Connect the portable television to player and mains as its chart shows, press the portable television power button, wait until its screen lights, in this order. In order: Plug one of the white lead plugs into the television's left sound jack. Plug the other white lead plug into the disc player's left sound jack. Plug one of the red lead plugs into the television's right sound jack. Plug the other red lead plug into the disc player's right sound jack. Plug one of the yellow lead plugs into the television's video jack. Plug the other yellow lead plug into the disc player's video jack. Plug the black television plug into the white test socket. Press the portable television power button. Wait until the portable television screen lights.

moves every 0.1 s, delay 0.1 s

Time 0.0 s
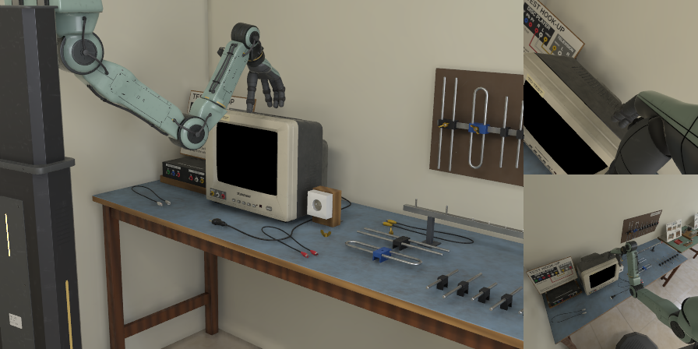C514 R500582813500600500553500585115t519487648i527625649m505626650r484626645e446593756

hold
Rm500498500
Ri497500500m500477498r500488501
Ri495500500m501448482r500451492
Ri493500499m502435455r502430465
Rm502452449r503439437
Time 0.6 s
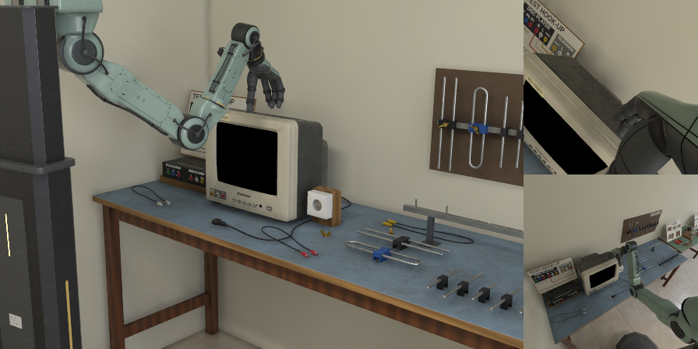C514 R500582813500600500553500585099t519487648i524624649m506587641r483593643e446593756

Rm502479463r504471444
Rm501495485
Rm501498492r500500491
Rm500500494
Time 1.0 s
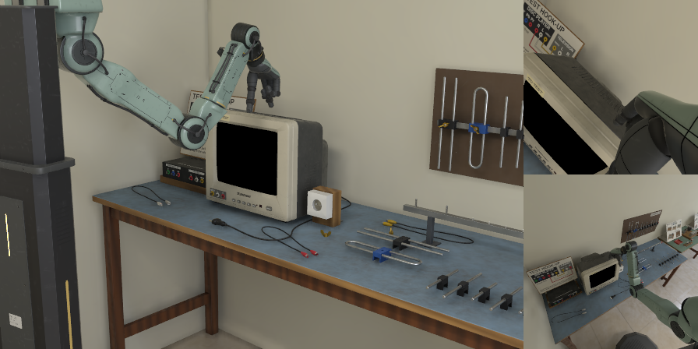C514 R500582813500600500553500585080t520487647i520621650m508553595r487549581e446593756

R500498500m500500496
R500493500e500493500
R500486500e500485500
R500479500e500480500
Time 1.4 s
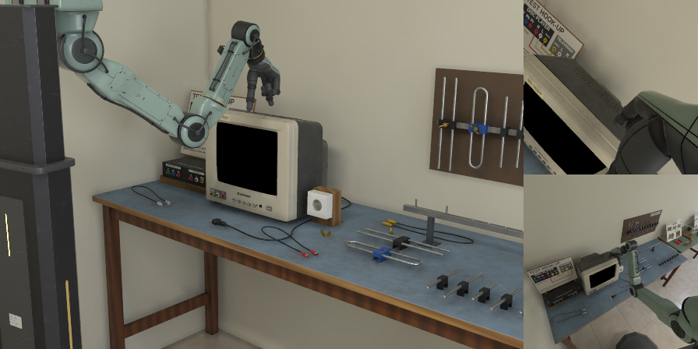C514 R500579814500600500553500585080t520487647i520621650m508553590r487548580e446592756

R499475500e502477501
R499475500e502477501
R500479500e501479500
R500481500e500480500
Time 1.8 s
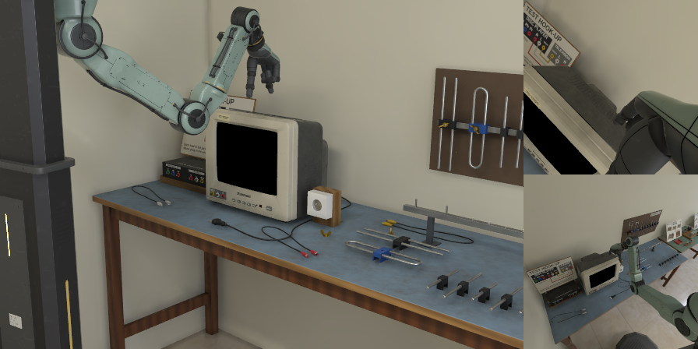C514 R500569813500600500553500585080t520487647i520621650m508553590r487548580e447582756

R500481500e500481500
R500481500e500481500
R500481500e500481500
R500481500e500481500
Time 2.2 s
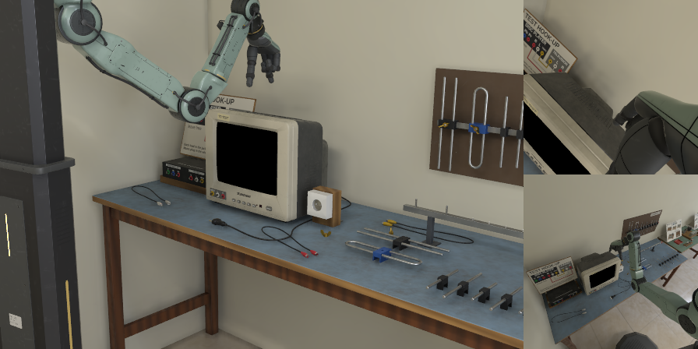C514 R500560813500600500553500585080t520487647i520621650m508553590r487548580e447573756

R500481500e500481500
R500481500e500481500
R500483500e499482499
R500487500e497485498
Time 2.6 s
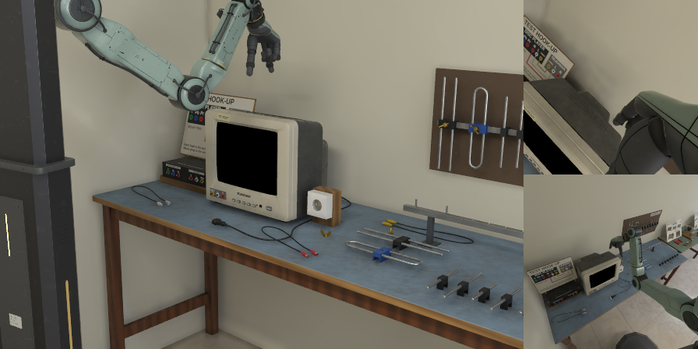C514 R500552814500600500553500585080t520487647i520621650m508553590r487548580e447564756

Re498492498
hold
R500500500
hold
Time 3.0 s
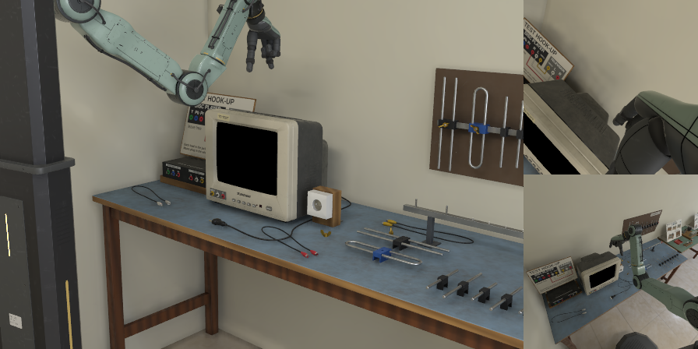C514 R500550813500600500553500585080t520487647i520621650m508553590r487548580e446560756

hold
hold
B504500502
B513500507
B524500513
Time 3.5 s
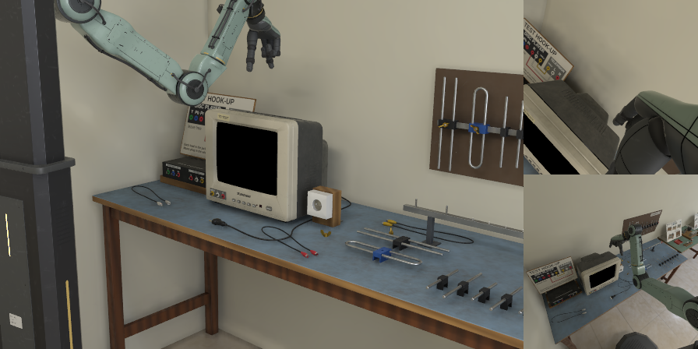C514 R500549814500600500553500585080t520487647i520621650m508553590r487548580e446560757

B534501518
B542501522
R500502504 B548501524
R499500501 B553501527
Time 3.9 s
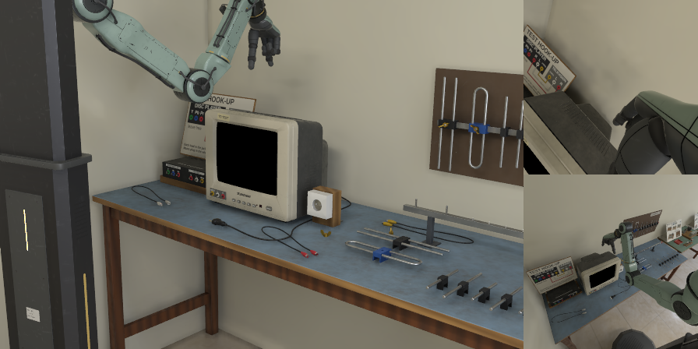C514 R501549833500600500548500588080t520487647i520621650m508553590r487548580e450560773

R499499500 B556501529
B557502530
B555502530
B551501526
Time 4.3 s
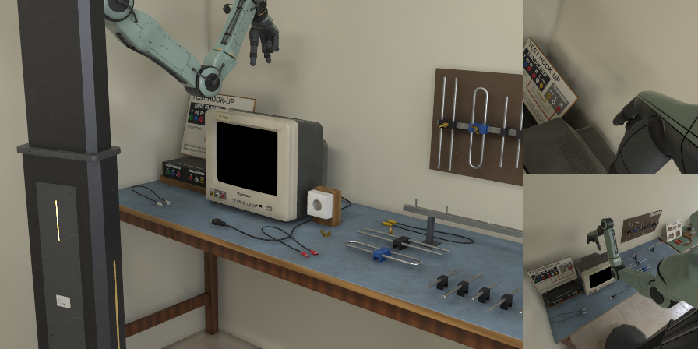C514 R500549866500600500540500592080t520487647i520621650m508553590r487548580e454560801

B546501522
B539501520
B529501515
R500499497 B519500509
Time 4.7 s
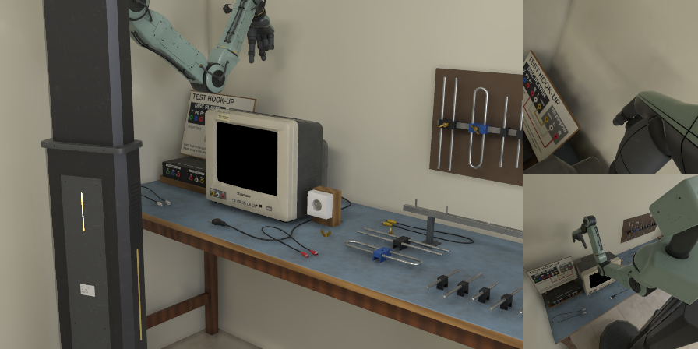C514 R497550894500600500533500594080t520487647i520621650m508553590r487548580e456560826

B509500504
hold
hold
hold
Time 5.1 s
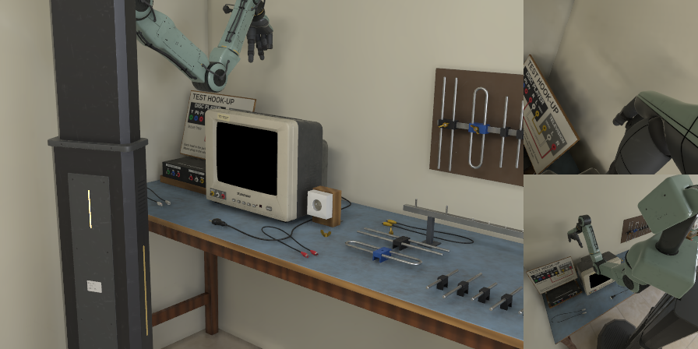C514 R496550900500600500531500595080t520487647i520621650m508553590r487548580e457560831

hold
R500501503
hold
hold
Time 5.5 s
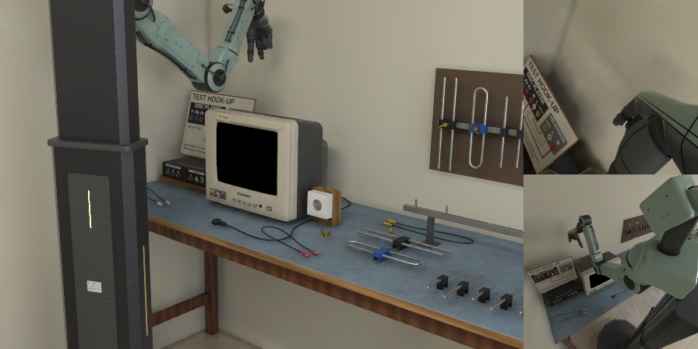C514 R496549900500600500531500595080t520487647i520621650m508553590r487548580e457560831

hold
hold
R491507503501496499500t500501500i499500500
R481516507501490497500t500504501i500496500
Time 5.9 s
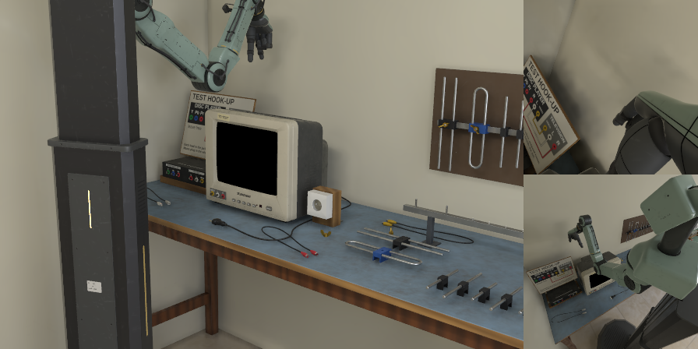C514 R496549900500600500531500595080t520487647i520621650m508553590r487548580e457560831

R471524510502485495500t500507501i500493500
R463529511503481495500t500510501i500491500
R459533512503478494500t500511501i500491500
R458535513503477493500t500511500i500490500
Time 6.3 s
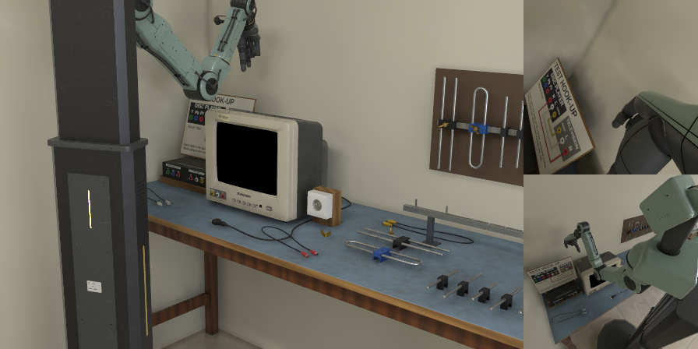C514 R484559904506600504510496599069t520494649i520613650m508553590r487548580e448569829

R458536513503477494500t500511500i500489497
R458535511502477494500t500510500i500489491
R459535508502477494500t500509496i501490486
R460536505501477494500t500510489i502491484
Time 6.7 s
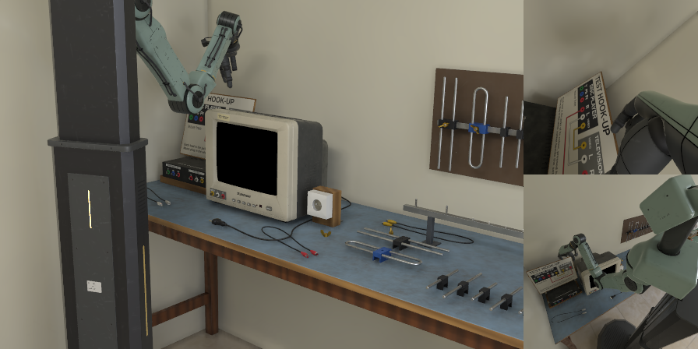C514 R466575910514598511474493596049t520508649i520598647m508553590r487548580e436579824

R461537501500477494500t501510484i502491489
R462537498499477494500t502508483i502491494
R464537492497477494500t502508490i502490499
R467537486495477493500t501509495i501495500
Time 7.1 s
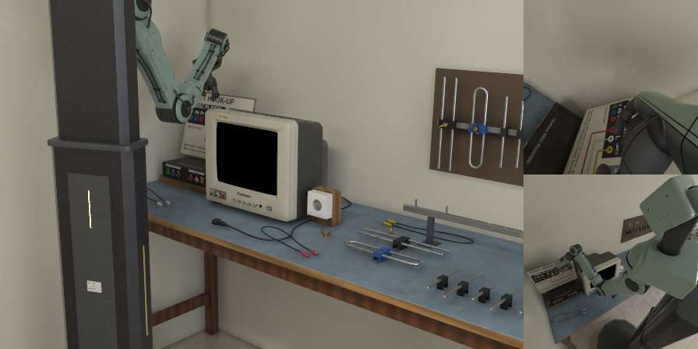C514 R448591911519597517441498581029t521521634i522586631m508553590r487548580e427586818

R470536479493478493500t500510499i500495500
R473536474492479493500i500496500
R476537473491479493500t500502500
R477538472491479493500t500501500
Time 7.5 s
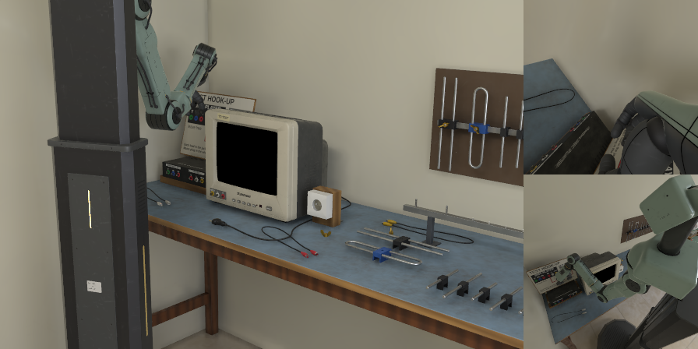C514 R435608903525596516418513555015t522531629i523579631m508552590r487548580e419590812

R478539471491479493500t500502500
R479540471491479493500t500504500
R481540472492478494500t500501499i500497499m500500499r500500499
R482541473492478494500t500501500i500500499m500500499
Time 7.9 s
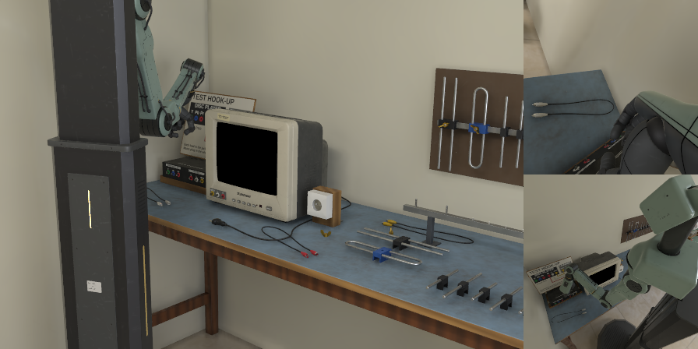C514 R425625890532594512407528523012t522534629i523577631m508552590r487548580e413594805

R483541473492478494500t500501500i500501500m500501500
R483541473492478495500i500501500m500500501
R484540474492479495500
R485538475493480495500r500500501
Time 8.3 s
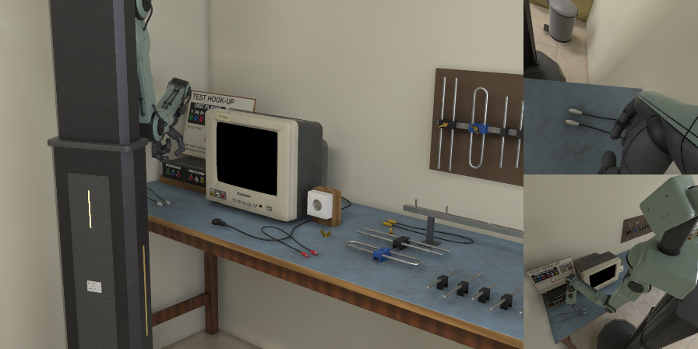C514 R417644877536592513408538486010t522535629i523577630m508553589r487548579e408597797

R488531479494484497500
R491521486496489498500
R496511493498495499500
R499503498
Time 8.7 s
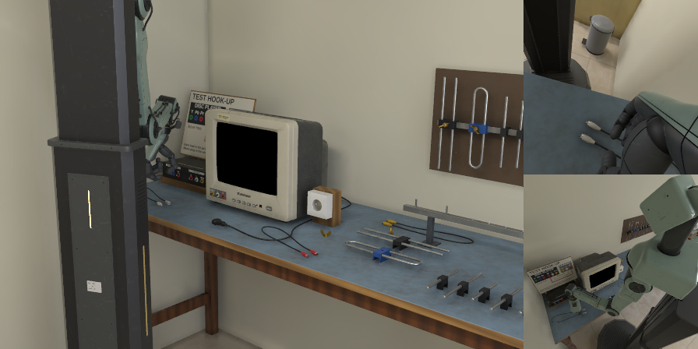C514 R412658868538591514418541460010t522536629i524577630m508552590r487548580e404598792

hold
R500499500500500500500
R500501499499500500500
R500507494495500502500
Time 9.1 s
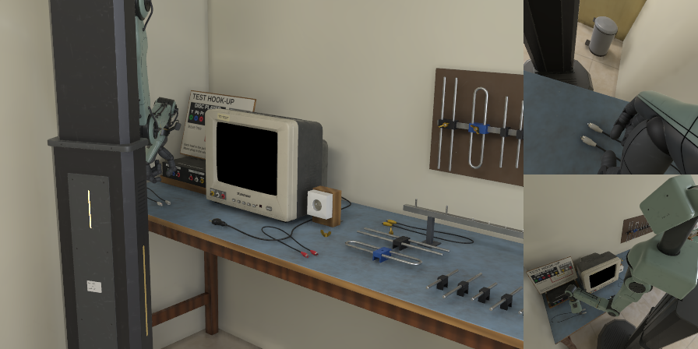C514 R412659868538591514418540459010t522536629i524577630m508552590r487548580e404598792

R501513489490500504500
R501520483485500505500
R501526479481500506500
R501526479481500507500
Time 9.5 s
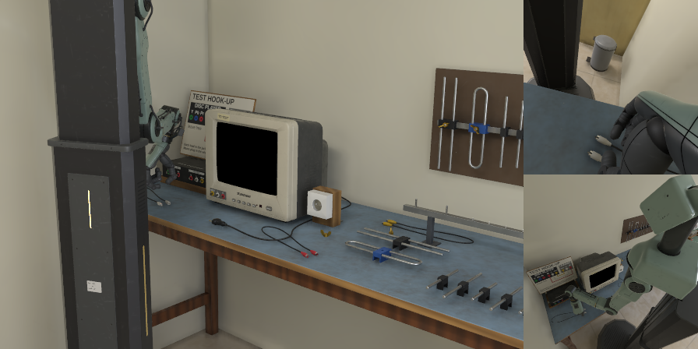C514 R412666861533594497416527453010t522536629i524577630m508552590r487548580e405597796

R501523481483501506500
R502521483486501505500
R501520488490500504500
R500518493494500502500
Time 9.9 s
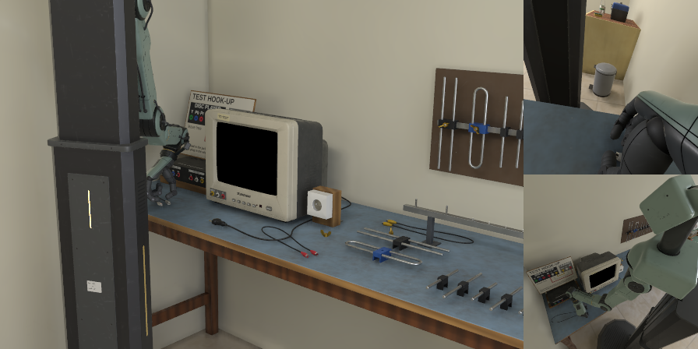C514 R412677852524593473414507449010t522536629i524577630m508552590r487548580e408594806

R500513497
R500509500
hold
R500501500
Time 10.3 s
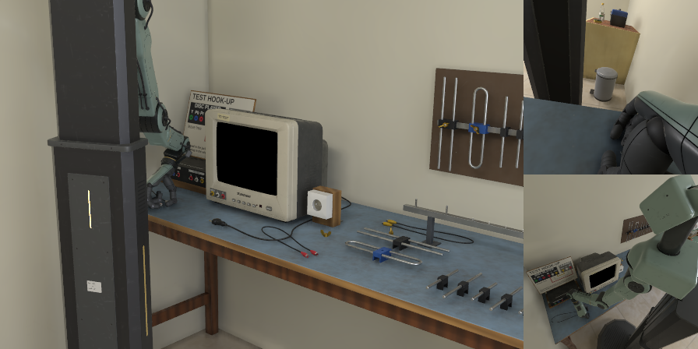C514 R412682850523592469414505449010t522536629i524577630m508552590r487548580e409592812

hold
Ri499501501
R500501501
R498500503
R497500506i499501502
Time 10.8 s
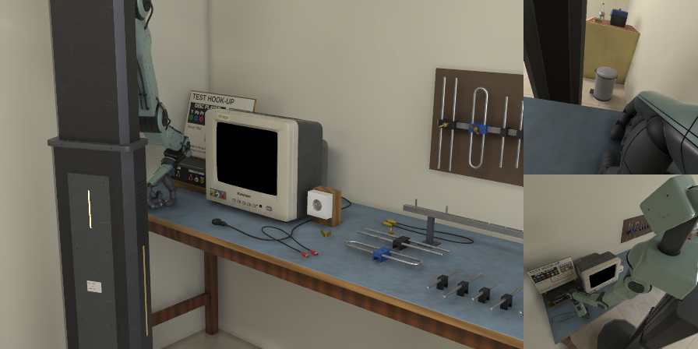C514 R412682850523593470414505449009t522536629i524577630m508552590r487548580e409592812

R495501508
R494501509
R494501510
R495501510
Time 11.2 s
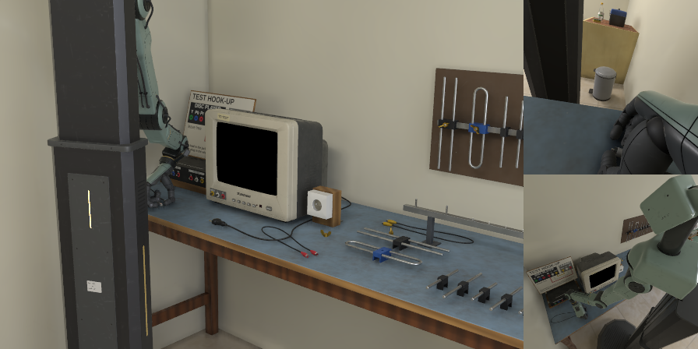C514 R409682854523592470414505449009t522536629i523576631m508552590r487548580e409590815

R495502509i499502501
R496502508
R498502505501500499500
hold
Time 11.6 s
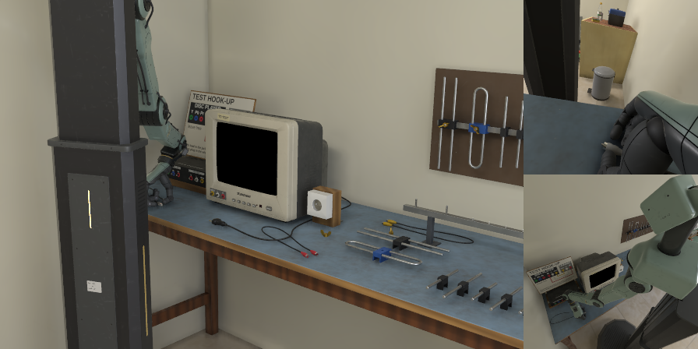C514 R408682857523592470414505449009t522536629i523577631m508552590r487548580e409588820

Ri499502501
Ri499503501
Rt500502500i500499501
Rt500505500i500496501
hold
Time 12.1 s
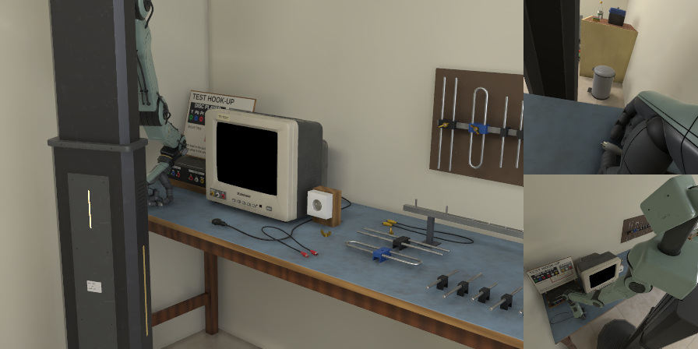C514 R408682857523593470414505449009t522536629i523577630m508552590r487548580e409588820

Ri501495500
Ri501495500
Ri501495500
Rt500502500i500496501
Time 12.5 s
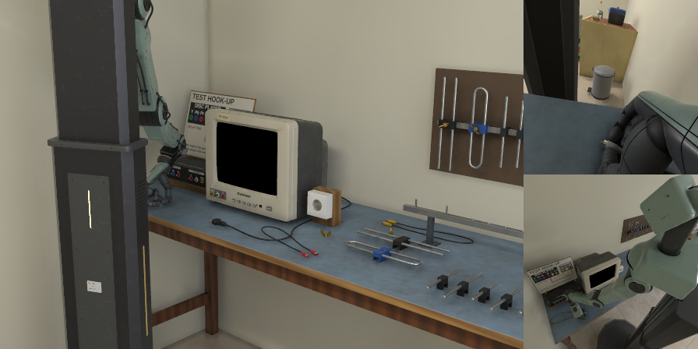C514 R407682857523593470414505449002t523541629i524571630m508552590r487548580e409588820

R500501500t500503500i500498501
Rt500501499i500499499m500500499r500500499
Rt500504497i500497497m500500496r500500497
Rt501506496i501494496r500500496
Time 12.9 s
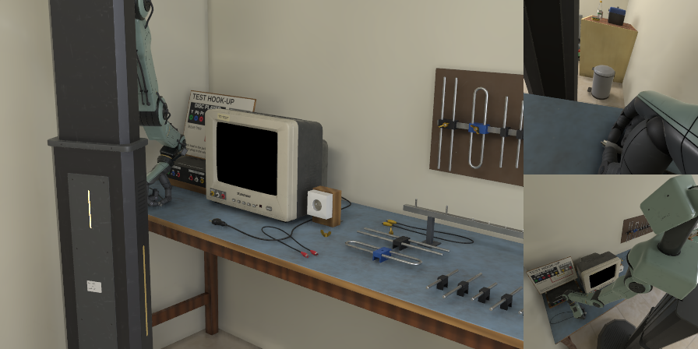C514 R407682858524593470414505449000t523541629i525568631m508552590r487548580e408588820

Ri501495498m500500496
Rt500503499i500497500m500500496r500500496
Rt500502500i500498500m500500496
Rm500500496r500500497
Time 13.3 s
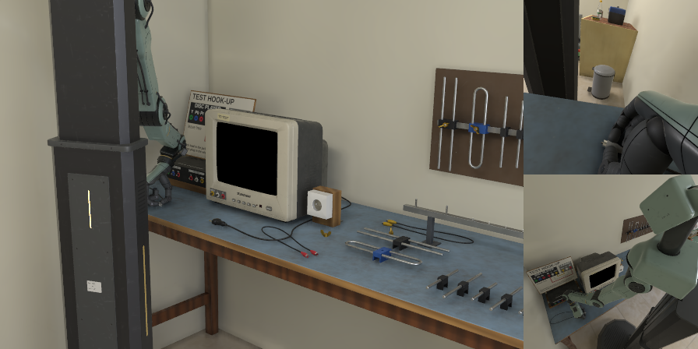C514 R407682858524593470414506449000t523542628i525567630m508553585r487548576e409588820

Rt500503499m500500496r500500497
Rt500504498i501497498m500500496r500501497
Rt500505498i501496498m500500496r500501497
R501499499t501509496i502493496m500501498
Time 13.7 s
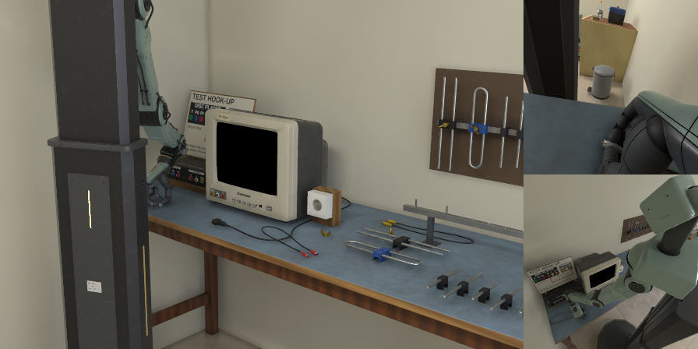C514 R407682858524593470414506449000t523542628i525567630m508553579r487549572e409588820

R501494499501501501500t501515493i502487493m500501500r499502499
R501488500503501501500i502486492m500501500r499502498
R502481500505501501500t501511495i502489494m500501498
R502478498506504500500t501513494i502486493r500501498
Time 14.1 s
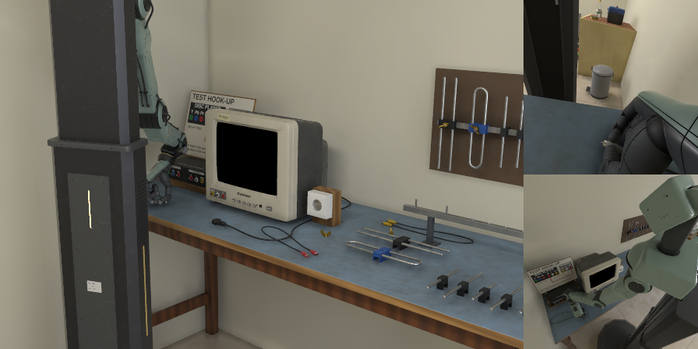C514 R408679858523593472414506450000t522544628i525567630m508554578r486551569e408590816

R501477497507508499500t502515492i499485491
R500477497507512497500t503517491i502483489
R497479497507517494500t504519489i504481487
R496482496506522492500t503520488i502480486
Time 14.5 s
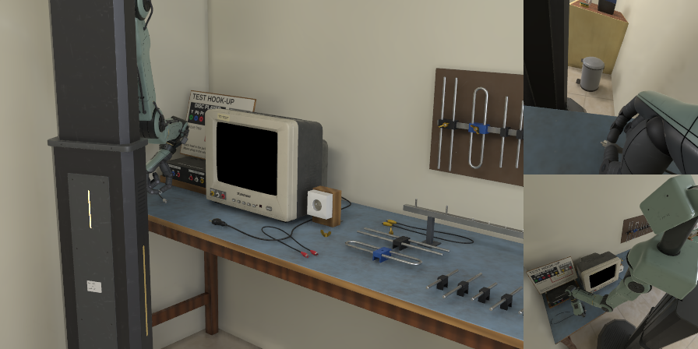C514 R408669857522596480409513461000t522544628i527567631m508554576r486552567e408596802

R495484496506525490500t504522488i504479486
R495486496507527489500
R494487496507528489500
R494487497506529489500
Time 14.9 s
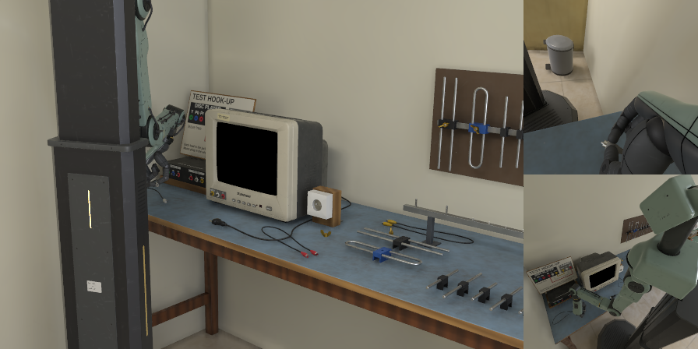C514 R406662855529594481404529499000t521544628i524567631m508554576r486552567e405599787

R495485498506531490500
R497482498506532491500
R499478498505534492500
R500475499505535494500
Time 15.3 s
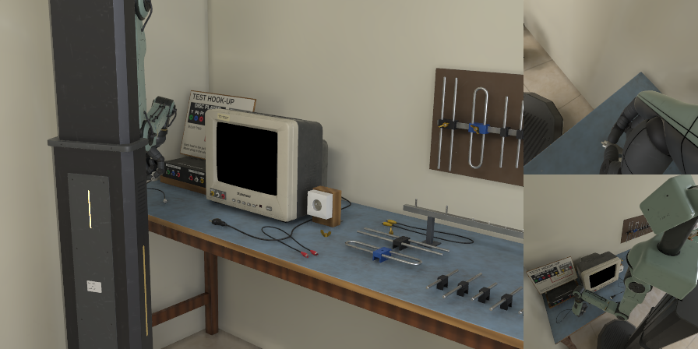C514 R404654854533591474421541545000t521544629i524567631m508554576r486552567e403600775

R502472501505536497500
R505469502504537499500
R507466502504537501500
R508463503504537504500
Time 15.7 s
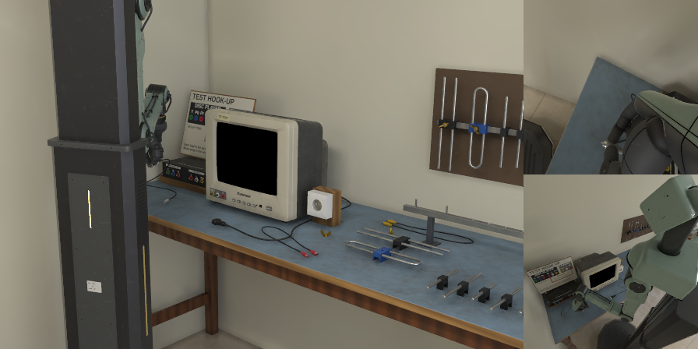C514 R405642854520592465460540583000t521544629i524567631m508554576r486552567e402601769

R509457504505536507500t505521488i505478485
R508451506507532511500
R505446508510522518500
R503445510513512522500
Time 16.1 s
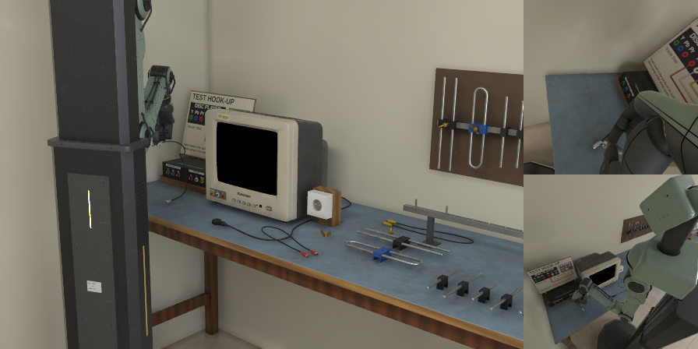C514 R407623856491595471506530595000t522544629i525567631m508554576r486552567e402601769

R502450511514503522500
R500455511514497522500
R499454511513495522500
R498451510512495522500
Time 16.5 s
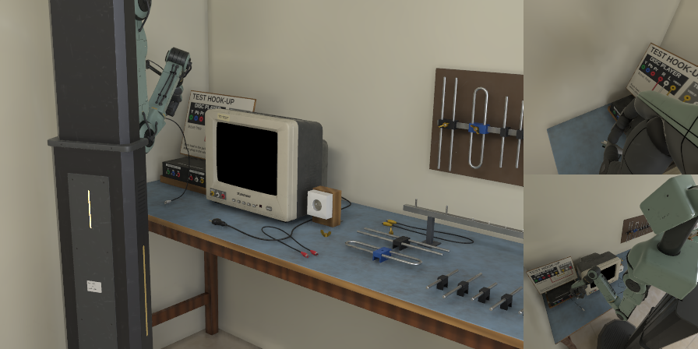C514 R406600861457590493508512599000t522544629i525567631m508554576r486552567e404600775

R498448509510495523500
R498444508508495523500
R498442506505496522500
R497442505502496520500
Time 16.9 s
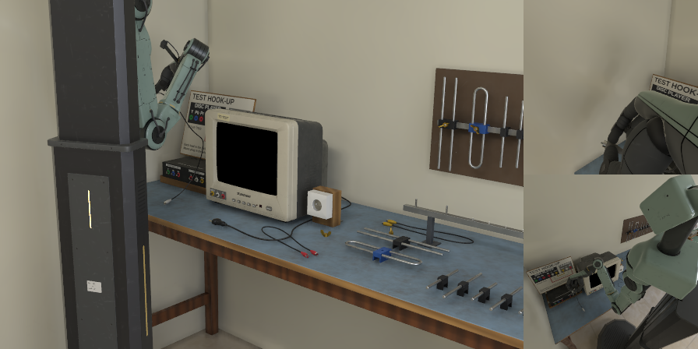C514 R404575866430572502500497600000t522544629i525567631m508554576r486552567e412599785

R496443504500496519500
R496446503499496517500
R497451502498496515500
R498457502498496514500
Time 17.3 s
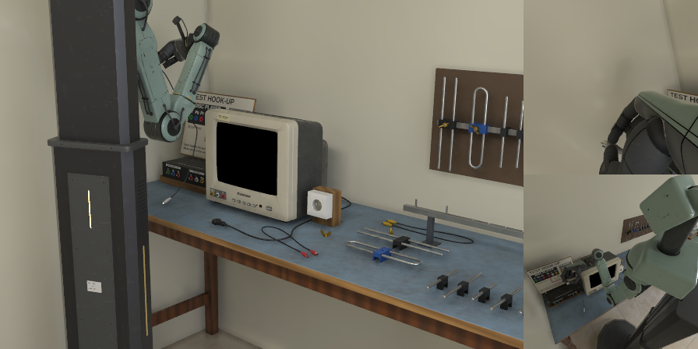C514 R402549867413550499496495600000t522544629i525567631m508554576r486552567e423595797

R498463502499497512500
R498469501499497510500
R498476501499498508500
R498482501499499506500t505520489i505480485
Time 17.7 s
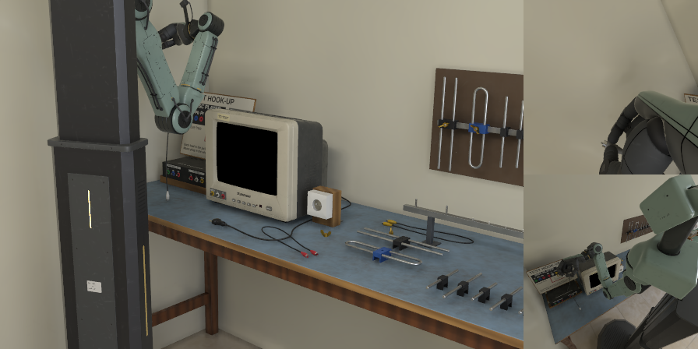C514 R401532868406534494492497600000t522544629i525567631m508554576r486552567e430590805

R499488500500499504500t504517491i504481487
Rt503513494i503485490m500500499r500501499
R500499500t503509496i502489492
Rr500500499
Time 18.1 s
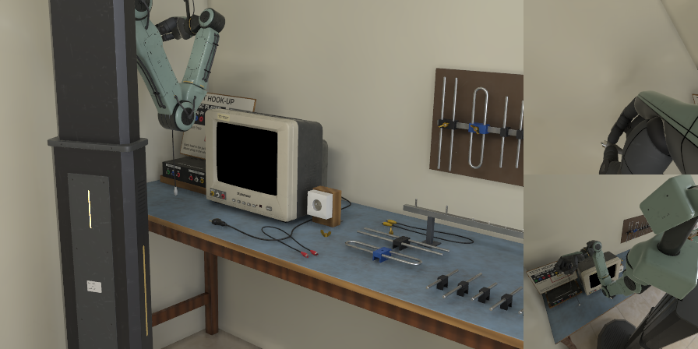C514 R400526868404528492491497600000t522544629i525567631m508554575r486552567e432589808

Rr500499500
R501498504500501500500
R503493513500502501500
R504485518500505502500
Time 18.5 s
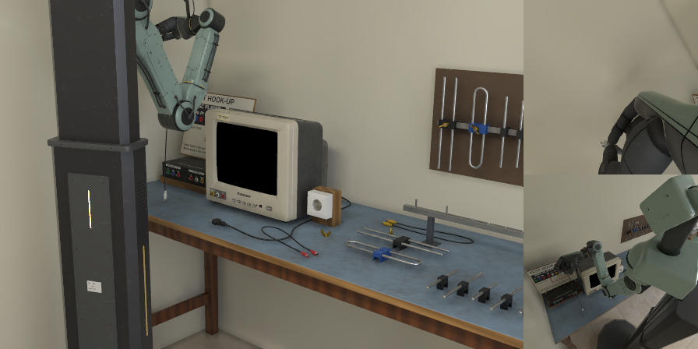C514 R400526868404528493492497600000t523543629i525567631m508554575r486552567e432589808

R502477515499508503500
R500471510499510504500t502512495i503487492m500500501r500500501
R499468508499513506500i503487491
R499472513499516507500t502510496i502488493
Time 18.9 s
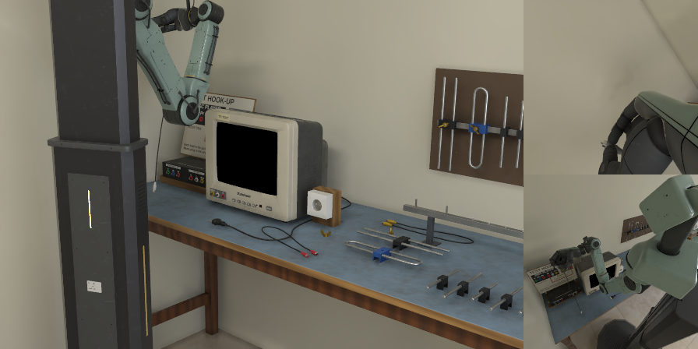C514 R401516875403524503502498600000t523543629i525567631m508554575r486552567e435585814

R500488524499517505500t502512494i501487491
R499500531499517501500t503514493i503485490
R496504528498519497500t503516491i504483488
R494503521498520494500t503518490i504481486
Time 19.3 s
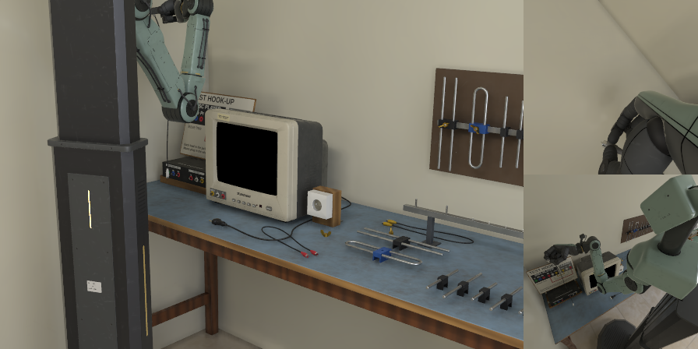C514 R401509886405518526527501596000t523544629i525567631m508554576r486552568e433584818

R492502515498520493500t504521489i505479485
R493501510499515494500t504522488i505479484
R496500505
Rt503519489i504480485
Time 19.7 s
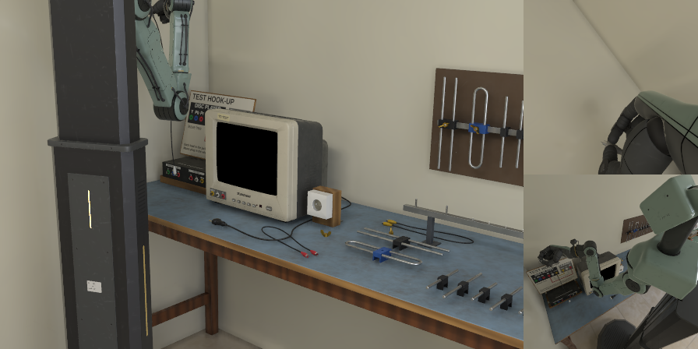C514 R399510895418527550552500586000t523544629i525567631m508554576r486552568e425583823

R501501501t503515492i504483489m500500499r500501499
Rt502511495i502487492m500500498r500501498
Rt502509496i502489493m500500499r500500499
hold
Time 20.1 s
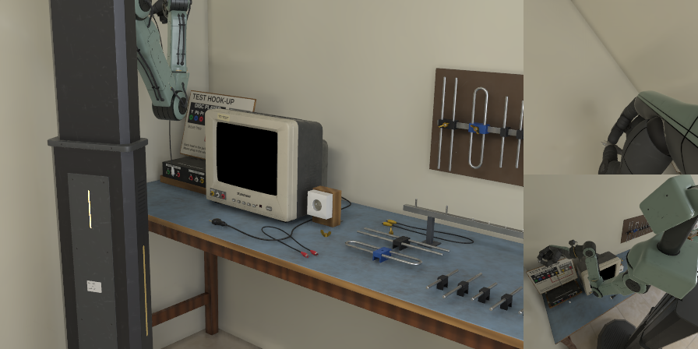C514 R399511895418528551553499585000t523544629i525567631m508554575r486553567e424583823

Rm500500501
hold
hold
hold
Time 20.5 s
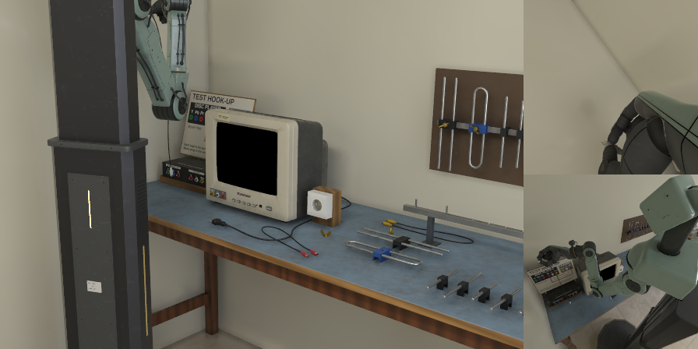C514 R399511895418528551553499585000t523544629i525567631m508554575r486552566e424583823

hold
hold
hold
hold
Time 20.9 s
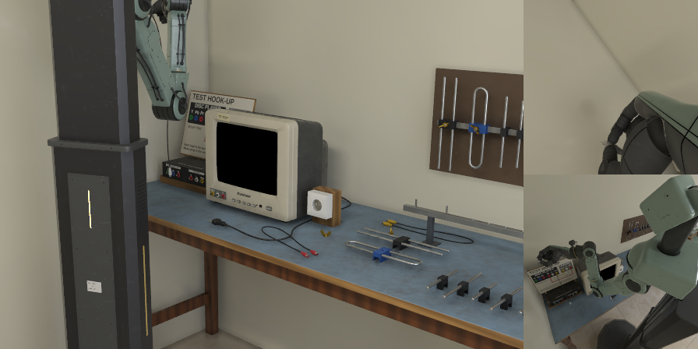C514 R399511895418528551553499585000t523544629i525567631m508554575r486552566e424583823

hold
hold
hold
hold
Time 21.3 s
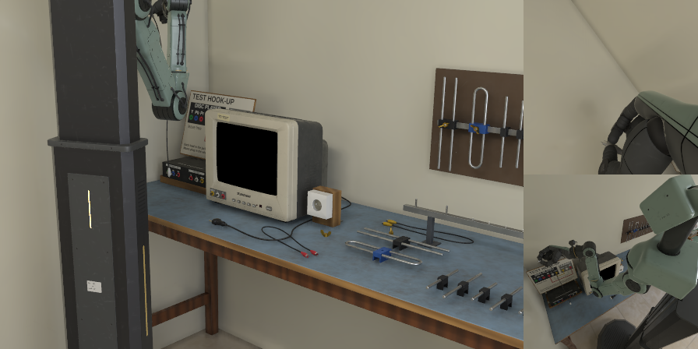C514 R399511895418528551553499585000t523544629i525567631m508554575r486552566e424583823

hold
hold
hold
hold
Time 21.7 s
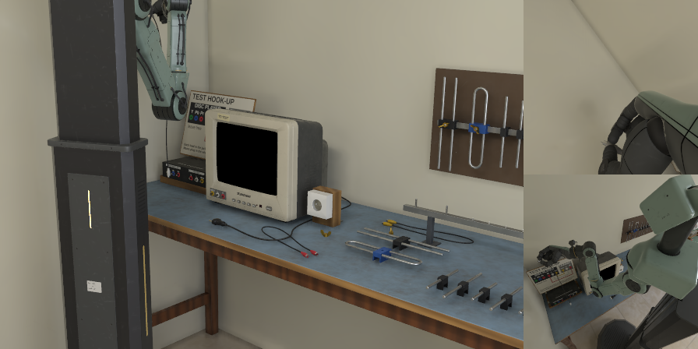C514 R399511895418528551553499585000t523544629i525567631m508554575r486552566e424583823

hold
hold
hold
hold
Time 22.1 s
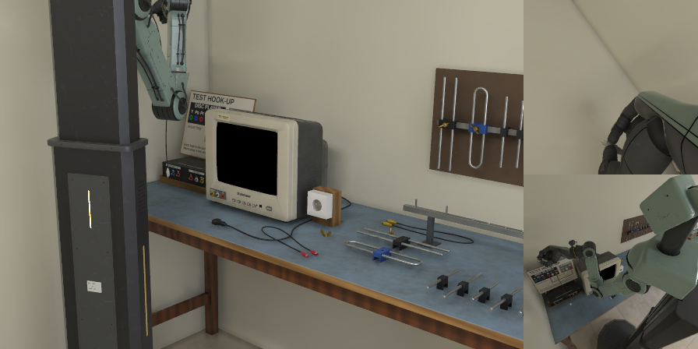C514 R399511895418528551553499585000t523544629i525567631m508554575r486552566e424583823

hold
hold
hold
hold
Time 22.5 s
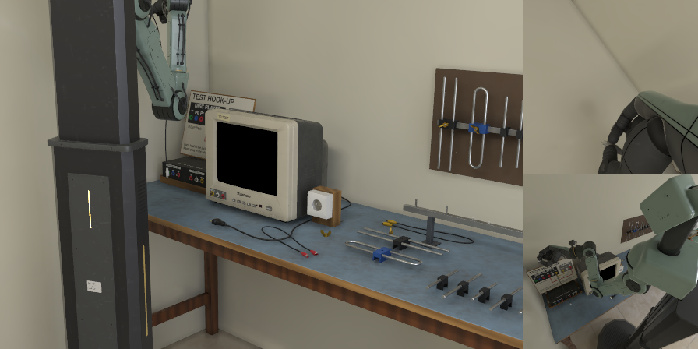C514 R399511895418528551553499585000t523544629i525567631m508554575r486552566e424583823

hold
hold
hold
hold
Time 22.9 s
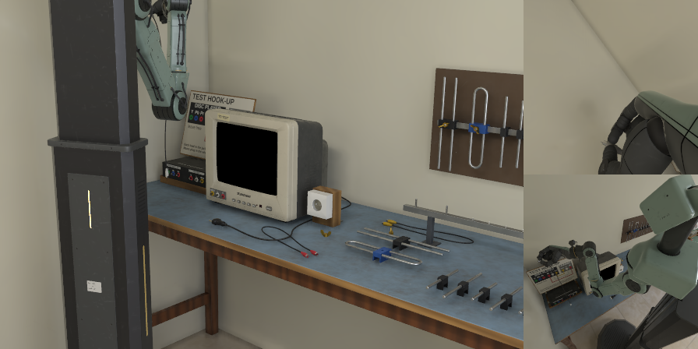C514 R399511895418528551553499585000t523544629i525567631m508554575r486552566e424583823

hold
hold
hold
hold
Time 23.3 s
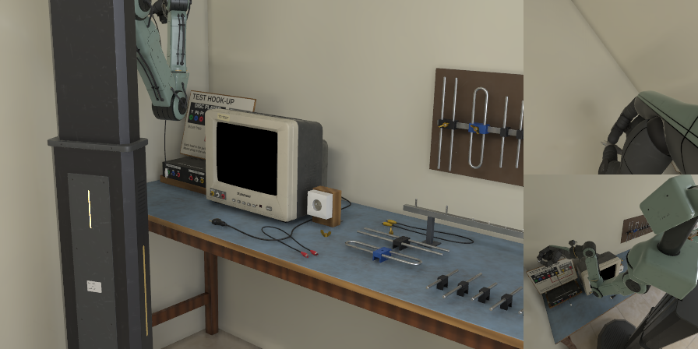C514 R399511895418528551553499585000t523544629i525567631m508554575r486552566e424583823

hold
Rt501509496i502488492r500500501
hold
hold
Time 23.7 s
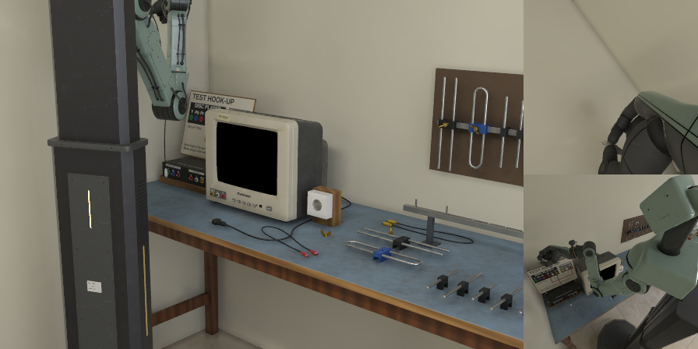C514 R399511895418528551553499585000t523543629i525567631m508554575r486552567e424583823

R499499502499501498500
R497499506499503496500
R493499511498504494500
R491499515497505492500
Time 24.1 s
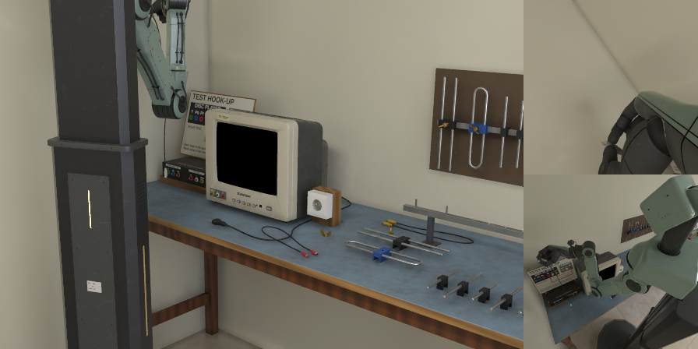C514 R399510896420530552554499584000t523543629i525566631m508554575r486552567e423582825

R489499519497506489500t502511495i503486491
R487500521497508487500t502510496i503487492
R487504519497511487500t502512494i503485490
R488508515498513487500t502515493i503483488
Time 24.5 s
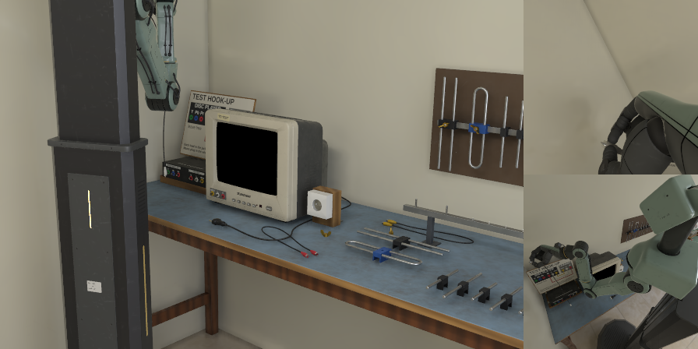C514 R394511905431545557561493579000t523543629i526566631m508554575r486552567e415577835

R489512510500514488500t502517491i502482486
R492517505502515489500t502519490i503480485
R494520501504516490500t503521488i505478483
R496522498505517492500
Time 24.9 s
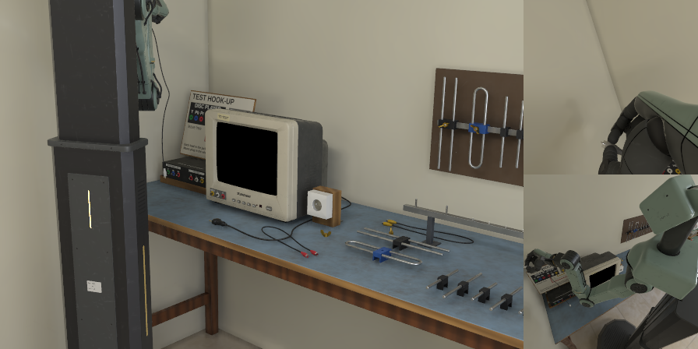C514 R391517910453556569574482565000t523543629i525566631m508554575r486552567e399579834

R497525496505518492500
R498527495506519492500
R498528494507519492500
R497530493506519493500
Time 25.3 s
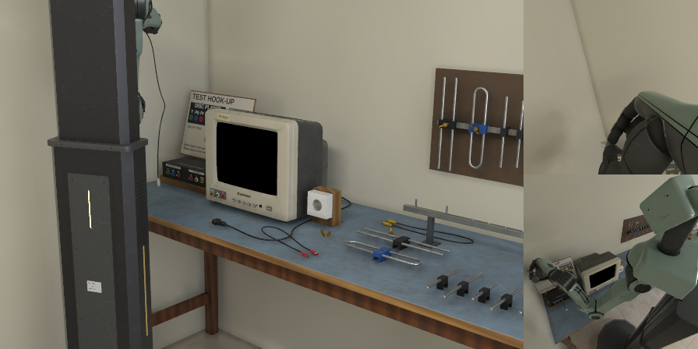C514 R391527909480554582585468542000t523543629i525566631m508554575r486552567e388589816

R498535489505519494500
R499542485505519496500
R501547479503518501500
R503549472500516506500
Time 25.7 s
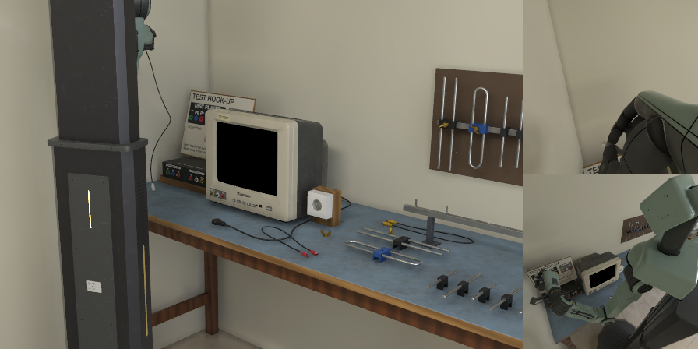C514 R391543905509548587590458513000t523543629i525566631m508554575r486552567e387596798

R505550469498514509500
R505551470498513509500
R508552471497513508500
R512552472496513508500
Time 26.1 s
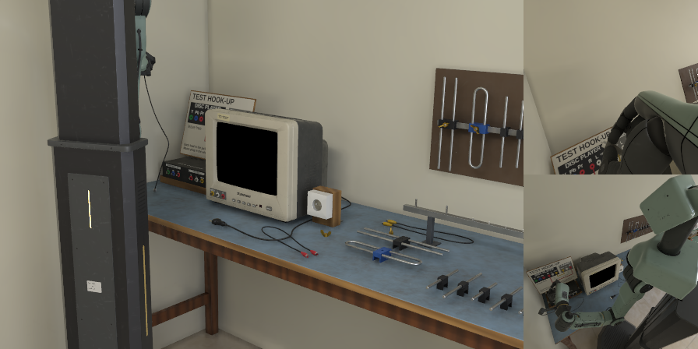C514 R393561893522549584594467495000t523543629i525566631m508554575r486552567e392599786

R516551474495513506500
R520550476494512504500
R525549478493510502500
R529548480492509501500
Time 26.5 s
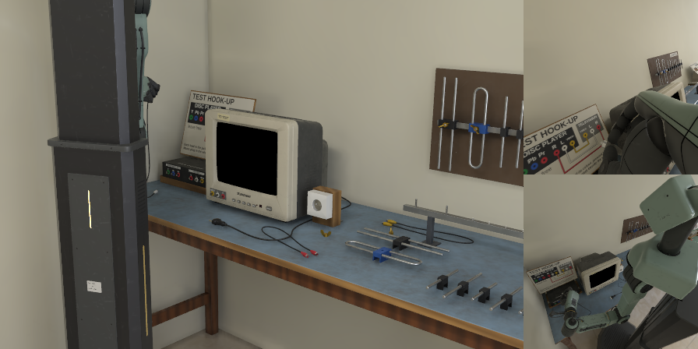C514 R400587880534556576594475476000t523543629i525566631m508554575r486552567e398600777

R530547482492508500500
R530546481491508500500
R529546480491509501500
R528546479492509501500
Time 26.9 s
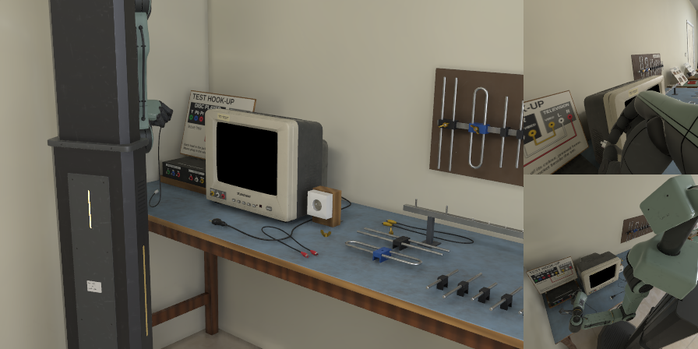C514 R414609870543564564590472468000t523543629i525566631m508554575r486552567e404600768

R526545477492510502500
R525545474491511504500
R523544473491512505500
R521543471492512506500
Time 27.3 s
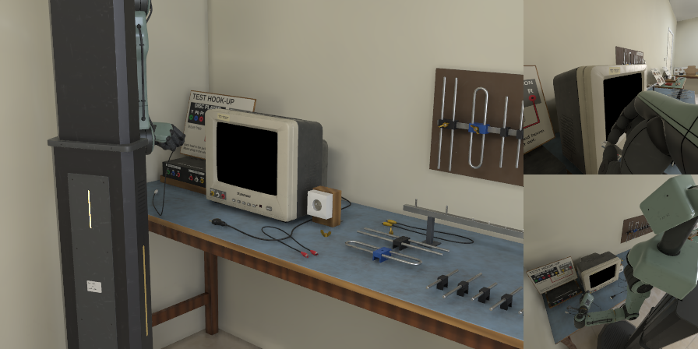C514 R426630859549572549586471458000t523543629i525566631m508554575r486552567e406600763

R519541471492512507500
R516538472492512507500
R514533475493511507500
R512529478494510506500
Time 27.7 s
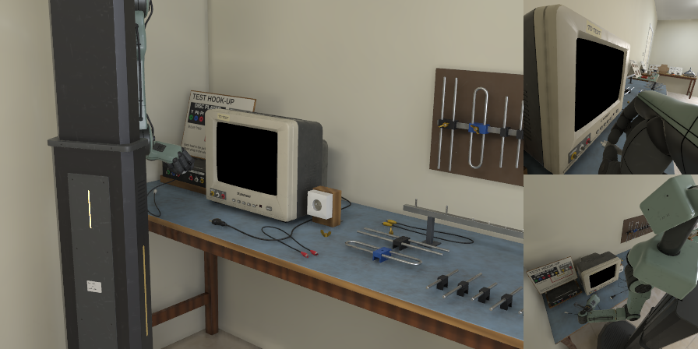C514 R435649846549582531579473446000t523543629i525566631m508554575r486552567e406600760

R510525481495509505500
R508520485496507504500
R507515488497505503500
R505511491498504503500
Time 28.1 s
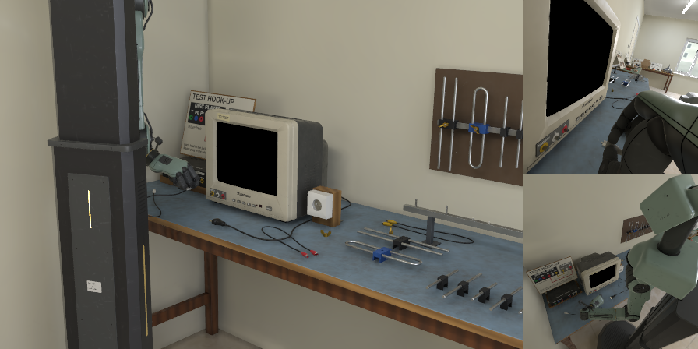C514 R440661836545587518574475437000t523543629i525566631m508554575r486552567e404600760

R503506494t503519490i505480485
R501502498t502514493i503484488m500500499r500500499
R500500500499500500500t502510496i503487491r500501498
Rt501509497i502488492r500500499
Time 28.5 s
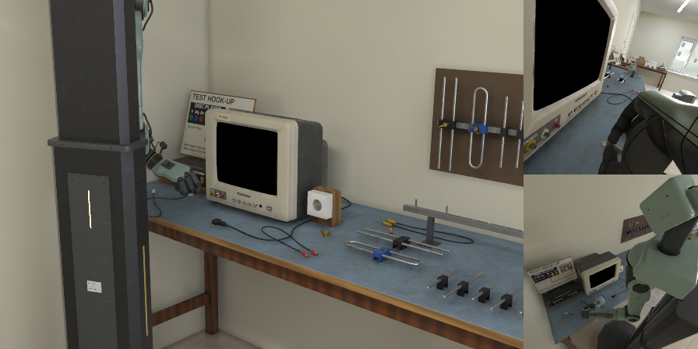C514 R441664833544589515572476435000t523543629i525566631m508554575r486552567e404600760

R500500500t501509496
Rm500500501r500499501
hold
R502500502
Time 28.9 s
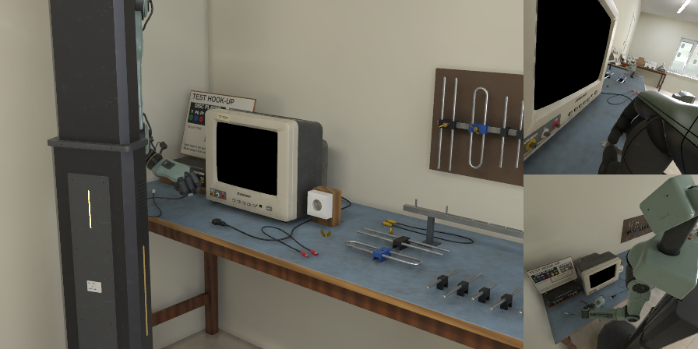C514 R441664834544589514572475435000t523543629i525566631m508554574r486552566e404600760

R507502507499501501500
R512504514498501503500
R518506521497502505500t501510496i503487491
R522508524496502505500t502513494i504485489
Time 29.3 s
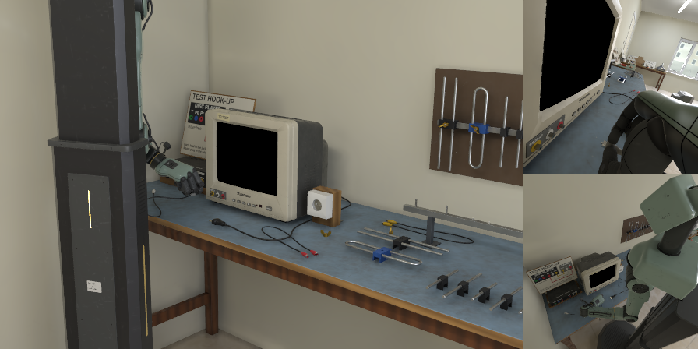C514 R444665837542590513572476435000t523543629i525566631m508554575r486552567e403600764

R521509523497502504500t502515493i504484488
R517510518498501503500t502517491i504482486
R512510513499500501500t503519490i505480485
R508507509t503521488i505478483
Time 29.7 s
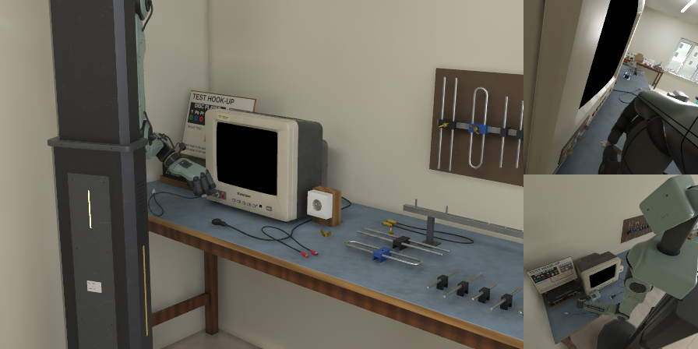C514 R453670846536593507572478434000t523543629i525566631m508554575r486552567e403600777

R505503506
R504501505t503520489i505479484
R503501503t502516492i504483487m500500499r500501500
R502500502t501511495i503486490r500501499
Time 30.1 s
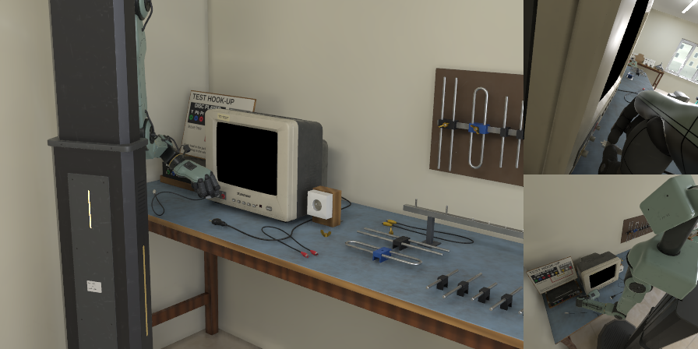C514 R456672849536593507572477434000t523543629i525566631m508554575r486552567e403600781

Rt501509497i503488492
hold
Rt501509496m500500501r500500501
hold
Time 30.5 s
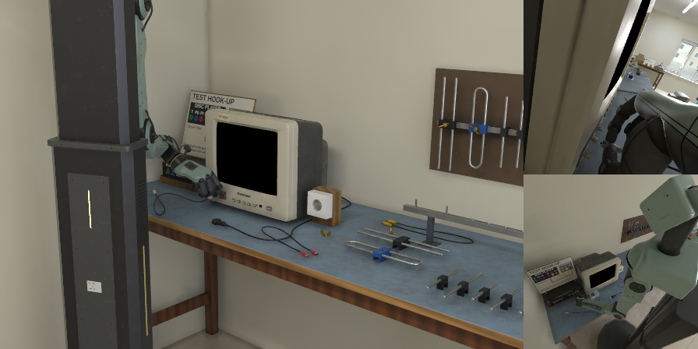C514 R456672850536593507572477434000t523543630i530565631m508554574r486552566e403600781

hold
Rt502511495r500499500
hold
hold
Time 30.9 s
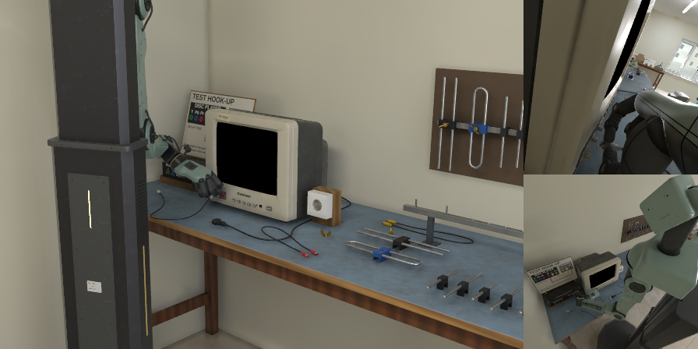C514 R456672850536593507572477434000t522543630i532564630m508554575r486552567e403600781

hold
Rt504511495i496489492
Rt503509496i495491493
R496499496t503507496i495493495
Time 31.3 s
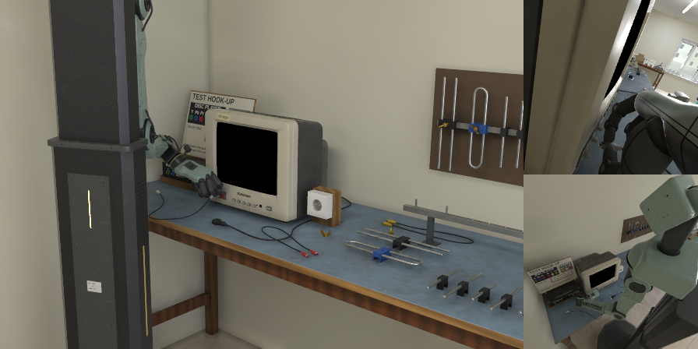C514 R456672850536593507572477434000t522543630i532565630m508554575r486552567e403600781

R491497491501500500500t502506497i496494496
R492499490506500501500t501505498i501495497
R497502492512500503500i501496497
R506508499515500504500t500504498m500500501r500500501
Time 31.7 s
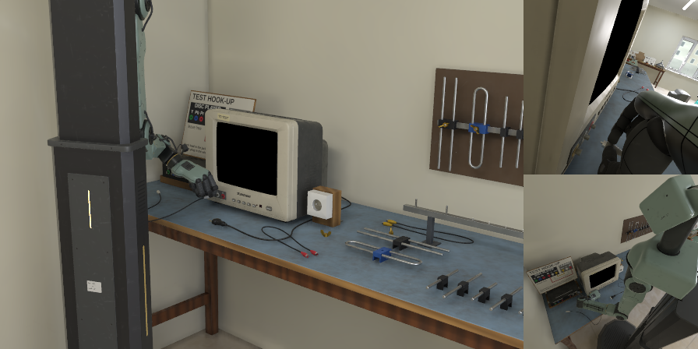C514 R453671847535593511572481433000t523543629i525566631m508554575r486552567e403600776

R512513507516500504500i500496498m500499502r500500502
R510514508511500502500i501496498
R505514504505500501500t501505498i501495497
R502511502
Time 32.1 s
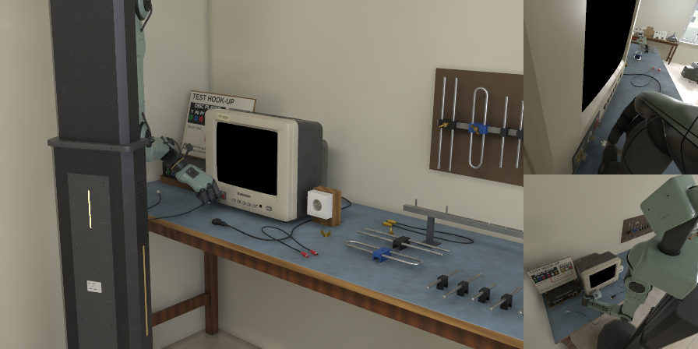C514 R457676849531590530572498431000t523543629i525567631m508554577r486552568e402601770

R500509500i501494497m500501499r500500499
R500508500i501495497
R500508500t500503499i501497498m500500501r500499500
R500505500m500499503r500499502
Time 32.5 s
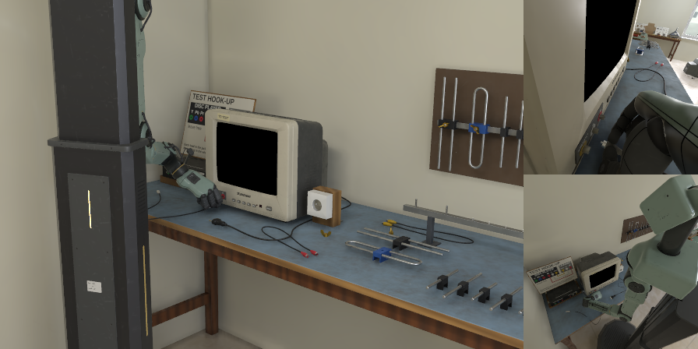C514 R457681850530590531572500431000t523543629i525567631m508554576r486552568e402601771

Rr500499503
Ri500496498
Rt500504499i500495498
R500500500m500500499r500500499
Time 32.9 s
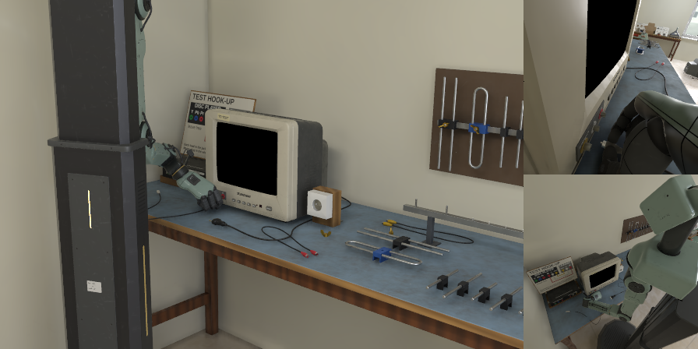C514 R457682850530590531572500431000t523543629i525567630m508553579r486550571e402601772

Ri501495498r500501498
Rt500504498m500501498
hold
R500500500
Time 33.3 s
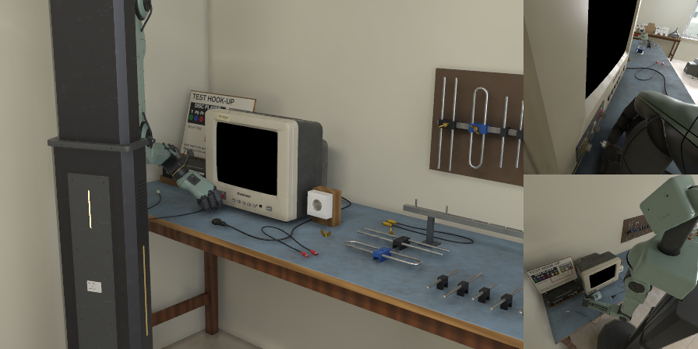C514 R457681850530590531572500431000t523543629i525567631m508553578r486551569e402601772

hold
hold
hold
hold
Rt500502499i500497498
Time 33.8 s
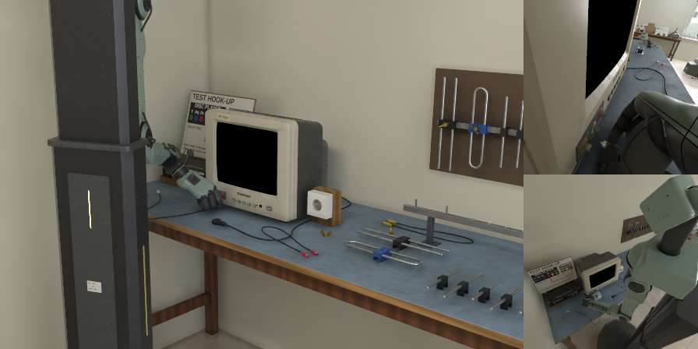C514 R457681850530590531572500431000t523543629i525567631m508554577r486551569e402601772

Rt500499500i500499500
Ri500501500
hold
Rt500499500i500502500
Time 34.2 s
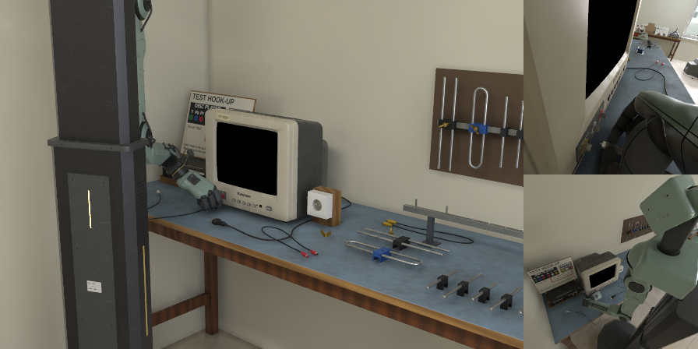C514 R457681850530590531572500431000t523542629i525567631m508554577r486551569e402601772

Ri500502500
Rt500494500i499506500m500500501r500500501
Rt500493500i499509500m500499506r500498505
Rt500495500i499507500m500498509r500497508
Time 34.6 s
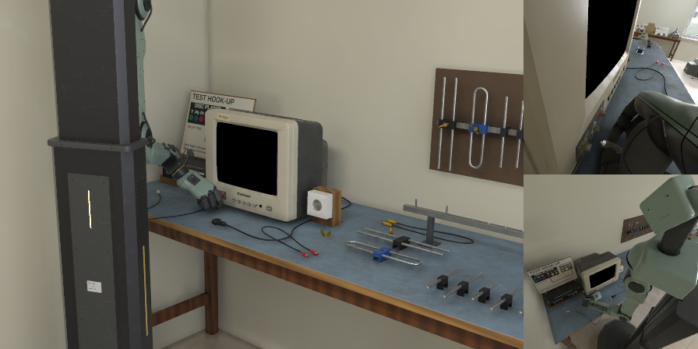C514 R457682850530590531572500431005t523538629i524572631m508554578r486551569e402601772

Rt500499500m500499509r500498508
Rm500500506
Rm500500504r500500503
hold
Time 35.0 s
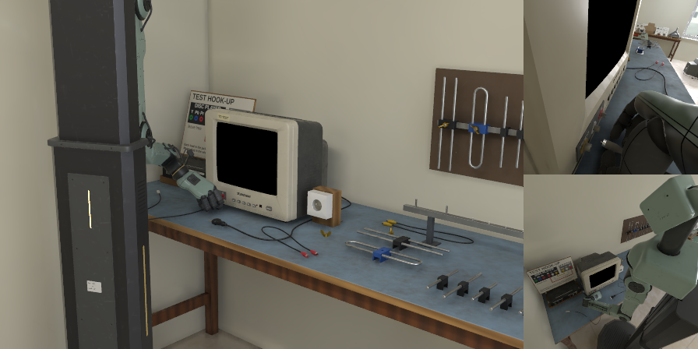C514 R457682850530590531572500431010t523536629i523577631m508553588r486549578e402601772

hold
Rt499503500i500496500
Rt500504500i501495500
Ri501494500
Rt500502500i501494500
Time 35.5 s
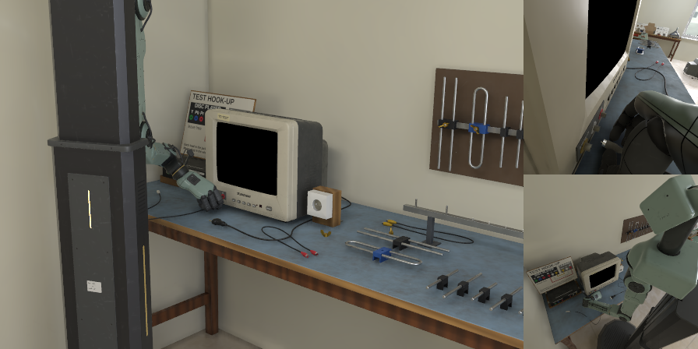C514 R457681850530590531572500431005t522539629i524573631m508552589r486549579e402601772

Ri501495500
Rt500501500i501494500
Rt500503500i501494500
Rt500504500i500499500
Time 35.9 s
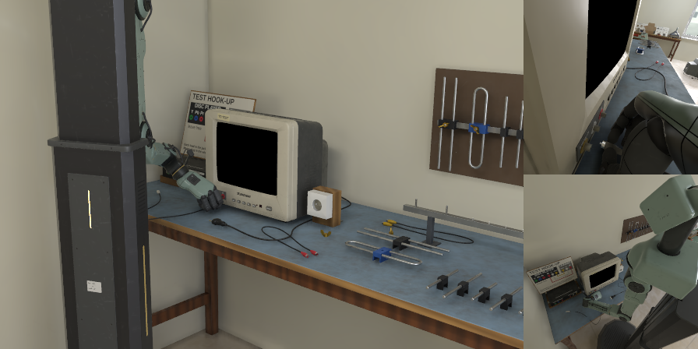C514 R457681850530590531572500431000t522540629i525567631m508552589r486549579e402601772

Rt500502498i500498498
Rt500505497i500496496m500500497r500500497
Rt501506496i501492495m500500496
Ri501493496r500500496
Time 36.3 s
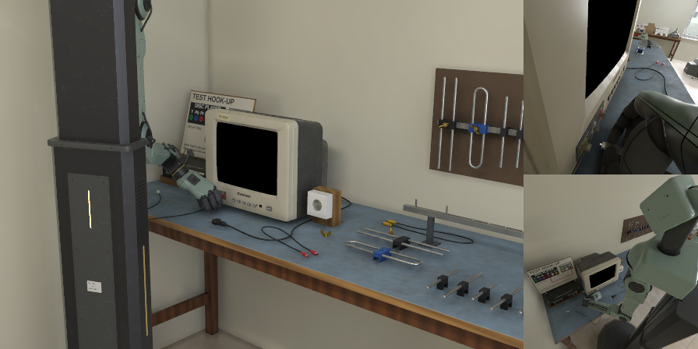C514 R457681850530590531572500431000t522542628i525566631m508552588r486549578e402601772

Rt501506498i501493497m500500496r500500497
Rt501504499i501496498m500500496r500500497
Rt501503499m500500496r500501497
Rm500500496r500501497
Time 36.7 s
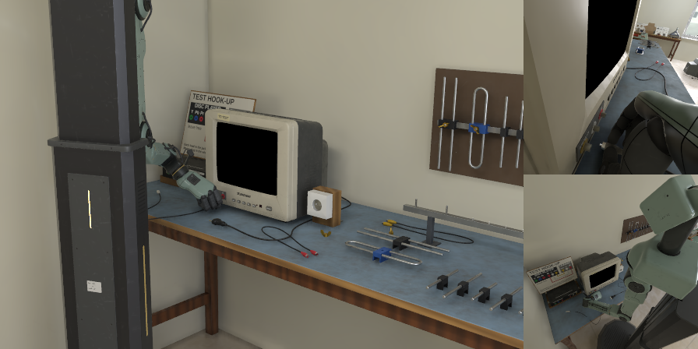C514 R457681850530590531572500431000t522541628i525566631m508552583r486549574e402601772

Rt500503499m500500497r500501497
R499498499499500499500t500504499m500501497r500501497
R498495498498501497500i500495498m500501497
R496491497496501496500t501504498r500501498
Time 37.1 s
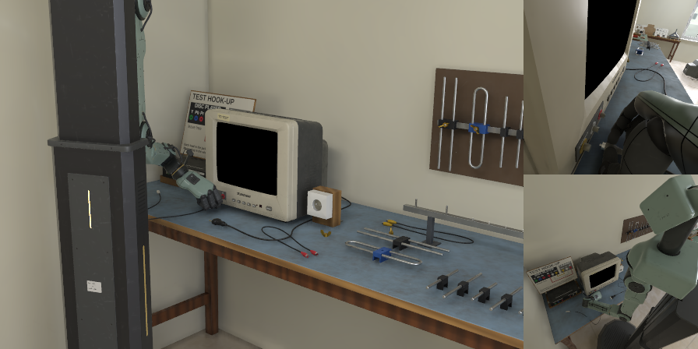C514 R457681850532590530572498431000t522541629i525566631m508553579r486550570e402601772

R495487497494501495500m500501498r500501498
R496485498494502494500t501505498i501495497
R498486501494502494500t501506497i501494496
R500490503494502494500t501507497i502493496
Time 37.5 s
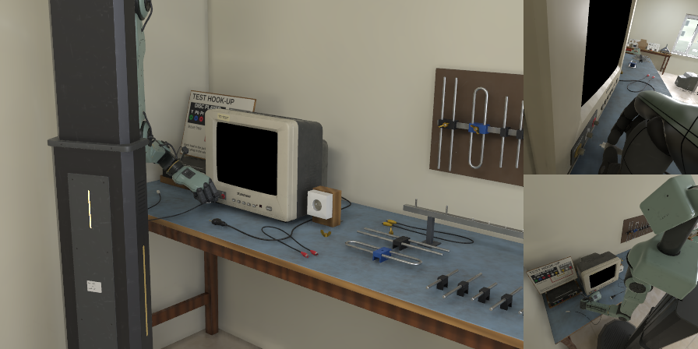C514 R455675848540589522570486430000t522541629i525566631m508554576r486551568e402601773

R502494504495502495500t501508496i502492495
R503497504497501497500t501505498i501495497m500500499
R502499502498500499500
Rt500504498
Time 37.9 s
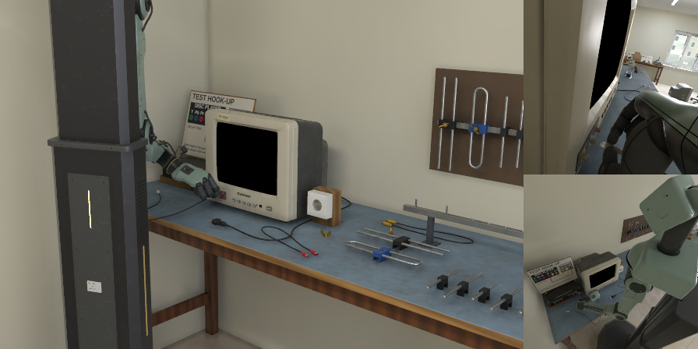C514 R456672849545588515567478430000t522541628i525566631m508554576r486551568e403600779

hold
hold
R501500502
R502499503
R503499503
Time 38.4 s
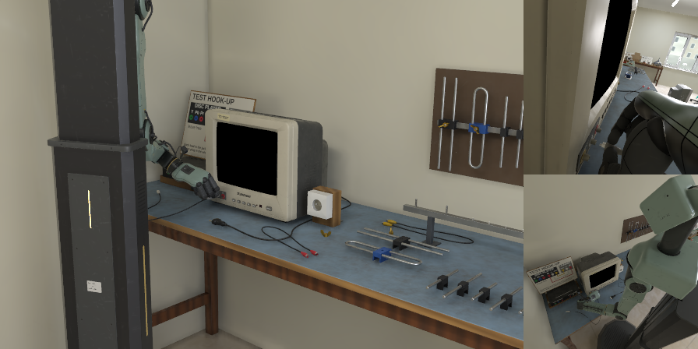C514 R457672850545588515568477430000t522541628i525565631m508554575r486551568e403600780

R503500503
R503500503
R503500503
Rt501506498
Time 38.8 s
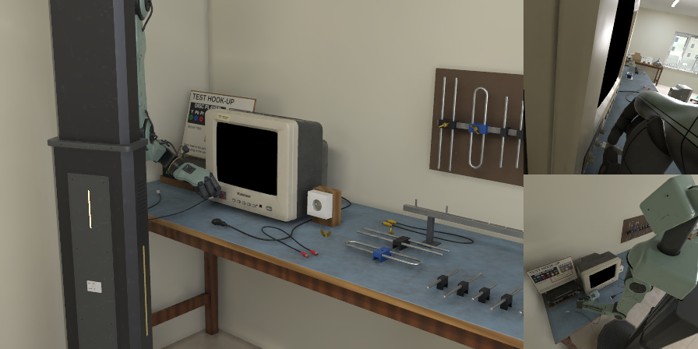C514 R458672851545588515567477430000t522541628i525565631m508554575r486551568e403600781

R501500502t502507497i501494496
Rt502508497i501493496
Rt502509497i502492495
R501500502500500501500t502512495i502489493m500500501
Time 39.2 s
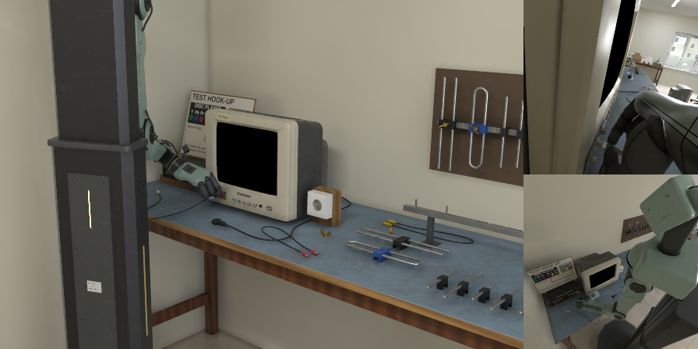C514 R458672851545588515567477430000t521541628i525565631m508554575r486551568e403600781

R501499502497502504500t504519491i504483489r500500501
R501498503493504506500t504522488i505480486
R502498503495503504500t504523488i505479486r500501500
R503499503i505478485r500500499
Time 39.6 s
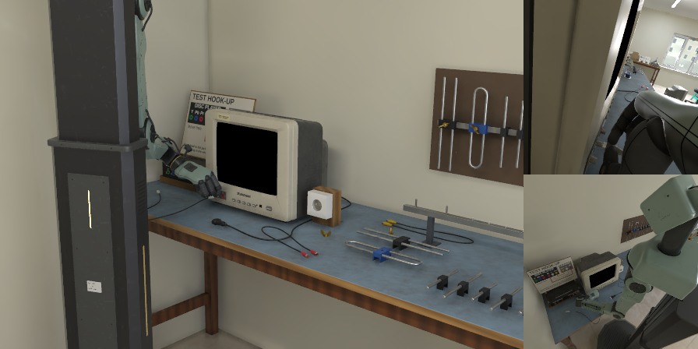C514 R458672851541591509567477429000t521542628i525566631m508554576r486551568e404600785

R504499504500500501500
R505500505m500500499
R505500505500500500500
R505500505
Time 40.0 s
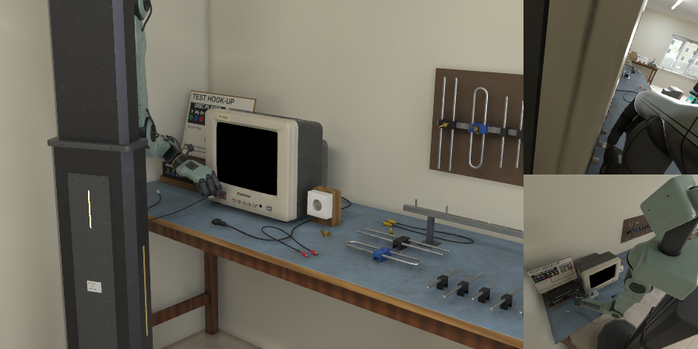C514 R458672852539592508566477429000t521542628i525566632m508554576r486551567e404599786

R506500506
R507500507
R506500506
R505499505
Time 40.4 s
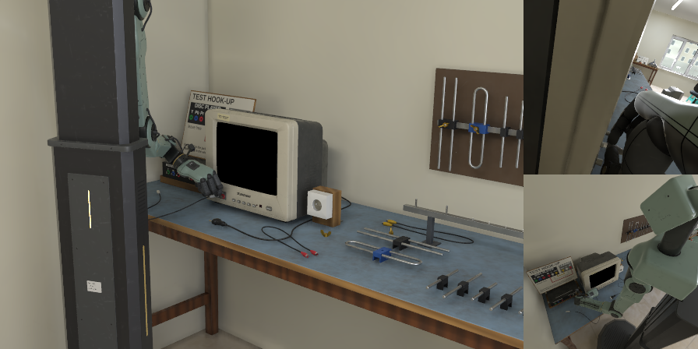C514 R459672853540592507566477429000t520543628i525565632m508554575r486551567e404599787

hold
hold
R503499503
R502499501
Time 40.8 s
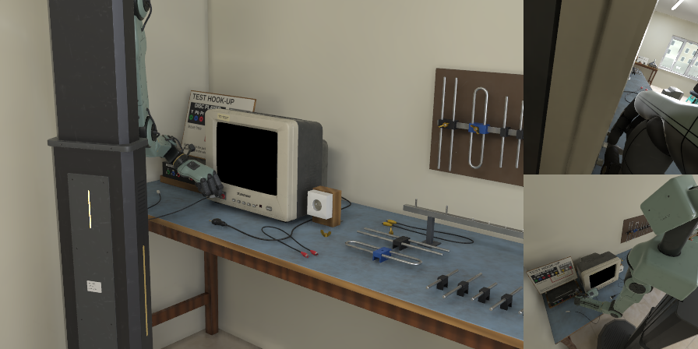C514 R459672853540592507566477429000t520543628i525566632m508554575r486551567e404599787

R500499500
R499499499
hold
hold
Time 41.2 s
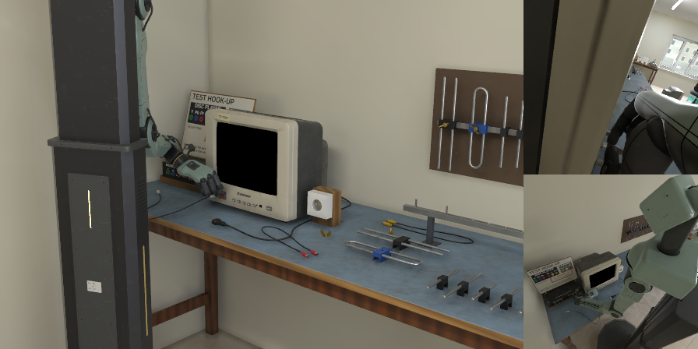C514 R459672853540591508567477429000t520543629i525565632m508554575r486551567e404599787

R500500499t502512494i502488493
Rt499500500i500499500
Rt500499500i500501500
Rt500499500
Rt500499500i500501500
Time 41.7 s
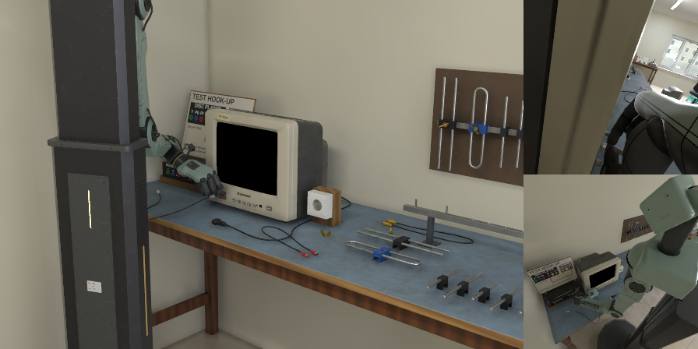C514 R459672853540591508566477429000t520541629i524566632m508554575r486551567e404599787

Rt500499500i500502500
Rt500495500i499506500m500500501r500500501
Rt501491501i499511498m500499506r500498506
Rt501493500i499508499m500499507r501497508
Rt502499500i500503499m500500507r501497508
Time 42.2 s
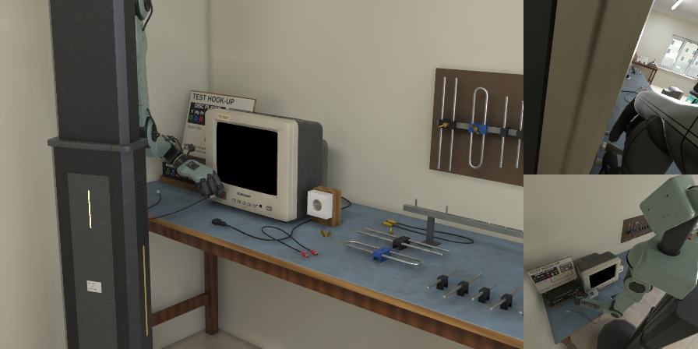C514 R459672852540592507566477429010t521535629i524574631m508553579r486550571e404599787

Rm500500507r500499506
Rt501503500m500500506r500500504
Rm500499505
Rr500500502
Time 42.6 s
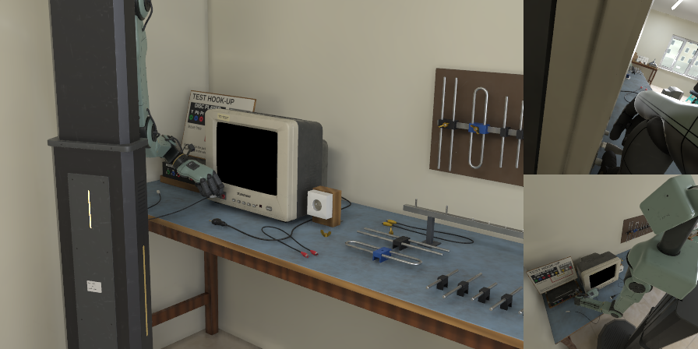C514 R459672852540591508566477429010t522536629i524576631m508553587r487548578e404599786

Rt501501499
R498495500t501498500i500502500
R495486499t501497500
R489476499500498500500t500498500
R481466501501496500500
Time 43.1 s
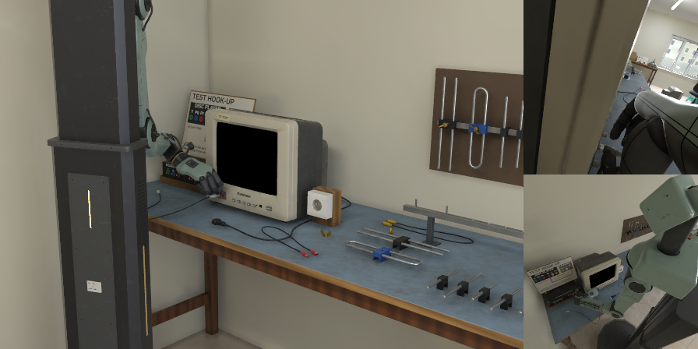C514 R458669852540592508566477429010t523535629i524577631m508552589r487548580e404600785

R474470506501491502500t500501500
R468485515502483503500
R465497520503477504500
R465501522504475505500
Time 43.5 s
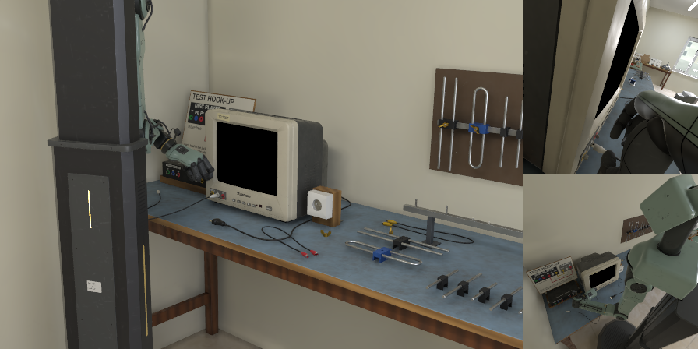C514 R446657856536592515577480440011t523535629i524577631m508552589r487548580e402600777

R466502521504475505500
R465503521504475505500
R465503522504475506500
R465502523504475506500
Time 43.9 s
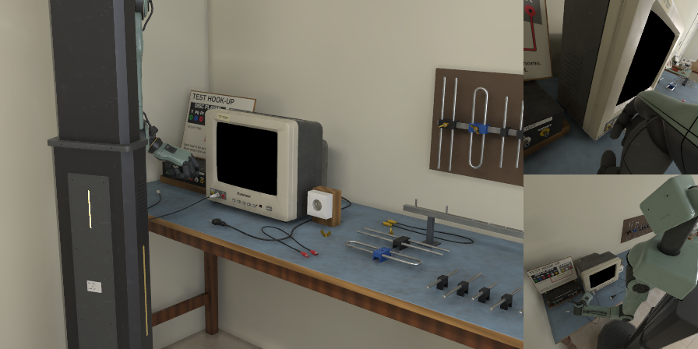C514 R430658866520593531595488472010t523535629i524577631m508552589r487548580e403601769

R465503523504475506500
R465504523504475505500
R470513520504478505500
R477527515503483504500
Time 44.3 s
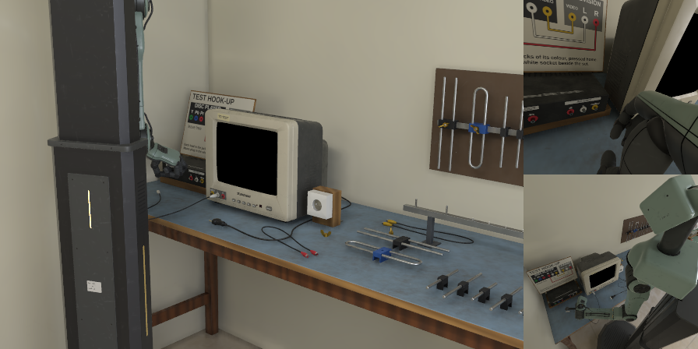C514 R414659877500592539600496509010t523535629i524577631m508552589r487548580e404600765

R486532509502489503500
R493527504
R498518500
R500508499
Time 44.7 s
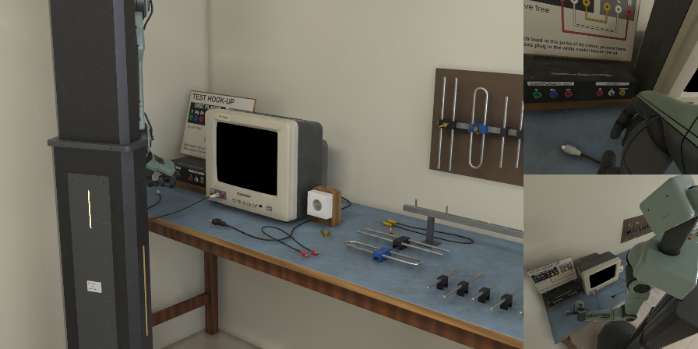C514 R407670881490591540597499525010t523535629i524577631m508552589r487548580e404600765

hold
hold
hold
R497502509500499500500
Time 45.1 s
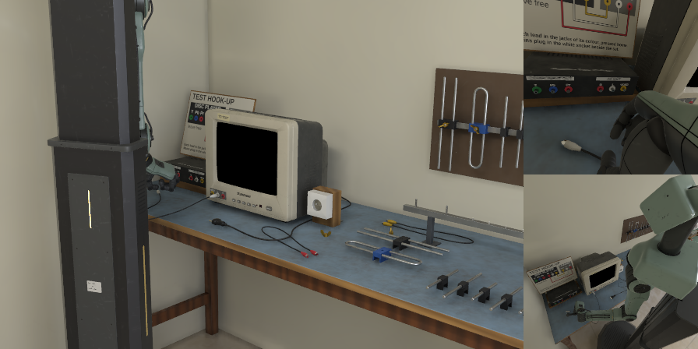C514 R407673881489591541597500525010t523535629i524577631m508552589r487548580e404600765

R494505519
R492507530
R490509535500499500500
R491511529
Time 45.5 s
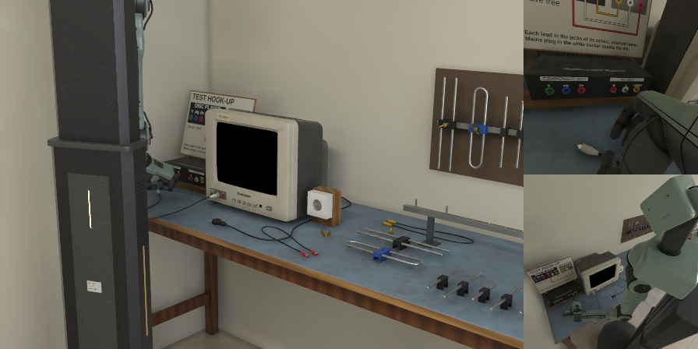C514 R404676891489590541596500526010t523535629i524577631m508552589r487548580e402601774

R494513518
R497512508
R499510501
R500506499
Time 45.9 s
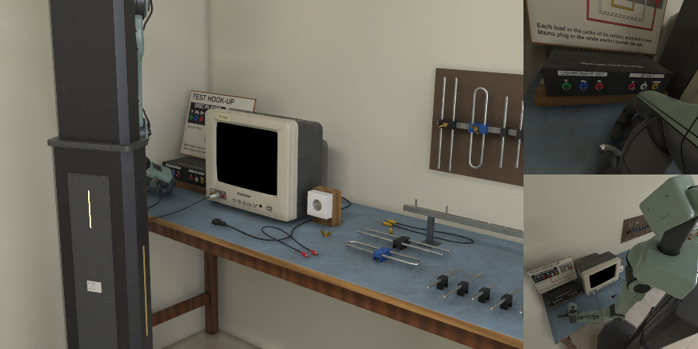C514 R402681898489591541596500527010t523535629i524577631m508552589r487548580e399600785

hold
Rt499500500
hold
Rt499501500i500498500
Rt499504500i500495500
hold
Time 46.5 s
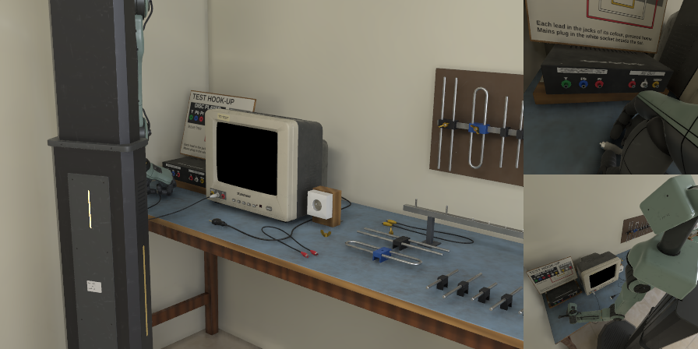C514 R402682898489591541596500527009t523536628i524576631m508552589r487548580e399599785

Ri501495500
Rt500502500i501495500
Ri501495500
Rt500502500i500495500
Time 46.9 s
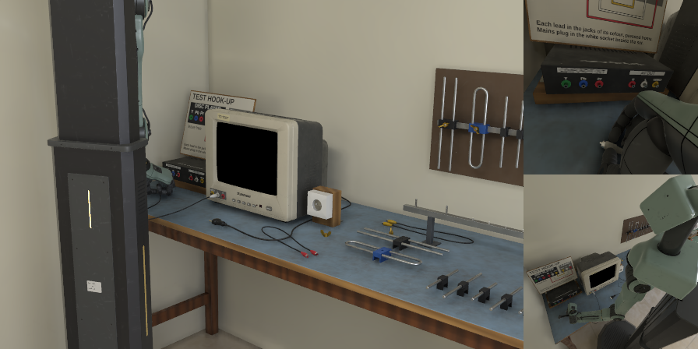C514 R402682898489591541596500527002t522540628i525570631m508552589r487548580e399599785

Rt500503500i500495500
Rt500499500i500499499
Rt500502499i501497498m500500499r500500499
Rt500505497i501495496m500500496r500500496
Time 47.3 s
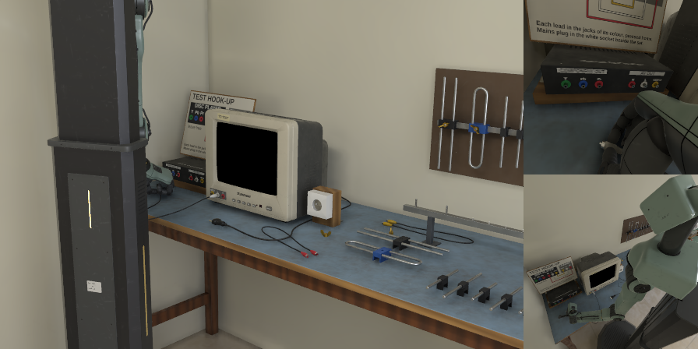C514 R402682898489591541596500527001t523540628i525567631m508552589r487548580e399599785

Rt500507497i501494496
Ri501495497m500500496r500500496
Rt501506498i501495498m500500496r500500497
Rt501503500i501497500m500500496r500500497
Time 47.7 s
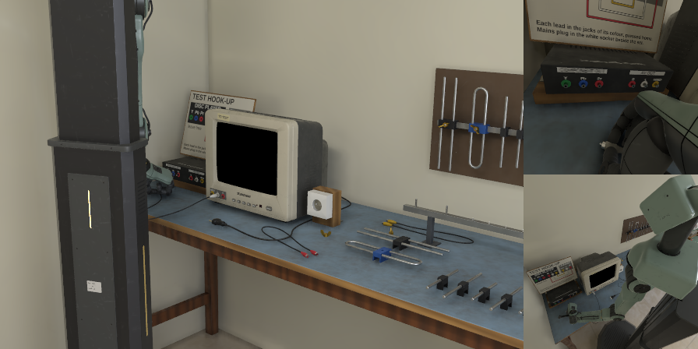C514 R402682898489591541596500527000t522541628i525566629m508552585r487548576e399599785

Ri500498500m500500496r500500497
Rm500500496r500501497
R500499501t501504498i500496498r500501497
R500492501t501507497i501494497m500501497
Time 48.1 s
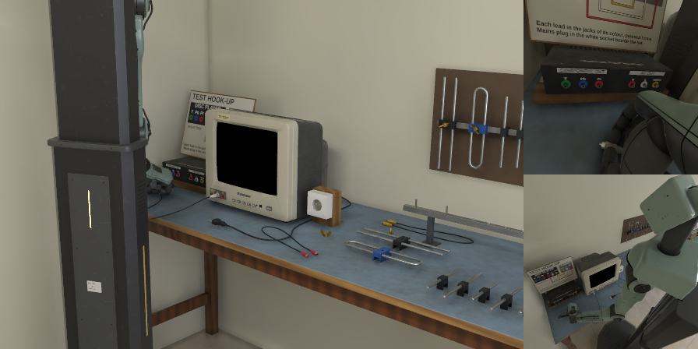C514 R402682898489591541596500527000t522541628i525566630m508553579r487549571e399599785

R500482500t501504498i501497498r500501498
R500472500t500505498i501496498m500501498r500501498
R501466499500501500500i501495498
R503465495500507500500t501506498i501494498r500501498
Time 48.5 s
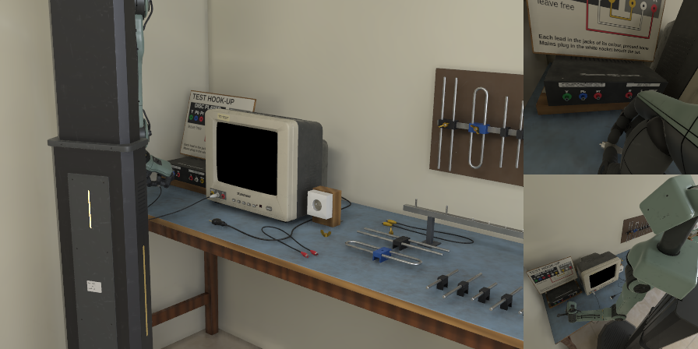C514 R402672898489591541596500527000t523541628i525566630m508554577r487550569e399600782

R506469491500514500500t501507497i501493497r500502499
R508481488499520500500t501509496i501492496
R510493487499523500500
R511499487499524500500t501511495i502491495
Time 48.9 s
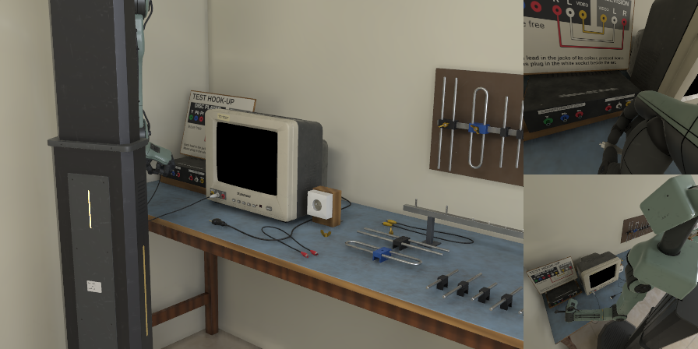C514 R405661893498591542600500503000t523542628i525565631m508554576r487552568e399600782

R511501486499524500500
R511501486499525500500t501511495i502490494
R511502486499525500500
R511502486499524500500
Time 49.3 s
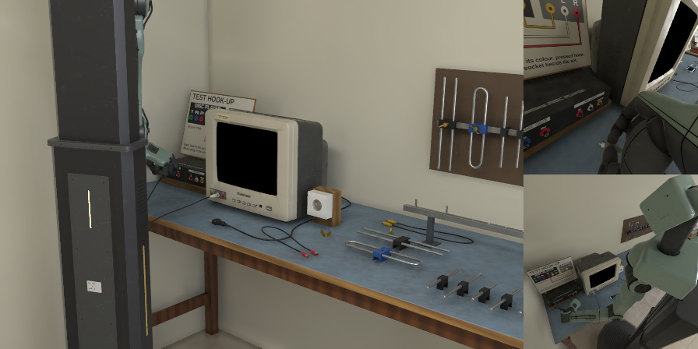C514 R411661887513591540594501467000t523542628i525566631m508554576r487552568e397599788

R511502486498524500500
R511501487498524500500
R510501488499523500500
R509501491499518500500
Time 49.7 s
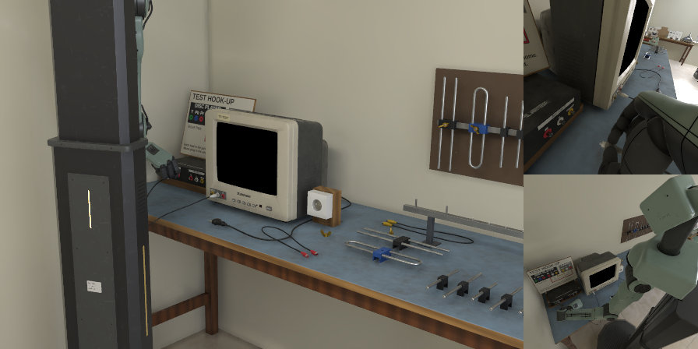C514 R416662880526591532576501436000t523542628i525566631m508554576r487552568e396597796

R506501493499512500500
R503501496499506500500t501509496i502491495m500500499
Rt500506497i501494497
Rt500505498i501495498
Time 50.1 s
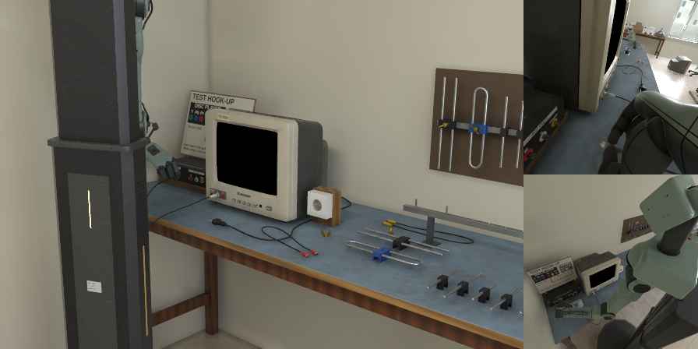C514 R418662878530591527566500425000t523542628i525566631m509554576r487552568e396596801

hold
R501500501
R505501504i501495497
R510503509499499501500
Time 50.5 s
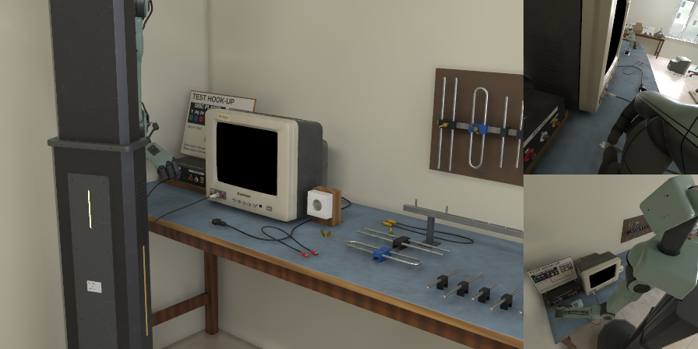C514 R418663878530592526566500425000t522542629i525566631m509554575r487552568e396596801

R515505517499497501500
R520506522499497501500t501506497i501494497
R521507522499498501500
R518509519499498501500t501507497
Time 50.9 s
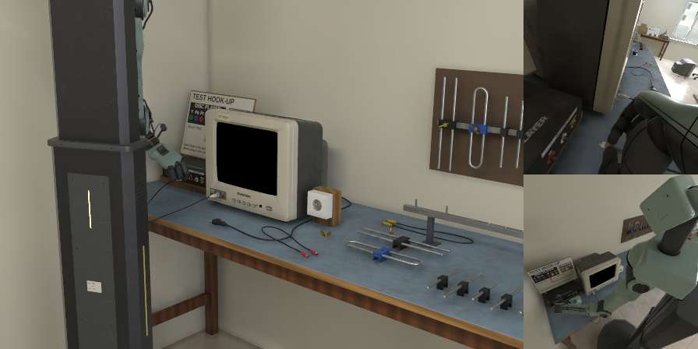C514 R426665886528592526568500427000t522542629i525566631m509554575r487552568e397594807

R513509514t501508496i502492496
R509508510t501509496
R506505507t501510495i502490494
R504502504t501511495
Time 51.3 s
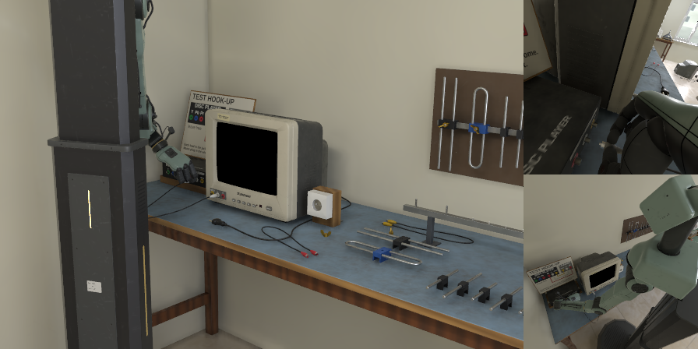C514 R431669892527593525569499428000t523542629i526566631m509554575r487552568e398590815

R503500503t501510496i501491495
R503500503t500506497i500494497
Ri500495497
hold
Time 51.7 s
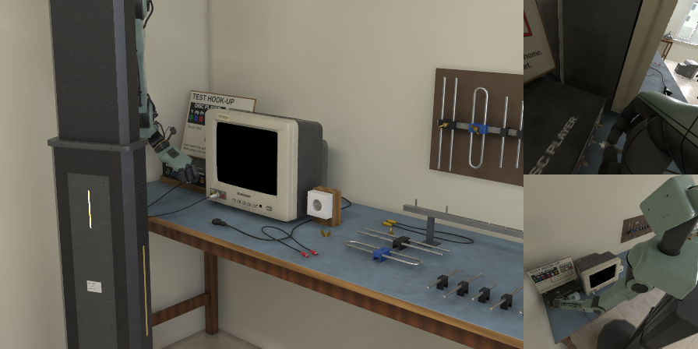C514 R433669893527593526569500428000t522542629i525566631m509554575r487552568e399589817

hold
R501500501
R502500502
R502500503
R502500503
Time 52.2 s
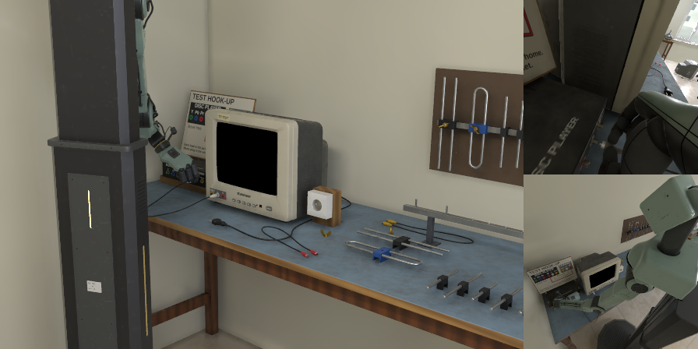C514 R433669894527593526569500428000t522542629i525566631m509554575r487552568e399589818

R503499503
R503499503
Ri501494497
R502500502t502507497i502493496
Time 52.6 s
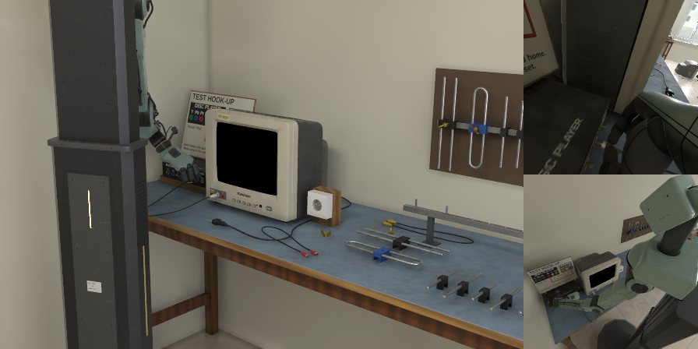C514 R434669895527593526569500428000t522542629i525566631m509554575r487552568e399588819

Rt502508497i502492496
Rt502509496i502491495
Rt502510496i501490495
R501499501498500502500t503516492i502484490m500500501r500499501
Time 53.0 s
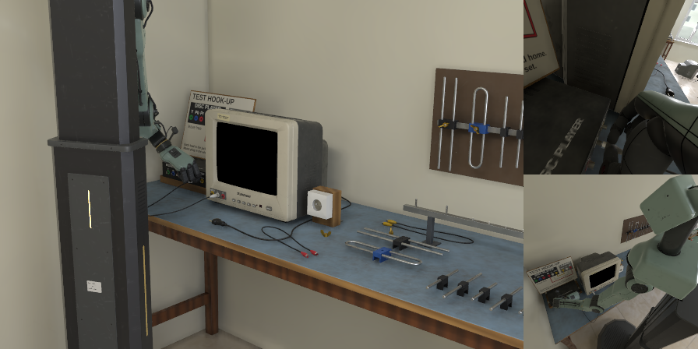C514 R434669895527593526569500428000t522542628i526566631m509554575r487552568e399588820

R501498502495501505500t504522488i504479486
R502499502495501505500t504522487i504479485
R503499503t504523487i504478485r500500499
R504499503
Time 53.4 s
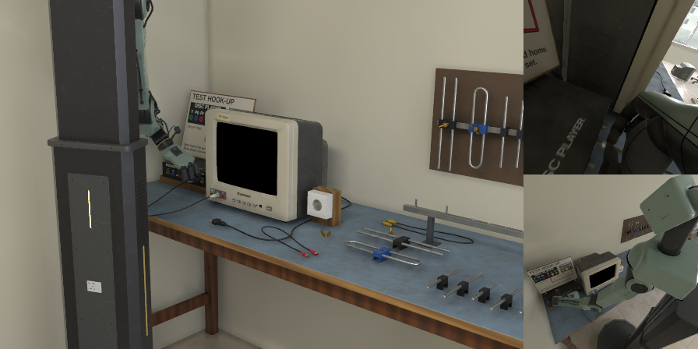C514 R434669895523595521569499427000t522543629i525566632m508554576r487551568e400587822

R504500504i505478484
R505500505
R505500505
R505500506
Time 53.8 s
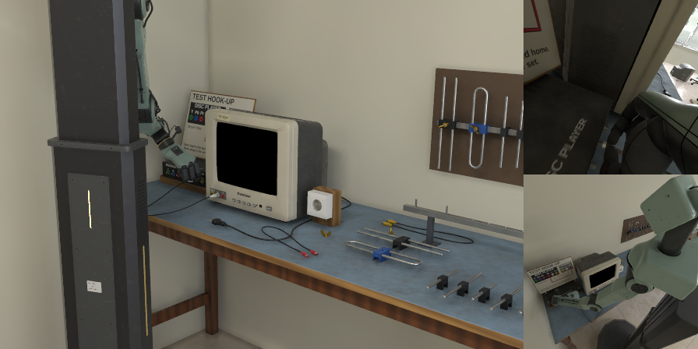C514 R435669896522595520569499428000t521543629i525566632m509554576r487551567e400586823

R506500506
R507500507
R506500506
hold
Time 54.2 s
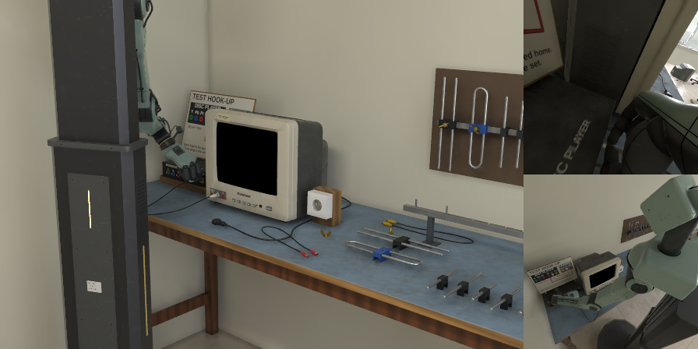C514 R435669897522595520569499428000t521543629i525566632m509554576r487551567e401585825

hold
R503499503
R501499501
R500499500
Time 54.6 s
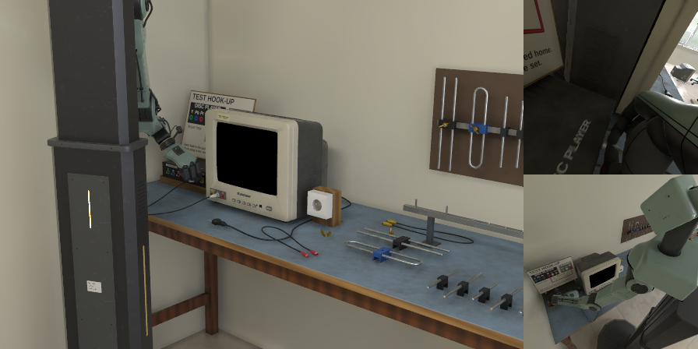C514 R435669897522595520569499428000t521543629i525566632m509554576r487551567e401585824

R499499499
hold
hold
Rt502512494i502488493
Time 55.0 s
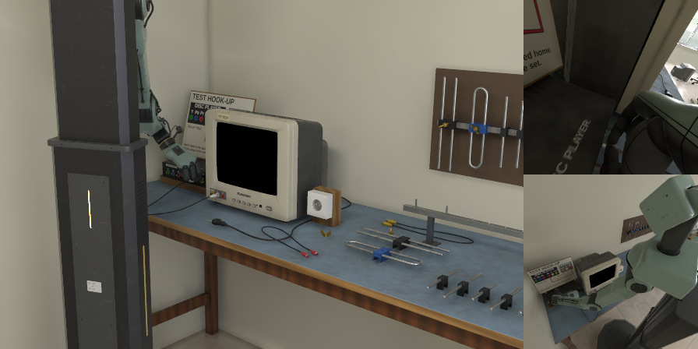C514 R435669896522595520569499427000t521543629i525566632m509554576r487551567e401586824

Rt500500501i500499500
Rt500499500i500501500
hold
Rt500499499i500501499
Rt500499500i500501500
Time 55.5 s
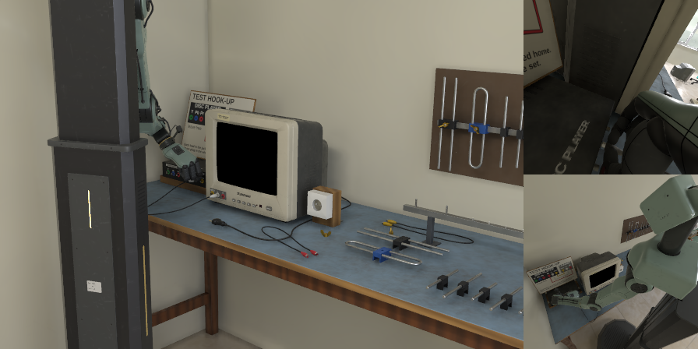C514 R435669896522595520569499427000t521541629i524567632m509554576r487551567e401586824

Rt500495500i499505500m500500501r500500501
Rt501493500i499510499m500499506r500498506
R500500499t501495500m500500507
Rt501499500i500504499m499500507r500499506
R500500500t500502500i500499500m499500507r500499506
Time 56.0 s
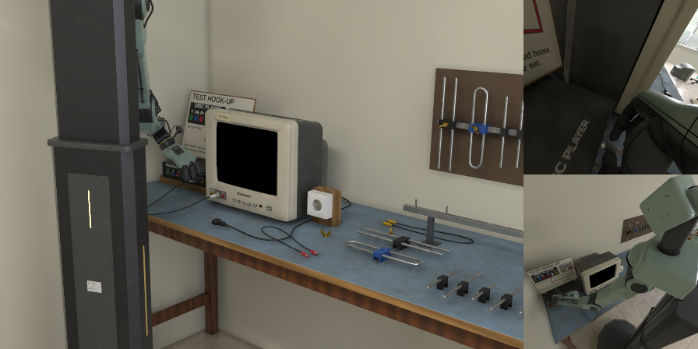C514 R435669896522595520569499427010t522536629i523576631m509553581r487549572e401586824

Rt500502500m500499506r500499506
Ri500499500m500499504
Rm500500502
Rr500500501
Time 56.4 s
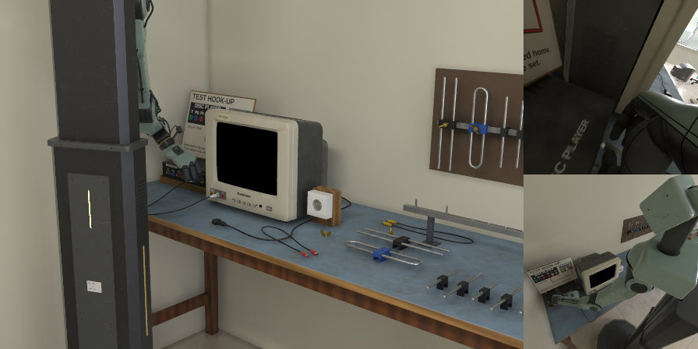C514 R435669896522595520569499427007t522537629i524575631m508552589r487548579e401586824

R499495499500501500500t501498500i500502500
R497487497501503500500
R496478494503505500500t500498500
R496471489504506500500
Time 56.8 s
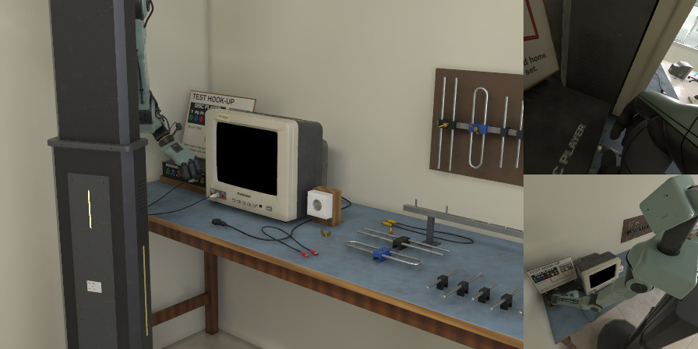C514 R434665895523595521566500425009t523536629i524577631m508553589r487548580e400587822

R497469483505507500500
R503481468506510500500
R510494452506512499500
R514501444507512498500
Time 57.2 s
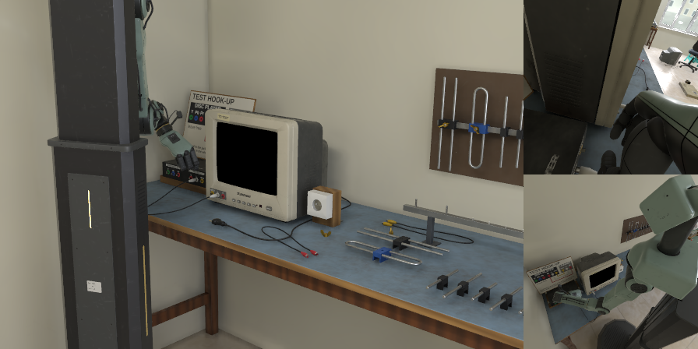C514 R434654884525593526556508418010t522535629i524577631m508553589r487548580e401593810

R515503442507512497500
R517504441506513497500
R518503443505513498500
R520502444504513498500
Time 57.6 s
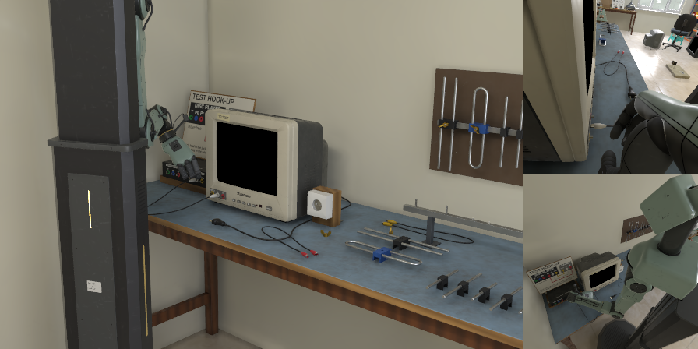C514 R442655859534589530540515410010t522535629i524577631m508553589r487548580e403600785

R522501446503514497500
R525500448501515497500
R528499450499515497500
R531499452497515497500
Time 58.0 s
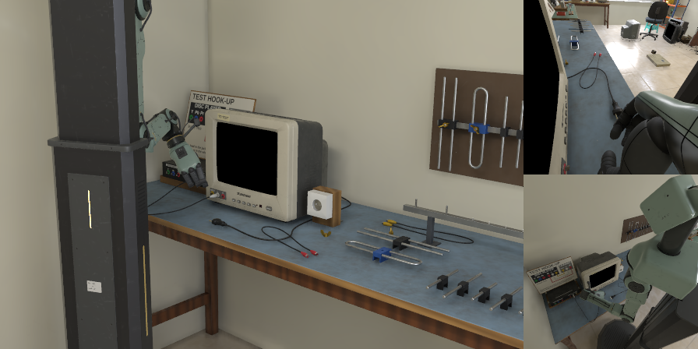C514 R453655835542587526521519404010t522535629i524577631m508553589r487548580e402600767

R533498454496515497500
R534497455496515498500
R533497455496514499500
R530496456497514499500
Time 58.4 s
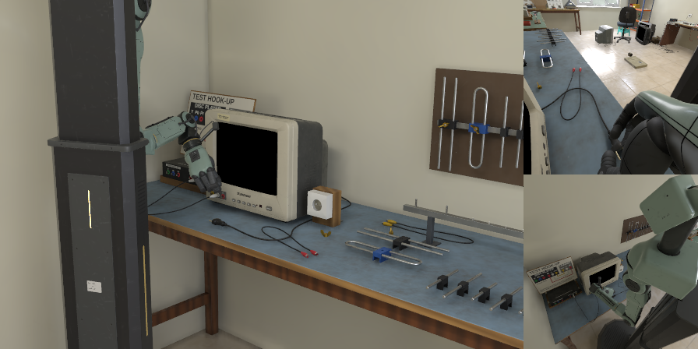C514 R467654813548587512499514401010t522535629i524577631m508553589r487548580e398600761

R528496457498514500500
R526497458499513500500
R525496458500513501500
R525496458501513501500
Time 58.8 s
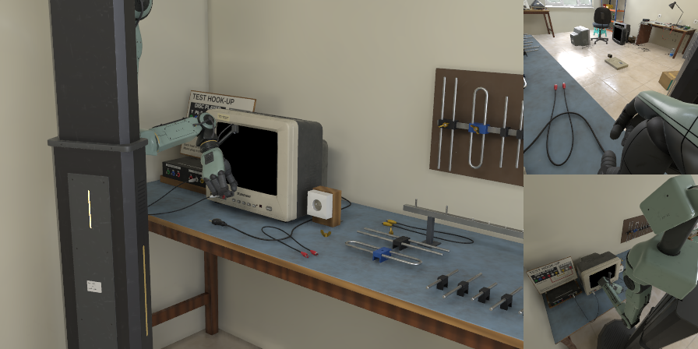C514 R479653793548588501479513403010t522535629i524577631m508553589r487548580e394600762

R524496458502513501500
R522496458502512502500
R523496458501512502500
R525496457501513502500
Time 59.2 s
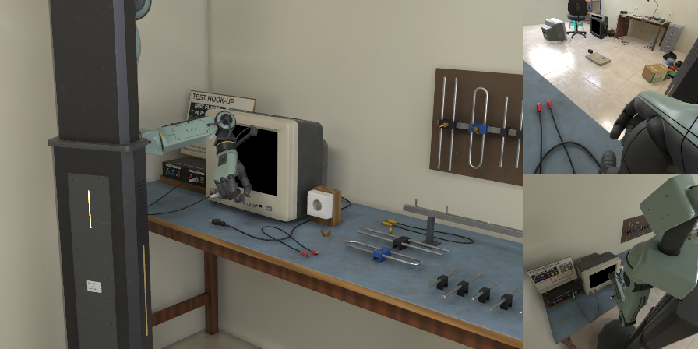C514 R489651774544590497461516410010t522535629i524577631m508553589r487548580e395600767

R528496456501515502500
R532496454500517501500
R537496455498518501500
R541496460495518500500
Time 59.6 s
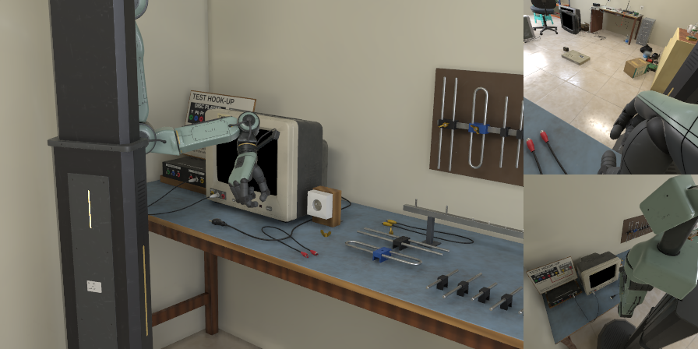C514 R501649753540591489440517422010t522535629i524577631m508553589r487548580e407600772

R542497467493518500500
R539498476492517499500
R536498482492515499500
R531498486492512499500
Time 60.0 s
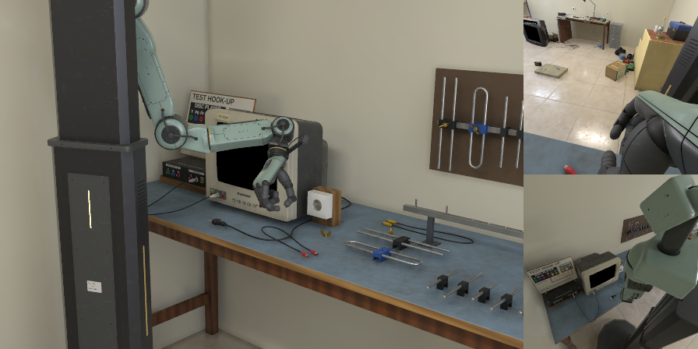C514 R518649739535589470421510439010t522535629i524577631m508553589r487548580e432596773

R526498489494509499500
R517499493496506499500
R507499497
hold
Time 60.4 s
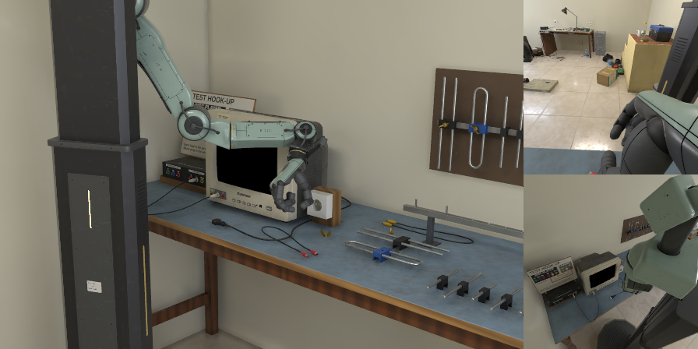C514 R528648734531586459414506449010t522535629i524577631m508553589r487548580e449589773

hold
hold
hold
R500505500e501504500
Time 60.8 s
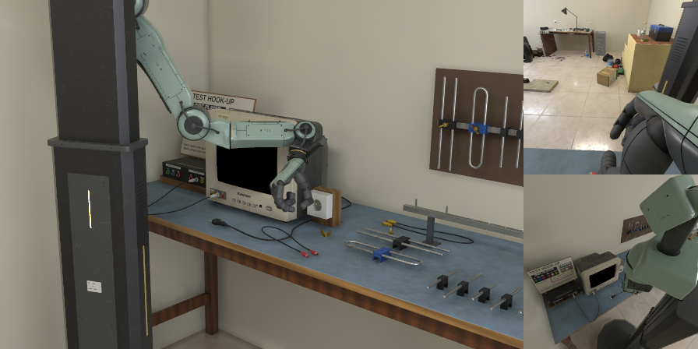C514 R528648734532585459415507448010t522535629i524577631m508553589r487548580e449589773

R500512500e501511500
R500518500e501517500
R500523500e501519500
R500523500e501519500
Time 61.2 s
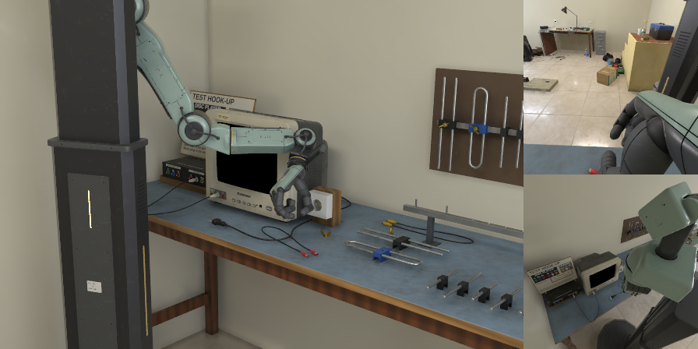C514 R528655734531586459415507448010t522535629i524577631m508553589r487548580e449593773

R500520500e501519500
R500518500e501519500
R500517500e500519500
R500517500e500519500
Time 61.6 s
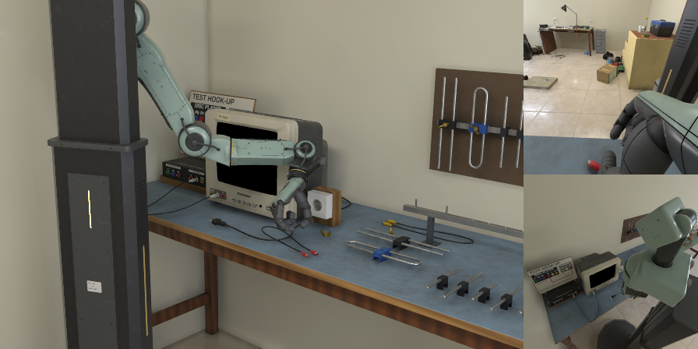C514 R528664734532585459415507448010t522535629i524577631m508553589r487548580e450602773

R499518500e500519500
R499519500e500519500
R500515500e500519500
R500508500e500515500
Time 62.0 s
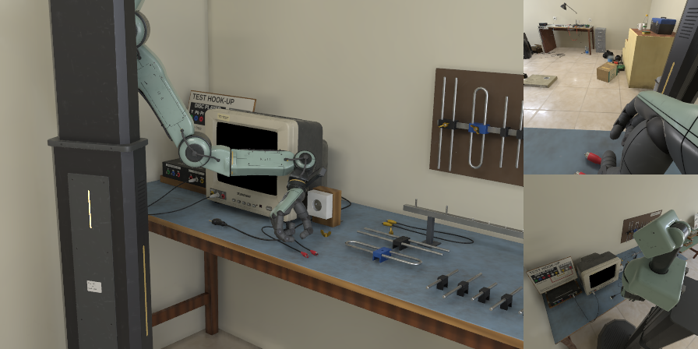C514 R528672734531586459415507448010t522535629i524577631m508553589r487548580e450610773

hold
hold
R500500500
hold
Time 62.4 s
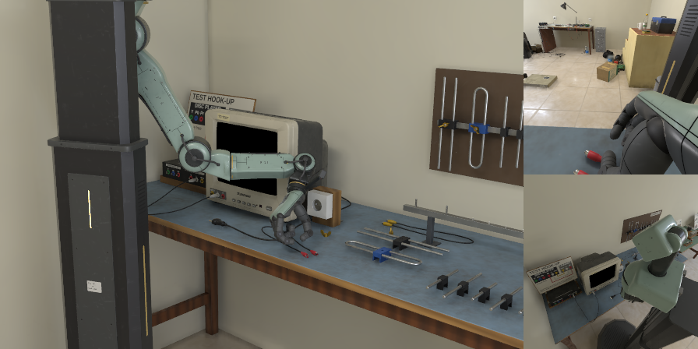C514 R528673734532585459415507448010t522535629i524577631m508553589r487548580e449614773

hold
R503502495500501500500
R508504487500502500500
R515506479500503501500
R519509472500504501500
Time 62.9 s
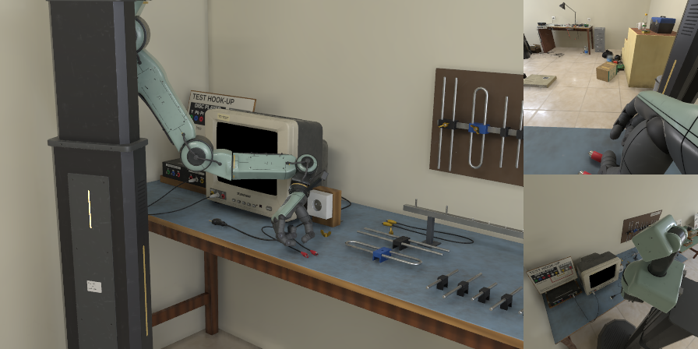C514 R530674732531585458414507450010t522535629i524577631m508553589r487548580e452613772

R517512475500503501500
R510515486
R502513497500501500500
R497508506
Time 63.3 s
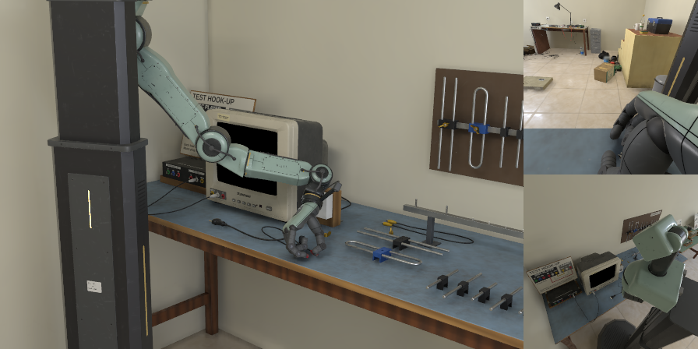C514 R536680722527586457412505453010t522535629i524577631m508553589r487548580e465604768

R495504511
R494501512
R493501512
R494501511i499500500
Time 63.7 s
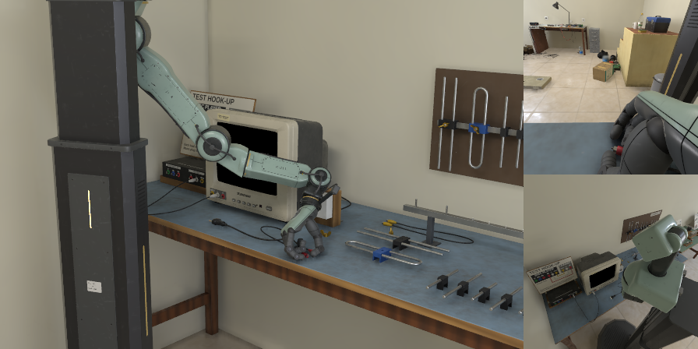C514 R535682725527586456411505454010t522535629i524577631m508553589r487548580e464605770

R496501508
R498502504i499500499
hold
hold
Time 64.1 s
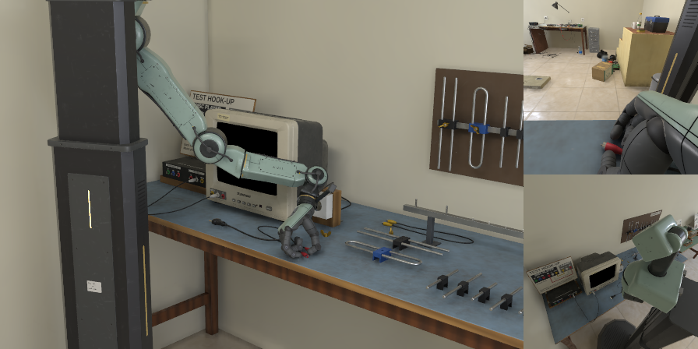C514 R533682729527586457411505454010t522535629i523577630m508553589r487548580e461607771

R500501500
Rt500502500i500499501
Rt500505500i501496501
hold
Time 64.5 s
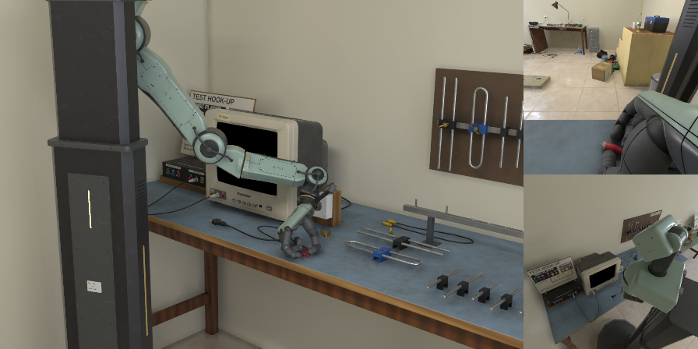C514 R533682729527586457411505454010t523536629i523577630m508553589r487548580e461607771

Ri500495500
Ri500495500
Rt499501500i500495500
Rt499502500i501495500
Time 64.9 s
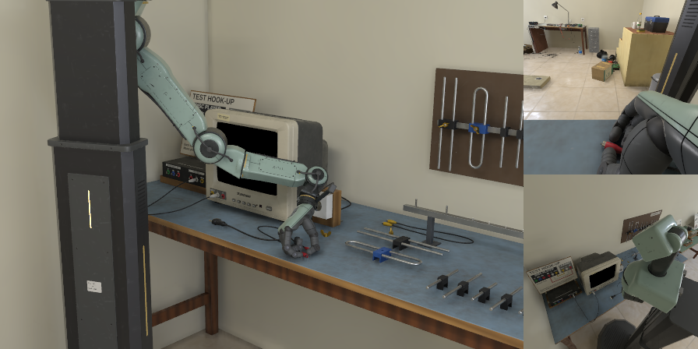C514 R533682729527586457411505454003t523540629i524571630m508553589r487548580e461607771

Rt499504500i501495500
Rt499500500i500499500
Rt499502498i500498498m500500499r500500499
Rt500505497i501496497m500500496r500500496
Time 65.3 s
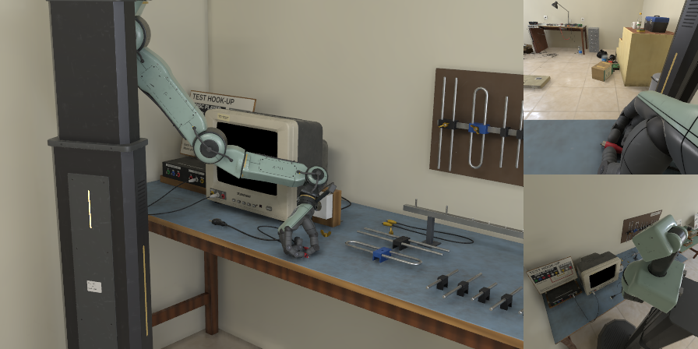C514 R533682729527586457411505454000t523541630i525567631m508553589r487548580e461607771

Rt500507496i501494496
Ri501495497m500500496r500500496
Rt501507497i501494497m500500496r500500497
Rm500500496r500500497
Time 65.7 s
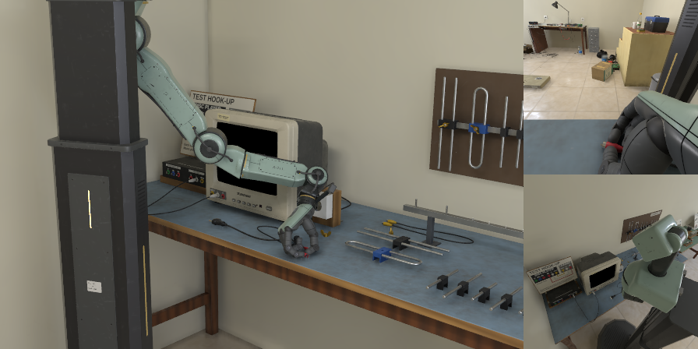C514 R533682729527586457411505454000t523542628i525567630m508553585r487548576e461607771

Rm500500496r500500497
Rt501506498i501495498m500500496r500501497
Rt500503499i500497499r500501497
R500499500m500500497r500501497
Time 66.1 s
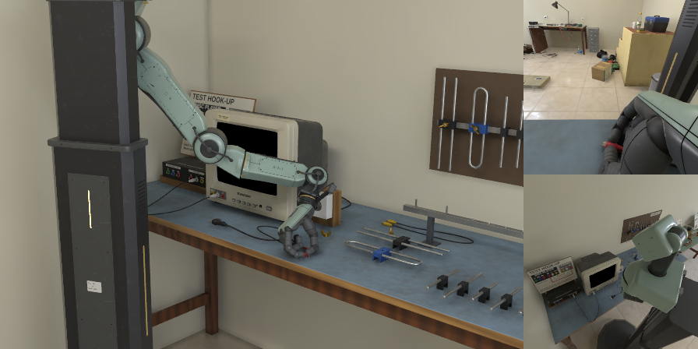C514 R533682729527586457411505454000t523542628i525567630m508553580r487549572e461607771

R500495500499499500500t500504499i500496499m500501497r500501497
R500489500
R499483500499499500500i501495498r500502498
R499478499498499500500t501505498
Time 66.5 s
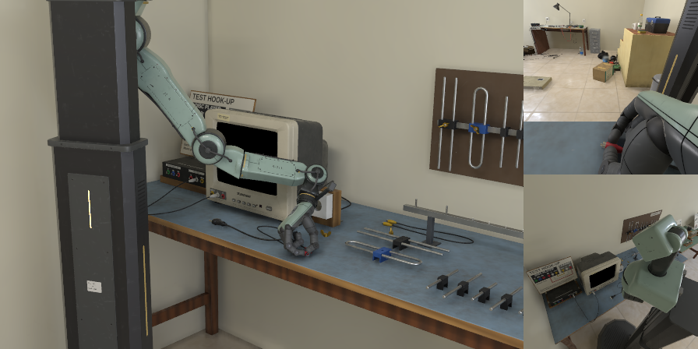C514 R533679729528586456412505453000t522542629i525567631m508554576r487550568e460608771

R500472499497498500500t501506497i501494497
R503465500497496499500t501507497i501493497
R505460500496494497500t501509496i501492496
R507455500495493495500i502491495
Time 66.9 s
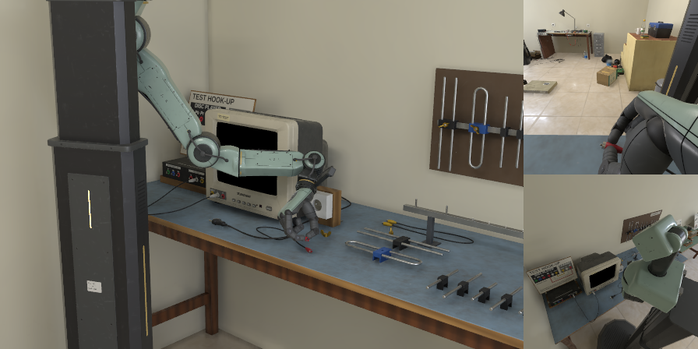C514 R533667729530584455414504450000t523542629i525566631m508554576r487552567e456610772

R509450500494491494500t502510495
R511446500494489494500t502511495i502490494
R511445500493489493500
R511443500493490492500
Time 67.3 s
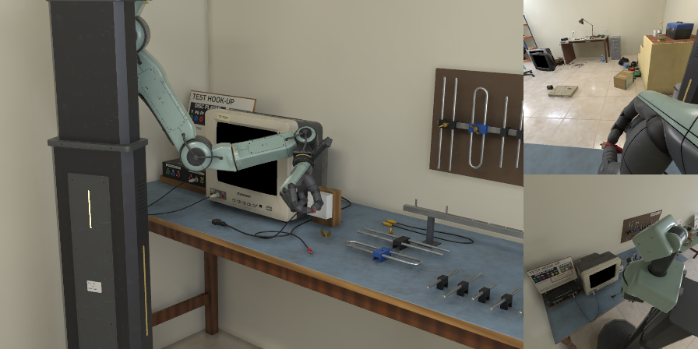C514 R538644728543578454422507438000t523542629i525566631m508554576r487552567e450614773

R511443500493490493500
R510443501493491493500
R508443502492492493500
R507442502492493493500
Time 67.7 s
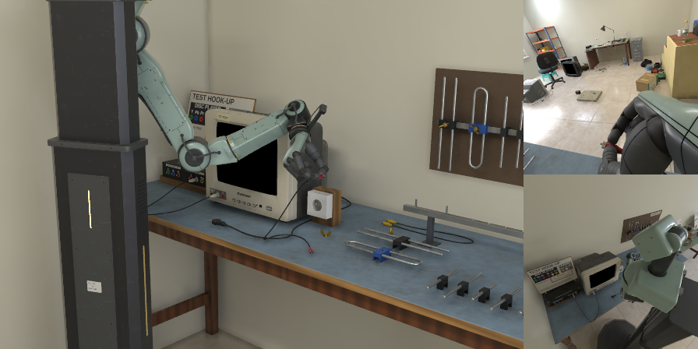C514 R543619729558568455433508426000t523543629i525566631m508554576r487552567e449614774

R506442502492494493500
R506442503492494493500
R505442503492495493500
R504442504492496493500
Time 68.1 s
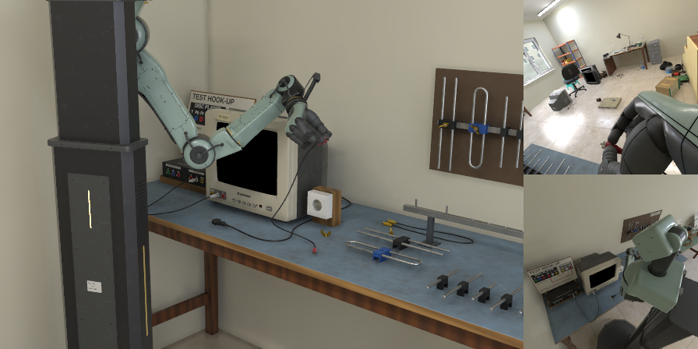C514 R546593730569557455442505419000t523543629i525566631m508554576r487552567e453612776

R503442504492496493500
R503442504492496493500
R503442505492497493500
R502442505492497493500
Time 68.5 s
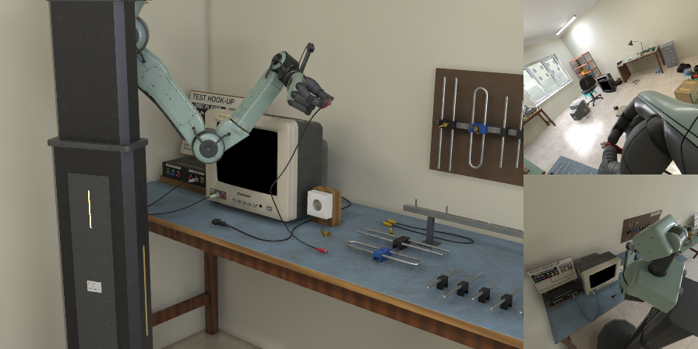C514 R548566731577544454448501415000t523543629i525566631m508554576r487552567e460607778

R502442504492497493500
R500443504492496494500
R495443505492495494500t501509496
R487448506492495495500t501510496
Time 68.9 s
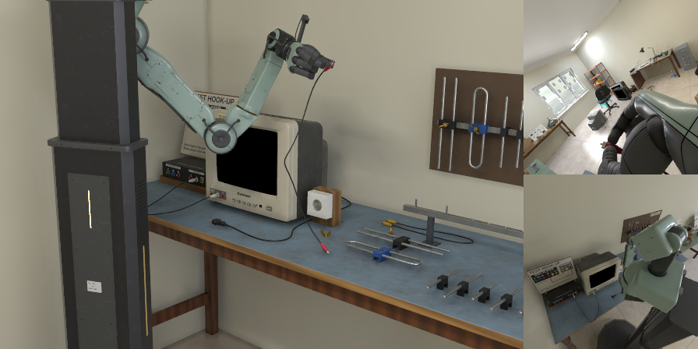C514 R548540733583531453452496412000t523543629i525566631m508554576r487552567e469600781

R479455506492494497500t501510495
R474462506492493499500
R472471505493493500500
R474478504495494500500
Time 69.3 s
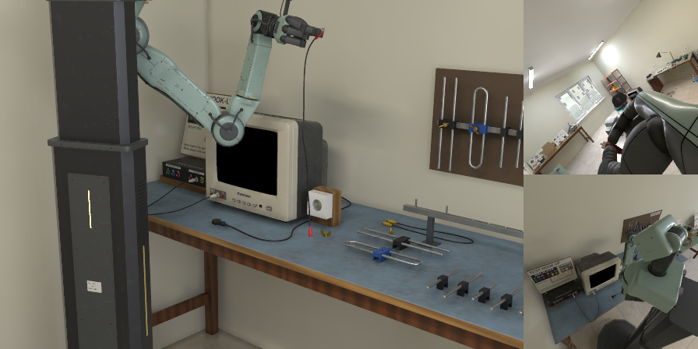C514 R540519736588523458460487409000t523543629i525566631m508554576r487552567e474595783

R479482504496495500500t501509496
R483486503496496501500t501506497i502493496m500500499
R488490502497497501500t501504498i501495497
R492493502
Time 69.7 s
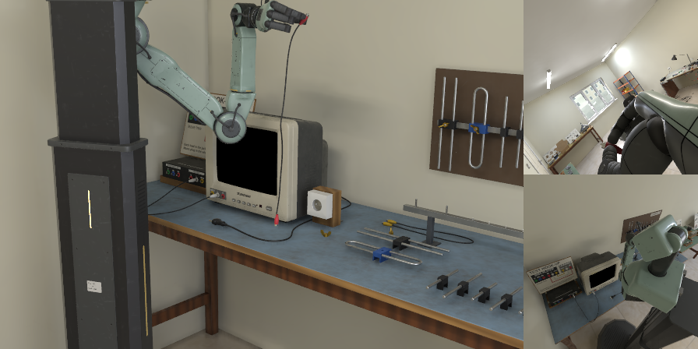C514 R530510738591521464468480407000t523542629i525566631m508554576r487552567e475593785

hold
hold
hold
hold
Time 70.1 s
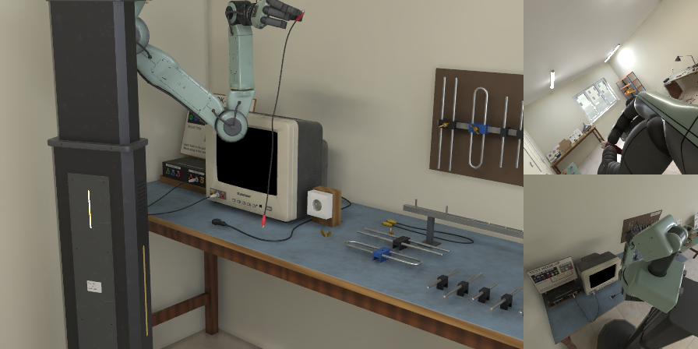C514 R528509739591521465469479407000t523542629i525566631m508554575r487552567e476593785

hold
hold
hold
hold
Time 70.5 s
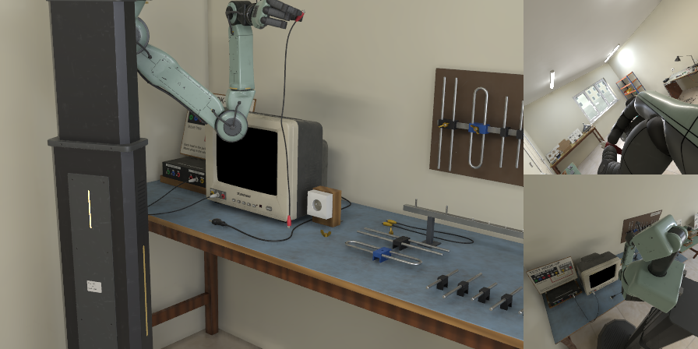C514 R528509739591521465469479407000t523542629i525566631m508554575r487552567e476593785

B500500501
B499500505
B497500510
B496500516
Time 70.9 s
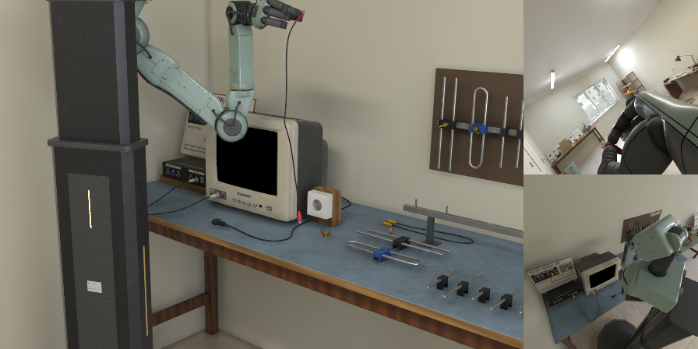C514 R529509739591521466470479407000t523542629i525566631m508554575r487552567e476593785

B495500522
B493500528
B492500532
R499500500 B491500537
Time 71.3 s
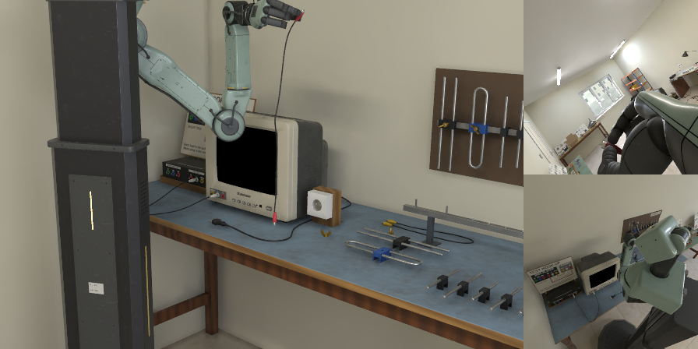C514 R528509746593521472476479405000t523542629i525566631m508554575r487552567e473593788

B490500542
B489499547
B488499551
R500500501 B487499553
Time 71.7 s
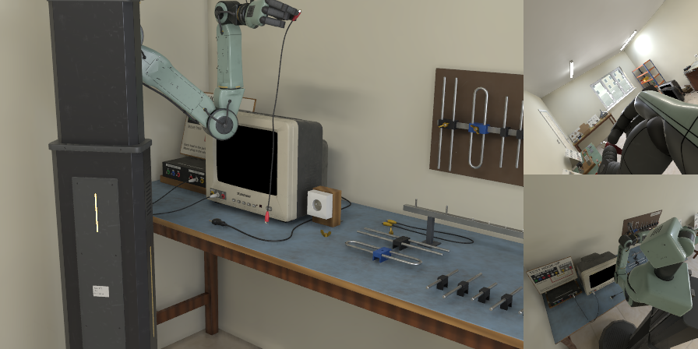C514 R527509757596521482486479403000t523542629i525566631m508554575r487552567e466593794

B486499556
R500499500500499500500 B485499560
B484499562
B484499564
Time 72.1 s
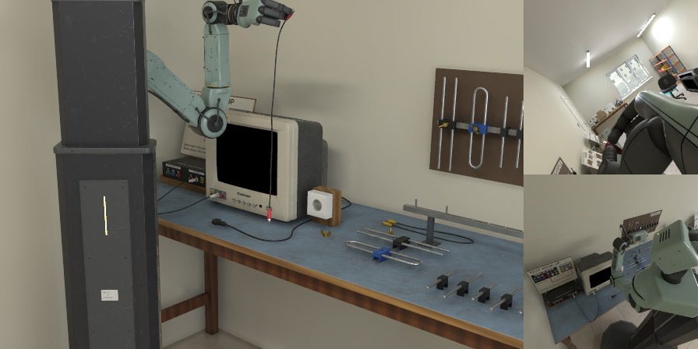C514 R522509776598521502506479402000t523542629i525566631m508554575r487552567e456593799

B484499566
B484499567
B483499568
B483499568
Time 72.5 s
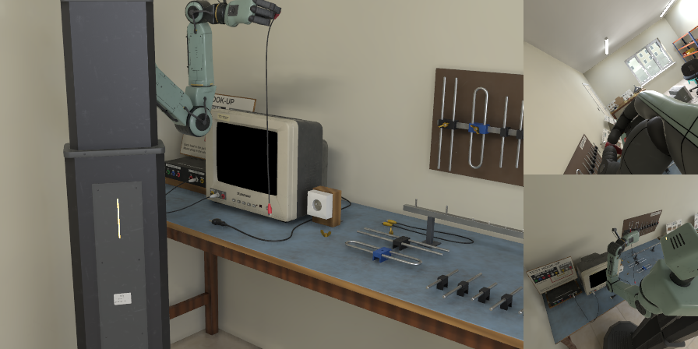C514 R513509794595521522526479406000t523542629i525566631m508554575r487552567e444593804

B483499568
B484499567
B484499565
B484499564
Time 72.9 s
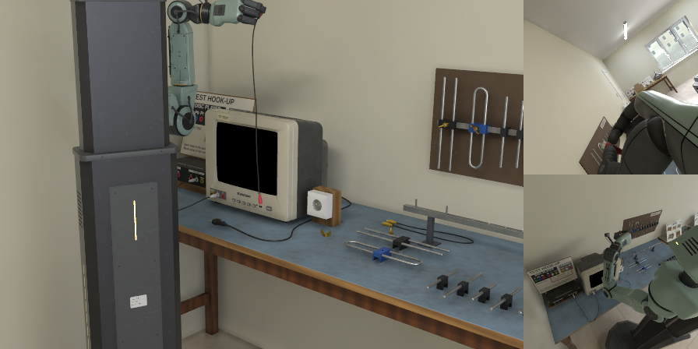C514 R500509810589521541545479413000t523542629i525566631m508554575r487552567e430593805

B485499562
R500500499 B486499558
B487499555
B487499552
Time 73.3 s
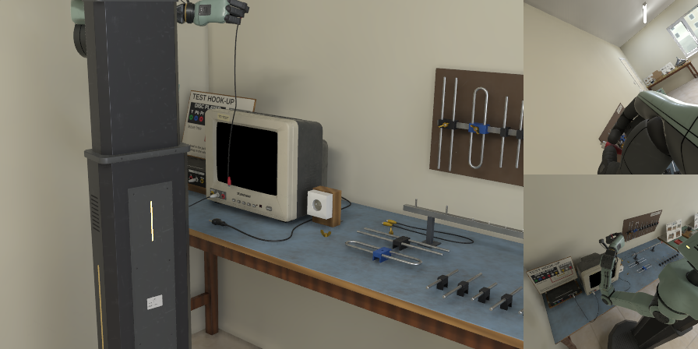C514 R485509822579521558561479424000t523542629i525566631m508554575r487552567e418593804

B488499549
B489499544
B490499540
B492499535
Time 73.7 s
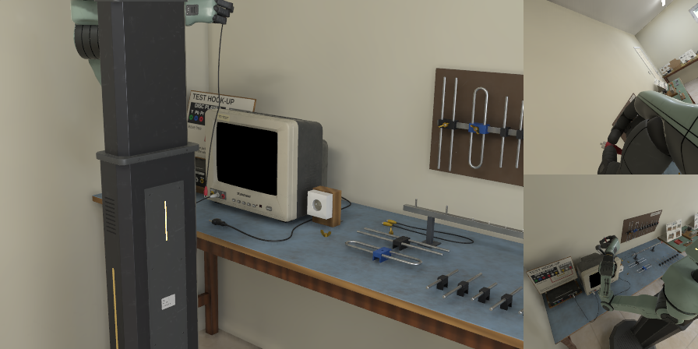C514 R472509830569521569572479434000t523542629i525566631m508554575r487552567e408593801

R501500500 B493499529
B494499524
B495499519
B497499514
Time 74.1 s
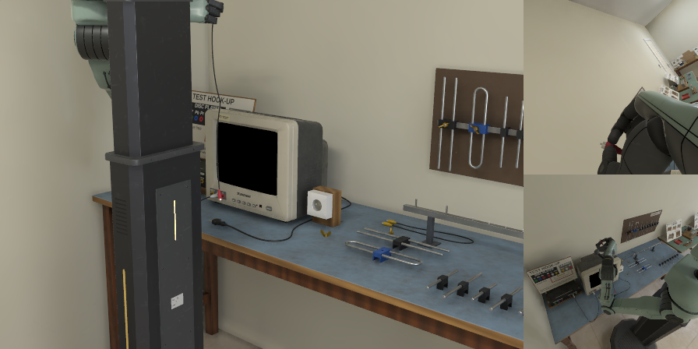C514 R464509834562521575578479441000t523542629i525566631m508554575r487552567e403593799

R500500499 B498499508
hold
hold
B500500500
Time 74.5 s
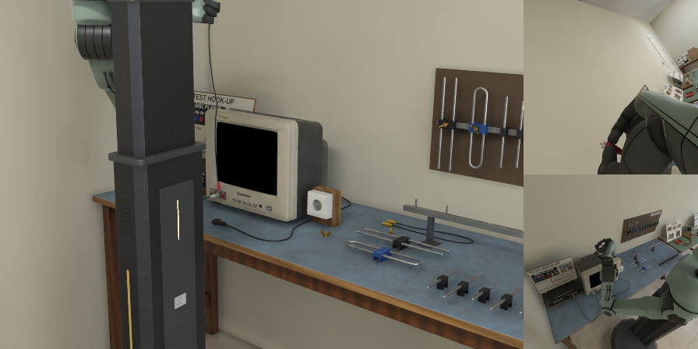C514 R461509834560521577580479443000t523542629i525566631m508554575r487552567e401593798

R495500506
R486500517500499500500
R480500523501497501500
R479501524501496501500
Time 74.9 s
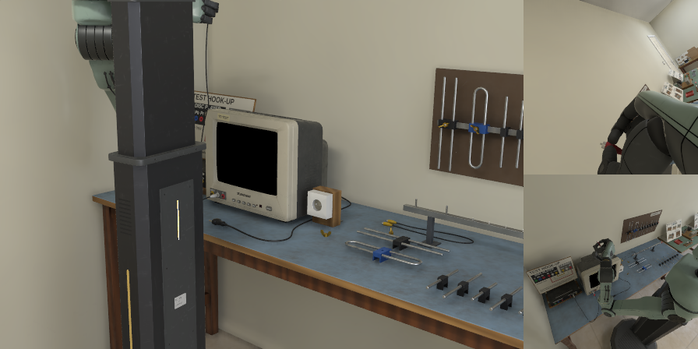C514 R459509838560521577580479444000t523542629i525566631m508554575r487552567e399592799

R480501523501496501500
R480501523501495502500
R477502527502493503500
R471503535502492503500
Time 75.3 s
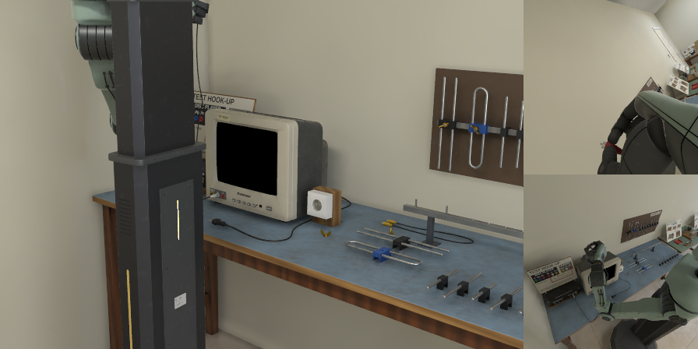C514 R449509849554521581584482449000t523542629i525566631m508554575r487552567e392591800

R465504543502492503500i501494496
R460505550502491503500
R457506551501490504500t501506498i502493496
R457508549500490505500t501507497i502492495
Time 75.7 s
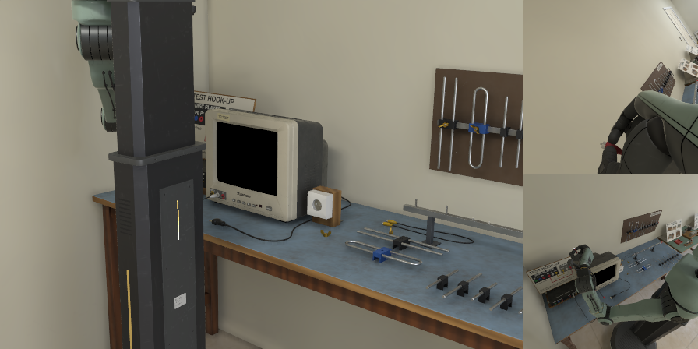C514 R434511868543521588590488459000t523542629i525566631m508554575r487552567e384589802

R461506545500491505500t501508497
R467503539500492505500t501509496i501490494
R472499534500492504500t501510496
R475496531500492502500
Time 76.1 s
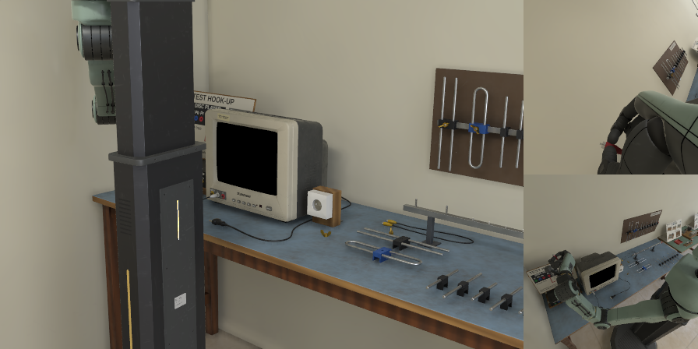C514 R416514888530523593595495470000t523542629i525566631m508554575r487552567e377583805

R477501529500493503500
R478514528501493505500
R480527525501494507500
R483536521500495507500
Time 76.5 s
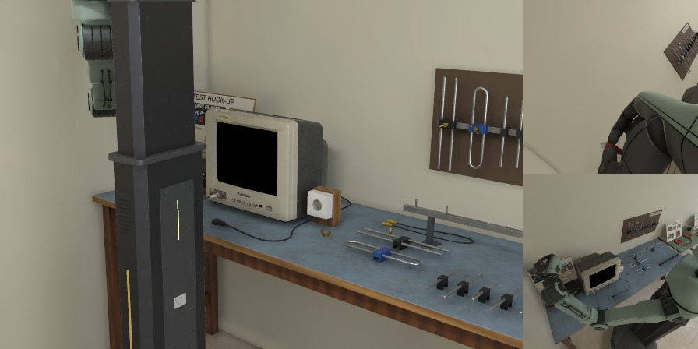C514 R404516902519524595598501480000t523542629i525566631m508554575r487552567e373579807

R490539512500496507500
R497540500500497508500
R503540489499498508500
R506543480498499507500t501508496i502491494
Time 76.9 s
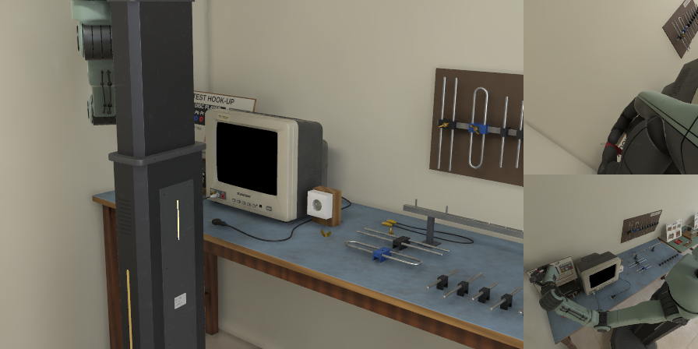C514 R399533908511525596598512486000t523542629i525566631m508554575r487552567e374585803

R508546473497501508500t501507497i502492495
R509549468496502508500t501506498i502493496
R511550465495502508500t501507497i502492495
R513551464495502508500t501509496i501491494
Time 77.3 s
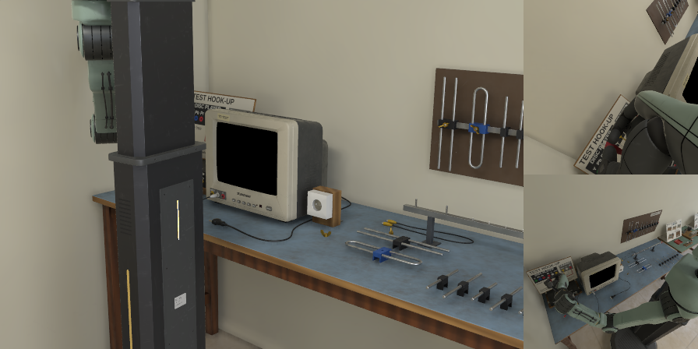C514 R402554897508530595596523485000t523542629i525566631m508554575r487552567e378599791

R515551465494503507500t501510496i501490494
R518551467494504507500i502489493
R520552469493504506500
R522551471493504505500t501508496i502491494
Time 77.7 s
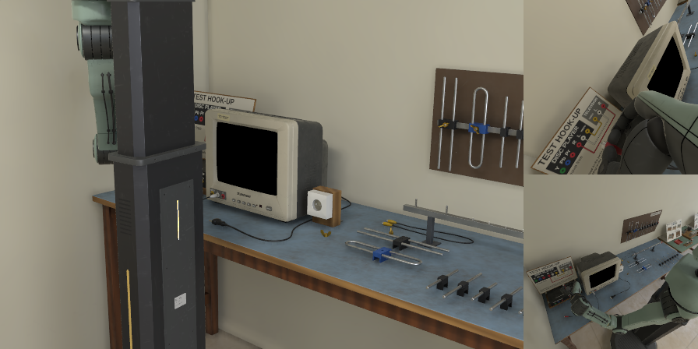C514 R408577881508538592592533479000t523542629i525566631m508554575r487552567e384611774

R524551473492505505500t501510495i501490493
R526552474492505505500t501509496i501491494
R526551474492505505500t501507497i501492495
R526551473492505505500t501504498i501495497
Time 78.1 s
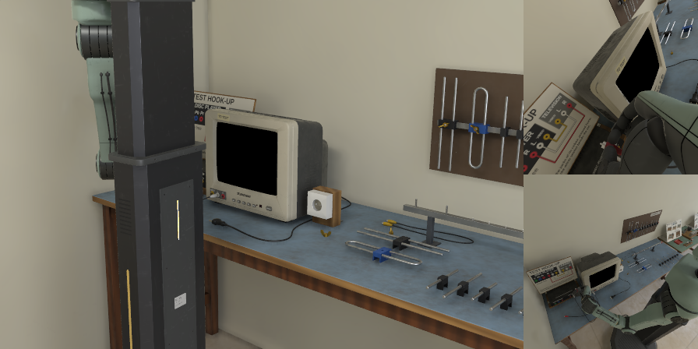C514 R419601868510548587588537469000t523542629i525566631m508554575r487552567e390619759

R525550472492505505500t501505498i501494497
R525549471492505505500t501504498i501495497
R526549470491505505500t501506498i501494497
R526549469491506505500t501505498
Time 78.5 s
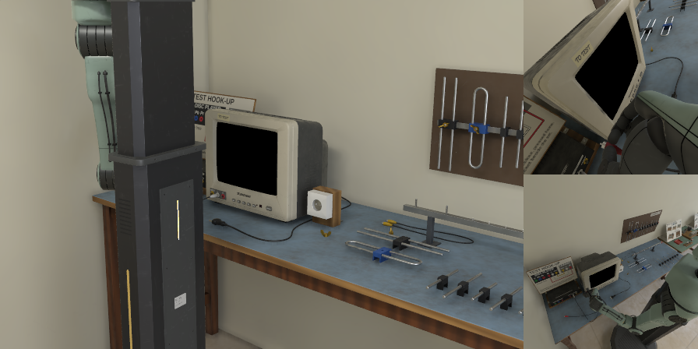C514 R431624855512559580582540458000t523542629i525566631m508554575r487552567e394623745

R525547469492506506500t501506498i502493496
R524544470493505506500t501507497
R522540472493505505500t501508497i502492495
R519535475493504504500t501509496i501490494
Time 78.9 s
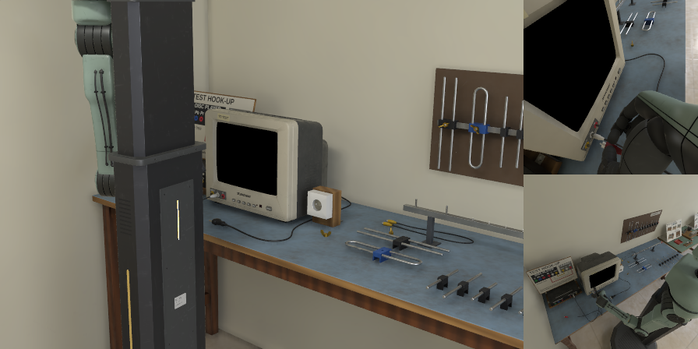C514 R442646841512569571574541447000t524542629i526566631m508554575r487552567e395625735

R516530479494504503500t501510495i501489493
R514525483495504503500
R511519487496503502500
R508514490497502501500t501509496i502491494
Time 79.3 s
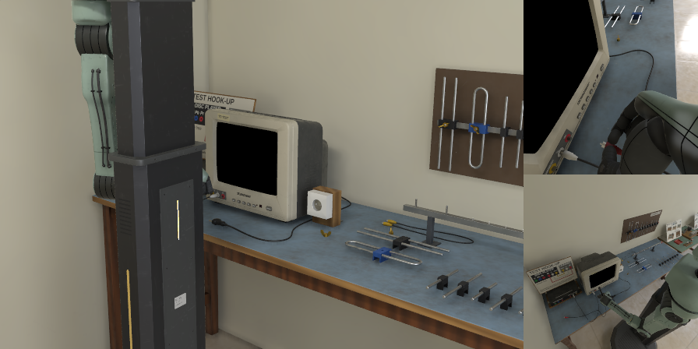C514 R450660831512576564568541440000t524542629i525566631m508554575r487552567e395625730

R505509493498501501500t501508497i502492495
Rt501504498i501495497
hold
hold
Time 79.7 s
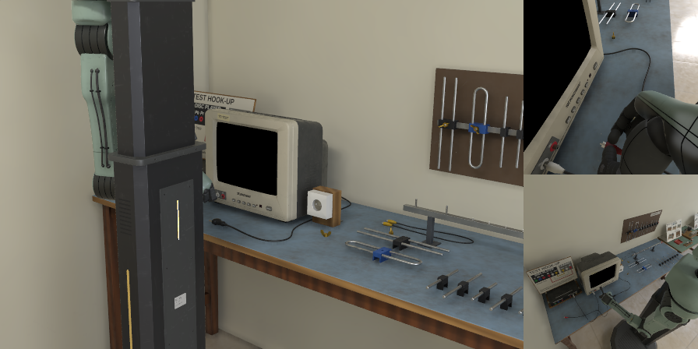C514 R452665828511578562567540437000t524542629i525566631m508554575r487552567e395625730

R503502502497500497500t500504498i501496497m500500501
R508504503494500493500t500503499i501496498r500500501
R512507506490500490500i501497498m500500503r500499502
R514510508487500487500r500499503
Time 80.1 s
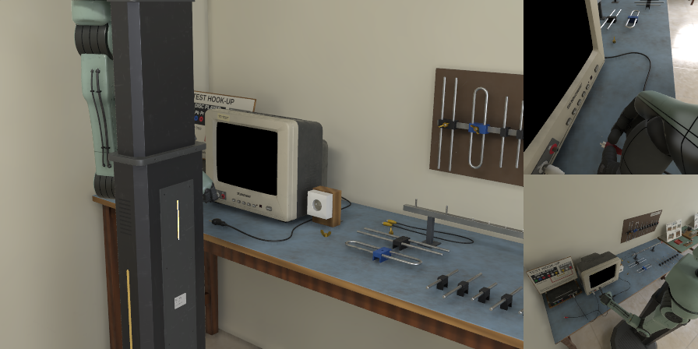C514 R453666828514579559568536436000t524542629i525566631m508554576r487552567e395625732

R515512508487500486500
R514513507488500487500t500504498i500496497r500500501
R509514505492500491500r500500499
R505515503495500495500i501495497m500500499
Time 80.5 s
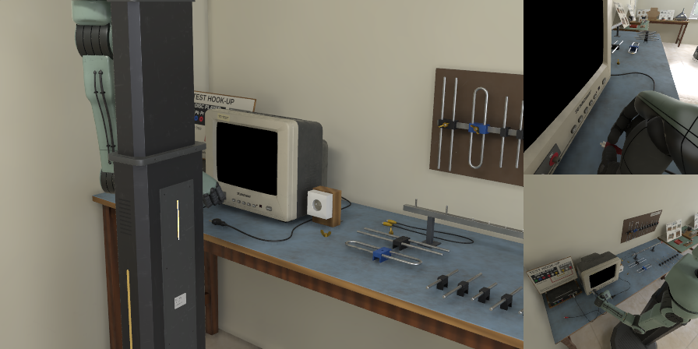C514 R461671831530585544573510432000t524542629i525566631m508554578r487551570e397624742

R503513500498500497500t500505498m500500498r500501498
R501510500t500503499i501496498m500500499
R499511499500500500500i500497498m500500501r500500501
R500510500t500502499i500497499m500499503r500499502
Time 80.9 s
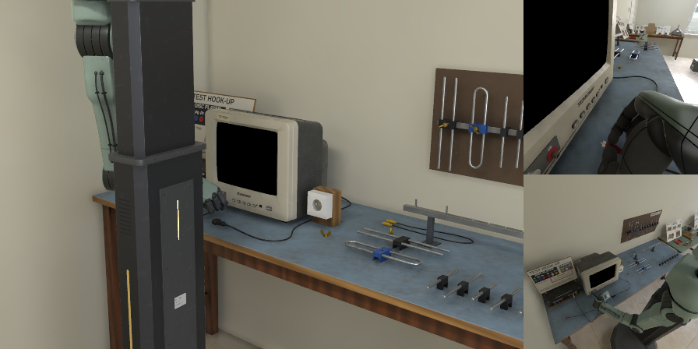C514 R463677832536585538573500432000t523542629i525566631m508554577r487552568e398623745

R500509500m500499503r500498503
R500508500m500499503r500499503
R500505500
hold
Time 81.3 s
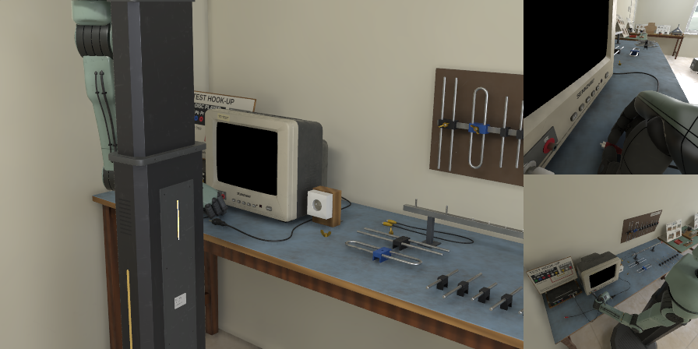C514 R463681832536585538573500432000t523542629i525566631m508553580r487550571e398623745

Rm500500501
Rt500503499i501497498
Ri501496498m500501499r500500499
Rt500504499r500500498
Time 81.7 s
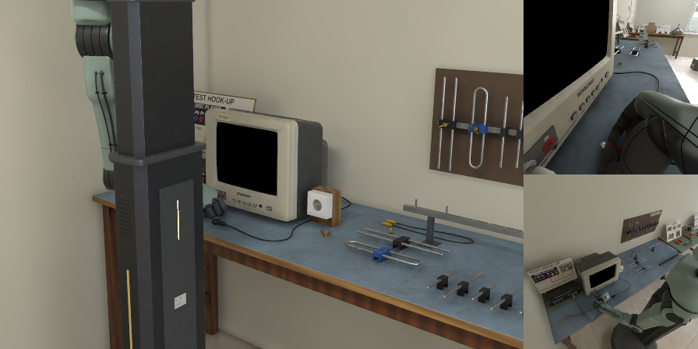C514 R463682832536585538573500432000t523542629i525566631m508552581r487550572e398623745

Rt500505498m500501497
Ri501495497m500500497r500501497
R499498500501500502500t500508497i501493496r500501498
R498494502502500504500t501510496i502491495
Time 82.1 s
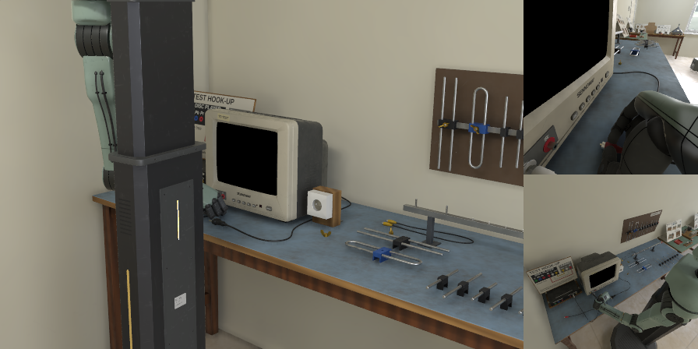C514 R463682832536585538573500432000t523542629i525566631m508553579r487550570e398623745

R497487504504501507500t501509496m500501499r500501499
R496480506506501511500t500505498i501494497m500501498
R496478508507500513500t500504498i500495497
R496480510507500513500t500505498r500500499
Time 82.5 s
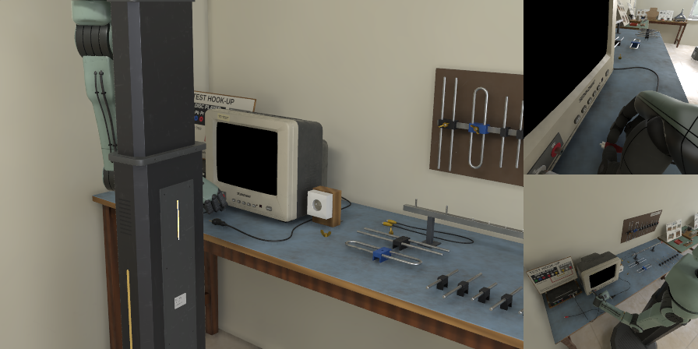C514 R462678833529586542572509431000t523542629i526567631m508554577r487552568e398623745

R497487514506500511500t501506497i501494496
R498496516505500509500t501504498i501495497
R499502516504500507500
R501504514503500505500
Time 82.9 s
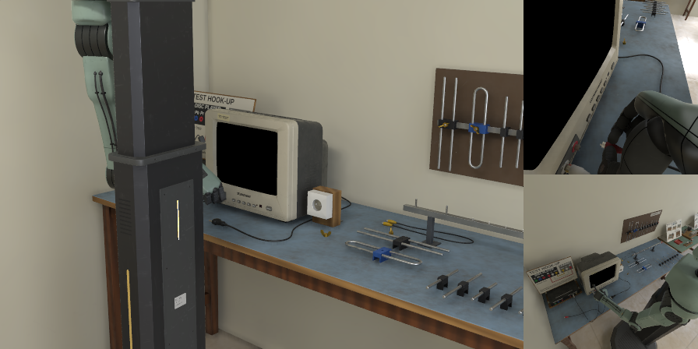C514 R459671840512585552568531433000t523542629i525566631m508554576r487552567e401622747

R503504511
R504503507t501506498i501494497
R503501504t500505498i500495497
hold
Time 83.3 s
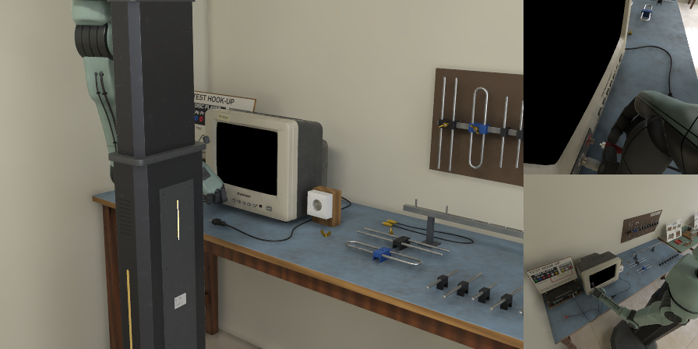C514 R460672845509584554566535434000t523542629i525566631m508554576r487552567e403621752

R500500500
hold
hold
hold
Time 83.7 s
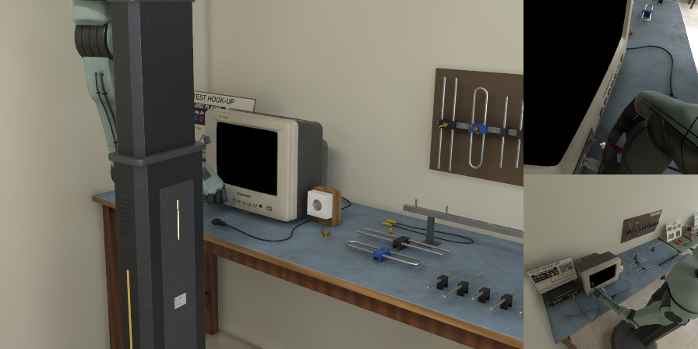C514 R460672845509584554566535434000t523542629i525566631m508554576r487552567e403621752

hold
hold
hold
hold
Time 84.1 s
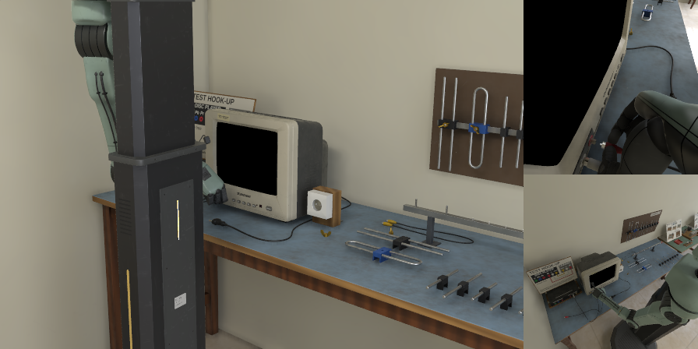C514 R460672845509584554566535434000t523542629i525566631m508554576r487552567e403621752

hold
R502499502
R503498503
R503498503
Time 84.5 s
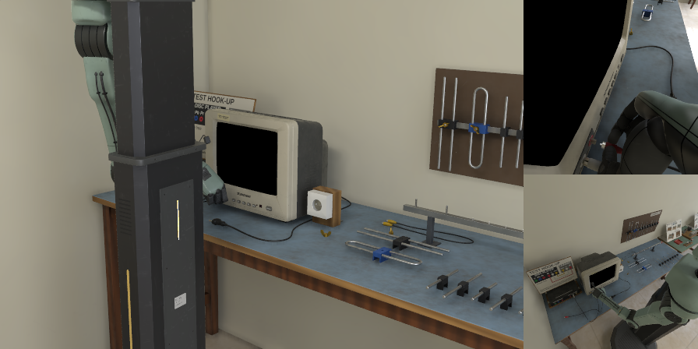C514 R461672846509584554566535434000t523542629i525566631m508554576r487552567e403621752

R503499503
R503500503
R503500503t501505498
Rt501506497i501494496
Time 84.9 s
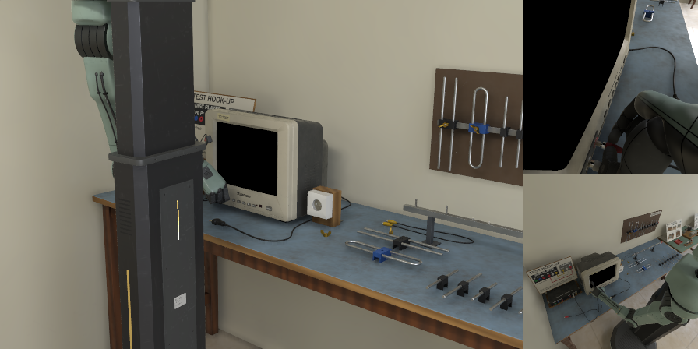C514 R462672847509584554566535434000t523542629i525567631m508554576r487552567e404620754

R502499502t502507497i502493496
Rt502508496i502492495
Rt502509496i502491495
Ri501490494
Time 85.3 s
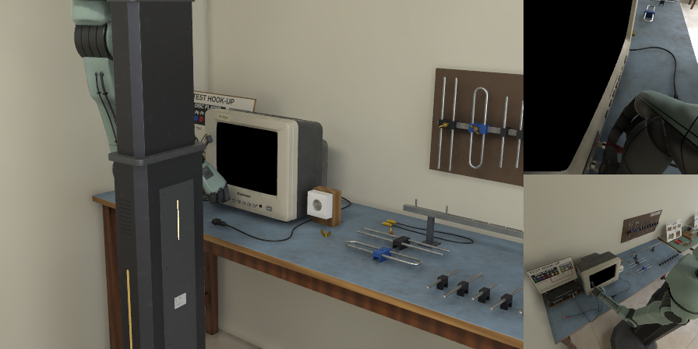C514 R462672847508584554566535434000t523543629i525567631m508554576r487552567e404620754

R501499502t503515492i503485491m500500501r500500501
R500498502t504521487i505480486
R501498503t504522487i505479486
R502498504
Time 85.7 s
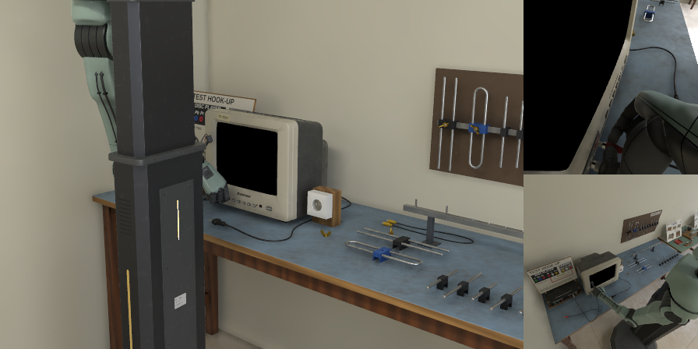C514 R462672847509584554566535434000t523543629i525567631m508554576r487552568e404620754

R503498505m500500499r500500499
R504498505i505478485
R504498506
R504498507
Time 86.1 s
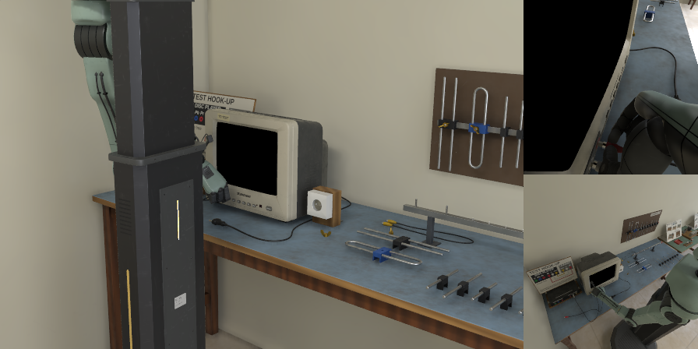C514 R463672848508584553566535434000t522543629i524567631m508554576r487552568e404620755

R505498507
R505498507
R506498508
R506498507
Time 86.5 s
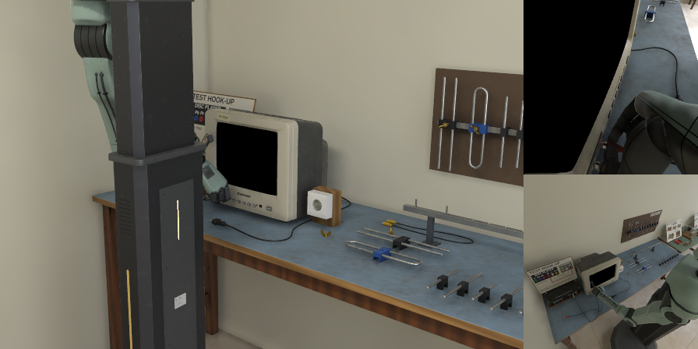C514 R463672849508584554566535434000t522544629i524567632m508554575r487552567e405620756

hold
R505497506
hold
hold
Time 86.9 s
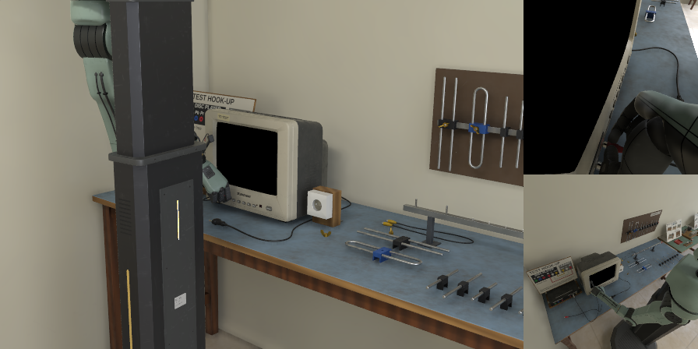C514 R463672849508584553566535434000t522544628i524567632m508554575r487552567e405619756

R503497504
R501497502
R500497500
R499497499t504521487
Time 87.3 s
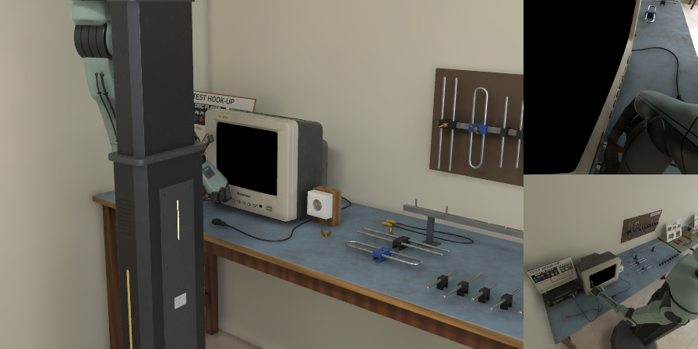C514 R463672849509584554566535434000t522544629i524567632m508554575r487552567e405620756

hold
hold
R500499499
hold
hold
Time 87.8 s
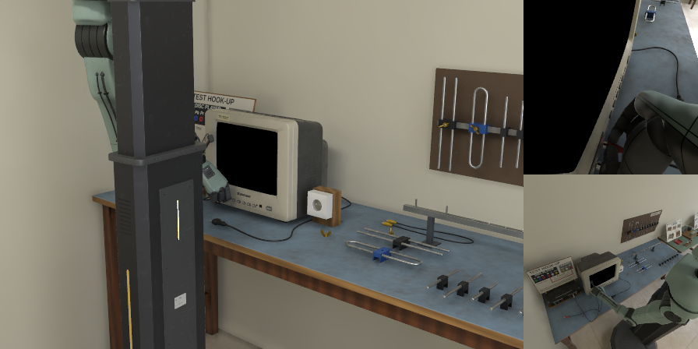C514 R463672849508584554566535434000t522544629i524567632m508554575r487552567e405620756

hold
R500500500
hold
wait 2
Rt502516491i503484490
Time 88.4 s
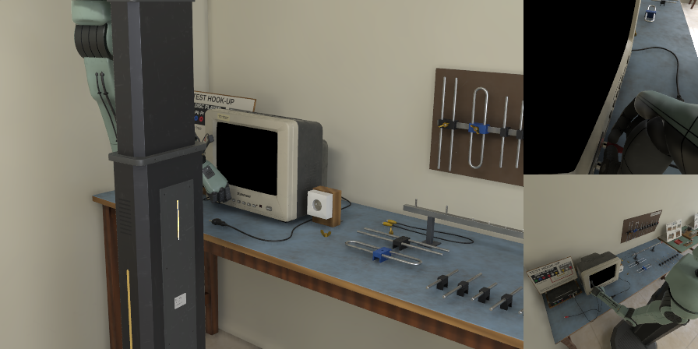C514 R463672849509584554566535434000t522544629i524567632m508554575r487552567e405620756

Rt501505498i501495498
Rt500499500i499500500
Ri499501500
Rt500498500i499501500
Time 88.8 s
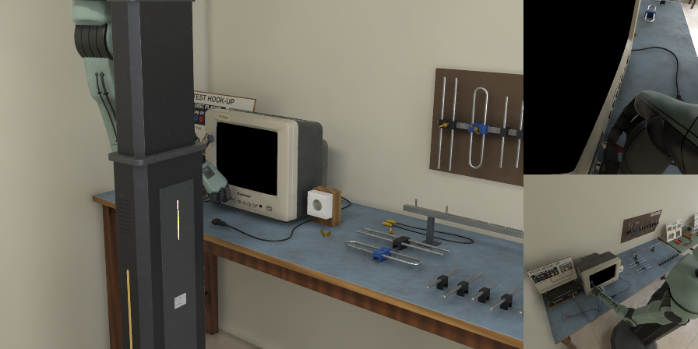C514 R463672849509584554566535434000t522543629i524568632m508554575r487552567e405620756

Rt500498500i500501500
Rt500496500i499503500
Rt500494500i499509499m500499505r500498504
Rt500496500i499509498m500499507r500497507
Ri500504499m500500507r500497508
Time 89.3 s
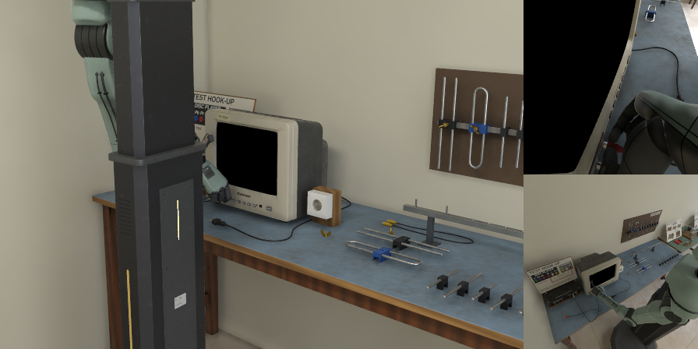C514 R463672849509584554566535434004t522539629i524572632m508554576r487551568e405620756

Ri500499500m500500507r500499507
Ri500498500m500500506r500500505
Rm500499506r500500504
Rm500500503
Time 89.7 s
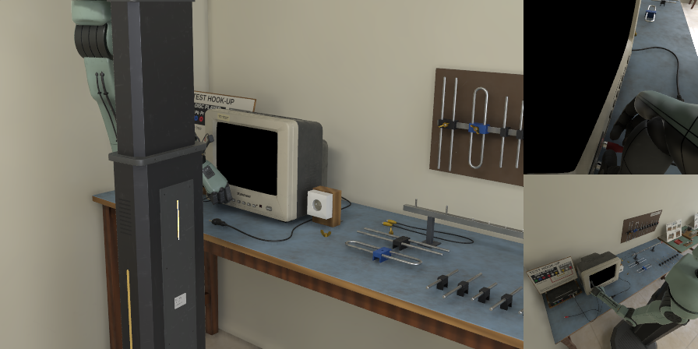C514 R463672849509584554566535434008t522537629i523576631m508553585r487548577e405620756

Ri500499500m500500502
R500498499500499500500t501498500i500502500
R499494497500496499500
R498489494499492497500
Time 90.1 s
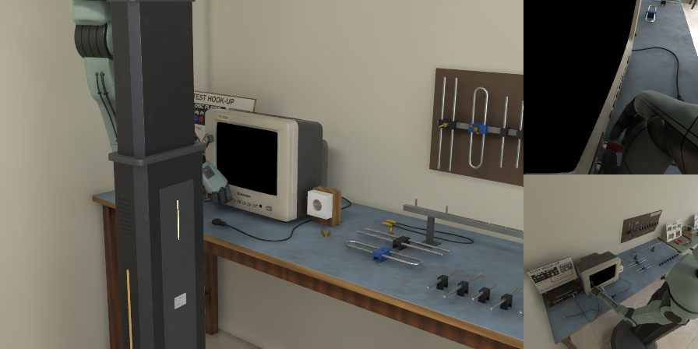C514 R463672849508584554567535435008t522537629i524576631m508553589r487548580e405620755

R499483491499486495500
R499480489499482494500
R499478489498480494500
R497478490498479493500
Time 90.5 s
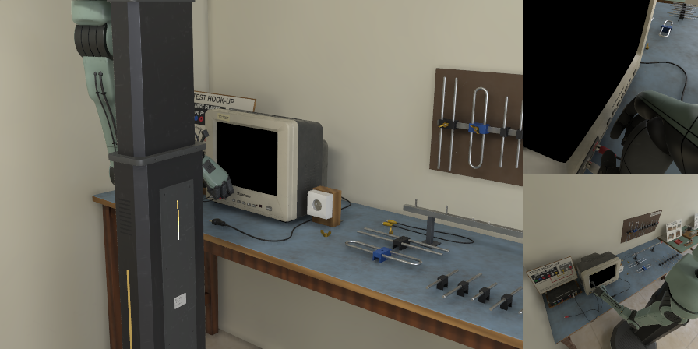C514 R463665845503584554581530449010t523535629i524577631m508553590r487548580e402622748

R493480493499478493500
R489481496499478493500
R486482499498479493500
R485482501498479493500
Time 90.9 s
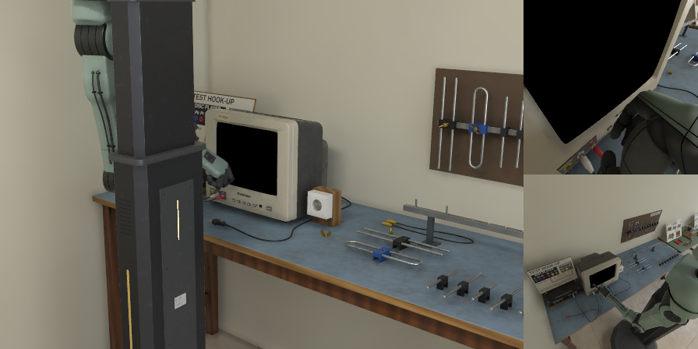C514 R459656842494586551596519478011t523535629i524578631m508553590r487548580e399624739

R486481502499478493500
R487480502499479493500
R487481502498480493500
R488483502498481494500
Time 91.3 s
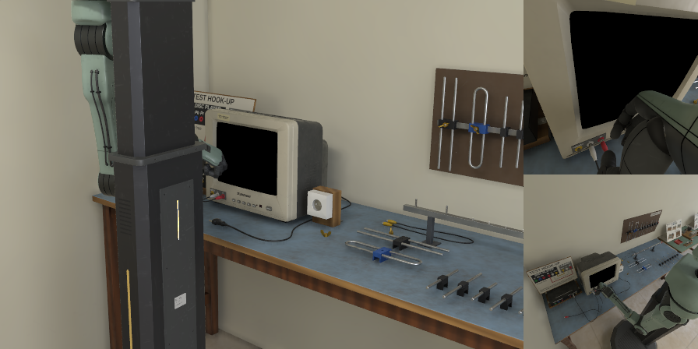C514 R453647842489589545599508510011t523535629i524578631m508553590r487548580e397625735

R492487501499486496500
R495491500500491497500
R497495500500495498500
hold
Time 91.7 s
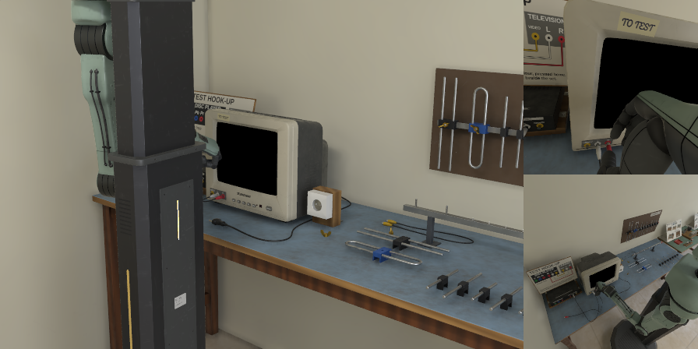C514 R449641842486591540595500532011t523535629i524578631m508553590r487548580e397625734

hold
hold
B503500500
B510500500
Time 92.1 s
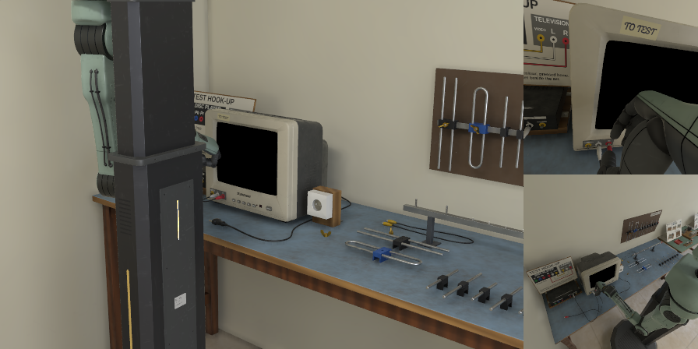C514 R448641842486591540594500533011t523535629i524578631m508553590r487548580e397625733

B520500500
B530500500
B539500500
B546500500
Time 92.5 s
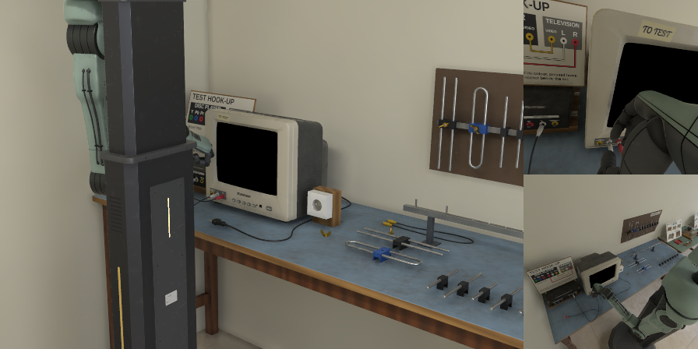C514 R440641848486591540594500533011t523535629i524578631m508553590r487548580e390625738

B551500499
B555500499
B558500500
B558500500
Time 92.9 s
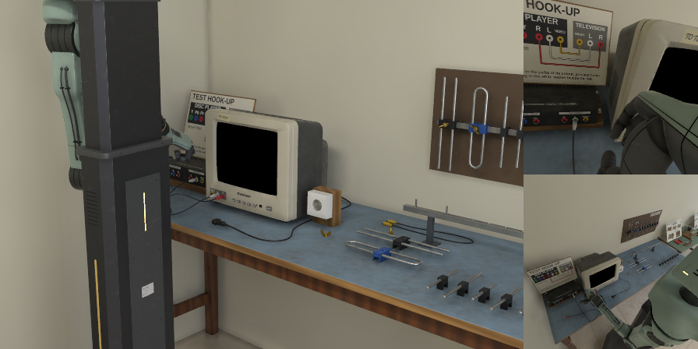C514 R421641862486591540594500533011t523535629i524578631m508553590r487548580e372625751

B556500500
B552500500
B547500500
B540500500
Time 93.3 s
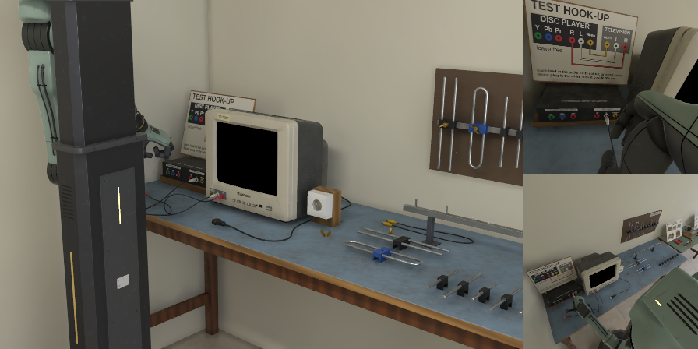C514 R403641875486591540594500533011t523535629i524578631m508553590r487548580e352625766

B532500500
B523500499
B513500499
hold
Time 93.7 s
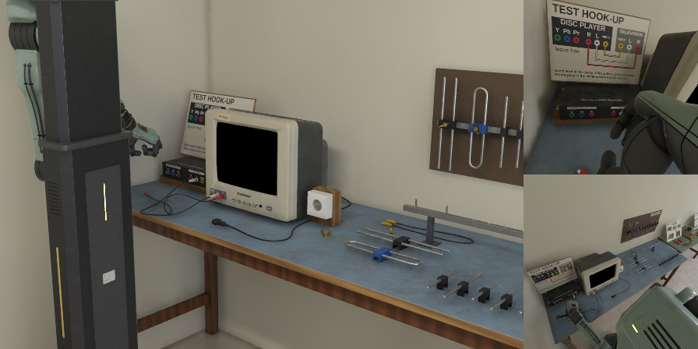C514 R390641884487591540594500533011t523535629i524578631m508553590r487548580e340625775

hold
hold
hold
hold
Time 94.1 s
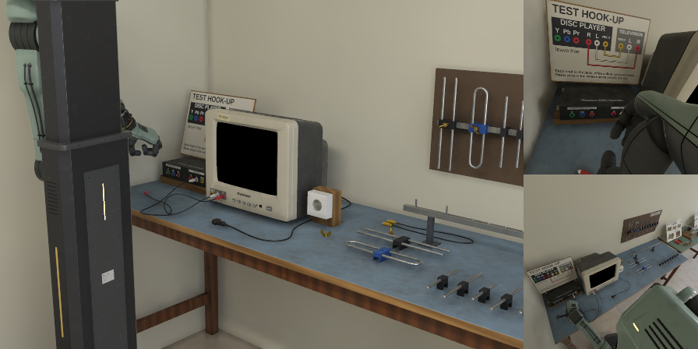C514 R391641884486591540594500533011t523535629i524578631m508553590r487548580e339625775

R500501500
R500505500e500505500
R500512500e500513500
R500519500e500519500
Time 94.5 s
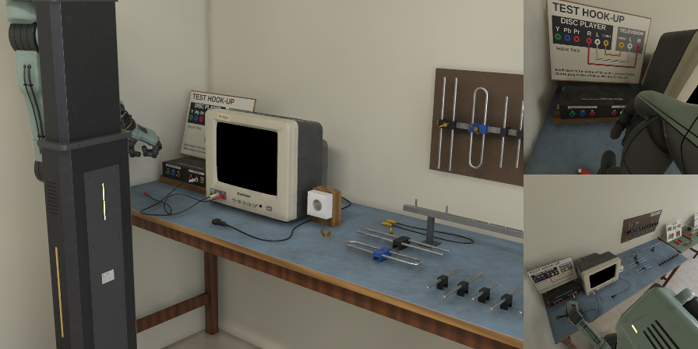C514 R391643884486591540594500533011t523535629i524578631m508553590r487548580e339626775

R500524500e499521499
R500525500e499521498
R500523500e499520499
R500520499e500520499
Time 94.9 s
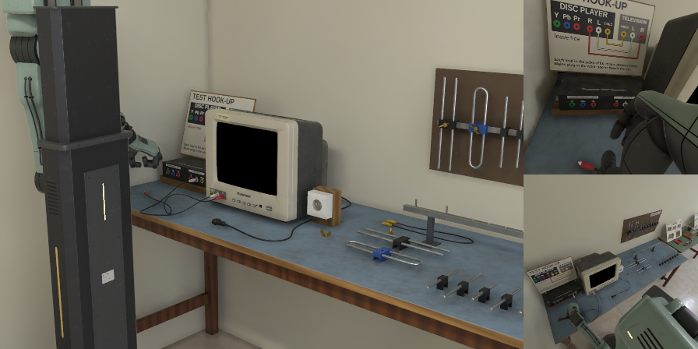C514 R391653884486591540594500533011t523535629i524578631m508553590r487548580e339635775

R500519499e500520500
R500519500e500520500
R500520500e500520500
R500519500e500520500
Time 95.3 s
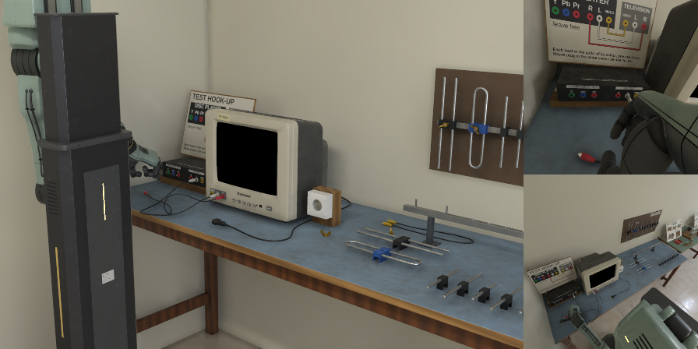C514 R391662884486591540594500533011t523535629i524578631m508553590r487548580e339644775

R500519500e500520501
R500518500e500520501
R500515500e501520502
R500508500e501514502
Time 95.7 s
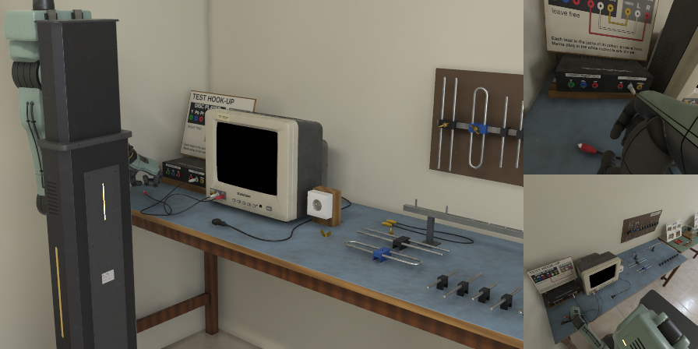C514 R391671884486591540594500533011t523535629i524578631m508553590r487548580e339653775

hold
hold
R500501500
hold
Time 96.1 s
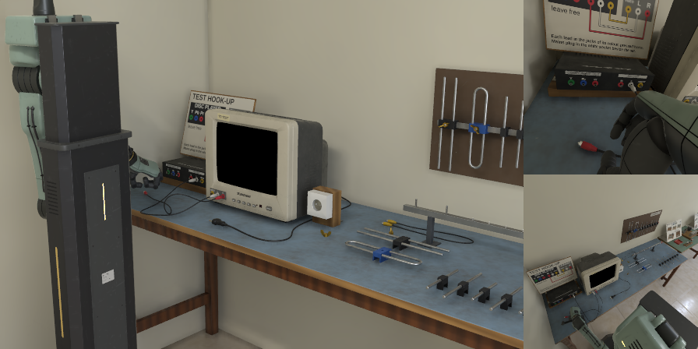C514 R391672884486591540594500533011t523535629i524578631m508553590r487548580e339656775

hold
R499503506
R498506513
R496510521500499500500
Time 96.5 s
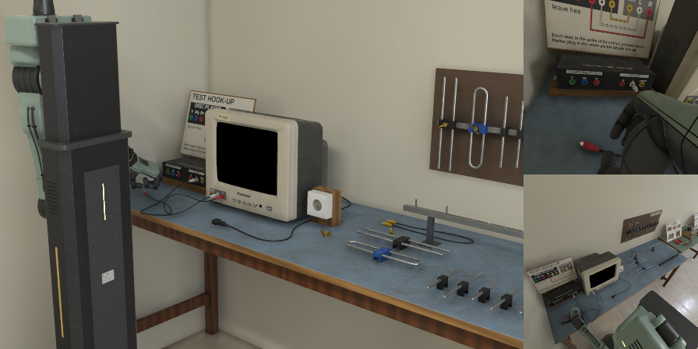C514 R390673886486591540594500533011t523535629i524578631m508553590r487548580e339656776

R496514525
R497515519500499500500
R498514510
R499512503
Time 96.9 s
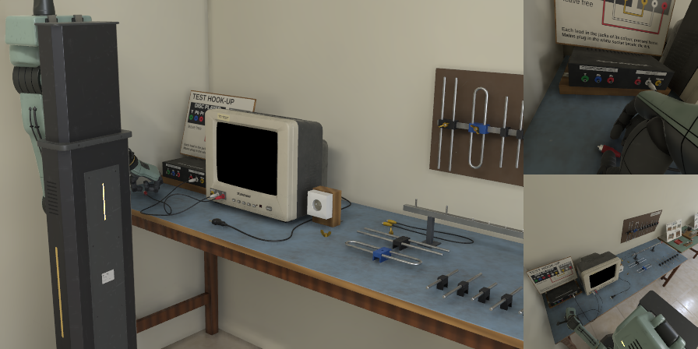C514 R389679895485591539594500534011t523535629i524578631m508553590r487548580e341655781

R500509500
R500506500
hold
hold
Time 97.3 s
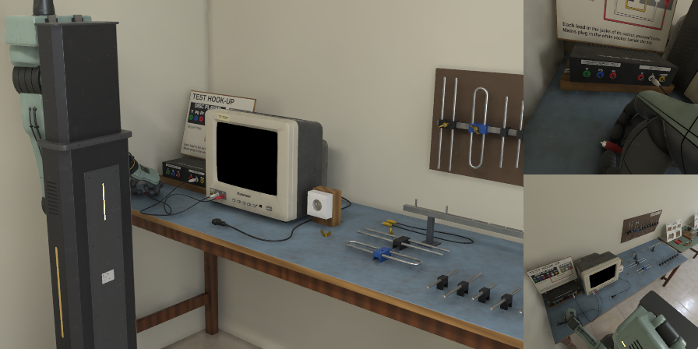C514 R389682895485591540594500534010t523535629i524577631m508553590r487548580e341655781

Rt499504500i500496500
Rt499505500i500495500
Ri500495500
Ri501495500
Ri501495500
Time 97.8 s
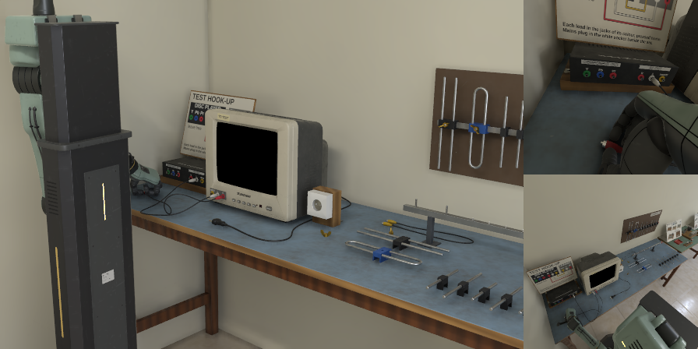C514 R389682895485591540594500534004t522540628i524573631m508553590r487548580e341655781

Rt500501500i501495500
Rt500502500i501495500
Rt500504501i500499500
Rt500501499i500498498m500500499
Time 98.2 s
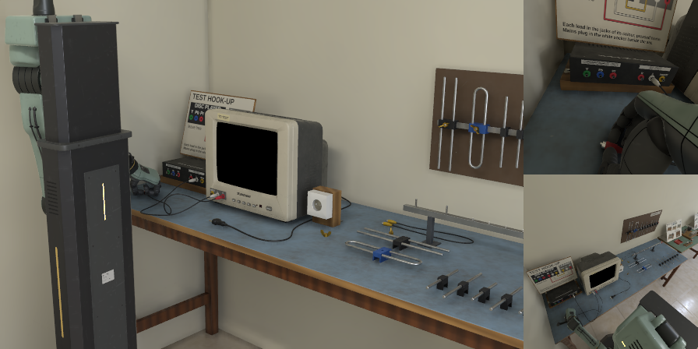C514 R389682895485591540594500534001t522540628i525568631m508553590r487548580e341655781

Rt500504498i500496497m500500496r500500497
Rt500505497i501493496r500500496
Rt500504498i501495498m500500496
Rt500505498i501495498m500500496r500500496
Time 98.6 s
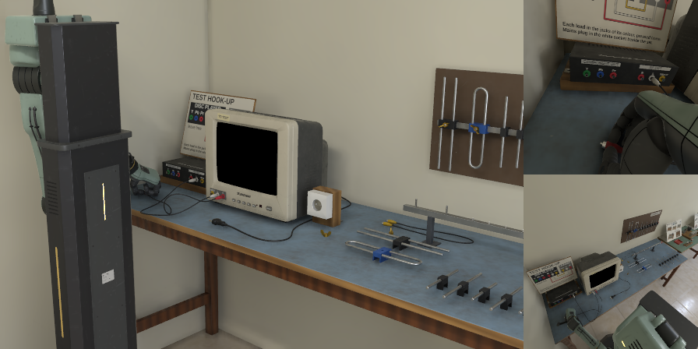C514 R389682895485591540594500534000t523541628i525566630m508553586r487548576e341655781

Rm500500496
Rt500507497i501494497m500500496r500500497
Rm500500496r500501497
hold
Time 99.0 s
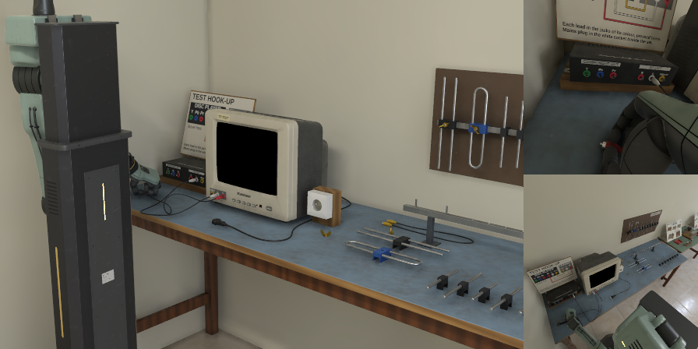C514 R389682895485591539594500534000t522542628i525566630m508553581r487548573e341655781

R500495500t501509496i501492496m500500497r500501497
R500486500t501510496i501491496m500501497r500501497
R500474500t501507498i501494498m500501497
R501465500t501504499i501496499r500501498
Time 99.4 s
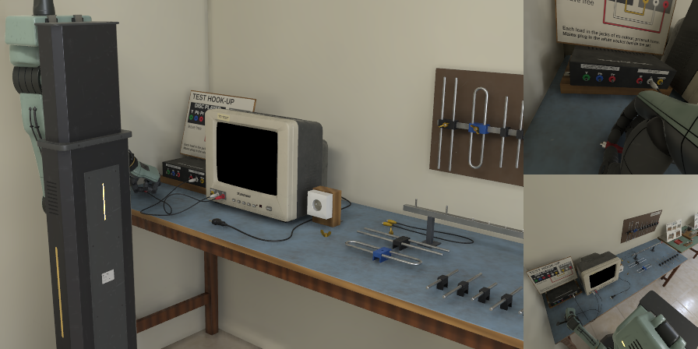C514 R389678895485591539594500534000t522542628i525566630m508554577r487550569e341655782

R504463499500505499500t501504498i501496498r500502499
R508467496499513497500t501505497i501495497
R511476494498519495500t501507497i501494496
R513488493498523494500t501508496i501493496
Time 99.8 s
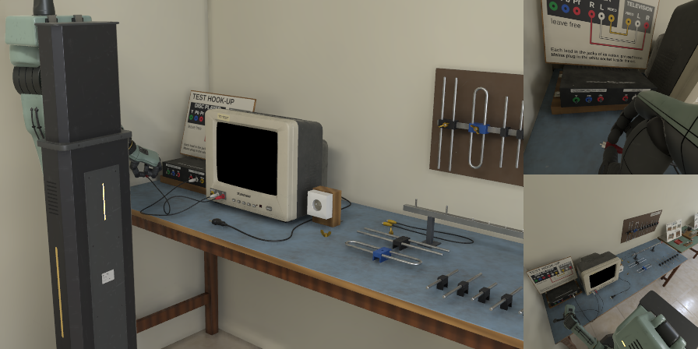C514 R392663894494591541598497521000t522542628i525566631m508554576r487552568e342654787

R515497493498525493500t501509496i501492496
R515501493498525493500t501510495i502491495
R515501493498525494500
R515502493497525494500i502490495
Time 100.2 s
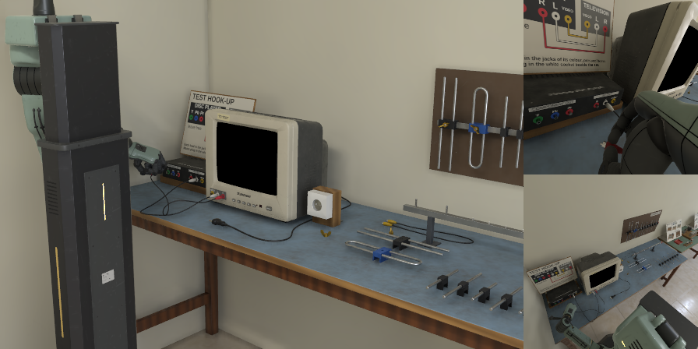C514 R399661890517592536598488484000t522542628i525566631m508554576r487552568e342652794

R515502494497524493500
R516502494498525493500
R515501494498525493500
R515501495498524493500
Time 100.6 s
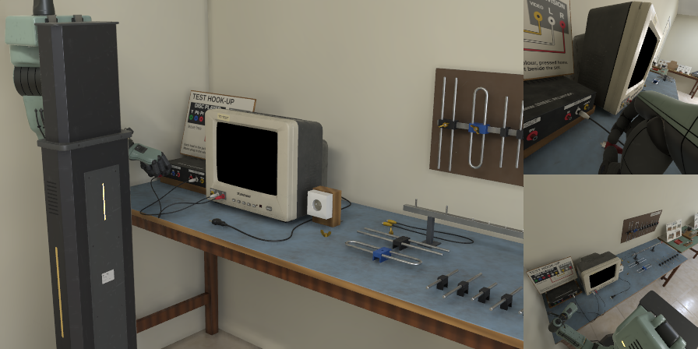C514 R407662887537590523584478450000t522542628i525566631m508554576r487552568e342649804

R513501496498520495500
R510501497498515496500
R506500497499510497500
Rt501507497i501493496
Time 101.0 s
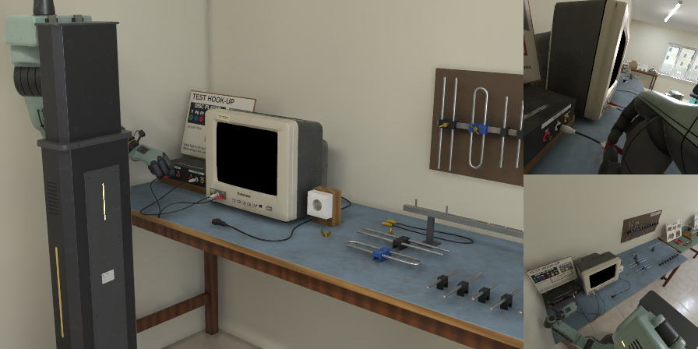C514 R413662884549587509565471430000t522542628i525566631m508554576r487552568e345643815

Rt501505498i501495497r500500499
R500500500
Ri501495498
R503501502500500501500
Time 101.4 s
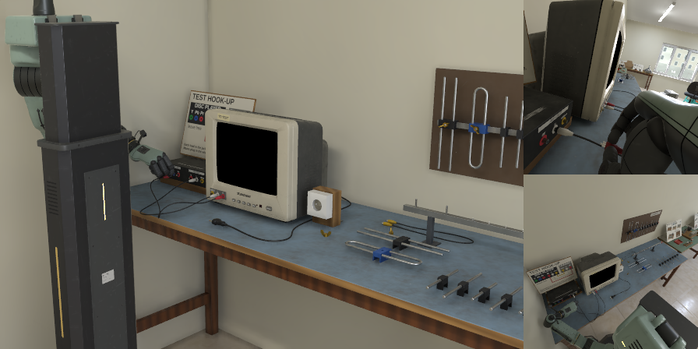C514 R413662884550586508563470428000t522542628i525566631m508554576r487552567e345643816

R507502506499499501500
R512504513499499501500
R518506519499499502500
R520508521498498502500i501495497r500500501
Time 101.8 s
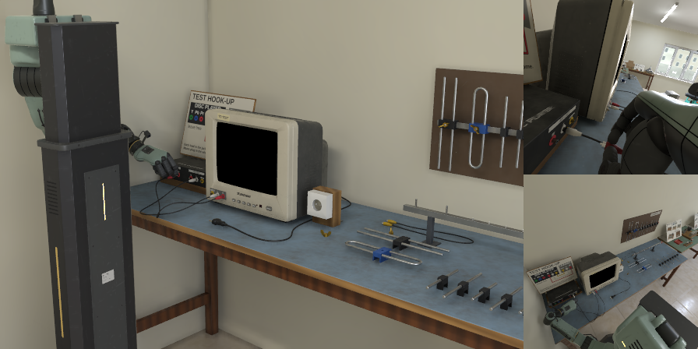C514 R417664888548587508564471429000t522542628i525566631m508554576r487552567e347641819

R519509520499498502500t501507497i501494496
R514509516t501508497i501493496
R510508512t501509496i501492495
R507507508500500500500t501510496i502491495
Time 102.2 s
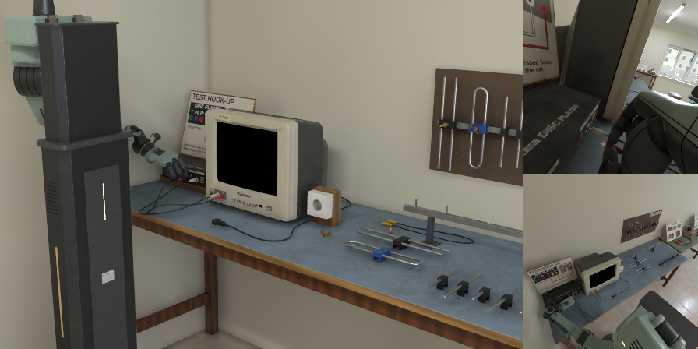C514 R425668896546589506566471431000t523542628i525566631m508554576r487552568e352634827

R505504505t501511495i502490494
R504501504t501509496i502491495
R503499503t500506497i501494497r500500499
R501499502t500505498i501495498
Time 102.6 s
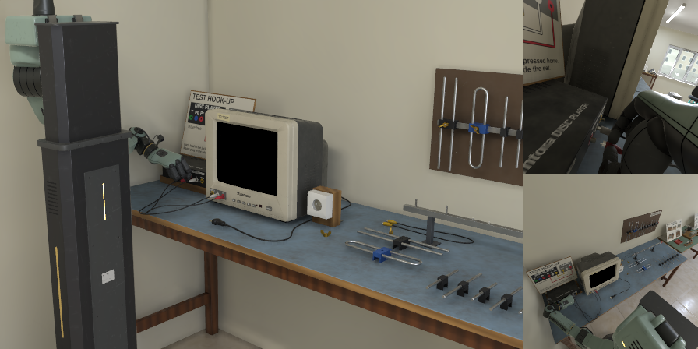C514 R427669898546589506566471431000t523542628i525566631m508554576r487552568e354631830

R500500501
Ri501495497
hold
hold
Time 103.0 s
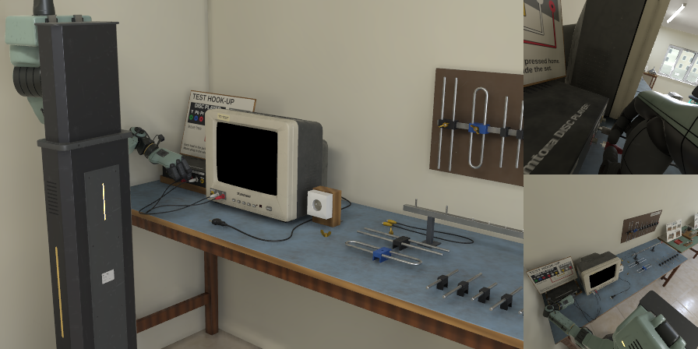C514 R427669899546589506566471431000t522542629i525566631m508554576r487552567e354631831

R501499501
R502498501
R503498502
R503499503
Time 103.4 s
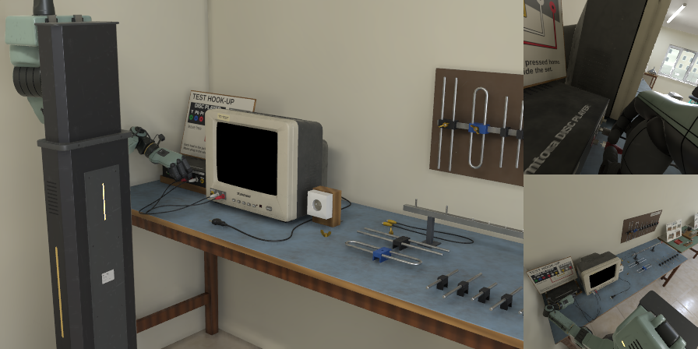C514 R428669899546589506566471431000t522542629i525566631m508554576r487552567e354630831

R503500503
R503500503
Rt502506497i501494497r500500501
R502500501t502507497i501493496
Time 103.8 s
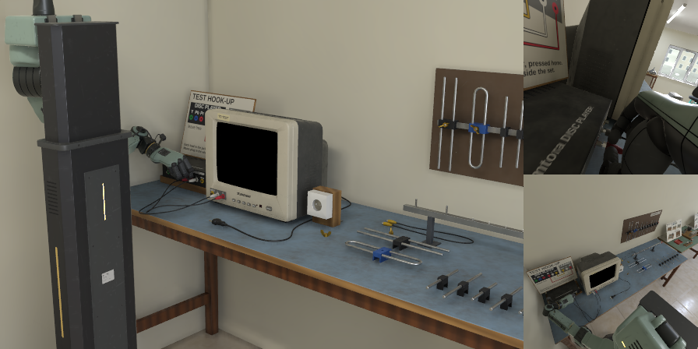C514 R429669900546589506566471431000t521542629i525566631m508554576r487552567e355629833

Rt503508496i502492495
Rt503509496i502491495
R502500501t503512494i503488493
R503499502t504519490i504482489m500500501r500499501
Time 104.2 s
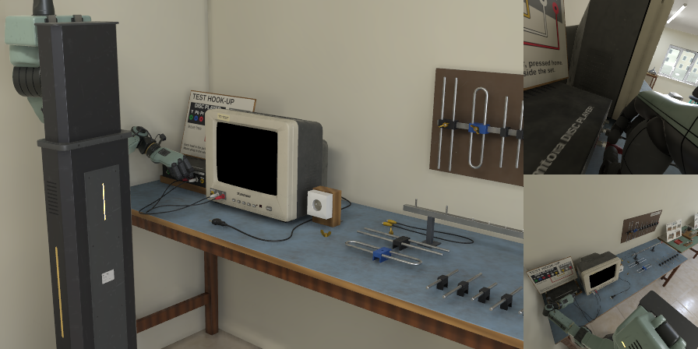C514 R429669900546589506566471431000t522542628i525566631m508554576r487552568e355629833

R503499504t504522488i503479486r500499500
R503499505t505523487i502478485
R504499503m500500499r500500499
R505499504
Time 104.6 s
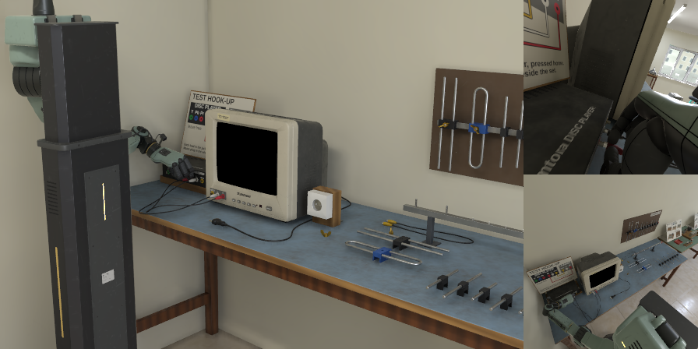C514 R429669901546589506566470431000t521543629i525566632m508554577r487551568e355628833

R506499505
R506499505
R506499505
R505499504
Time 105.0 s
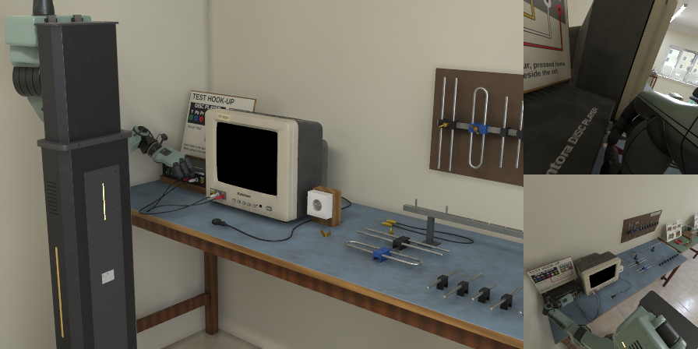C514 R430669902546589506566470431000t521543629i525566632m508554576r487551567e356627834

R506499505
hold
hold
R504499503
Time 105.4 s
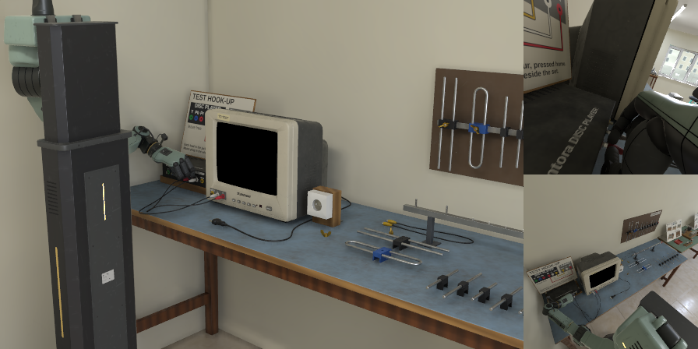C514 R430669902546589506566471431000t520543628i525566632m508554576r487551567e356626835

R502499501
R501499499
R500499498
hold
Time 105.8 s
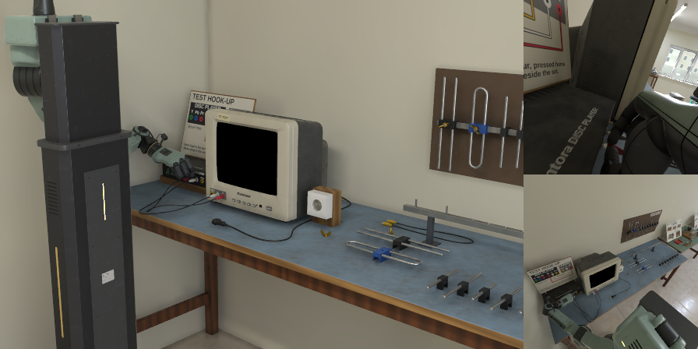C514 R430669902546589507566471431000t520543629i525566632m508554576r487551567e356627834

hold
Rt504518491i504483489
Rt501506497i501494496
Rt500499500i500501500
hold
R500500499t500499500
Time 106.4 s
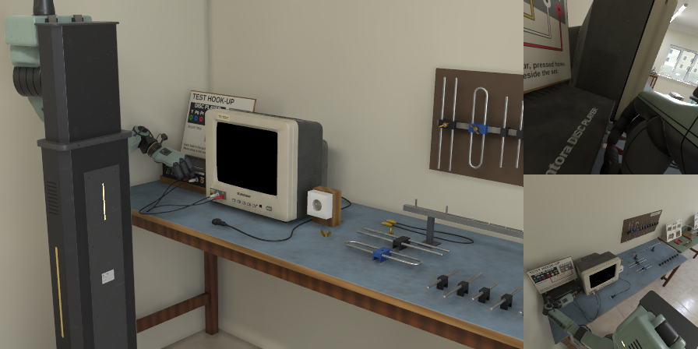C514 R430669902546589506566471431000t521542629i525566632m508554576r487551567e356627834

Rt500499500i500501500
Rt500497500i499504500
Rt501493501i499509499m500499504r500499504
Rt501492501m500499507r500497507
Rt501496500m500501508r500498509
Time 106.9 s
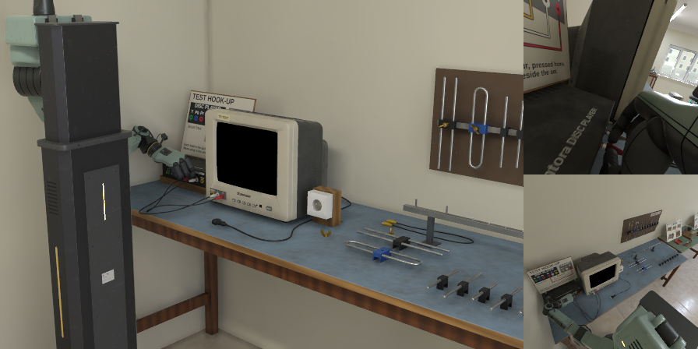C514 R430669902546589506566471431005t521538629i524570632m508554576r487551568e356627834

Rt501501499m500500507r500499507
Rt501504499m500500506r500500505
Ri500499500m500499505r500500503
hold
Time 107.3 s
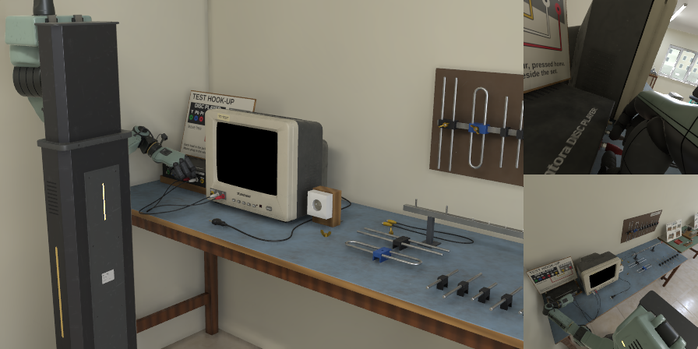C514 R430669902546589506566471431010t522536629i524576631m508553586r487549578e356627834

Rt500501500r500500501
R499498500t500498500i500502499m499500501
R496491499500499500500
R492481499500498500500m500500501
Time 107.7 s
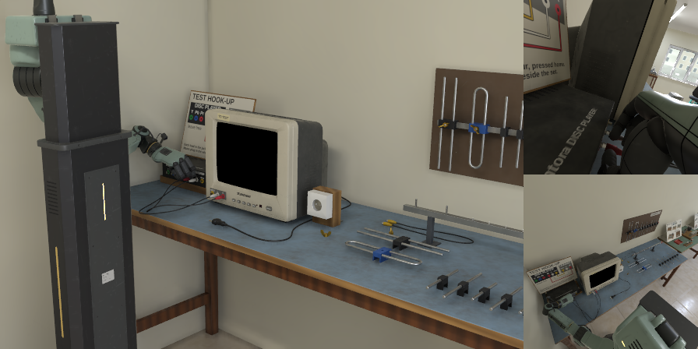C514 R430668902546589506566471431008t522537629i524576630m508553589r487549579e356628834

R488467499500496500500i500501500
R489456500500493500500
R501449505499488503500
R515445510497483506500
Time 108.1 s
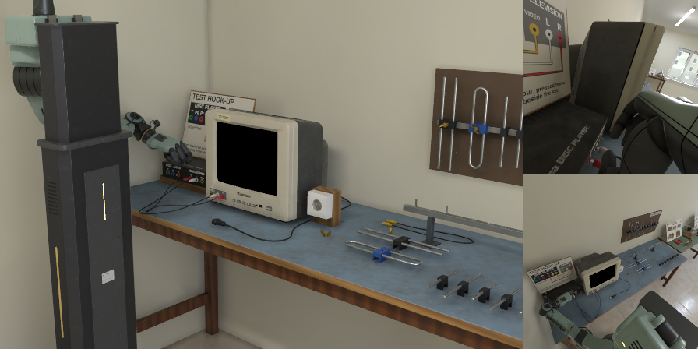C514 R426652902544589511573471437010t522535629i524577630m508553590r487549579e353631831

R521443513497480507500
R520442513497480506500
R516441512497481506500
R514440511497482506500
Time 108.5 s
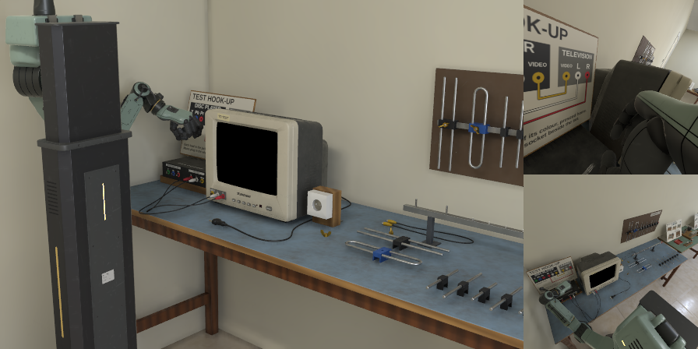C514 R434627908530594517590477463010t522535629i524577630m508553590r487549579e360625835

R513439510497483505500
R511440510497483505500
R510443510496484505500
R509447509497486505500
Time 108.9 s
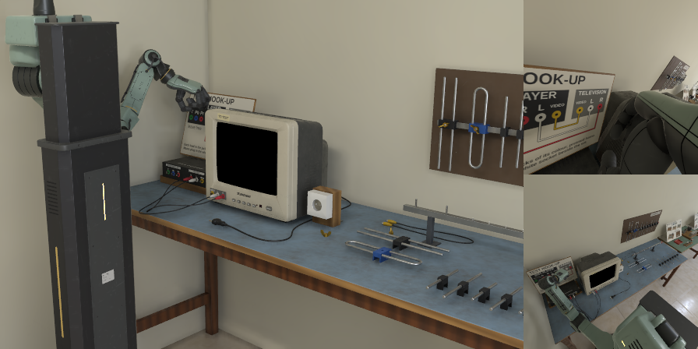C514 R438600913517597518598484490010t522535629i524577630m508553590r487549579e370611843

R506459506498489504500
R505472504499492502500
R502485502500496501500
R500495501
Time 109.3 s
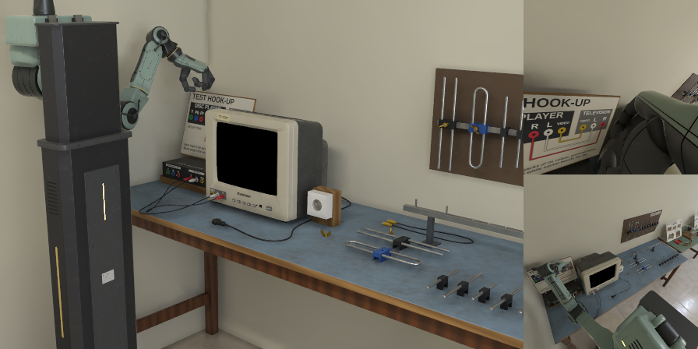C514 R441585915510598517599489505010t522535629i524577630m508553590r487549579e378596848

R500500500500500500500
hold
hold
B498500500
B494500500
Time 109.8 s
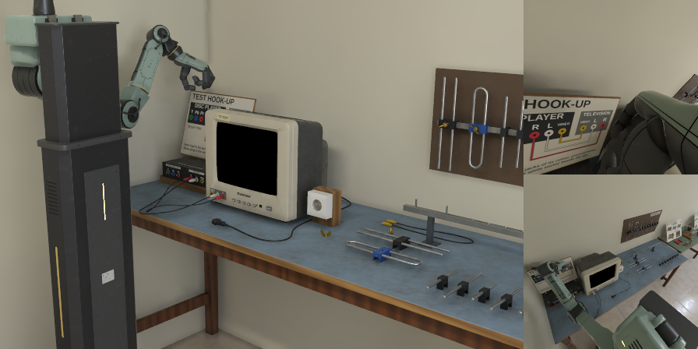C514 R441583915509598517599490506010t522535629i524577630m508553590r487549579e378595849

B489500501
B484500501
B479500501
B475500501
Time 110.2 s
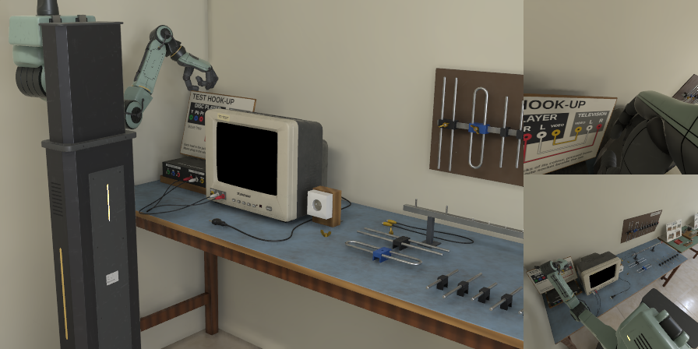C514 R445583912509598517599489506010t522535629i524577630m508553590r487549579e382595846

B471500501
B467500502
B463500502
B459500502
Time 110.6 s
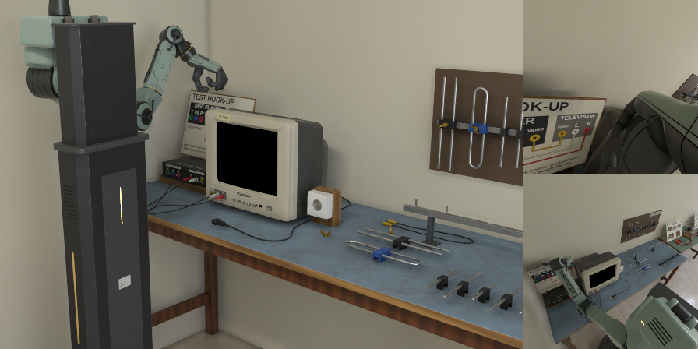C514 R455583905509598517599489506010t522535629i524577630m508553590r487549579e392595839

B456500502
B453500502
B450500502
B446500503
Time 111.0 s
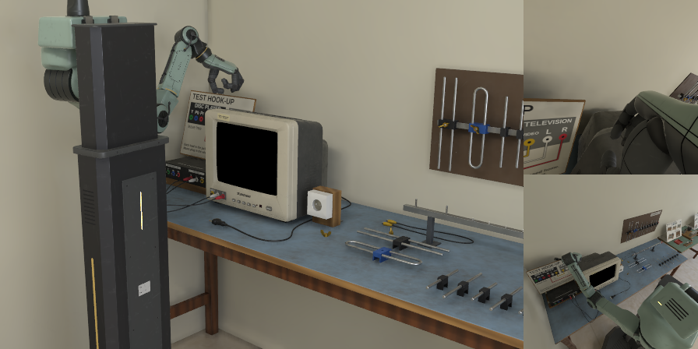C514 R471583893509598517599490507010t522535629i524577630m508553590r487549579e408595827

B443500503
B442500503
B440500503
B438500503
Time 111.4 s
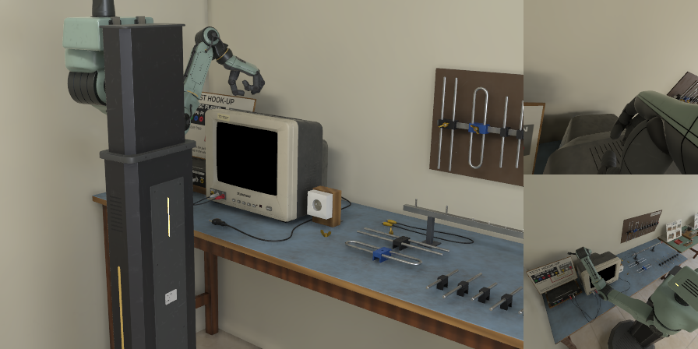C514 R488583881509598517599490507010t522535629i524577630m508553590r487549579e427595813

B437500503
B436500503
B435500503
B435500503
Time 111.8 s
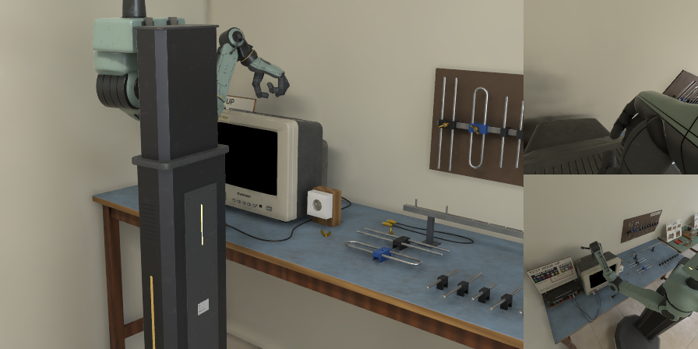C514 R513583864509598517599490508010t522535629i524577630m508553590r487549579e450595797

B435499503
B435499503
B436500501
B437500501
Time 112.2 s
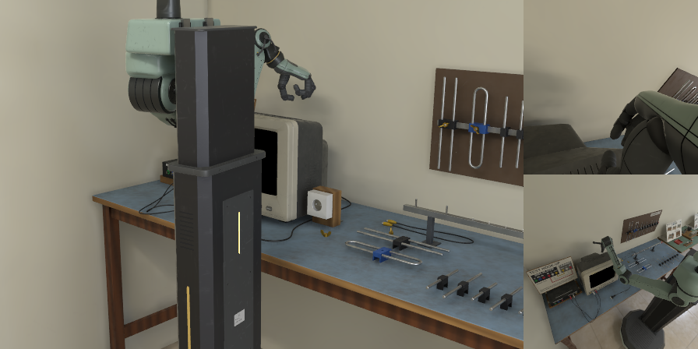C514 R536583848509598517599490509010t522535629i524577630m508553590r487549579e473595781

B438500503
B440500503
B442500503
B444500503
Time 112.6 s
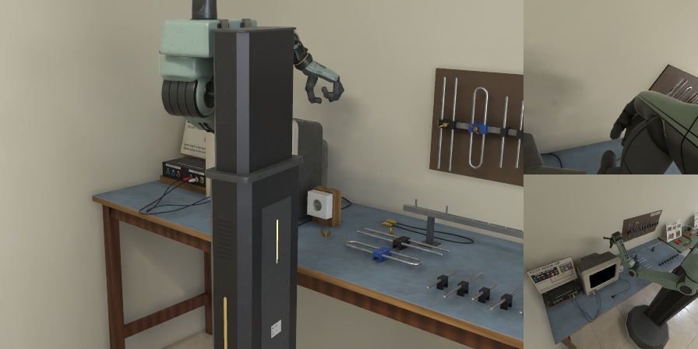C514 R558583833509598517599490510010t522535629i524577630m508553590r487549579e496595766

B446500503
B449500502
B452500502
B455500502
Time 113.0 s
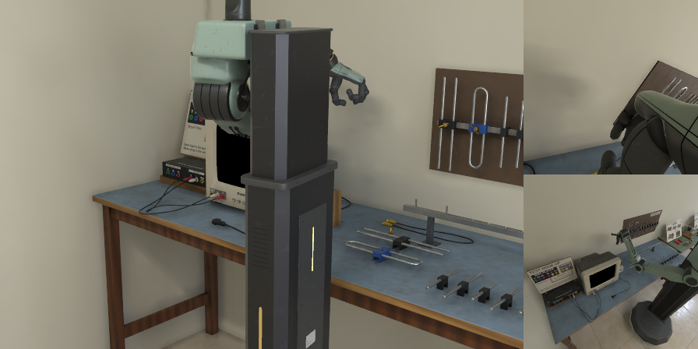C514 R577583821508598518599490511010t522535629i524577630m508553590r487549579e515595753

B458500502
B463500502
B467500502
B471500501
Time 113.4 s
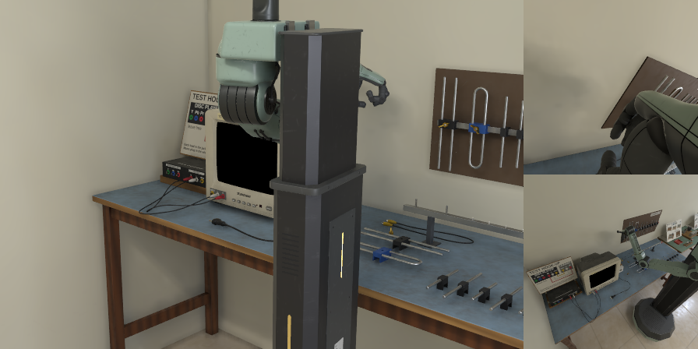C514 R591583812508598518599490511010t522535629i524577630m508553590r487549579e531595743

B474500501
B479500501
B484500501
B488500500
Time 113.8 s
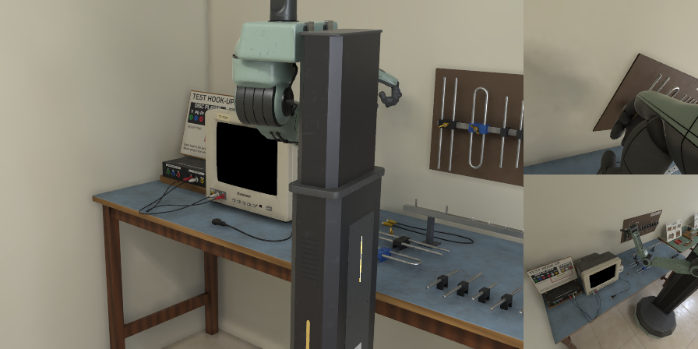C514 R599583806508598518599490512010t522535629i524577630m508553590r487549579e540595737

B492500500
hold
hold
hold
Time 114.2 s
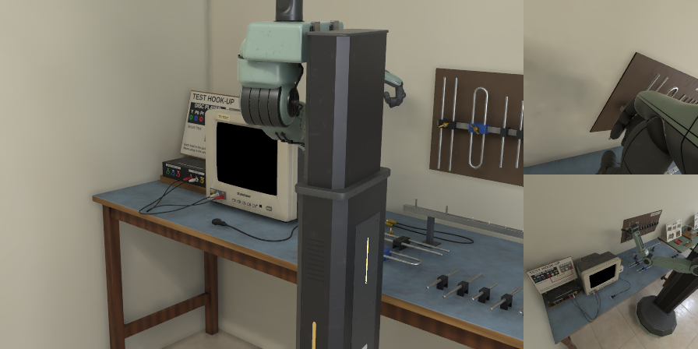C514 R601583805508598518599490512010t522535629i524577630m508553590r487549579e543595735

hold
hold
hold
hold
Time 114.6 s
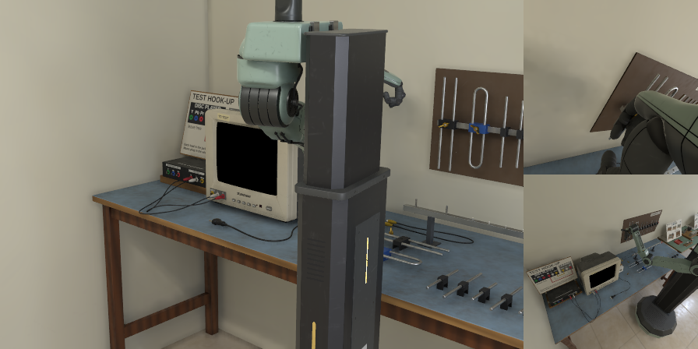C514 R601583805508598518599490512010t522535629i524577630m508553590r487549579e543595735

hold
R502510500500497501500
R505522499501494502500
R508537499501491503500
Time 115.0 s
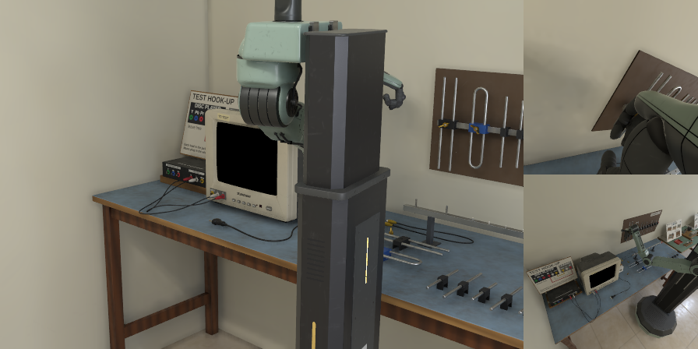C514 R601585805507598518599490513010t522535629i524577630m508553590r487549579e543596734

R509549499501488504500
R511556499501486505500
R512559499502485506500
R512560499502485506500
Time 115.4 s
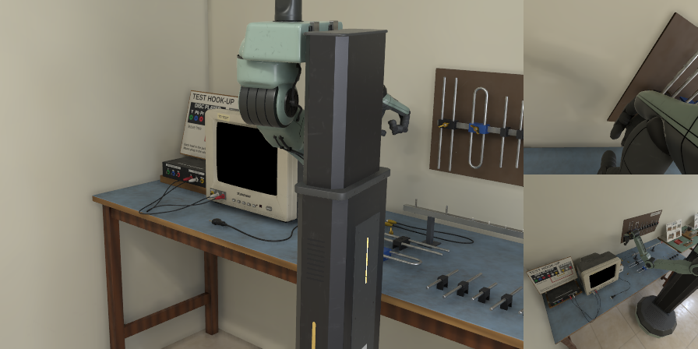C514 R606609805497598519594497533010t522535629i524577630m508553590r487549579e547609725

R512561499502485505500
R512561499502485505500
R512561499502485506500
R512561499502485506500
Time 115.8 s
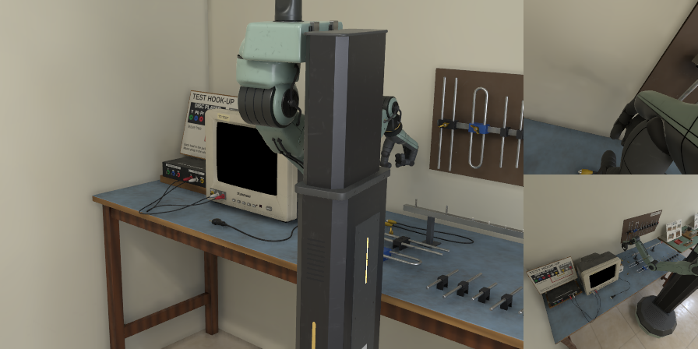C514 R610636805484597518584504554010t522535629i524577630m508553590r487549579e551619713

R512560499502485505500
R511555499503486505500
R510548499503488504500
R509538499502491503500
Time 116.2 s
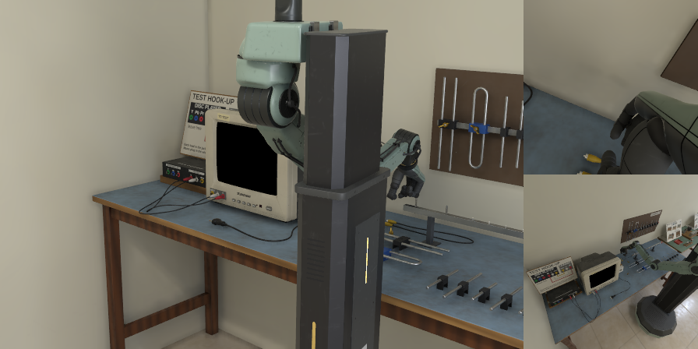C514 R615662804471595515569510572010t522535629i524577630m508553590r487549579e556621708

R506529500501493502500
R504517500501496501500
hold
hold
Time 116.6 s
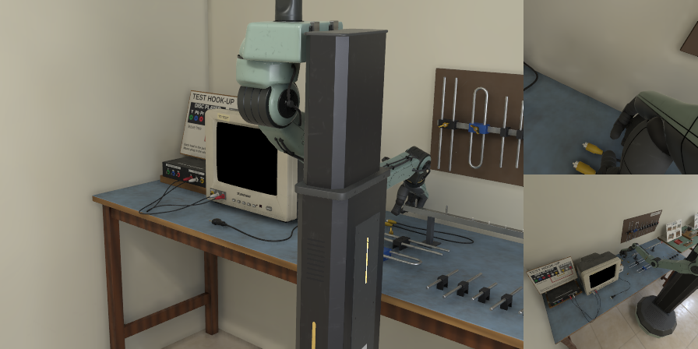C514 R617673804467593513562511578010t522535629i524577630m508553590r487549579e561616708

hold
R493503506
R484506513
R475509519499499500500
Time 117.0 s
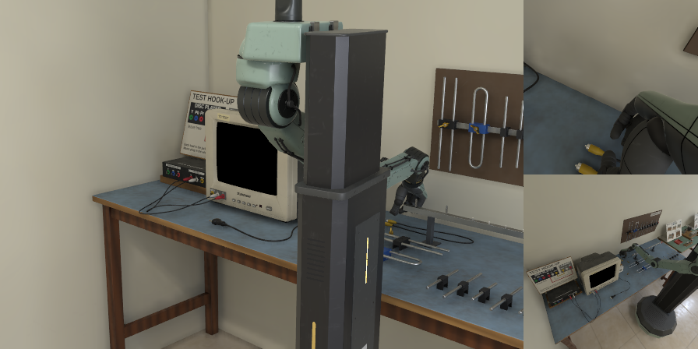C514 R615673806467593514562510578010t522535629i524577630m508553590r487549579e560617708

R472511522
R479515517
R490517508500500500500
R501512500
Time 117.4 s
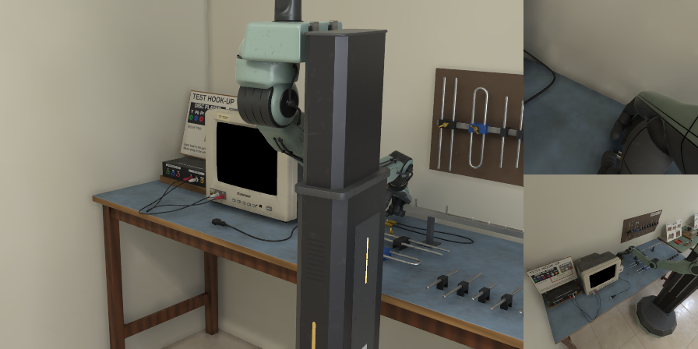C514 R605679814467594512561511578010t522535629i524577630m508553590r487549579e556616713

R508505494
R510501492
R510501491
R509501492
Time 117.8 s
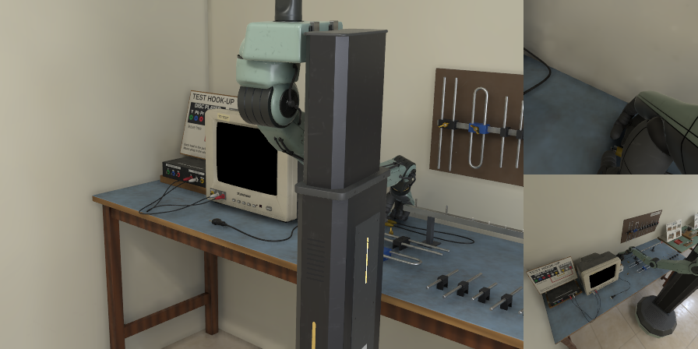C514 R608682811467593513561511578010t522535629i524577630m508553590r487549579e557615712

R509501493
Ri499500501
R502501498
hold
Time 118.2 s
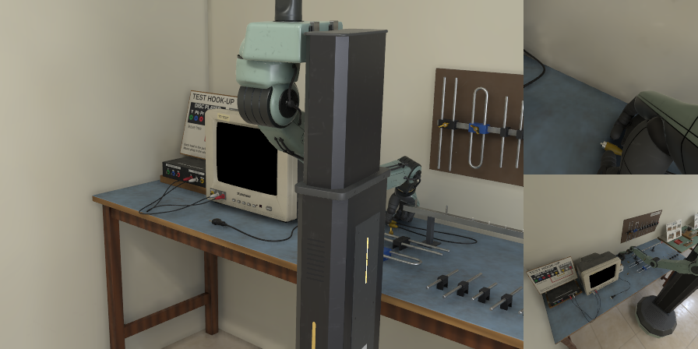C514 R611682809467593513561511578010t523535629i523577630m508553590r487549579e559615711

hold
Rt500502500i500499500
Rt500505500i501495500
hold
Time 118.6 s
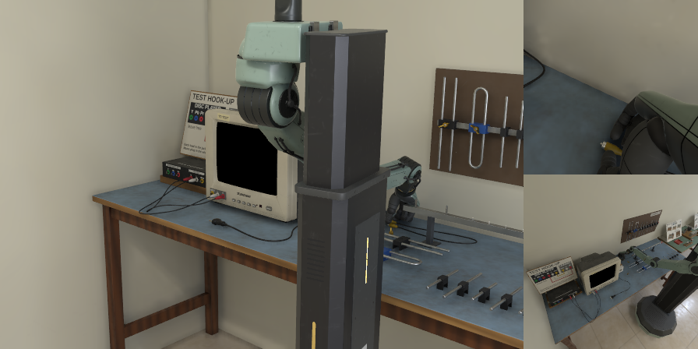C514 R611682809467593513561511578009t523536629i523576630m508553590r487549579e559615711

Ri500495500
Ri500495500
Rt499501500i500495500
Rt499502500i501495500
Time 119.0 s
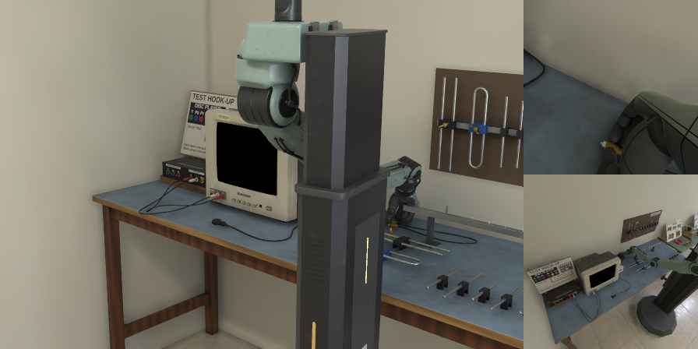C514 R611682809467593513561511578002t523540629i524570630m508553590r487549579e559615711

Rt499504500i501495500
Rt499500500i500499500
Rt499502498i500498498m500500499r500500499
Rt500505497i501496497m500499496r500500497
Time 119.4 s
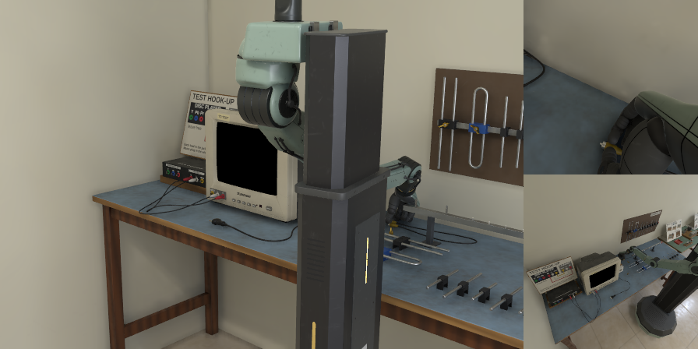C514 R611682809467593512561511578000t523541629i525566631m508553590r487549579e559615711

Rt500508496i501494496r500500496
Rt500507497i501495497m500500496
Ri501493497m500500496r500500497
Rt500507498m500500496r500500497
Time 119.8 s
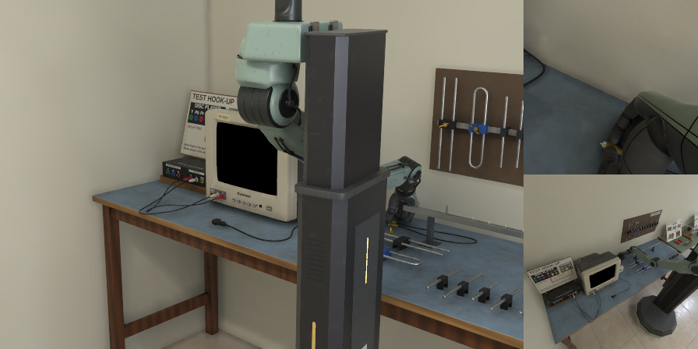C514 R611682809467593512561511578000t523542628i525566630m508552585r487549576e559615711

Rm500500496r500500497
Rm500500496r500501497
Rt500507497m500500496r500501497
R500499500t501509496i502491495m500500496r500501497
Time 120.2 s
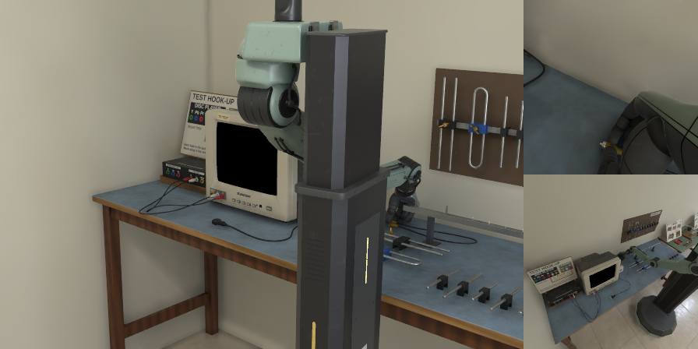C514 R611682809467593512561511578000t523542628i525566631m508552580r487549572e559615711

R500495500t501510496m500501497r500501497
R500489500t500507497i501493496
R500482500t500504498i501495497m500502498r500501498
R499475500m500501499r500502499
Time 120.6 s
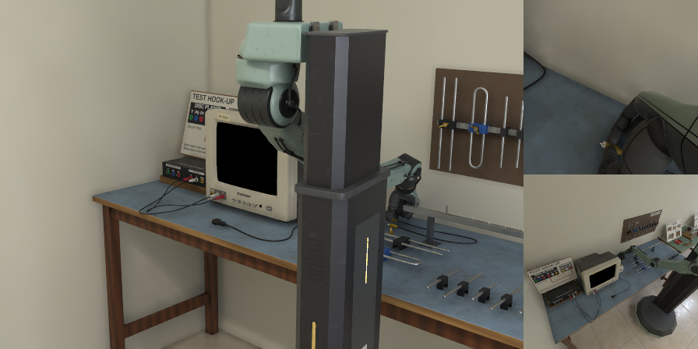C514 R611679809467594512561511578000t523542629i525566631m508553576r487550568e558616711

R500469500501500501500
R500464499502500502500t501505498
R500458496503501504500t501506497i501494496
R499452495505503505500t501507497i501493496
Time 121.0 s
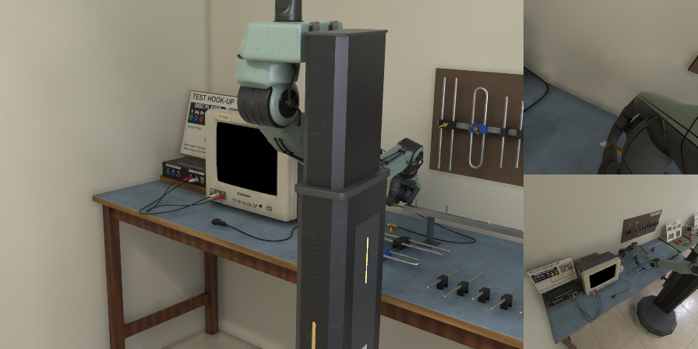C514 R611664809465593515562510578000t523542628i525566631m508554576r487552568e558617710

R499447494507503506500t500508496i501492495
R500443493508503507500t500509496i501491495
R500441493508503508500t501510496
R499440493508503508500
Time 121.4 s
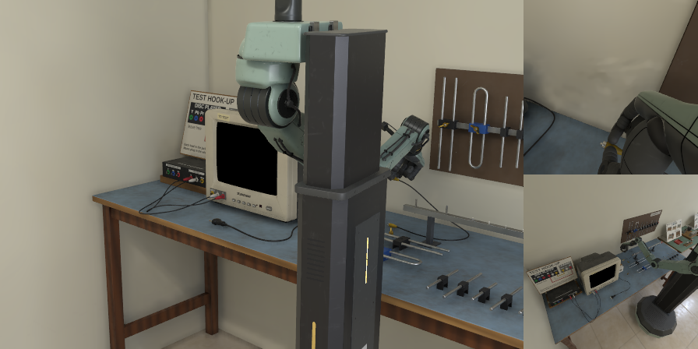C514 R610639806459587527565507575000t523542628i525566631m508554576r487552568e560618707

R499440494508503508500i502490494
R498440496508502508500
R498440496508502507500
R499440496508502507500
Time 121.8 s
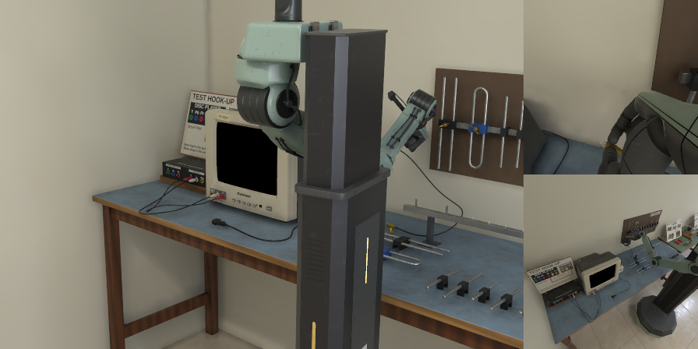C514 R609616805452579538568505573000t523542629i525566631m508554576r487552568e565614706

R498440498508501507500
R497441499507501507500
R497442499507501507500t501507497i502492496
R497441499508501506500t501504498i501495497
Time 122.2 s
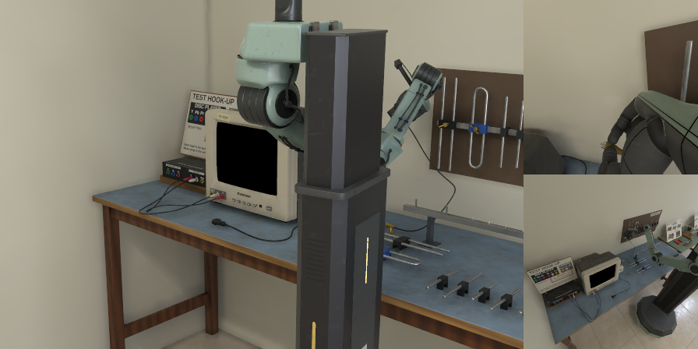C514 R608585804445567550570503572000t523542629i525566631m508554576r487552568e570606708

R496441499508501506500
R496441500507501506500t500504498
R496441500507501506500t500505498
R496441500508501506500t500504498
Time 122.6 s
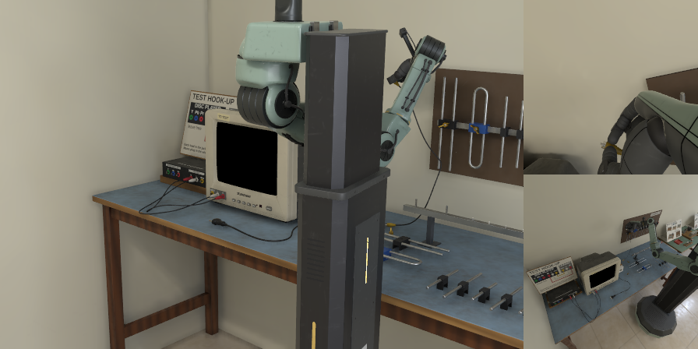C514 R606558804441556558571502571000t523542629i525566631m508554576r487552568e576595710

R496442500508500506500t501505498
R497442500507500506500t501506497i501494496
R498441499507501507500t501504498i501496497
R494442495508501507500t501505498i501495497
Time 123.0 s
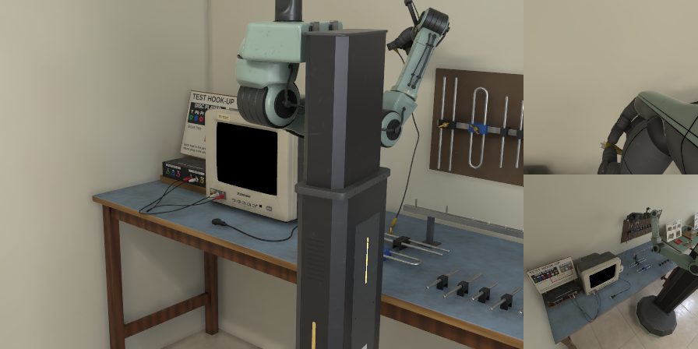C514 R605532805437544564571501570000t523542628i525566631m508554576r487552568e580581712

R483446485508500507500t500506498i501494497
R473456477507499506500t501507497i502493496
R468475475505498505500t501508496i502492495
R467491476504497504500t501509496i502491494
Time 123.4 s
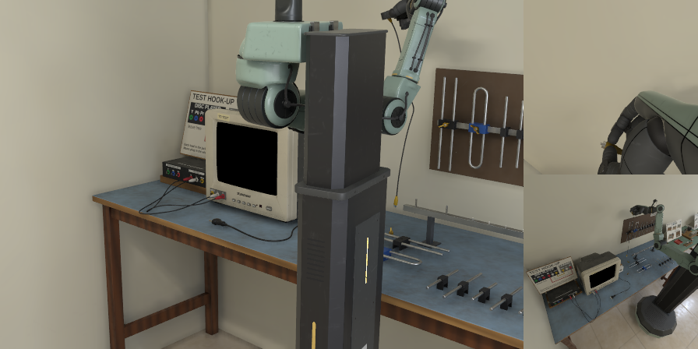C514 R596509798433530568571500571000t523542628i525566631m508554576r487552568e583573712

R471500479503497503500i501490494
R471502480502497502500
R465503476502496502500
R456503471502496502500
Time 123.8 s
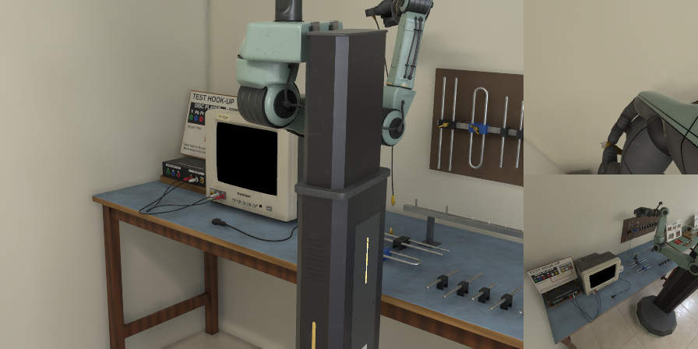C514 R582508788429524567569500573000t523542628i525566631m508554576r487552568e582580711

R447502466502496502500
R443502464501496502500
R446502466
R454502471501497501500
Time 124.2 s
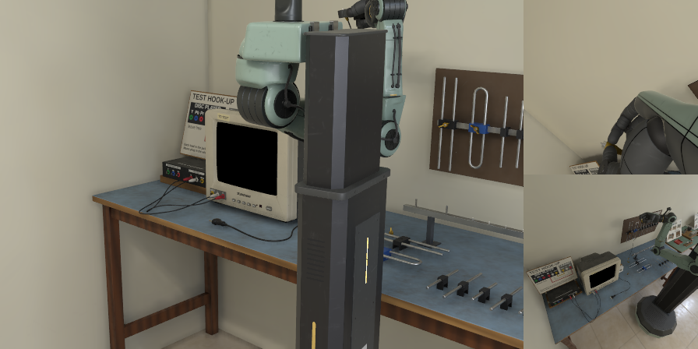C514 R558509773426520565566500575000t523542628i525566631m508554576r487552568e579587710

R464502477
R471502482500497500500
R475501485500497500500
R475501485
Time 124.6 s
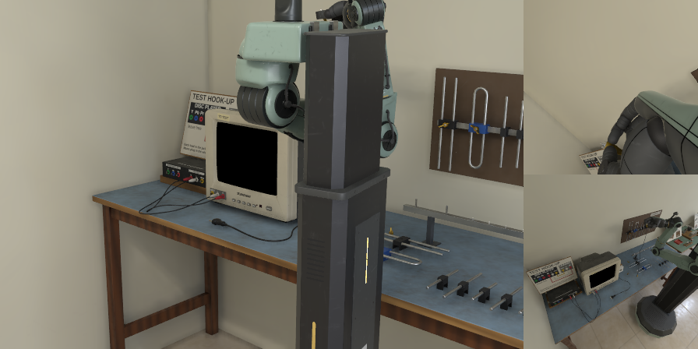C514 R543509763425518563564500577000t523542628i525566631m508554576r487552568e578588712

R472501484500498501500
R475500486i502491495
R487500492i502490494
R497500498i502491495
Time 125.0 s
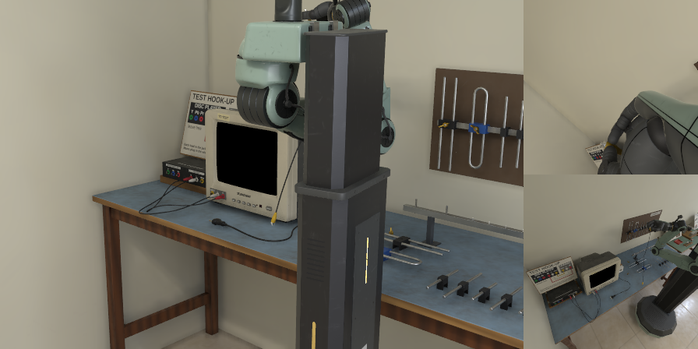C514 R532509757423517562563500578000t523542628i525566631m508554576r487552568e576586714

Rt501507497i501492495
Rt501504498i501495497
Rt501504499
B503500500
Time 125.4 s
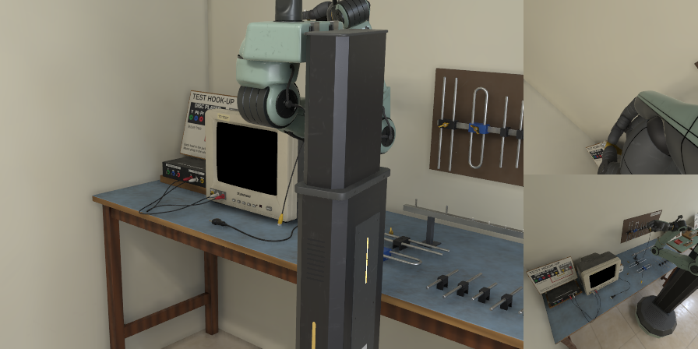C514 R532509757423517562562500578000t523542628i525566631m508554576r487552568e577586714

B507500500
B512500499
B516500499
B521500499
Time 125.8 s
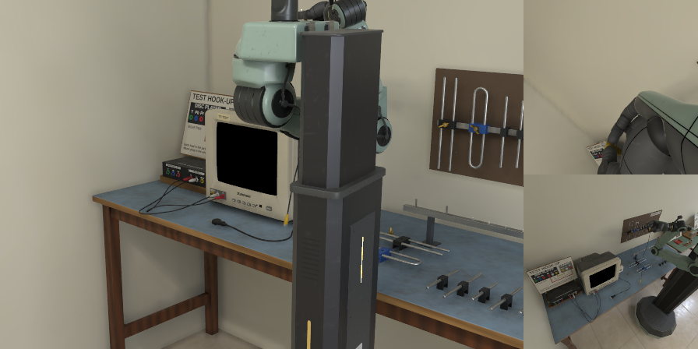C514 R529509759423517562562500578000t523542629i525566631m508554576r487552568e574586716

B525500499
B529500499
B533500498
B538500498
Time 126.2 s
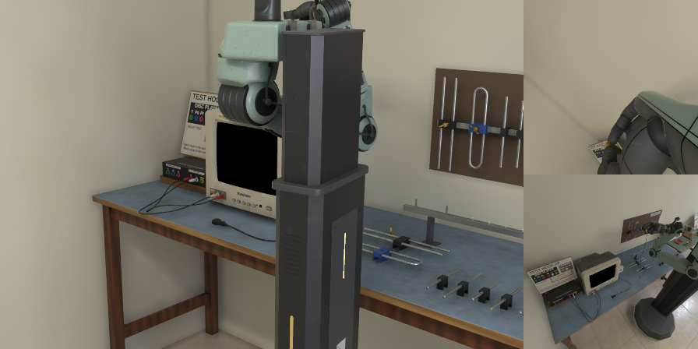C514 R519509765423517562563500578000t523542629i525566631m508554576r487552568e565586722

B542500498
B545500498
B547500497
B551500497
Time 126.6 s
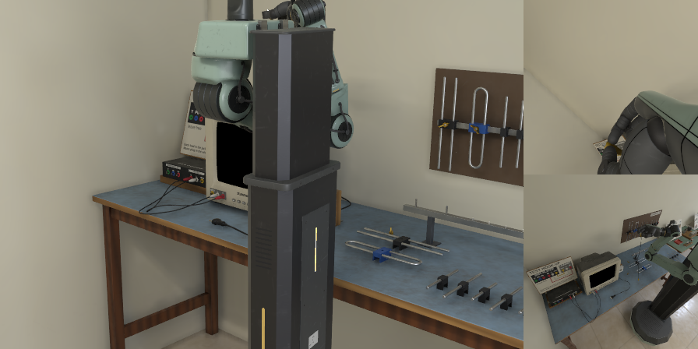C514 R504509775424517562563500578000t523542629i525566631m508554576r487552568e550586731

B554500497
B556500498
B558500498
B561500497
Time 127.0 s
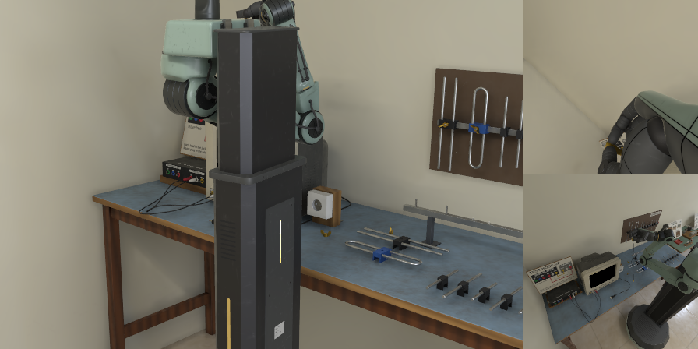C514 R484509789424517563564500577000t523542629i525566631m508554576r487552568e531586744

B562500497
B563500497
B564500497
B566500496
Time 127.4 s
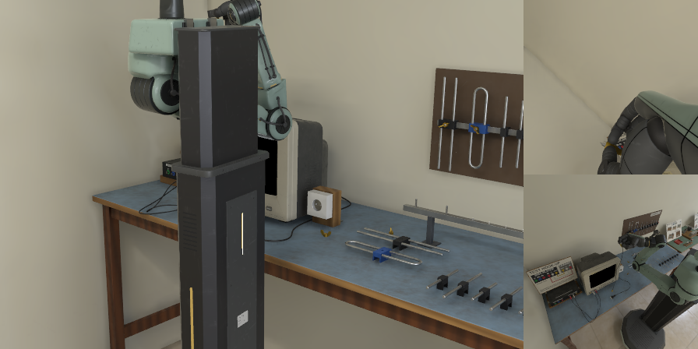C514 R462509804425517563564500577000t523542629i525566631m508554576r487552568e508586758

B565499496
B565499497
B565500499
B564500499
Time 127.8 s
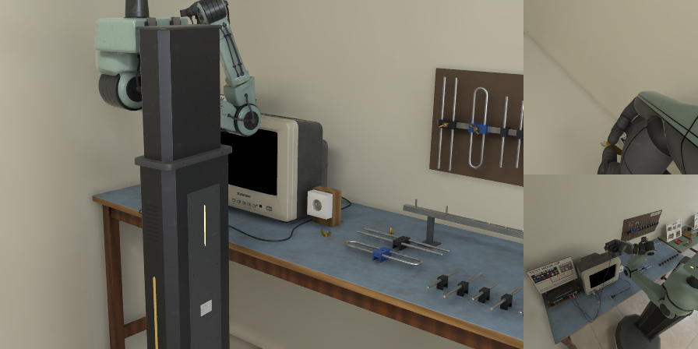C514 R439509820425517564565500576000t523542629i525566631m508554576r487552568e485586774

B563500497
B562500497
B561500497
B558500497
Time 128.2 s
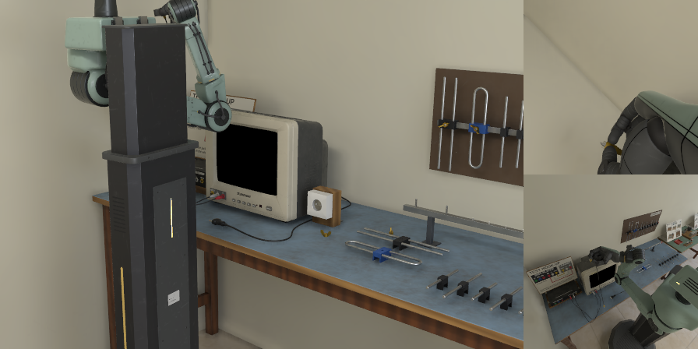C514 R416509836426517565566500575000t523542629i525566631m508554576r487552568e462586790

B556500497
B553500497
B551500498
B548500498
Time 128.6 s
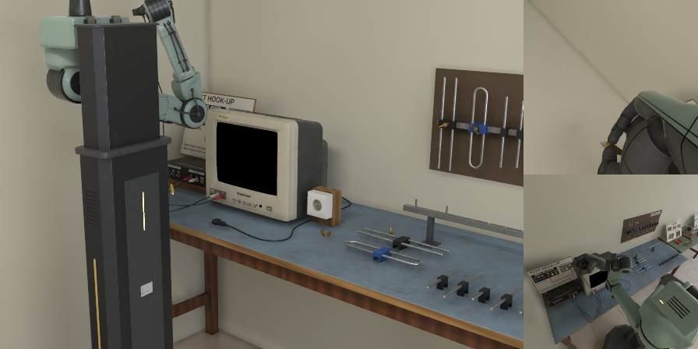C514 R397509850426517565566500575000t523542629i525566631m508554576r487552568e442586804

B544500498
B540500498
B536500498
B533500498
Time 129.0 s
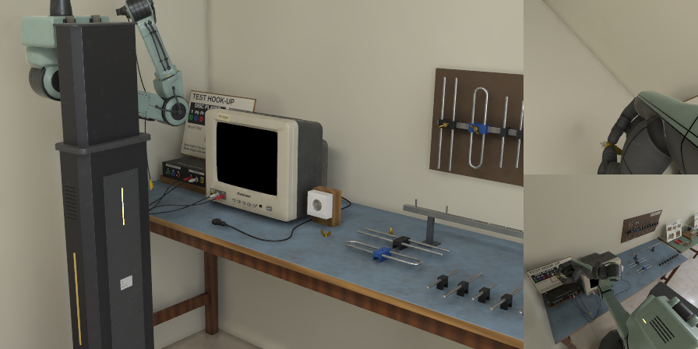C514 R383509860427517566567500574000t523542629i525566631m508554576r487552568e426586815

B529500499
B525500499
B520500499
B515500499
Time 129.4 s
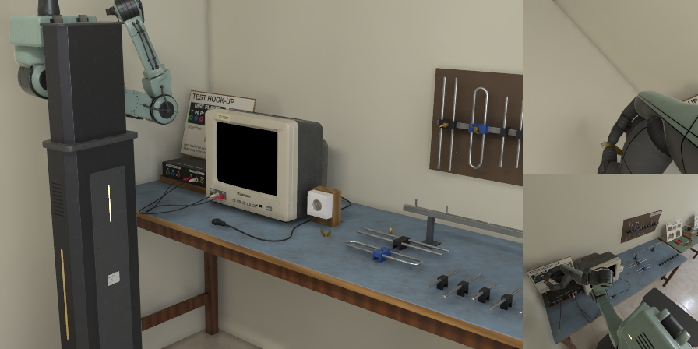C514 R372509869427517566567500574000t523542629i525566631m508554576r487552568e415586823

B510500500
B506500500
hold
hold
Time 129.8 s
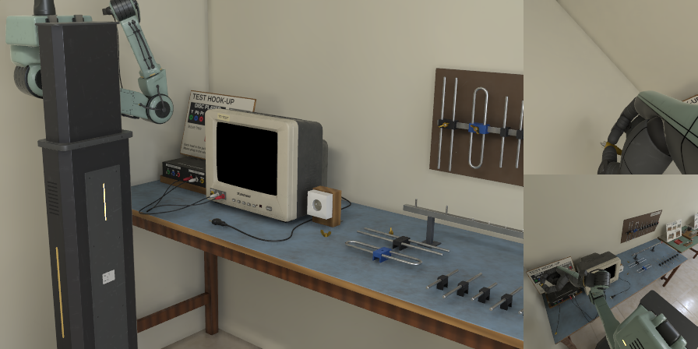C514 R369509871427517566567500574000t523542629i525566631m508554576r487552568e411586826

hold
R508500516499499499500
R515500532499498498500
R515501534498498497500t501505498
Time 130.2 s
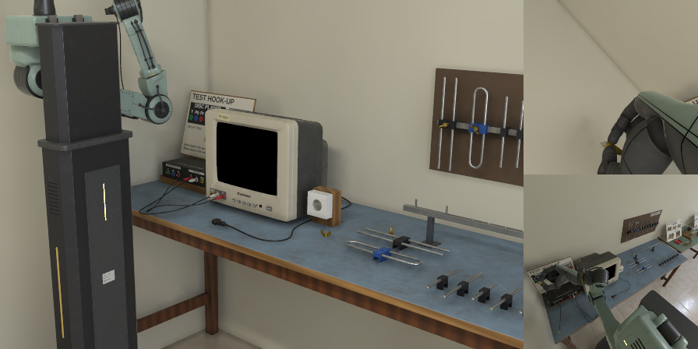C514 R372509875426518565566500575000t523542629i525566631m508554576r487552568e410586827

R512501526497498496500t501506497i501494496
R507499517497496495500t501507497i501493496
R504499511496495494500t501508496i502492495
R503500514495495493500t501509496i502491495
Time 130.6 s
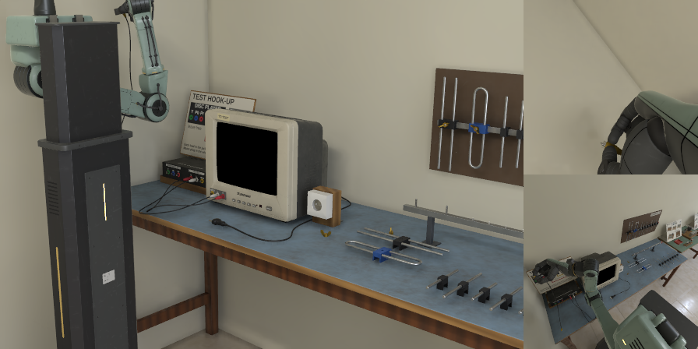C514 R376510886424526559562499579000t523542629i525566631m508554576r487552568e407586831

R505503520495495493500t501506497i501494496
R509513526495497494500t501505498i501495497
R512523529496500495500t501504498
R514531528497503498500
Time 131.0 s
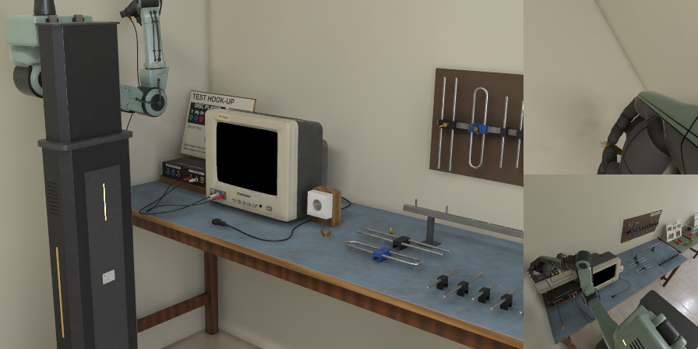C514 R380515895424538552556500583000t524542629i525566631m508554576r487552568e405582835

R514536523499506500500t501505498i501494497
R510537511500508501500t501507497i501493496
R504537498500508502500t501508497i501492496
R502538489500509502500t501507497i501493496
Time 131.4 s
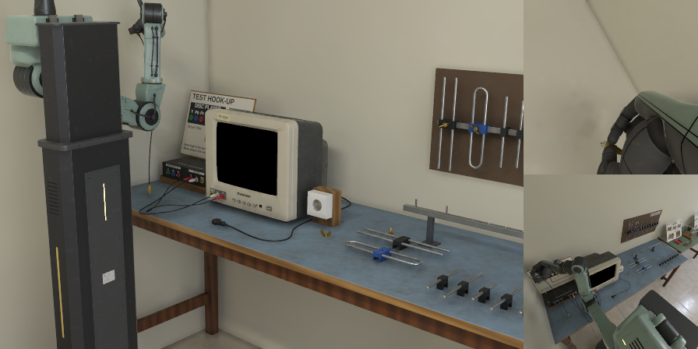C514 R385530903428539557563501578000t524542629i525566631m508554576r487552568e399594835

R504540485500510500500t500504498i500496497
R509544480499511499500i501495497
R513547476497512498500t501505498i501494497
R515548473496513498500t501507497i501493496
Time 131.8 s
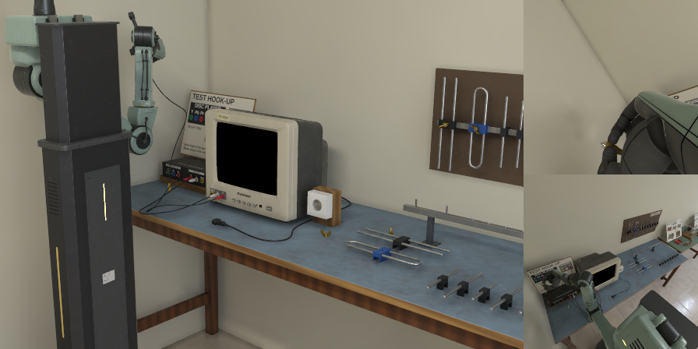C514 R389550896439539568575502566000t523542629i525566631m508554576r487552568e393613826

R517548473495514497500t501508497i501492496
R519548475494515496500t501509496i502491495
R521548478493515496500t501510495i502490494
R525547480491516496500
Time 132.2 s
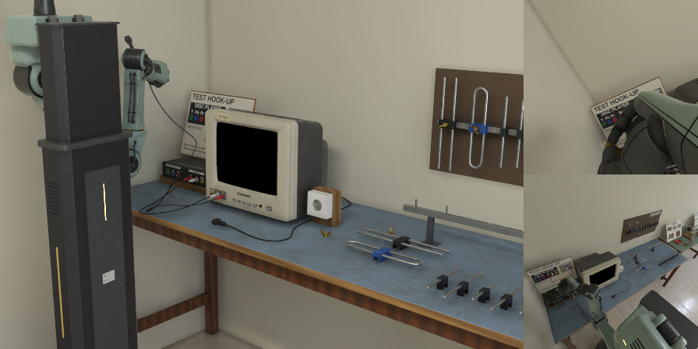C514 R397571885457547577588502547000t523542629i525566631m508554576r487552568e385630813

R528547482490517496500
R528546483490518496500
R527546483489519495500
R525547482487519495500
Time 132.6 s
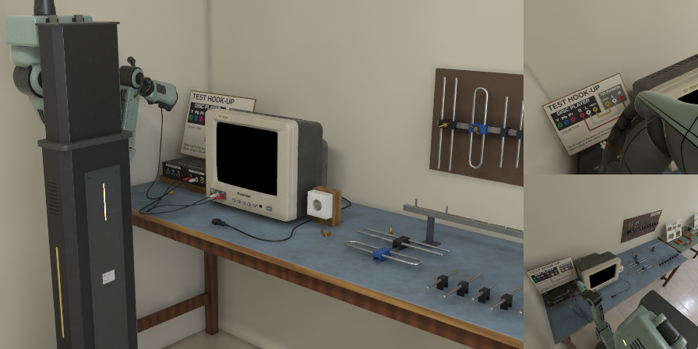C514 R411593876481560578597502522000t523542629i525566631m508554576r487552568e374641803

R524548481487520495500
R522548479487521495500
R519548478486521496500
R516547479485521496500
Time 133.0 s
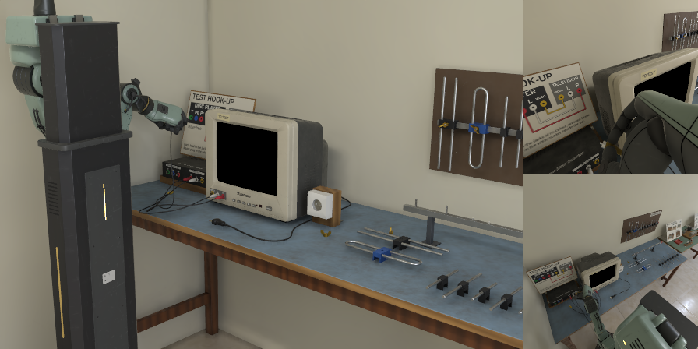C514 R422614866507574567600497493000t523542629i525566631m508554576r487552568e361649794

R516547479485521496500
R514546479486520496500
R513545479486520496500
R512544479486520497500
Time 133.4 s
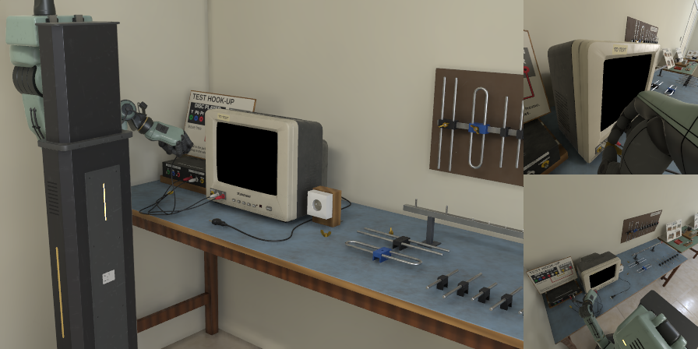C514 R430636855529585543592487464000t523542629i525566631m508554576r487552568e351653787

R512543481486519497500
R511539483487517497500
R510534485489515497500
R508528487492512498500
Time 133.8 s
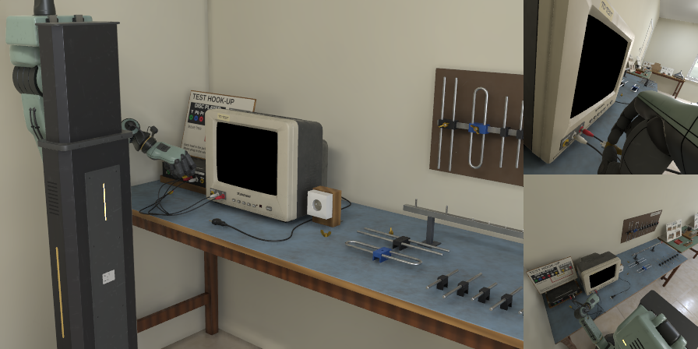C514 R435654845541590516579474444000t523542629i525566631m508554576r487552568e347654785

R506523490493510499500
R505518492494508499500t501508496i501492495
R504513495496505499500t501505498i501495497
R502507497t501504498
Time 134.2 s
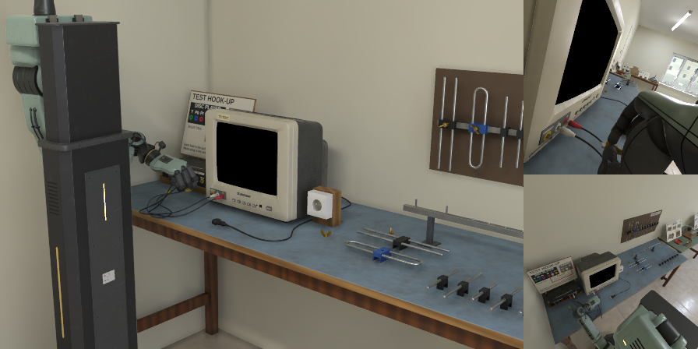C514 R438663840545589502570466437000t523542629i525566631m508554576r487552568e348654786

hold
hold
hold
hold
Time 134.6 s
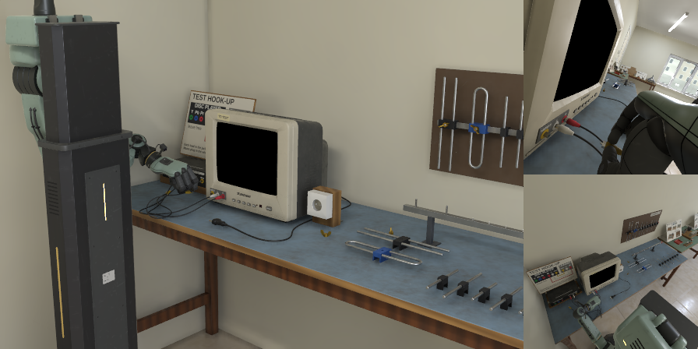C514 R438664839545589500569466436000t524542629i525566631m508554576r487552568e348654786

hold
hold
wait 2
R504501504500501500500
R508503509500501499500
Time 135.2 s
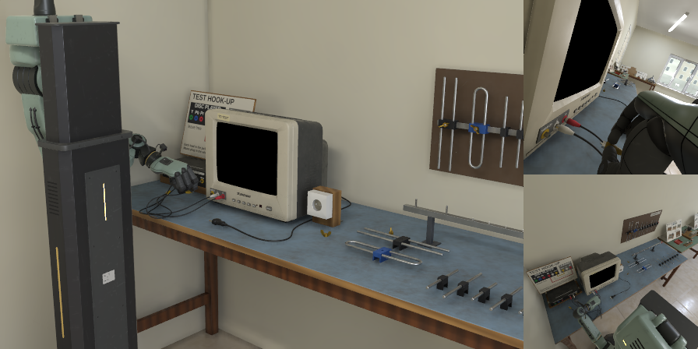C514 R439665840545589500569466436000t524542629i525566631m508554576r487552568e348654786

R513506516
R517508521501500498500
R517510520
R515510517500500499500t501506498i501494497
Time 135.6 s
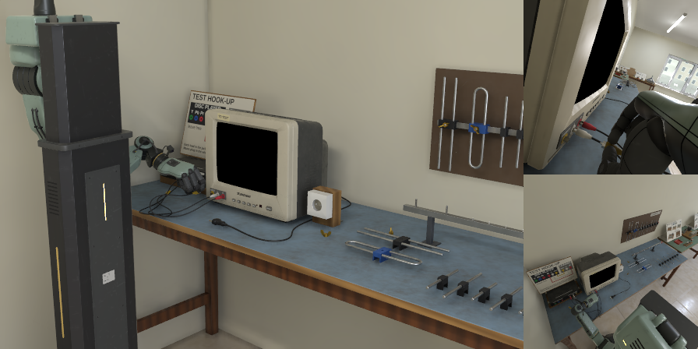C514 R445667847547588500568464435000t524542629i525566631m508554576r487552568e351652792

R512509513t501507497i502493496
R508508510t501508497i502492496
R506505507t501509496i502491495
R504502504t500505498i500494496
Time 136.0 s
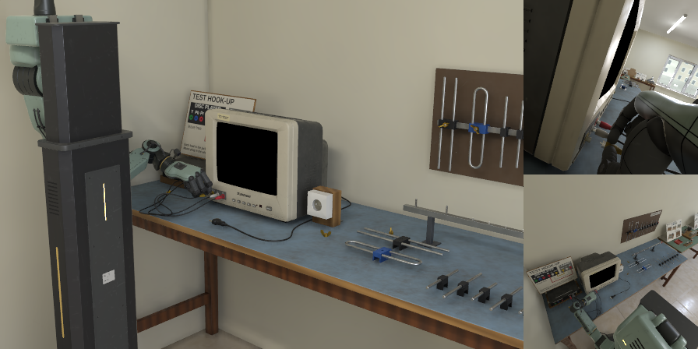C514 R450671853547588500567464435000t524542629i526566631m508554576r487552568e355649797

R503500503t500504499i500495497
R502500502
R501500501t501504498
Ri501496497
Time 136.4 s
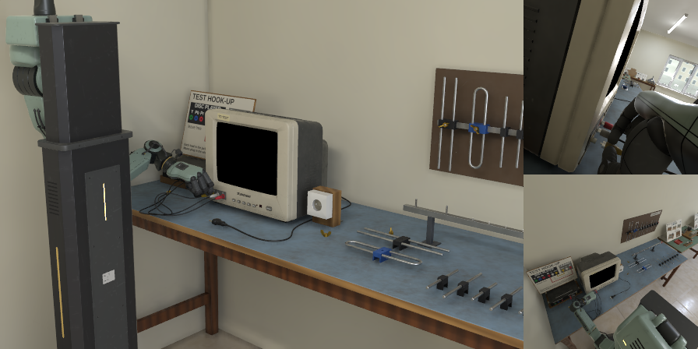C514 R451672854547588500567464435000t523542629i525566631m508554576r487552568e356649799

hold
hold
R501499501
R502499503
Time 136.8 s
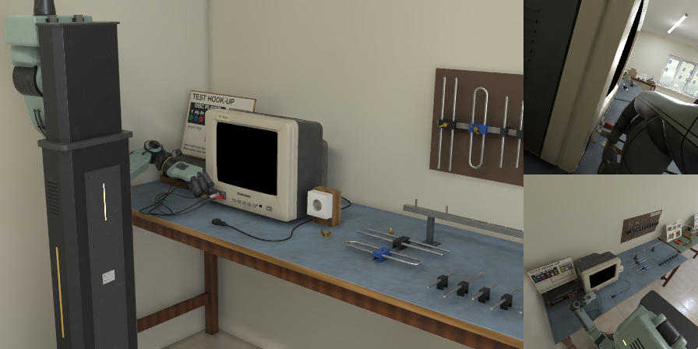C514 R451672854547588500567464435000t524542629i525566630m508554576r487552568e356649799

R502500503
R502500503
R503499503
R503499503
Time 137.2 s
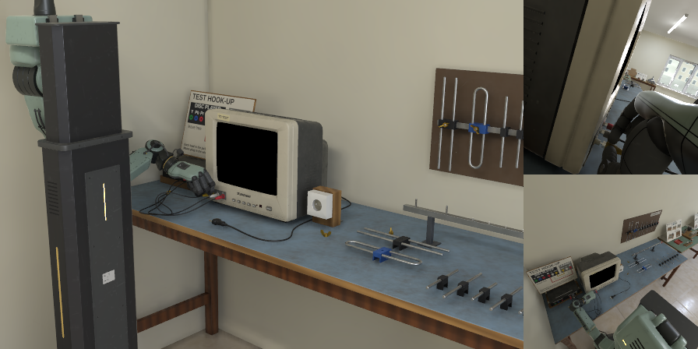C514 R452672856547588500567464435000t524542629i525566630m508554576r487552568e357648800

Rt501505498i501494497
R502500502t501506498
Rt501507497i501493496
Rt502508497i502492496
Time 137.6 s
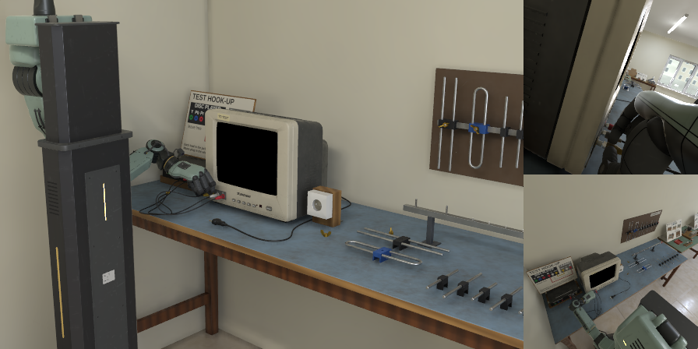C514 R453672856547588500567464435000t523542628i525566630m508554576r487552568e358648801

Rt502511495i502489493m500500501r500499500
R502500502t504518491i504483489r500499501
R503499503t504521488i505480486r500499500
R504499504t504522488i505479486
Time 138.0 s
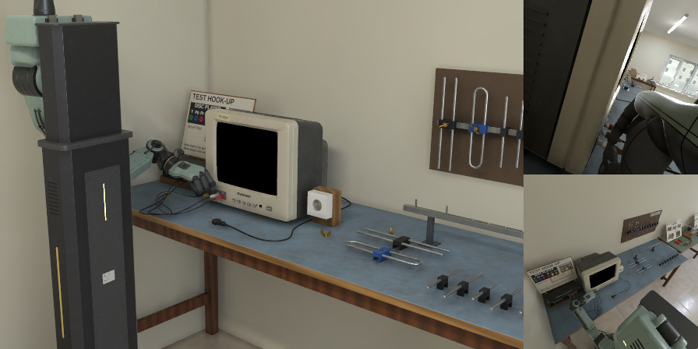C514 R453672856547588500567464435000t523542628i525566630m508554576r487551568e358648801

R505499504
R505499505m500500499
R505499505
R506499505
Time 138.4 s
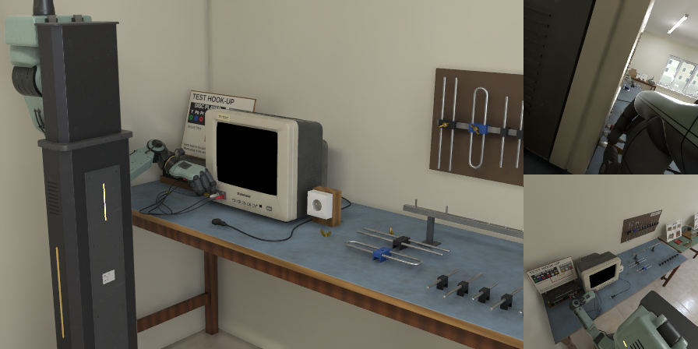C514 R453672857547588500567464435000t522543628i525566631m508554576r487551568e358647801

R506499505
R505499504
R506499505
hold
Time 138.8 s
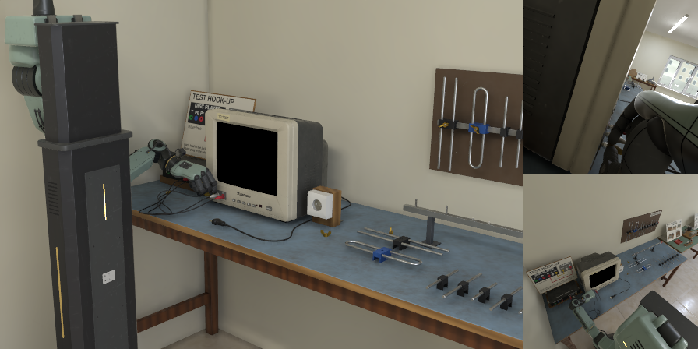C514 R454672857547588500567464436000t522543629i525566631m508554575r487551568e359647802

Rt504522487
hold
hold
R503499503
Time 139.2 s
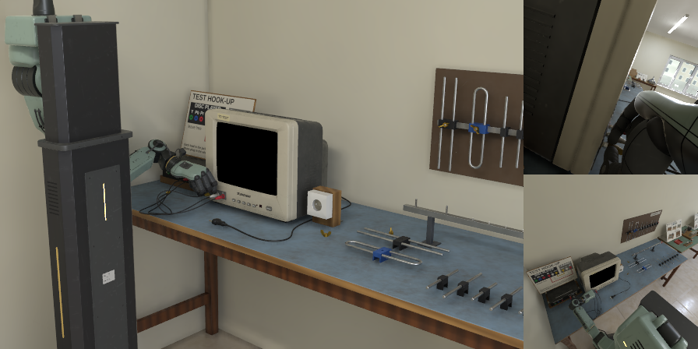C514 R454672858547588500567464436000t521543628i525566631m508554575r487551568e359647802

R502499501
R500499499
R499499499
hold
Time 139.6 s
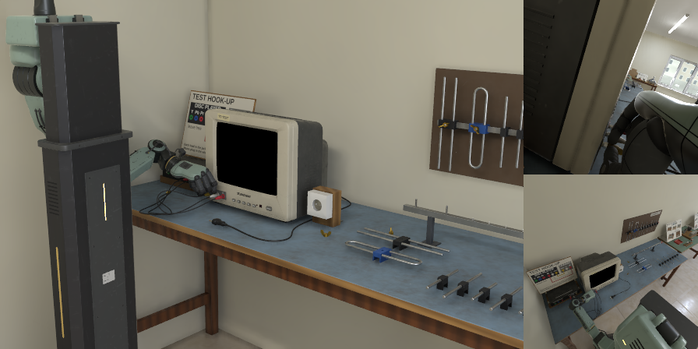C514 R454672858547588500567464436000t521543628i525566631m508554575r487551568e359647802

hold
Rt502512494i502489493
Rt500501500i500499500
Rt500499500i500501500
R499499499t500499500
Rt500499500i500501500
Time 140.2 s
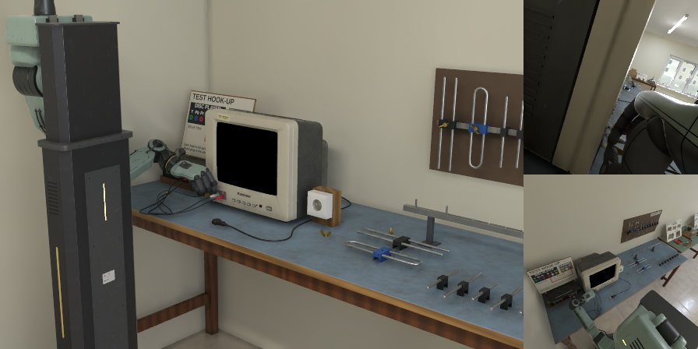C514 R454671857547588500567464435000t521542629i525566632m508554575r487551568e359647802

Rt500499500i500502500
Rt500495500i499506500m500500501r500500501
Rt501492501i499509499m500499506r500498506
Rt500495500i499506499m500499507r500497508
Rt501499499m500500507r500497508
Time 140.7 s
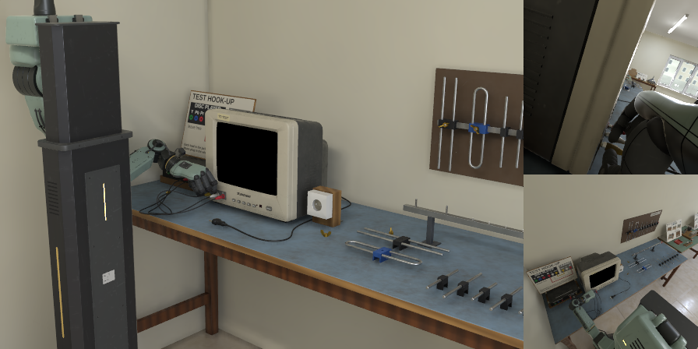C514 R454671857547588500567464435007t522537629i524572631m508554577r487551569e358647802

Rt500503499m500500507r500499506
Rm500500506r500500504
Rm500499505
Rm499500502
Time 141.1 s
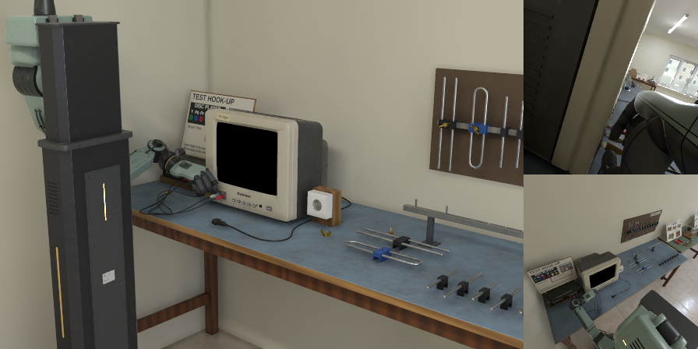C514 R454671857547588500567464435008t522537628i524575631m508553587r487548578e358647802

Rm499500502
R498495499501499500500t500498500i500502500
R495486499502498500500m500500501
R490475499503496501500
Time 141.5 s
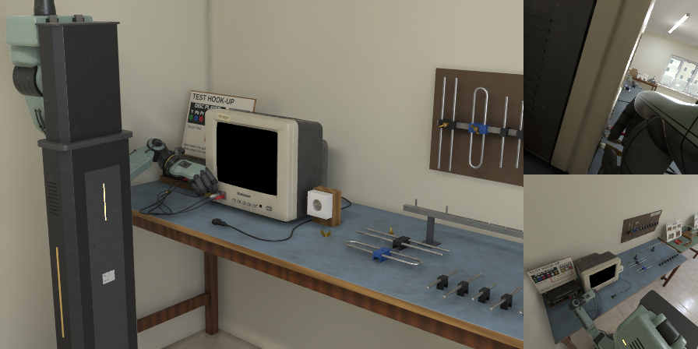C514 R453670857547588501568465436008t522537628i524576631m507553590r487548579e358647801

R485463500504493502500
R476466508504491503500
R465482521505490504500
R457493531505488505500
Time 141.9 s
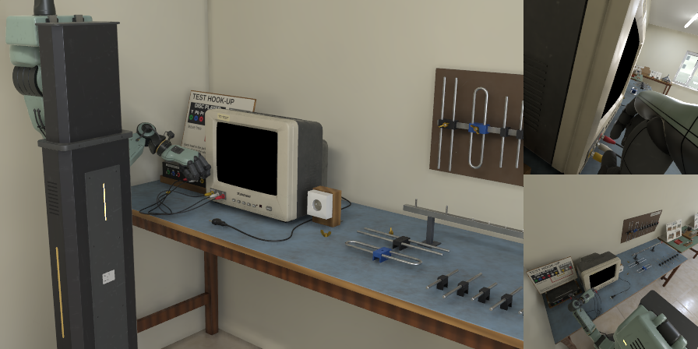C514 R444656860543589512576471442010t522536628i524577631m508553590r487548579e355649799

R454496534503487507500
R455502533503487507500
R458513533504488507500
R460522532504490507500
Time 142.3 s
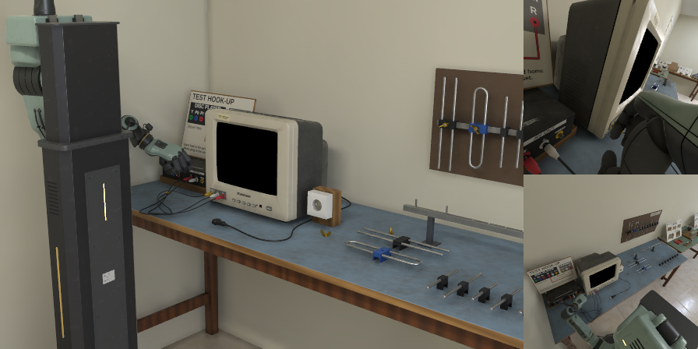C514 R424656875532592525588481457010t522536628i524577631m508553590r487548579e350650799

R464525530504491507500
R471523525503493506500
R478518519503495504500
R487511511502497503500
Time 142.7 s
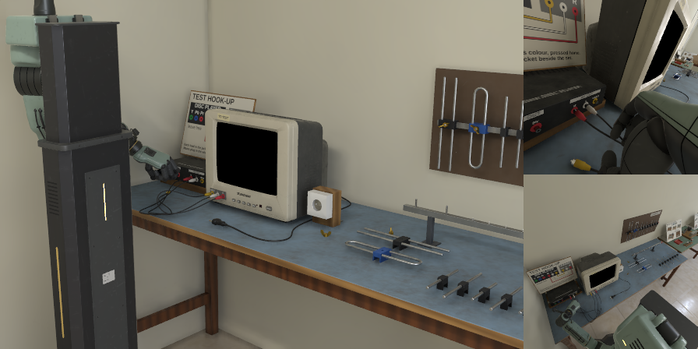C514 R409666888520592532594491467010t522536628i524577631m508553590r487548579e346650799

R495505504
hold
hold
hold
R502505506
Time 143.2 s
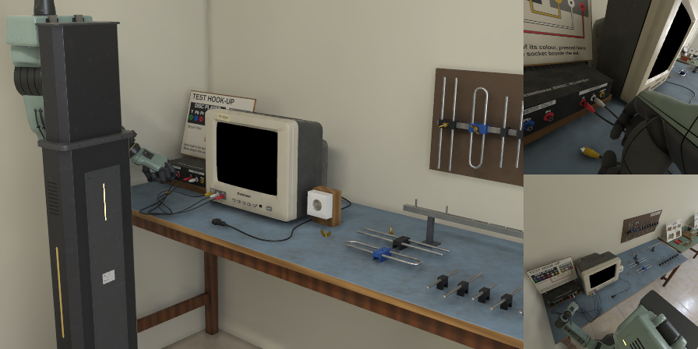C514 R407668890518592534595493468010t522536628i524577631m508553590r487548579e345650799

R504512512500499500500
R506518517500499501500
R508521519501499501500
R509519511
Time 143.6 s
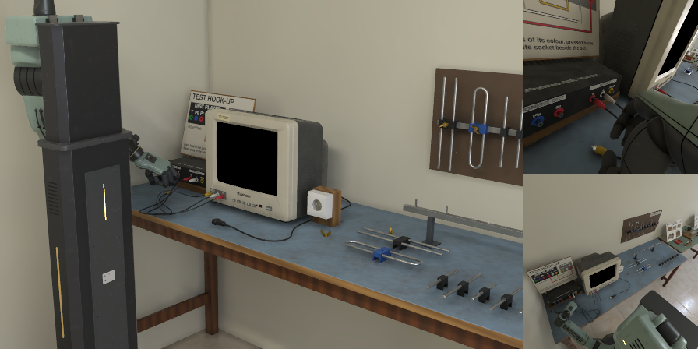C514 R409674896517593534595494469010t522536628i524577631m508553590r487548579e346649802

R509514502
R505512499
R502510499
R501507499
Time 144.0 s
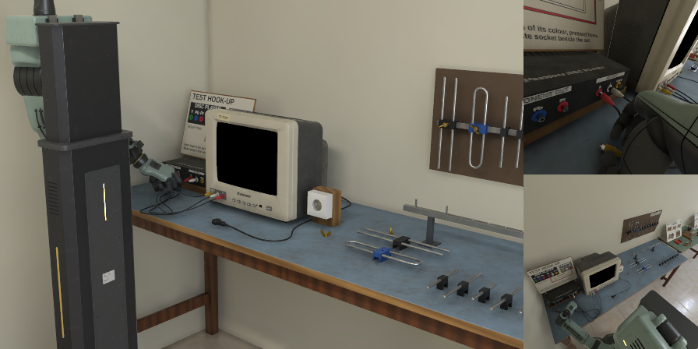C514 R411680897517592535595494469010t522536628i524577631m508553590r487548579e347649803

hold
hold
Ri499500500
Rt500501500i499499500
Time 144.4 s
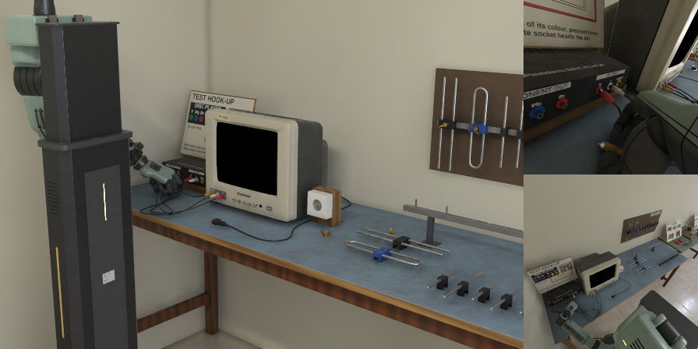C514 R412682897517592535595494469010t522536628i524577631m508553590r487548579e347649802

Rt500504500i500496500
Rt500505500i500495500
R500501501i500495500
Ri501495500
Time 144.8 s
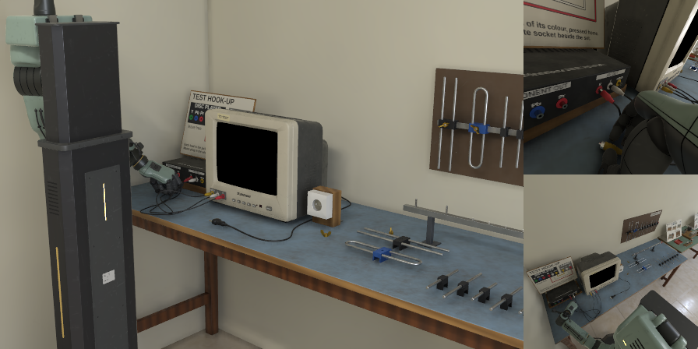C514 R412682897517592534595494469004t522539628i524573631m508553590r487548579e347649802

Ri501495500
Rt500501500i501495500
Rt500503501i500495500
Rt500500501i500495500
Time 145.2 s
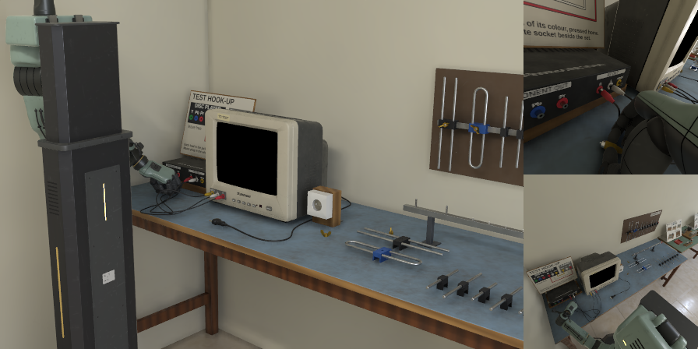C514 R412682897517592535595494469000t522541628i525568631m508553590r487548579e347649802

Rt500502499i500497498m500500499
Rt501505498i501494497m500500497r500501498
Rt501509496i502492495m500500496r500500496
Rm500500496
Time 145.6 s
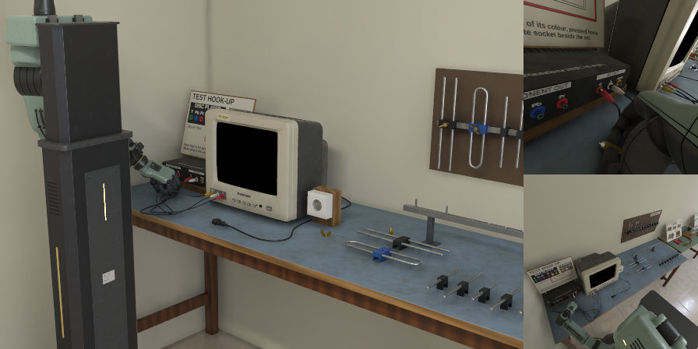C514 R412682897517592535595494469000t522542629i525566631m508553588r487549578e347649802

Rm500500496r500500497
Rm500500496r500500497
Rm500500496r500500497
Rm500500496r500501497
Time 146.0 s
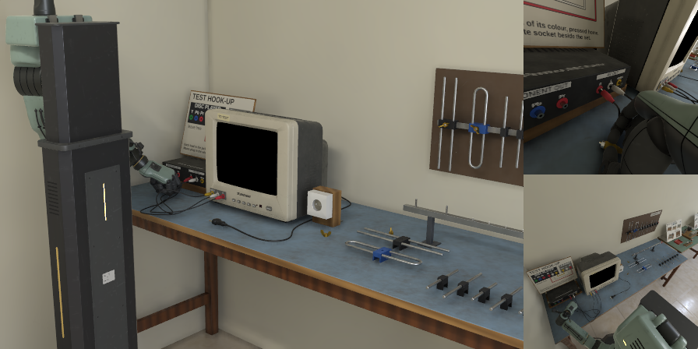C514 R412682897517592535595494469000t522542629i525566631m508553583r487549574e347649802

R500500500i501492496m500500496r500501497
R499494500t501510495i501490494m500500497r500501497
R498485500t501510496i501490495m500501497r500501497
R497476499t501507497i502493496m500501497r500501497
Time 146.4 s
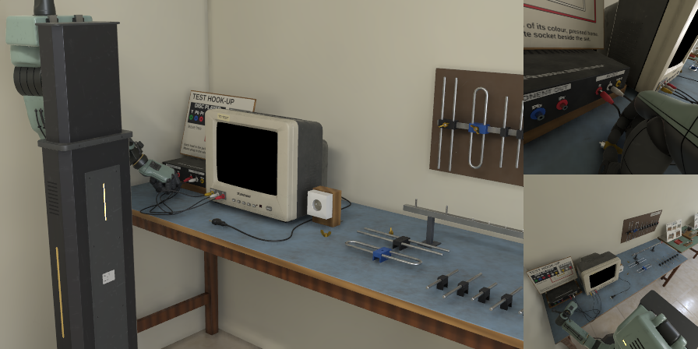C514 R411680897517592535595494469000t522542628i525566631m508553578r487550570e347649802

R496471498t500505498i501495497r500501498
R496469497500500501500r500502499
R498469495500502502500t501506497i501493496
R507474488502507505500t501508497i501492496
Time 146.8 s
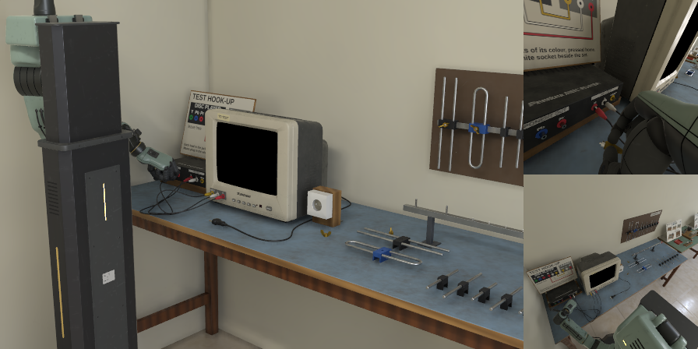C514 R410667896516592535595495469000t522542629i525566631m508554576r487552567e347648804

R517482480504513509500t501509496i502491495
R523492475505517512500i502490495
R525500474505518512500t501510495i502489494
R524503476505518512500
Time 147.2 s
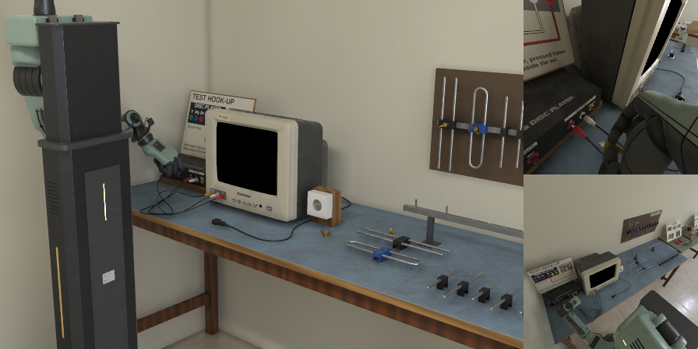C514 R417660887510592539586511450000t522543629i525566631m508554575r487552568e352646807

R523503477504517512500i502491495
R519502480503513509500i502490494
R514502485502510506500
R508501492501506504500t500506497i501493496
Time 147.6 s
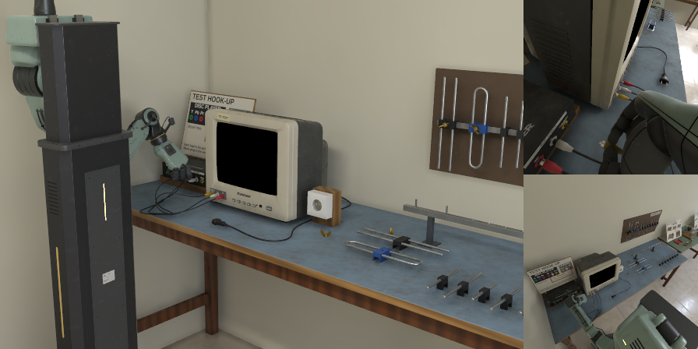C514 R426662878506590543570527434000t522543629i525566631m508554575r487552568e359645806

R502500498t500505498i501495497
hold
hold
R503502503500500499500
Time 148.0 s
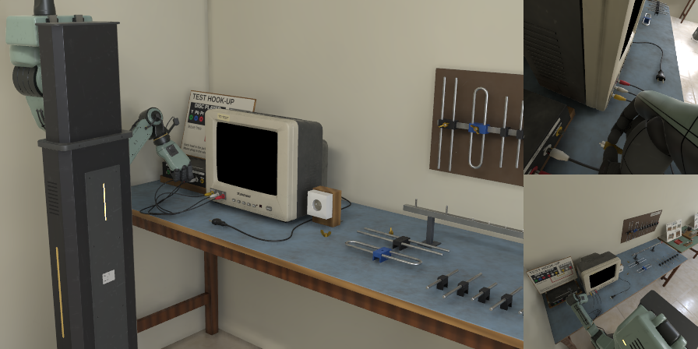C514 R427662877505590543567529431000t522542629i525566631m508554575r487552568e361644806

R507504507
R511506513500499499500
R514509516501498499500
R514510515i501494497
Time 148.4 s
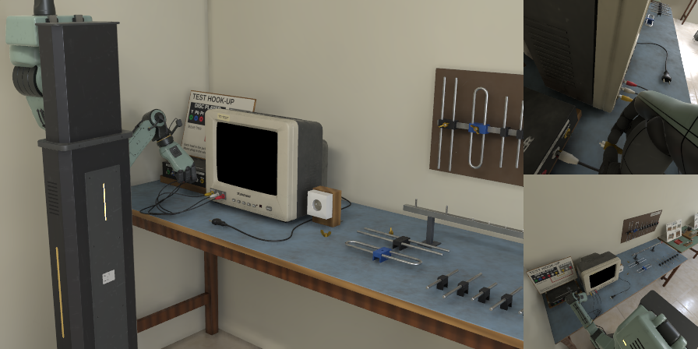C514 R431664881505590543568529432000t522542629i525566631m508554575r487552568e362643808

R512510513t501507497i501493496
R509508511i502492496
R507507508t501509496i502491495
R505504505t501508497i502492496
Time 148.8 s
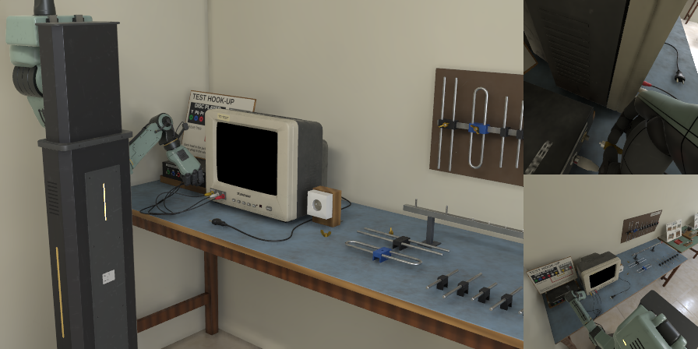C514 R436668886505590544568529433000t522542629i525566631m508554575r487552568e365640812

R504501504t500505498i500495497
R503500503
R502500502
Rt501505498
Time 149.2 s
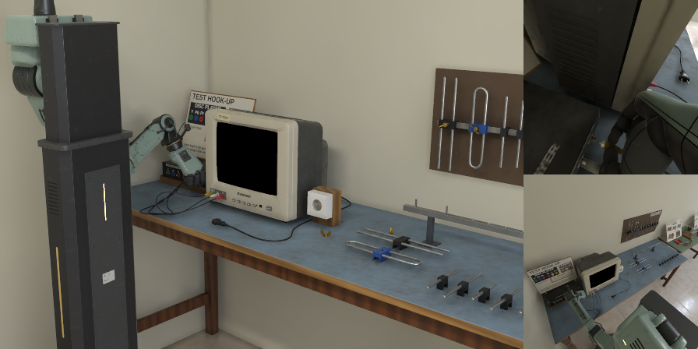C514 R438669888505590544568529433000t522542629i525566631m508554575r487552568e366639813

hold
hold
R501500500
R502500501
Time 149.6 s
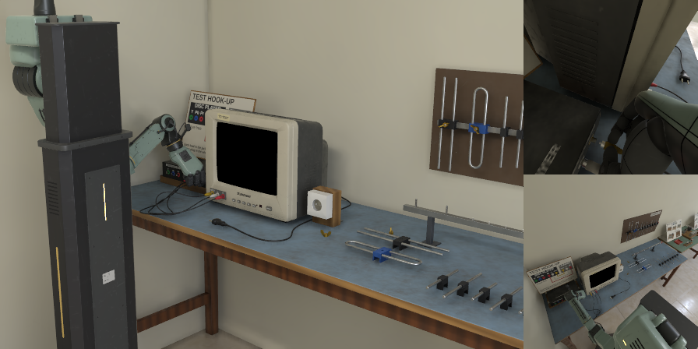C514 R438669888505590544568529433000t522542629i525566631m508554575r487552568e366639813

R503500503
R503500503
R503499503
R503499503
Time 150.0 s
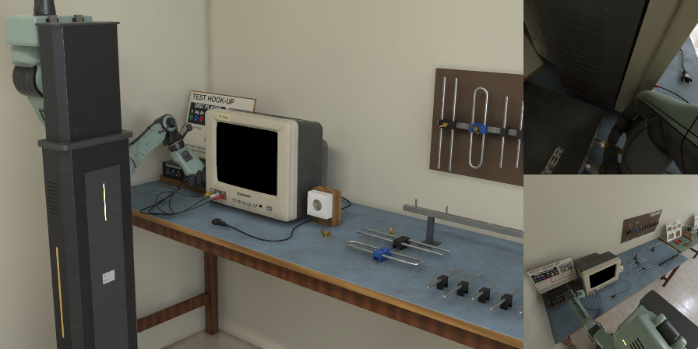C514 R439670889505590544568529433000t522542629i525566631m508554575r487552568e367638814

hold
Rt501506497i501493496
Rt502507496i502492495
Rt502509496i502491495
R502499502t502512494i502488493m500500501r500499500
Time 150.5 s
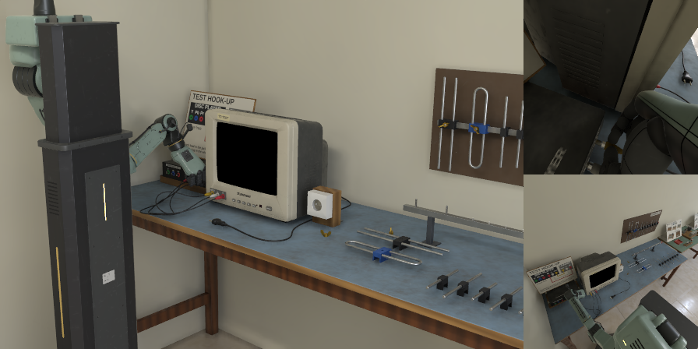C514 R440669890505590544568529433000t521542629i525566631m508554575r487552568e368638814

R503499502t503518490i503482488r500499501
R504499503t504522488i505479486
R505499504t504522487
R505499504i505479485r500500499
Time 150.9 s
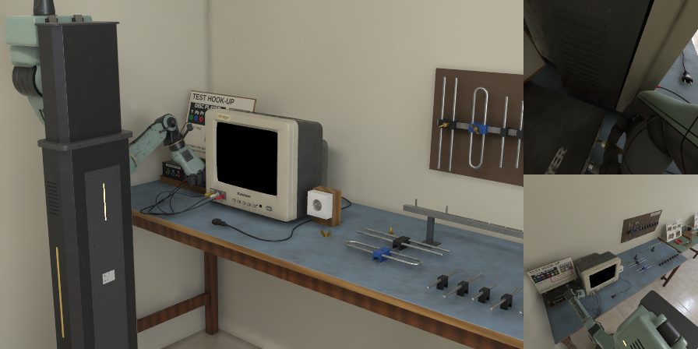C514 R440670890505590544568529433000t522543628i525566631m508554576r487551568e368638815

R505499504t504522487
R506499505m500500499
R507499506
R506499505
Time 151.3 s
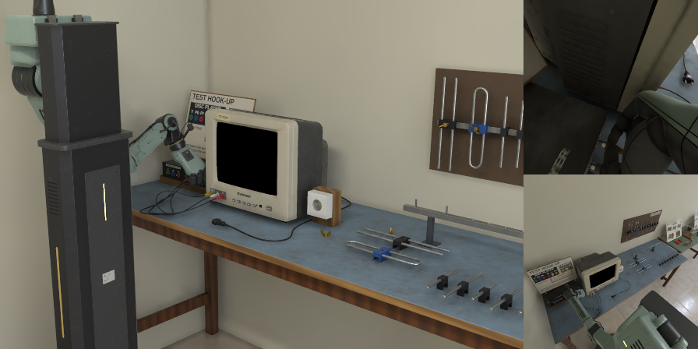C514 R440669891505590544568529433000t521543628i525566631m508554576r487551567e368637815

R506499504
R507499505
hold
hold
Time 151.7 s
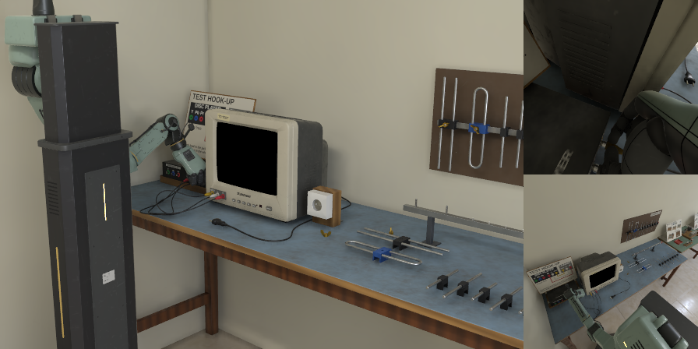C514 R441669891505590544568529433000t521543628i525566631m508554575r487551567e369636816

hold
R504499503
R502499501
R501499499
R500499498
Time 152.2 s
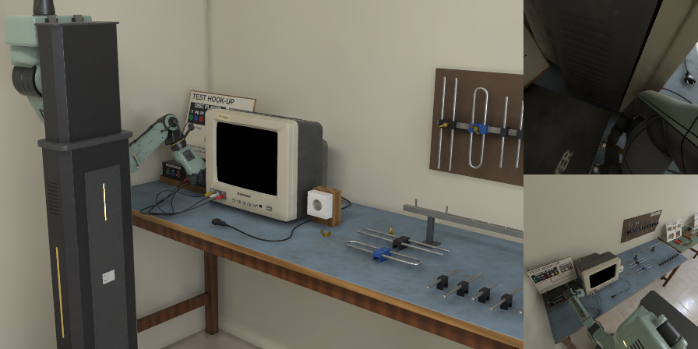C514 R441669891505590544568529433000t520543628i525566631m508554575r487551567e369637816

R499499498
hold
hold
R500499499500500500500
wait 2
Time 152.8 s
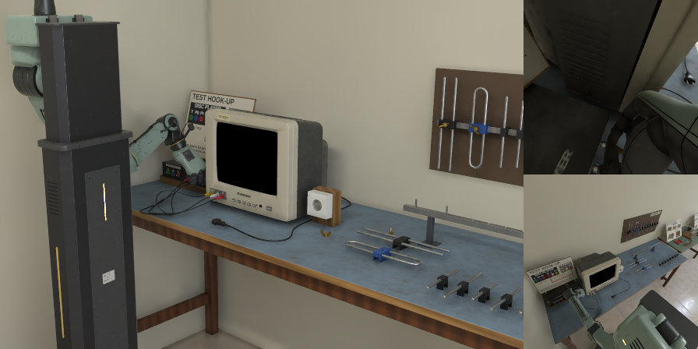C514 R441669891505590544568529433000t521543628i525566631m508554575r487551567e368637816

hold
R500500500
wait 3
Rt503516492i503484490
Rt501505498i501495498
Rt500499500i499500500
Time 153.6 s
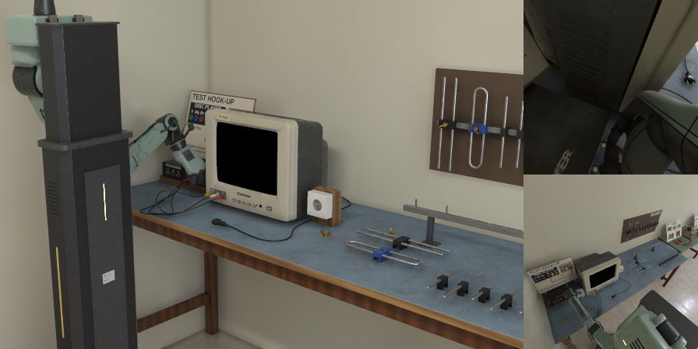C514 R441669891505590544568529433000t521543628i525566631m508554575r487551567e368637816

Ri500501500
Rt500499500i500501500
Rt500499500i500501500
Rt500496500i499503500
Rt501492501i499509499m500499505r500499504
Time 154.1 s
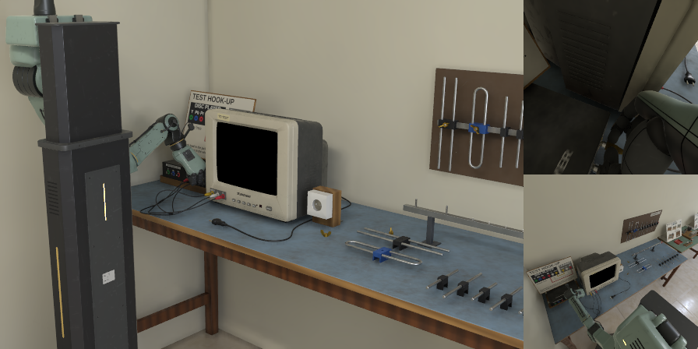C514 R441669891505590544568529433000t521542629i525568632m508554575r487551567e368637816

Rt501493500i498510498m500498508r500499506
Rt501498500i499505499m500498509r500499508
Rt501502500m500500507r500499507
Ri500498500m500501506r500499506
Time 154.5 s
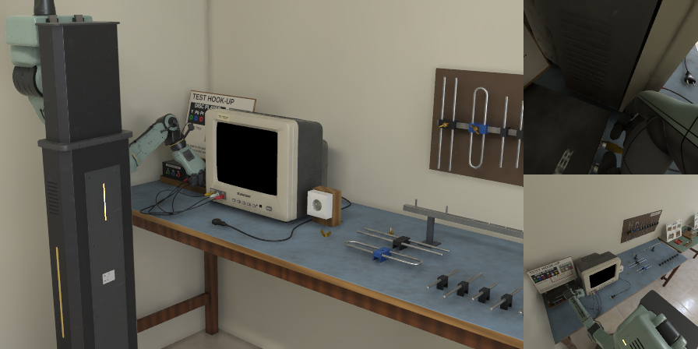C514 R441669891505590544568529433010t522535629i523577630m508552583r487550573e368637816

Rr500499504
Rt500501500
Rm500500501
R500498499m500500501
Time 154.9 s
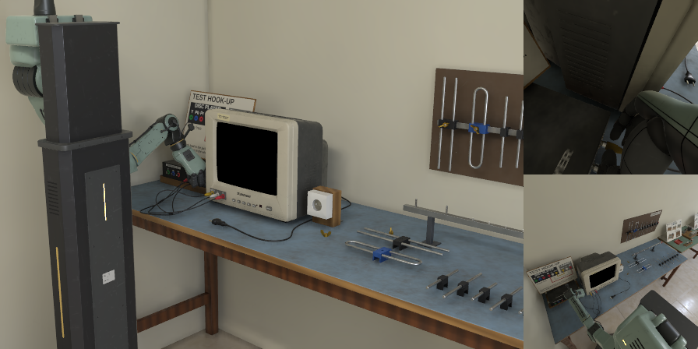C514 R441669891505590544568529433007t522537629i524575631m508552589r487549579e368637816

R499491495
R497485493499500499500
R493482496496500494500
R488484503492501489500
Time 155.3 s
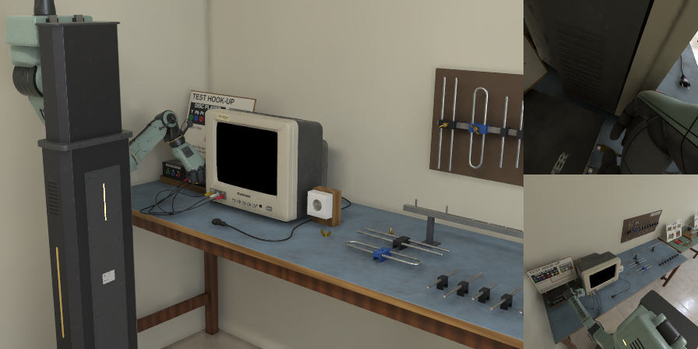C514 R440665889507590543569527433007t522538629i524575631m508552589r487549579e368637815

R483491511488501485500
R480498516486501482500
R479501517485501480500
R479501517486500479500
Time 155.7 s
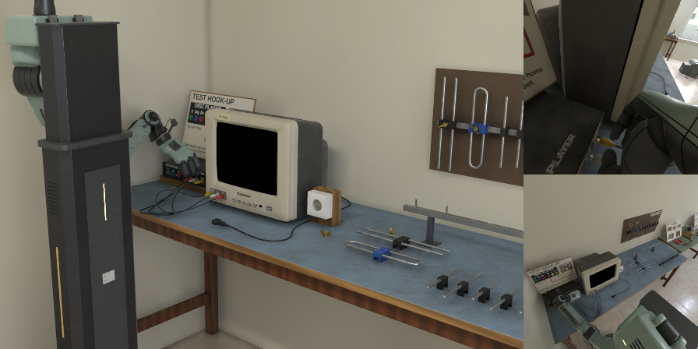C514 R434662893530592526571497429007t522538629i524575631m508552589r487549579e361636821

R481501517486500480500
R483503515487501482500
R491508511492500487500
R500514507496500493500
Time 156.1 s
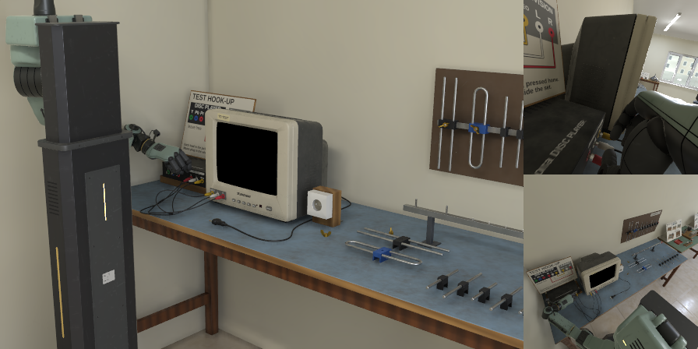C514 R427662900556583507564462433007t522538629i524575631m508552589r487549579e352632829

R505513503498500497500
R506512500
R506510500
R505506501
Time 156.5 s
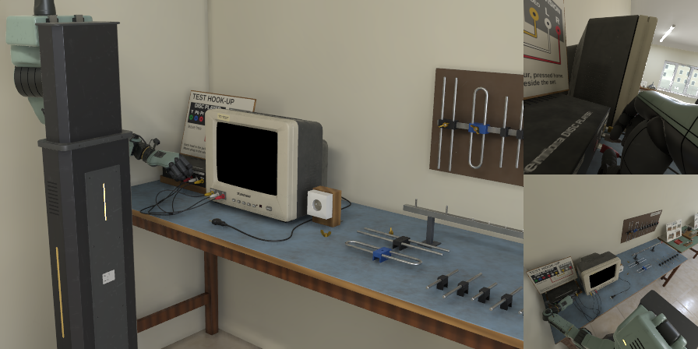C514 R429668901559580505563458435007t522538629i524575631m508552589r487549579e352630832

R503503500
hold
hold
R499500500t500499500
R499501501t500503500i500496500
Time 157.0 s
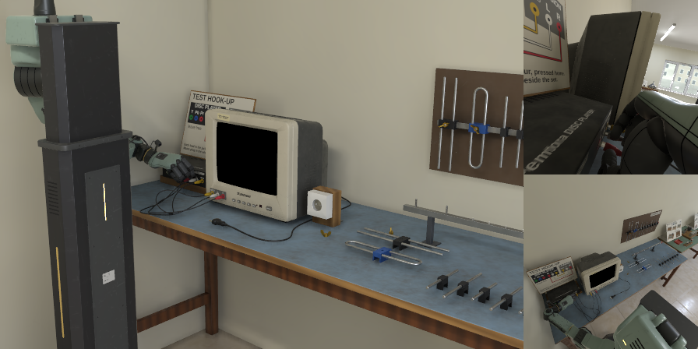C514 R430669901559581505563458434007t522538629i524575631m508552589r487549579e353630832

R499501502t500504500i501495500
Ri501495500
R500500501t500503500i501495500
R500500500t500503500i500495500
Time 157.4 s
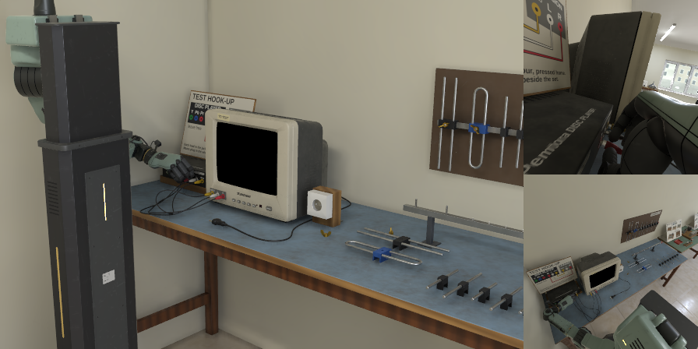C514 R430670901559581505563458435002t522541629i524571631m508552589r487549579e353629833

Rt500498500i500495500
Rt500500499i500499499
Rt501503498i501497498m500500498r500500498
Rt501507496i501495496m500500496r500500496
Ri501494497
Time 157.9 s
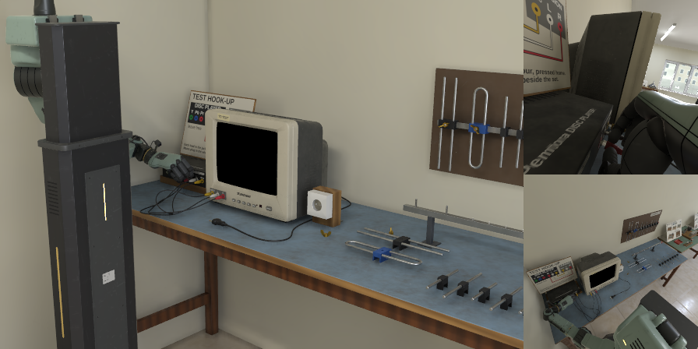C514 R430670901559581505563458434000t522541629i525568631m508552589r487549579e353629833

Rt500507497i501493497m500500496r500500496
Rm500500496r500500497
Rm500500496r500500497
R500500500499500501500t501509497i502491495m500500496r500501497
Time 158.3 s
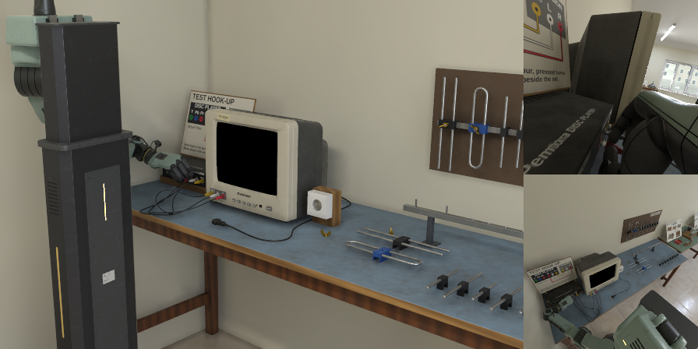C514 R430670901559581505563458434000t522542628i525567631m508553584r487549574e353629833

R500500501497501503500t502515493i503485491m500500496r500501497
R501499501494502506500t503521489i505480487r500501497
R501498502492502507500i504479486m500501497r500501497
R502498502493502507500t503521488i504478485
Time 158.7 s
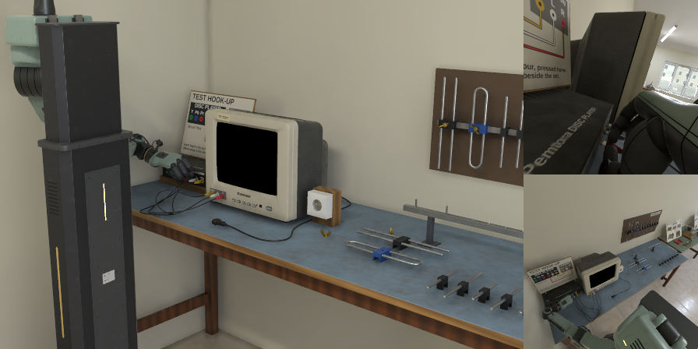C514 R430669901555583500564458435000t522543628i525567631m508553579r487550570e354626835

R502499502496501504500m500501498r499501498
R502500502r499501499
R503500503
hold
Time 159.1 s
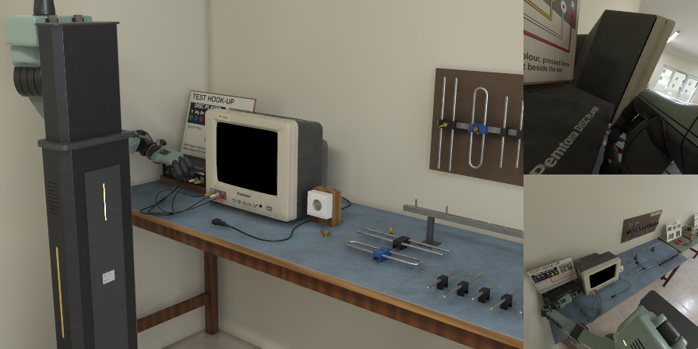C514 R430669901550586493565458437000t522544628i525567631m508554576r486551568e356621839

R503500503
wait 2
R502500502
R500500501
R499500500
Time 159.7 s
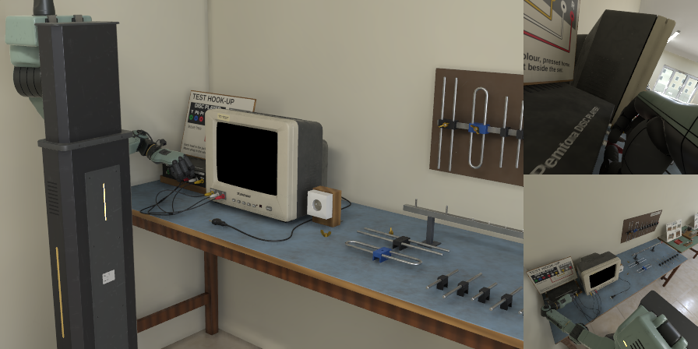C514 R430669901550586493565458437000t522544628i525567631m508554576r486551568e356621839

R499500499
hold
Rt503517491i504481487m500501499r500501499
Rt503516492i504482488
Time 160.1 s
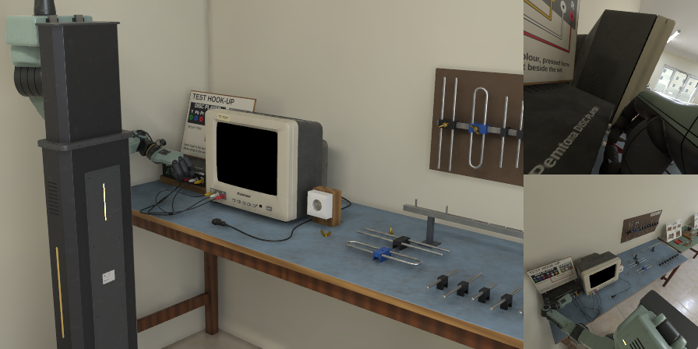C514 R430669901550587494565458437000t522544628i525567631m508554576r486551568e356622839

Rt503519490i504480486m500500499
Rt503518491i504481487
Rt501508496i502491495
Rt500499500i499500500
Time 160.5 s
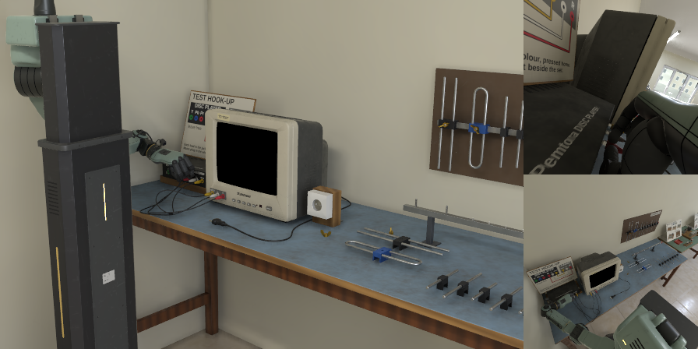C514 R430669901550587493565458437000t522544628i525567631m508554575r486552567e356622839

Ri499501500
Rt500499500
Rt500499500i500501500
Rt500497500i500502500
Rt499493500i499507499m500500503r500499503
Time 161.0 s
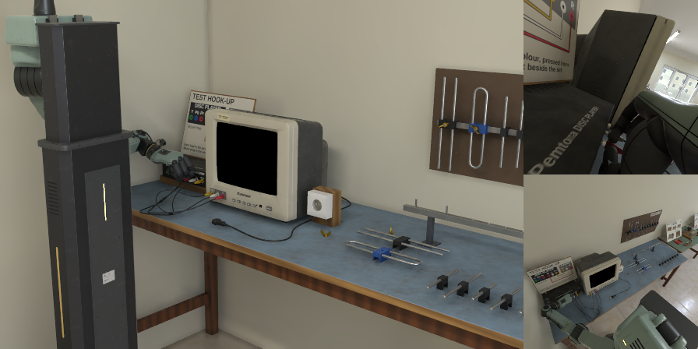C514 R430669901550587493565458437000t522542628i524569632m508554575r486552567e356622839

Rt500493500i499508499m500498508r501497507
Rt500497500i499505499m500498509r501497509
Rt500501501i500501500m500499509r501497508
Ri500499500m500500507r500499506
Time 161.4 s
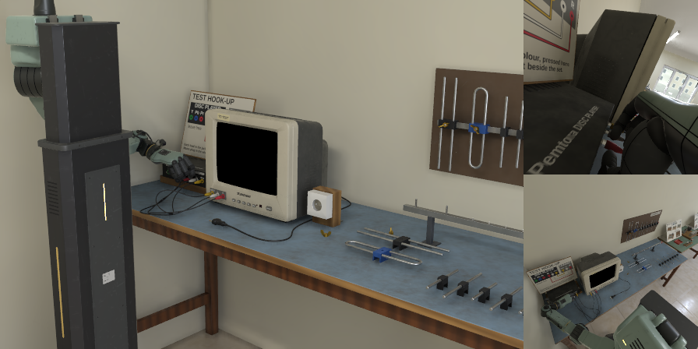C514 R430669901550587493565458437009t522536628i523576631m508552582r487549573e356622839

hold
Ri500499500r500500502
hold
Rt500498500i500502500r500500501
R497494500500500501500t500494500i499505500m500500501
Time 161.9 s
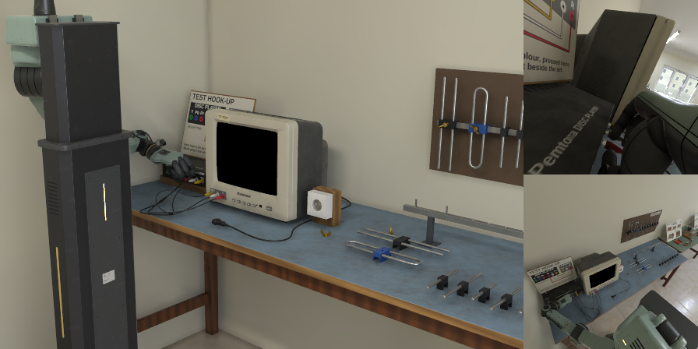C514 R430669901550586493565458437007t522538629i524575631m508552589r487548579e356622839

R494487500501499501500t500491501i499509500
R489478500503498502500t500489501i498510500
R486470500504497503500t500489502i499511501
R490465498503497503500t500492500i499507501
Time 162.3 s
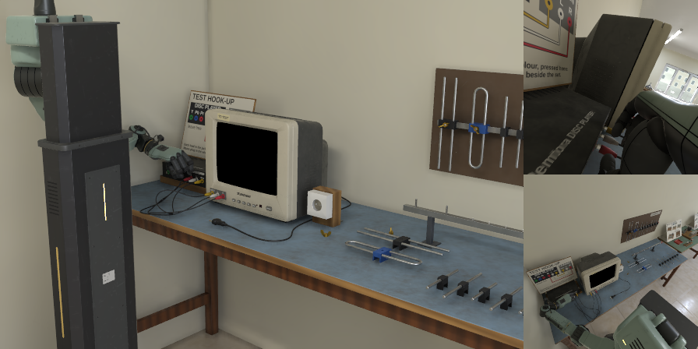C514 R427663902548588496567460437019t522529630i523584631m508552590r487548580e354625836

R497465495503496503500t500496500
R502472494502497503500
R504481494501498502500
R503490497
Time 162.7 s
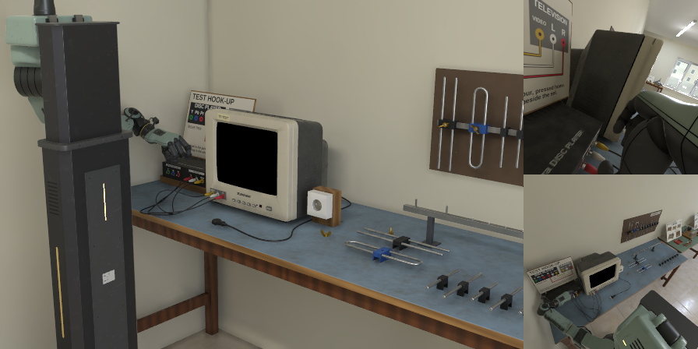C514 R424649900543590503573467439030t522522630i522590632m508552590r487548580e353629833

hold
R500500500
hold
hold
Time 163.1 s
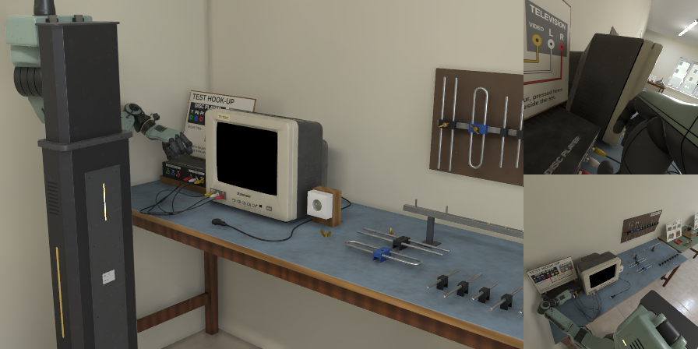C514 R425647899543590504573468440030t522522630i522590632m508552590r487548580e354629832

Rt500498503i499503505
Rt500491512i498512514
Rt501479518i498525517
Rt499471514i499527511
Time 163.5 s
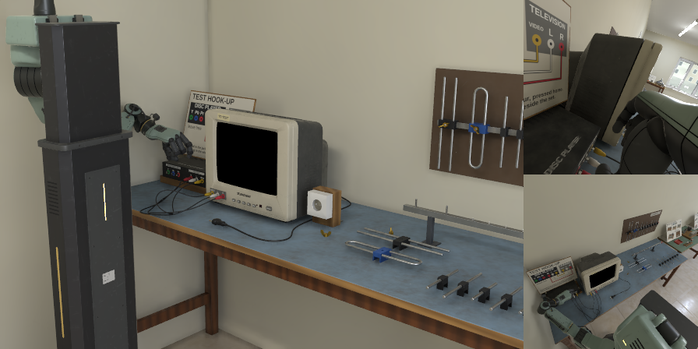C514 R425647899543590504573468440040t522516638i520599642m508552590r487548580e354629832

Rt498475505i500520502
Ri501509499
hold
Rt499498500
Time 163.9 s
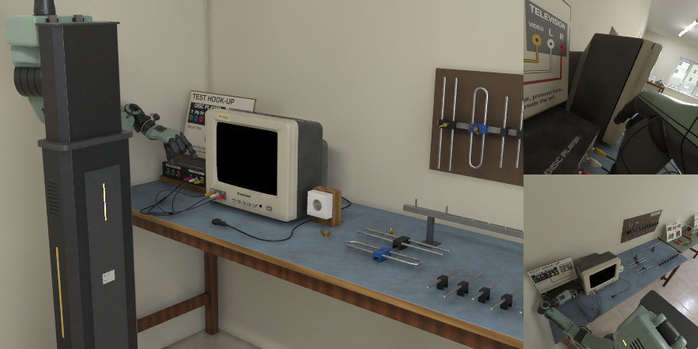C514 R425647899543590504573468440081t520488648i520625648m508552590r487548580e354629832

Rt499501500
R497500496501498501500t500509501i500496501
R493500491502494502500t500512501i500493501
R489500486504490503500t500513501i500491501
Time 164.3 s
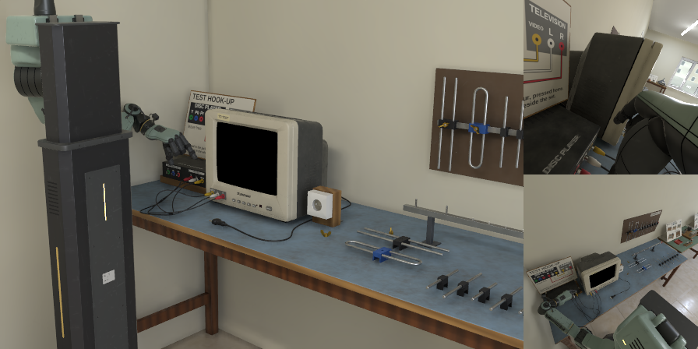C514 R424647898542591506575469442075t520493648i520623649m508552590r487548580e353630831

R486500483506488504500t500512500i500490500
R484499481506486504500t500511500i500490500
R483500479506485505500t500511500i500490500
R482501477507484505500t500511500i500490500
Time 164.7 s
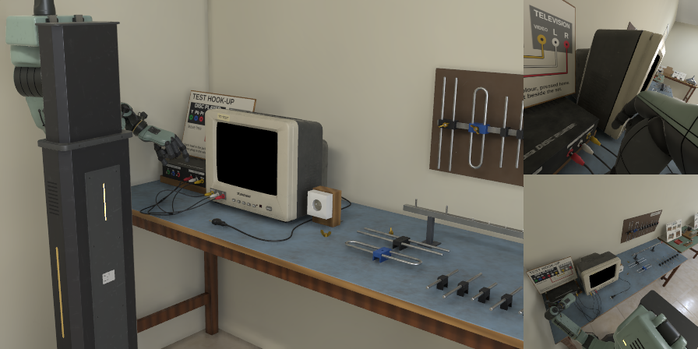C514 R417647891533592521587479456054t520508649i520610650m508552590r487548580e350641818

R480501475507483506500t500512500i500489500
R476500474508481506500t500510500i500489500
R473500473508480506500t500509500i500489500
R472501473508480506500t500508500i500489500
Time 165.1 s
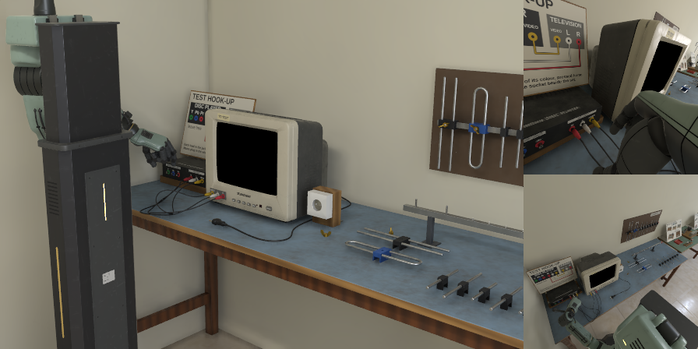C514 R406647881517590539598491480034t520521649i520596650m508552590r487548580e346651798

R470501475508480506500t500508500i500489500
R470501476508480506500t500501500i500497500
R474501480507483505500t501513497i502486497m500500497r500500497
R480500485505488504500t500499500i500499500m500501500r499500500
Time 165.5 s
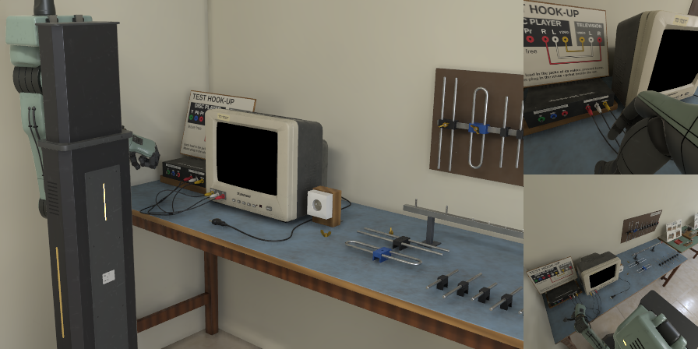C514 R392647870495585552599499510022t520528649i520586650m508552590r487548580e340656776

R488500492503493503500t499501501i499498501r500500501
R496501497t500505499i500496500m499500500r500500501
Rt502522494i503480494m500500496r500500497
Rt500502500i500497500m500500501r501500500
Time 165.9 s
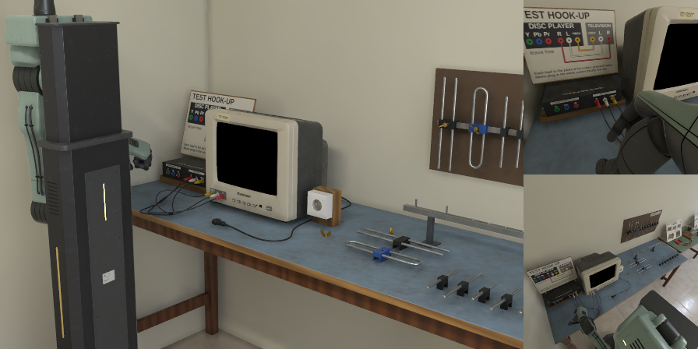C514 R387647867488583554598502519013t520534648i521579649m508553589r486548580e337657767

Rt499492502i498507502m500500502r500500501
hold
Ri499506501
B497500500
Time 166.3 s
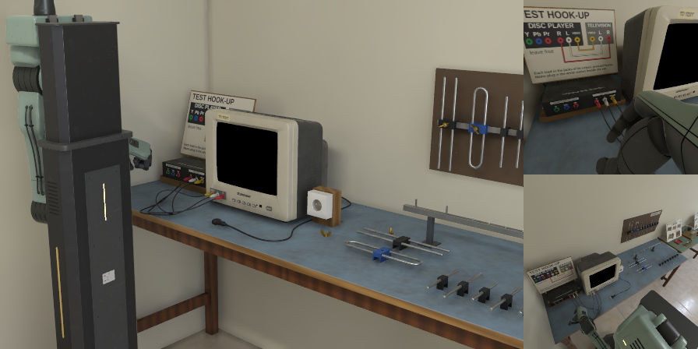C514 R387647867488583554598502519016t519531649i520581650m508553590r487548580e337657768

B490500500
B483500500
B477500500
B471500500
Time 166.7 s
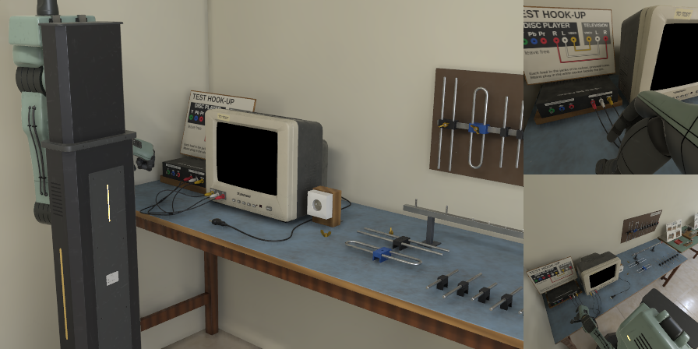C514 R392647864488583554598502519018t519530649i520582650m508553590r486548580e340657765

R500500500 B465500499
B460500499
B455500500
B450500500
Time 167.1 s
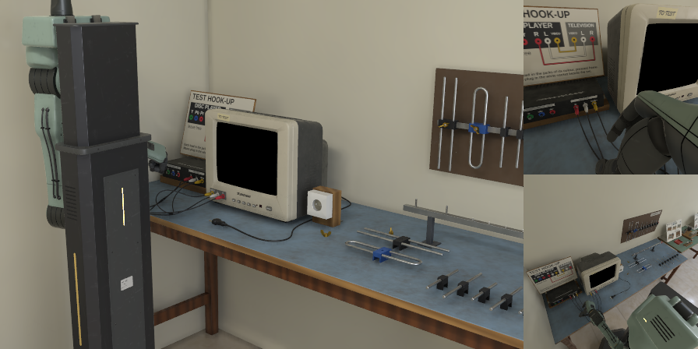C514 R405647855488583554598502519018t519530649i520582650m508553590r486548580e352657756

B446500500
B443500500
B441500500
B439500499
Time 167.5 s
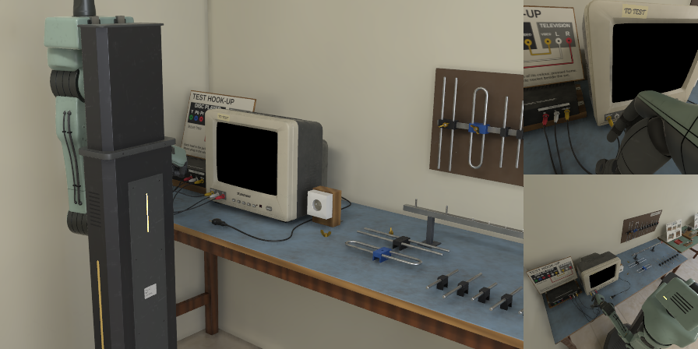C514 R425647840488583554598502519018t519530649i520582650m508553590r486548580e371657742

B438500499
B437500500
B438500500
B439500500
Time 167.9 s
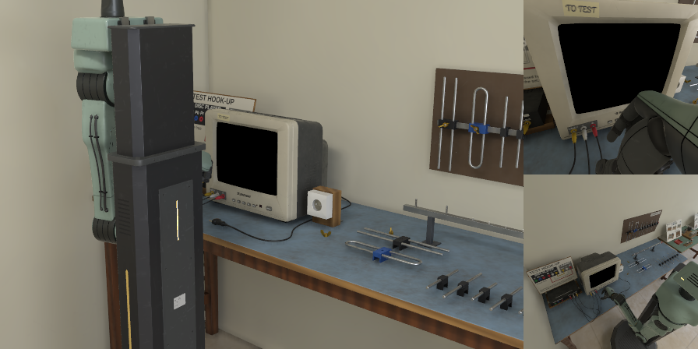C514 R448647824488583554598502519018t519530649i520582650m508553590r486548580e394657726

B441500500
B443500500
B446500499
B450500499
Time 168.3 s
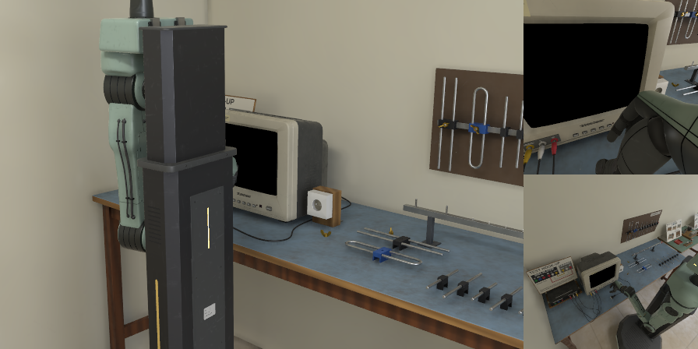C514 R469647808488583554598502519018t519530649i520582650m508553590r486548580e415657710

B454500500
B460500500
B465500500
B471500500
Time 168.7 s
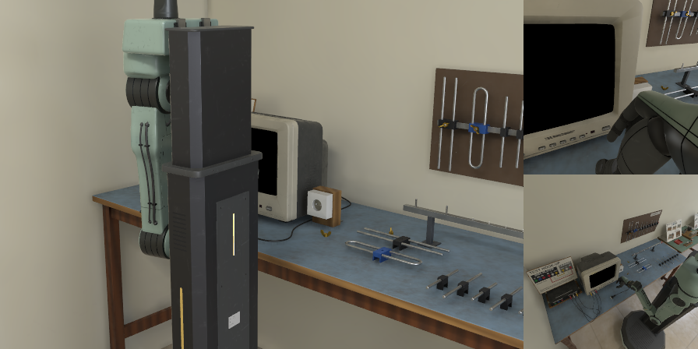C514 R485647796488583555598502519018t519530649i520582650m508553590r486548580e432657698

B477500500
B483500500
B490500500
hold
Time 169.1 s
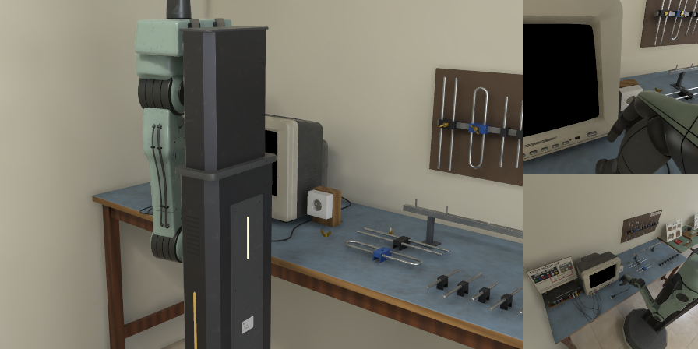C514 R493647791488583555598502519018t519530649i520582650m508553590r486548580e441657692

hold
hold
hold
hold
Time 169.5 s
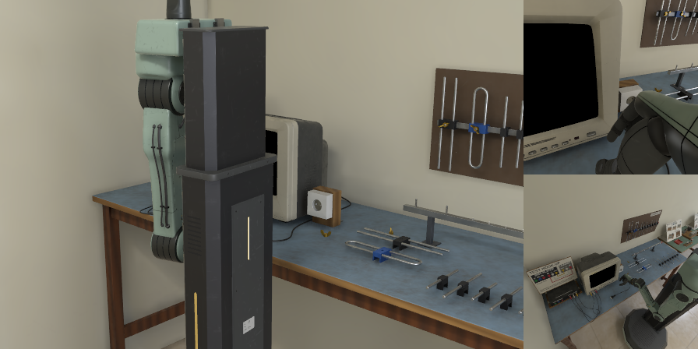C514 R493647791488583554598502519018t519530649i520582650m508553590r486548580e442657691

hold
hold
R495503499501497501500
R489507498503493502500
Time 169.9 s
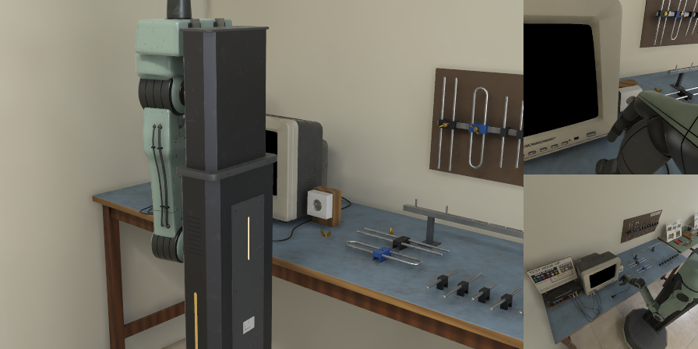C514 R492647791487583555598502519018t519530649i520582650m508553590r486548580e442657691

R483511497506488503500
R477515496507484503500
R473519498508481504500
R472523502508479504500
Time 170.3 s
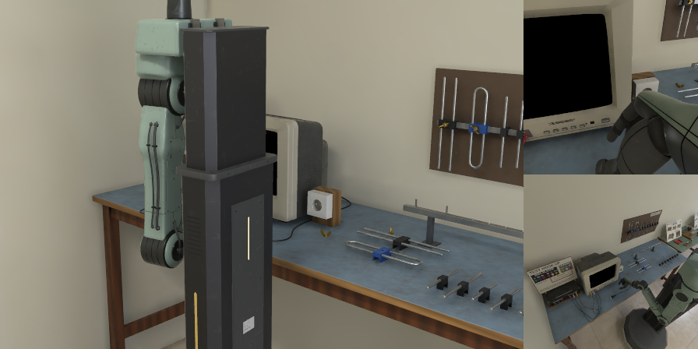C514 R483652790472578557592504539018t519530649i520582650m508553590r486548580e436656682

R478528504507480504500
R486531505506483503500
R494526503506488502500
R499518501504492502500
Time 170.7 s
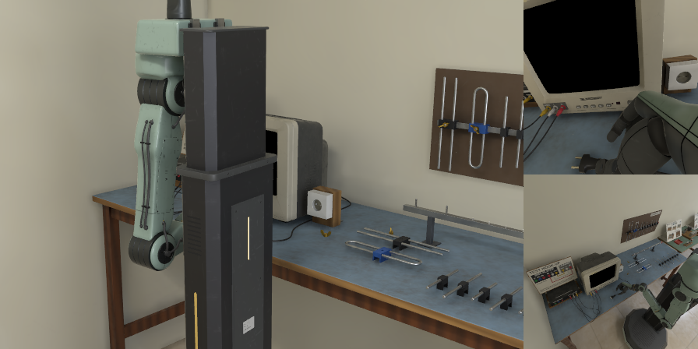C514 R474664792453570553577503564018t519530649i520582650m508553590r486548580e430655675

R500510500502496501500
hold
hold
hold
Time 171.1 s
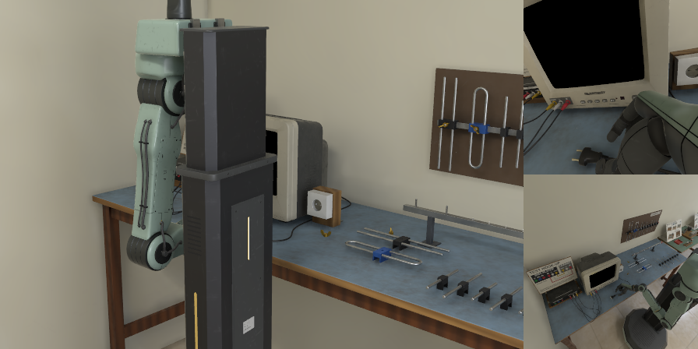C514 R474668792450568553574502568018t519530649i520582650m508553590r486548580e429655675

R497503504
R493506510
R490510515500499500500
R489513517
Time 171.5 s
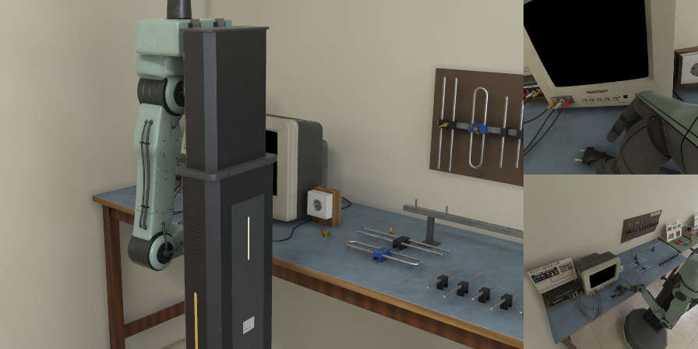C514 R472670795449568553574502568018t519530649i520582650m508553590r486548580e430655675

R492514512
R496514505
R499512501
R500509500
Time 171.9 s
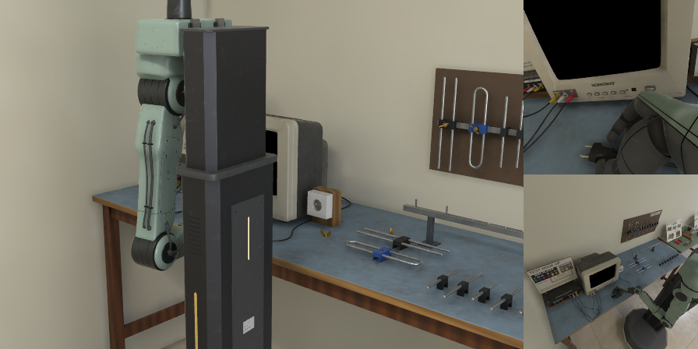C514 R469676799449568553573502568018t519530649i520582650m508553590r486548580e431655675

R500505500
hold
R499502500
Ri499501500
Rt500503500i500499500
Rt499506500i500495500
hold
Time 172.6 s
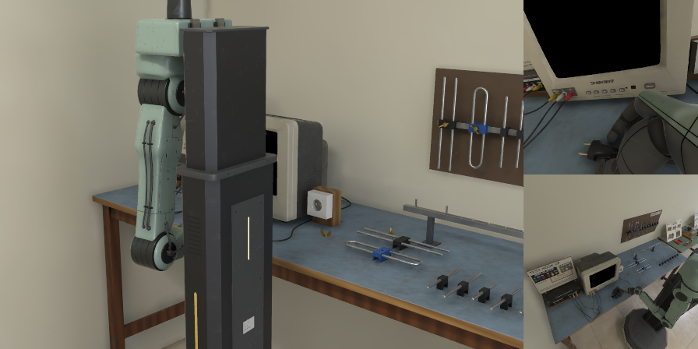C514 R469677799449568553573502568017t520530649i520581650m508553590r486548580e431655675

Rt499505500i500495500
Rt499505500i500494500
Rt499505500
Rt499505500i501494500
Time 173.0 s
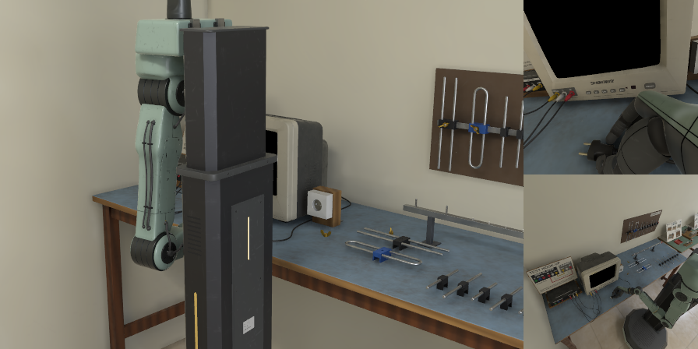C514 R469677799449568553573501568009t521536649i521577650m508552590r486548580e431655675

Rt499502499i501497499
Rt499505498i501494498m500500499r500500499
Rt499509497i501491497m500500496r500500496
Rt499512497i501488497
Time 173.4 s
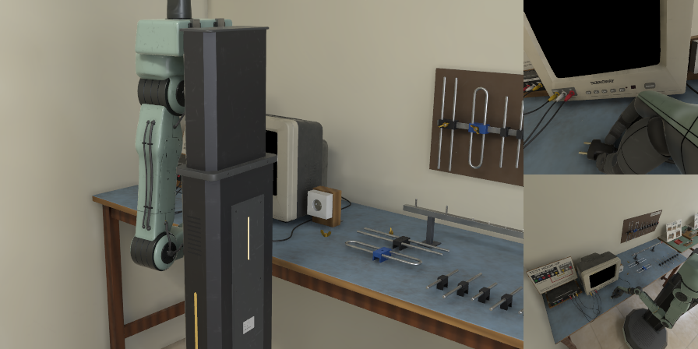C514 R469677799449568553573502568006t521538649i521574650m508553590r486548580e431655675

Rm500500496r500500496
Rm500500496r500500497
Rm500500496r500500497
Rm500500496r500501497
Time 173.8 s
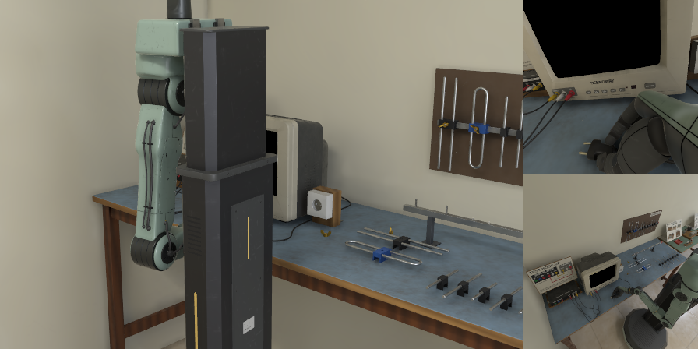C514 R469677799449568553573502568005t521538649i521573650m508553585r486548575e431655675

R500500500m500500496r500501497
R500493500
R500483500m500500497r500501497
R500471499t501508498i501492498m500500497r500501497
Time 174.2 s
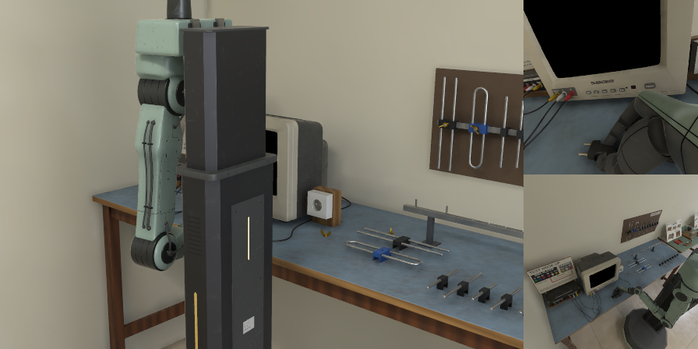C514 R469676799449568553573502568005t520538649i521573650m508553580r486549571e431655675

R503465498500502499500t501506499i501495499m500501498r500501498
R511466495500509499500t501507498i501493498m500501500r500501500
R520472490499517500500t501508498i501492498m500500501
R525484487499521500500t501509498i501491497m500499500
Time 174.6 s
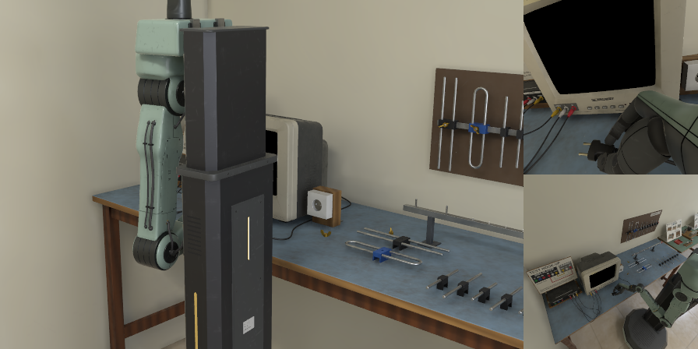C514 R471663798453569556578501563006t520538649i521573651m508554577r486551569e432656676

R527495487499523499500t501510498i501490497m500500499r500500499
R528500487499525499500t502511497i502489496
R529500487500525498500t502512497m500501499r500501499
R529501487500525498500r500501499
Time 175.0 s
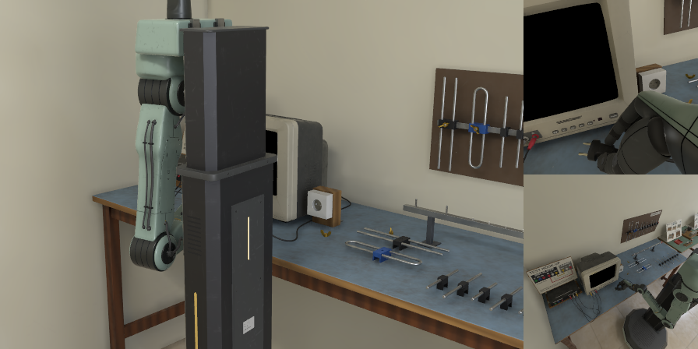C514 R484658793476570567595502533006t520538649i521573650m508554577r486551568e431655672

R528502487499525499500m500500499
R528502488499525499500
R529501488499525498500
R529501489499525498500
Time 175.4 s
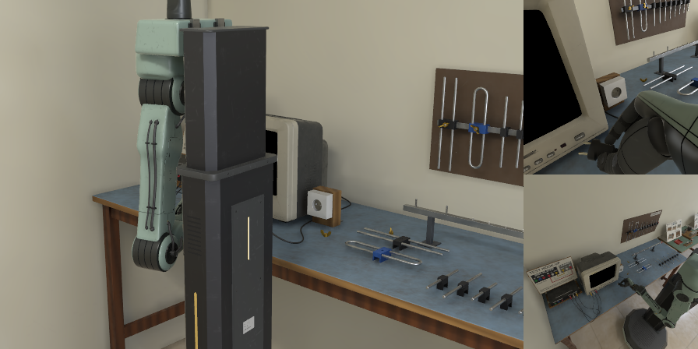C514 R498658787503570571600500495006t520539649i521573650m508554576r486552567e433655672

R528502489498525499500
R528502489498525499500
R529502490499525499500
R528501490499524499500
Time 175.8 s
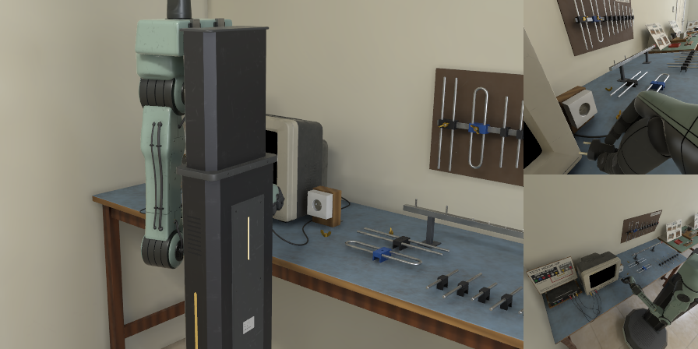C514 R512659781530570564591498459006t520539649i521573650m508554576r486552567e437656681

R526501491498523499500
R521501493498518499500
R515501495499513499500
R507501497t502510497i501491498
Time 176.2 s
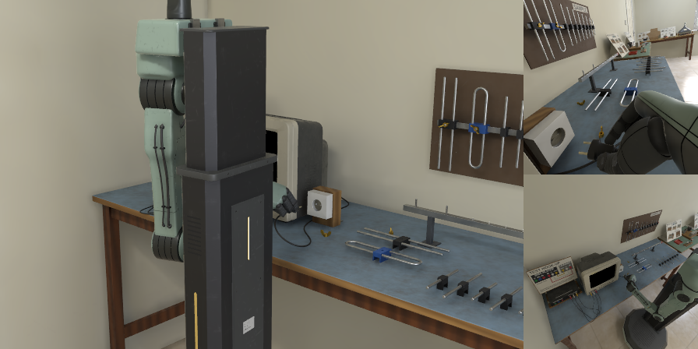C514 R524659777550570550573496432006t520539649i521573650m508554576r486552567e442657693

R502500499499502500500t502507498i501494499
Rt501506499i500495499m500500502r500499502
Rt501505499m500499503r500499503
Rm500499504r500499503
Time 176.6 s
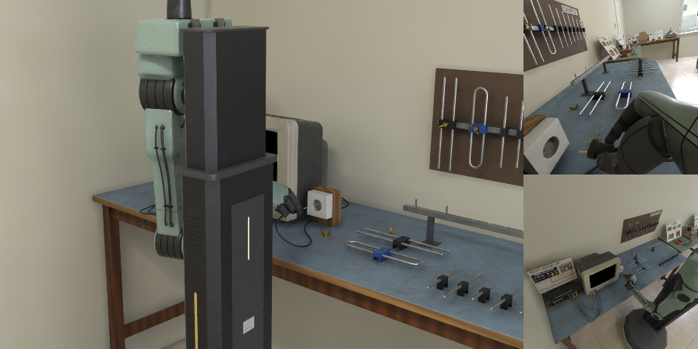C514 R526659776554570547569496427006t521539649i521574651m508554576r486552568e443656695

R505502506500500501500r500499502
R512503513
R518504520499501502500t500506498i501493498
R522505525t500507498i501492498
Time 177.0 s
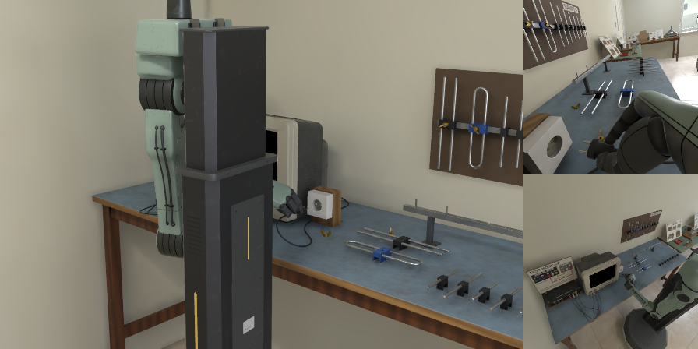C514 R528660779553571547569496427006t521538649i521574651m508553580r486550571e444656699

R520503522500500501500t500508498i501491498m500501499r500500499
R514501515t500509497i501490497m500501498r500501498
R507499507t500510497m500501497
Rr500501498
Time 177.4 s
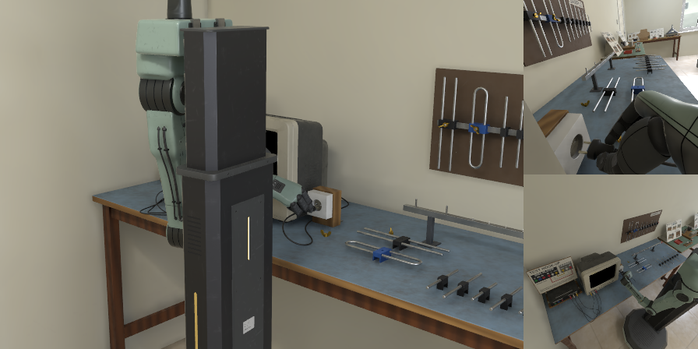C514 R537661788552572546568497427006t521538649i521573651m508553579r486550570e450654709

R500500500500500500500t500506499i501495499
Rm500500501r500500501
Rm500499502r500499502
R501499502500500499500m500499503
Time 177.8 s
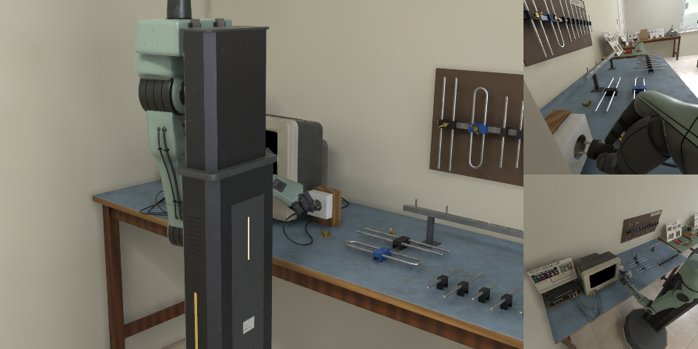C514 R537661788552572546568497427006t521538649i521574651m508554577r486551569e450654710

R502499504499500498500r500499502
R503499504
R504499504
R504500504
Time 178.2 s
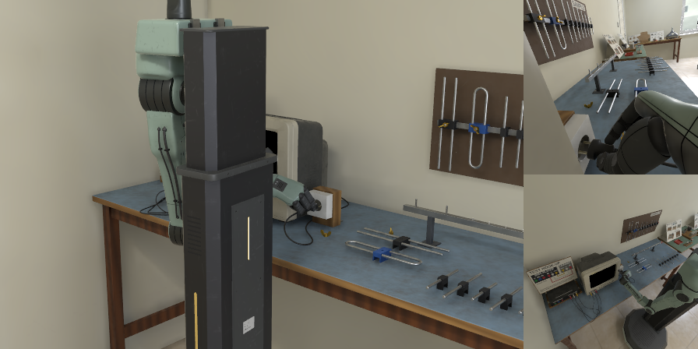C514 R539661790553572545568495427006t521538649i521574651m508553580r486550571e451654711

R503500503
R503500502
R502500502
R502500502i501493498m500500501
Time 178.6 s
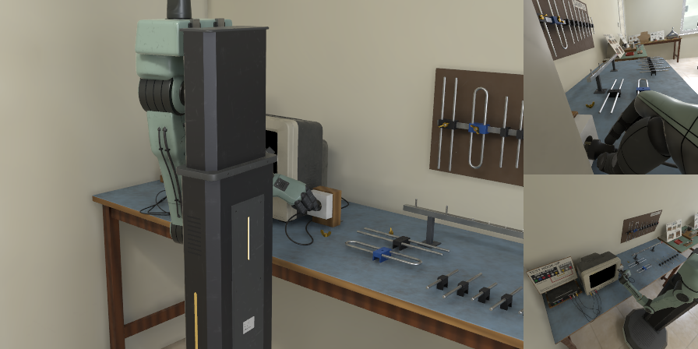C514 R540661791553572545568495427006t520538649i521574651m508553580r486550571e452653713

Rt502507498i501492497
Rt502508498i501491497m500500499r500501499
Rt502509497i501491497m500501497r500501498
Rt502511497i501489497r500501497
R500500501503500496500m500501497
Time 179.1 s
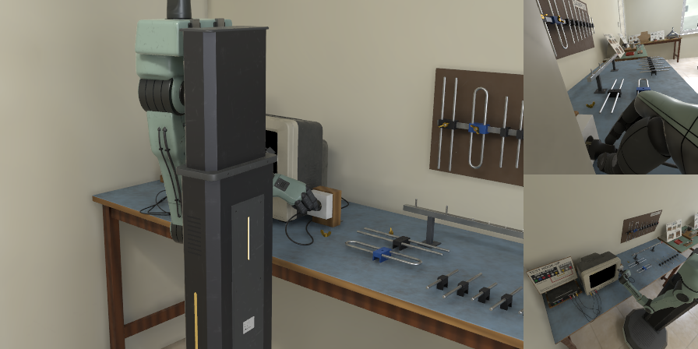C514 R540661791553572545568495427005t520539649i521573650m508553579r486551571e452653713

R500502501508500492500i502489497r500501498
R500503501511500490500
R500503501511500490500
R501503501511500490500
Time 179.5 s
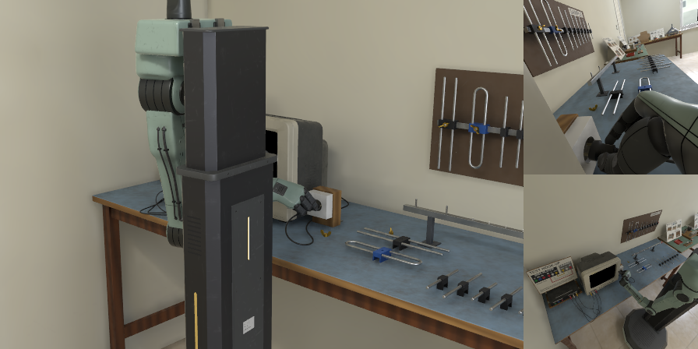C514 R540661791559562551568496426006t520539649i521573650m508554576r486552568e449654708

R502503501511500490500t501511497m500500499
R503501503507499493500
R504500506503499497500
R505500507
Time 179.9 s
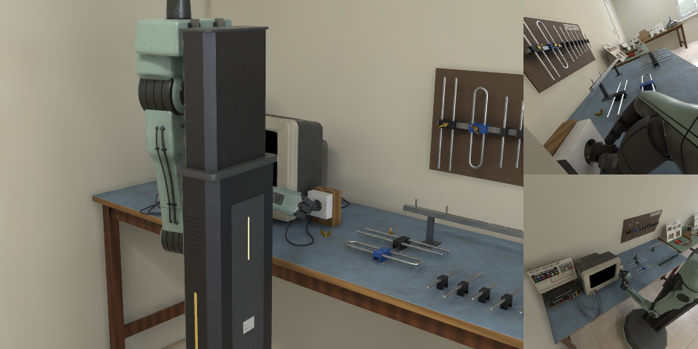C514 R540662792566547559567497426005t518539648i521573650m509554576r486552567e446656702

R506500508501500499500
R506500508
hold
hold
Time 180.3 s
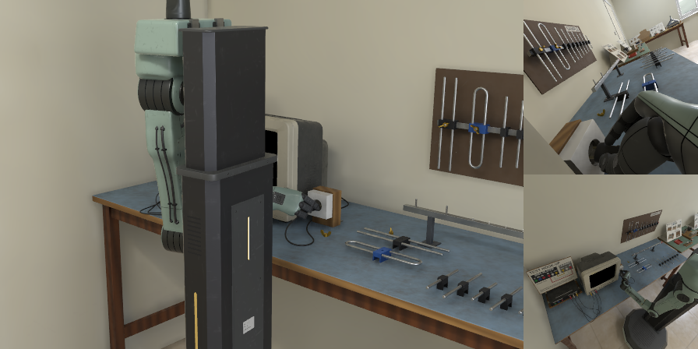C514 R541661793567545559567498426005t517540648i521573650m509554576r486552567e447655704

hold
R505502507t503513497i502487496
R506503509t504519494i503480493m500500501
R507503511t504520494i503479493
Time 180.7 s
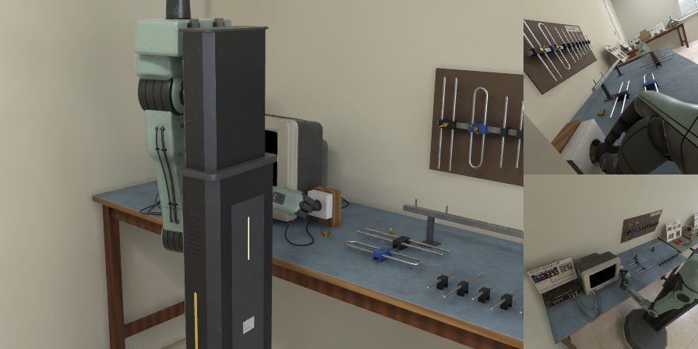C514 R541661793567546559567497426004t517540648i521573650m509554576r486552567e447655704

R509503512t505520494
R509503512
hold
hold
R510504514
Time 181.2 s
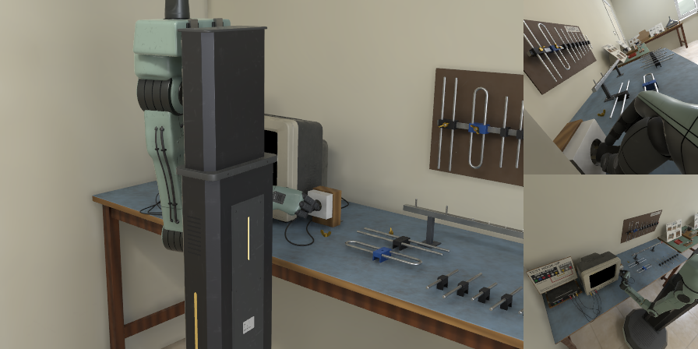C514 R542661794567546559567497426004t516541648i521573650m509554576r486552568e447655705

R511505515
R512505517
R512506517
hold
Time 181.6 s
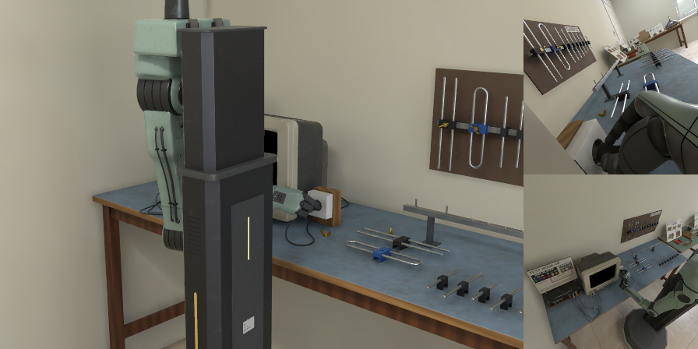C514 R542661794567546558567497425003t515541648i521573650m509554576r486552568e448655706

hold
R510507512
R507508508
R505509504
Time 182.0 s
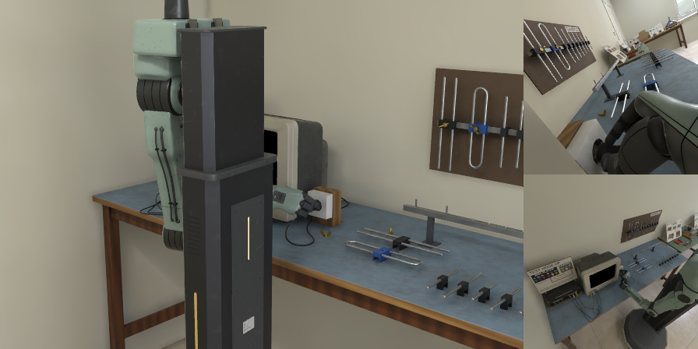C514 R542661794567545559567497426003t515541648i521573650m509554576r486552568e448655706

R503509500
R503509500
hold
hold
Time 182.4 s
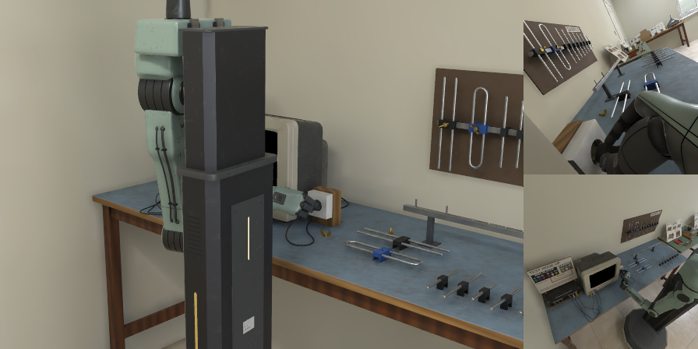C514 R542661794567545560568498426004t517540648i521572650m509554576r486552568e447655704

R503506502
R502504502
R502502503
R502501503
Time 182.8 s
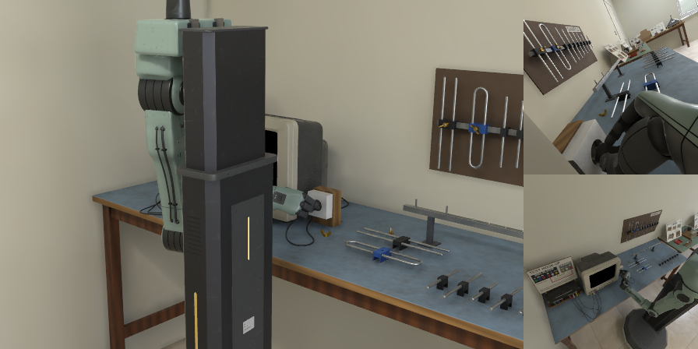C514 R542661794567545560568497426004t517540648i521572650m509554576r486552568e447655704

R502501503
hold
hold
R501501501t505518494i503481493r500499501
Rt504509498i501491497m500498504r500498505
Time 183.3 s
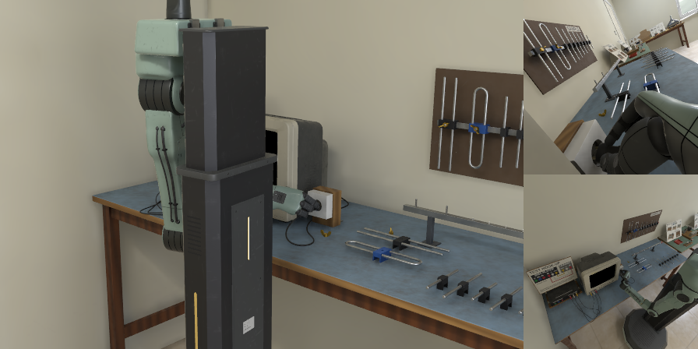C514 R542661794567545559567497426004t516540648i521572650m509554576r486552568e447655704

R500502500t504498500i500502499m499499510r500499506
Rt503495501i499505500m499499511r500497509
R500502500t503494501i499505500r500498510
R500503499t502494500i499505500m500499504r500499509
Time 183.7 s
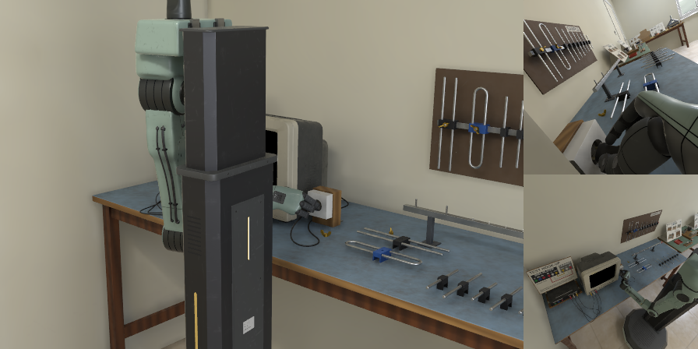C514 R542661794567545559567498426007t518538648i521576650m508552586r487549575e447655704

R501504499i500502500m500500502r500501508
Rt500499500i500500499
R501503499t500501500i500499500
hold
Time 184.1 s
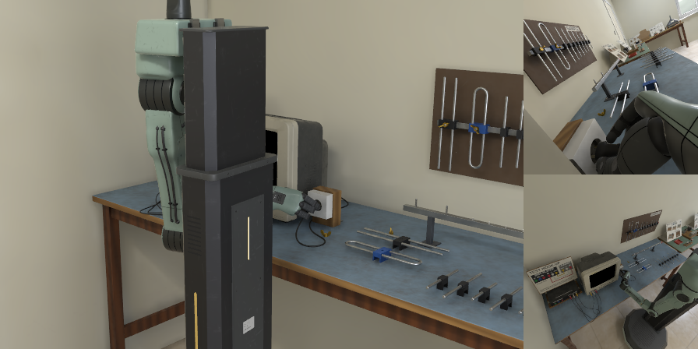C514 R541661794567546559567498426013t520533649i521578650m508552589r487548582e447655704

hold
Rr499501502
R501503499500500500500r499501501
R501502499496500504500
R501501499491499509500r500502500
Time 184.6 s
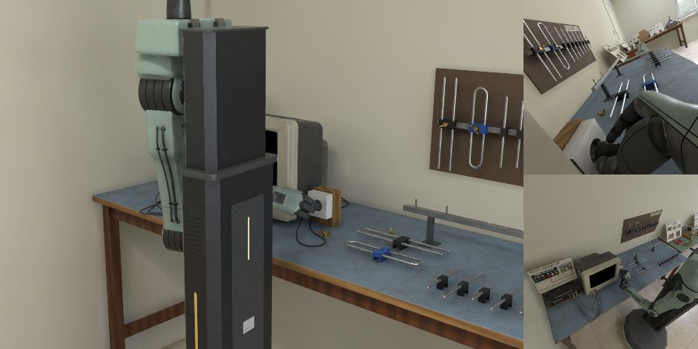C514 R541662794566547558567498426012t520534648i521578650m508552589r486548582e447655704

R501501499492499507500
hold
R500500499
R500500499500500500500r501500500
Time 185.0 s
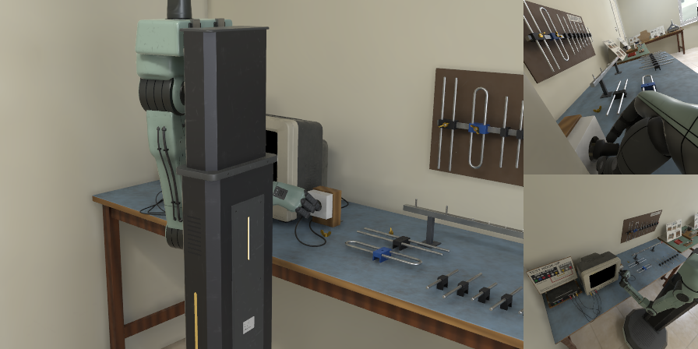C514 R542662793562557554568496426012t520534648i521578650m508552589r486549581e449655707

hold
Rr500500499
Rt499504500i500496500r500499499
R501500499i500495500
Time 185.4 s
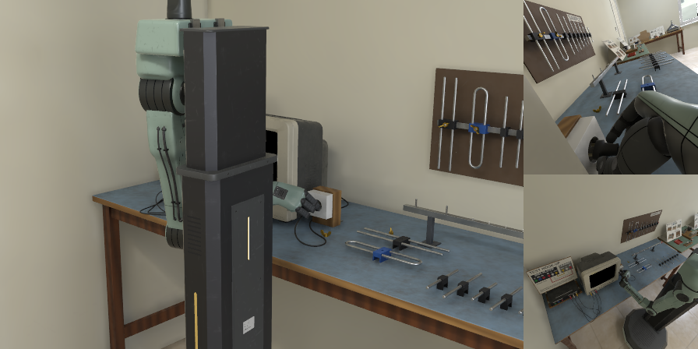C514 R542662793562557554567496426012t520534648i521578650m508552589r487549580e449655707

Rt500504500
Rt500504500i500501500
Rt501503499i501496499
Rt501507498i501492498m500500498r500501498
Rt502510497i502488497m500500496r500500496
hold
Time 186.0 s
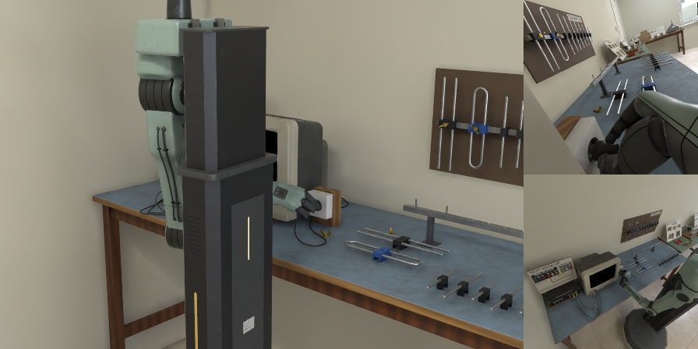C514 R542662793562557554568496426006t519538648i521574650m508552588r487549578e449655707

Rm500500496r500500496
Rm500500496r500500497
Ri501490497m500500496r500500497
Rm500500496r500500497
hold
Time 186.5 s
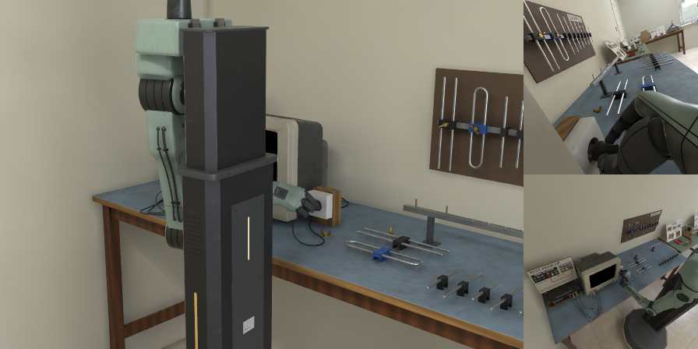C514 R542662793562557554568496426006t520538648i521573650m508553582r487549574e449655707

Rm500500496r500501497
R500500501
R501499503m500500497r500501497
R502499504m500501498r500501497
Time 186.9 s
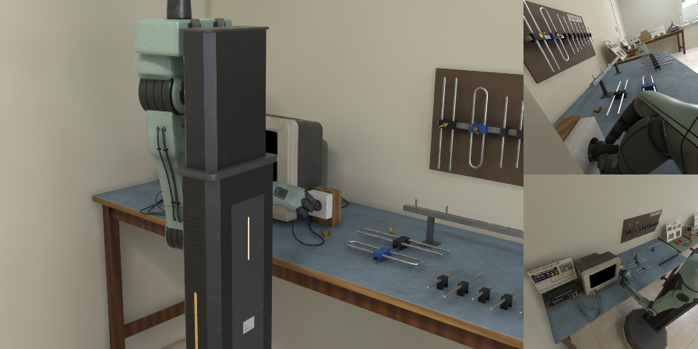C514 R542662793562557554568496426006t520538648i521573650m508553578r487550571e449655707

R503499505
hold
Rr500501499
hold
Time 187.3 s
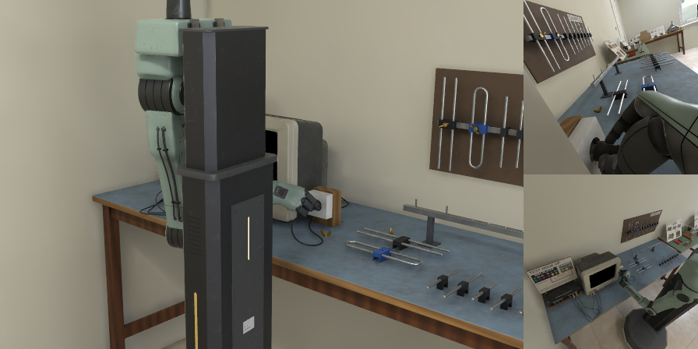C514 R542662793562557554567497426006t518538648i521574650m508554576r487551568e449654708

hold
R505500506t502512497i502488496
R507499508t503518495i503481494
R508500509t504519494i503480493
R508500510
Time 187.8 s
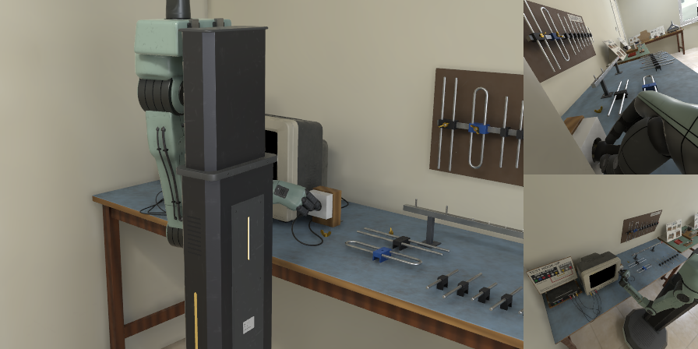C514 R543661794562558554567497426005t516539648i521574650m508554576r487552568e450654709

R507500509
hold
hold
R508501510
R509501511
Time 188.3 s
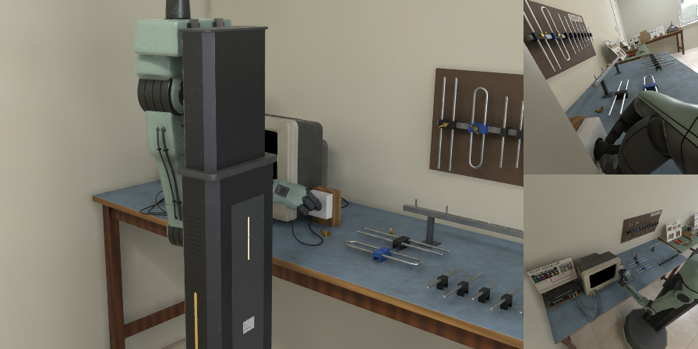C514 R543661795562558553567497426005t516540648i521574650m508554576r487552567e450654710

R509501512
R510501513
hold
hold
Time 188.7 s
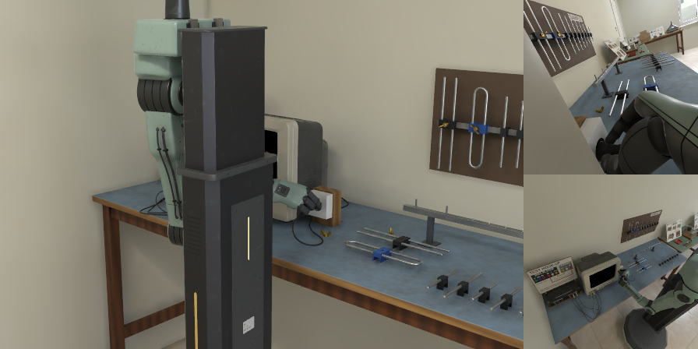C514 R544661795562558553567497426005t515540647i521574650m508554576r487552567e451654711

hold
R509501512
R510501513
R511500514
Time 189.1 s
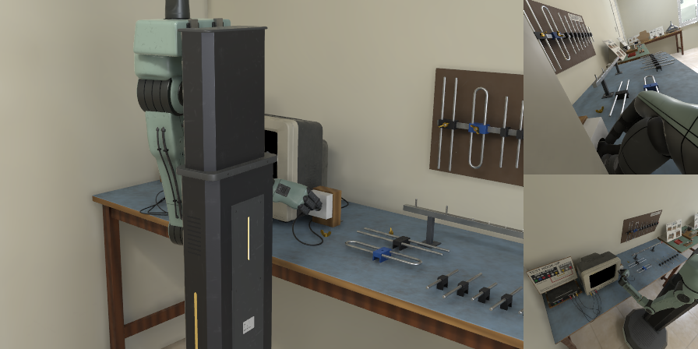C514 R544661796562558553567497426005t515540647i521574650m508554576r487552568e451653712

R512500515
hold
hold
R512500516
R513500517
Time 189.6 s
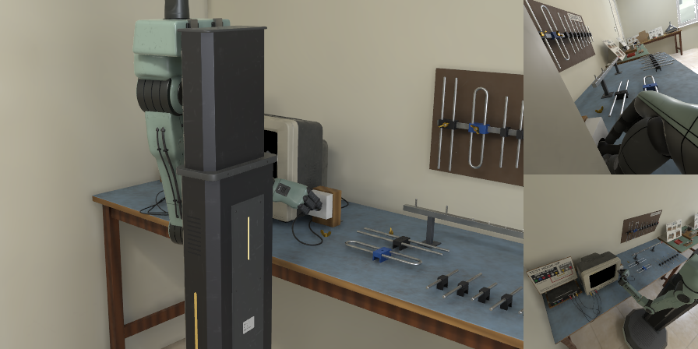C514 R544661796562559552566497425005t515540647i521574650m508554576r487552568e451653712

R514500518
hold
R515500519
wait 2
R511500514t506513497i503484495
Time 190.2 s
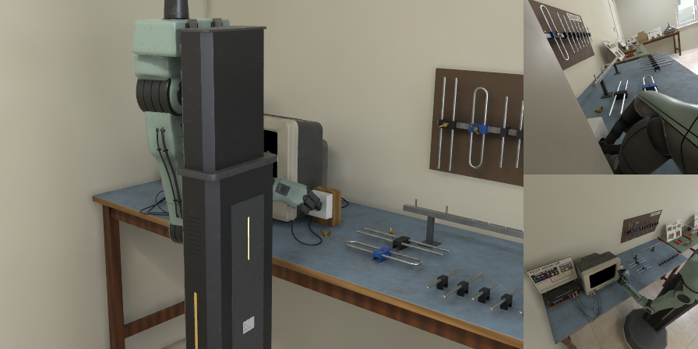C514 R544661796562559552566497425005t515540647i521574650m508554576r487552568e452653713

R507501509t505510498i502487496
R503501504t505507499i502489497
R500502500t505506499i501491498
R499502499t505505499i501492498
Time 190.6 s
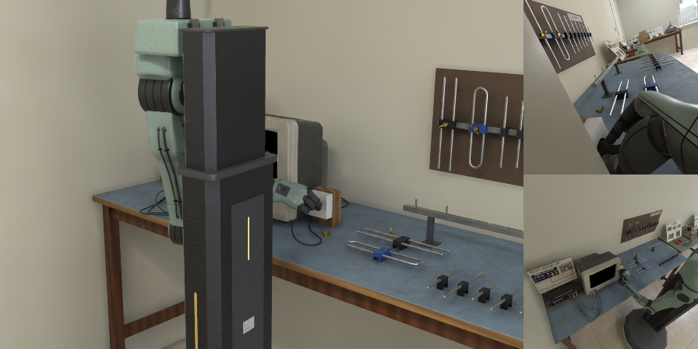C514 R544661796562558553567497425005t515540647i521575650m508554576r487552568e451654711

R498501498t504504499i501493498
R498501498i501494499m500500501r500499501
R498501498m500500502r500499502
R498501498t502504500m500500503r500499503
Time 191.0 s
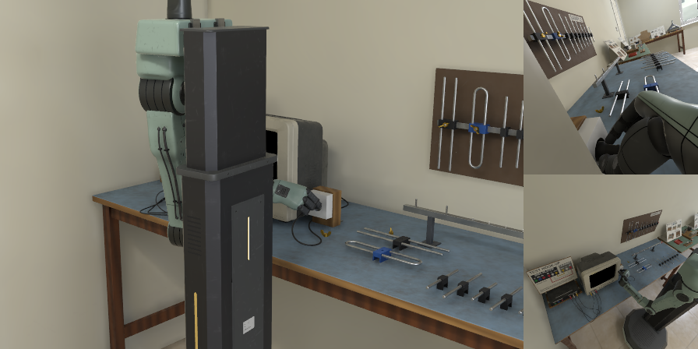C514 R543661795562557554568496426007t518538648i521574650m508554576r487551567e450654710

R498501498
Rm500499503r500500502
Rr500500502
hold
R498502498m500500501r500499502
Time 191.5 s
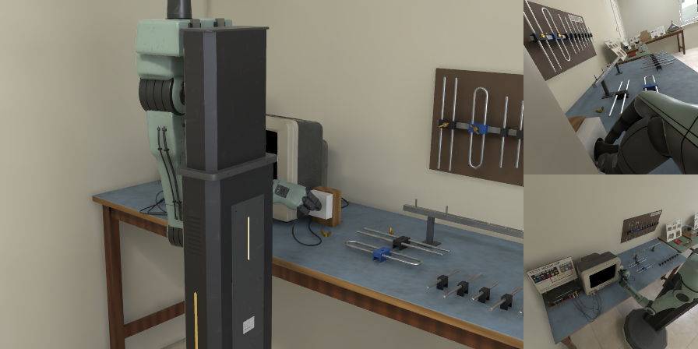C514 R543661795562557554567496426006t519538649i521575651m508553580r487550570e450654709

R497502497
R496502496m500500501
R496502496t500504499
R498502497
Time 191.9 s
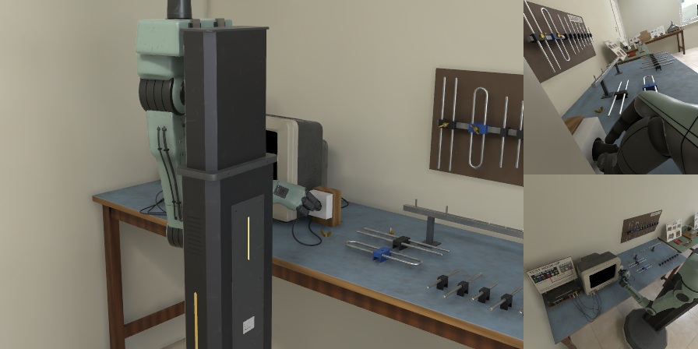C514 R542661794562557554567497426006t520539649i521575651m508553581r487549572e449654708

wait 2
Rt500507498i501491498m500500501r500500501
R500501501t501517495i503482494
R502501503t502528490i505472489m500500499r500501499
R504500505t503532487i506467485m500500497r500501497
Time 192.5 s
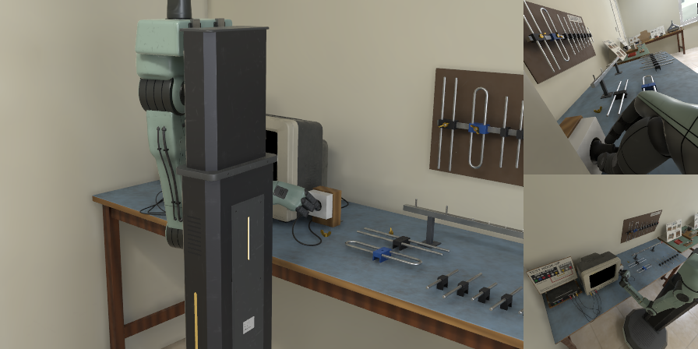C514 R542662793562557554568497426005t520539649i521574651m508552582r487549573e449654708

R507500508t503532487m500500496
R508501509m500500497r500501497
R507503508m500501497
Rr500501498
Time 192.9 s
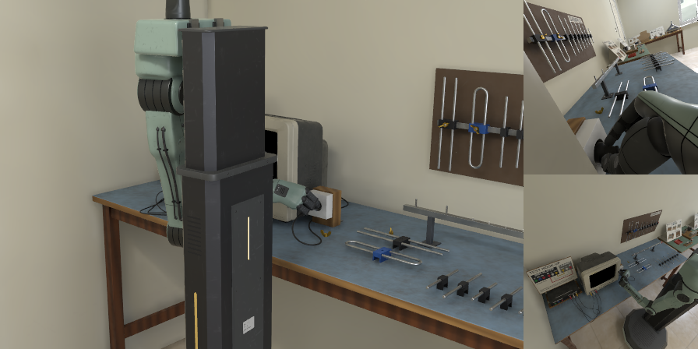C514 R543660795562557554567496426002t514541648i521571650m508552579r487551570e450654710

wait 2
R506504508
R507504509
R508504510
R508504510
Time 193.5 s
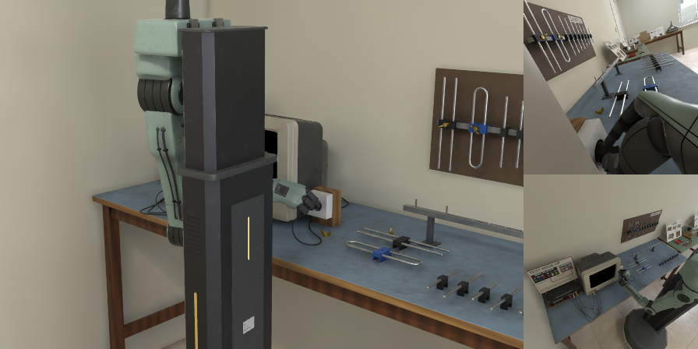C514 R543660795562557553567496426002t513541648i521571650m508553577r487551568e450654710

R508504510
hold
hold
R508504510
R509504511
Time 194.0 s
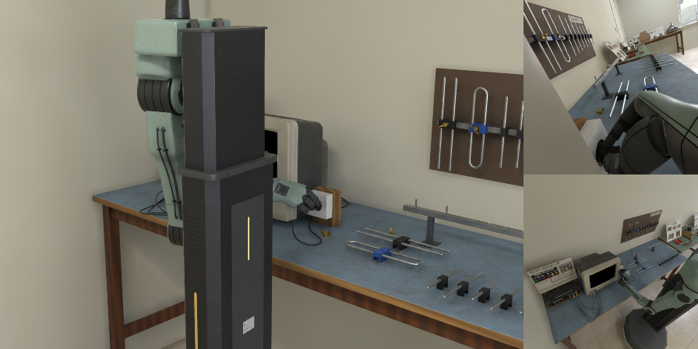C514 R543660795562557553567496426001t511542647i521571650m508553577r487551568e450654711

R509504511
R509504511
R509504511
hold
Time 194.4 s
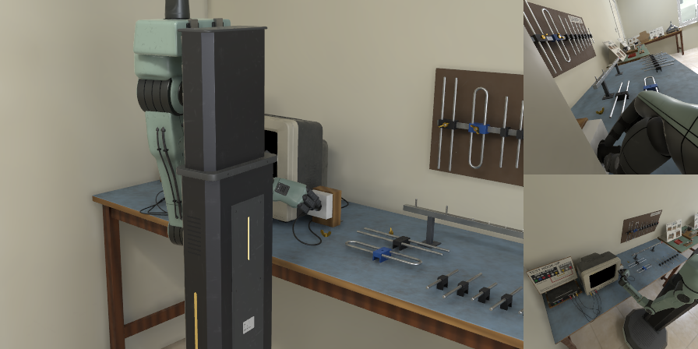C514 R543660795562557553567496426001t510542647i521571650m508553577r487551568e451654711

hold
R506506507t512523492i505475490m500501499
R504508504t511515496i503482494r500501499
R502509501t510511498i501487496
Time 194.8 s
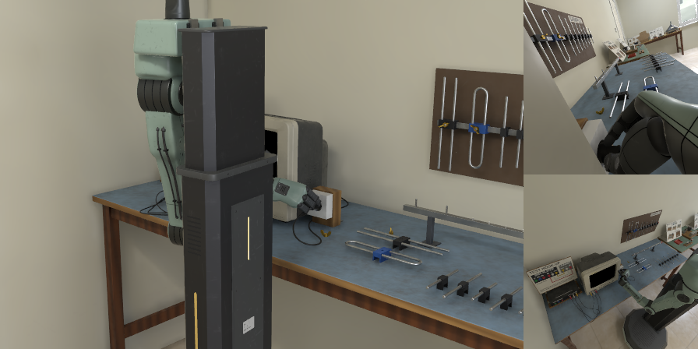C514 R543660795562557553567496426000t512543647i525570650m508554576r487551568e451654711

R501508500501499500500t507506499i496493498
R500510499506501497500t507505500i498495499m500499502r500499502
R499511499510503494500
R499511499507502496500t505506499
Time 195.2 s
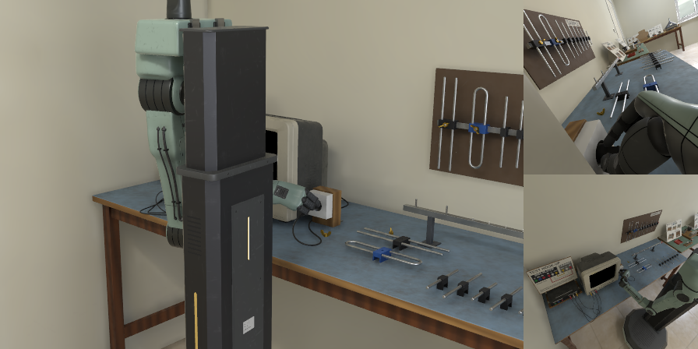C514 R543660795566550556566498425003t516540648i523569650m508554577r487552568e449654709

Ri500496499m500500502r500499502
Rm500500502r500499503
Rt502505499m500499503
Rt502504499i499497499m500500502r500500503
R500509499t502502499i499500499m500499504r500499504
R499508499t502498500i499504500m500500506r500499507
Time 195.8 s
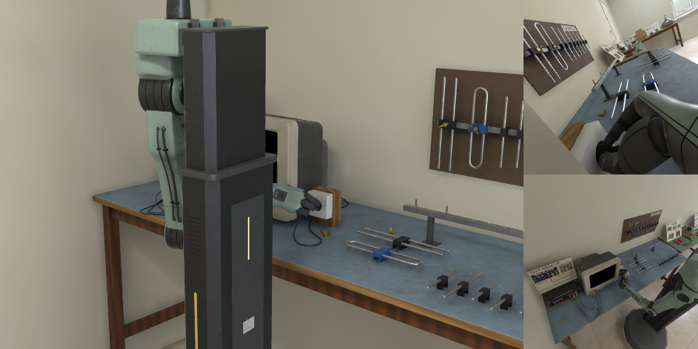C514 R543660795568546558565500424002t518540649i523569650m508553580r487550570e449655707

R498508498t501495500i498507500m500500506r500499507
R498507497i498506500m500502504r500500508
Rt500496500i498504500m500500503r500500507
R500503499t500499500r500501506
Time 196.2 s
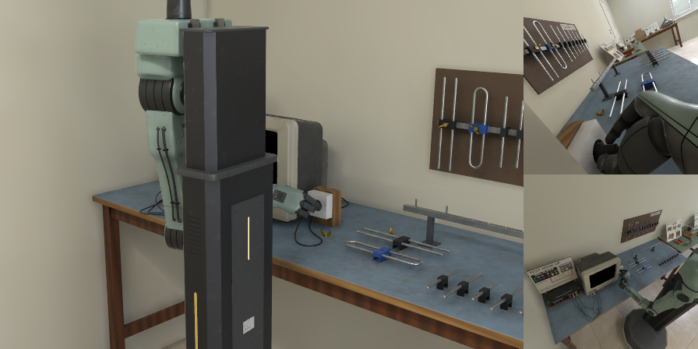C514 R542661794567547557565500424009t519536649i521576650m508553587r487548576e448655707

Ri500501500r500501505
Ri500499500m500500501
hold
hold
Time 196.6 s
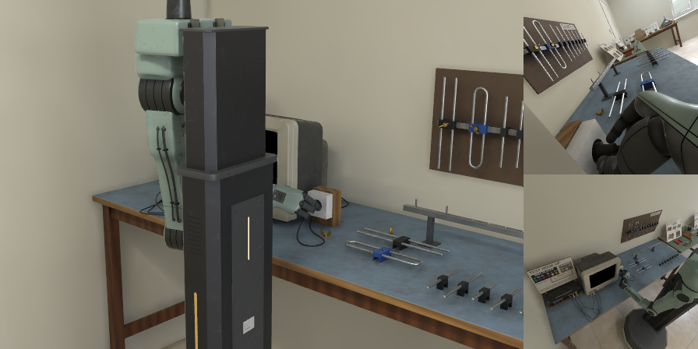C514 R542661794567547557565500424011t519535649i520578650m508553589r487548581e448655706

R501504500t500502500i500497500r500501500
R502504500t500504500i501494500r500501499
R502504500t500504500i500499500
Rt500504500
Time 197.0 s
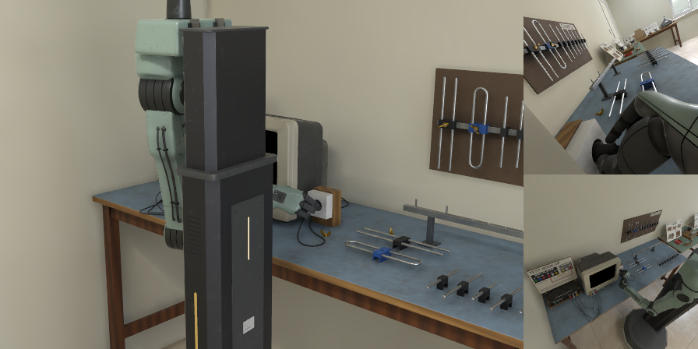C514 R542662794567547557565500424007t519537649i521575651m508553589r487548579e448655707

Rt500501500i500496499
Rt500505499i501491498m500499498r500500499
Rt501508497i502487497m500499496r500500497
Rt501510497i502487497r500500497
Rt501509497m500500496r500500497
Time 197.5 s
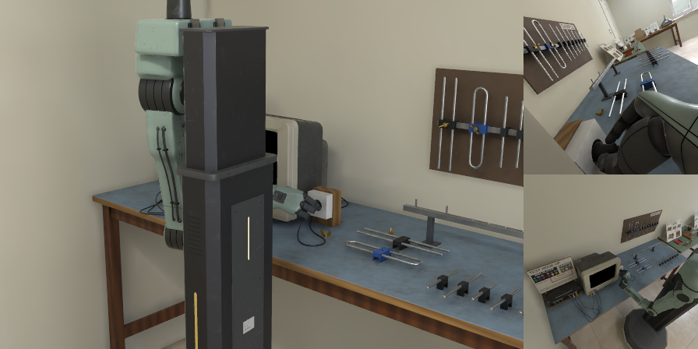C514 R543662794567547557565500424005t520538649i521574650m508552588r487548577e448655706

R501503502i502490497m500500496r500500497
R503503504m500500496r500500497
R504503506t500509498m500500496r500501497
R505503507m500500496r500501497
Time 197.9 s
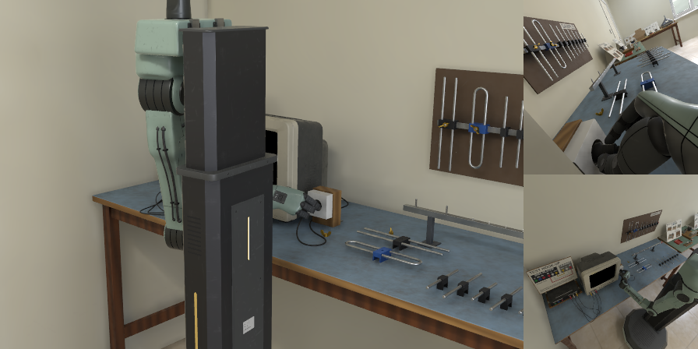C514 R543662794567547557565500424005t520538648i522573650m508552582r487548572e448655707

R506503507t501508498m500500496r500501497
R505503507i501491498m500500497r500501497
R505503506500501500500t501508498m500501497
Rr500501498
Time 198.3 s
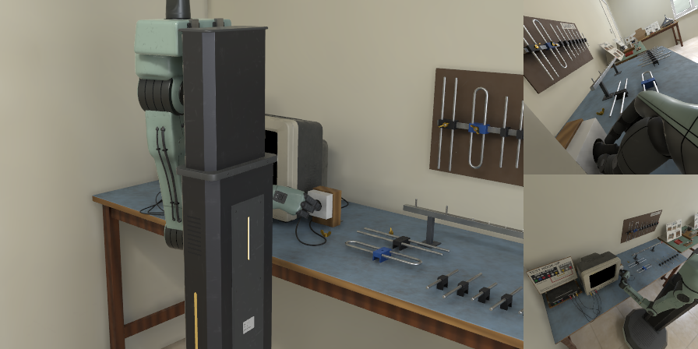C514 R543662795567547557565500424006t519537648i521573650m509552578r487550569e449655707

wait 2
R503503504
R502502502
R500502500
R499502498
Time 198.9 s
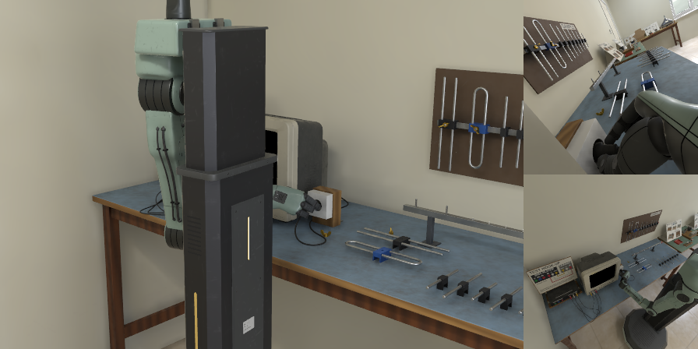C514 R543662794567547557565500424007t519537648i521572650m509553576r487552567e448655707

R499502498
hold
hold
R500499499495501505500t500509498i501493498r500500501
R501497500490500510500t500506499i500497499m500501504r500499504
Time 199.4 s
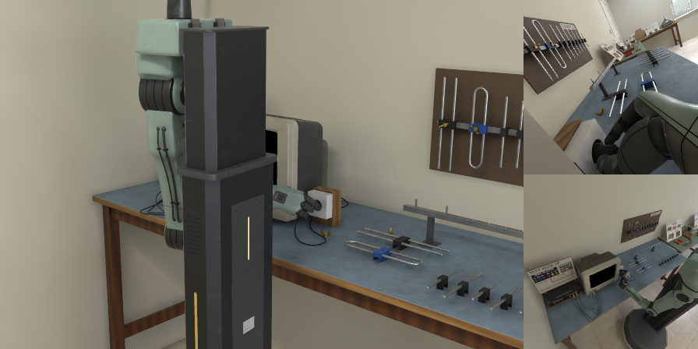C514 R543662794567547557565500424007t520536649i522572650m509553576r487551567e448655706

R501498500492500507500t499501500i499503500m500499505r500497509
Rt499499500i499506500m499499511r500499508
Rm499499506r500499507
Rr500499505
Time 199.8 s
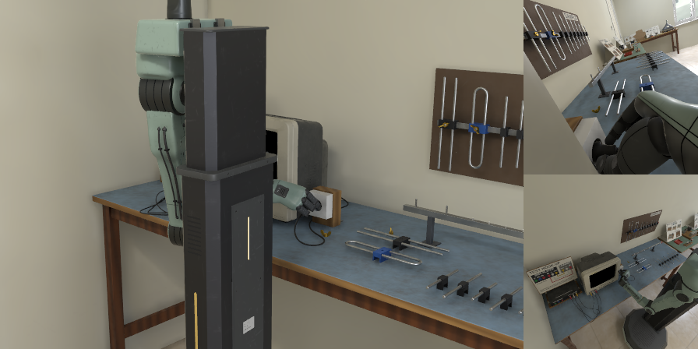C514 R543662794562558552565498424009t520535649i521574650m508552582r487549575e450654710

Rm500500503r500499505
Rm500500503
R500498499t499500500i499501500
R497494496m500500502
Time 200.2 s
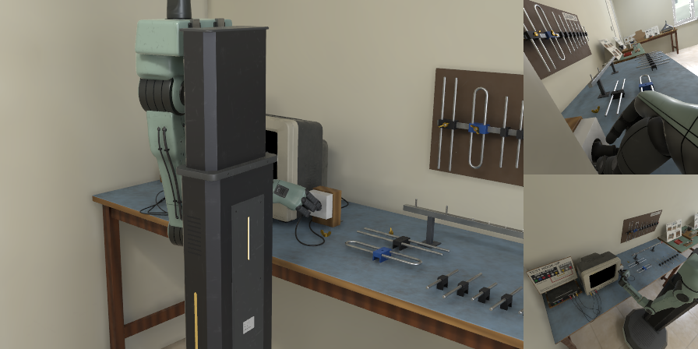C514 R543661794563558552565498424012t520534649i521578650m508552588r487548580e450654710

R493489492t500500499i500501500
R487484487r500500499
R484482484
R486485485
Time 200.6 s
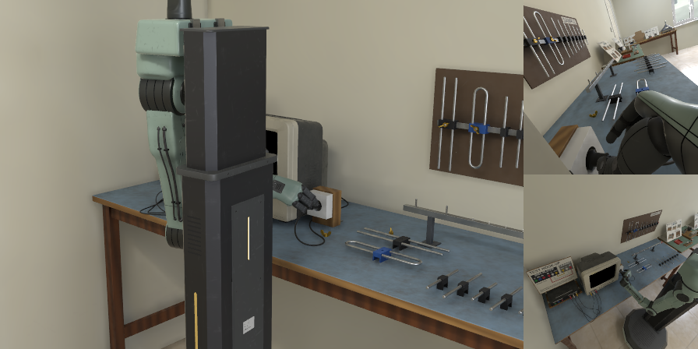C514 R539656789563558552565498424012t519534648i521579650m508552589r487548581e449655708

R491490490t500499501
R496496496
hold
hold
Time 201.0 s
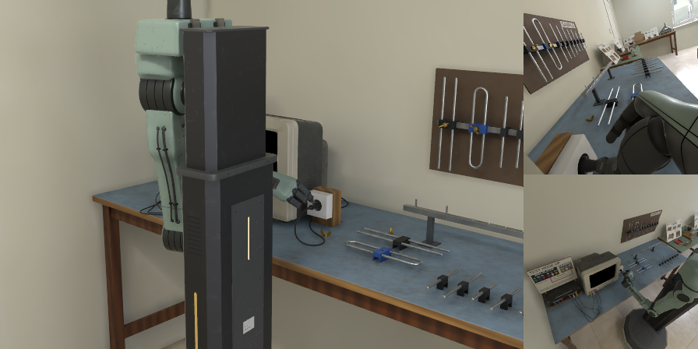C514 R535652786563558552565498424013t519533649i521579650m508552589r487548580e447655704

hold
R491500501500498501500t500504500i500496500
R481501503500494501500t500506500i500494500
R468502506499490501500t500506500i500494500
R458505511498488502500t501506500i501493500
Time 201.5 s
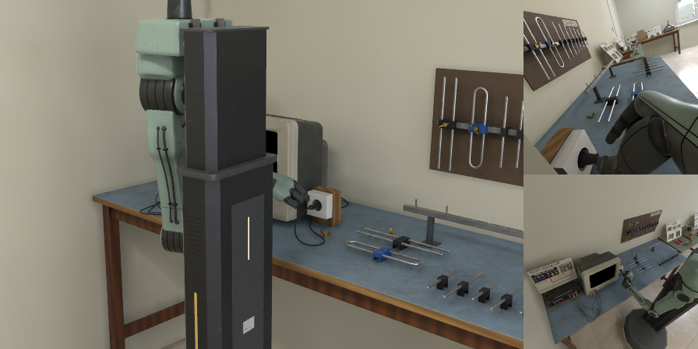C514 R531652787560559554568499427009t519536649i521576651m508552589r487548580e445656702

R455514518498487503500t500505500i501494500
R458524525498486503500t500505500i501493500
R464529529499487502500t500505500i501493500
R470529528499489502500t500506500i501494500
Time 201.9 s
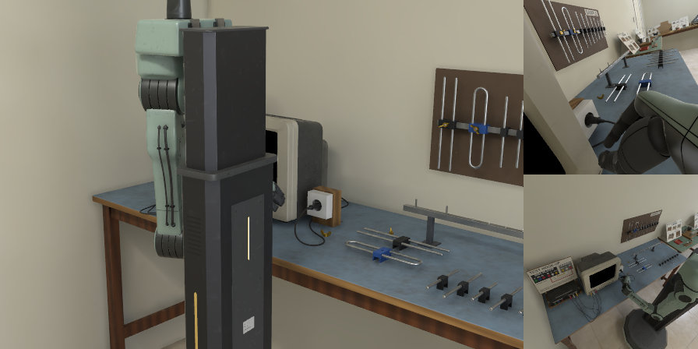C514 R512659795547563563581499441000t519543649i522568651m508552589r487548580e442656696

R478523522499491502500t500506499
R485516515500494502500t500503499i500496499r500500499
R492508507500497501500t501506498i501492498m500500498r500500498
R498502502t500503498i500494498m500500496r500500496
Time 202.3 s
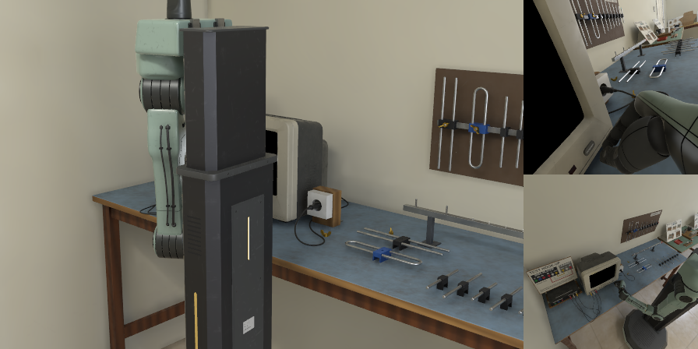C514 R501669805537564567588500452000t520548649i522564651m508552589r487548580e441656696

Rt500504499i501495499
Rm500500496r500500496
R501500500r500501497
R504500503i500498499m500500498
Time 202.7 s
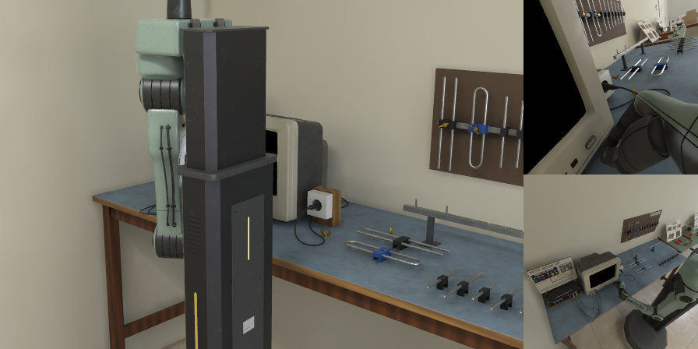C514 R500669805536564567588500452000t519547649i523561650m508552585r487548576e441656696

R508500507500499500500t500504499i500499500m500501500r500501500
R509500509t500503499i500501500m500500502r500500502
R509500509m500500503r500499503
R507500507t500504499i501500500m500500503r500499503
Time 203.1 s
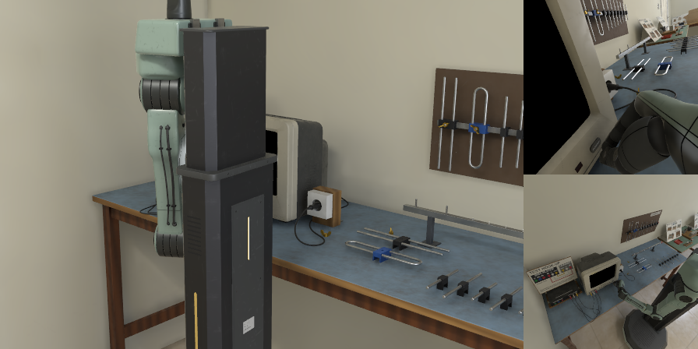C514 R503669808536564568588500453000t519546649i523561650m508553584r487550575e442656698

R504500504t500503499i500501500m500500502
R502499503m500500502
Rr500500501
hold
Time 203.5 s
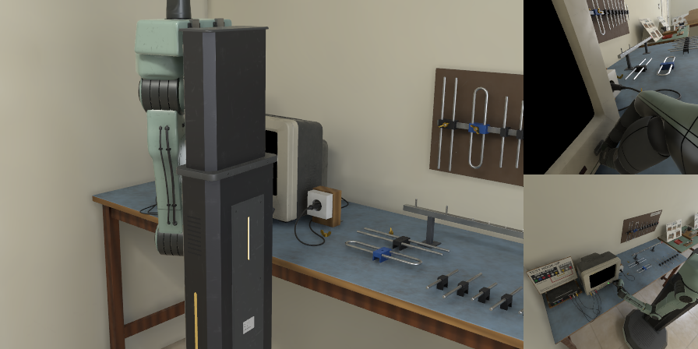C514 R505669809536565567588500453000t519545649i523560649m508552587r487549577e442656700

hold
R496499497t500502499i500505501
R489499490t500483503i498524505
R480495479t500459502i497552502m500500501r500500501
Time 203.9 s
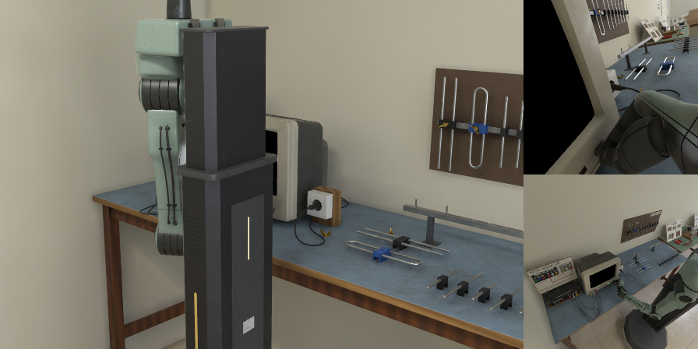C514 R504669809536564568588500453000t519545649i523560650m508552588r487548578e442656699

R472488470t501448499i497556500m500500502r500500502
R469477467t501457495i499546494
R469467467
R471465469
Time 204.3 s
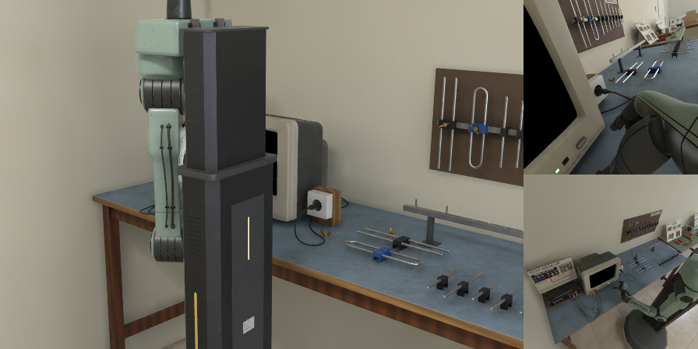C514 R493663797536564568588500453068t519496650i520613652m508552590r487548580e440657688

R474467472
R480474478
R486482485t500501500i499505498
R493491492
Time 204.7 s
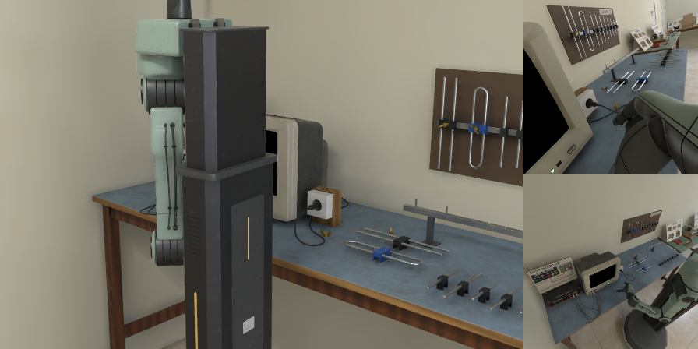C514 R482649785536564568588500453081t520486647i520621650m508552590r487548580e441656682

hold
hold
Ri500504499
hold
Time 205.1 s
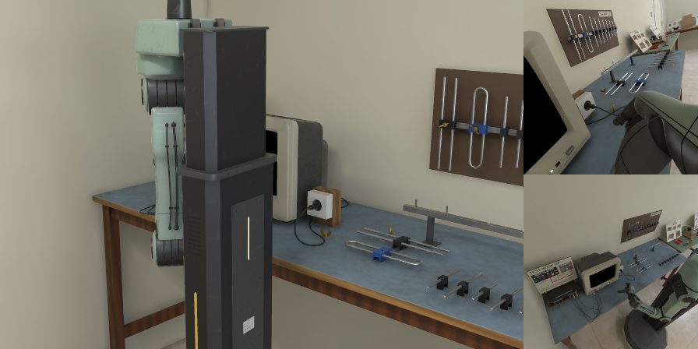C514 R480647783536564568588500453080t520488647i520621650m508552590r487548580e441656682

Ri500504499
Rt500499500
hold
hold
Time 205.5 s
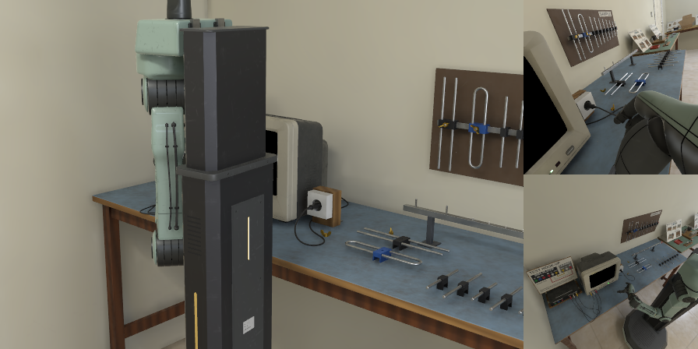C514 R480647783536564568588500453082t520487647i519625648m508552590r487548580e441656682

hold
hold
hold
hold
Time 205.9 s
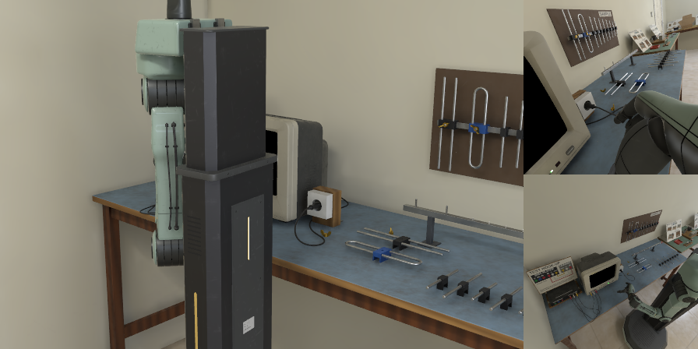C514 R480647783536564568588500453083t520486647i519625648m508552590r487548580e441656682

hold
hold
hold
hold
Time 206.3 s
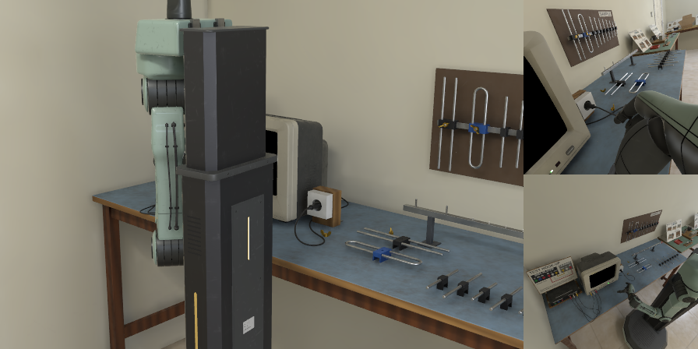C514 R480647783536564568588500453083t520486647i519625648m508552590r487548580e441656682

hold
hold
hold
hold
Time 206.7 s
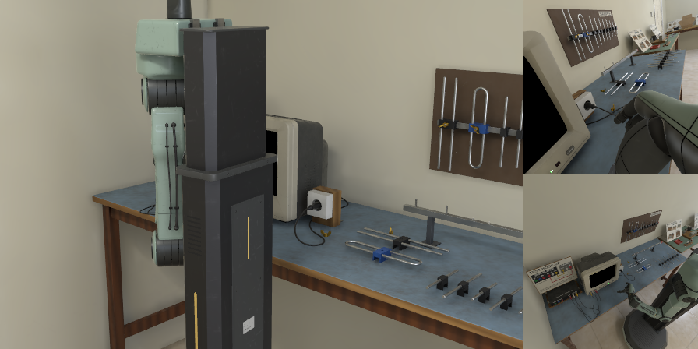C514 R480647783536564568588500453083t520486647i519625648m508552590r487548580e441656682

hold
hold
hold
hold
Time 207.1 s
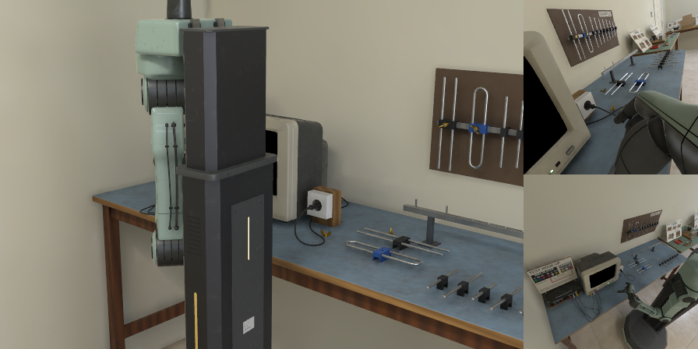C514 R480647783536564568588500453083t520486647i519625648m508552590r487548580e441656682

hold
hold
hold
hold
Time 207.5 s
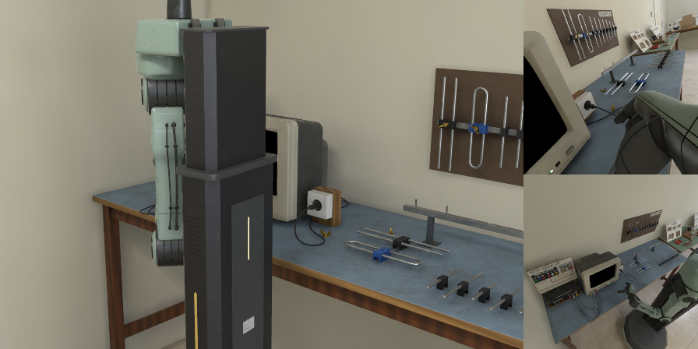C514 R480647783536564568588500453083t520486647i519625648m508552590r487548580e441656682

hold
hold
hold
hold
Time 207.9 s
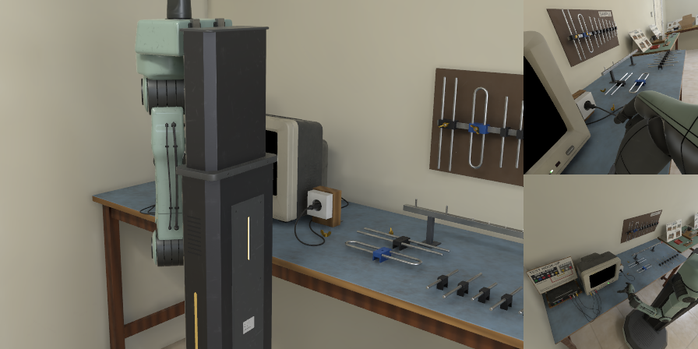C514 R480647783536564568588500453083t520486647i519625648m508552590r487548580e441656682

hold
hold
hold
hold
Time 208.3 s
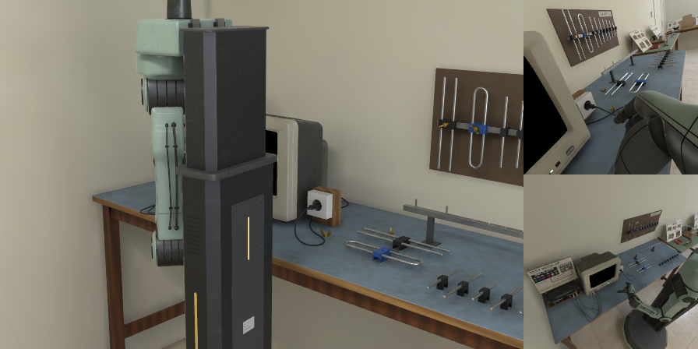C514 R480647783536564568588500453083t520486647i519625648m508552590r487548580e441656682

hold
hold
hold
hold
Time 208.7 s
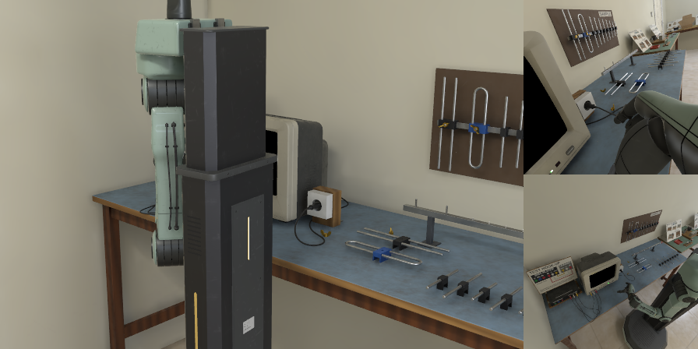C514 R480647783536564568588500453083t520486647i519625648m508552590r487548580e441656682

hold
hold
hold
hold
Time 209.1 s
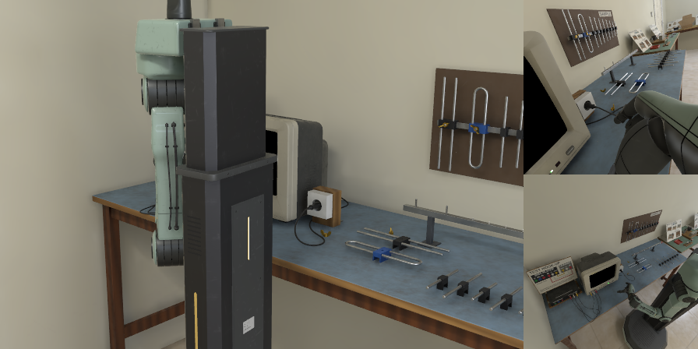C514 R480647783536564568588500453083t520486647i519625648m508552590r487548580e441656682

hold
hold
hold
hold
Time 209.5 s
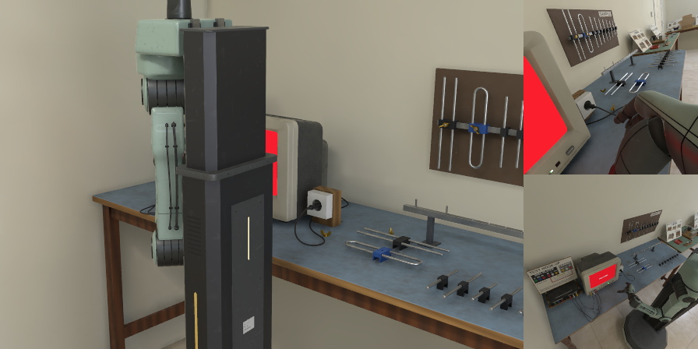C514 R480647783536564568588500453083t520486647i519625648m508552590r487548580e441656682

hold
hold
hold
hold
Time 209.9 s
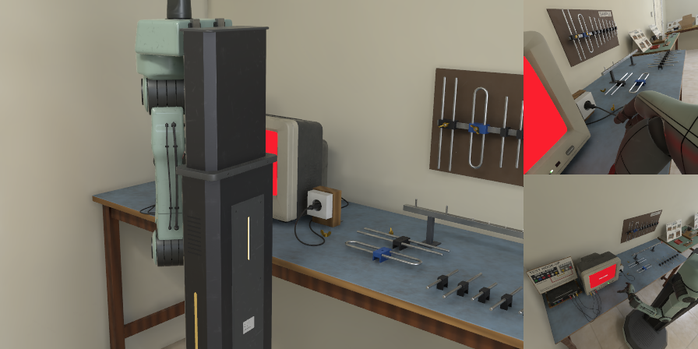C514 R480647783536564568588500453083t520486647i519625648m508552590r487548580e441656682

hold
hold
hold
hold
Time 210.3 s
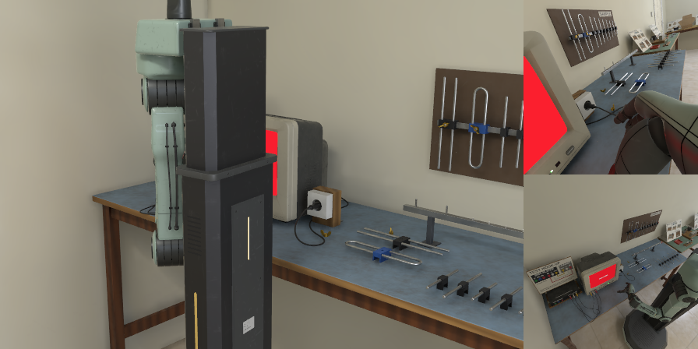C514 R480647783536564568588500453083t520486647i519625648m508552590r487548580e441656682

hold
hold
hold
hold
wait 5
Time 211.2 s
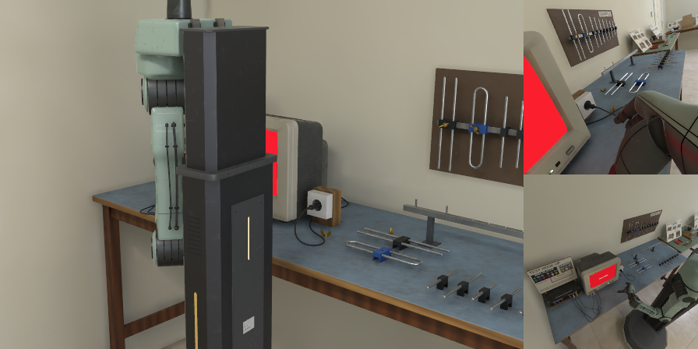C514 R480647783536564568588500453083t520486647i519625648m508552590r487548580e441656682

hold
hold
hold
hold
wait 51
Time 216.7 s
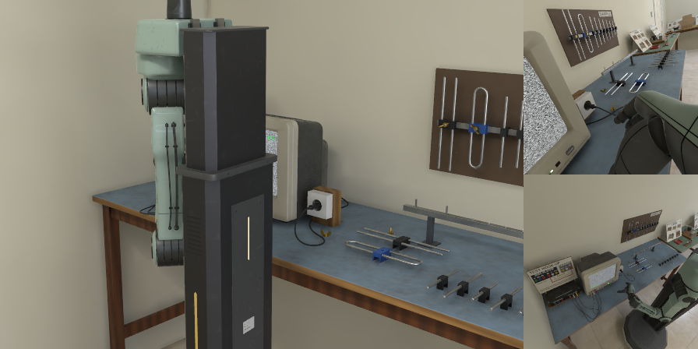C514 R480647783536564568588500453083t520486647i519625648m508552590r487548580e441656682

hold
hold
hold
hold
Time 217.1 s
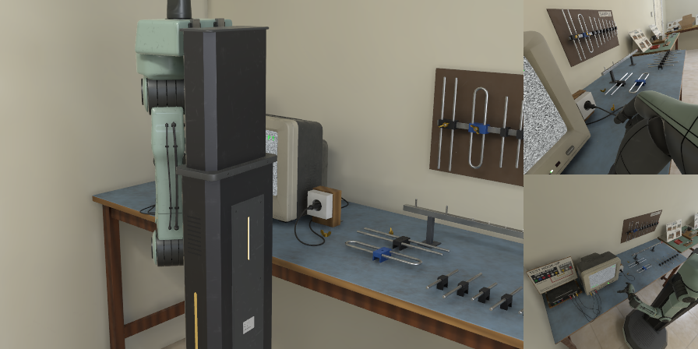C514 R480647783536564568588500453083t520486647i519625648m508552590r487548580e441656682

hold
hold
hold
hold
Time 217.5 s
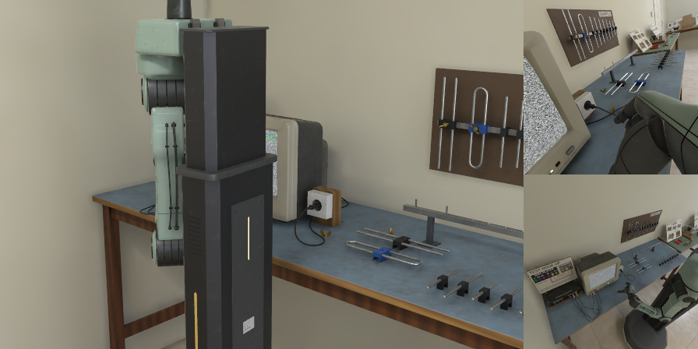C514 R480647783536564568588500453083t520486647i519625648m508552590r487548580e441656682

hold
hold
hold
hold
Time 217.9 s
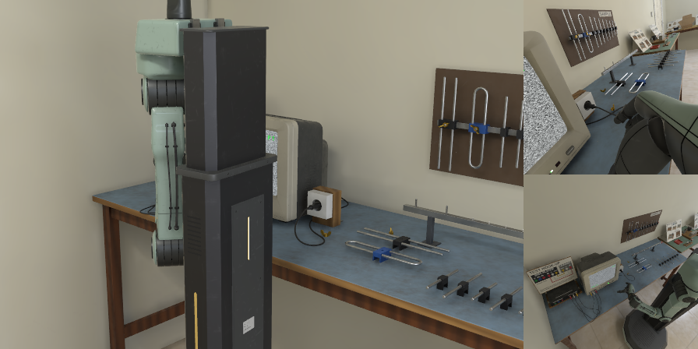C514 R480647783536564568588500453083t520486647i519625648m508552590r487548580e441656682

hold
hold
hold
hold
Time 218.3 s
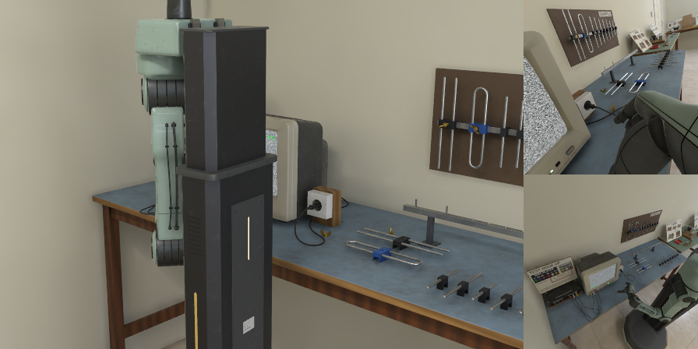C514 R480647783536564568588500453083t520486647i519625648m508552590r487548580e441656682

done
